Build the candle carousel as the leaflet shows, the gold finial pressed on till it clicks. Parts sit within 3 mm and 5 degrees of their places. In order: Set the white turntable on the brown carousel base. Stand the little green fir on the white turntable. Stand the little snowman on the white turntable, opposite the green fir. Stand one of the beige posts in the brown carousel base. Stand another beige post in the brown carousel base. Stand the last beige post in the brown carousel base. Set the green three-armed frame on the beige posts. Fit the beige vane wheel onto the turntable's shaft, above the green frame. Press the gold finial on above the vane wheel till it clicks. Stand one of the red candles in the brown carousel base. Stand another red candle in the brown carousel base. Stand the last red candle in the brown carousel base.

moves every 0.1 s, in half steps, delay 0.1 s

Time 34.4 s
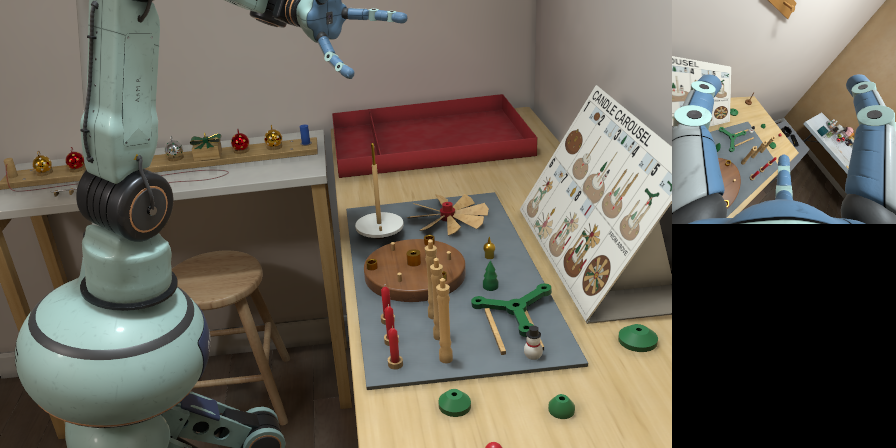C527 R506569557567507426427493433142t500418647i571541647m429541647e420531536

hold
R500504500
R500514500e500514500
R500528500e501528499
R500540500e503538500
R500550500e506540503
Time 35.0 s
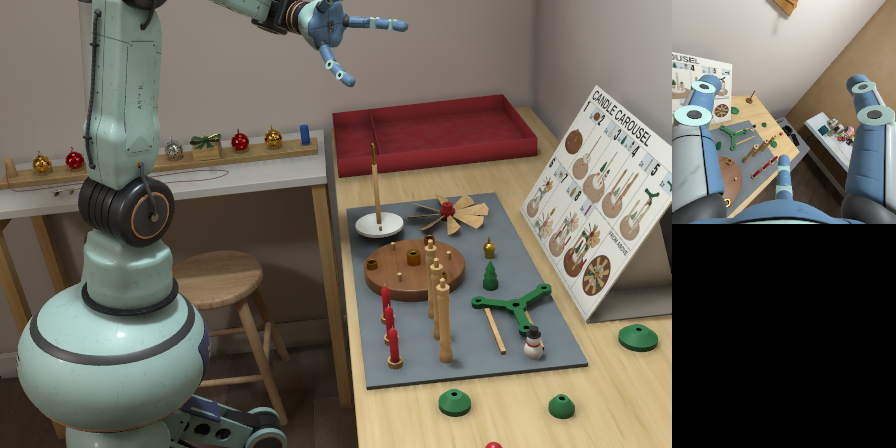C527 R506573557567507426427493433142t500418647i571541647m429541647e420534537

R501550501e507540501
R501542501e506540500
R501538499e506540497
R501540499e506540497
R501540501e506542497
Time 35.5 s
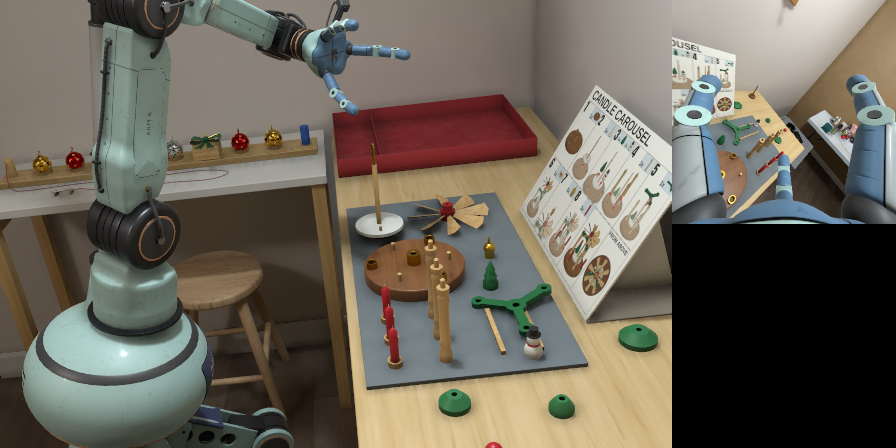C527 R506586557567507426427493433142t500418647i571541647m429541647e422545537

R501538501e506542494
R500540500e506544494
R500540500e507544493
R500538500e507544493
R499536499e507544490
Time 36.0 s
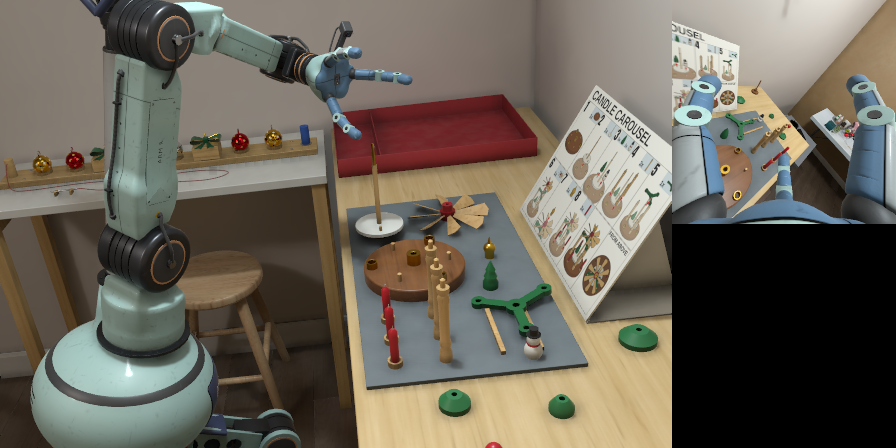C527 R507597558567507426427493432142t500418647i571541647m429541647e424557535

R499530499e506544489
R497518500e504534490
hold
R499500499
hold
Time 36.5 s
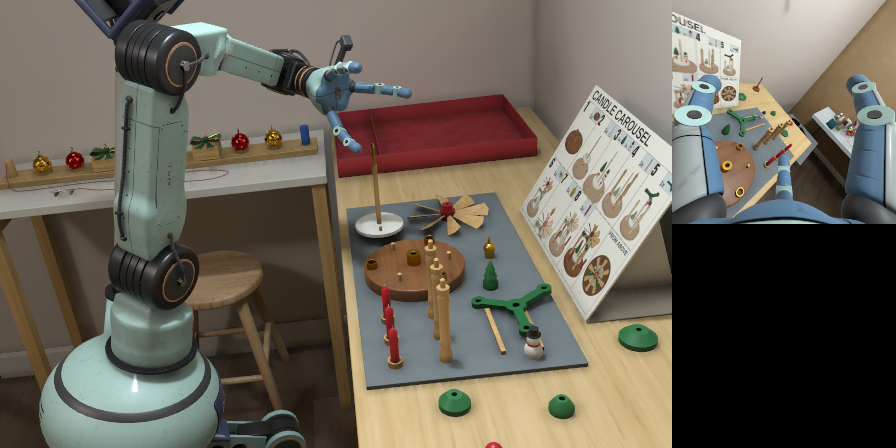C527 R506602558567507426427493432142t500418647i571541647m429541647e425567533

hold
hold
R499502501508506497500t500508500i493496500m507496500
R499504501517512494500t500512500i490494500m510494500
R500508503524518493500t500511500i490495500m510495500
R497512503528520491500t500508499i491495499m509495499
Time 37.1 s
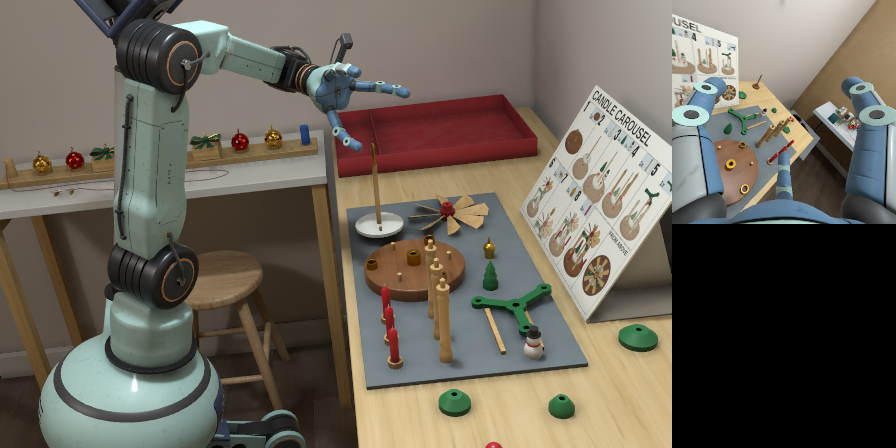C527 R506603557564510424424499436132t500426647i564537647m436537647e426567534

R496516504530522490500t500506500i491495500m509495500
R494520503530522490500t500505500i491494500m509494500
R493524507530522490500t500506500i490494500m510494500
R492528509530522490500t500507500i490494500m510494500
R490530513530522490500t500508500i490494500m510494500
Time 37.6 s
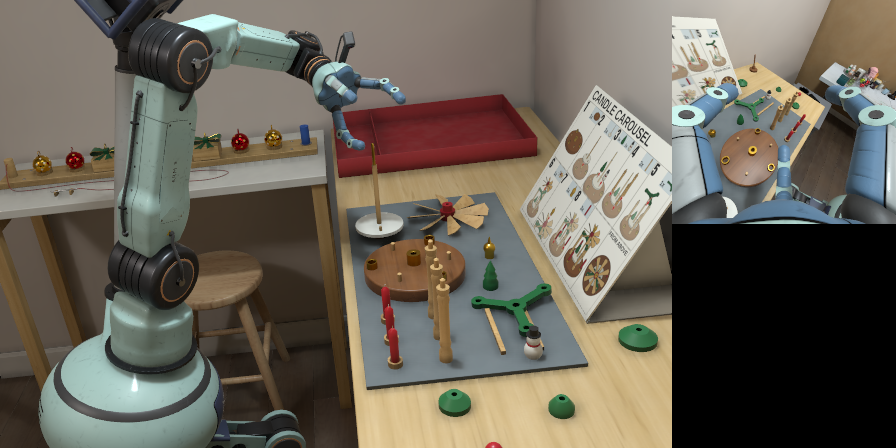C527 R504608558549527417413522455103t500437647i550529647m450529647e429568539

R490530513530520490500t500508500i490494500m510494500
R489530514531520491500t500508500i490494500m510494500
R489528514531522491500t500508500i489494500m511494500
R490528518530522490500t500508500i489494500m511494500
R489528520530520490500t500511500i490495500m510495500
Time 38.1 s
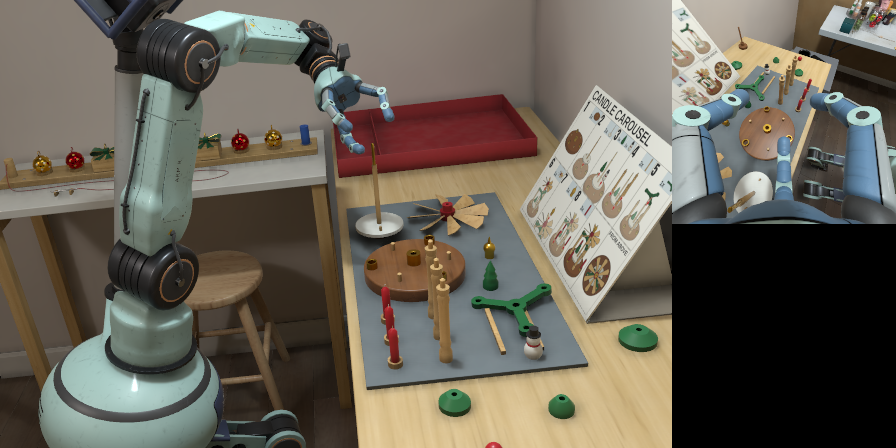C527 R501616562536547419410540483071t500450647i535520647m465520647e431569542

R489526520530522490500t500512500i495497500m505497500
R489524520531522491500t500512500i497498500m503498500
R492526523531520491500t500506500
R490524521530520490500t500508497i487493495m513493495
R489524523530522490500t500505500i499500500m501500500
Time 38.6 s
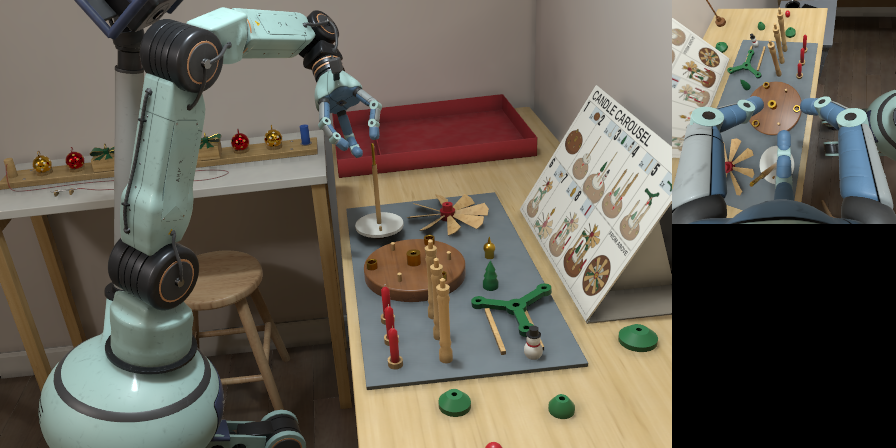C527 R497624568526566429414549514046t500466647i526515647m474515647e432569543

R490522524531522491500t500508498i492495497m508495497
R492522525531522491500t500501501i506503502m494503502
R492522525531522489500
R492520525531520489500
R492520525531520491500
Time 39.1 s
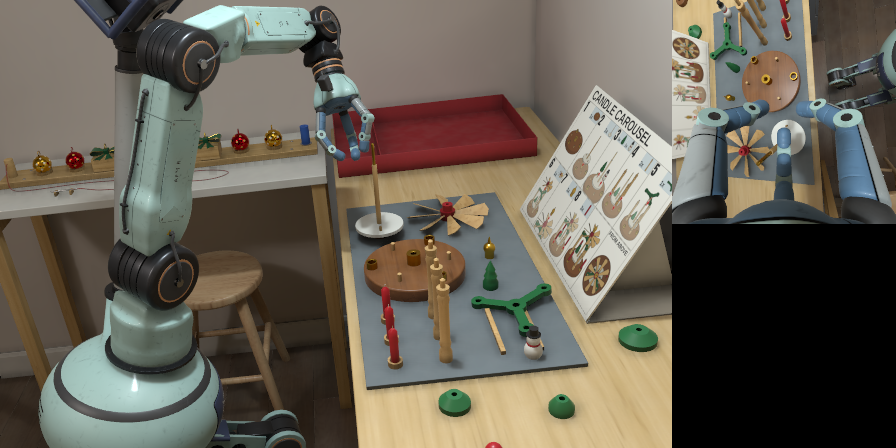C527 R495631575520581445425549545037t500472646i523513646m477513646e430569541

R493520527531522491500
R494520528530522490500
R494518528530520490500
R496518527531520491500
R496516524531522491500
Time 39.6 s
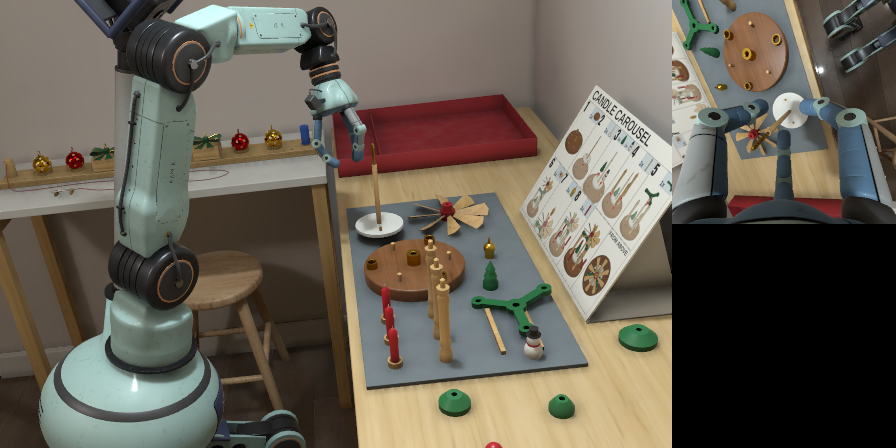C527 R493637584520592466442538572042t500471646i525514647m475514647e428567537

R497514523530522490500
R499512521530520490500
R500510517531520489500
R500508511532522490500
R501506507531520491500
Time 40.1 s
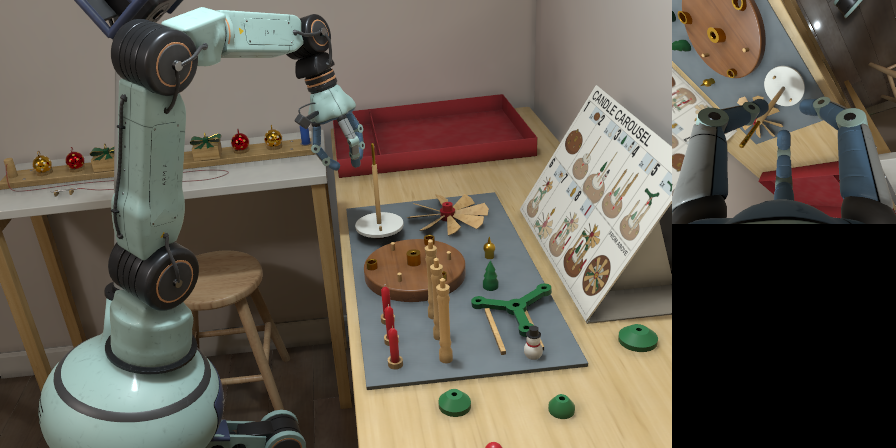C527 R492641591524596489461520590042t500471646i525514647m475514647e423566531

R501504504528518491500
R503504503523518491500
R503504500514510494500
R504504499
R503504500
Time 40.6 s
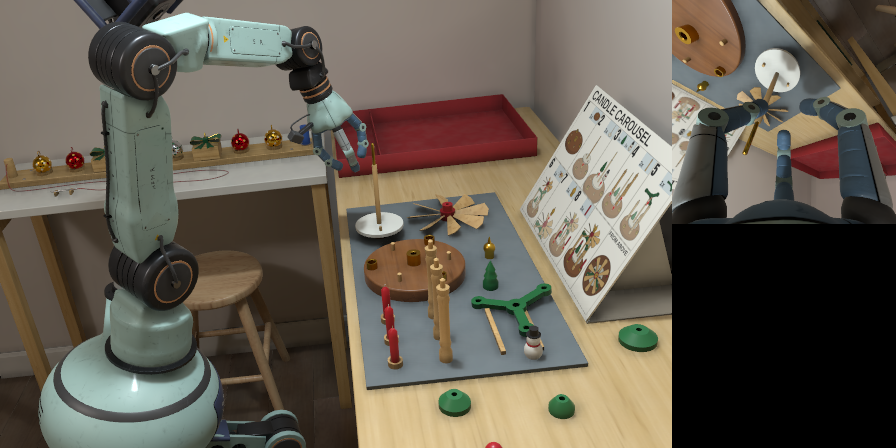C527 R493642592532595507477501597042t500471646i525514647m475514647e417565524

hold
R500500500500500500500
hold
R501500499
R511506497
R523512494500502500500
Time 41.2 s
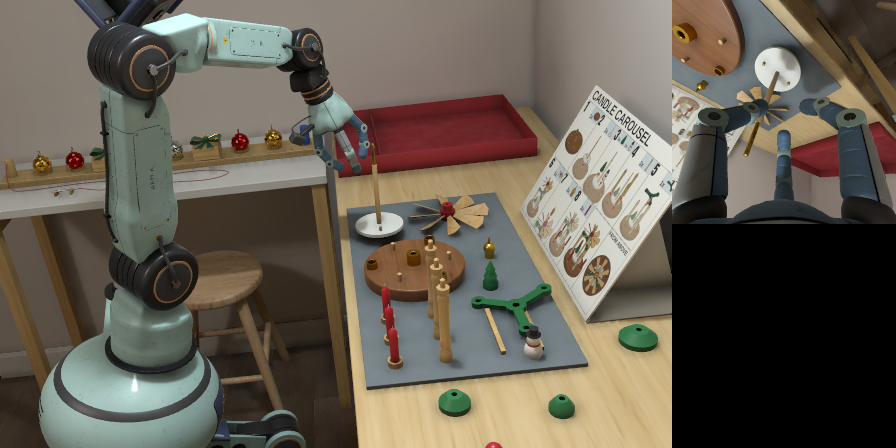C527 R494643592532595507477500597042t500471646i525514647m475514647e417565524

R530516493
R530518490
R528518491
R524518493
R520514494
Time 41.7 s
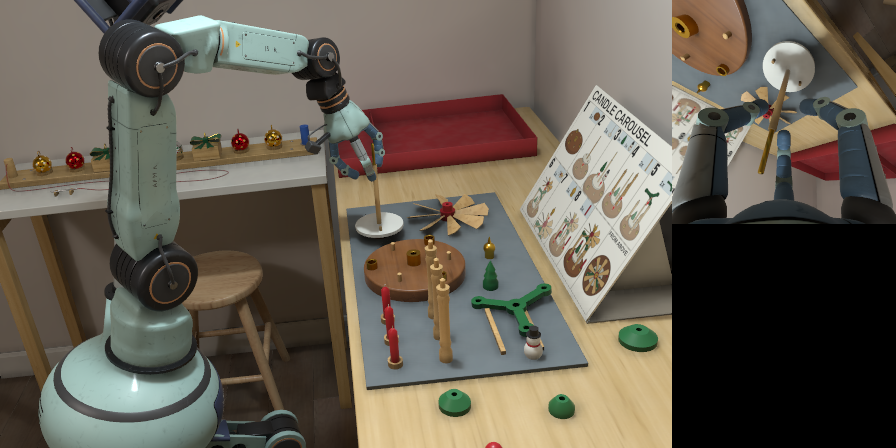C527 R501648590531595507478500598042t500471646i525514647m475514647e420565528

R513508496
R506504497
hold
R500500500
hold
Rt500504500i496497500m504497500
hold
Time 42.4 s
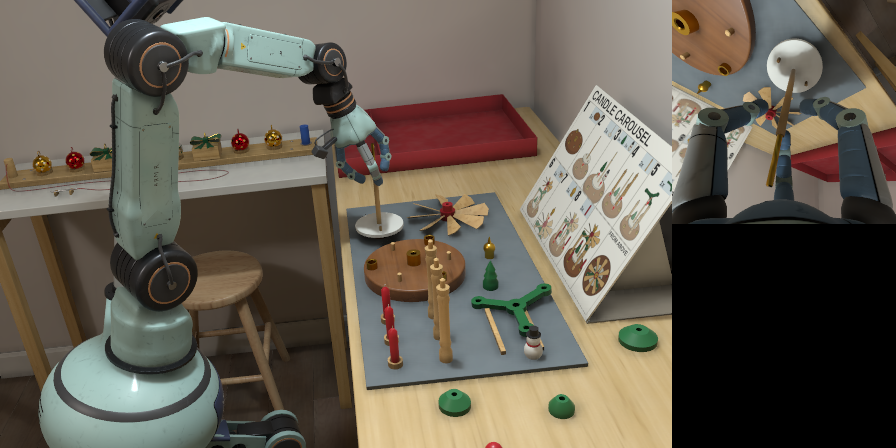C527 R504649589532595507478500598041t500471646i525514647m475514647e421565530

Rt500504500i495497500m505497500
Rt500504500i495498500m505498500
Rt500504500i495498500m505498500
Rt500504500i495498500m505498500
Rt500504500i495497500m505497500
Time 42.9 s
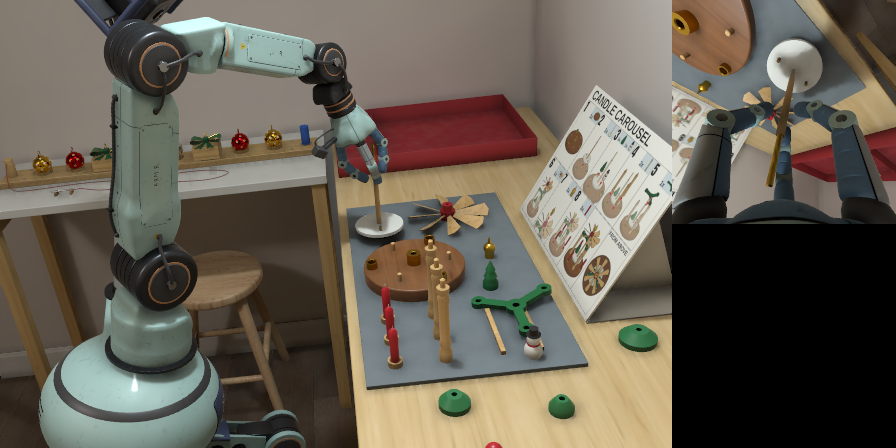C527 R504649589532595507478500598026t500478646i518510647m482510647e421565530

Rt500504501i495497500m505497500
Rt500504501i495497500m505497500
Rt500505500i495497500m505497500
Rt500506500i495497500m505497500
Rt500506500i495497500m505497500
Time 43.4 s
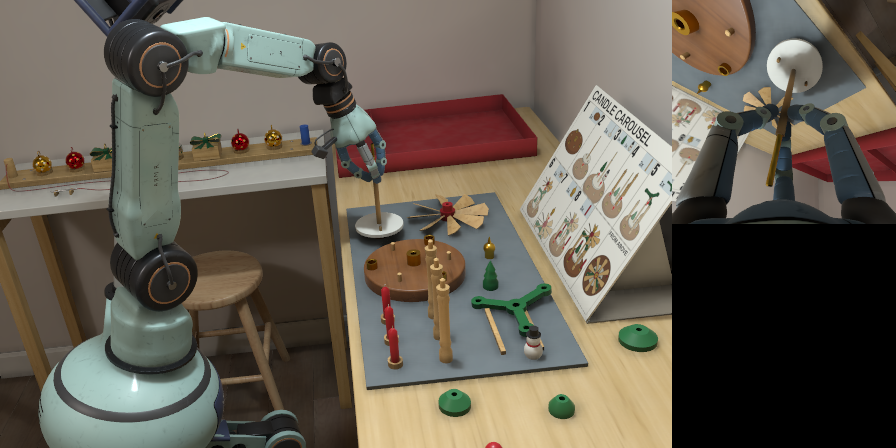C527 R504649589532595507478500598011t500485647i511506647m489507647e421565530

Rt500506499i495497499m505497499
Rt500505497i492495495m508495495
Rt500510494i486491490m515491490
Rt500515490i481488485m520488485
R500496500i482489487m519489487
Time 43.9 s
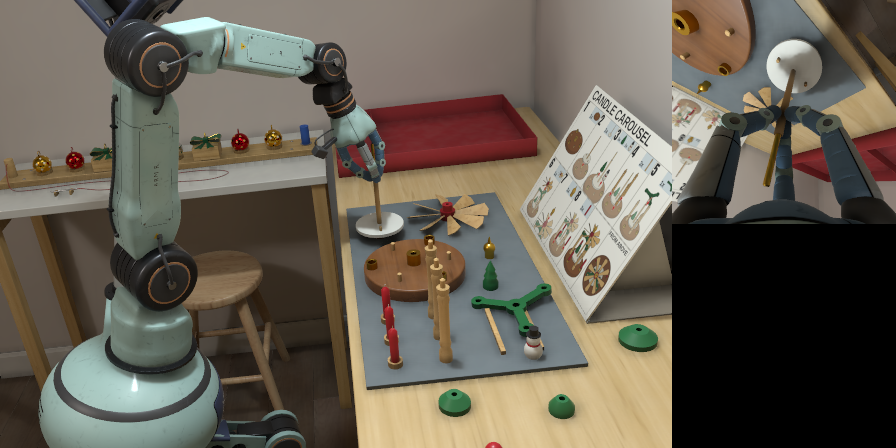C527 R504649589532595507478500598004t500488647i508505647m492505647e421565530

R500478500t500515492i483490488m518489487
R500460497
R506446483
R511442463500500503500
R521454433499500504500
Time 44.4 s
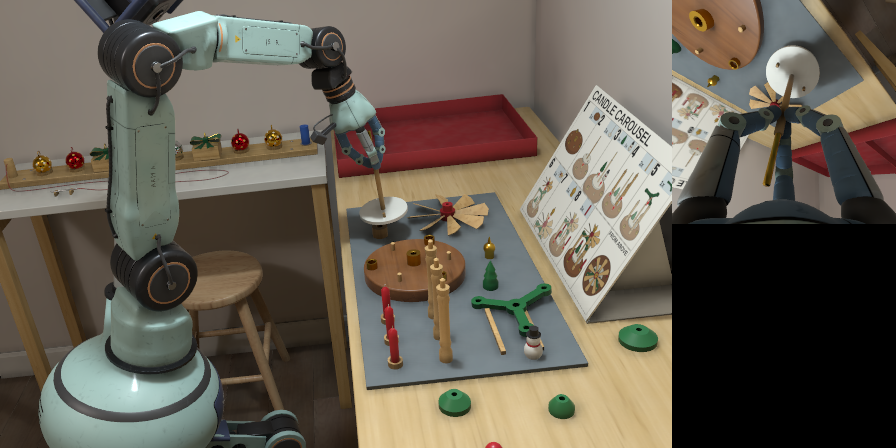C527 R505640586531595507478500598004t500488646i507505646m492505646e419565528

R531470409499500504500
R535482399499500504500
R538488397499500504500
R539496401497500506500
R538502405496500504500
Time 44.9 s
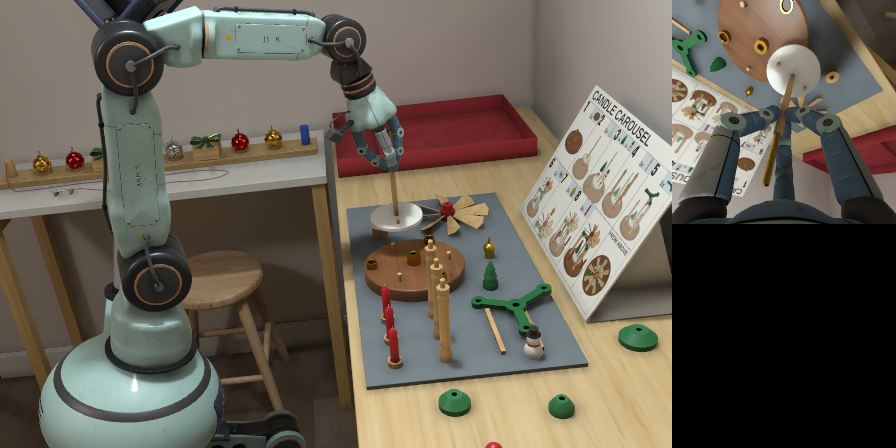C527 R513633561527596507478499598004t500488646i507505646m492505646e414564529

R528508429496500504500
R518510453i484489489m517489488
R510512479499500501500
R504508493
R500504500
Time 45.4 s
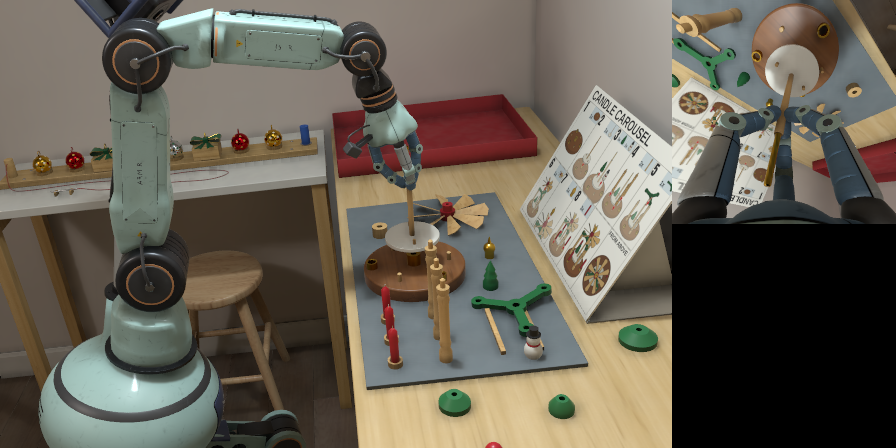C527 R519635547524597506478500597004t500488646i507504646m492504646e418565533

R500502500
hold
hold
R499500501
R499502504496500501500
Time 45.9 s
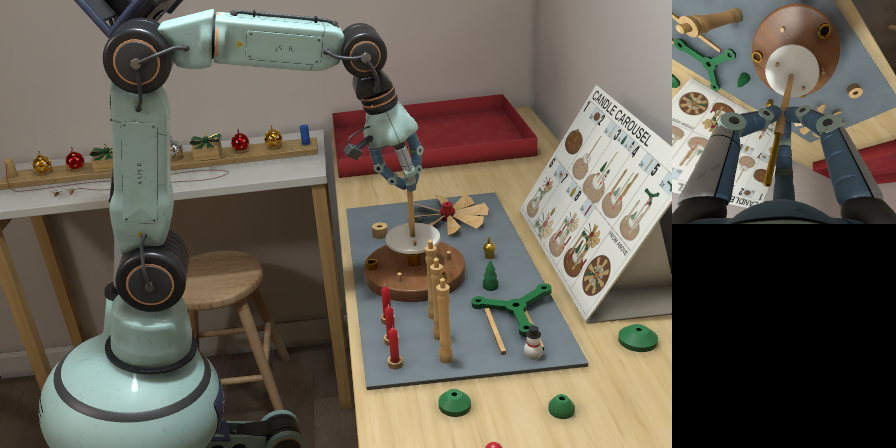C527 R519636547524597506478500597004t500488646i507504646m492504646e418565533

R499506507494500500500
R500508506496500499500
R499510501
R500512500
R500510500
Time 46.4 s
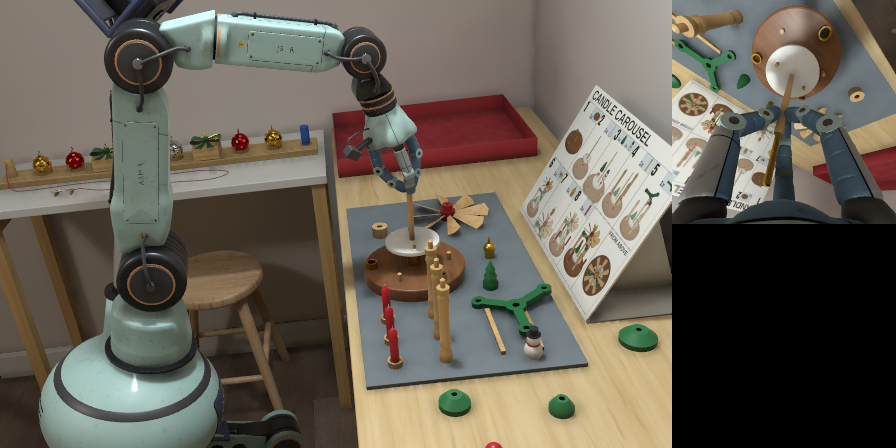C527 R518638548524597502478503597004t500488646i507504646m492504646e418565533

R500510500
R500512500
R500512500
R500510500t500516491i485488488m516489488
R500510500
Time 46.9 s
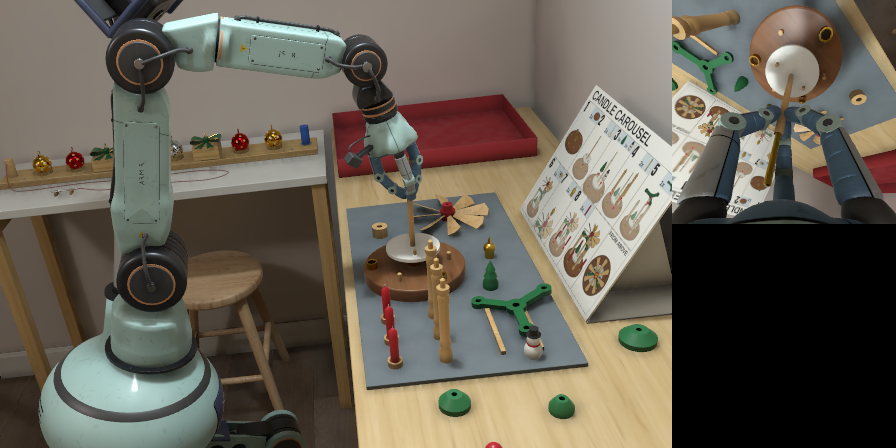C527 R518641548524597503478503597004t500488646i508504646m492504646e419565533

R500510500
R500508500
R500504500
R500502500
R500502500
hold
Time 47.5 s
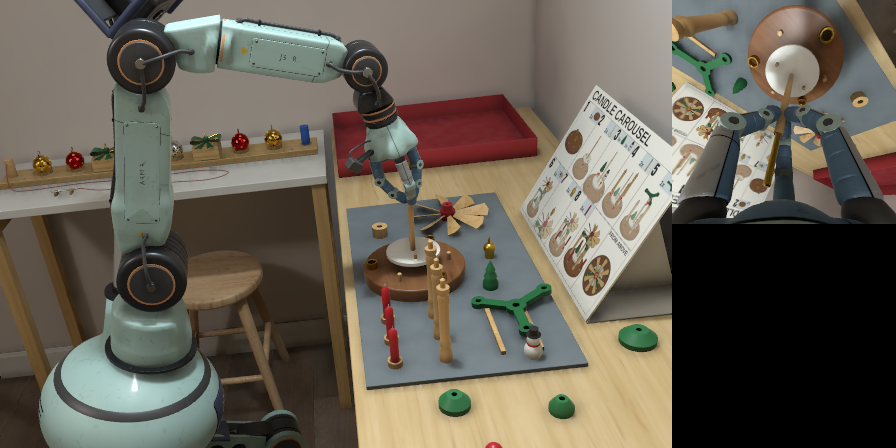C527 R519643548524597503478503597004t500488646i508504646m492504646e419565533

hold
Rt500510495i491493494m510493494
Rt500502499i498499499m502499499
Rt500498500i501501500m499501500
Rt500496500i503502500m497502500
Rt500493500i508504500m492504500
Rt500493500i509505500m492504500
Rt500498500i506503500m494503500
hold
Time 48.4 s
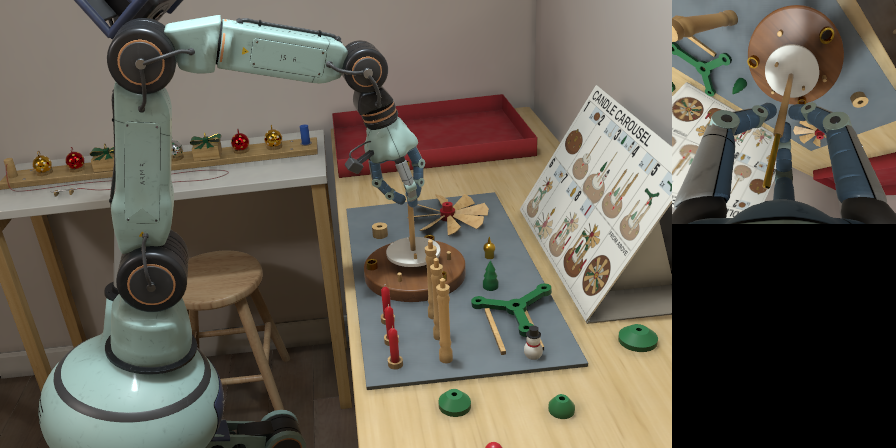C527 R519643548524597503478503597019t500480647i514508646m486508646e419565533

hold
hold
R486490506t500490500i508505500m492505500
R470478510
R458470511
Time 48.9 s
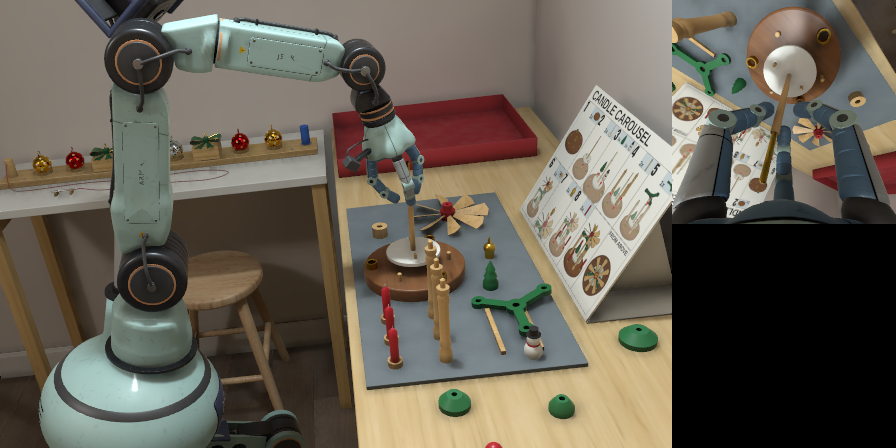C527 R517642549524597503478503597032t500475647i520512646m480512646e418565532

R453466507
R452464486503508500500
R457464458507514496500
R477476432508518494500
R505494421507522493500
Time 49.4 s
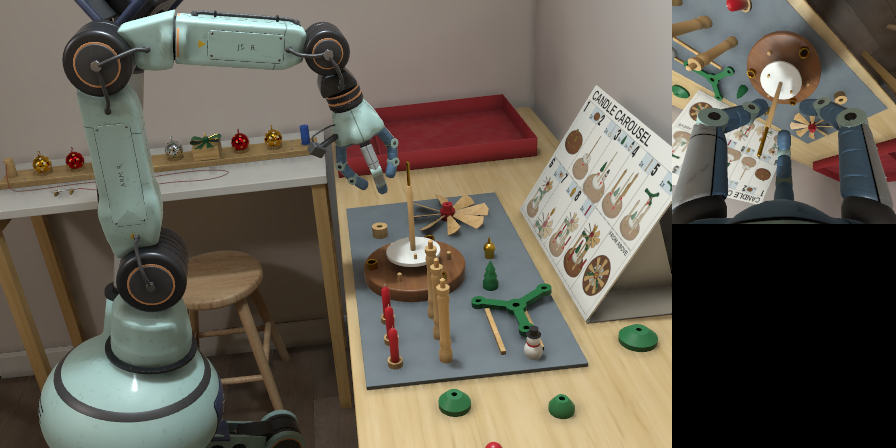C527 R505633544527596504485500599042t500471647i525514646m475514646e404564530

R542516432508524491500
R569534450508522491500
R582544469508522491500
R586548484508524491500
R588552494508524491500
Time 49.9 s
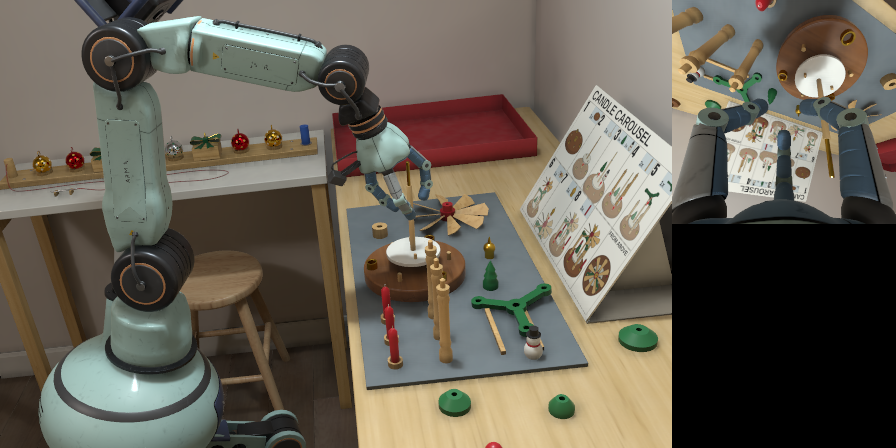C527 R520640529535594506506492599042t500471647i525514646m475515646e411564535

R588554503508522489500
R585556508508522489500
R582556511510522490500
R575558512510522490500
R564558513508522489500
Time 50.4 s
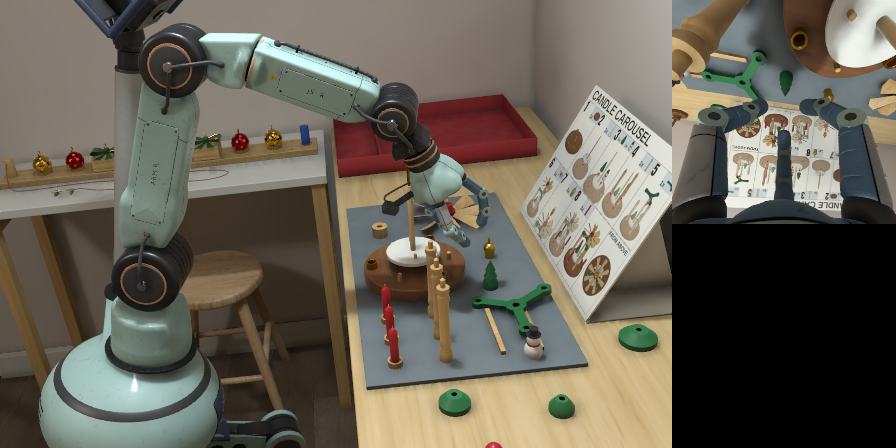C527 R543655530543590505526482595042t500471647i525514646m475515646e432568533

R544548510507520490500
R523534508507516493500
R509522506504510496500
R503512503
hold
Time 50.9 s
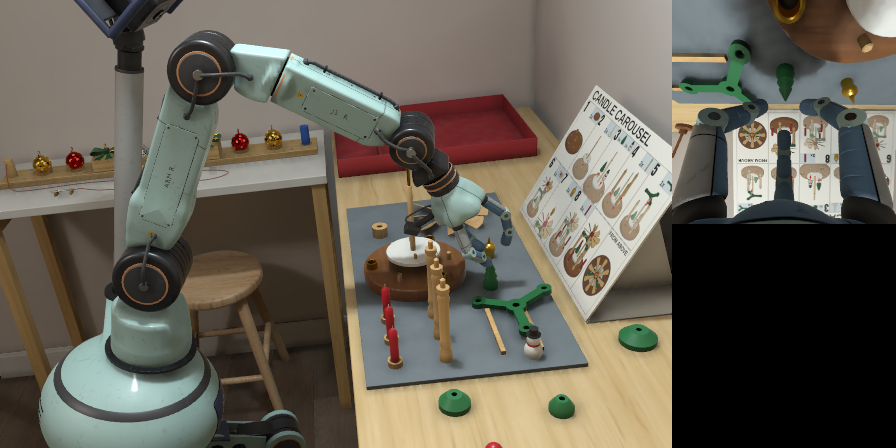C527 R551665531549587503539475589042t500471647i525514646m475515646e442572533

R499502501
hold
hold
R499512501
R497526503500500497500
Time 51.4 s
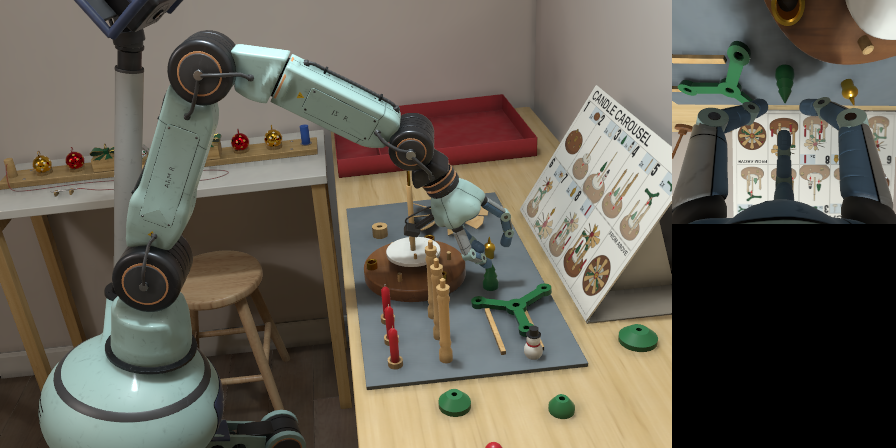C527 R551665531549587503538475589042t500471647i525514646m475515646e442572533

R499534501
R497536500
R499534501
R499532501
R500522500
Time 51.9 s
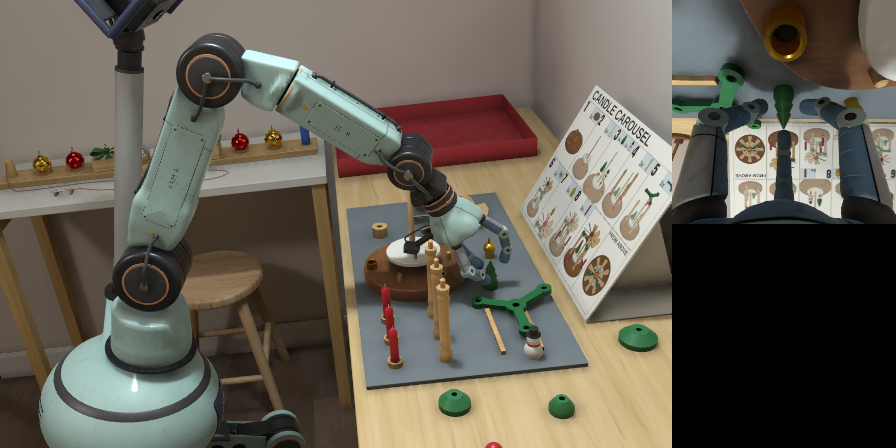C527 R551674532550586503538475589042t500471647i525514646m475515646e445574533

R500516500
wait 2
Ri501500501
hold
Rt500505500i497498501m504498500
Ri496497500
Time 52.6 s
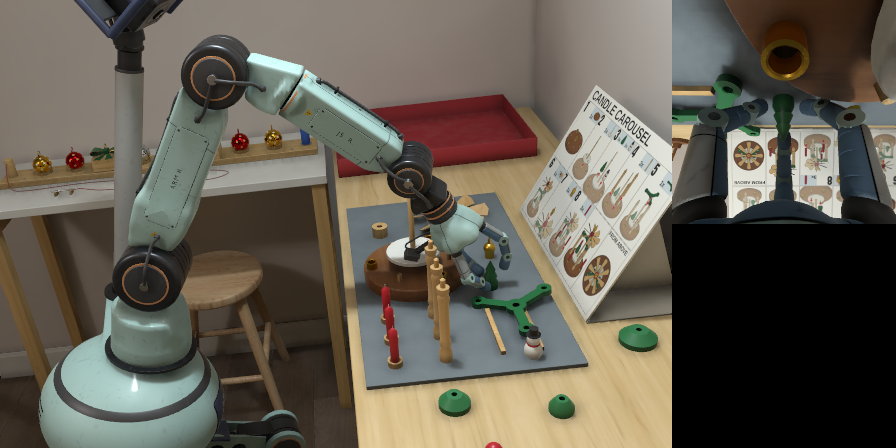C527 R551677532550586503538475589041t500471647i524515647m475514646e447575533

Rt500505500i495497500m504498500
Rt500505500i495497500m504498500
Rt500505500i495497500m504498500
Rt500505500i495497500m504497500
Rt500505500i495497500m504497500
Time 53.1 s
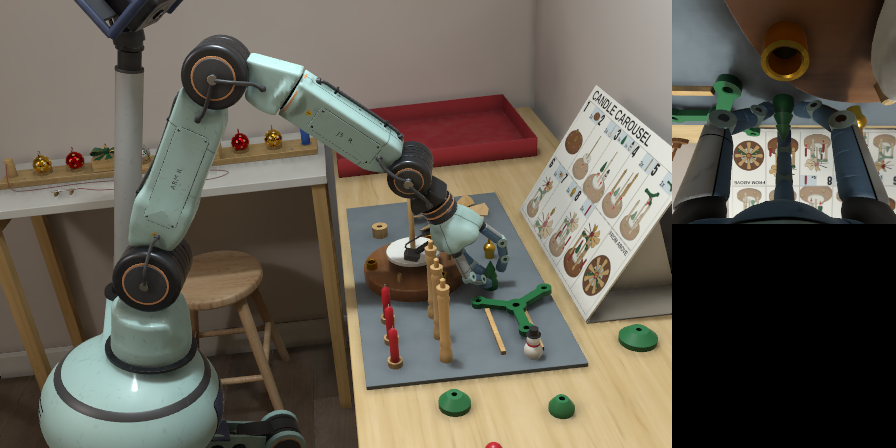C527 R551677532550586503538475589025t500480647i517510647m481511646e447575533

Rt500505500i495497500m504497500
Rt500501500i498498499m501499500
Rt500503498i494496496m505497497
R500498500t500506496i491495494m508495495
R500480500i492496496m508496496
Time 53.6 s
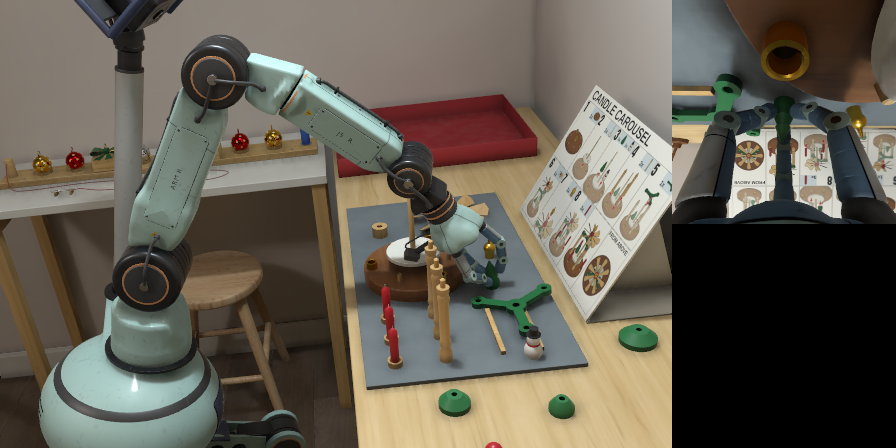C527 R551677532550586503538475589019t500482647i514508646m484509646e447575533

R499454499
R494426497500502500500
R489406497500504500500t500505498
R480398503500504500500
R475398514500506500500
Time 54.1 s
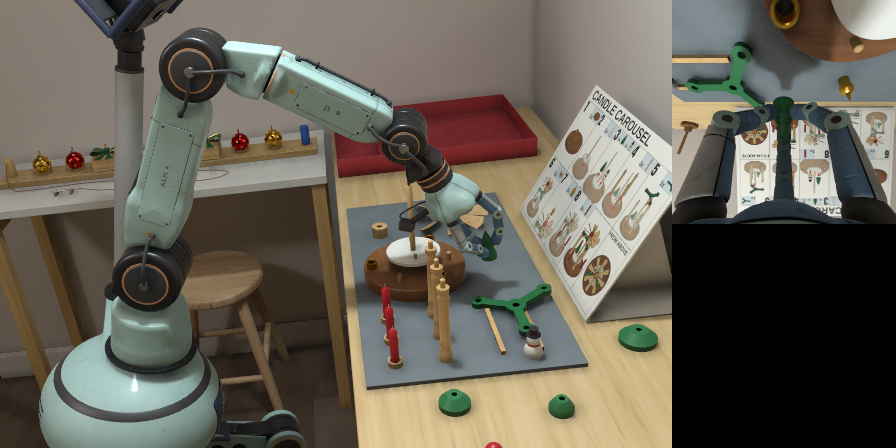C527 R549659531551586502540475588018t500483646i514508646m484509646e439571533

R473406533500506500500
R472416551499506501500
R475430571500506500500
R476446586501504501500
R476468598501504501500
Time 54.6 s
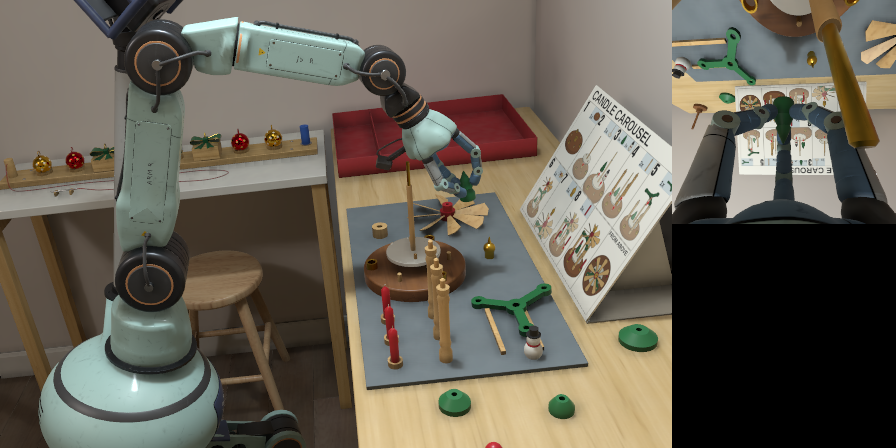C527 R542636545551586499545475586018t500483646i514508646m484509646e426567534

R473490598500506500500
R464520585500506500500
R452546565501504501500
R444566526503504500500
R441574486503506500500
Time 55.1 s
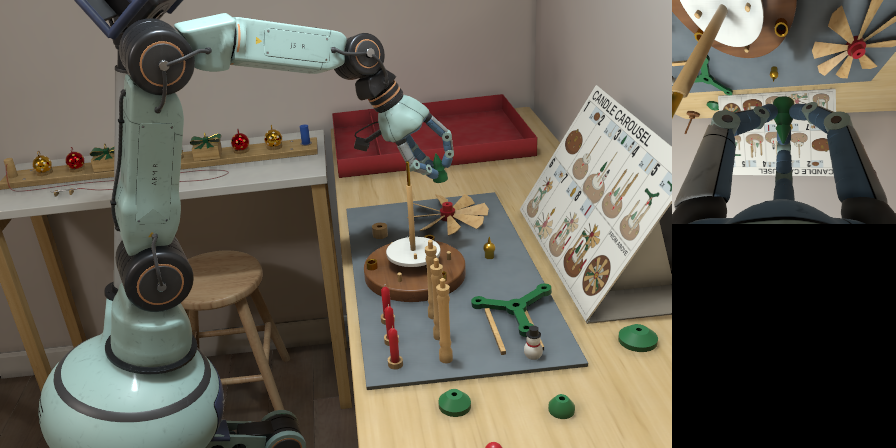C527 R532640567550586496549475584018t500483646i514508646m484509646e424566533

R443572461501506501500
R449566452500506500500
R463550458
R477534472499504501500
R491520486
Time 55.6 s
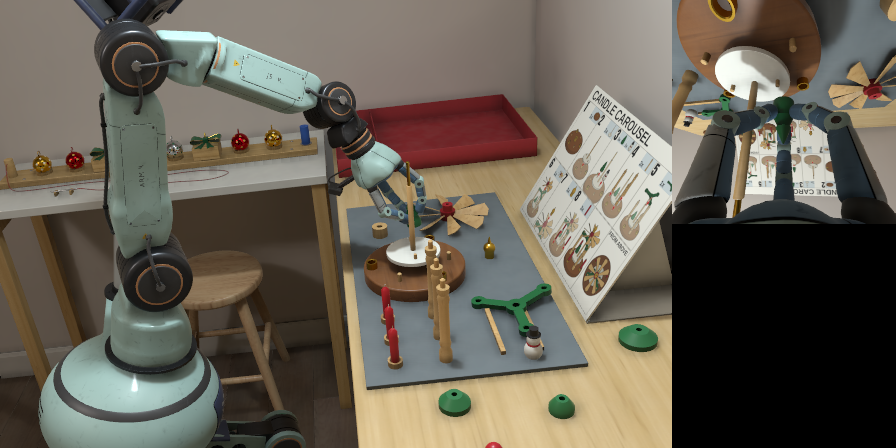C527 R518657557551586494553474581018t500483646i514508646m484509646e415565529

R496512496
Rm506495497
hold
R501500501
hold
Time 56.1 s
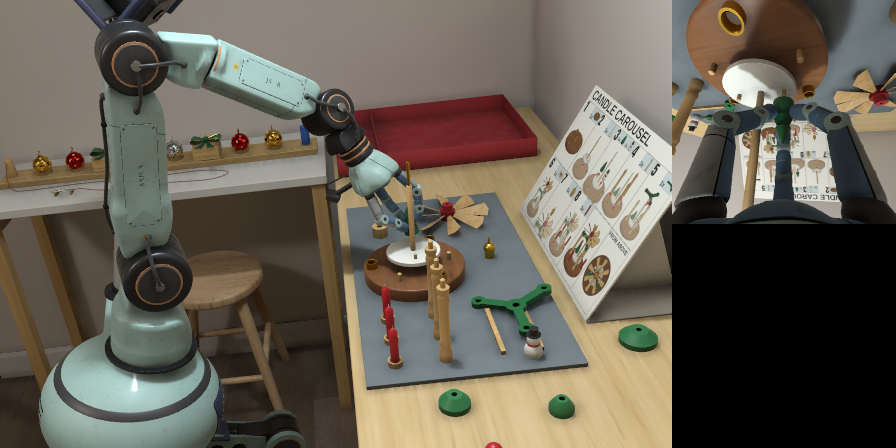C527 R517659556550586493554475581018t500483646i514508646m484508646e415565529

R500500500501500501500
R501500499501500507500
R503502500501500513500
R503502500501500516500
R501502501501500516500
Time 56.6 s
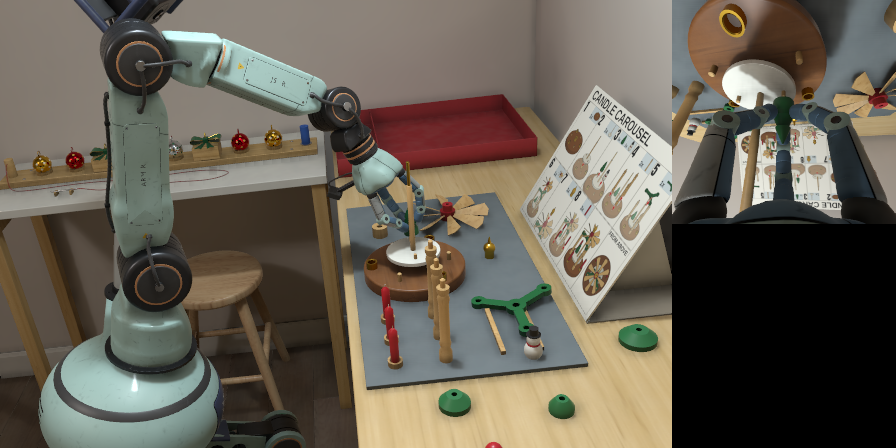C527 R518660556544590494555478580018t500483646i514508646m484508646e417565530

R501506501
R500510500500500503500
R499512499
R500510500
R501510501
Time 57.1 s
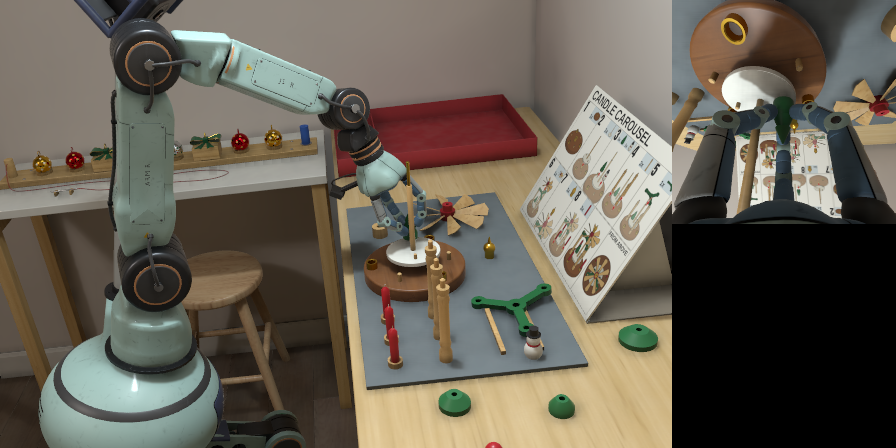C527 R517662556539592495556481580018t500483646i514508646m484508646e420565532

R500510500
R500508500
R500504500
R500504500
hold
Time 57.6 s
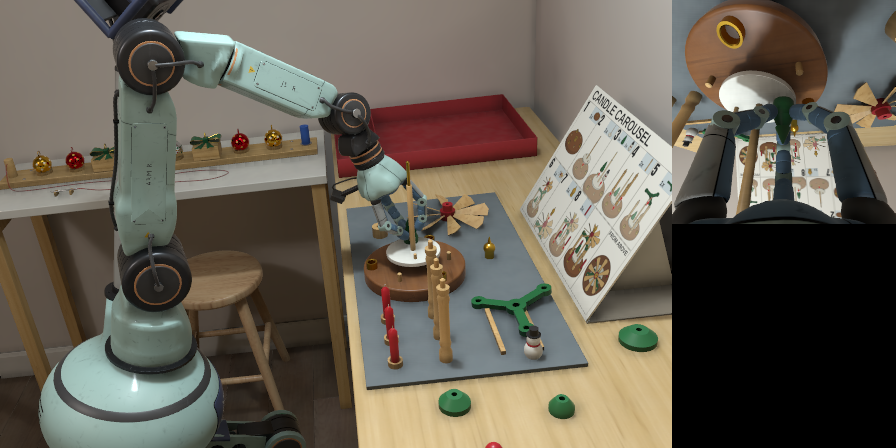C527 R518664556539592495556481580018t500483646i514508646m484508646e421566532

hold
Ri495496497m506497497
Rt500502499i498498499m503499499
R500500500t500499500i501500500m499500500
Rt500497500i502502500m497501500
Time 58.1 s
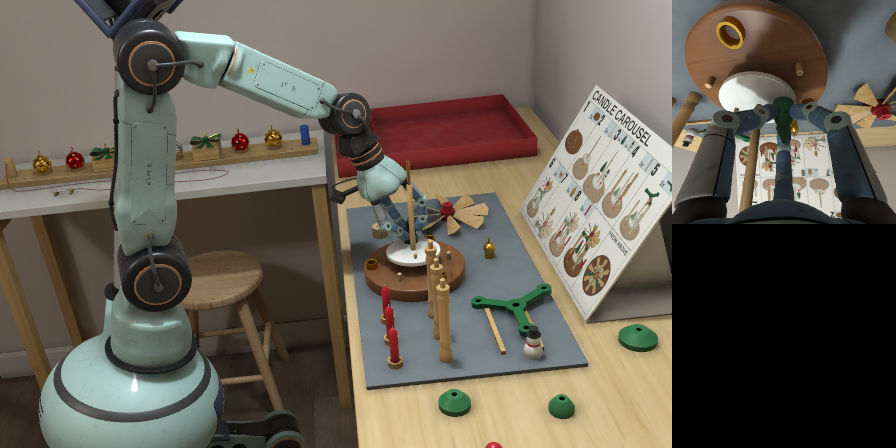C527 R518664556539592495556481580019t500483646i514508646m484509646e421566532

Rt500495500i504503500m496502500
Rt500492500i508505500m493504500
Rm496503500
hold
hold
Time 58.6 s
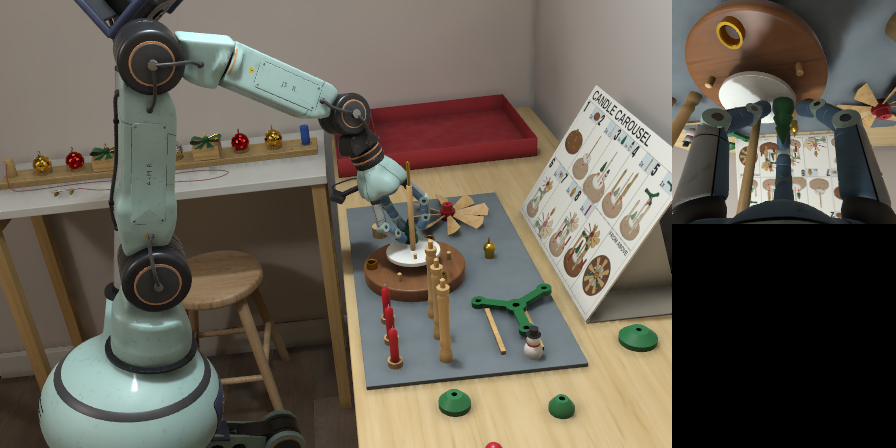C527 R518664556539592495556481580035t500474646i522513646m478513646e421566532

hold
R503480500t500499500i501501500m498501500
R504460499t500499501m498501501
R506448500
R507446507i501500500
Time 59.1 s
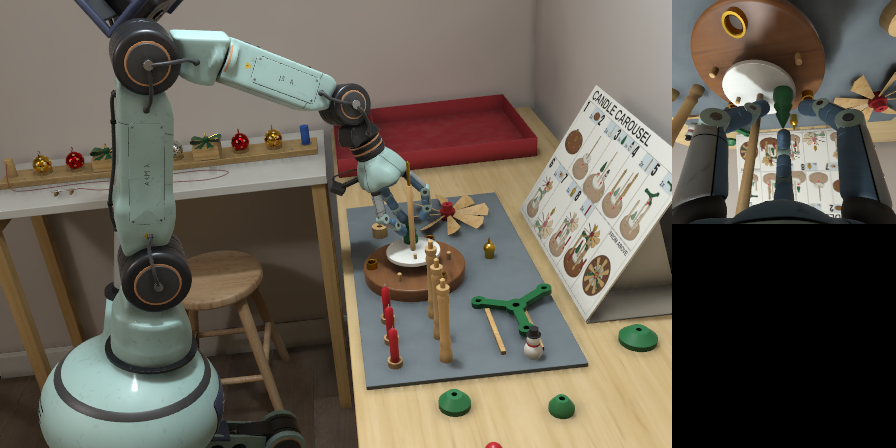C527 R518658556539592495556481580039t500472647i524514646m476514646e420565532

R511444528500498500500
R520442548500494500500
R538438549500494497500
R555434538500494497500
R568434505500492497500
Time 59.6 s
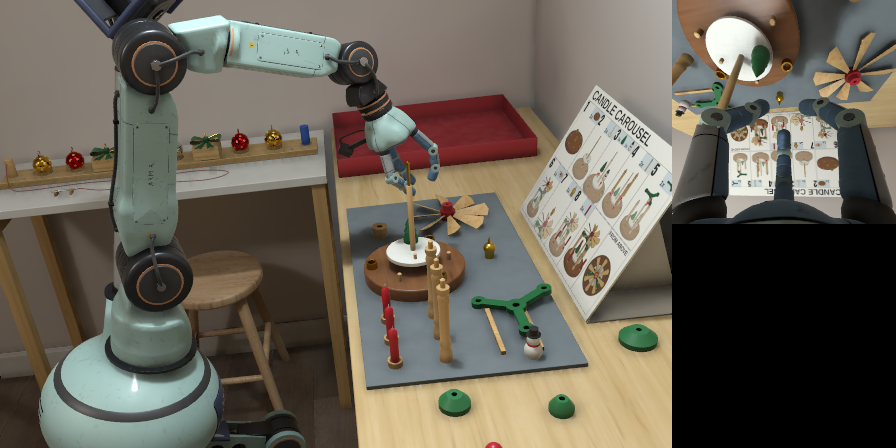C527 R525642565540592496553480582040t500472647i524514647m475514647e422566532

R573442471500492497500
R571454443501492496500
R566464428501492496500
R556474418500492497500
R551482409500494497500
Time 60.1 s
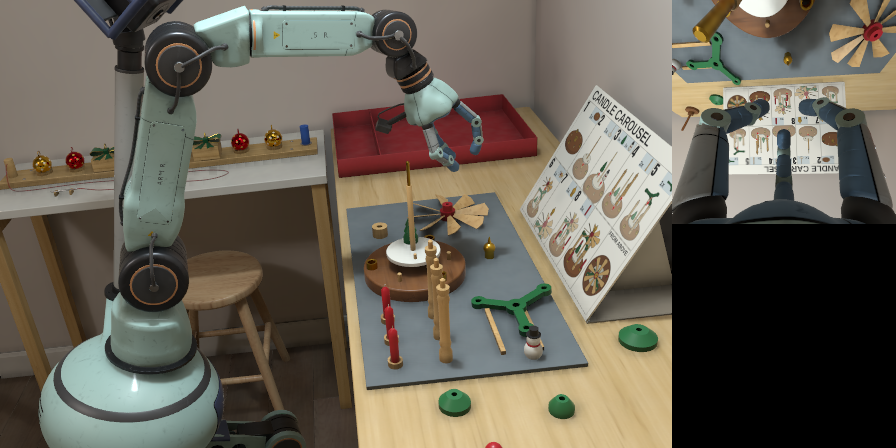C527 R544629553542591500546479586040t500472647i524514647m475514647e432568535

R542488404500494497500
R536494401499492496500
R531502401499492496500
R528506401500494497500
R522514398499494499500
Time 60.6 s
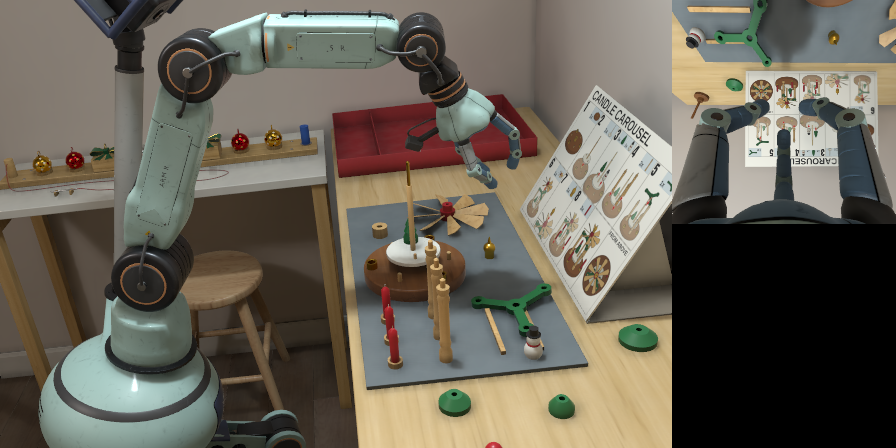C527 R554627526544590504539477589040t500472647i524514647m475514647e439571532

R517520398499494499500
R511528401500494497500
R507536402500492497500
R504546405497492497500
R501556414499494496500
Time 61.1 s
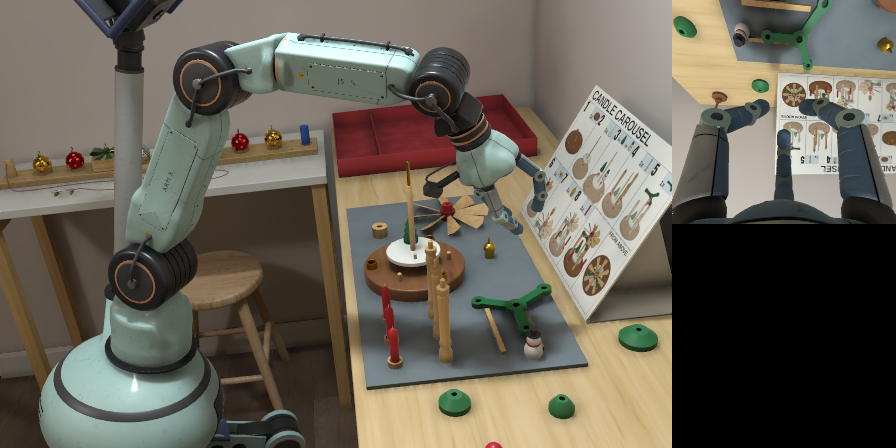C527 R558634499545589507533476592040t500472647i524514647m475514647e447575525

R497570424500494497500
R494580435499494499500
R498586453499494499500
R501590470500492497500
R503574483500494497500
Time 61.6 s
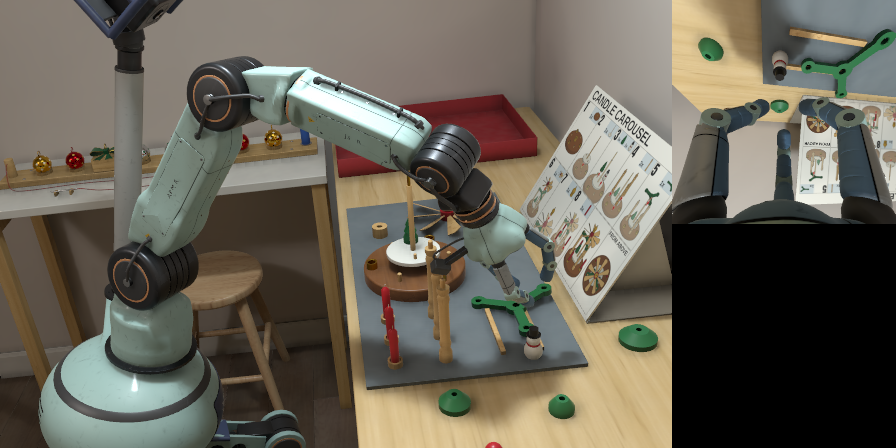C527 R557655481546588510526476593040t500472647i524514647m475514647e454579517

R503552494499496499500
R503528500500496500500
R501514501500498500500
R500506500
hold
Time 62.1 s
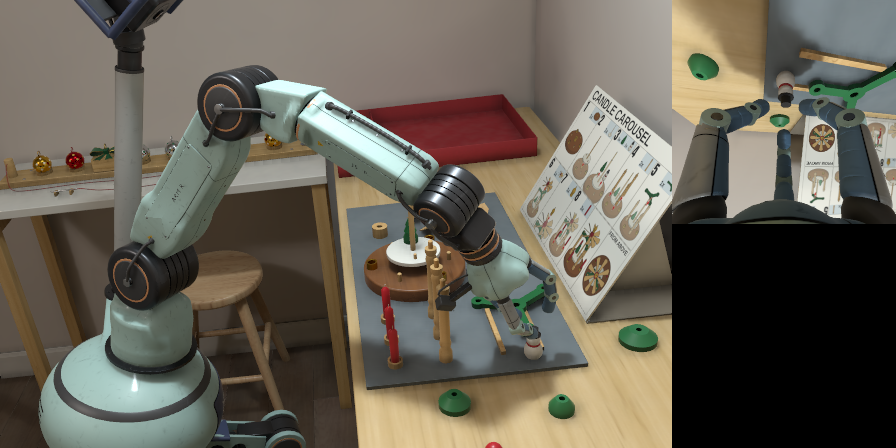C527 R558666480547588511522476594040t500472647i524514647m475514647e458582514

hold
R501512501
R503524503
R503530503
R503530503
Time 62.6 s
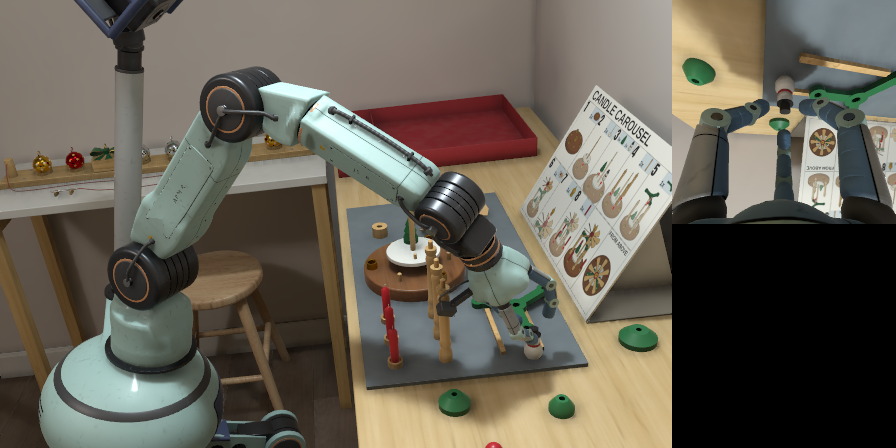C527 R558669480547588511523476594040t500472647i524514647m475514647e458583514

R501524501
R503516500
R501508499
hold
hold
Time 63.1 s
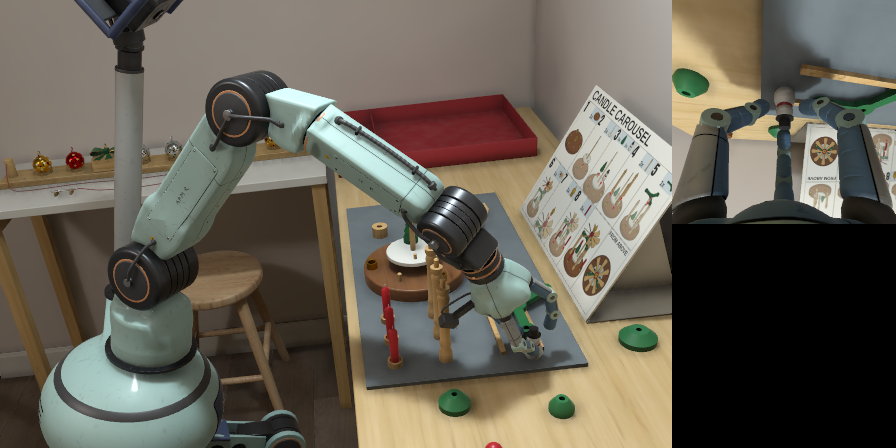C527 R559674480547588511523476594040t500472647i524514647m475514647e460584514

Rt500506500i496498500m505497500
hold
Rt500506500i496498500m505497500
Rt500506500i496497500m505497500
Rt500506500i496497500m505497500
Rt500506500i496497500m505497500
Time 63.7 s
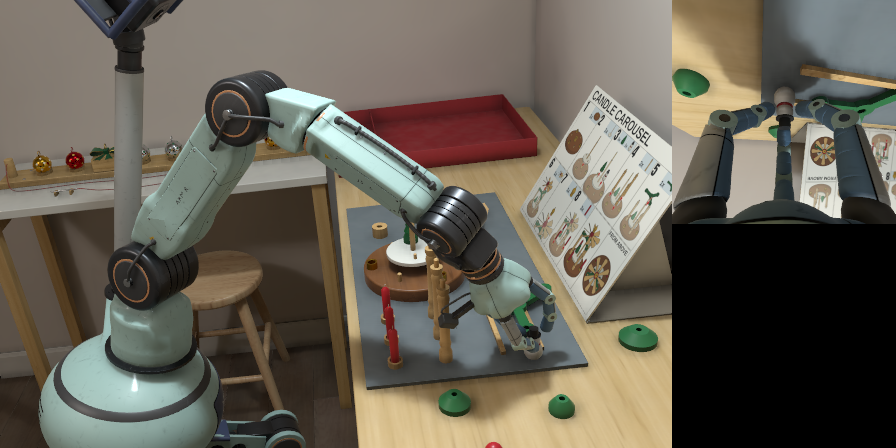C527 R558674480547588511523476594027t500480647i520512647m481511647e460584514

Rt500506500i495498500m505497500
Rt500506500i495498500m505497500
Rt500502499i498499499m503498499
Rt500505497i495496497m507496496
R500498500t500507496i491494495m511494494
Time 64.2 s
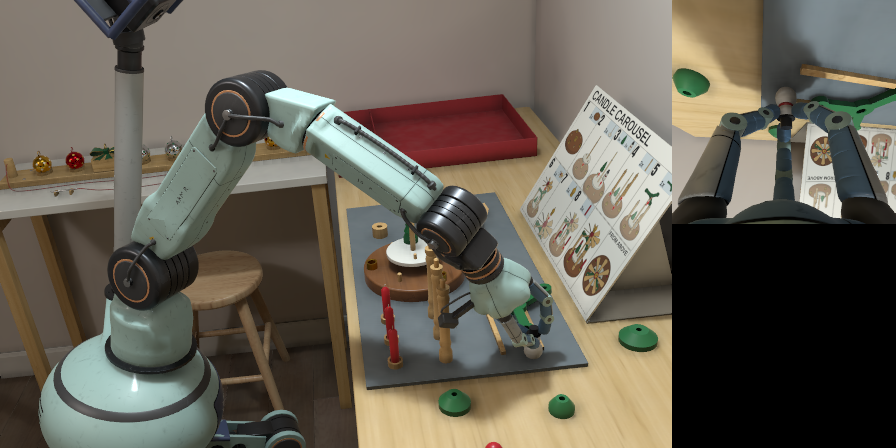C527 R558674480547588511523476594017t500486648i516510647m485508648e460584514

R500484500m510495494
R497464497m509495495
R484446490500498500500i491496496
R472434489500496500500m508495496
R463428511500496500500
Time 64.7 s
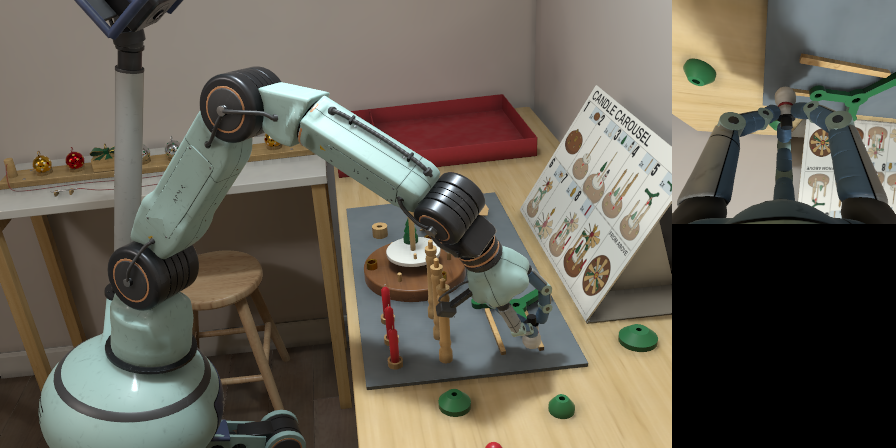C527 R557666479547588511522476595015t500487647i516509647m487508647e457582514

R458428540500496500500
R458440565500494500500
R461454579500494500500
R462464586501496501500
R461470591501496501500
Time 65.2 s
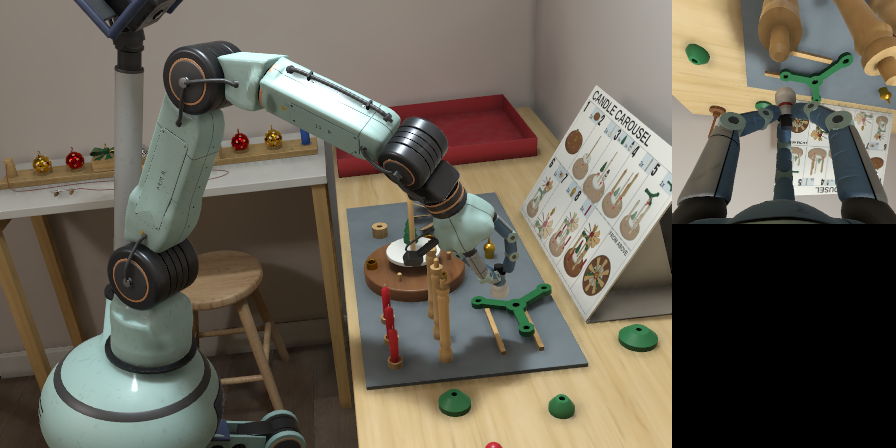C527 R546649492547587513518476595015t500487647i516509647m487508647e443573524

R458476591500494500500
R455482591500494500500
R452490588501494501500
R449496588501494501500
R445504584500494500500
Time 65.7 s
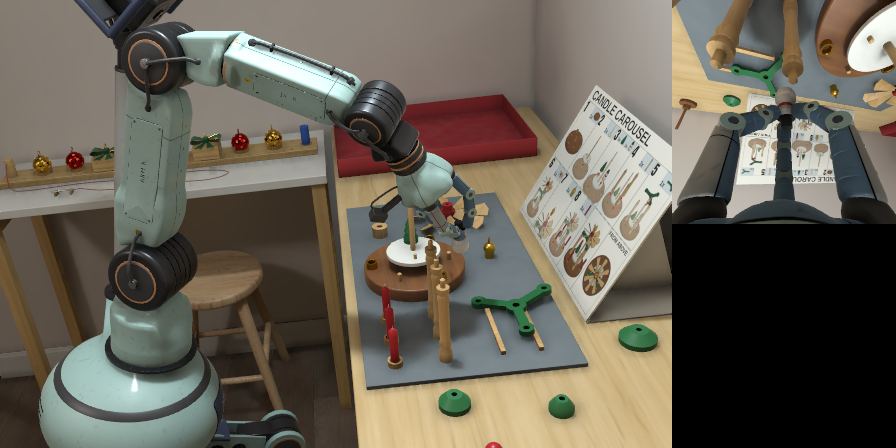C527 R534643517546587515513476596015t500487647i516509647m487508647e425567534

R442514581501494501500
R446530568501494501500
R454544552501494501500
R469546531
R486538514500496500500
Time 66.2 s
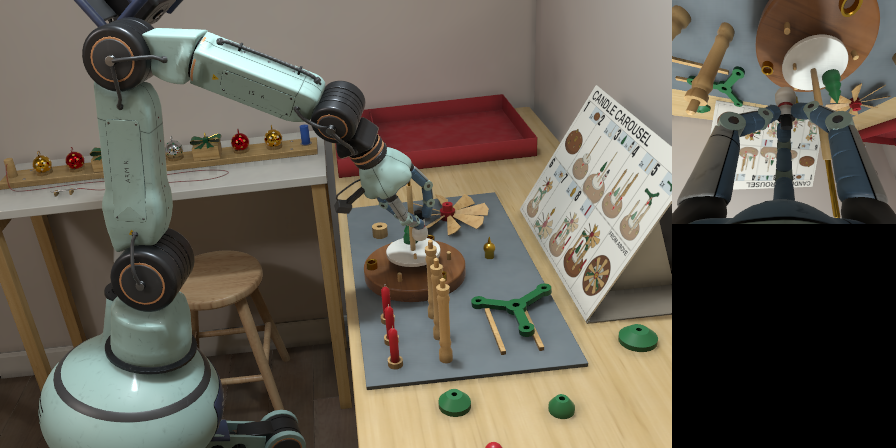C527 R520650537546587518509476597015t500487647i516509647m487508647e410564535

R497524503
R500512500
R500506500
hold
hold
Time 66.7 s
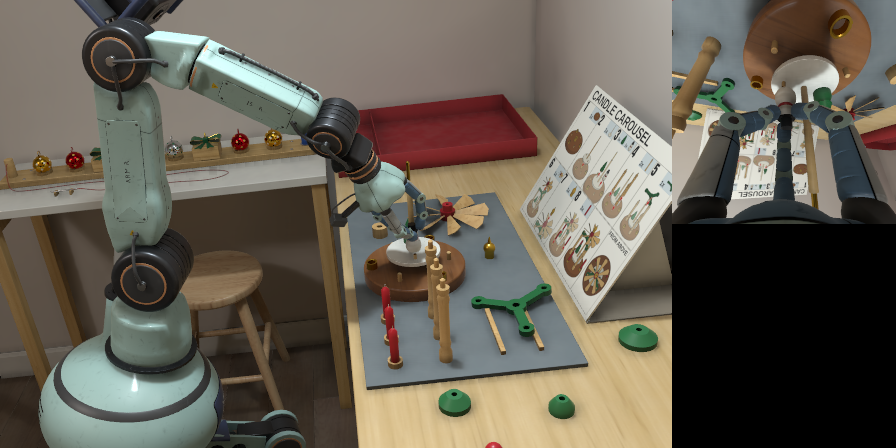C527 R518656539545587518507476597015t500487647i516509647m487508647e411564535

hold
R501500499501500501500
R504500496504500504500
R504504496504500504500
R503508497503500503500
R499512499
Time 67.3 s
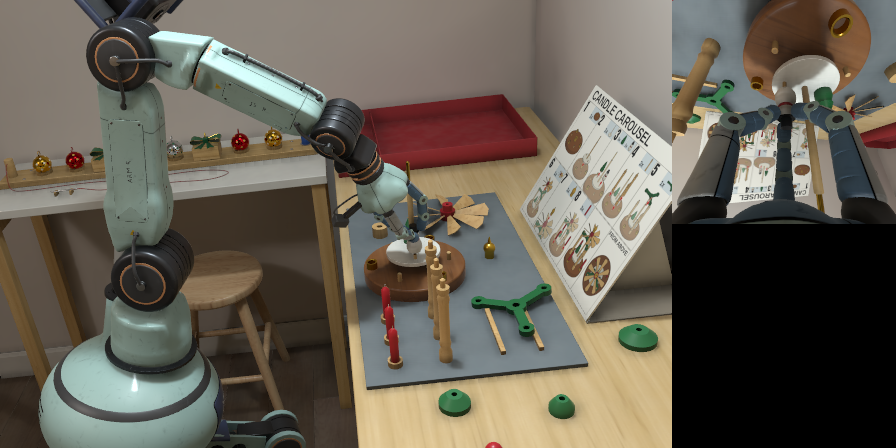C527 R519656538543588520507474596015t500487647i516509647m487508647e413565535

R499512499
R500510500
R500510500i491495495
R500508500
R500506500
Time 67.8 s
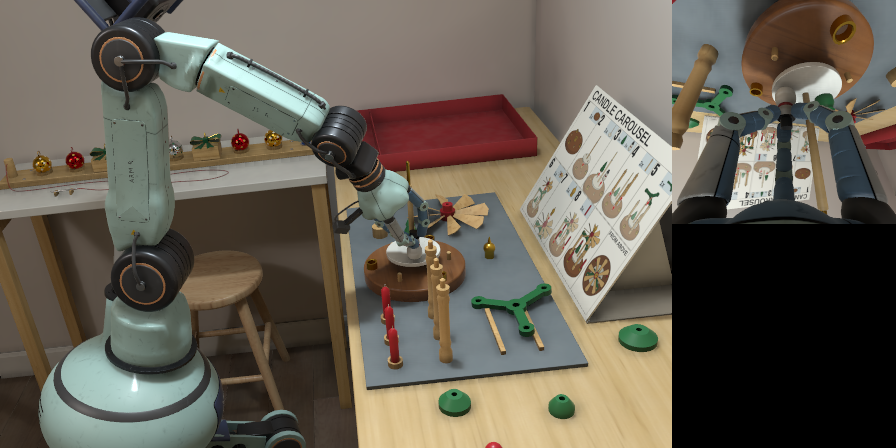C527 R518659538543588521508474596015t500487647i516509647m487508647e415565535

R500504500
hold
Rt500504498i494497497m506497497
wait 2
Rt500502499i497498499m503498499
Rt500501500i499500500m501500500
Rt500498500i502501500m498501500
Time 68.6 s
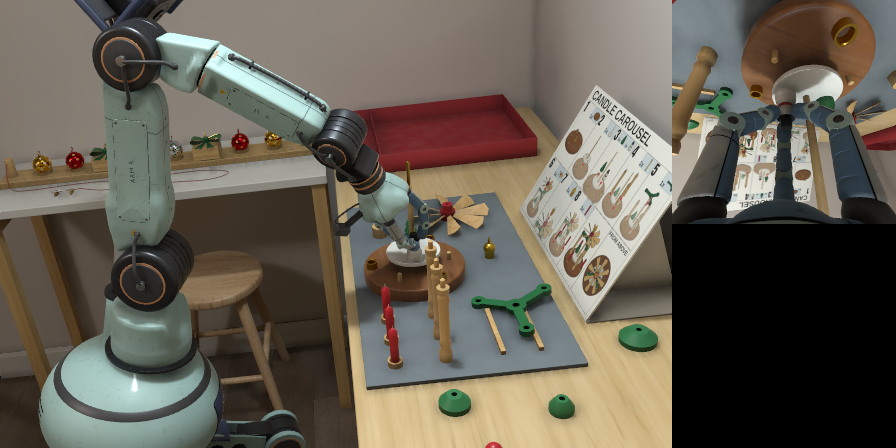C527 R518660538543588521508474596016t500486647i516509646m486508647e415565535

Rt500496500i504502500m496502500
Rt500491499i506504499m494504499
Ri505503500
Ri500501500m497502500
Rt500499500m499500500
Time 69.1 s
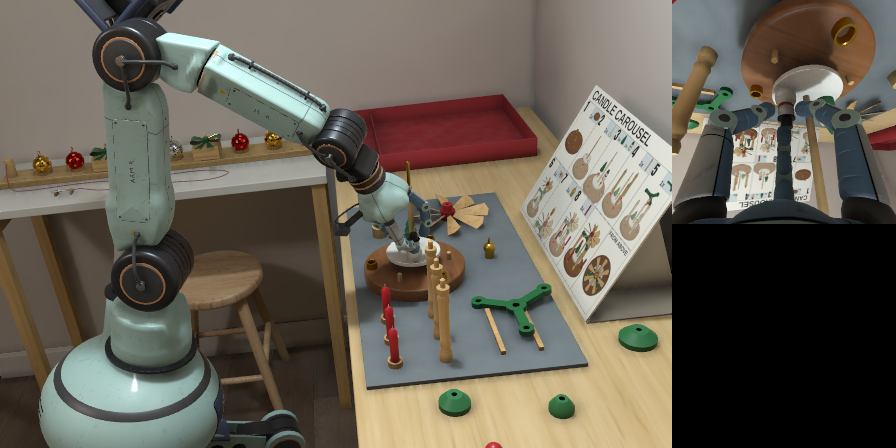C527 R518660538543588521508474596029t500478646i521512646m481511646e415565535

hold
hold
hold
R499482499t500497500i503501500m498501500
R497460497
R501436493494498500500
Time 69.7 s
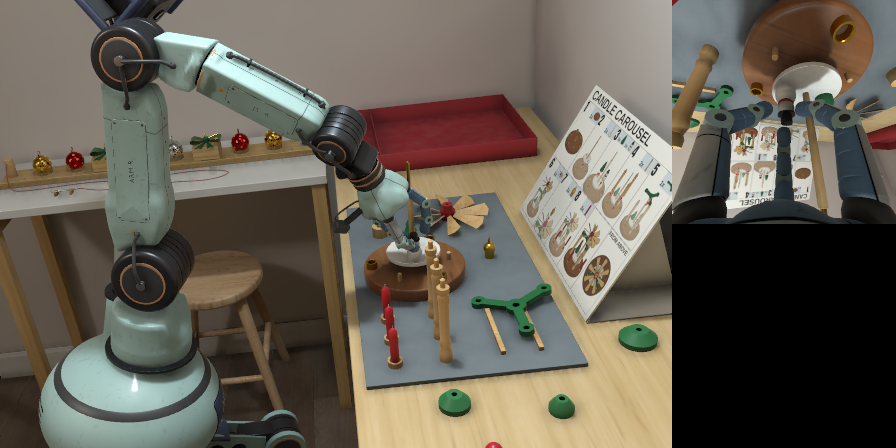C527 R518657538543588521508474596032t500476646i521512646m479512647e414565535

R511424483490494499500m499501500
R530434462484492499500
R542452440480490500500
R536468421480490500500
R521480408479490499500
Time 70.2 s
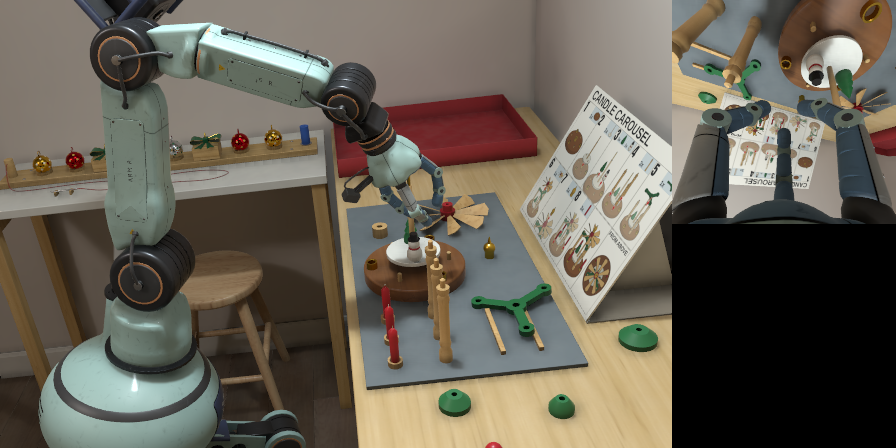C527 R525641527542590512501486599036t500474646i523513646m478513647e414565535

R502486401479490499500
R494490401479490499500
R488490401479490499500
R486494401479490499500
R490502405479490499500
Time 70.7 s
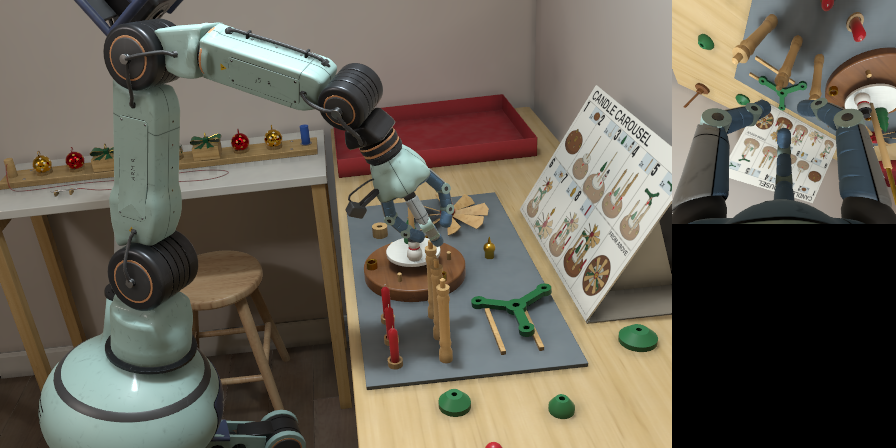C527 R524637500542591500490505599036t500474646i523513646m478513647e420566536

R500508415479490499500
R507514439479492499500
R511518466482492499500
R507514487
R503510497
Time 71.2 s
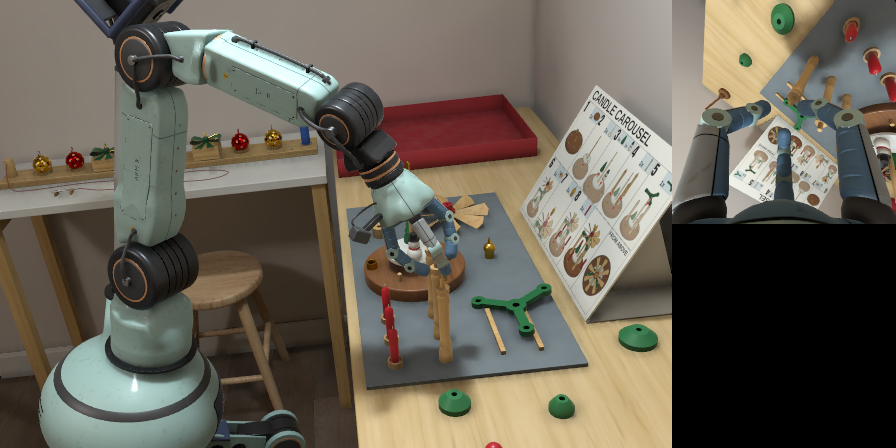C527 R525640482544589488482522596036t500474646i523513646m478513647e425566534

hold
hold
hold
R499514501499500501500
R500528503
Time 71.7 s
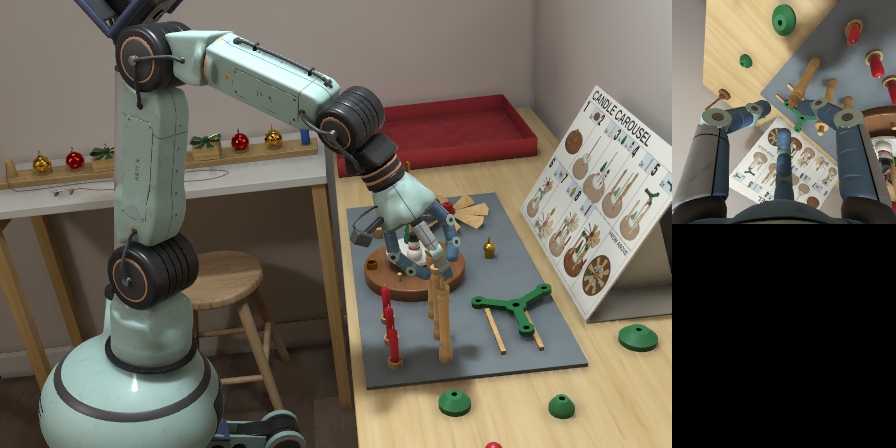C527 R525641482544589488482522596036t500474646i523513646m478513647e425566534

R500536503499502499500
R499538501499502499500
R499536501
R500534500
R501526499
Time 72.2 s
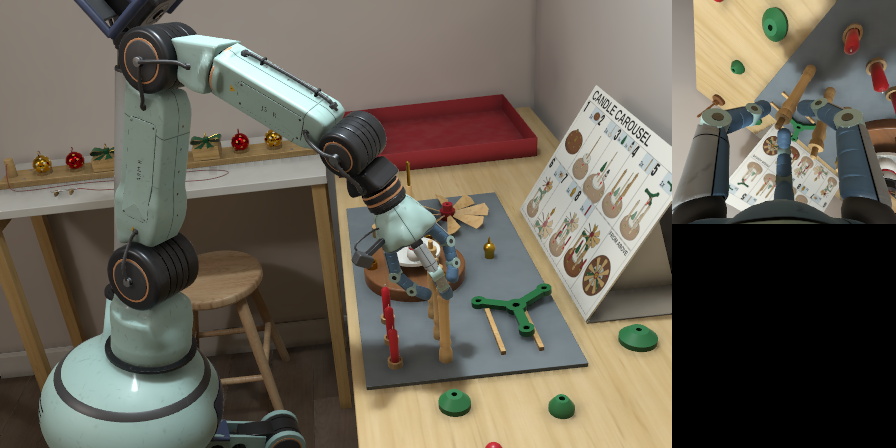C527 R525651483543589486483523596036t500474646i523513646m478513647e426567533

R500516500
R500508500
hold
R500500500
hold
Rt500504500i496498500m504497500
hold
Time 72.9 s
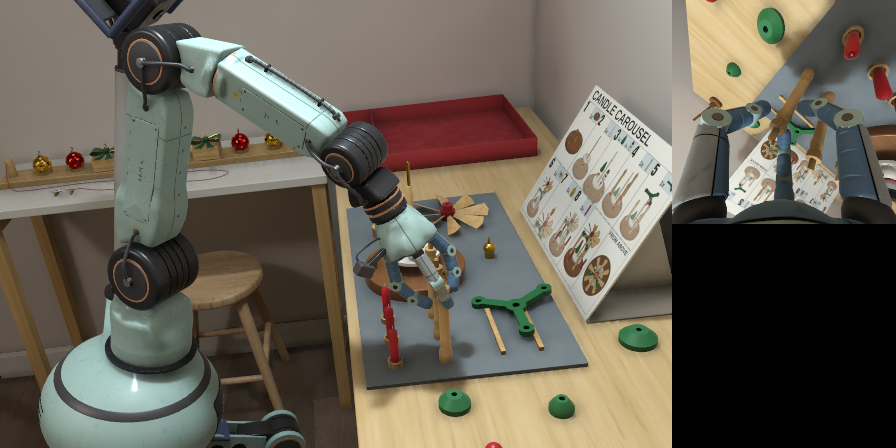C527 R525654483543589486483523596036t500474646i523513646m478513647e428567532

Rt500504500m504497500
Rt500504500i496498500m505498500
Rt500504500i496498500m505498500
Rt500504500i496498500m505498500
Rt500504500i496498500m505497500
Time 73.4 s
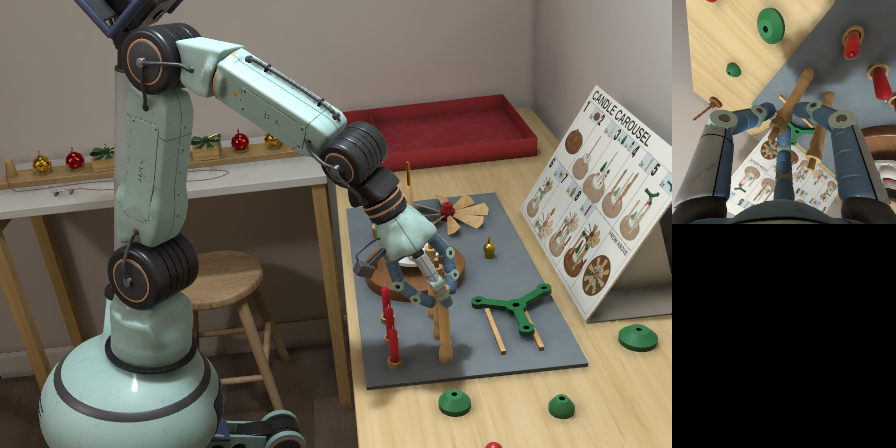C527 R525654483543589486483523596022t500481646i517510646m484509647e428567532

Rt500504500i496498500m505497500
Rt500502500i496498500m502498499
Rt500502499i497498499m504497498
Rt500505497i493496496m508495495
Rt500507496i491495495m511494494
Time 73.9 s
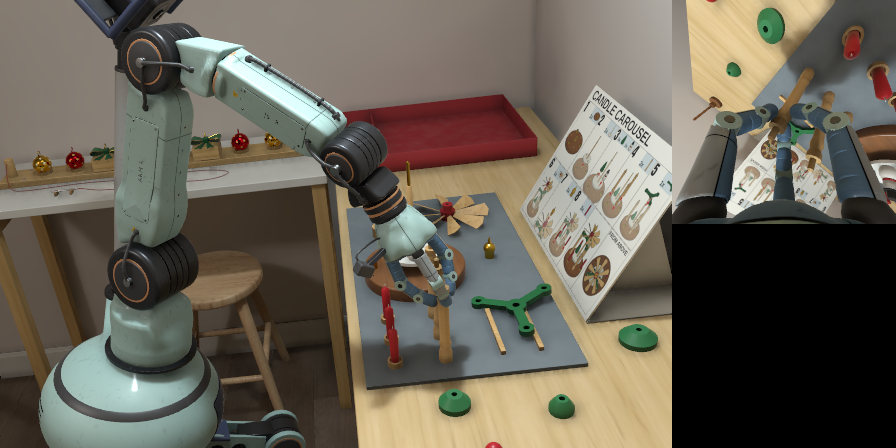C527 R525654483543589486483523596016t500483647i514508647m487507647e428567532

R500496500t500506497i494496496m508496495
R500480500m508496496
R503460503t500505498
R516444521500498500500
R533438544500496500500
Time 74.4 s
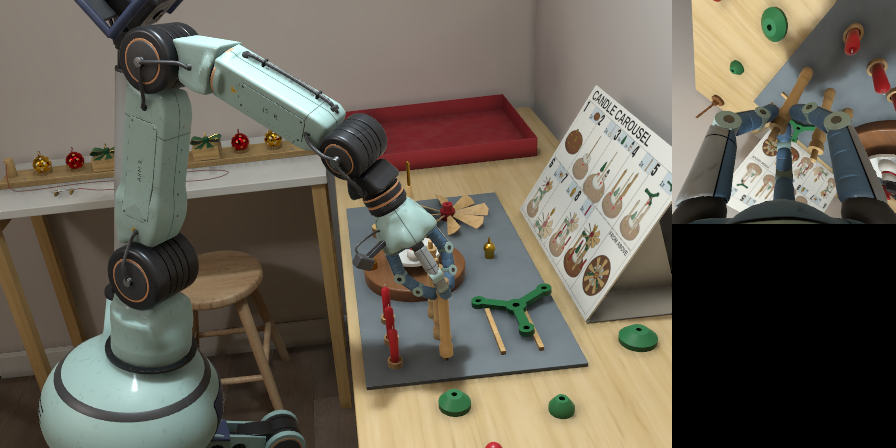C527 R525650483543589486482523596014t500484646i514508646m488507646e426567533

R544446563500494500500
R547460580500494500500
R536470592500494500500
R519476598500492500500
R490480595501492499500
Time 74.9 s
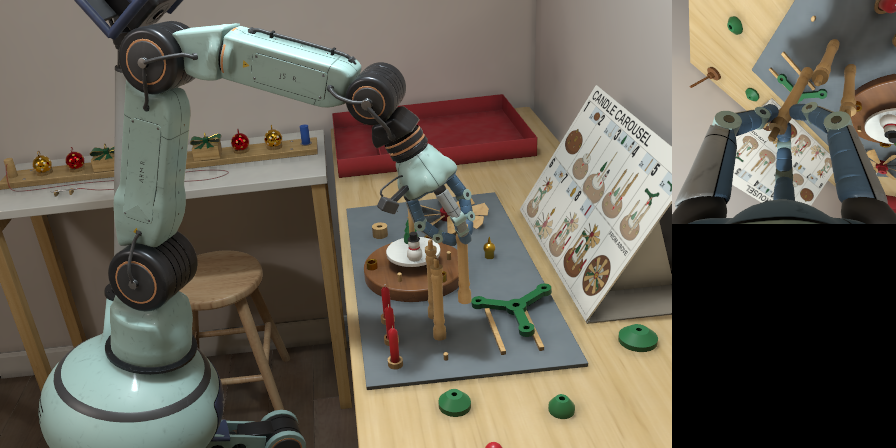C527 R536637501544589488478524595014t500484646i514508646m488507646e426567533

R461486591503494500500t500506497i492495496m509494495
R434494578503494500500t500507497i491495495m510494495
R420502564501492501500t500508497i490494495
R414510555501492501500
R422518547501492501500m510494494
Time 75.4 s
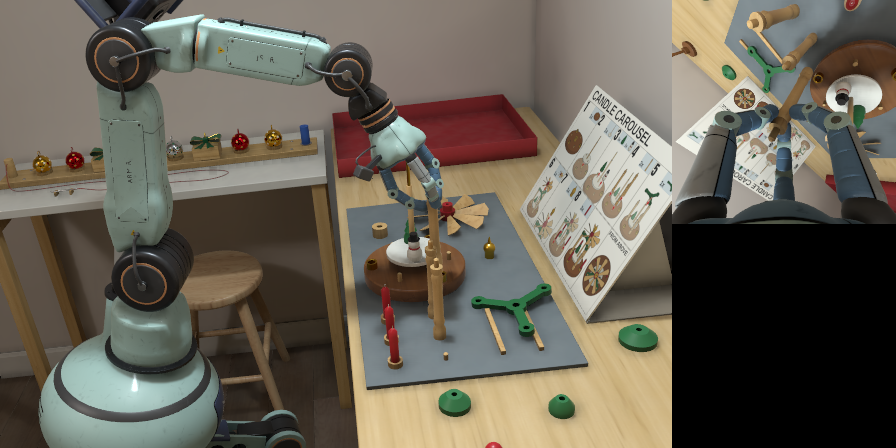C527 R524634524545589491472524593014t500484646i514508646m488507646e410564534

R444522534501494501500
R465520521501494501500
R484516510
R496510501
R500506500
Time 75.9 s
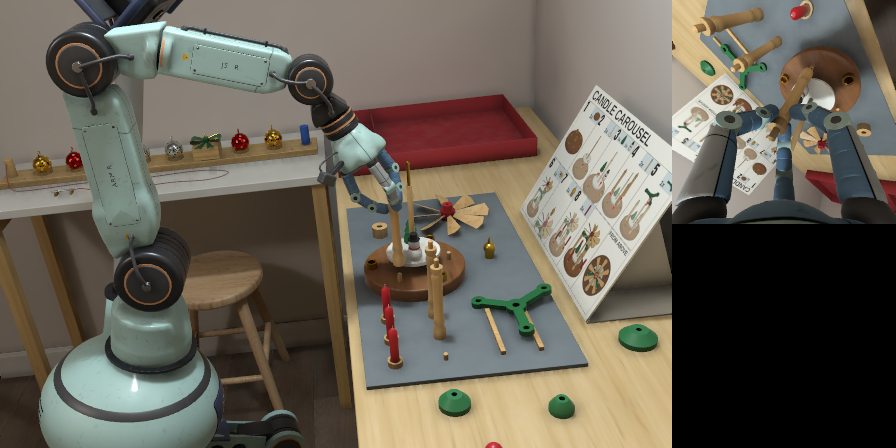C527 R510639533545589494467523591014t500485646i513508646m488507646e397564532

hold
hold
hold
R500502500
R501506501
R503510500
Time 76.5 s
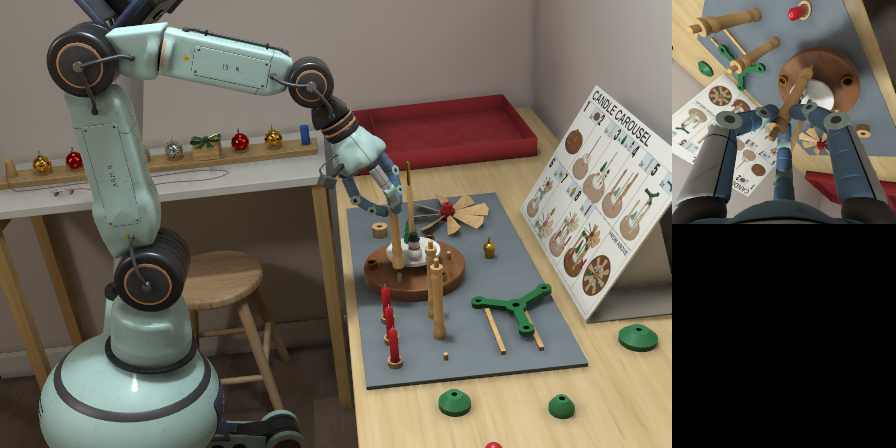C527 R510640533545589494467523591014t500485646i513508646m488507646e398564532

R503512500500500503500
R503512500
R501510501
R500510500
R499510499
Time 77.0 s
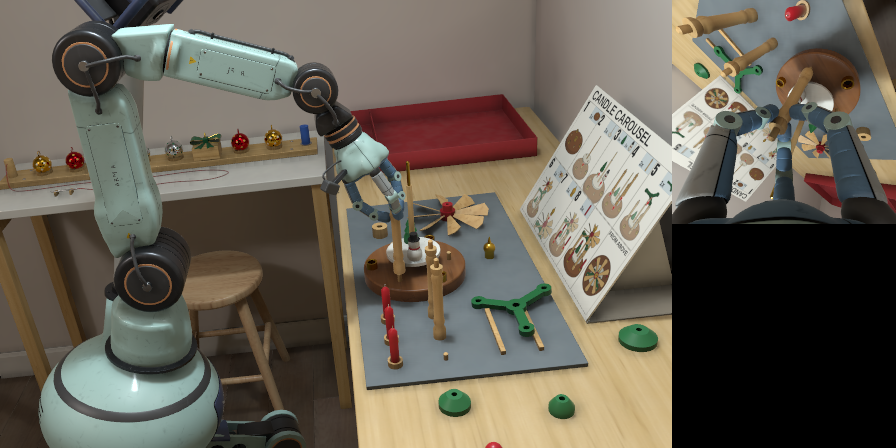C527 R511643533544590494466522592014t500485646i513508646m488507646e400564532

R500512500
R500512500
R500510500
R500510500
R500510500
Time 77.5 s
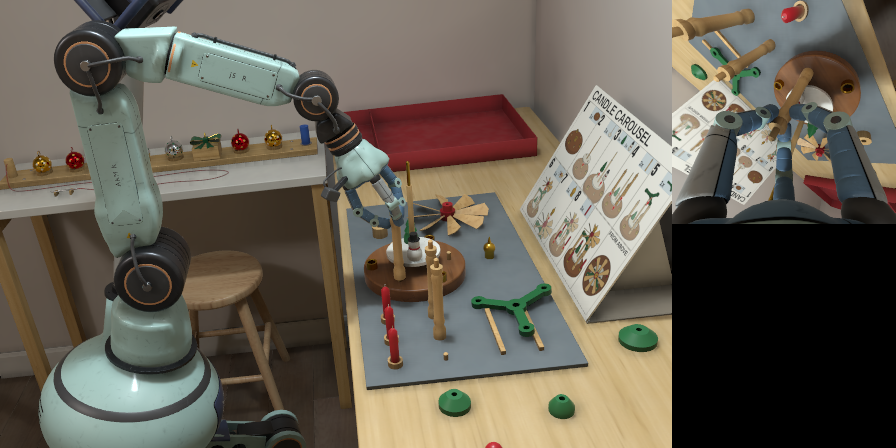C527 R511646533544590494466522592014t500485646i513508646m488507646e400564532

R500508500
R500506500
R500504500
R500502500
Rt500508496m509493495
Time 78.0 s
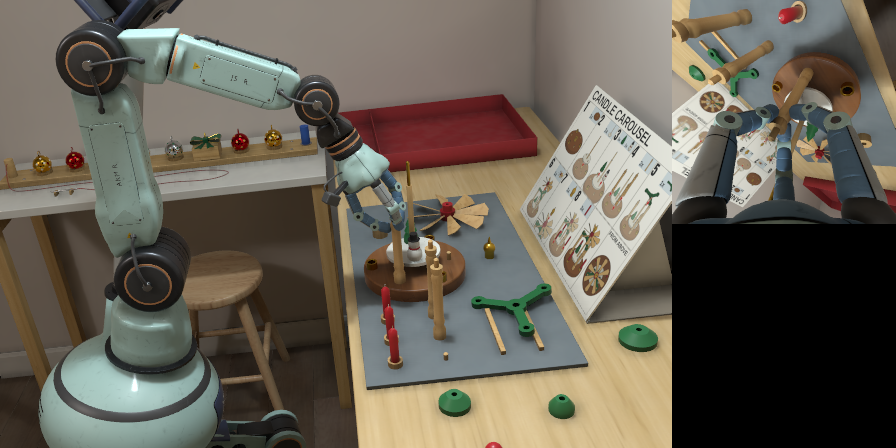C527 R511648533544590494466522591014t500484646i513508646m488507646e401564532

hold
hold
Rt500504498i495497497m505496497
Rt500501500i499500500m501500500
Rt500498500i502501500m499501500
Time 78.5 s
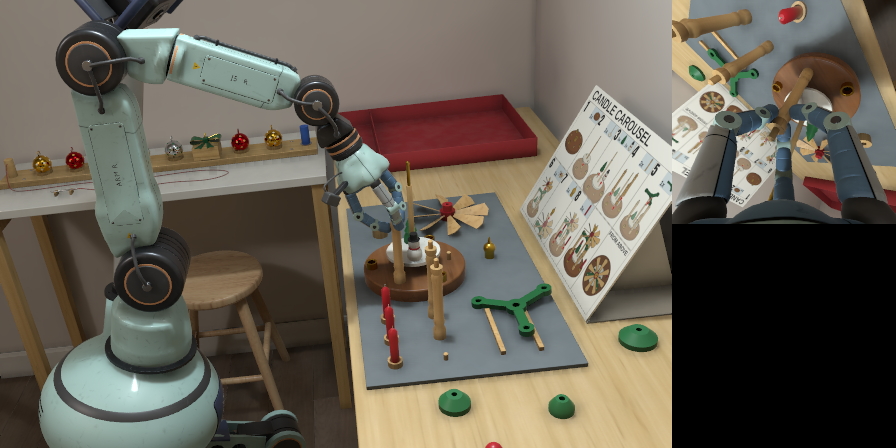C527 R511648533544590494466522592014t500484646i513508646m488507647e401564532

Rt500496500i504502500m497502500
Rt500493500i507504500m492505500
Rt500493500i506503500
Rt500496500
Rm498501500
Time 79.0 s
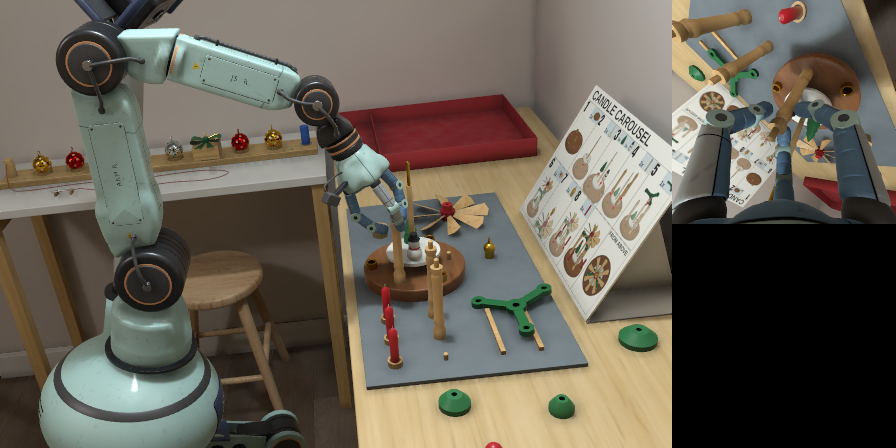C527 R511648533544590494466522592030t500476646i520512646m480511647e401564532

hold
hold
R500482500t500498500i502501500m498501499
R500462500m498501500
R500446500
R501436499
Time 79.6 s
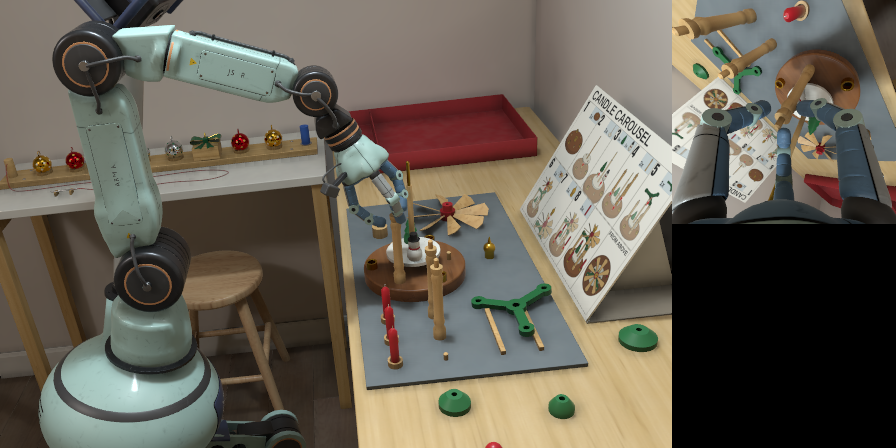C527 R511643533544590494466522592035t500474646i522513646m478513646e400564532

R504432490
R513438482
R534468472
R556502463501500499500
R569520453
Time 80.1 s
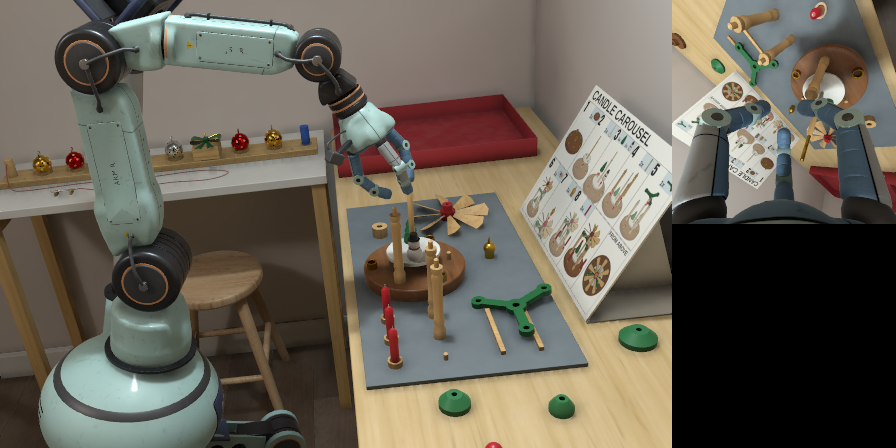C527 R516629528544590494466522592036t500474646i523513646m478513647e401564534

R568528440
R549530425499498499500
R524528414
R497526415
R481526422
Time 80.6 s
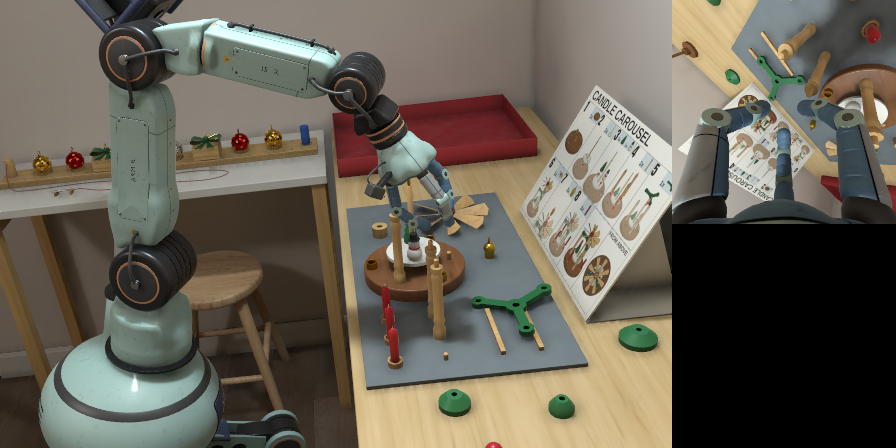C527 R528636509544590495465522591036t500474646i523513646m478513647e418565536

R479520442
R484514465499500499500
R491512483
R497508497
R500504500
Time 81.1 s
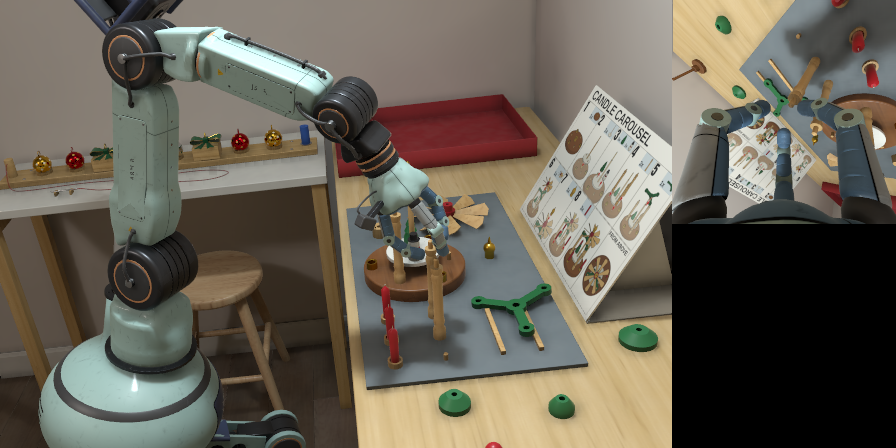C527 R524641497545589495466522591036t500474646i523513646m478513647e419566536

hold
hold
hold
R499514501
R499528501
R499536501
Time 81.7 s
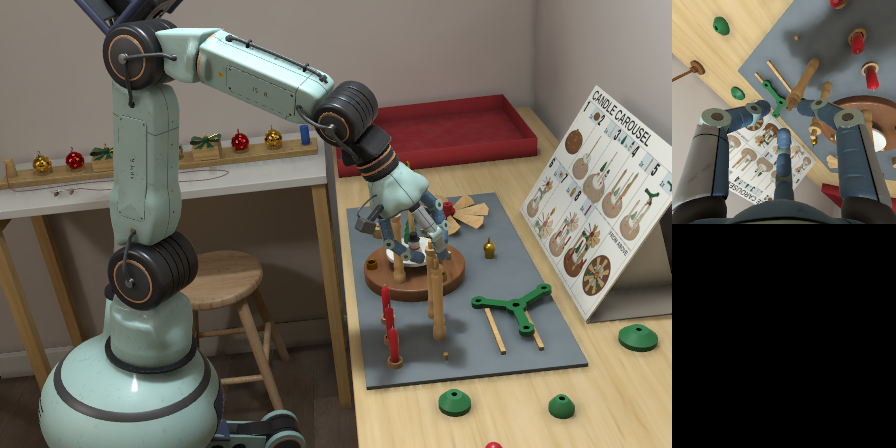C527 R524643498545589495466523591036t500474646i523513646m478513647e419566536

R499536501
R499536501
R501532501
R501524501
R500516500
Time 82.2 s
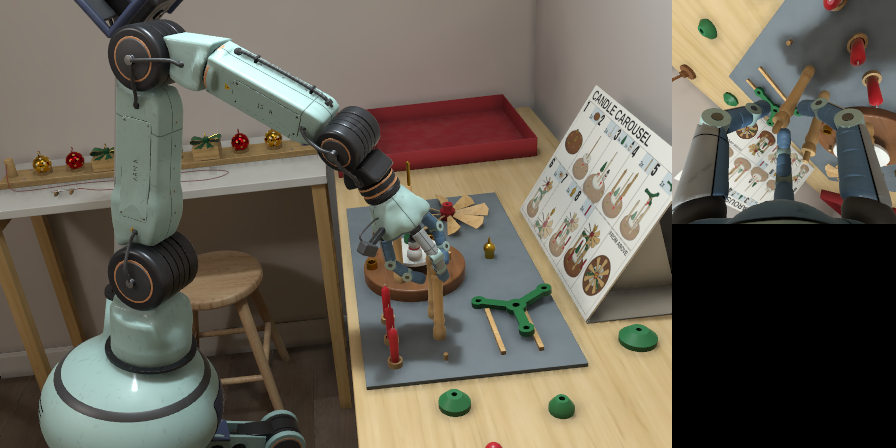C527 R524653498545589495466523591036t500474646i523513646m478513647e422566535

R499508499
hold
R500500500
hold
Rt500504500i496498500m505497500
hold
Rt500504500
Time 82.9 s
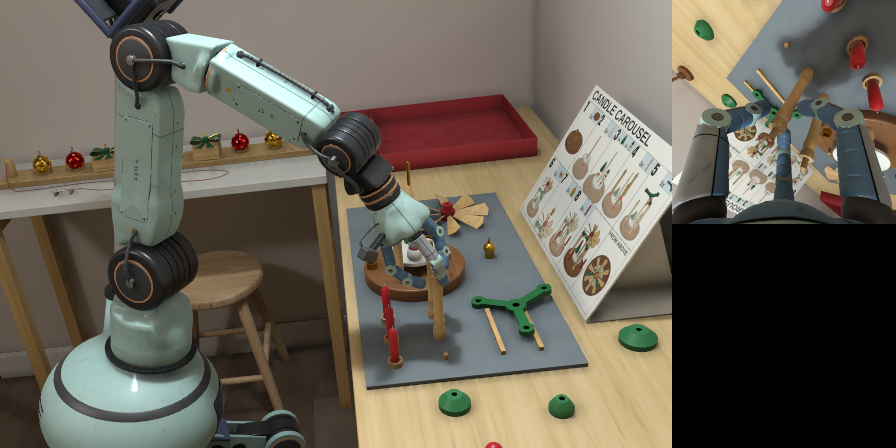C527 R524654498545589495466523591034t500475646i522513646m478512647e423566535

Rt500504500i496498500m505497499
Rt500504501m505497500
Rt500504500i496498500
Rt500505500i496498500m504498500
Rt500506500m505497500
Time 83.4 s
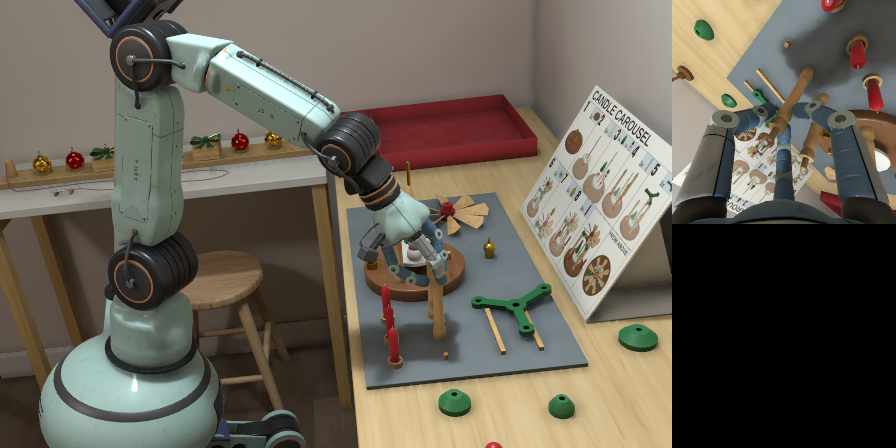C527 R524654498545589495466523591020t500481647i517510646m486508647e423566535

Ri496498500m505497500
Rt500501499i499499500m502499499
Rt500504497i495497497m506496496
Rt500508495i491495494m510494493
R500498500t500510495i490494494m512493493
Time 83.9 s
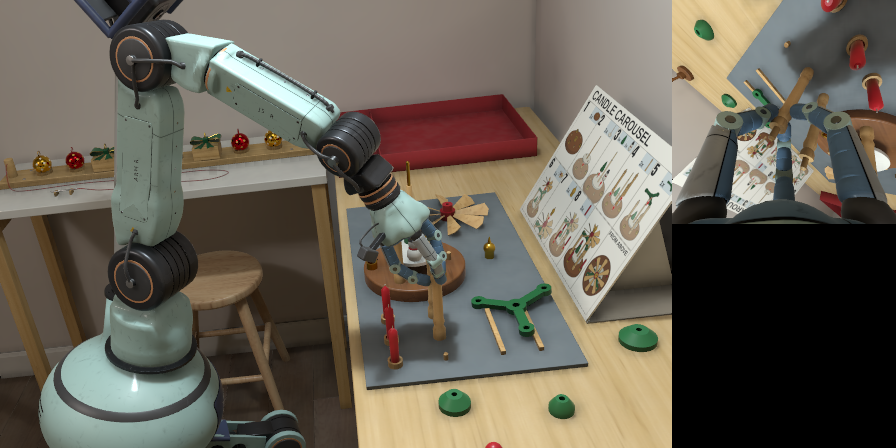C527 R524654498545589495466523591014t500484647i514508646m488507647e422566535

R500480500t500506498i494496497m508495496
R503460503t500506498
R516440516
R530428532
R537428551
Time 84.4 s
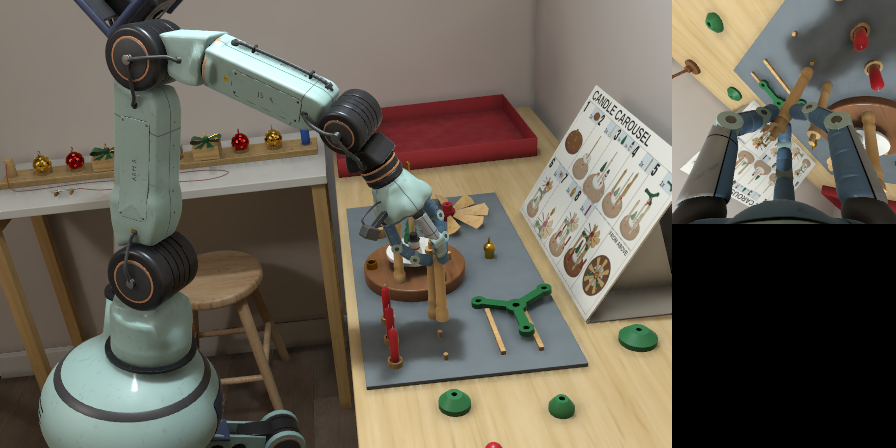C527 R526644500545589495466523591014t500485647i514508646m488507647e421566536

R538434566
R534444579
R531454588501502499500t500507497i492496496m508494495
R523462593t500506497i493497497m507495496
R516470598
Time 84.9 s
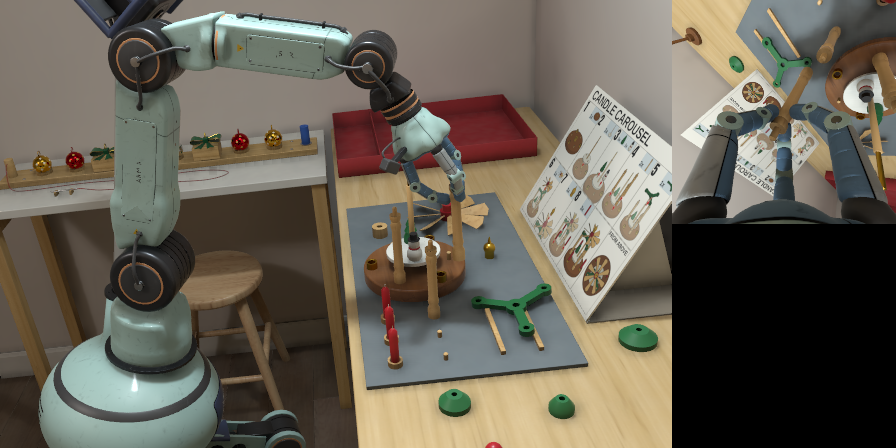C527 R536628521545589494467523591014t500485647i514508646m488507647e421566534

R506478599i493496497m508494496
R499484600
R488490600
R478498599
R464508593m508494495
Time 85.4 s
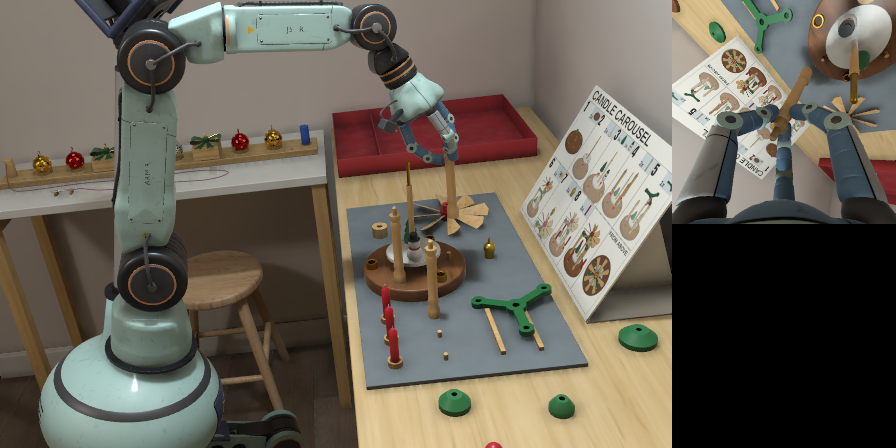C527 R536623548545589494467523591014t500485646i514508646m488507647e423566533

R449518585t500507497i491496496m509494495
R432530562501500501500t500508496i490495495m510493494
R421538537t500509496m511493494
R419544507
R426546486
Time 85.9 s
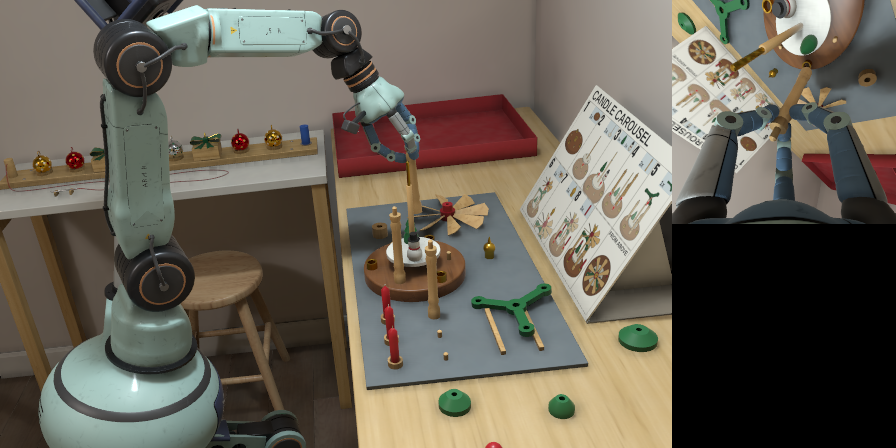C527 R519631565545589494467523591013t500485646i513508646m488507647e416565529

R450540479t500508496
R474530483
R490520490t500507497i492495496m509493495
R497510497t500505498i493496497m507494496
R500504500
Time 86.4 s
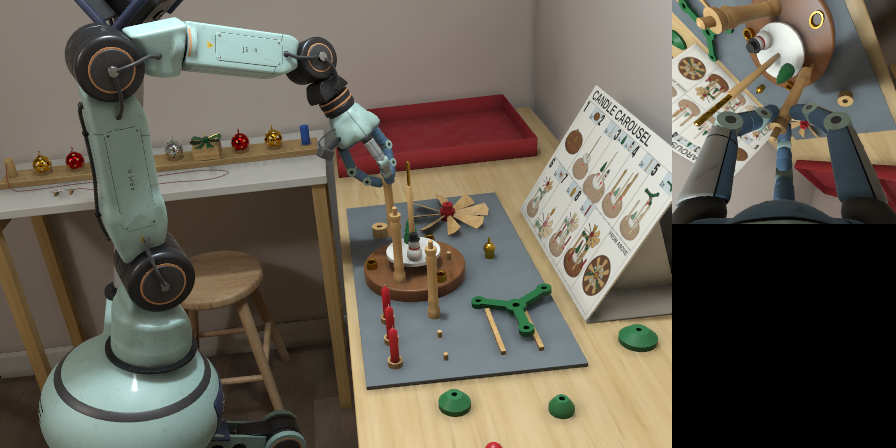C527 R509639561545589494467523592013t500485646i514508646m488507647e407564523

hold
hold
hold
R503504500501500501500
R503510500503502503500
R503512500501502504500
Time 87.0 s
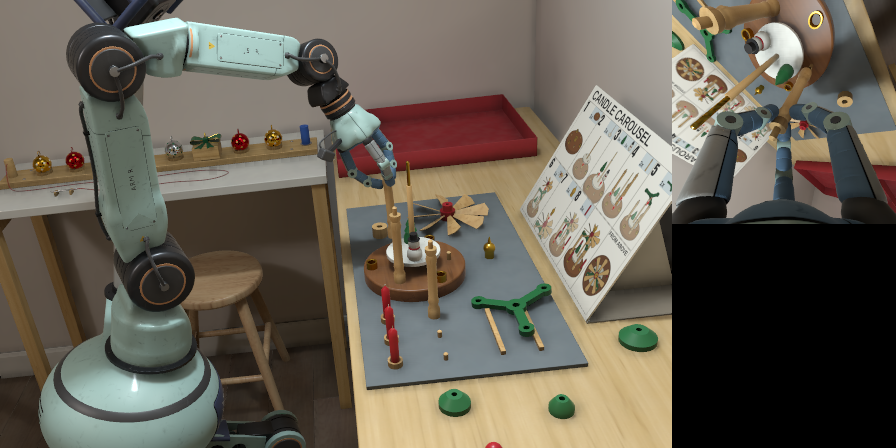C527 R509640561544590495467522592014t500485647i514508646m488507647e407564524

R503510500501500504500
R501510499
R500512500
R499512501
R499512501
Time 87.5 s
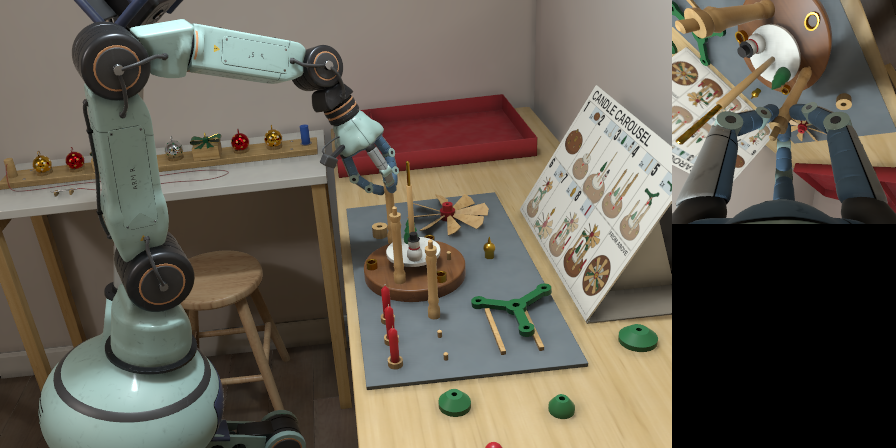C527 R510644561542591496467520592014t500485647i514508646m488507647e409564525

R500510500
R500510500
R500512500
R500512500
R500508500
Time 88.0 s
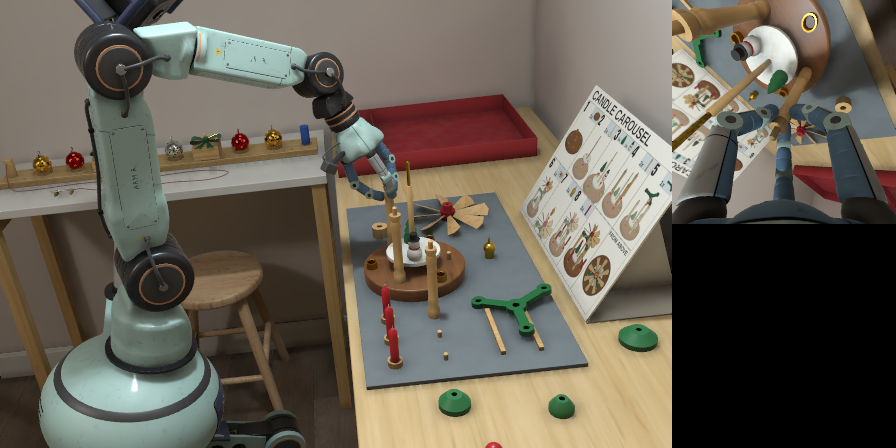C527 R509647561542591496467520592014t500485647i514508646m488507647e410564525

R500506500
R500504500
hold
R500502500
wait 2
Rt500505498i495497498m506496497
Rt500501499i499499499m502499499
Rt500499500i501501500m499501500
Rt500497500i503502500m497502500
Rt500495500i505503500m494503500
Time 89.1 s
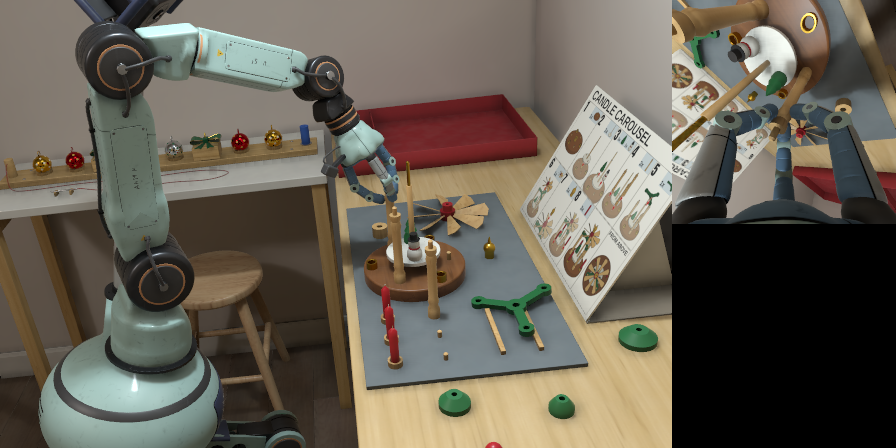C527 R509648561542591496467520592016t500483647i514508646m487507647e410564526

Rt500492500i506504500m492505500
Rt500495500i504502500m495503500
Rt500498500
hold
Rt500501500
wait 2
R501480499t500497500i502501500m498502500
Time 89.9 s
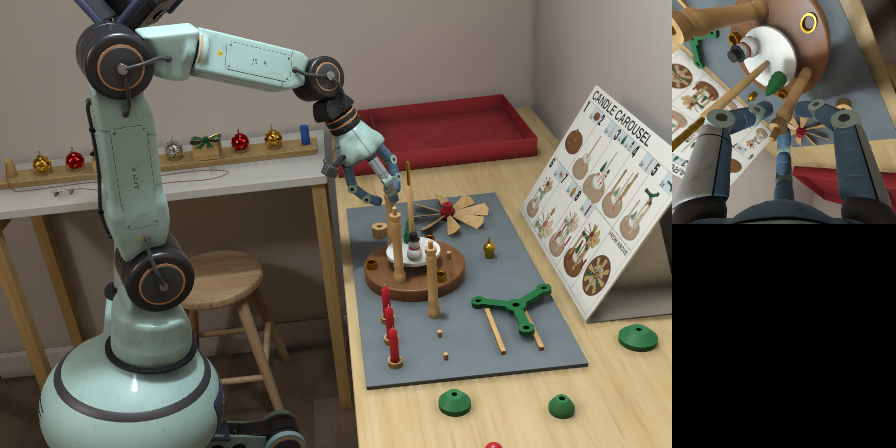C527 R509648561542591496467520592030t500477647i520512646m480511647e410564526

R501460499
R500448497i502501500
R499444493
R491452472500504500500
R484464445500510500500
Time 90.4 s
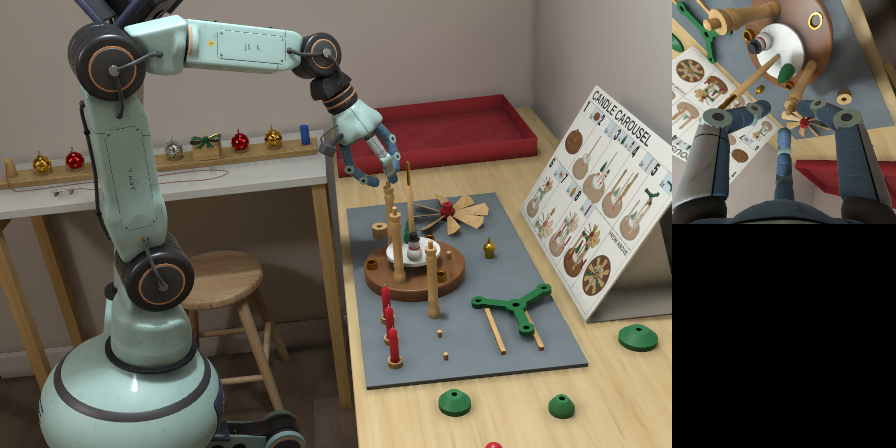C527 R509636560542591496467520592035t500474647i522513646m478513647e407564524

R484480419500514500500
R491492404499516499500
R504502400499516499500
R518510402497516500500
R534516407496516499500
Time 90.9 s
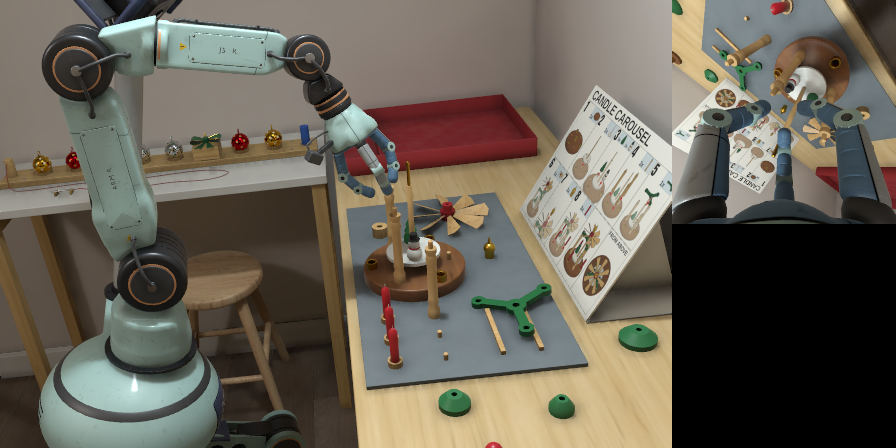C527 R507633536542590490480520596035t500474647i522513646m478513647e396564528

R546520411496516499500
R555524422499516499500
R558524436499516499500
R549522456496514499500
R534518474497512497500
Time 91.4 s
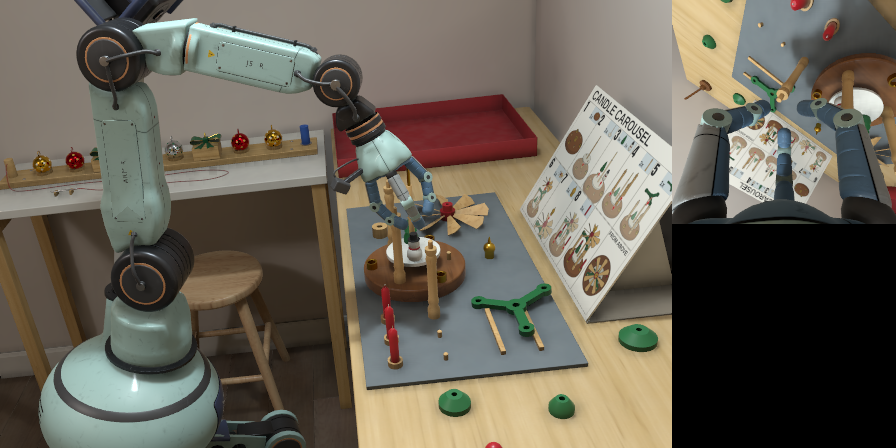C527 R520638515540590483494521598035t500474647i522513646m478513647e409564535

R517512491499508499500
R506510497
hold
hold
hold
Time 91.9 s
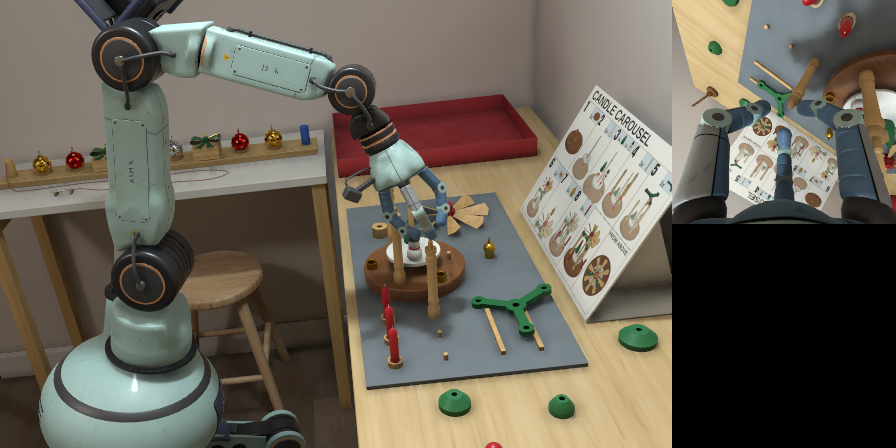C527 R524641513540590480498522597035t500474647i522513646m478513647e415565535

R499514501
R499528501499500499500
R501536501
R500538500
R500536500
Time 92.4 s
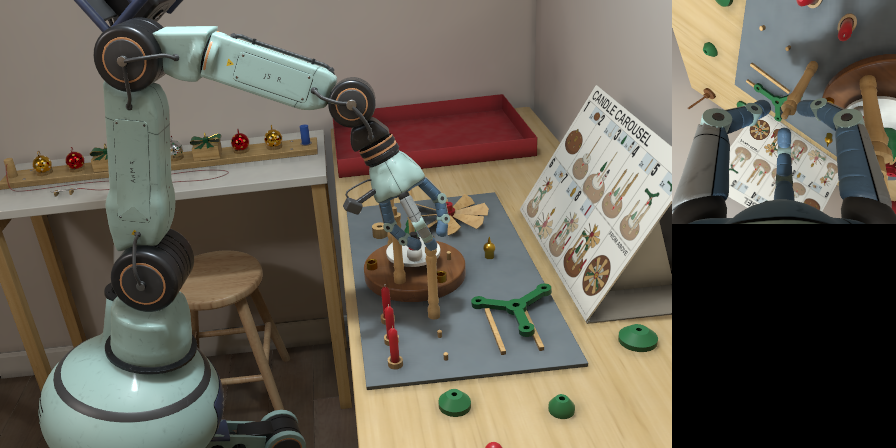C527 R524647513540589479499523597035t500474647i522513646m478513647e416565535

R499532501
R499526501
R500516500
R500508500
hold
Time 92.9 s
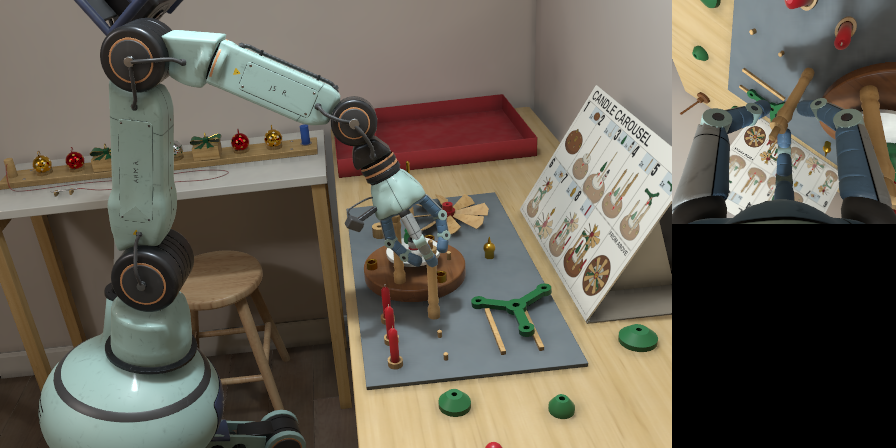C527 R523654513540589480499523597035t500474647i522513646m478513647e418565534

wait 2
Rt500505500i496498500m505497500
hold
Rt500505500i496498500m505497500
Rt500505500i496498500m505496499
Rt500505500i496498500m505497500
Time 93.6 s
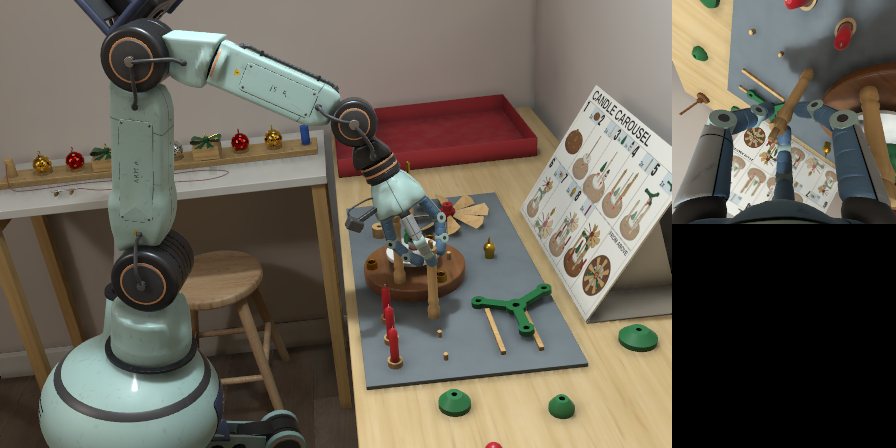C527 R523654513540589480499523597025t500479647i518511646m483510647e418565534

Rt500505500i496498500m505497500
Rt500505500i496498500m504497500
Rt500503500i496498500m503498500
Rt500502499i499499499m503498498
Rt500505497i495497497m507496496
Rt500508496i491495495m511493494
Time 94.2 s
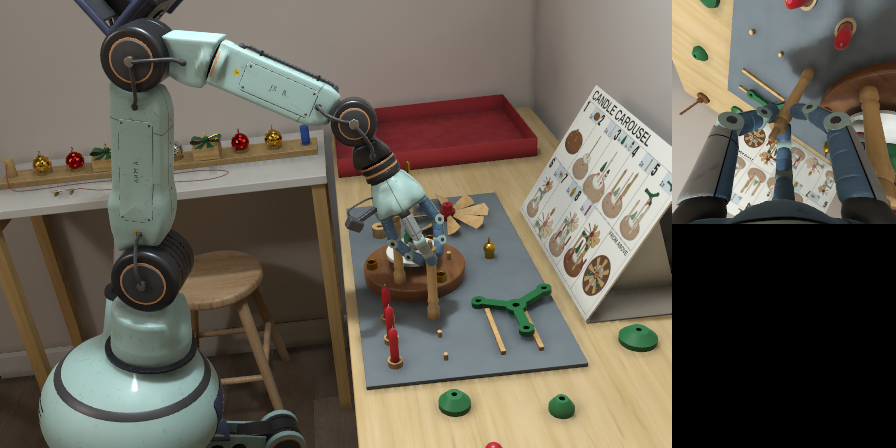C527 R523654513540589480499523597016t500484647i514509647m487508648e418565534

Rt500510495i489494494m512493493
R500490500t500509496
R500470500
R510452507500506500500
R531440520500516500500
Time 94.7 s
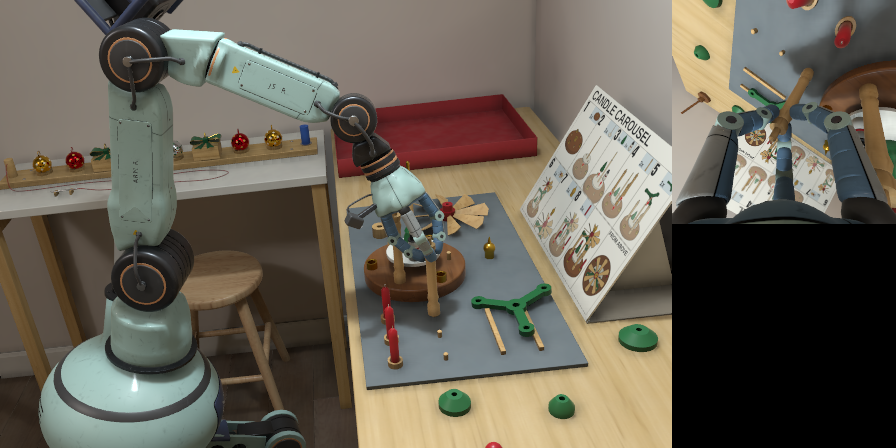C527 R523652513540589480499523597013t500485646i514508646m488507647e417565534

R552448541500522500500t500506498i493496497m507494496
R565468562500528500500
R564484580500530500500t500507497i492496496m509494495
R550492592500530497500t500508496i490495495m510494495
R524494595500530497500t500509495m511493494
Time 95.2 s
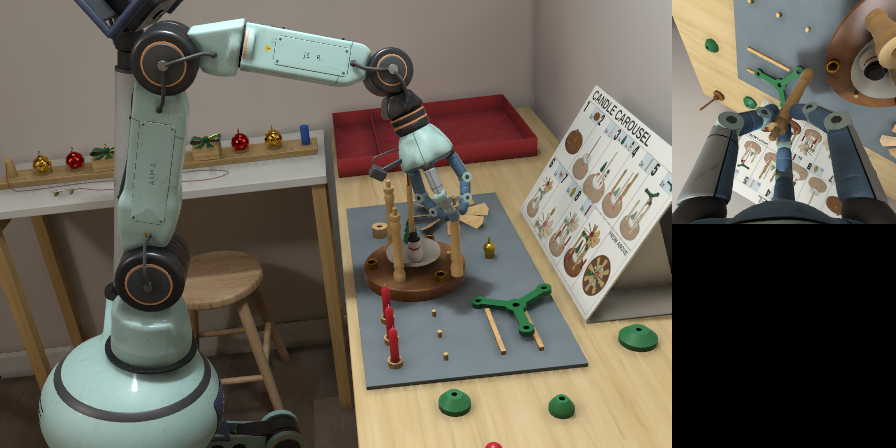C527 R537640526534589471519523595014t500485647i514508646m488507647e430568534

R495494593501532499500i489494495
R479494578500530500500
R475496551500526500500t500508496
R482502527501518499500
R492506509503508500500t500507497i491495495m509493495
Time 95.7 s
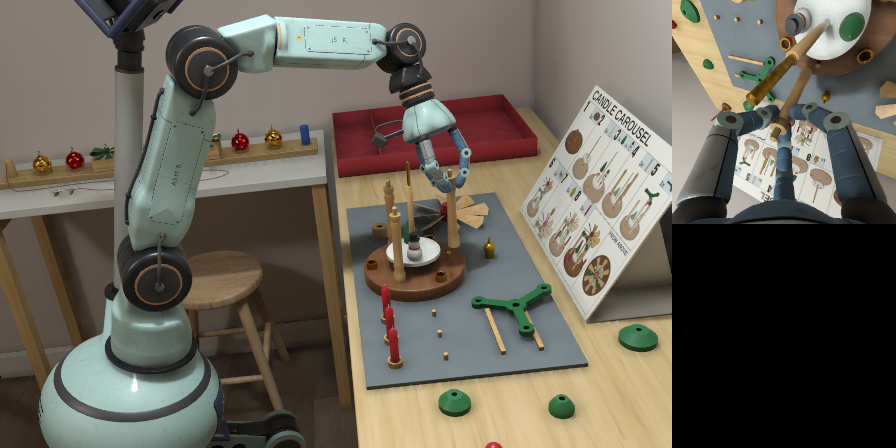C527 R536639547526589462545524586013t500485646i514508646m488507647e440572540

R499506501501502501500t500506498i493496496m507494496
hold
Rm508495496
Rt500507497
hold
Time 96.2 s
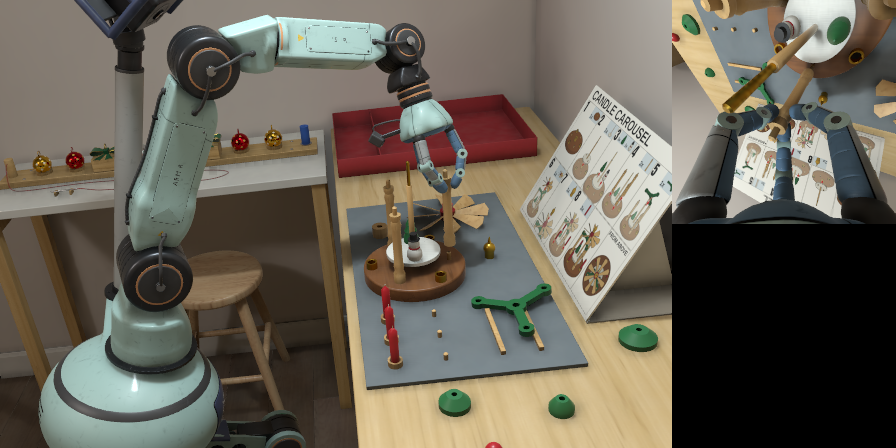C527 R535640549525589461549523584014t500485647i514508646m488507647e440572540

R500502500
R500508500501500501500
R500512500
R500512500504500501500
R499510501
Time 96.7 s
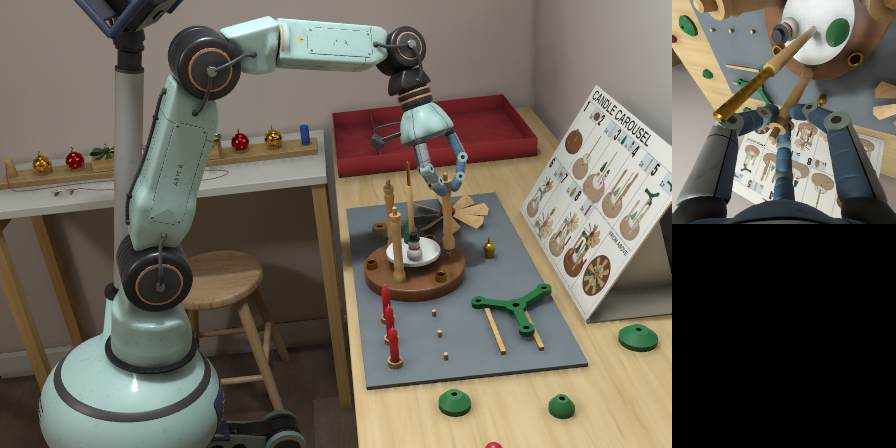C527 R535641549524590462549523584014t500485647i514508646m488507647e441572540

R499510499
R500512500
R500512500
R500510500
R500510500
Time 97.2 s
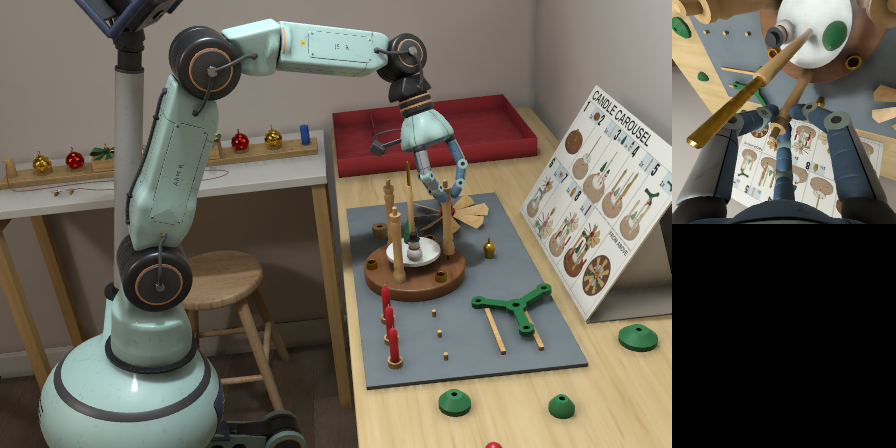C527 R535644549524590463549522585014t500485647i514508646m488507647e441572540

R500512500
R500512500
R500510500
R500506500
R500504500
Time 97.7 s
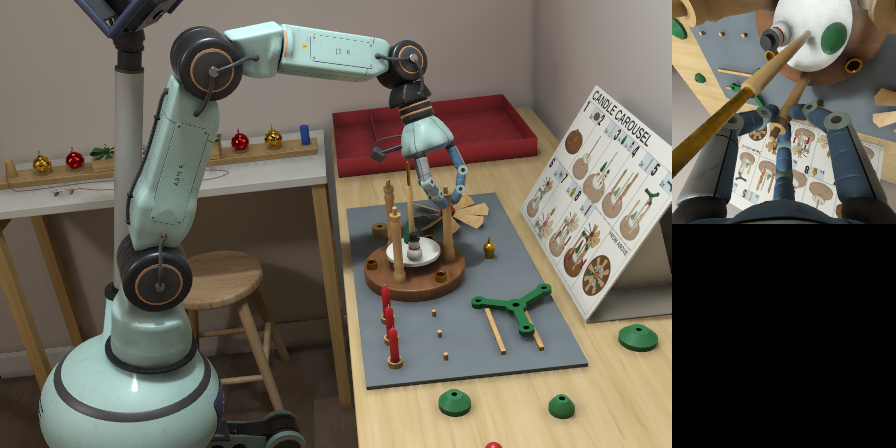C527 R535647549524590463548522585014t500485647i514508646m488507647e441572540

R500504500
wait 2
Rt500504498i496498498m504497498
Rt500501500i499500500m501500500
Rt500498500i502501500m498501500
Rt500496500i504502500m497502500
Rt500492500i507504500m493504500
Ri505503500m493504499
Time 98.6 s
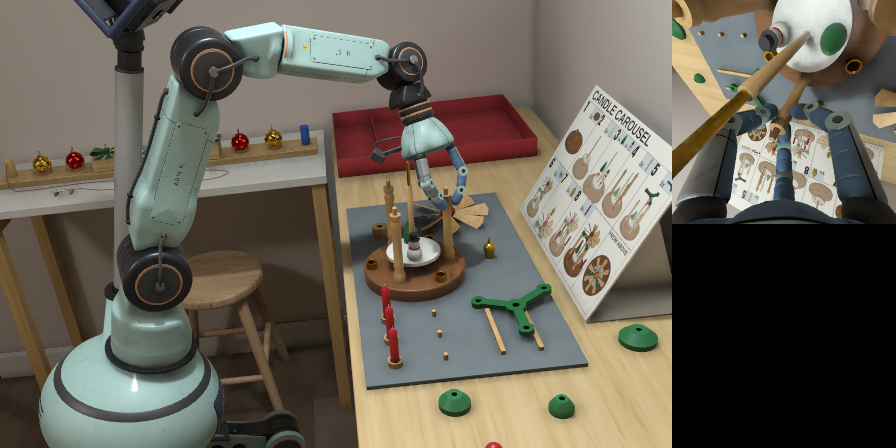C527 R535648549524590464548522585018t500483647i515509646m486508647e441573540

Rt500496500m496502500
hold
Rt500501499
hold
hold
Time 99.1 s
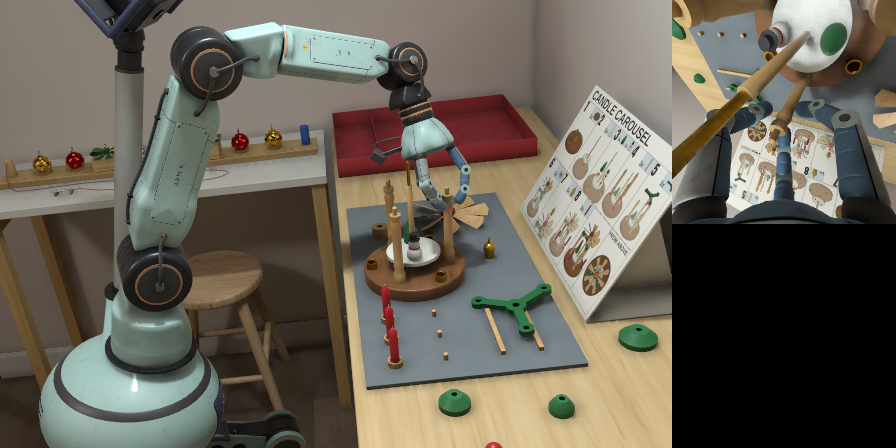C527 R535648549524590464548522585031t500477647i520512646m480512647e441573540

R500480500t500491500i507504500m492504499
R500458500
R500442500
R504436499501502501500m497502500
R523450500507508504500
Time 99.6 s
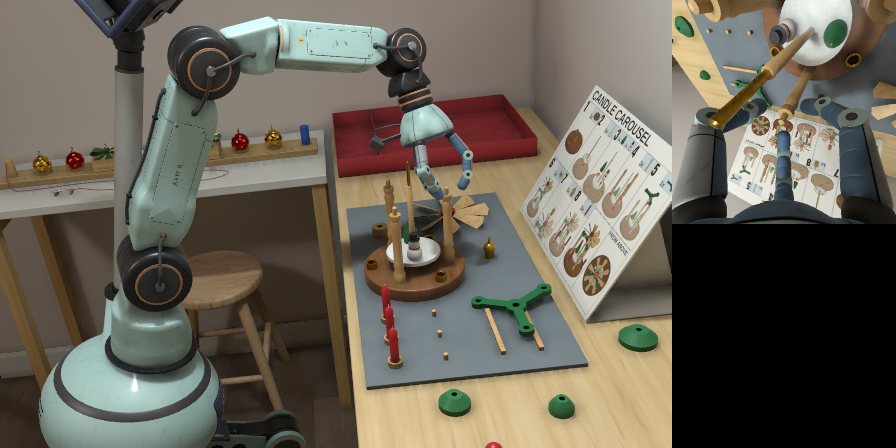C527 R535640549524590464548521585045t500469646i526515646m473515646e440572540

R542472497511514506500
R559512483514518506500
R566546464516520504500
R559562446516520504500
R546566433517520506500
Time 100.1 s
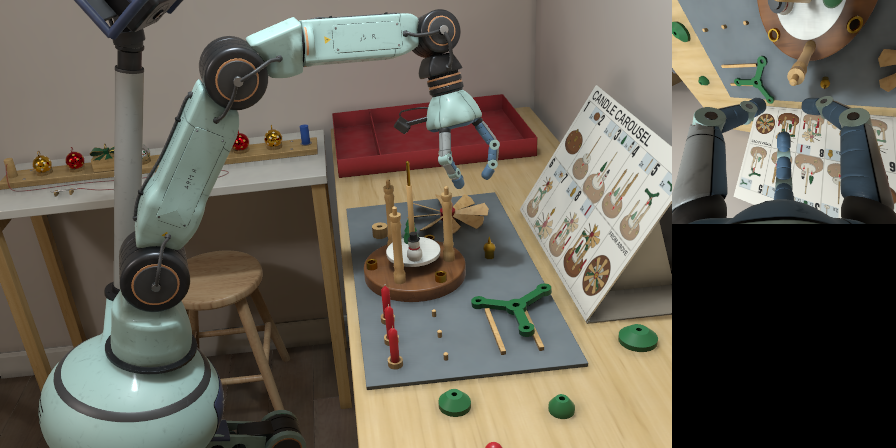C527 R547638545515595471559515580047t500468646i527516646m472516646e453579541

R535566425517520506500
R528566421516520504500
R522566421516520504500
R518566422516520504500
R517568426517520506500
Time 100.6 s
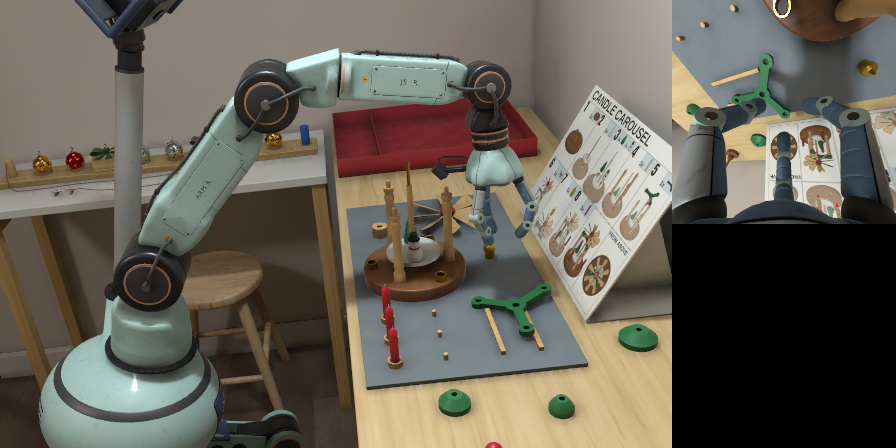C527 R556656525505599485573507568047t500468646i527516646m472516646e466587534

R514566435517520506500
R511552452516518504500
R507536470511514503500
R501520487507508501500
R500512497
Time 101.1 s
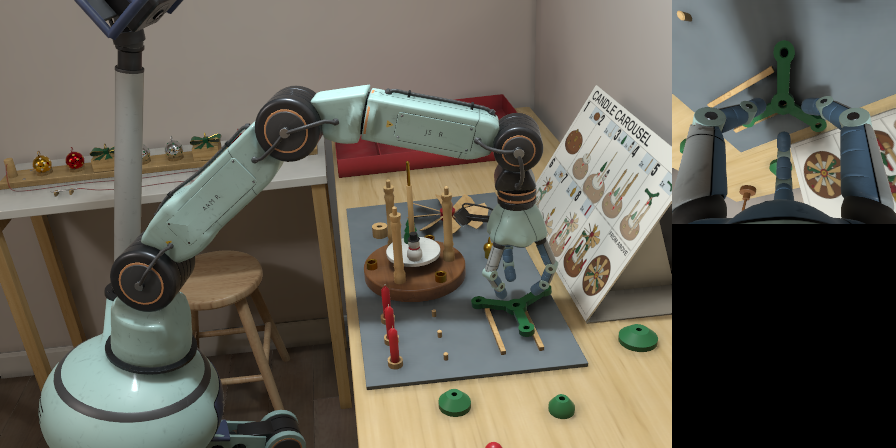C527 R559671510499600499583501555047t500468646i527516646m472516646e474596524

R500504500
hold
hold
R500510500
R499520501499500499500
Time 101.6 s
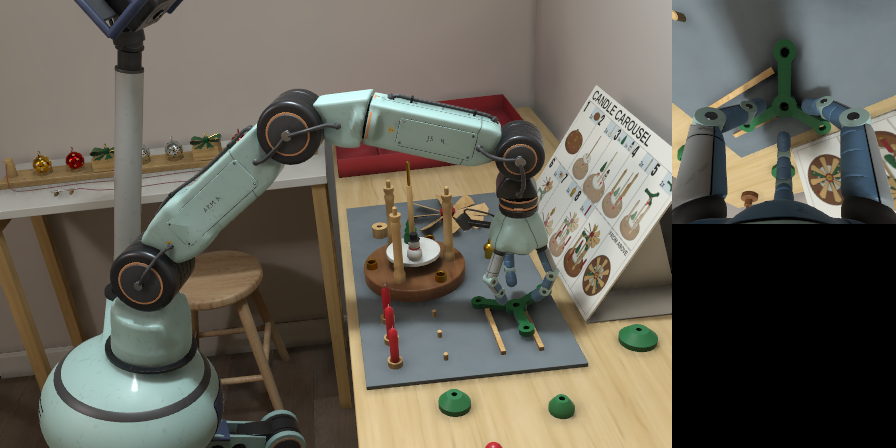C527 R559673510499600500584501554047t500468646i527516646m472516646e475597524

R499522501
R499520501
R500520500
R500514500
R500506500
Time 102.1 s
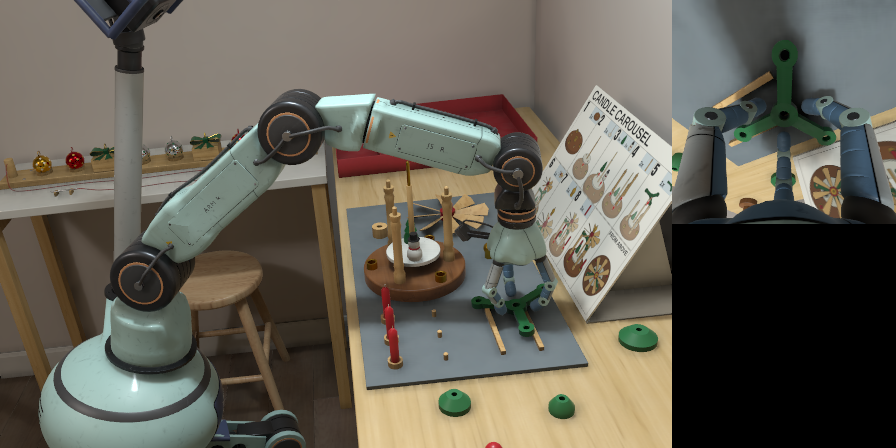C527 R559678510500600500584500554047t500468646i527516646m472516646e475597524

hold
hold
Rt500504500i496498500m504498500
hold
Rt500504500
Rt500504500i496498500m504498500
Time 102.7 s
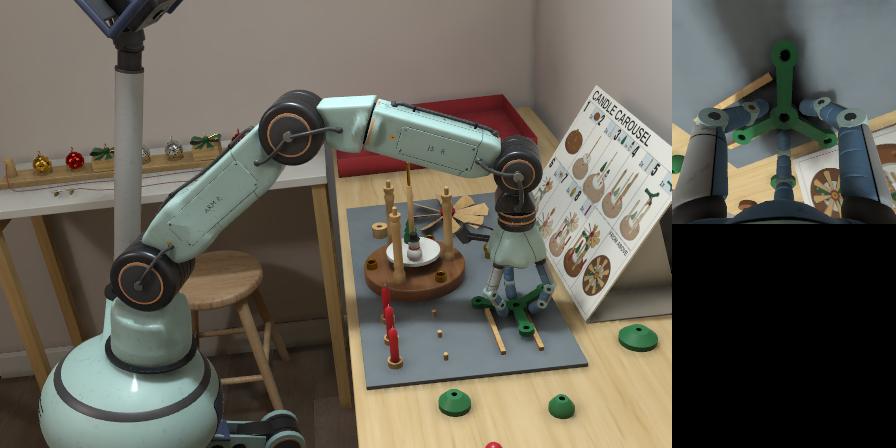C527 R559679510500600500584500554040t500472646i524514646m475514646e475597524

Rt500504500i497498500
Rt500504500i497498500m504498500
Rt500504500i496498500m504498500
Rt500504500i496498500m504498500
Rt500502499i497498499m503498499
Rt500507497i491494496m509495496
Rt500511495i485491492m515491492
Rt500512495i484491492m516490492
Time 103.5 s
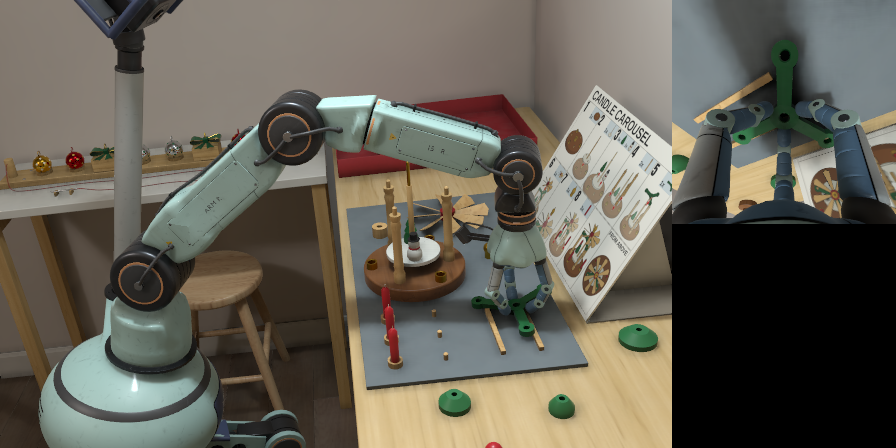C527 R559679510500600500584500554030t500477646i520512647m480512647e475597524

R500490500i485491492
R499470501500502500500m515491492
R492444506500506500500
R483418514501510501500i491494495m511494494
R475406526501514504500i490494495
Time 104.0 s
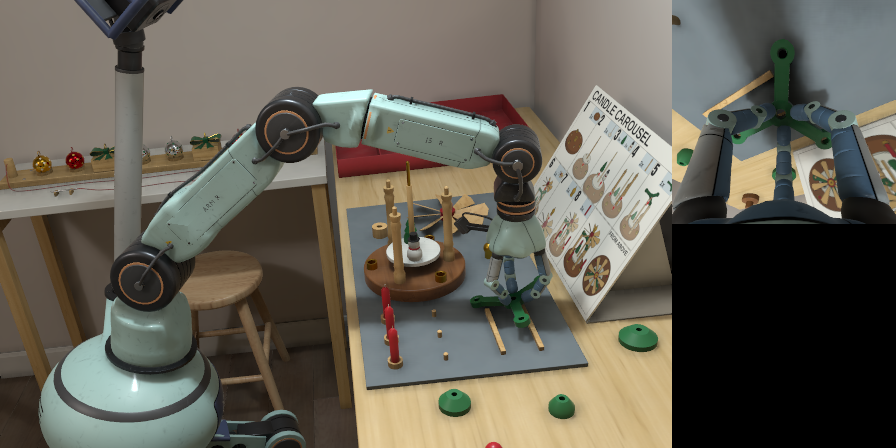C527 R558673510500600500585500552021t500480645i515508644m485509644e474595524

R470406533501516504500
R469408540500518503500
R466408545500518503500
R463414551500518506500
R465420555500518506500
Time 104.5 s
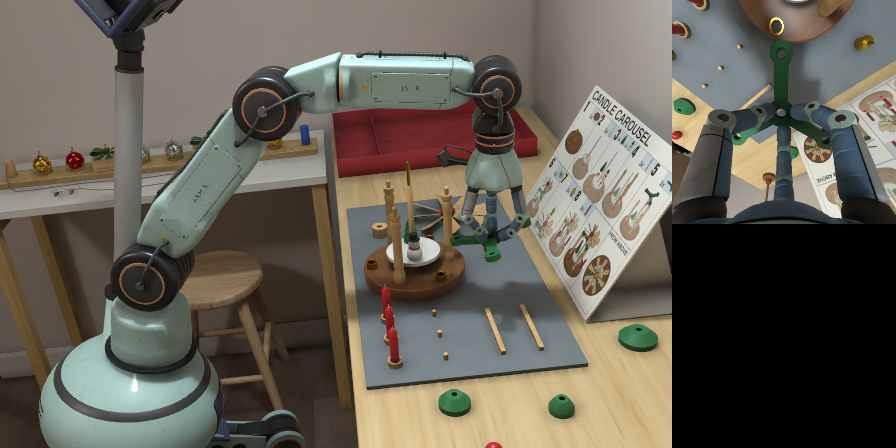C527 R550647520497600500592502539020t500480645i515508644m485509644e465587528

R463422560501516504500
R459424564501516504500
R452432565501518504500
R445440564501518504500
R432454557503518506500
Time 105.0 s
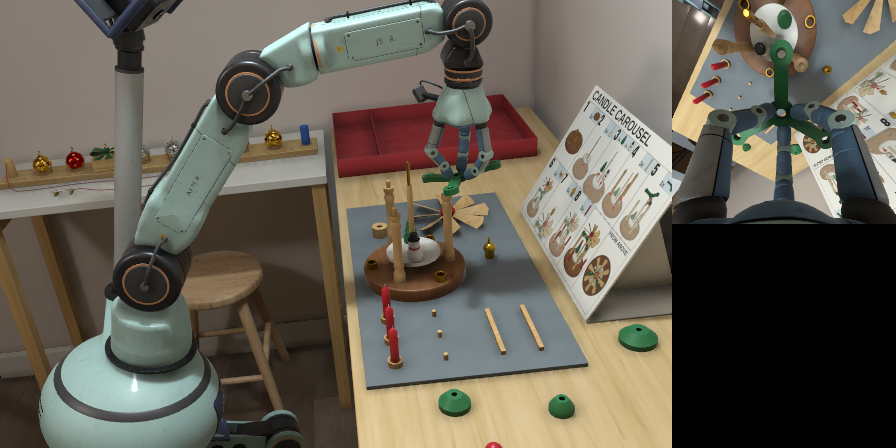C527 R539626537494600501597506523020t500480645i515508644m485509644e458581534

R420470544503518506500
R427488526501516504500
R446504512500516503500
R472512500501512501500
R490512499
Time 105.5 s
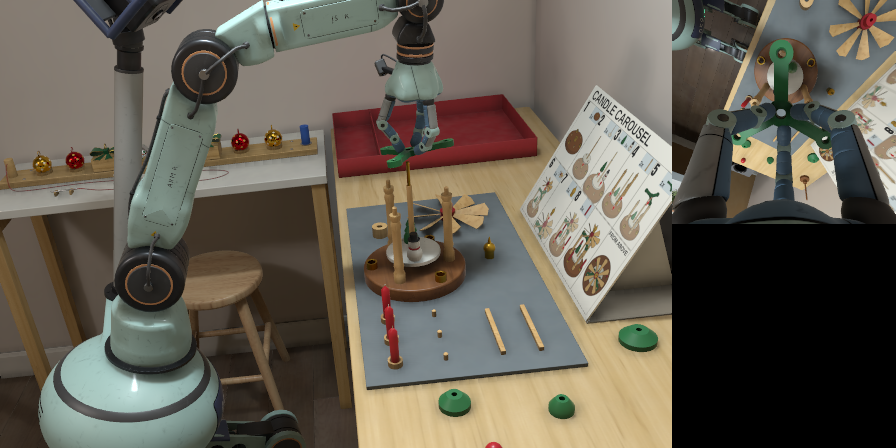C527 R521619547491600503599509506020t500480645i515508644m485509644e441572535

hold
R500502500
hold
hold
hold
R503502500506500506500
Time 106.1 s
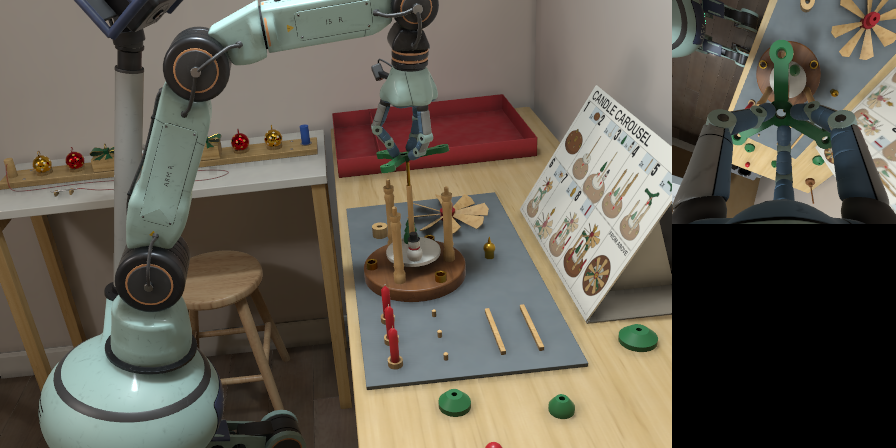C527 R519621547491599504600509504020t500480645i515508644m485509644e439571535

R504502499513500510500
R507502496516500510500
R506502497516498510500
R506502497516498510500
R506504497516500510500
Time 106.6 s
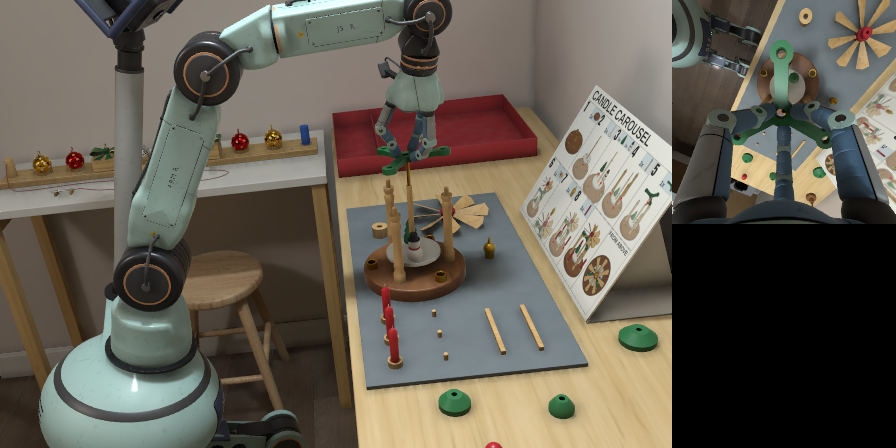C527 R520621547484598515599516506020t500480645i515508644m485509644e445573534

R503512497
R500522500
R499530501
R500536500
R500532500
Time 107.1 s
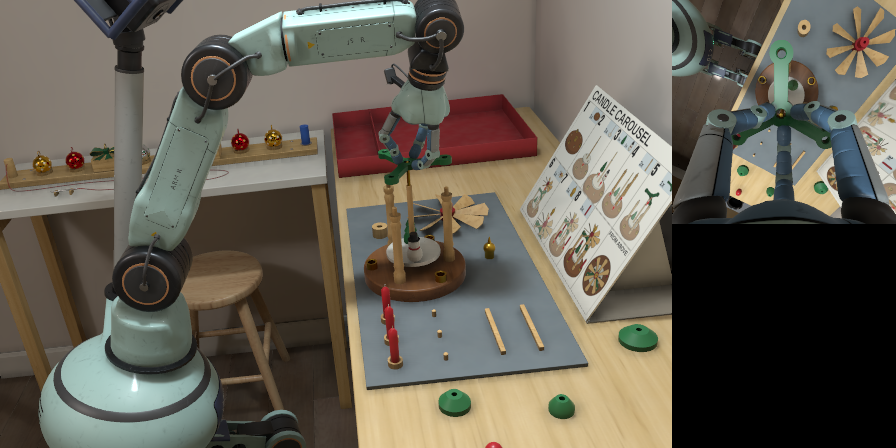C527 R521626547479595521598519507020t500480645i515508644m485509644e447575533

R500524500
R500516500
R500510500
R500506500
R500504500
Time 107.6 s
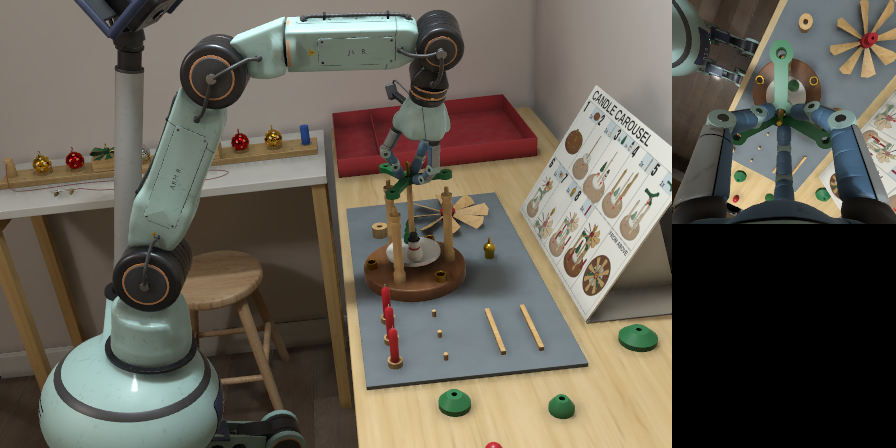C527 R521632547479596521598519507020t500480645i515508644m485509644e447574533

hold
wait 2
R501500499
R501502499503500500500
R501504499
R501508499
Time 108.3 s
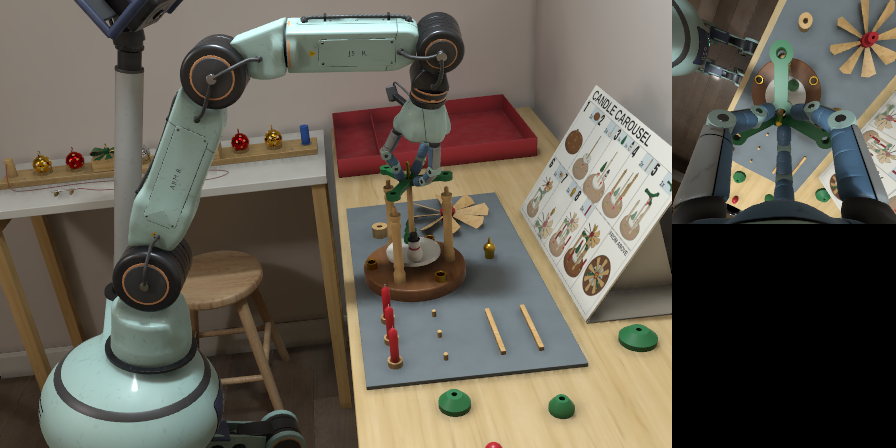C527 R521633547480595522598519507020t500480645i515508644m485509644e447574533

R500512500
R500512500
R501510501
R501510501
R500512500
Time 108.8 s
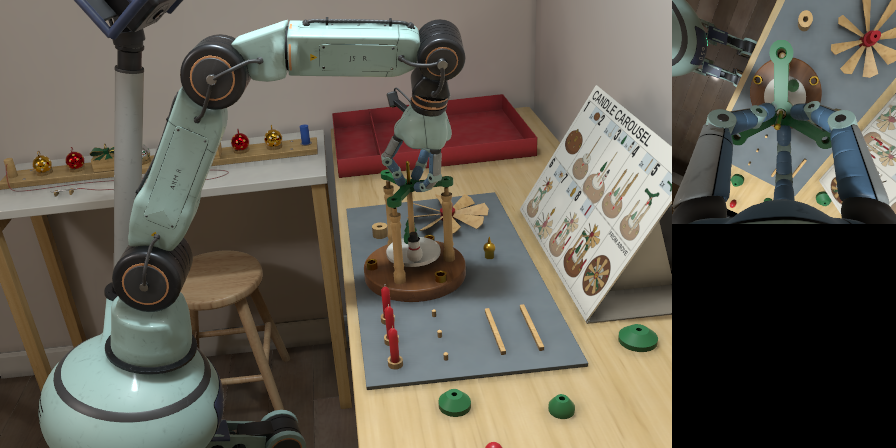C527 R521635547480595523598519508020t500480645i515508644m485509644e447574533

R499512499
R500510500
R500510500
R500510500
R500508500
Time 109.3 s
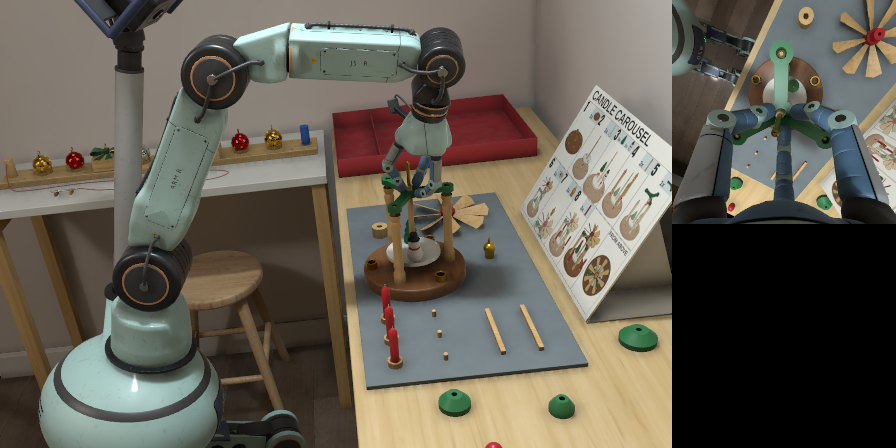C527 R521639547480595523598519508020t500480645i515508644m485509644e447575533

R500508500
R500506500
hold
R500502500
hold
R500500500
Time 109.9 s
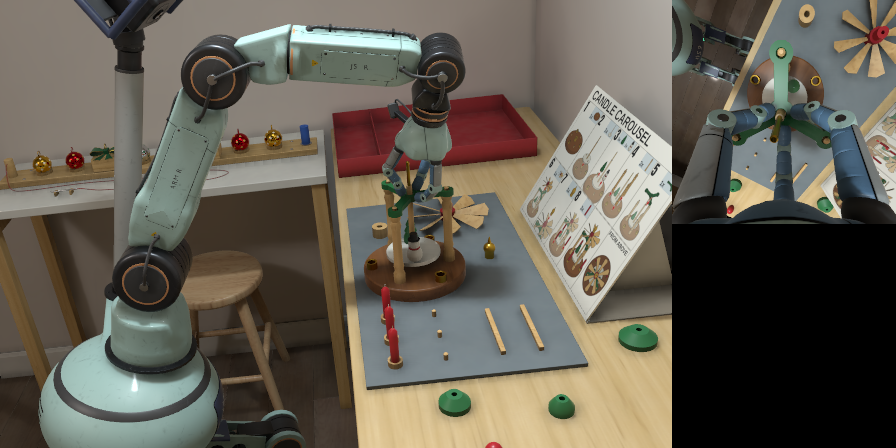C527 R521640547480595523598519508021t500480645i515508644m485509644e447575533

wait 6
Rt500507497i492496496m508495496
Rt500500499i500501499m499500500
Rt500492501i509506502m491505502
Rt500489501i511507502m489506502
Rt500489501m490506502
Rt500494501i505503501
Rt500499501m498501501
Rt500501500
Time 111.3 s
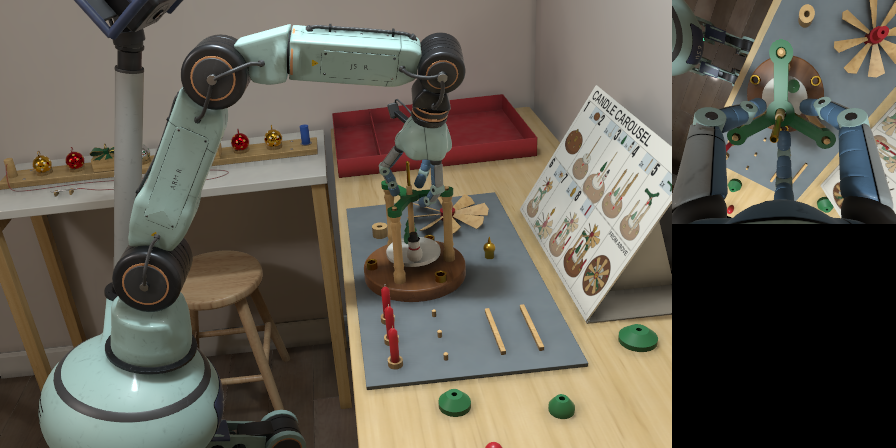C527 R521640547480595523598519508046t500468647i526515646m473515646e447575533

hold
hold
R504482496t500501500i499500500m502499500
R508462489t500505499i494497499m506496498
R511448472499500499500t500501500i500499500m501499500
R517444460496500496500i500500501
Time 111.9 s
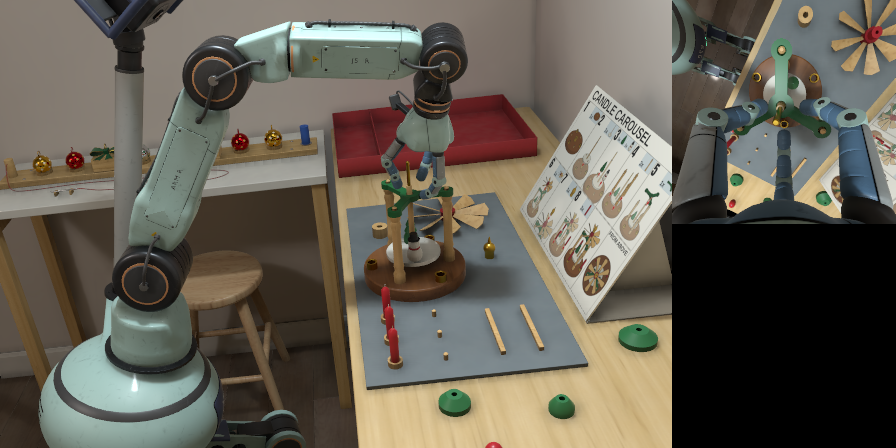C527 R522635545480595522598519508039t500472646i524514646m477513646e448575533

R535462473493502496500t500499501i502501501
R552488498493502496500
R562514531493502496500
R562530556494502494500
R555540572493502493500
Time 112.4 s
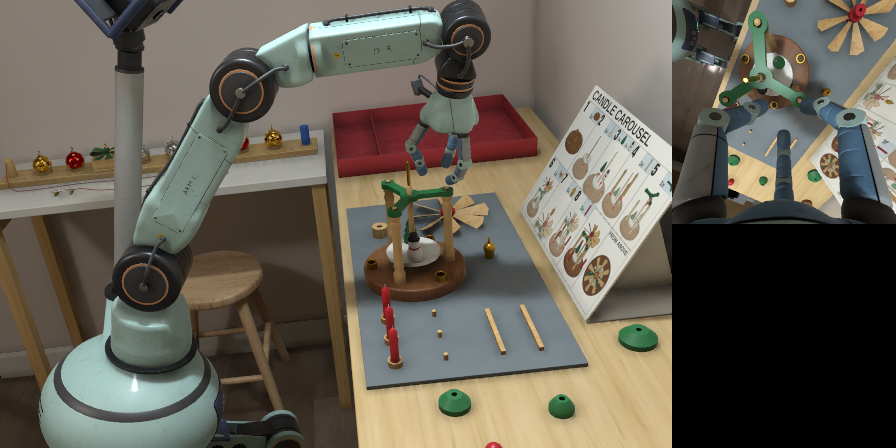C527 R535630544484597517599515505042t500471647i525514647m475514647e457581532

R547544578493502493500
R537546582494502494500
R531548585496502493500
R524548586496502493500
R516548586494502494500
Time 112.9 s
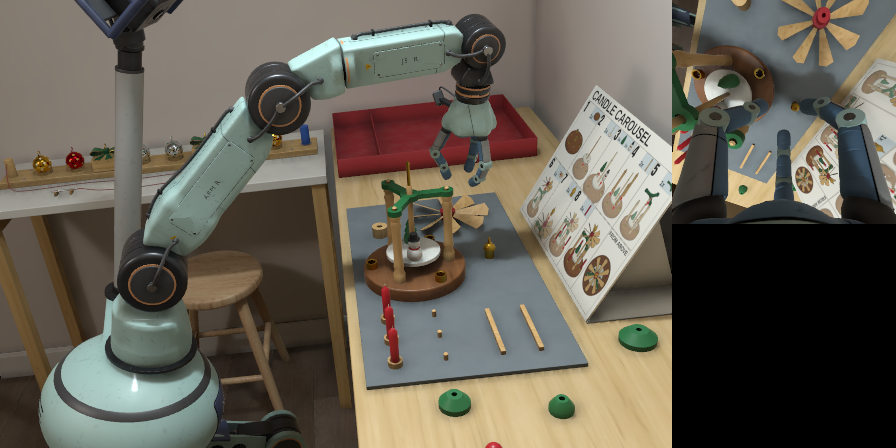C527 R546643566490599511599510503042t500471647i525514647m475514647e467590541

R507550586494502494500
R502550586493502493500
R492550585494502492500
R483554582496502493500
R476552572494502494500
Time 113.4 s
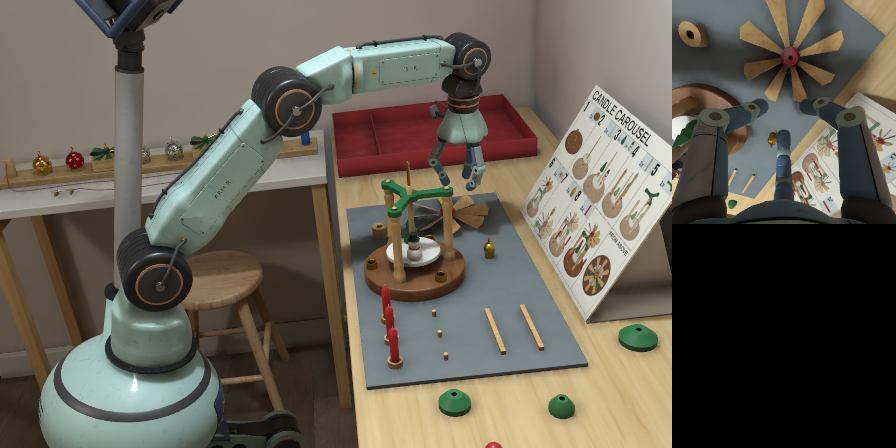C527 R547657590496600504600504500042t500471647i525514647m475514647e470595553

R473550561494500494500
R479542541496500496500
R486532520496502496500
R494522506
R497510503
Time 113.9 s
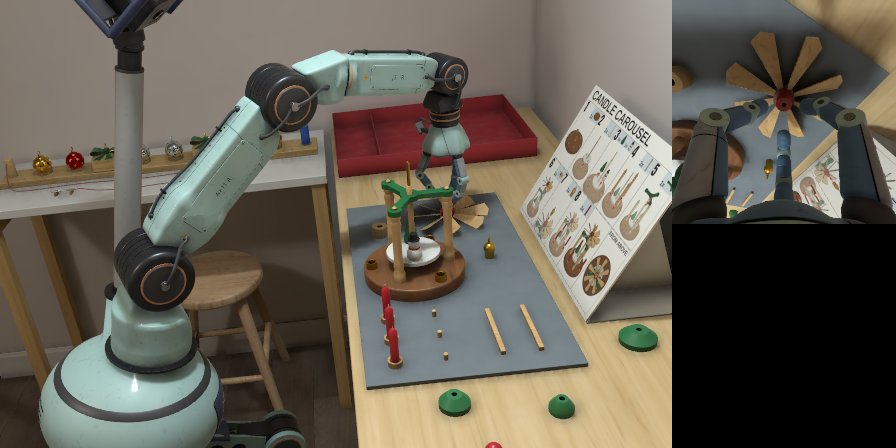C527 R542669601500600499600500499042t500471647i525514647m475514647e467595559

R500504500
hold
hold
hold
R500508500
R500518500
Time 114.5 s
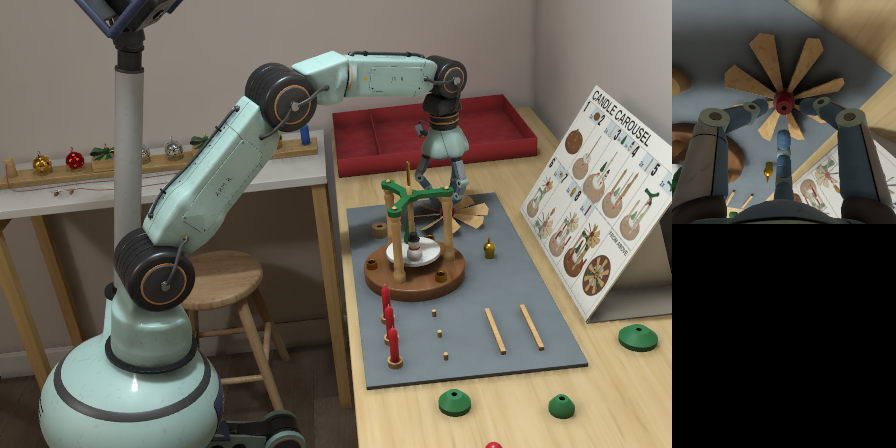C527 R542670602500600499600500499042t500471647i525514647m475514647e467595559

R500524500
R499524499503500500500
R500518500
R500512500500500500500
hold
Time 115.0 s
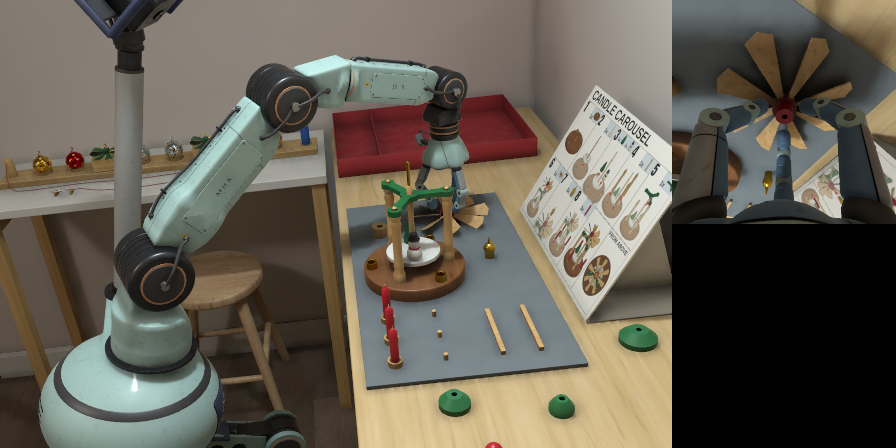C527 R541675601500600501600500499042t500471647i525514647m475514647e467596559

hold
R500500500
hold
Rt500506500i495497500m505498500
hold
Rt500506500i495497500m505497500
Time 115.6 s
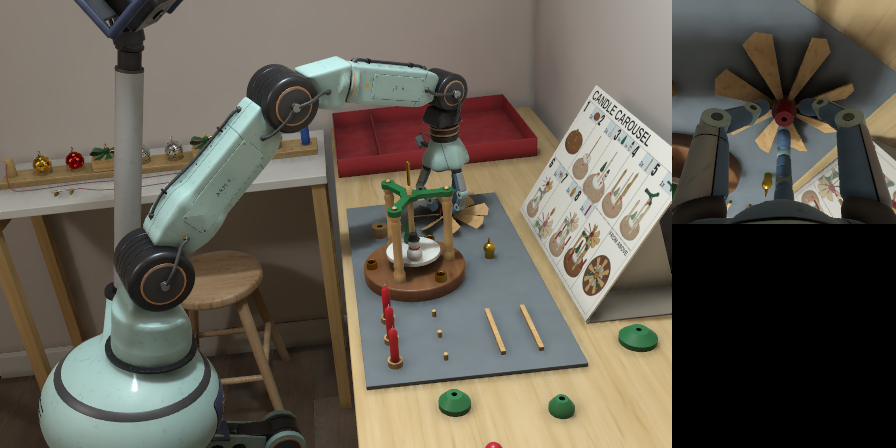C527 R541676601500600500600500499037t500474647i523513647m477513647e467596559

Rt500506500i495497500m505497500
Rt500506500i495497500m505497500
Rt500506500i495497500m505497500
Rt500506500i495497500m505497500
Rt500506500i494497500m505497500
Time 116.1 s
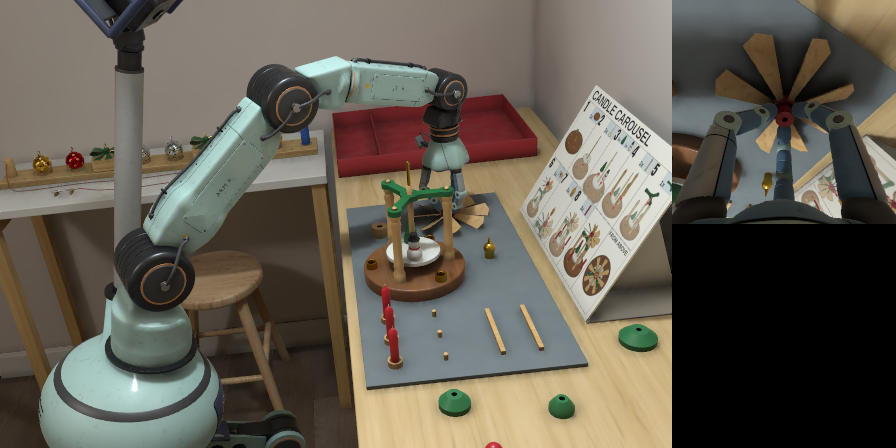C527 R541676601500600500600500499020t500483647i516509647m484509647e467596559

Rt500504498i495497498m504497498
Rt500508495i489493493m510494494
Rt500512493i483490489m516491490
Rt500513493i483490489m517490489
R500496500i483491490m517491490
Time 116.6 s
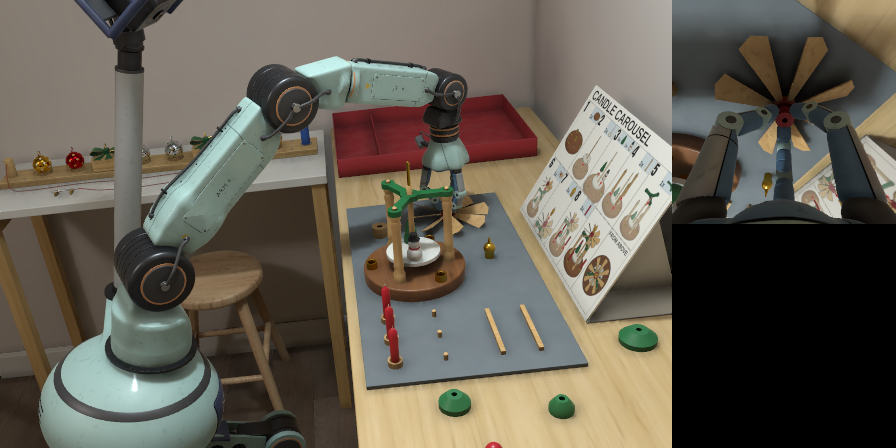C527 R541676601500600500600500499016t500485647i515508647m486508647e467596559

R500480500m516491491
R499458499
R496432490
R493414482
R487406470
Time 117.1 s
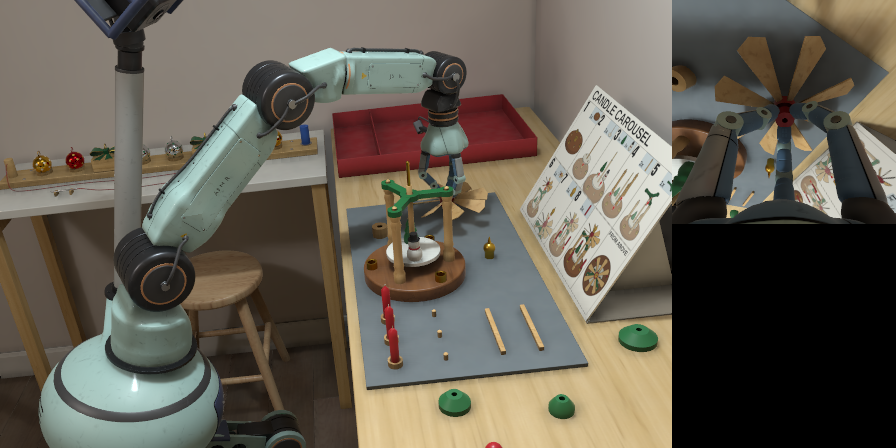C527 R541664600500600500600500499016t500485646i515508647m486508646e466594558

R484408462
R483408455500502500500
R483412452
R481412451
R480416449
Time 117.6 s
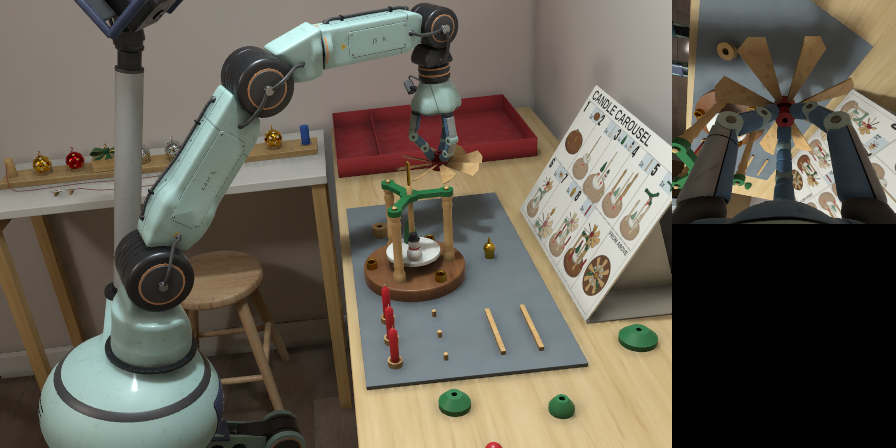C527 R536639589501600501600499498016t500485646i515508647m486508646e459585552

R479416445499502501500
R476420442
R473424436
R470432431
R467450422i482492490m515490491
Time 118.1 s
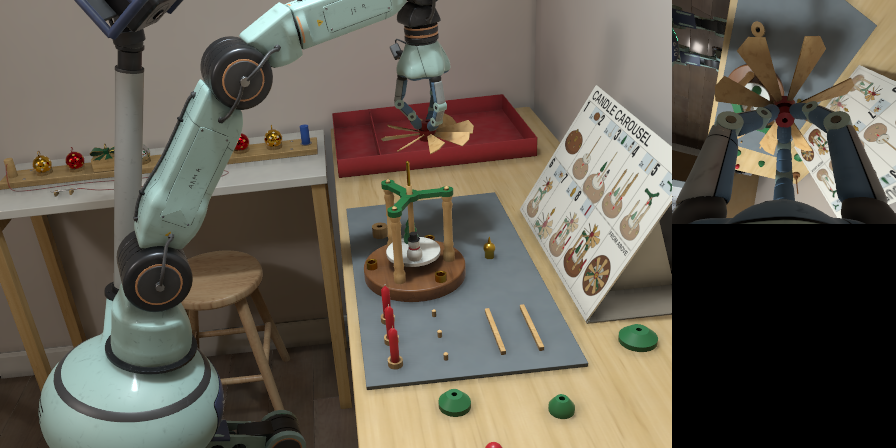C527 R530617573500600501600500497016t500485646i515508647m486508646e452579545

R464470414499502501500
R463492412
R467510420
R479518442
R487516465
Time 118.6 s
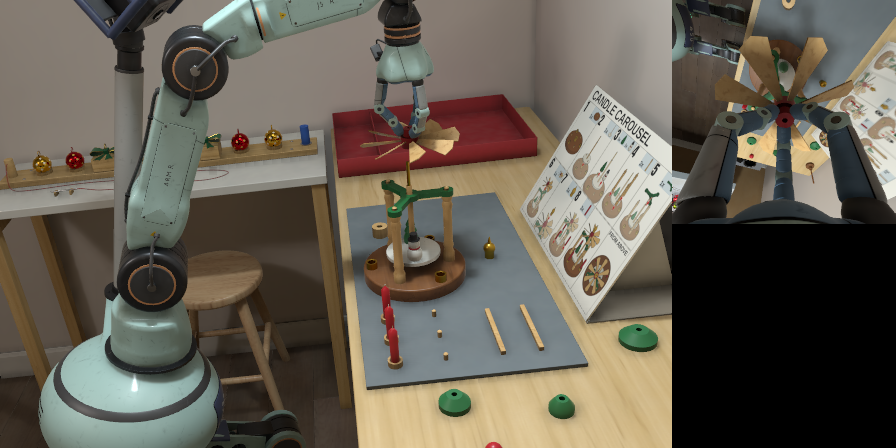C527 R520613550500600501600500496016t500485646i514508647m486508646e438571536

R494512483
R499508496
R500504500
hold
R500500500
hold
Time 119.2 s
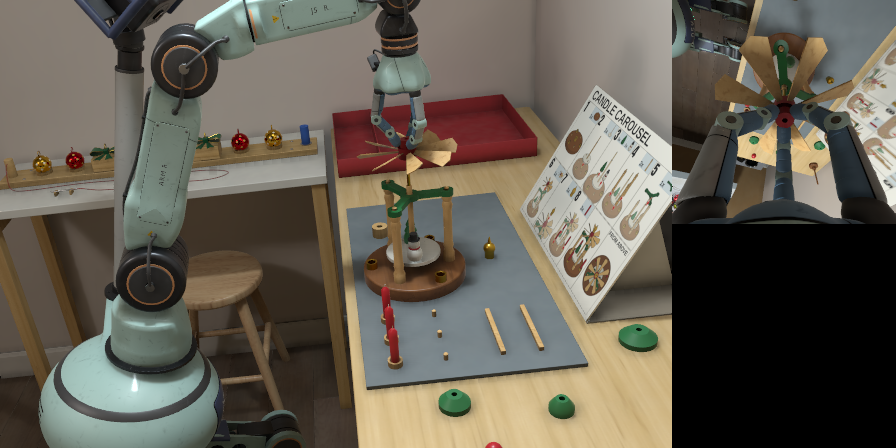C527 R519616547500600500600500496016t500485646i514508647m486508646e435569535

R500500500500502500500
R500502500500508500500
R499506501500512500500
R499508501i483491490m516491491
R500510500
R500512500
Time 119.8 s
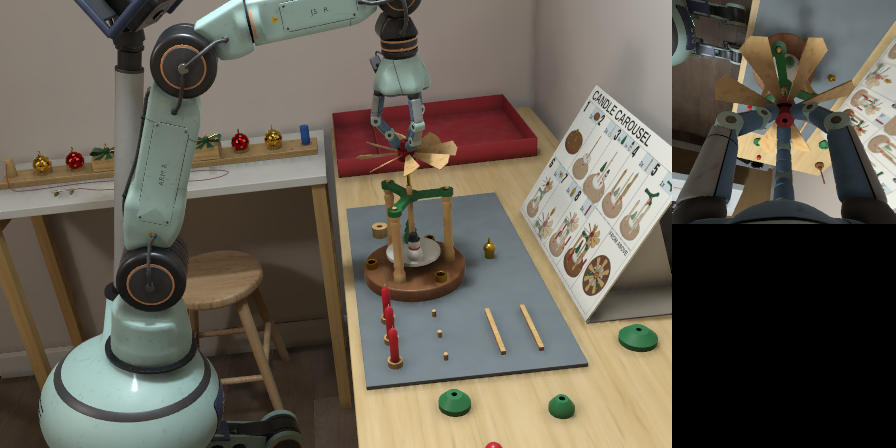C527 R519617547500600500600500491016t500485646i514508647m486508646e434569535

R500512500
R500510500
R500510500
R500512500
R500512500
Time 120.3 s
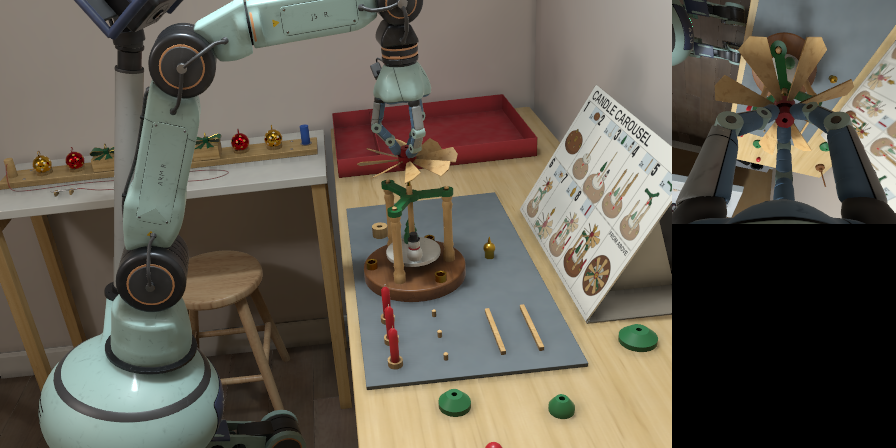C527 R519620547500600500600500491016t500485646i514508647m486508646e434569535

R500510500
R500510500
R500512500
R500512500
R500510500
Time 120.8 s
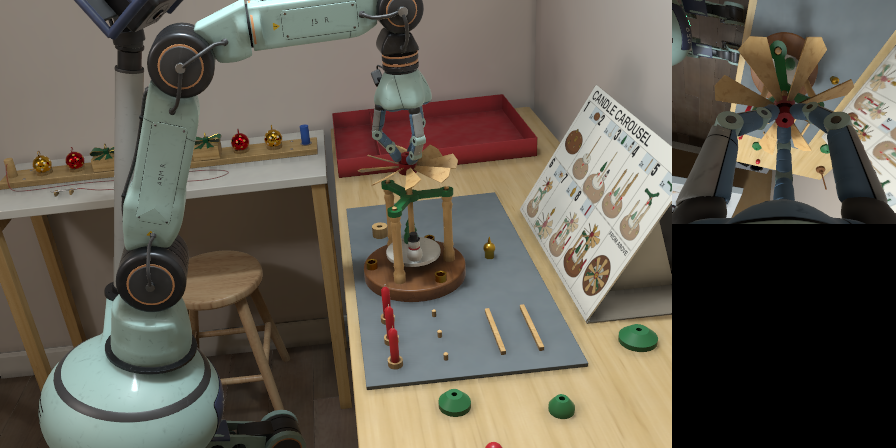C527 R519623547500600500600500491016t500485646i514508647m486508646e434569535

R500510500
R500512500
R500512500
R500510500
R500510500
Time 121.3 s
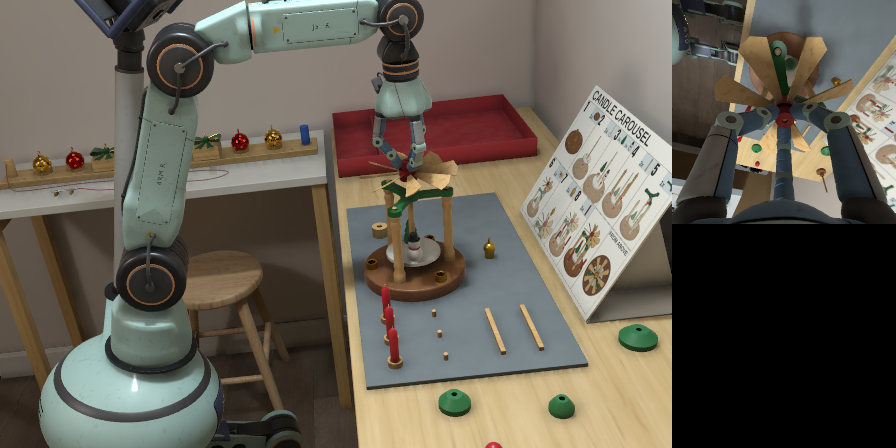C527 R519626547500600500600500491016t500485646i514508647m486508646e433569535

R500512500
R500510500
R500508500
hold
R500504500
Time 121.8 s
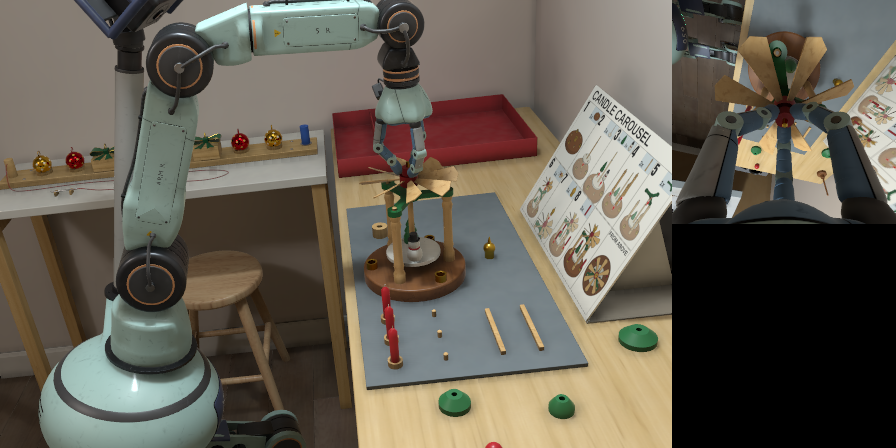C527 R519629547500600500600500491016t500485646i514508647m486508646e433569535

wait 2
Rt500510496i486493493m513493493
Rt500504499i495497498m505497498
Rt500499500i501500500m499500500
Rt500497500i502502500m498501500
Rt500495500i504503500m496502500
Rt500492500i506504500m494504500
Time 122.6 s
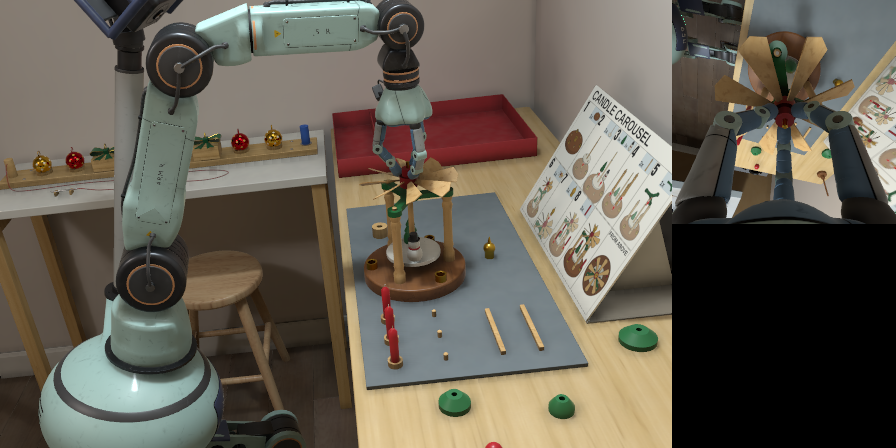C527 R519630547500600500600500491021t500482647i516510647m484509647e433569535

Ri504502500m495503500
Rt500497500m498501500
hold
hold
R500480500t500498500i502501500m498501500
R503458503
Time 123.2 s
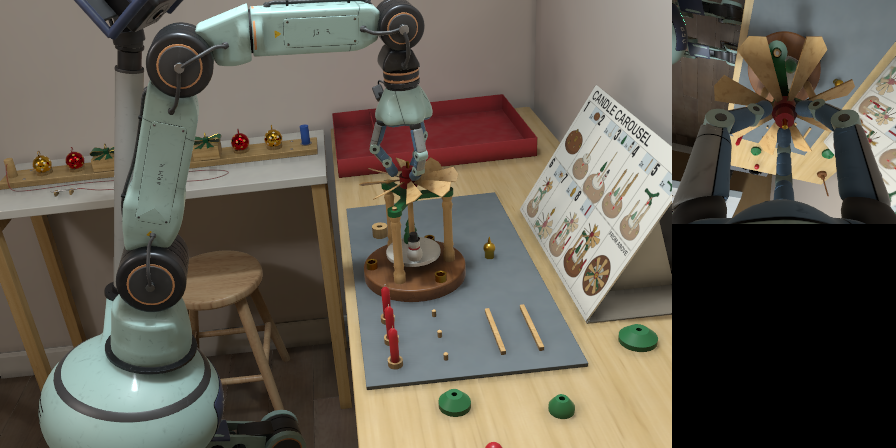C527 R519630547500600500600500491032t500476647i521512647m479512647e433569535

R516446521
R533448541500502500500
R555472555
R572502561
R582530556
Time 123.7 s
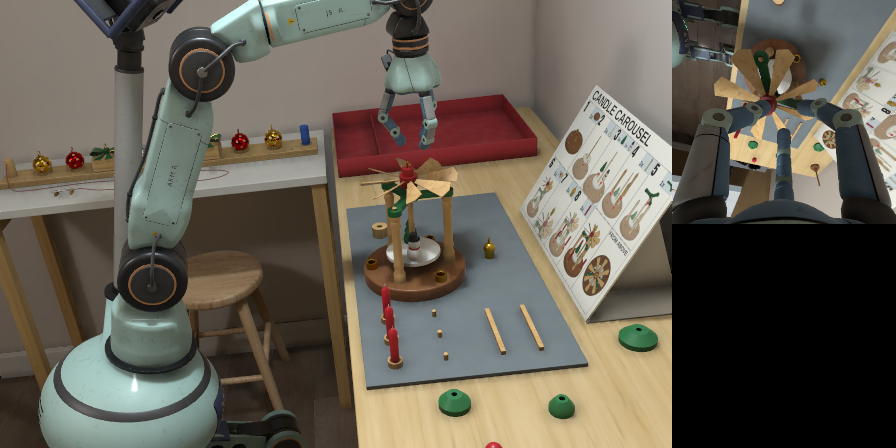C527 R526618555500600500599500490036t500474647i523513647m477513647e443573537

R581550546
R578564532
R572574518501502499500
R564582504
R557588494
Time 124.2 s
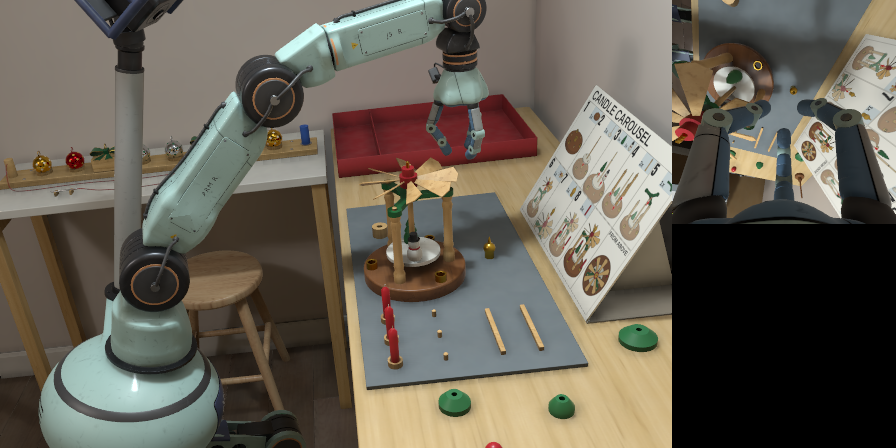C527 R547632566499600500599501489036t500474647i523513647m477513647e466589544

R544592481
R528594472
R510594470
R497586472
R494566480
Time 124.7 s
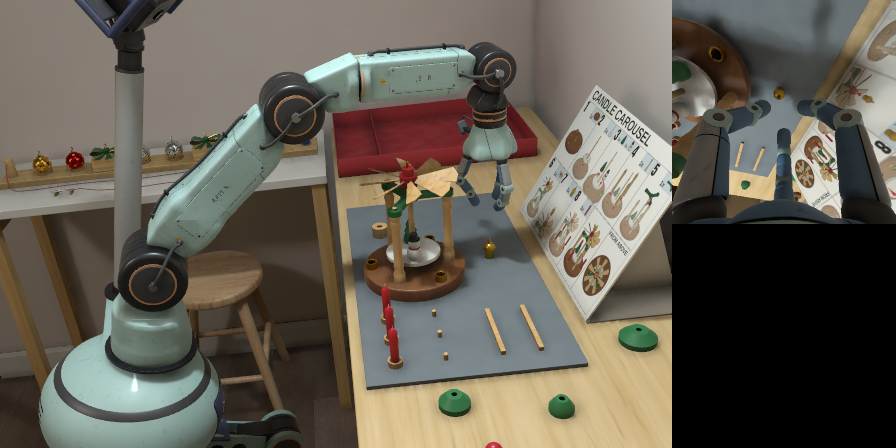C527 R557658560500600501599501489036t500474647i523513647m477513647e472595543

R496544490
R499526499
R500514500500502500500
hold
hold
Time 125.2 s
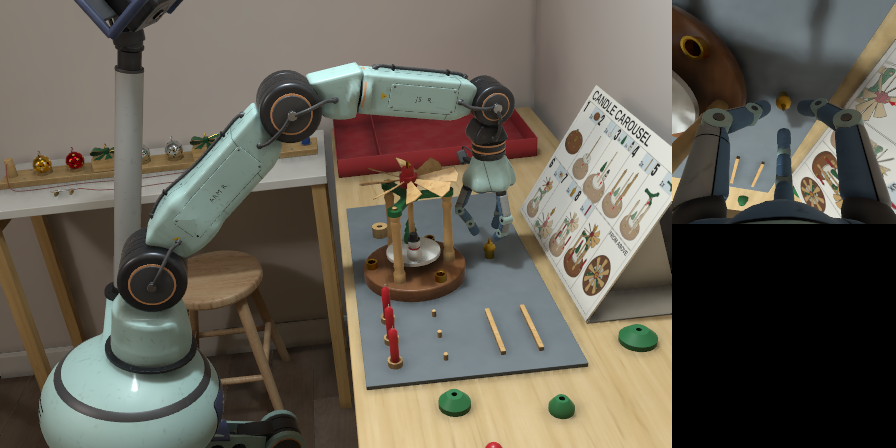C527 R556669558500600501599500488036t500474647i523513647m477513647e472594542

hold
R499512501
R497526500499500499500
R497532500
R500532500
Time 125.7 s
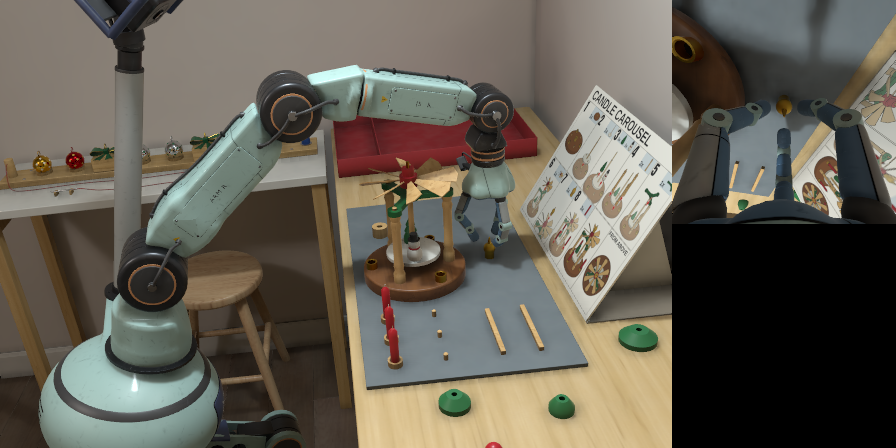C527 R556673558501600500599499488036t500474647i523513647m477513647e472594542

R500526500
R500518500
hold
R500502500
hold
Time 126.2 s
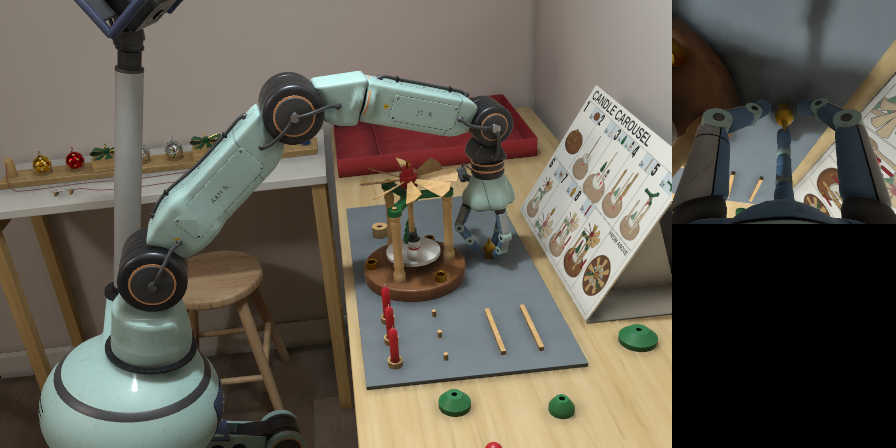C527 R556678558501600500599499488036t500474647i523513647m477513647e472595542

hold
Rt500506500i495497500m505497500
hold
Rt500506500i495497500
Rt500506500i495497500m505497500
Rt500506500i495497500m505497500
Rt500506500i495497500m505497500
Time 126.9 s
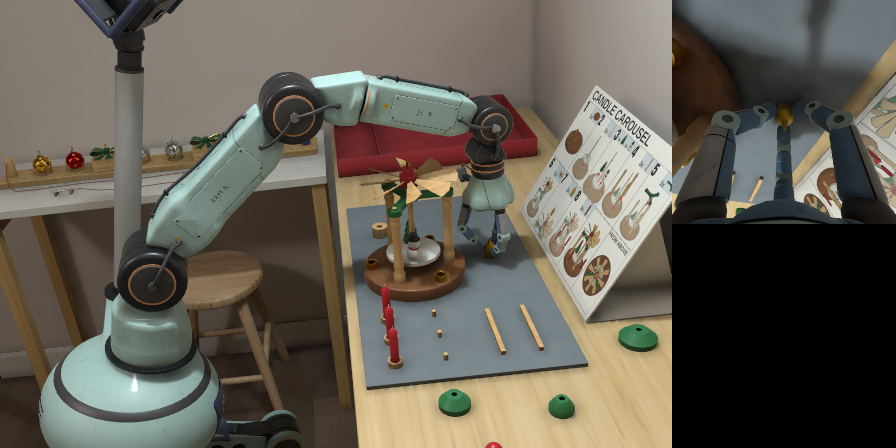C527 R556678558501600500599499488021t500483647i516509647m483510647e472595542

Rt500502499i497498499m502499499
Rt500511494i485492491m514492492
R500502500t500520488i474485482m525485483
Rt500526483i468482474m532482475
R500490500t500525484i469482475
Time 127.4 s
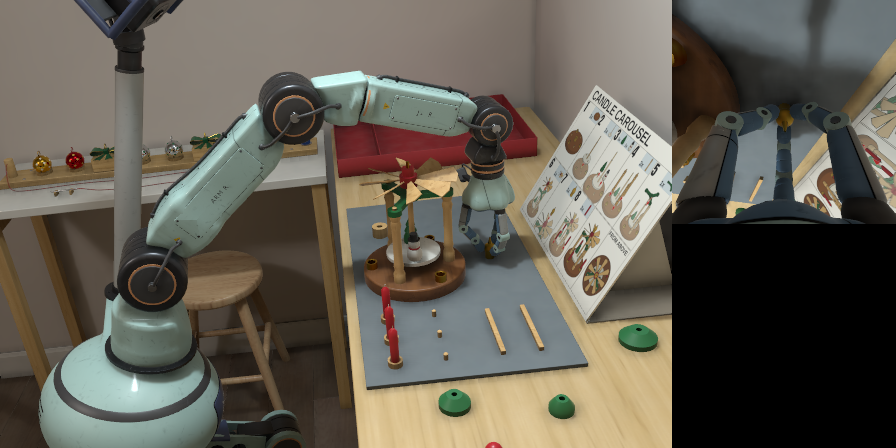C527 R556678558501600500599499488015t500486646i514508646m485509646e472595542

R500470500t500524485
R500444506
R500418514
R497406520499502501500
R494402523
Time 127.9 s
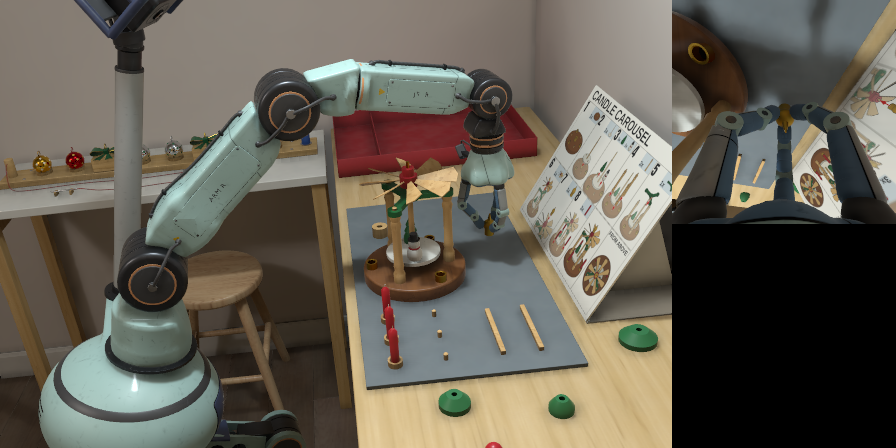C527 R556664560501600500599499488015t500486646i514508646m486509646e471593543

R489398523
R482398518
R472402511500502500500
R463406503
R450414490501502501500
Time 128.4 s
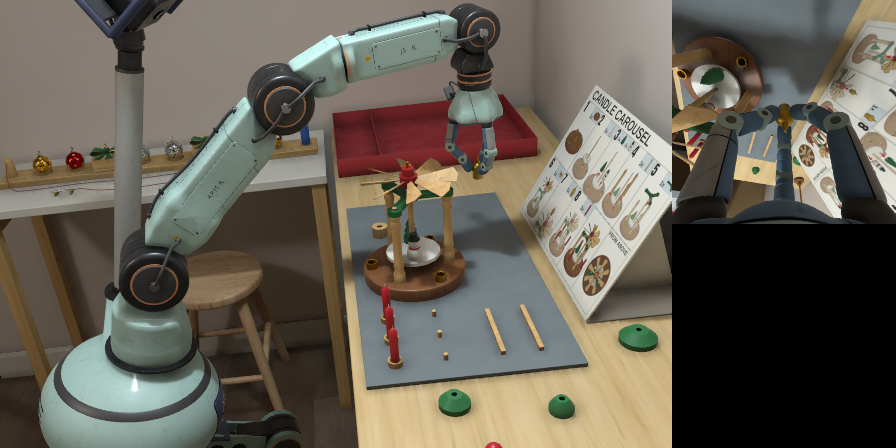C527 R551636564501600499599499486015t500486646i514508646m486509646e468591544

R439424479
R429436466500502500500
R421450458
R419466451499502501500
R423480449
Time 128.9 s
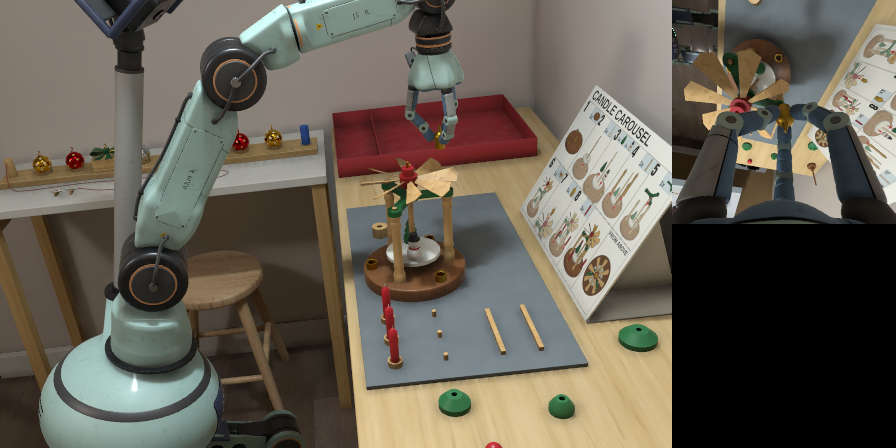C527 R532618556501600500599499485015t500486646i514508646m486509646e451578539

R436492456
R453500468
R473506482
R490508493500502500500
R499506499t500523486i469483476m531481475
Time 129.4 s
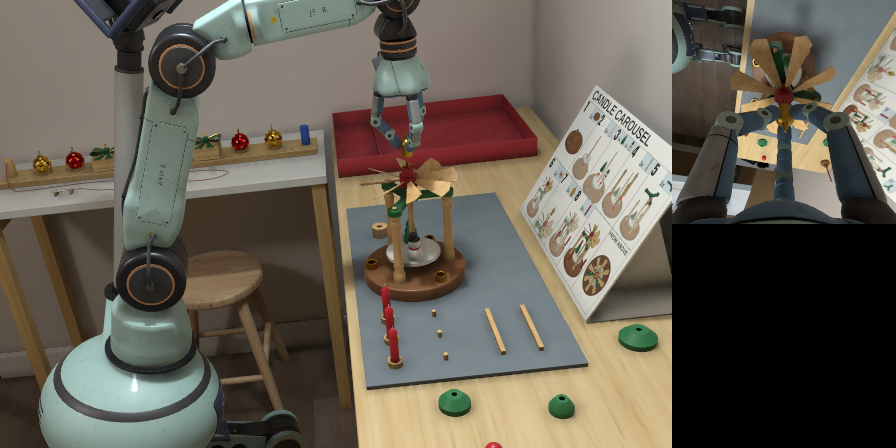C527 R519617547501600500599499484015t500486646i514508646m486509646e434569535

hold
hold
hold
R500502500
R501506501500500497500
R501508501
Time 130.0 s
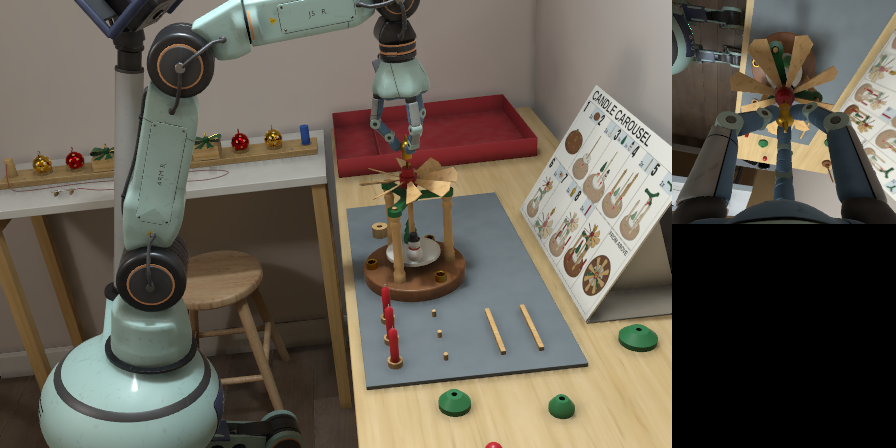C527 R519618547501600500599499483015t500486646i514508646m486509646e433569535

R500508500
R500510500
R500512500
R500512500
R500510500
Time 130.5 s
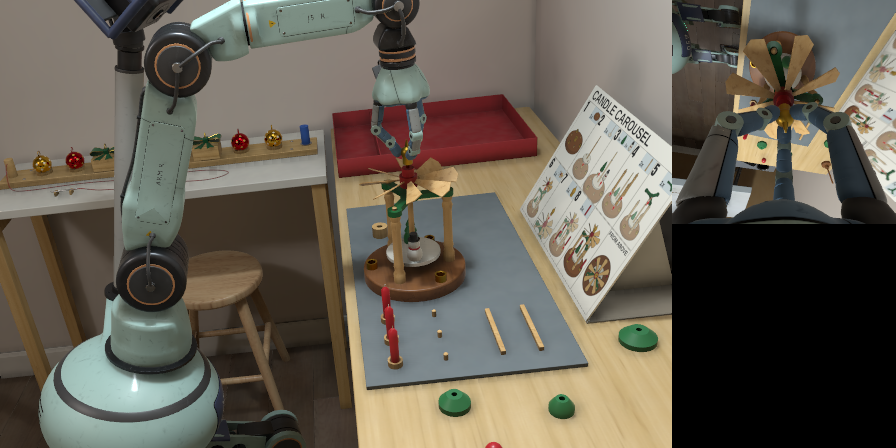C527 R519621547502600500599498483015t500486646i514508646m486509646e432569535

R500508500
R500508500
hold
R500500500
hold
hold
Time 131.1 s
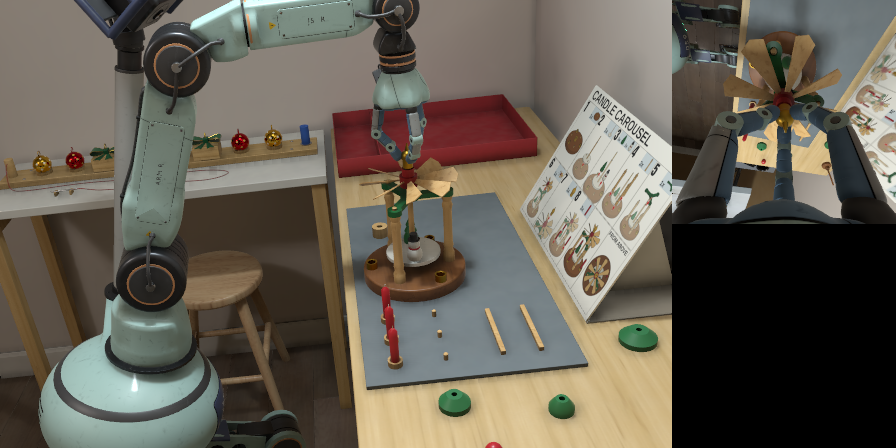C527 R519623547502600500599498483015t500486646i513508646m486509646e432568535

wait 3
Rt500527483i465481470m535479469
R500504500t500530479i462479464m538477463
R500508500i461478463m539477462
R500512500t500531478
R501516499t500530479
R501520499
R501520499
R503500500t500531478m538478465
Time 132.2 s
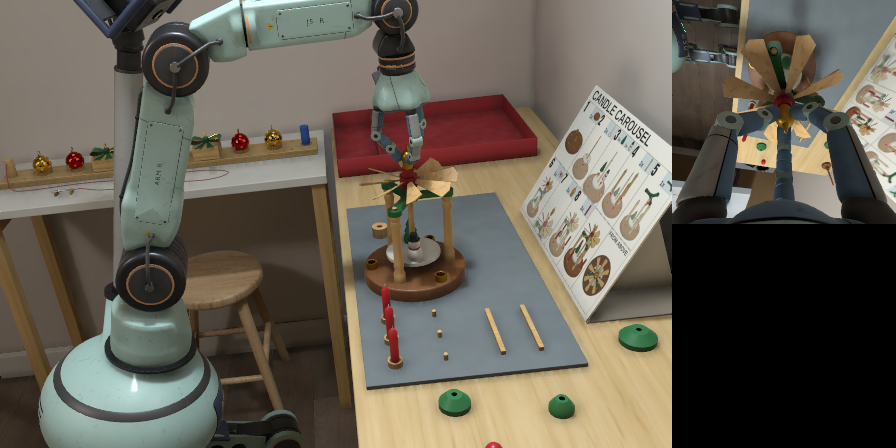C527 R519623547503600500599497483014t500487645i513508646m486508645e432568535

hold
hold
hold
hold
R500502500
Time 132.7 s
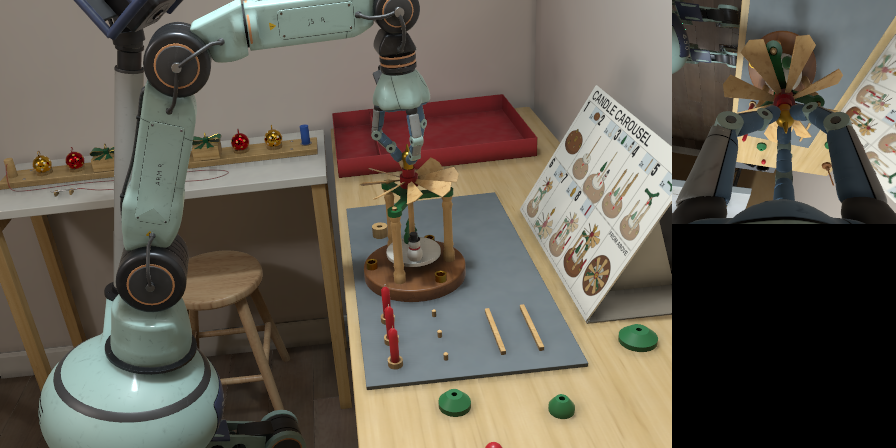C527 R519623547502600500599498483014t500487645i513508646m486508646e432569535

Rt500517490i477487485m523487485
Rt500499500i499500500m501500500
Rt500498500i502501500m499501500
Rt500497500i503502500m497502500
R500502500t500493500i506503500m494503500
Rt500491501i506504500m493503500
Ri504502500m496502500
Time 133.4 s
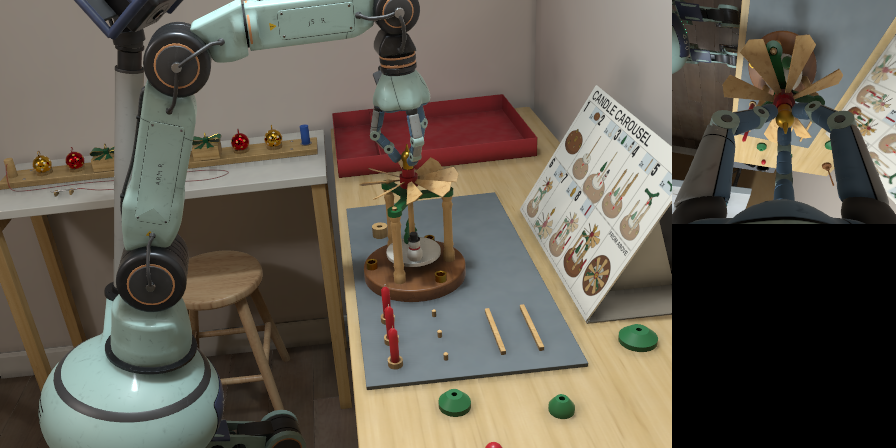C527 R519623547502600500599498483023t500482646i517510646m482511646e432568535

Rt500497500
hold
hold
hold
R500480500i501500500
R500458497
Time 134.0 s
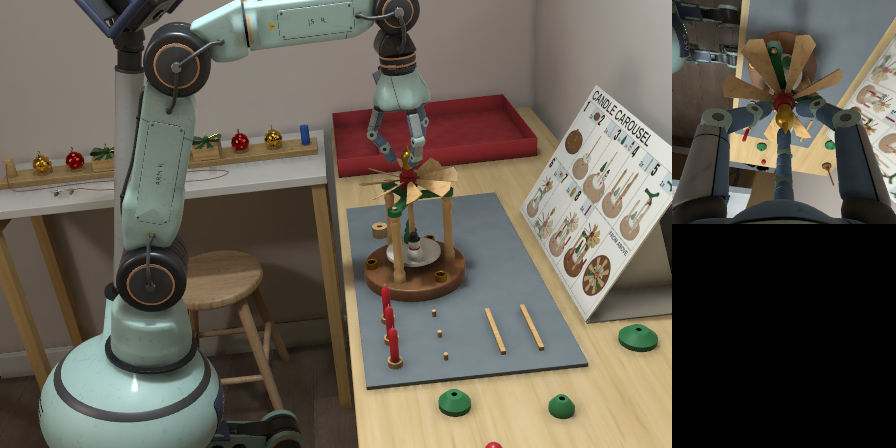C527 R519623547502600500599498483034t500475646i521512646m478513646e432568535

R506452486501498499500
R513460470503496494500
R515490442504496490500
R511522415506494489500
R497544407506492489500
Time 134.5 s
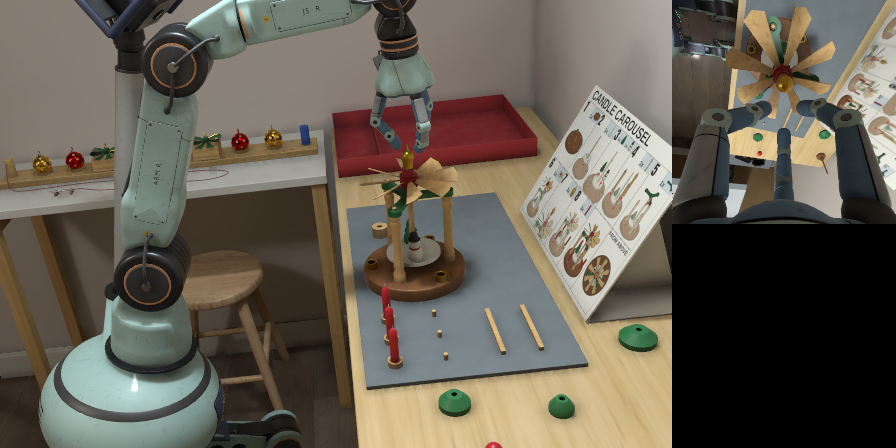C527 R521615538507600503599493486034t500475646i522512646m478513646e432568534

R483554410506492489500
R471560415506494489500
R466562418504494487500
R460564421504494487500
R457566424506492489500
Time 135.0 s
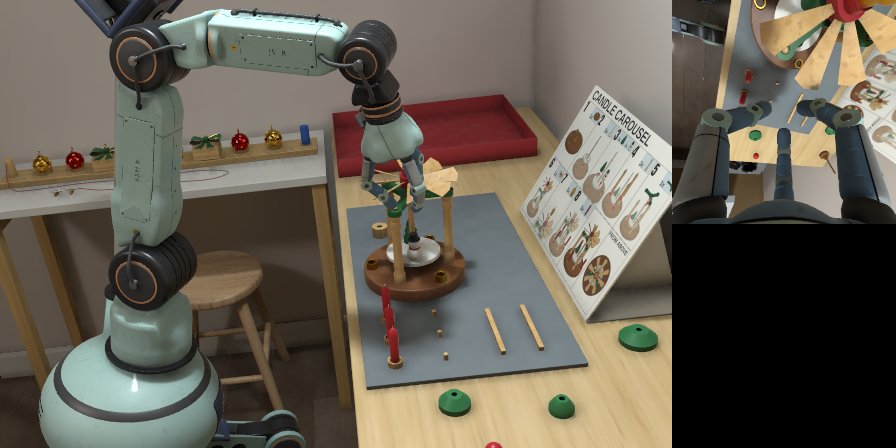C527 R515631514518598510598482492034t500475646i522512646m478513646e422566535

R457568427506492489500
R457570427506494489500
R457572429506494489500
R457574429504492487500
R462572434503492489500
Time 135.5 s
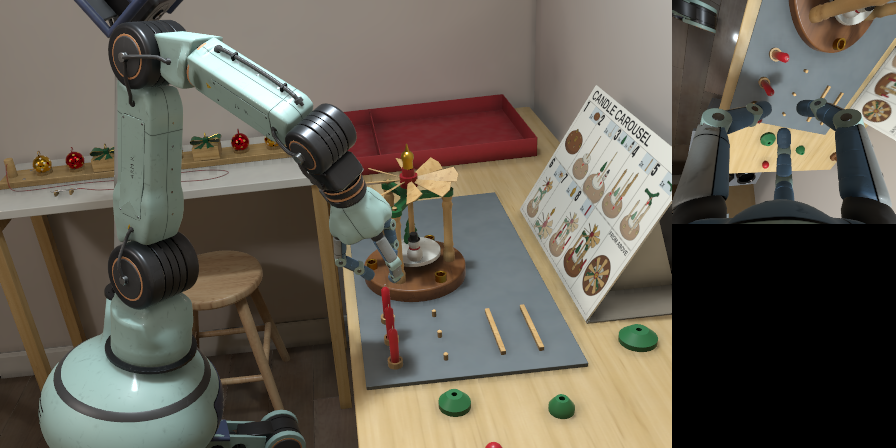C527 R503650494529594518596471497034t500475646i522512646m478513646e421566537

R466568438504494490500
R476556451504494490500
R487540468504494490500
R496522484
R501510496
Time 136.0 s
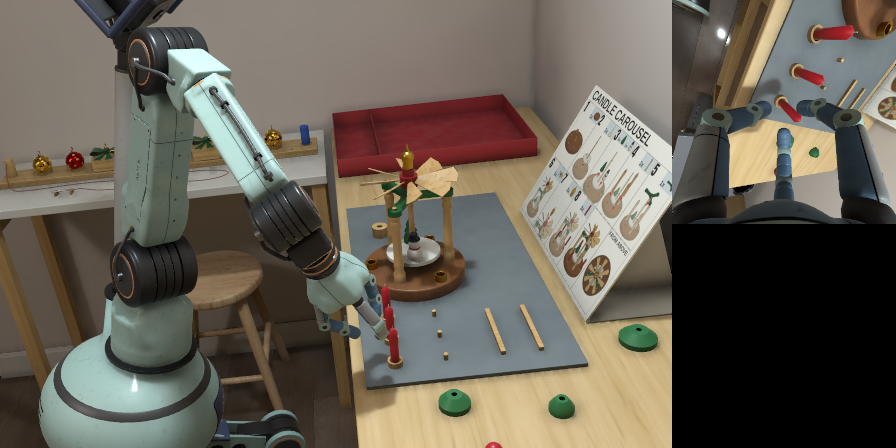C527 R497665481537590524592462501034t500475646i522512646m478513646e429567529

R501504501
hold
hold
hold
R508510500
R518522501500498500500
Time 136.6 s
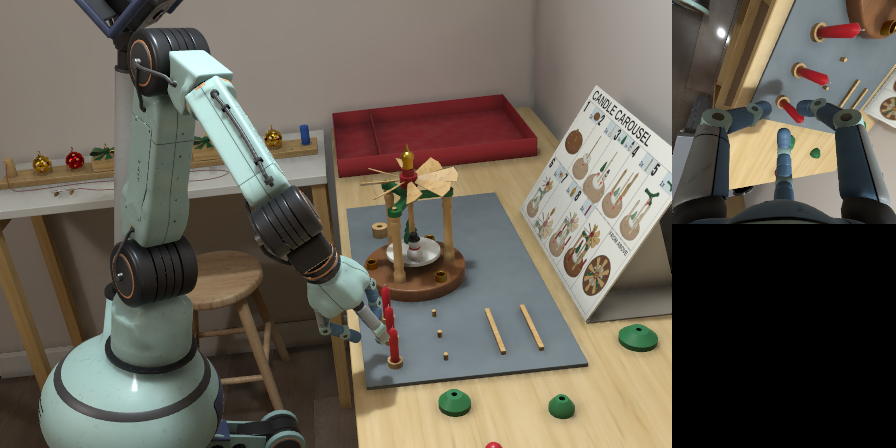C527 R497666481537590524593462501034t500475646i522512646m478513646e430568528

R523528503
R523528503
R521528501
R521526501
R516520501
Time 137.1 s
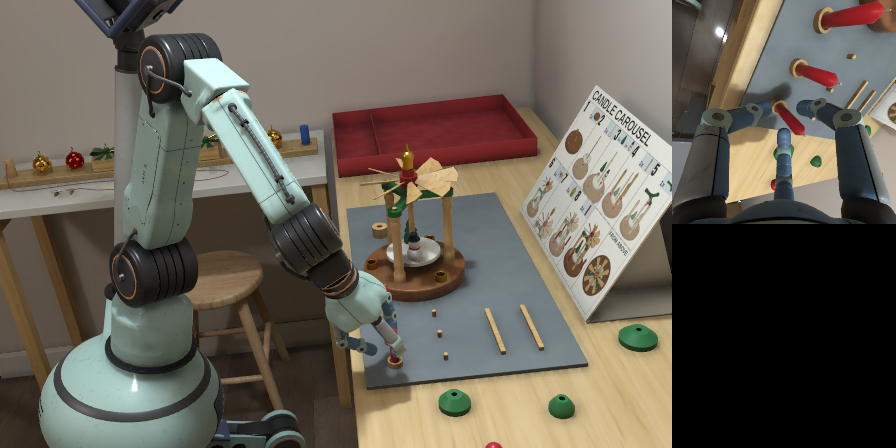C527 R503674481536590524593462502034t500475646i522512646m478513646e435569524

R510512501
R503506500
hold
R500500500
hold
Rt500503500i496498500m503498500
hold
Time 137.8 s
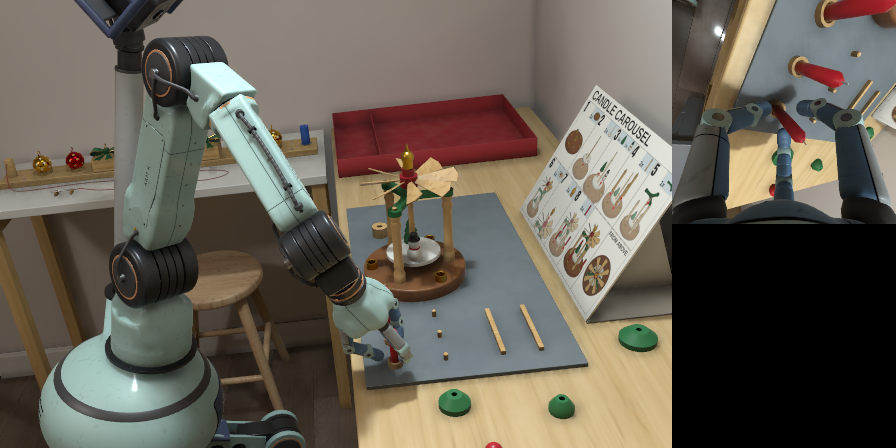C527 R505676482536590524593462502034t500475646i522512646m478513646e437570522

Rt500503500i496498500m503498500
Rt500503500i496498500m503498500
Rt500503500i496498500m503498500
Rt500503500i496498500m503498500
Rt500503501i496498500m504498500
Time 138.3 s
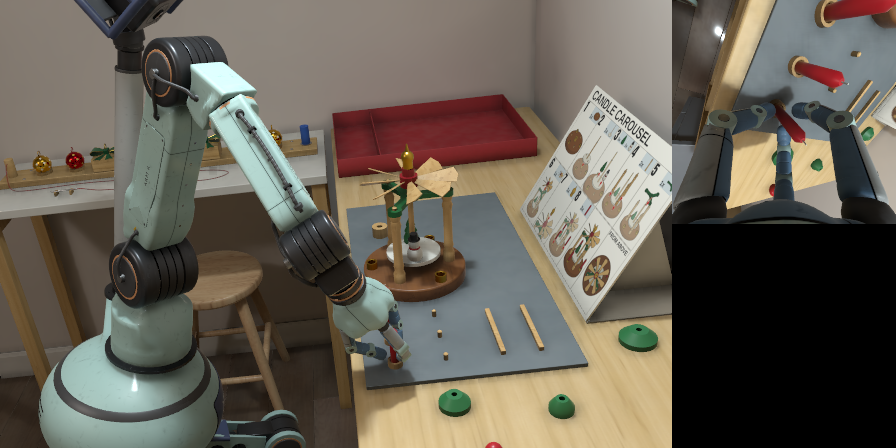C527 R505676482536590524593462502022t500480646i516509647m483510646e437570522

Rt500503501i496498500
Rt500504500i496498500m504498500
Rt500505500i496497500m504498500
Rt500505500i496497500m504498500
Rt500502499i496498498m503498499
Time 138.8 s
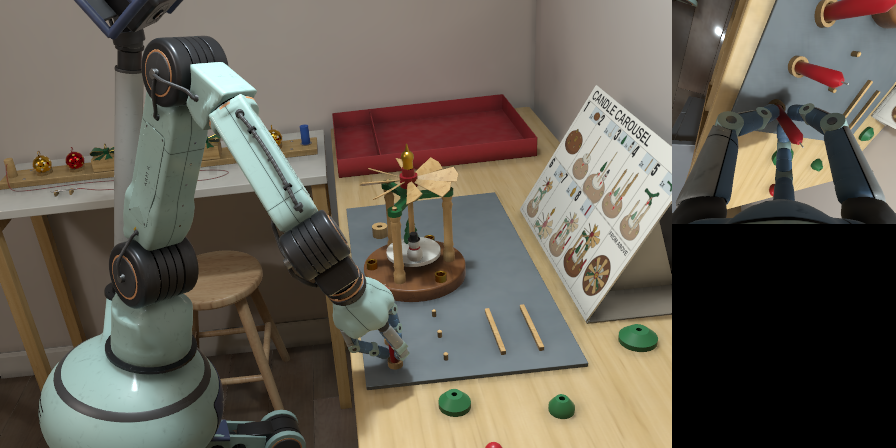C527 R505676482536590524593462502012t500485647i511507647m487508647e437570522

Rt500507496i489493493m510494494
Rt500513492i482490487m517490488
R500498500t500515491i481489487m519489487
R500482500i482490488
R501466501501496501500
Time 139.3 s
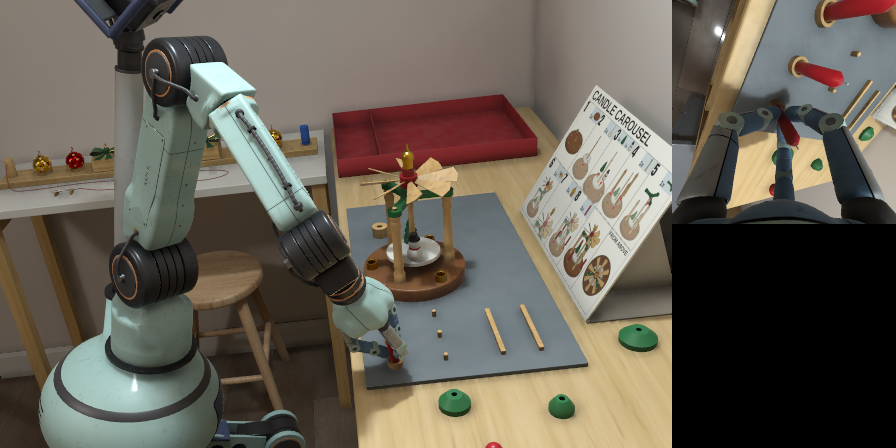C527 R505675481536590524593462501008t500487646i509505646m489506646e437570522

R507462510501484501500i482491488
R517466517500474500500
R524472527501466499500
R527476535501464499500
R528480542500462500500
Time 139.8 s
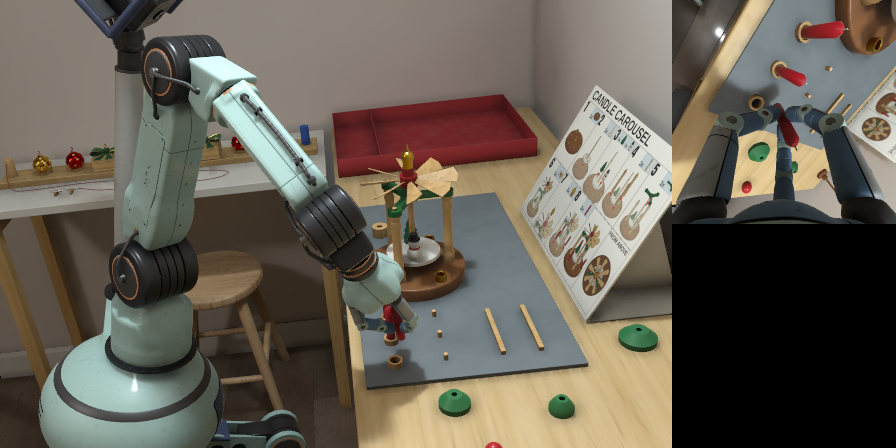C527 R509666486530590532590462521008t500487646i509505645m489507646e437570523

R528484545500462500500
R528486545501462499500
R527490547503462500500
R527492549503462500500
R527494549501462499500
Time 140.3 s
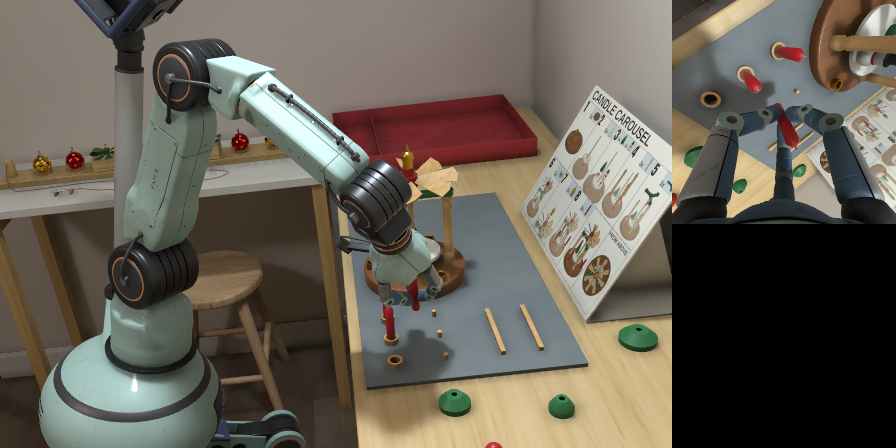C527 R516662499517590541577462551008t500487646i509505645m489507646e441572522

R526494548501464499500
R526496548500464500500
R527496549501462499500
R526498551503462500500
R526502551503464500500
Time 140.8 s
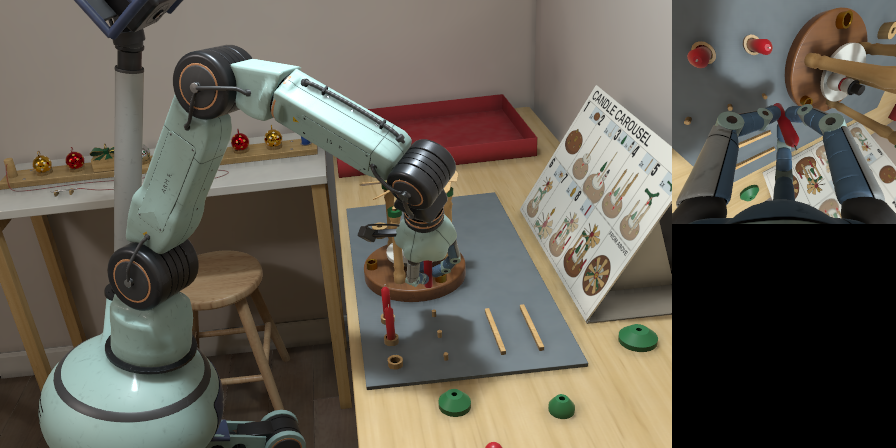C527 R523661513502589545553461575008t500487645i509505645m489507646e448575522

R524504549500464500500
R521504547500462500500
R520508542501462499500
R517510534501464499500
R513510527501464499500i482492489m518488488
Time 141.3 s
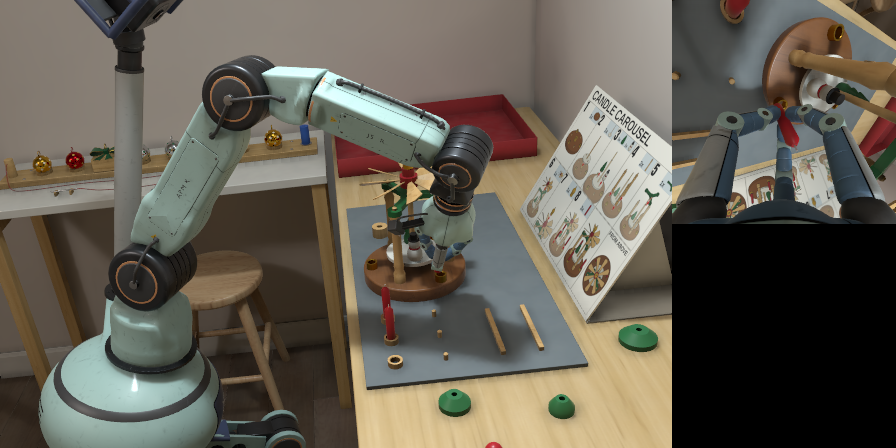C527 R529662525486589543524461589008t500487645i509505645m489507646e457581523

R507508518501466499500
R504508513501470499500
R501508507500482500500
R500506506
hold
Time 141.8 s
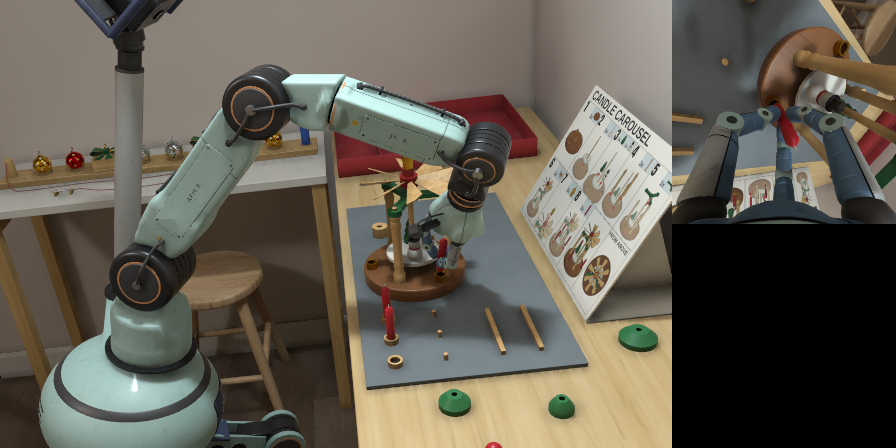C527 R530665529476589539501460592008t500487646i509505645m489506646e464586524

hold
hold
R500502500
R499504499501500499500
R499506499503500497500
R500508500
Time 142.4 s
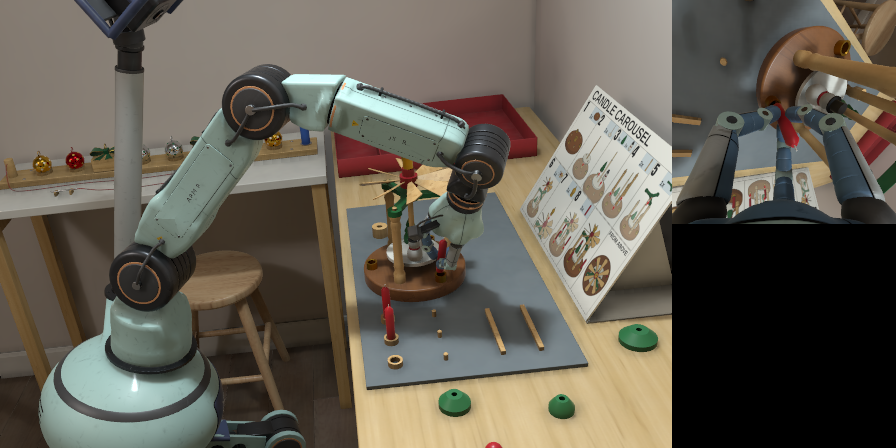C527 R530665529477589539501460592008t500487646i509505645m489506646e464585524

R500510500
R500512500
R499508501496500499500
R499506504494500497500
R499506504491500494500
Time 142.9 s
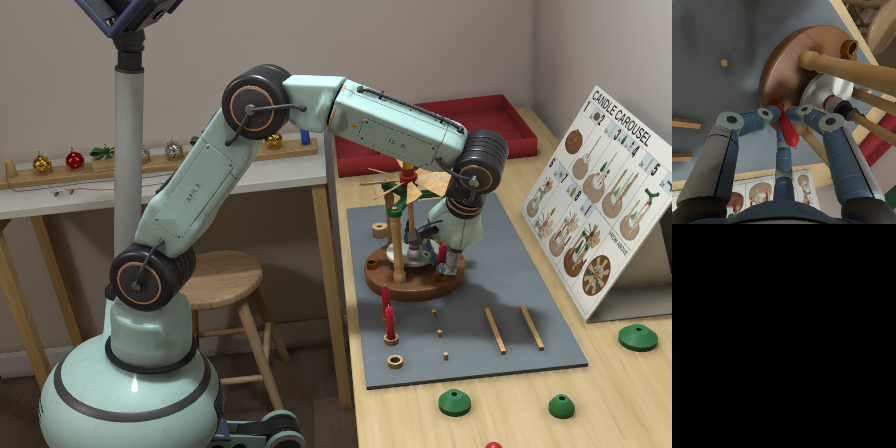C527 R530668530478590538500461592008t500487645i509505645m489506646e464585524

R497508503490500493500
R496506504491500494500
R497504503494500497500i483491490
R499506501
R500504500499500499500
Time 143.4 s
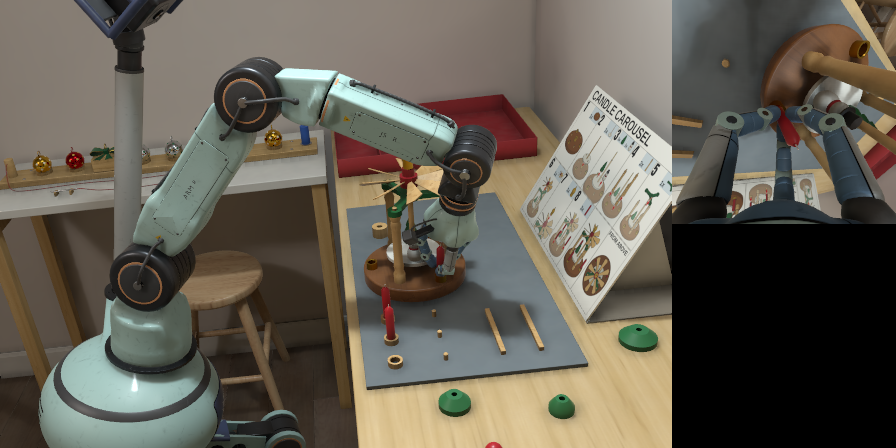C527 R529670530482593532499467594008t500487645i509505646m489506646e461583526

R500502500
R500500500
hold
hold
hold
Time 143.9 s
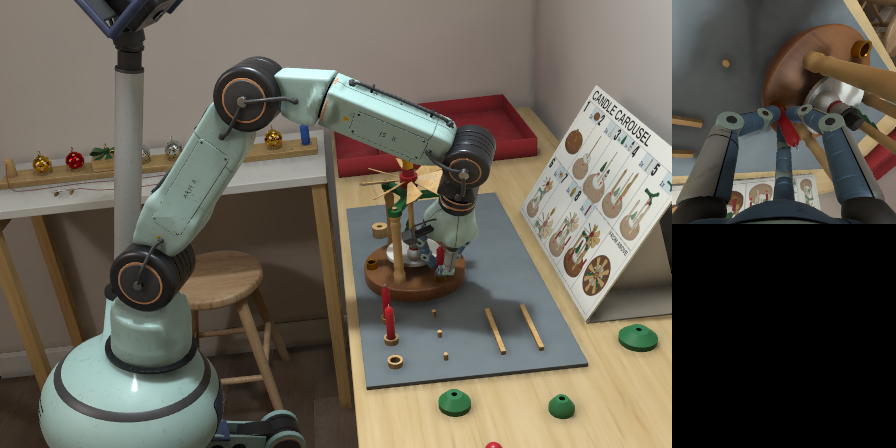C527 R529670530482593531498468595008t500487645i509505646m489506646e460583527

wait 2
Rt500508497i490495495m510493494
Rt500501500i499499500m501499500
Rt500498500i502501500m498501500
Rt500496500i503502500m497502500
Rt500492500i508505500m494503500
Rt500492500i509505500m494504500
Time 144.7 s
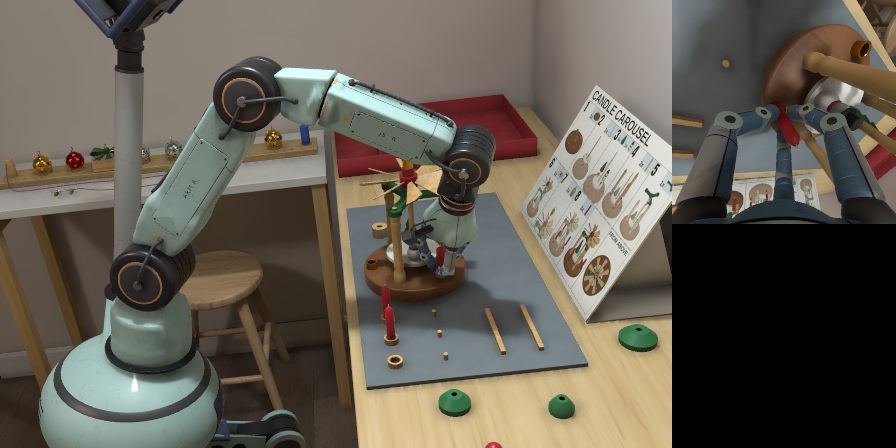C527 R529670530482593531498468595013t500484646i511506646m486508646e460583527

Rt500496500i507504500
Ri503502500
hold
hold
hold
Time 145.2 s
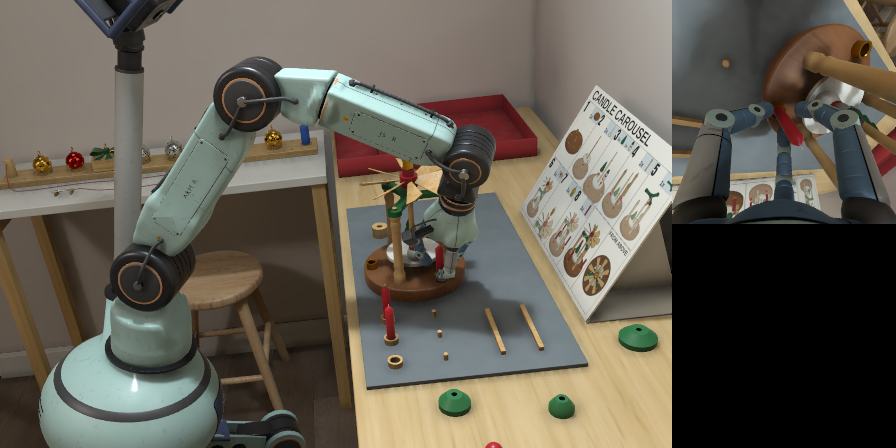C527 R529670530482593531498468595029t500478646i519511646m481511646e460583527

hold
hold
R501484487t500497500i503501500m498501500
R501468473
R500456463i502501500
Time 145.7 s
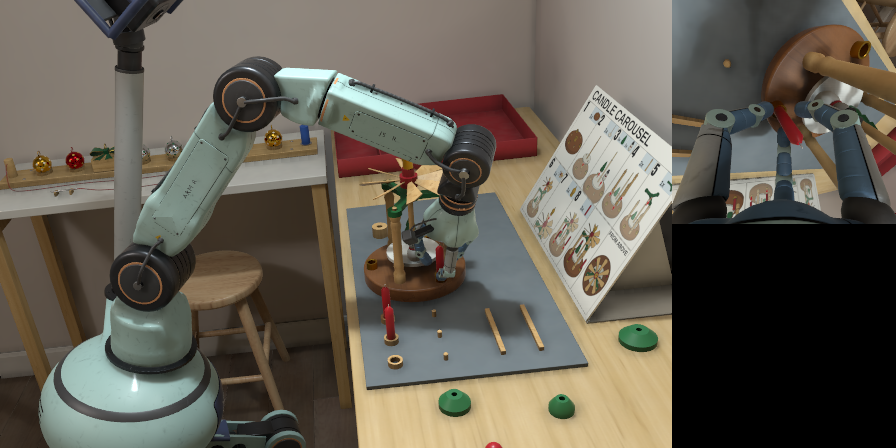C527 R530668529482593531498468595030t500477646i520512646m480512646e460583526

R497452458496502499500
R483456452486504494500
R467468451476504487500
R450480454470506485500
R439494459467508485500
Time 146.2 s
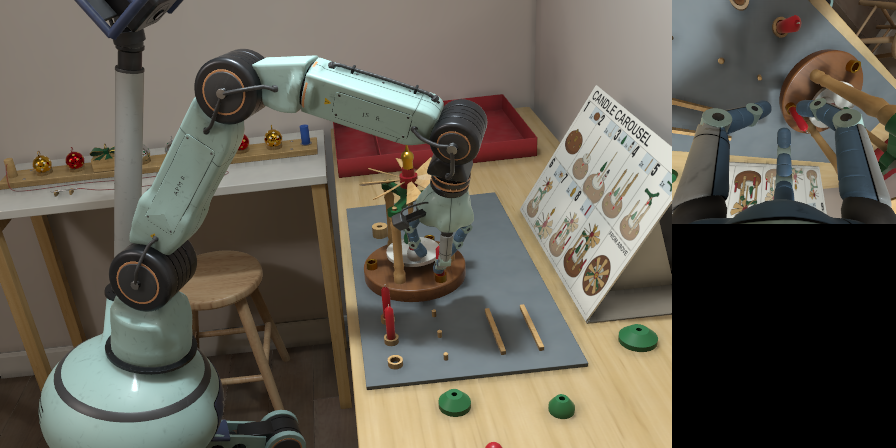C527 R526657517488597523499477597034t500475646i522512646m479513646e452577526

R433504465466506483500
R431510471465506485500
R432516475465508485500
R433520479466508483500
R439522482466506483500
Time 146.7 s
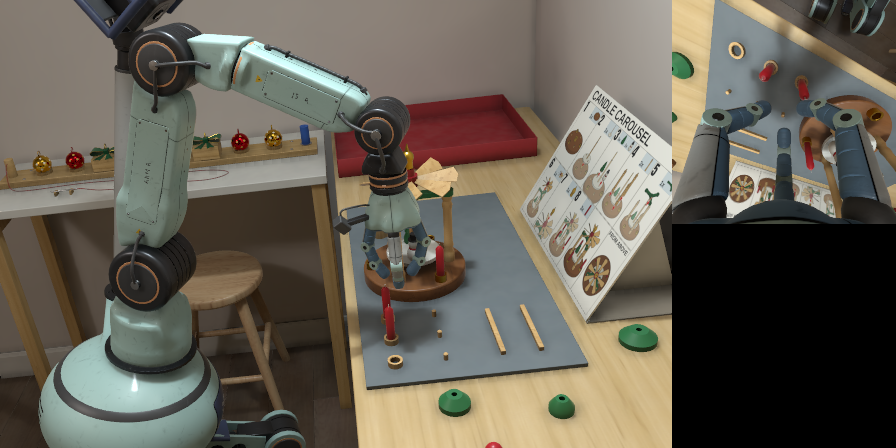C527 R508659507504600491505508600034t500475646i522512646m479513646e427567533

R450524485466508486500
R470522490469508486500
R486518494473506487500
R499512496484502493500
R503508497494500497500
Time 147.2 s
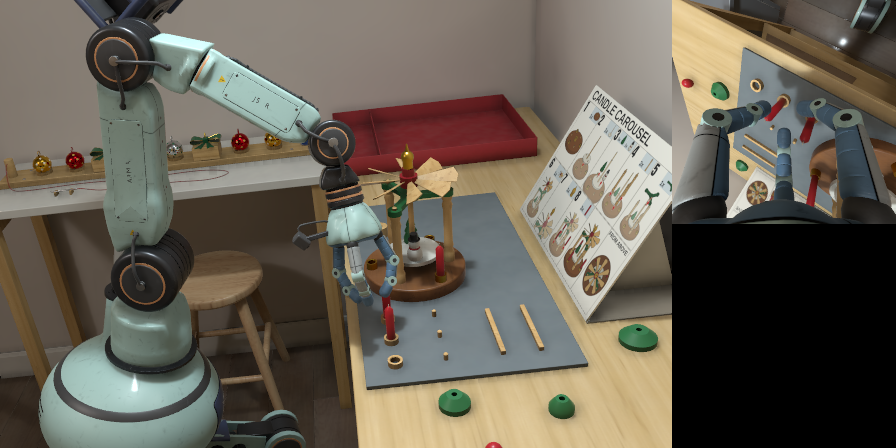C527 R497665502516591462514536592034t500475646i522512646m479512646e412564535

R503504497
R501502499
hold
hold
R507510496
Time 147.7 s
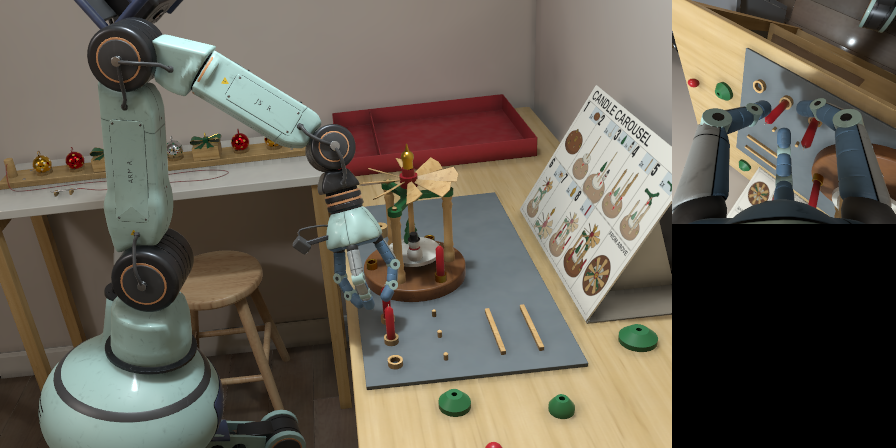C527 R498666502517590460515538591034t500475646i522512646m479513646e413565534

R513522490
R518528487
R518528487
R518528487
R516526487
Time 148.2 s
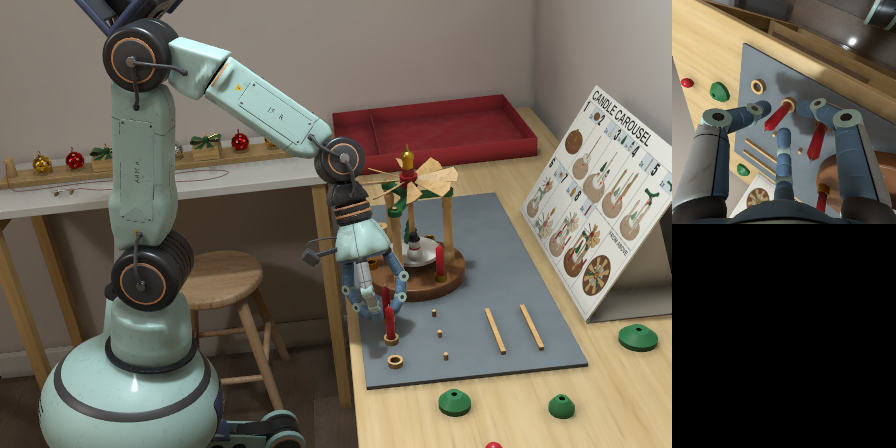C527 R502671499517590460514538591034t500475646i522512646m479513646e420565534

R511520491
R507512496
R503506497
R501502499
hold
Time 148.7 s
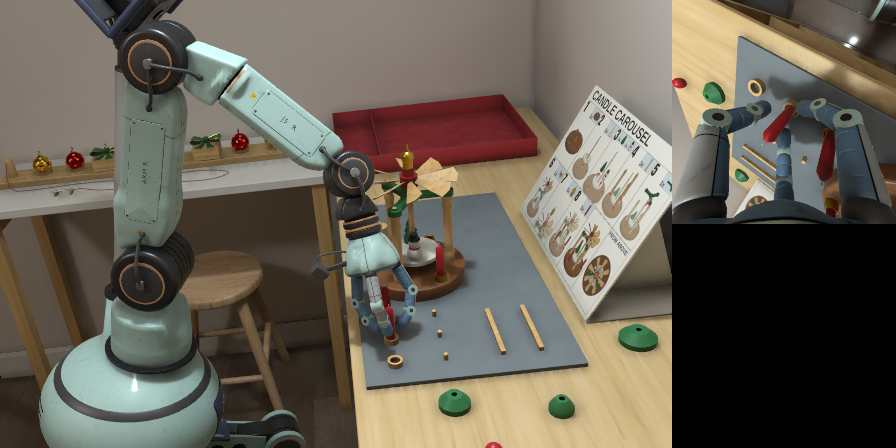C527 R504676497517590460515538591034t500475646i522512646m479513646e426567534

hold
Rt500504500i496498500m503498500
hold
Rt500504500i496498500m503498500
Rt500504500i496498500m503498500
Rt500504500i496498500m503498500
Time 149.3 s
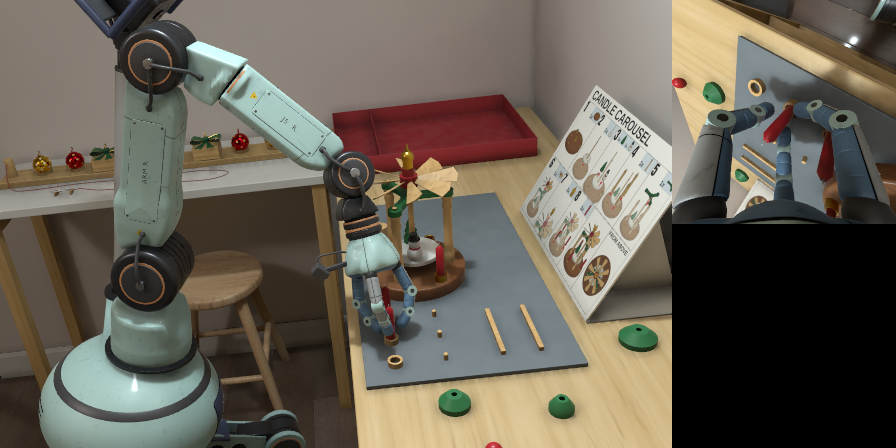C527 R504676497517590460515538591026t500479646i518510646m481511646e426567534

Rt500504500i496498500m503498500
Rt500504500i496498500m503498500
Rt500504500i496497500m503498500
Rt500504500i496497500m504498500
Rt500504500i496497500
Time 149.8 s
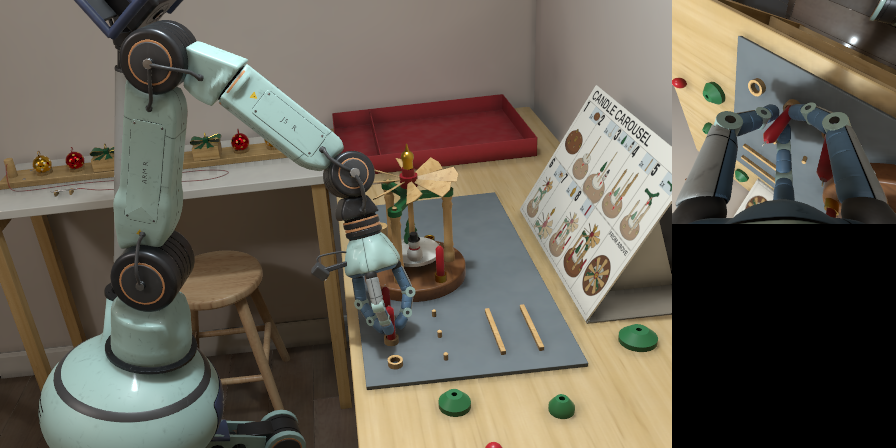C527 R504676497517590460515538591014t500485646i512507647m486508646e426567534

Rt500500499i499499499m501500500
Rt500505497i492495495m508496496
Rt500512494i484491490m515491491
Rt500515492i480489487m519489487
R500488500
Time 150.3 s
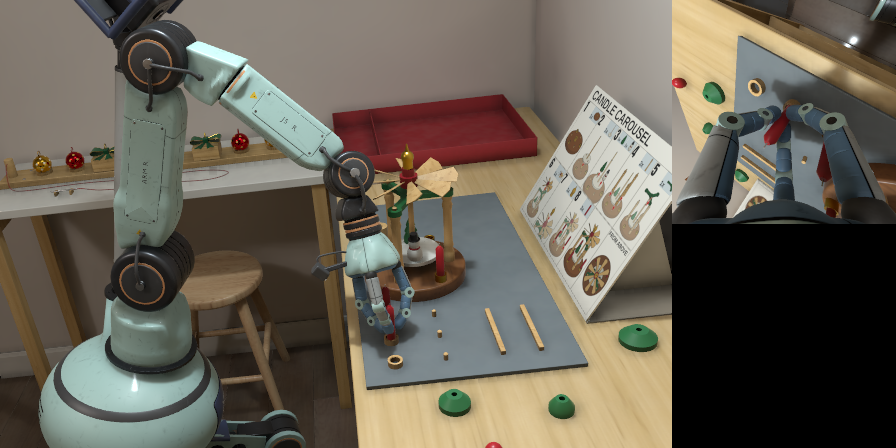C527 R504676497517590460515538591009t500488645i510505646m488507646e426567534

R499468501500502500500
R484454510500506500500t500513493i481491487
R461448528500512500500
R441456548500516500500
R431474564500518500500
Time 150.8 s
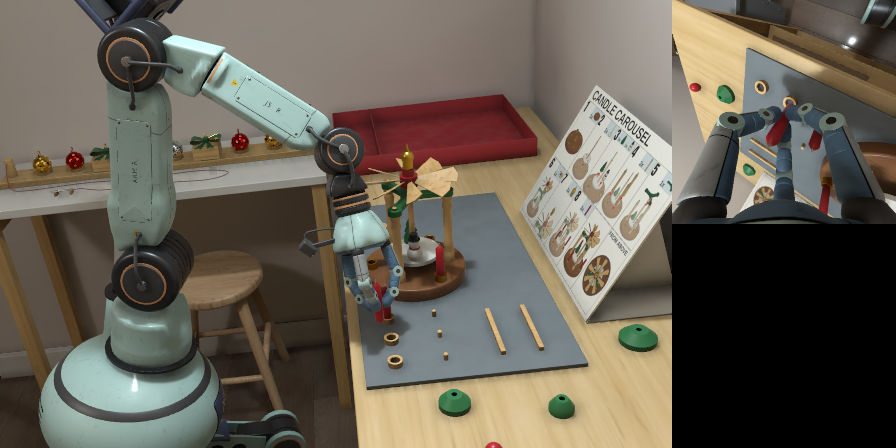C527 R499666502515590459521538590008t500488645i510505646m488507645e417565534

R431490575499520501500
R435498582499520501500
R444504588501520501500
R454508595501520501500i481492488m517488488
R466508602501522501500
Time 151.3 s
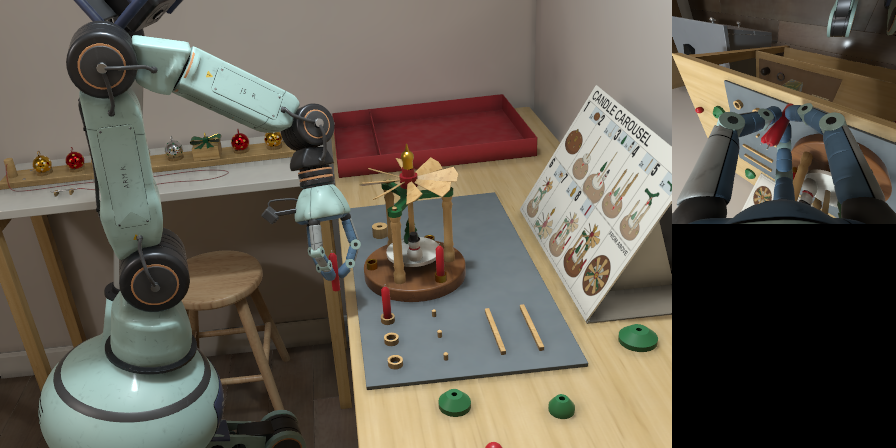C527 R481664523508589456537539585008t500488645i510505646m488507645e405564528

R482508606501522501500
R500506607501520501500
R519502606501520501500
R537498602501520501500
R554494593501520501500
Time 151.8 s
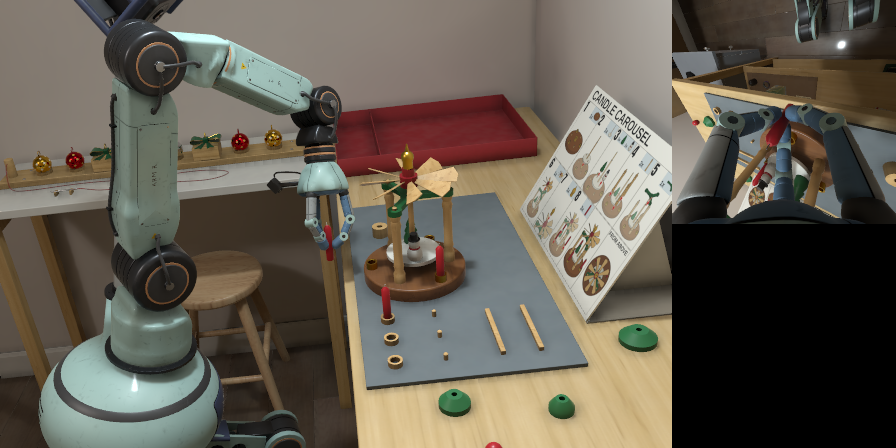C527 R481664551499589455552539576008t500488645i510505646m488507645e421565530

R567490583501520501500
R578486572500520500500i480493488
R588484559501520499500
R592484546501520499500
R598482532500520500500
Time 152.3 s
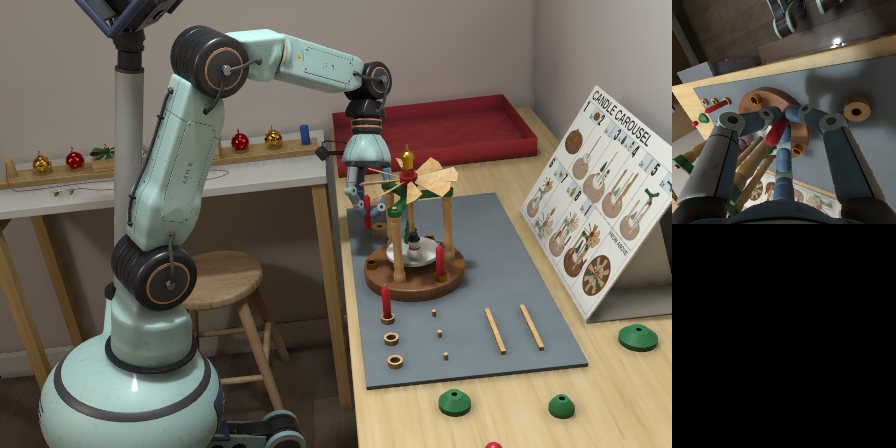C527 R501660571490589456566539565008t500488645i510505646m488507645e441574547

R603486518499518499500
R599498497499518499500
R585516471499520499500
R562526460500518497500
R532530465500516497500
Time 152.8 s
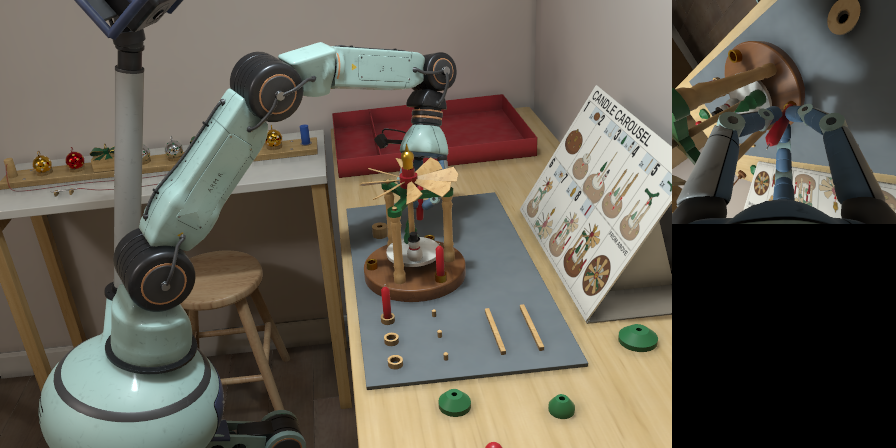C527 R526660571481589458577540551008t500488645i510505646m488507645e462589556

R510524473499512499500
R501516484
R500508494
hold
hold
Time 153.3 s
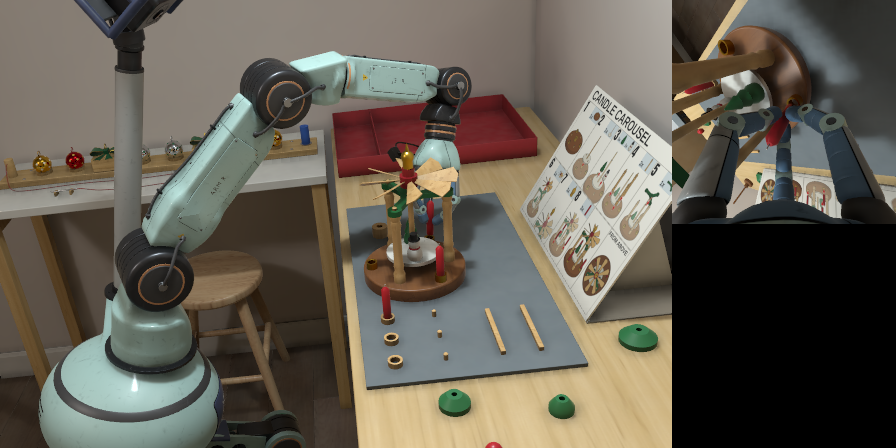C527 R529665566479589459580539545008t500488645i510505646m488507645e465592554

hold
R497502500
R494506500501500499500
R497508500503500497500
R499510499504500499500
R500510497504500499500
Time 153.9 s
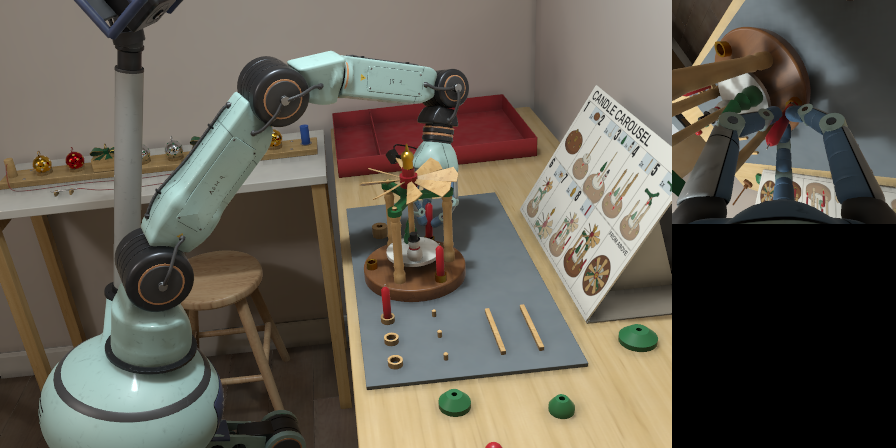C527 R528666566480590461580538546008t500488645i510505646m488507645e465591554

R499510499504500499500
R499510499503500497500
R499512499503500497500
R499510499504500499500
R501506499504500499500
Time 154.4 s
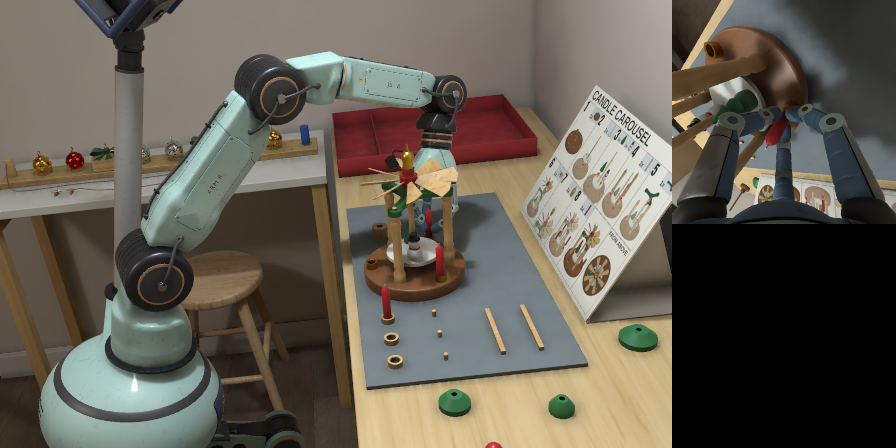C527 R528669566482591464581535547008t500488645i510505646m487507645e464589553

hold
R500502500501500499500
hold
hold
Rt500511494i483494490m517489489
R500502500t500505498i492497496m508495496
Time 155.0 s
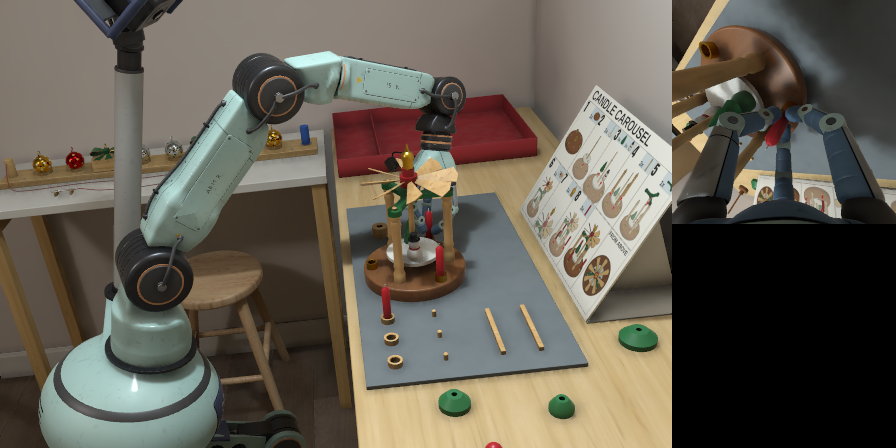C527 R528670566483592465581533548008t500488645i509505646m487507645e463589552

Rt500499500i501500500m499500500
Rt500498500i502501500m498501500
Rt500496500i504503500m497502500
Rt500492500i509506500m494504500
Rt500492501m494505501
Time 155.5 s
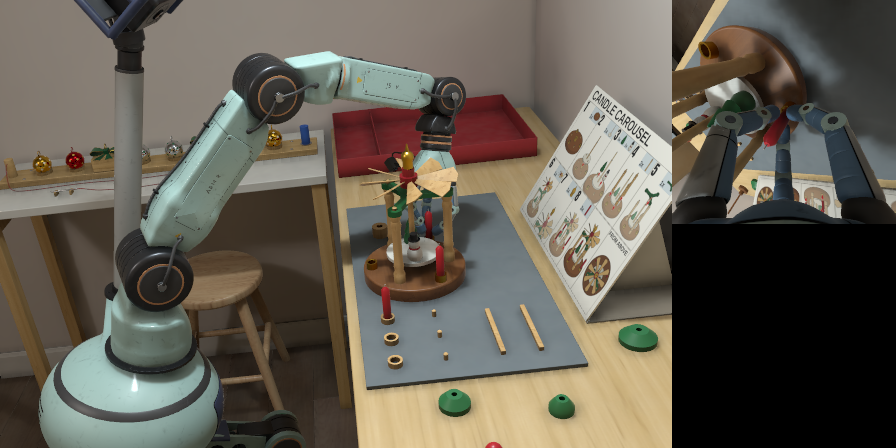C527 R528670566483592465581533548014t500485646i512506646m485507646e463589552

Ri506503501m497503501
hold
Ri501501501
hold
hold
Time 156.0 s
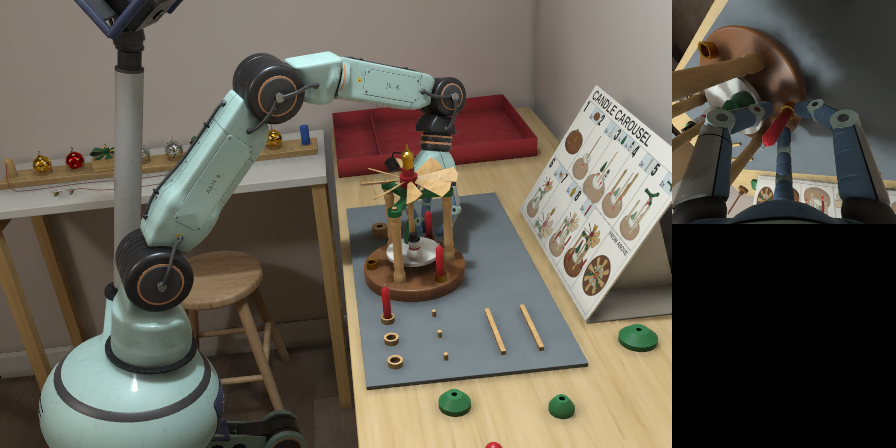C527 R528670566483592465581533548029t500477647i520511647m480512647e463589552

hold
hold
R500486511t500497500i502501500m498501500
R499470524
R497458537
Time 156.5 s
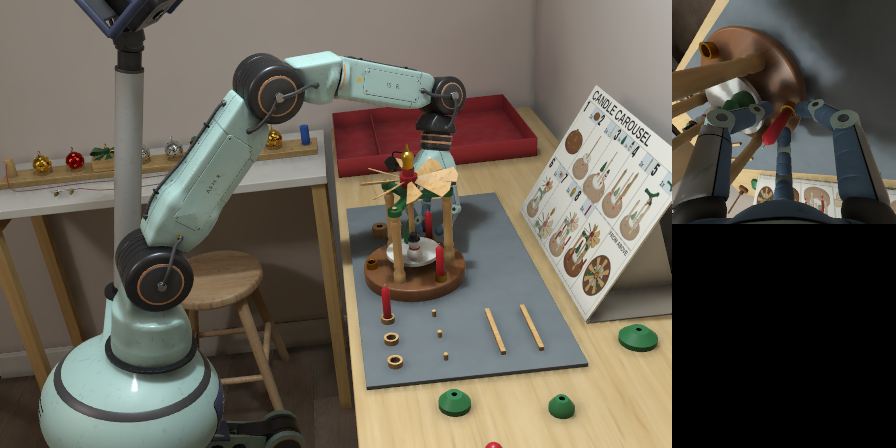C527 R528669567483592465582533548031t500477647i520512647m480512647e463589552

R492454545500502500500
R469464548501506493500
R441478548503510486500
R417494536504514484500
R407512517504516482500
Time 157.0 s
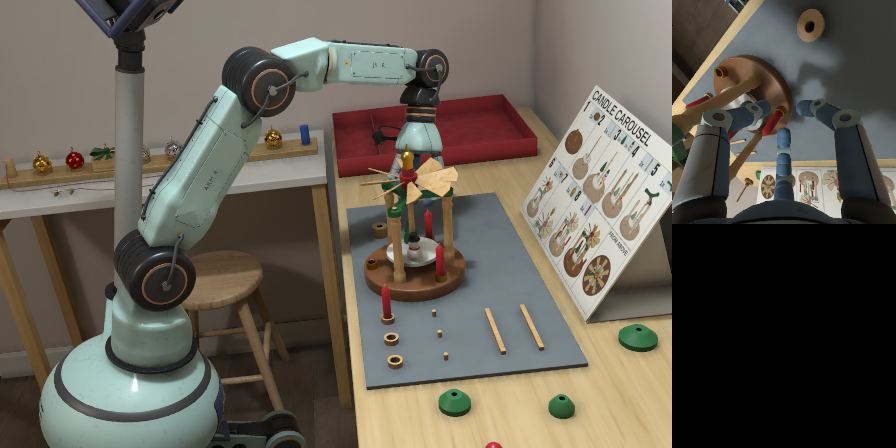C527 R521659579487593467585528544034t500474647i522513647m478512647e457585554

R405522493506516480500
R407524472504514482500
R418524449504516482500
R432522430506516483500
R446516415506516483500
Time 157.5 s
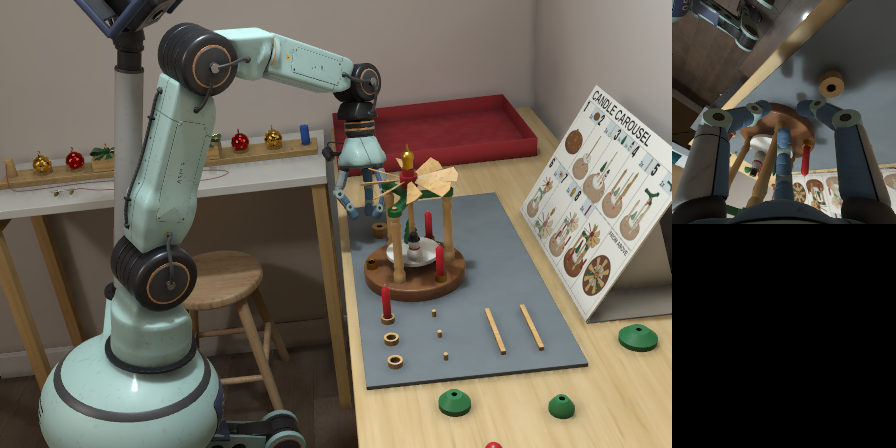C527 R497665575500596471594510532034t500474647i522513647m478512647e435570542

R460510407504516482500
R474506401503516480500
R486500398503516480500
R497496398504516482500
R505494398501514482500
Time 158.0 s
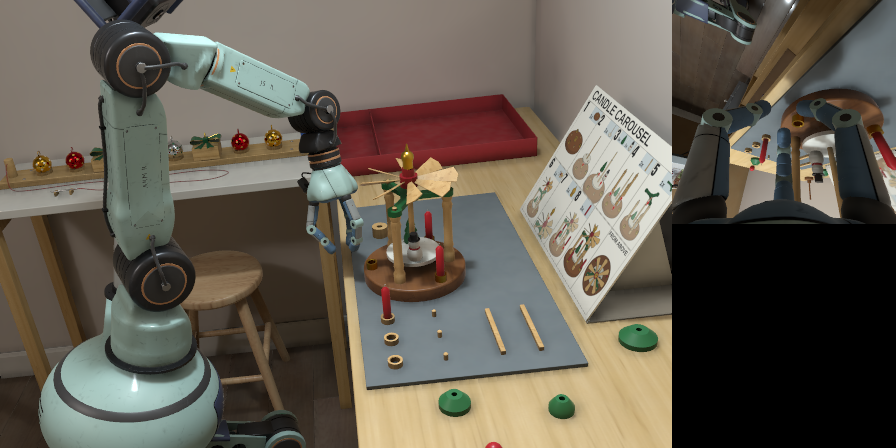C527 R487667550514596475598490517034t500474647i522513647m478512647e413564527

R512494400501514482500
R518492400503516480500
R524490405503516480500
R528492415501516482500
R527496436501514482500
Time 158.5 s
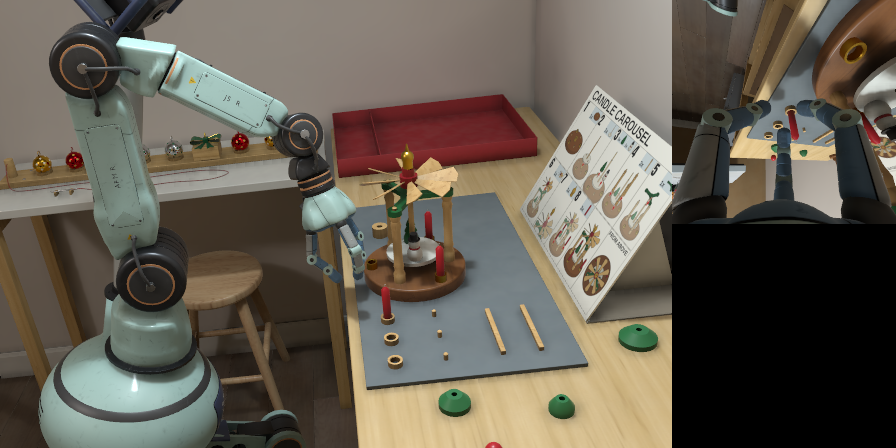C527 R490666523527593476596472502034t500474647i522513647m478512647e398564531

R520500460501510484500
R513504482500506492500
R507506493
hold
hold
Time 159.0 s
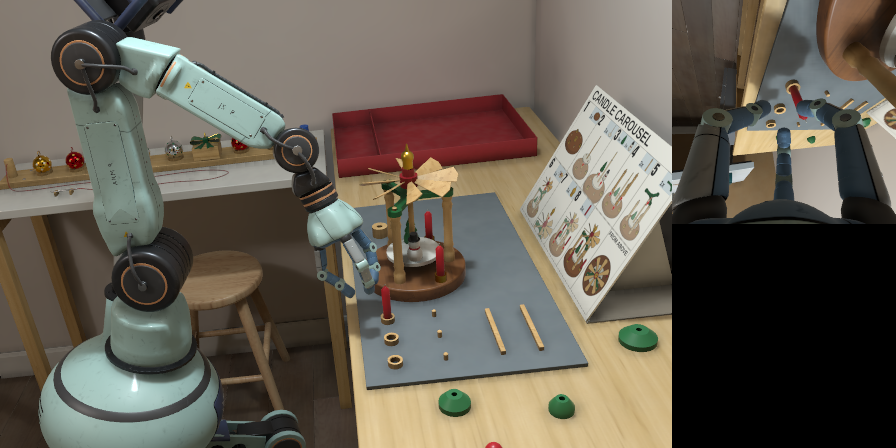C527 R495666513535590474592462494034t500474647i522513647m478512647e399564535

R501500501
hold
R503502500
R508510500
R517520500499502499500
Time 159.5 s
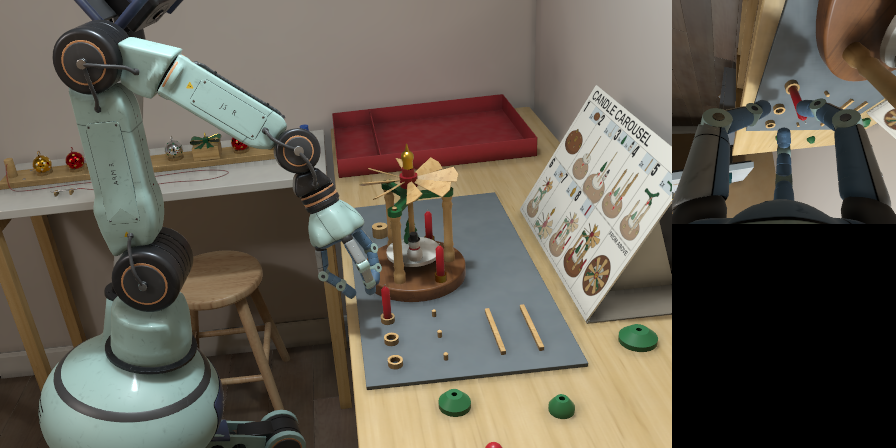C527 R496666513535590474592462494034t500474647i522513647m478512647e400564535

R521526499
R524528499
R523528497
R520526497
R514520497
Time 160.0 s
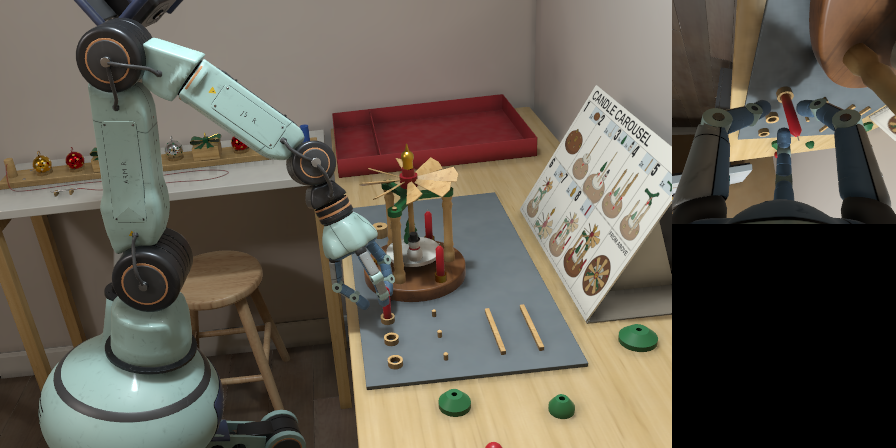C527 R501673512535590473592462493034t500474647i522513647m478512647e410564534

R510512499
R506506500
hold
hold
Rt500505500i495497500m505497500
hold
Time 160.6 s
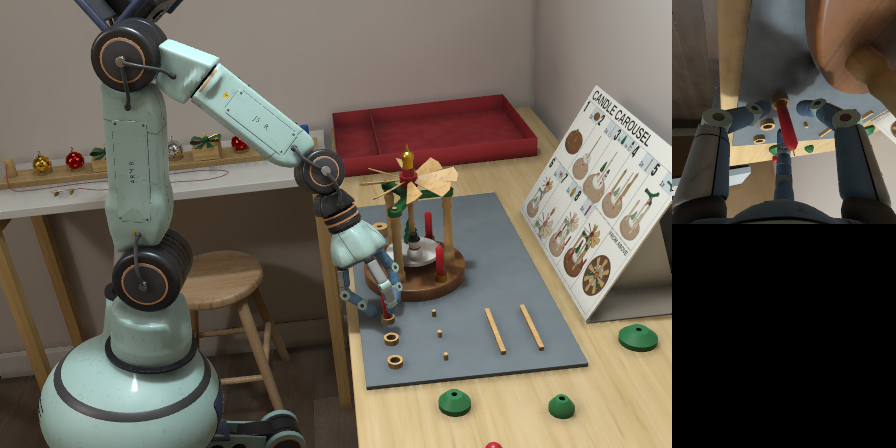C527 R504676512535590473592462493034t500474647i522513647m478512647e414565534

Rt500505500i495497500m505497500
Rt500505500i495497500m505497500
Rt500505500i495497500m505497500
Rt500505500i495497500m505497500
Rt500505500i495497500m505497500
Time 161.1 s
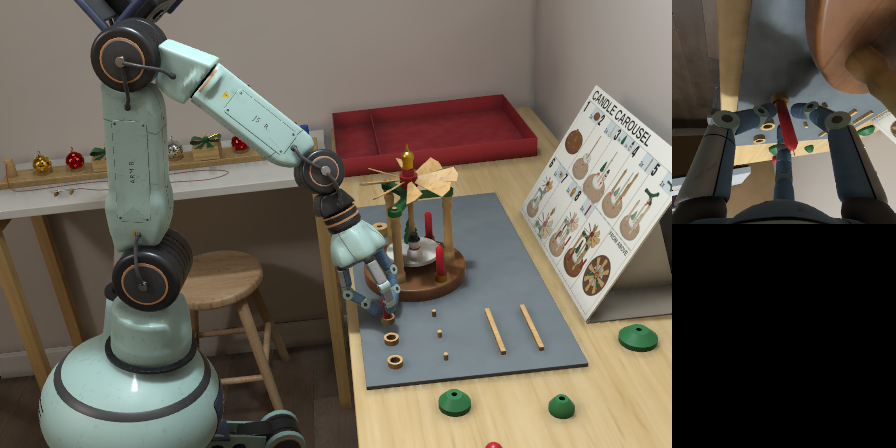C527 R504676512535590473592462493018t500482647i515508647m485508647e414565534

Rt500505500i495497500m505497500
Rt500503499i495497498m504498498
Rt500508495i488493492m512493492
Rt500514492i481489487m519489487
Rt500516491i479488485m521489486
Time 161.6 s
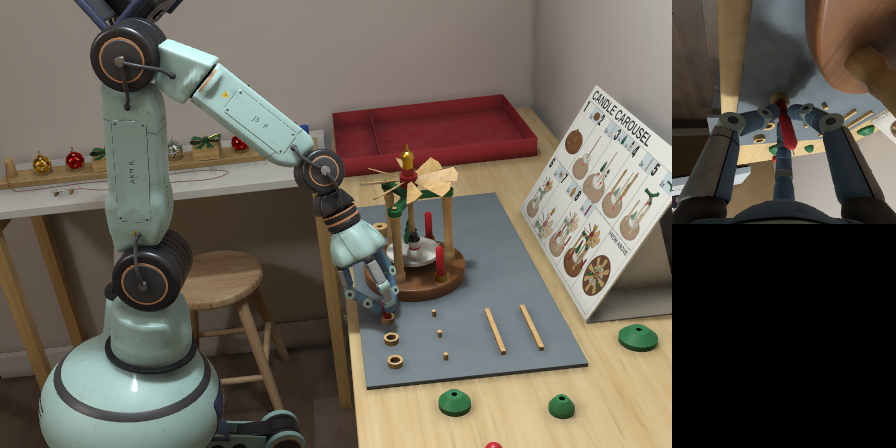C527 R504676512535590473592462493010t500486647i511506647m489506647e414565534

R500498500i480489486m520490487
R500484500t500515492
R497468503500498500500
R483460517500490500500
R468462535500482500500
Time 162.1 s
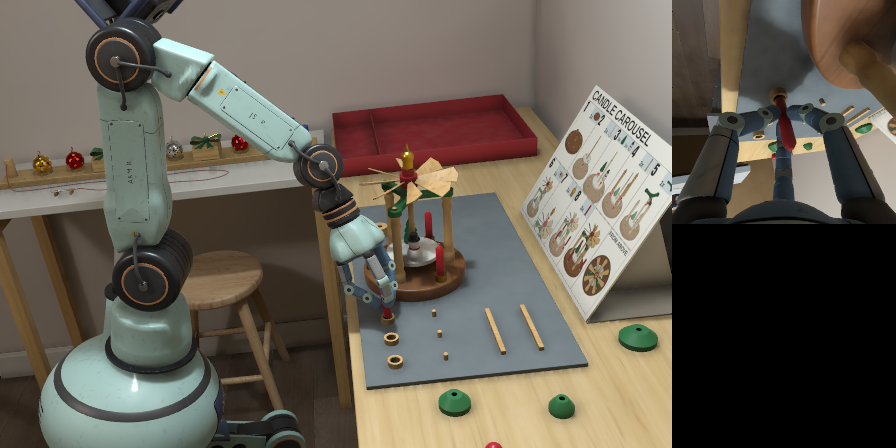C527 R503672512536590473592462494008t500487646i511506646m490505646e411564534

R456468558501474499500
R456476572501470499500
R468482584500470500500
R483486591501470501500
R502492586503468500500
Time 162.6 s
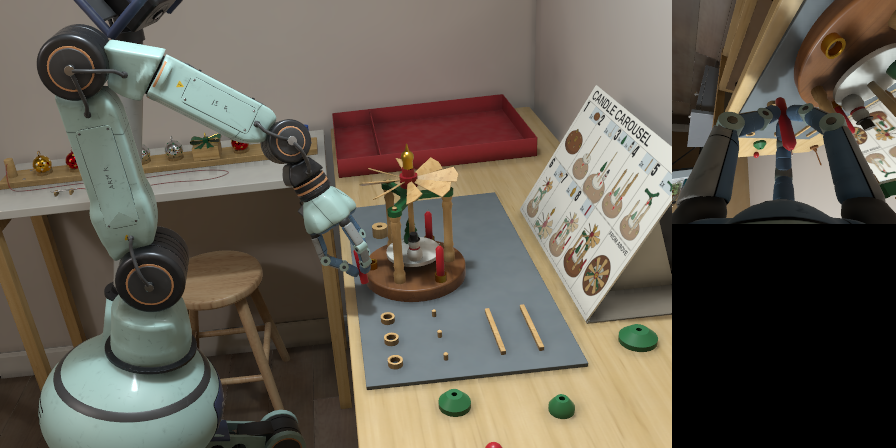C527 R494664529542589482591461516008t500487646i511506646m490505646e394564528

R514498573503468500500
R520504551503472500500
R518510527501480499500
R513510513500488500500
R506506506
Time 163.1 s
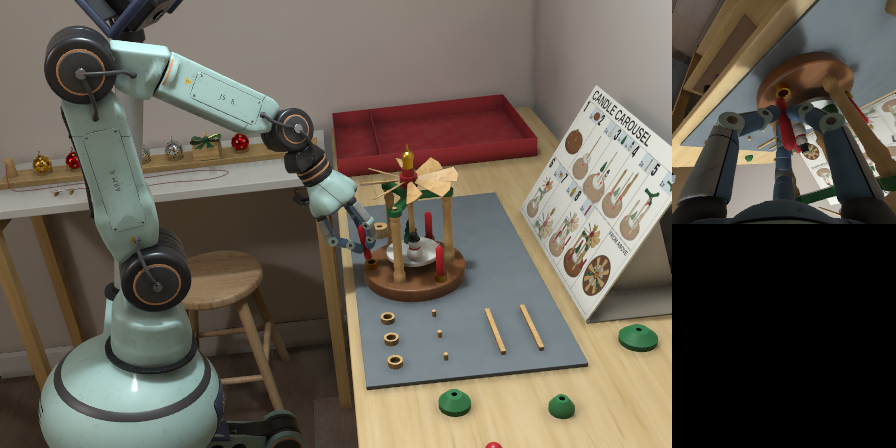C527 R497664545545589495584460538008t500487646i511506646m490505646e398564524

R501502501
hold
hold
R500502500503500500500
R501502501504500499500
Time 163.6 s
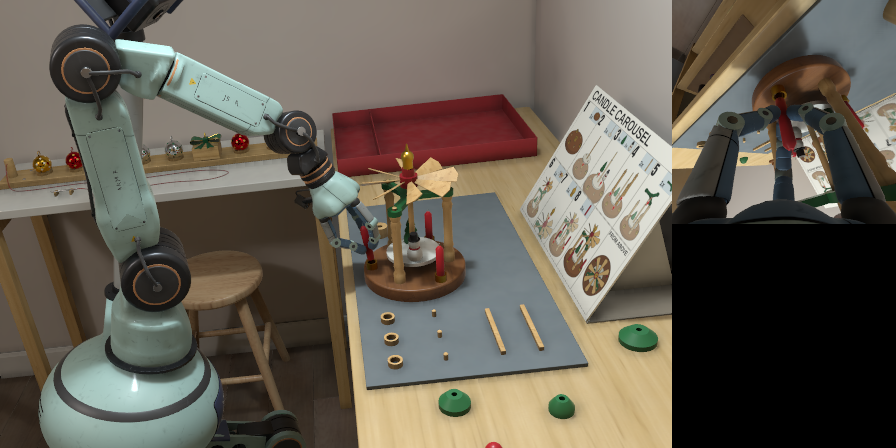C527 R498665546545589496583460540008t500487646i511506646m490505646e399564525

R503504500506500500500
R503508500503500503500m519491488
R501510501500500506500
R501512501500500506500
R501512499500500506500
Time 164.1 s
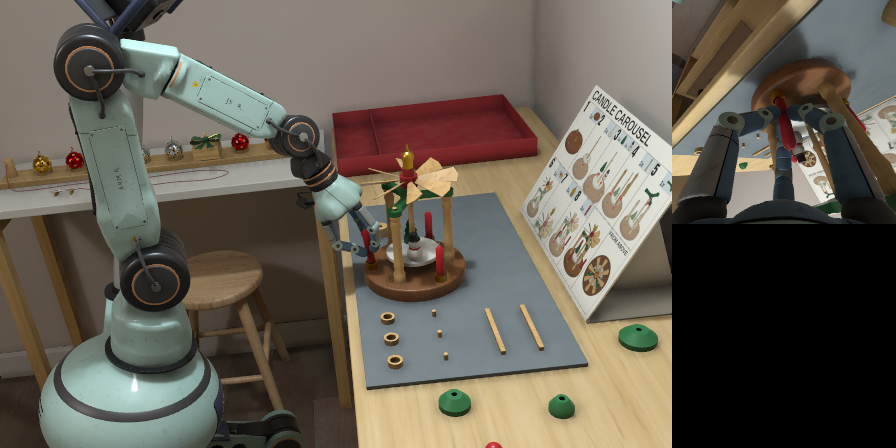C527 R498667546543590498584461539008t500487646i511506646m490505646e400564526

R503510500500500506500
R503510500500500506500
R503508500499500504500
R501506501499500504500
R500504500
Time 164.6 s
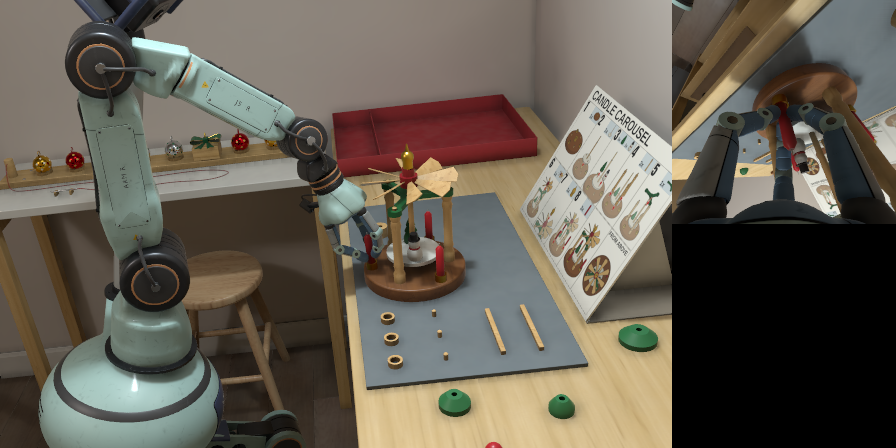C527 R499669546538592498585465539008t500487646i511506646m490505646e404564528

hold
R500502500
hold
hold
Rt500509496i487493493m512494494
Rt500502499i498499499m502499499
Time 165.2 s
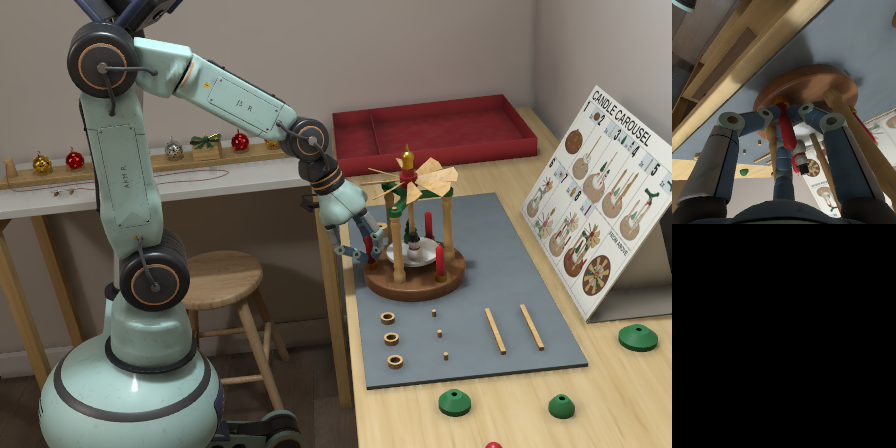C527 R499670546538593498586466539008t500487646i511506646m490506646e405564528

Rt500498500i501501500m499501500
Rt500496500i503501500m497502500
Rt500492500i507504500m493504500
Rt500492500i507504499m493504499
Rt500496500i505503500m495503500
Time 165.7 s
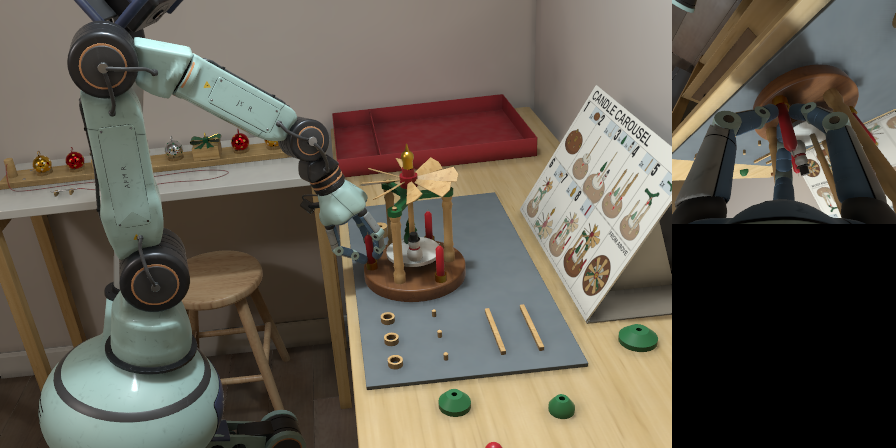C527 R499670546538593498586466539017t500482646i514508647m486508646e405564528

Ri502501500
hold
hold
hold
hold
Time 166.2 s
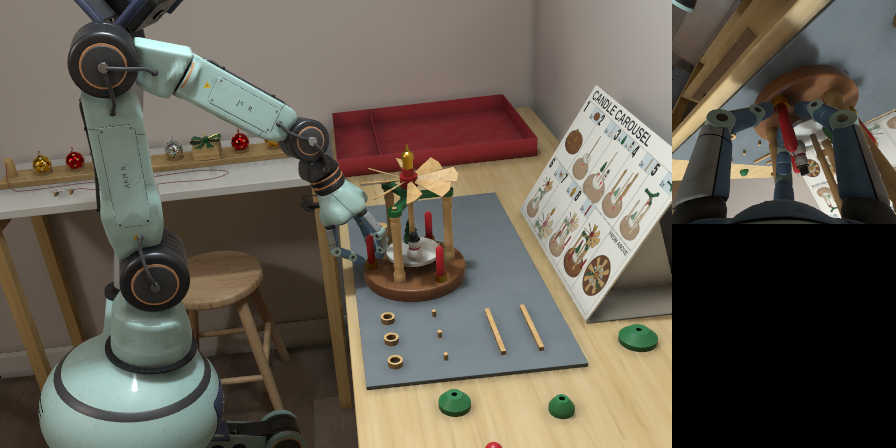C527 R499670546538593498586466539027t500478646i519511646m481511646e405564528

hold
R490488496t500491500i507505500m492505500
R480474492
R472464489i506504500
R465458485
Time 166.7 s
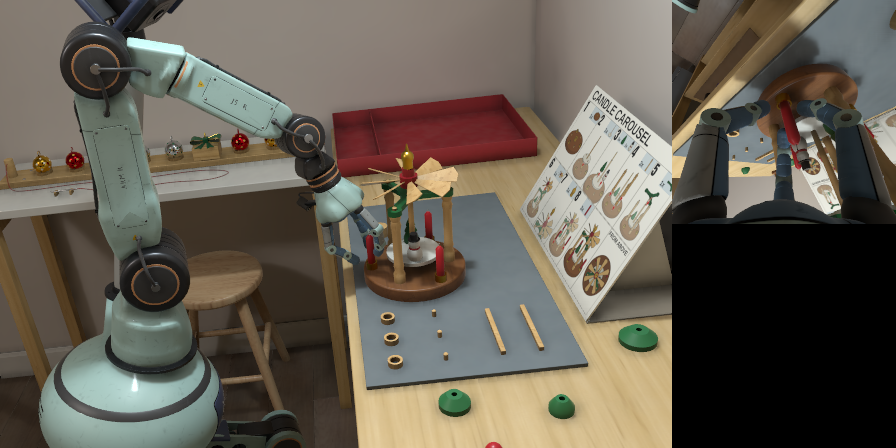C527 R496667545538593498586466539039t500472646i523514646m476514646e401564527

R453448482501500499500
R445442482503498497500
R442446485504498496500
R449454486506498497500
R462466490506498497500
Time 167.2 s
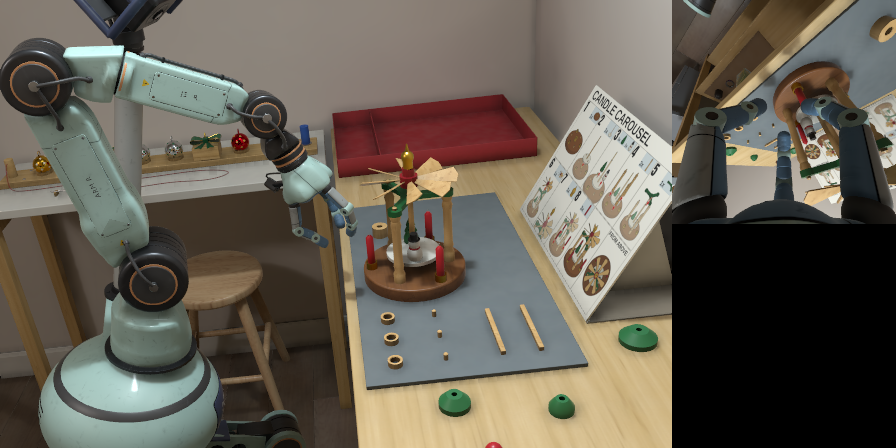C527 R484653541540592500584463539045t500469646i526515647m473515646e378568522

R477478494503498497500
R487488496
R494494497
R499498499
hold
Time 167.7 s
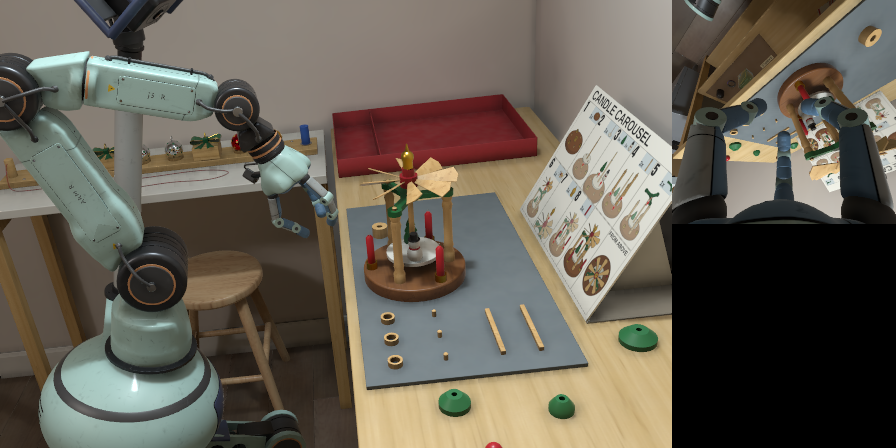C527 R477647540542591503583460539045t500469646i526515647m473516646e367571523

hold
hold
hold
hold
hold
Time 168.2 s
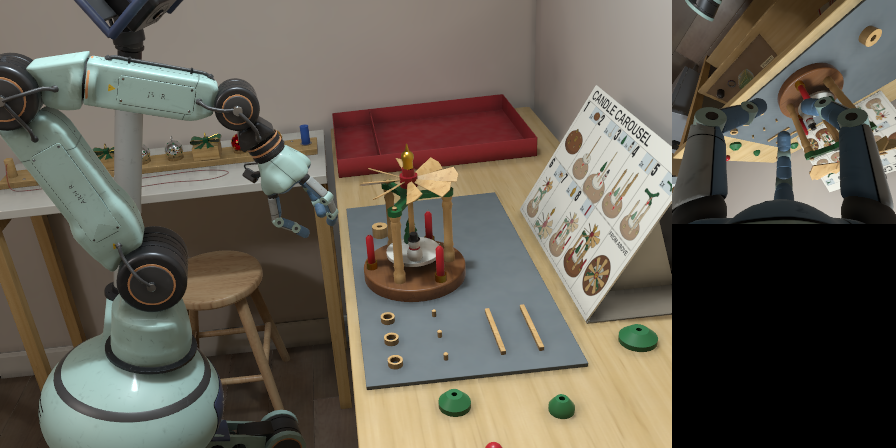C527 R477647540542591503583460539045t500469646i526515647m473516646e367571523

hold
hold
hold
hold
hold
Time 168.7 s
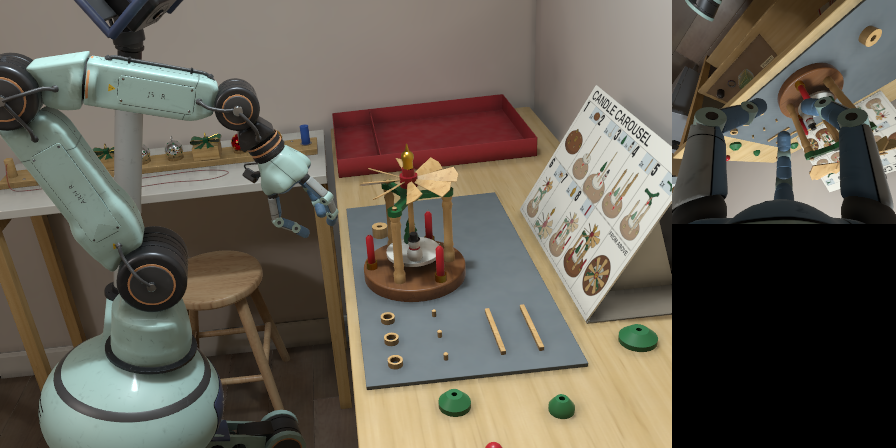C527 R477647540542591503583460539045t500469646i526515647m473516646e367571523

done
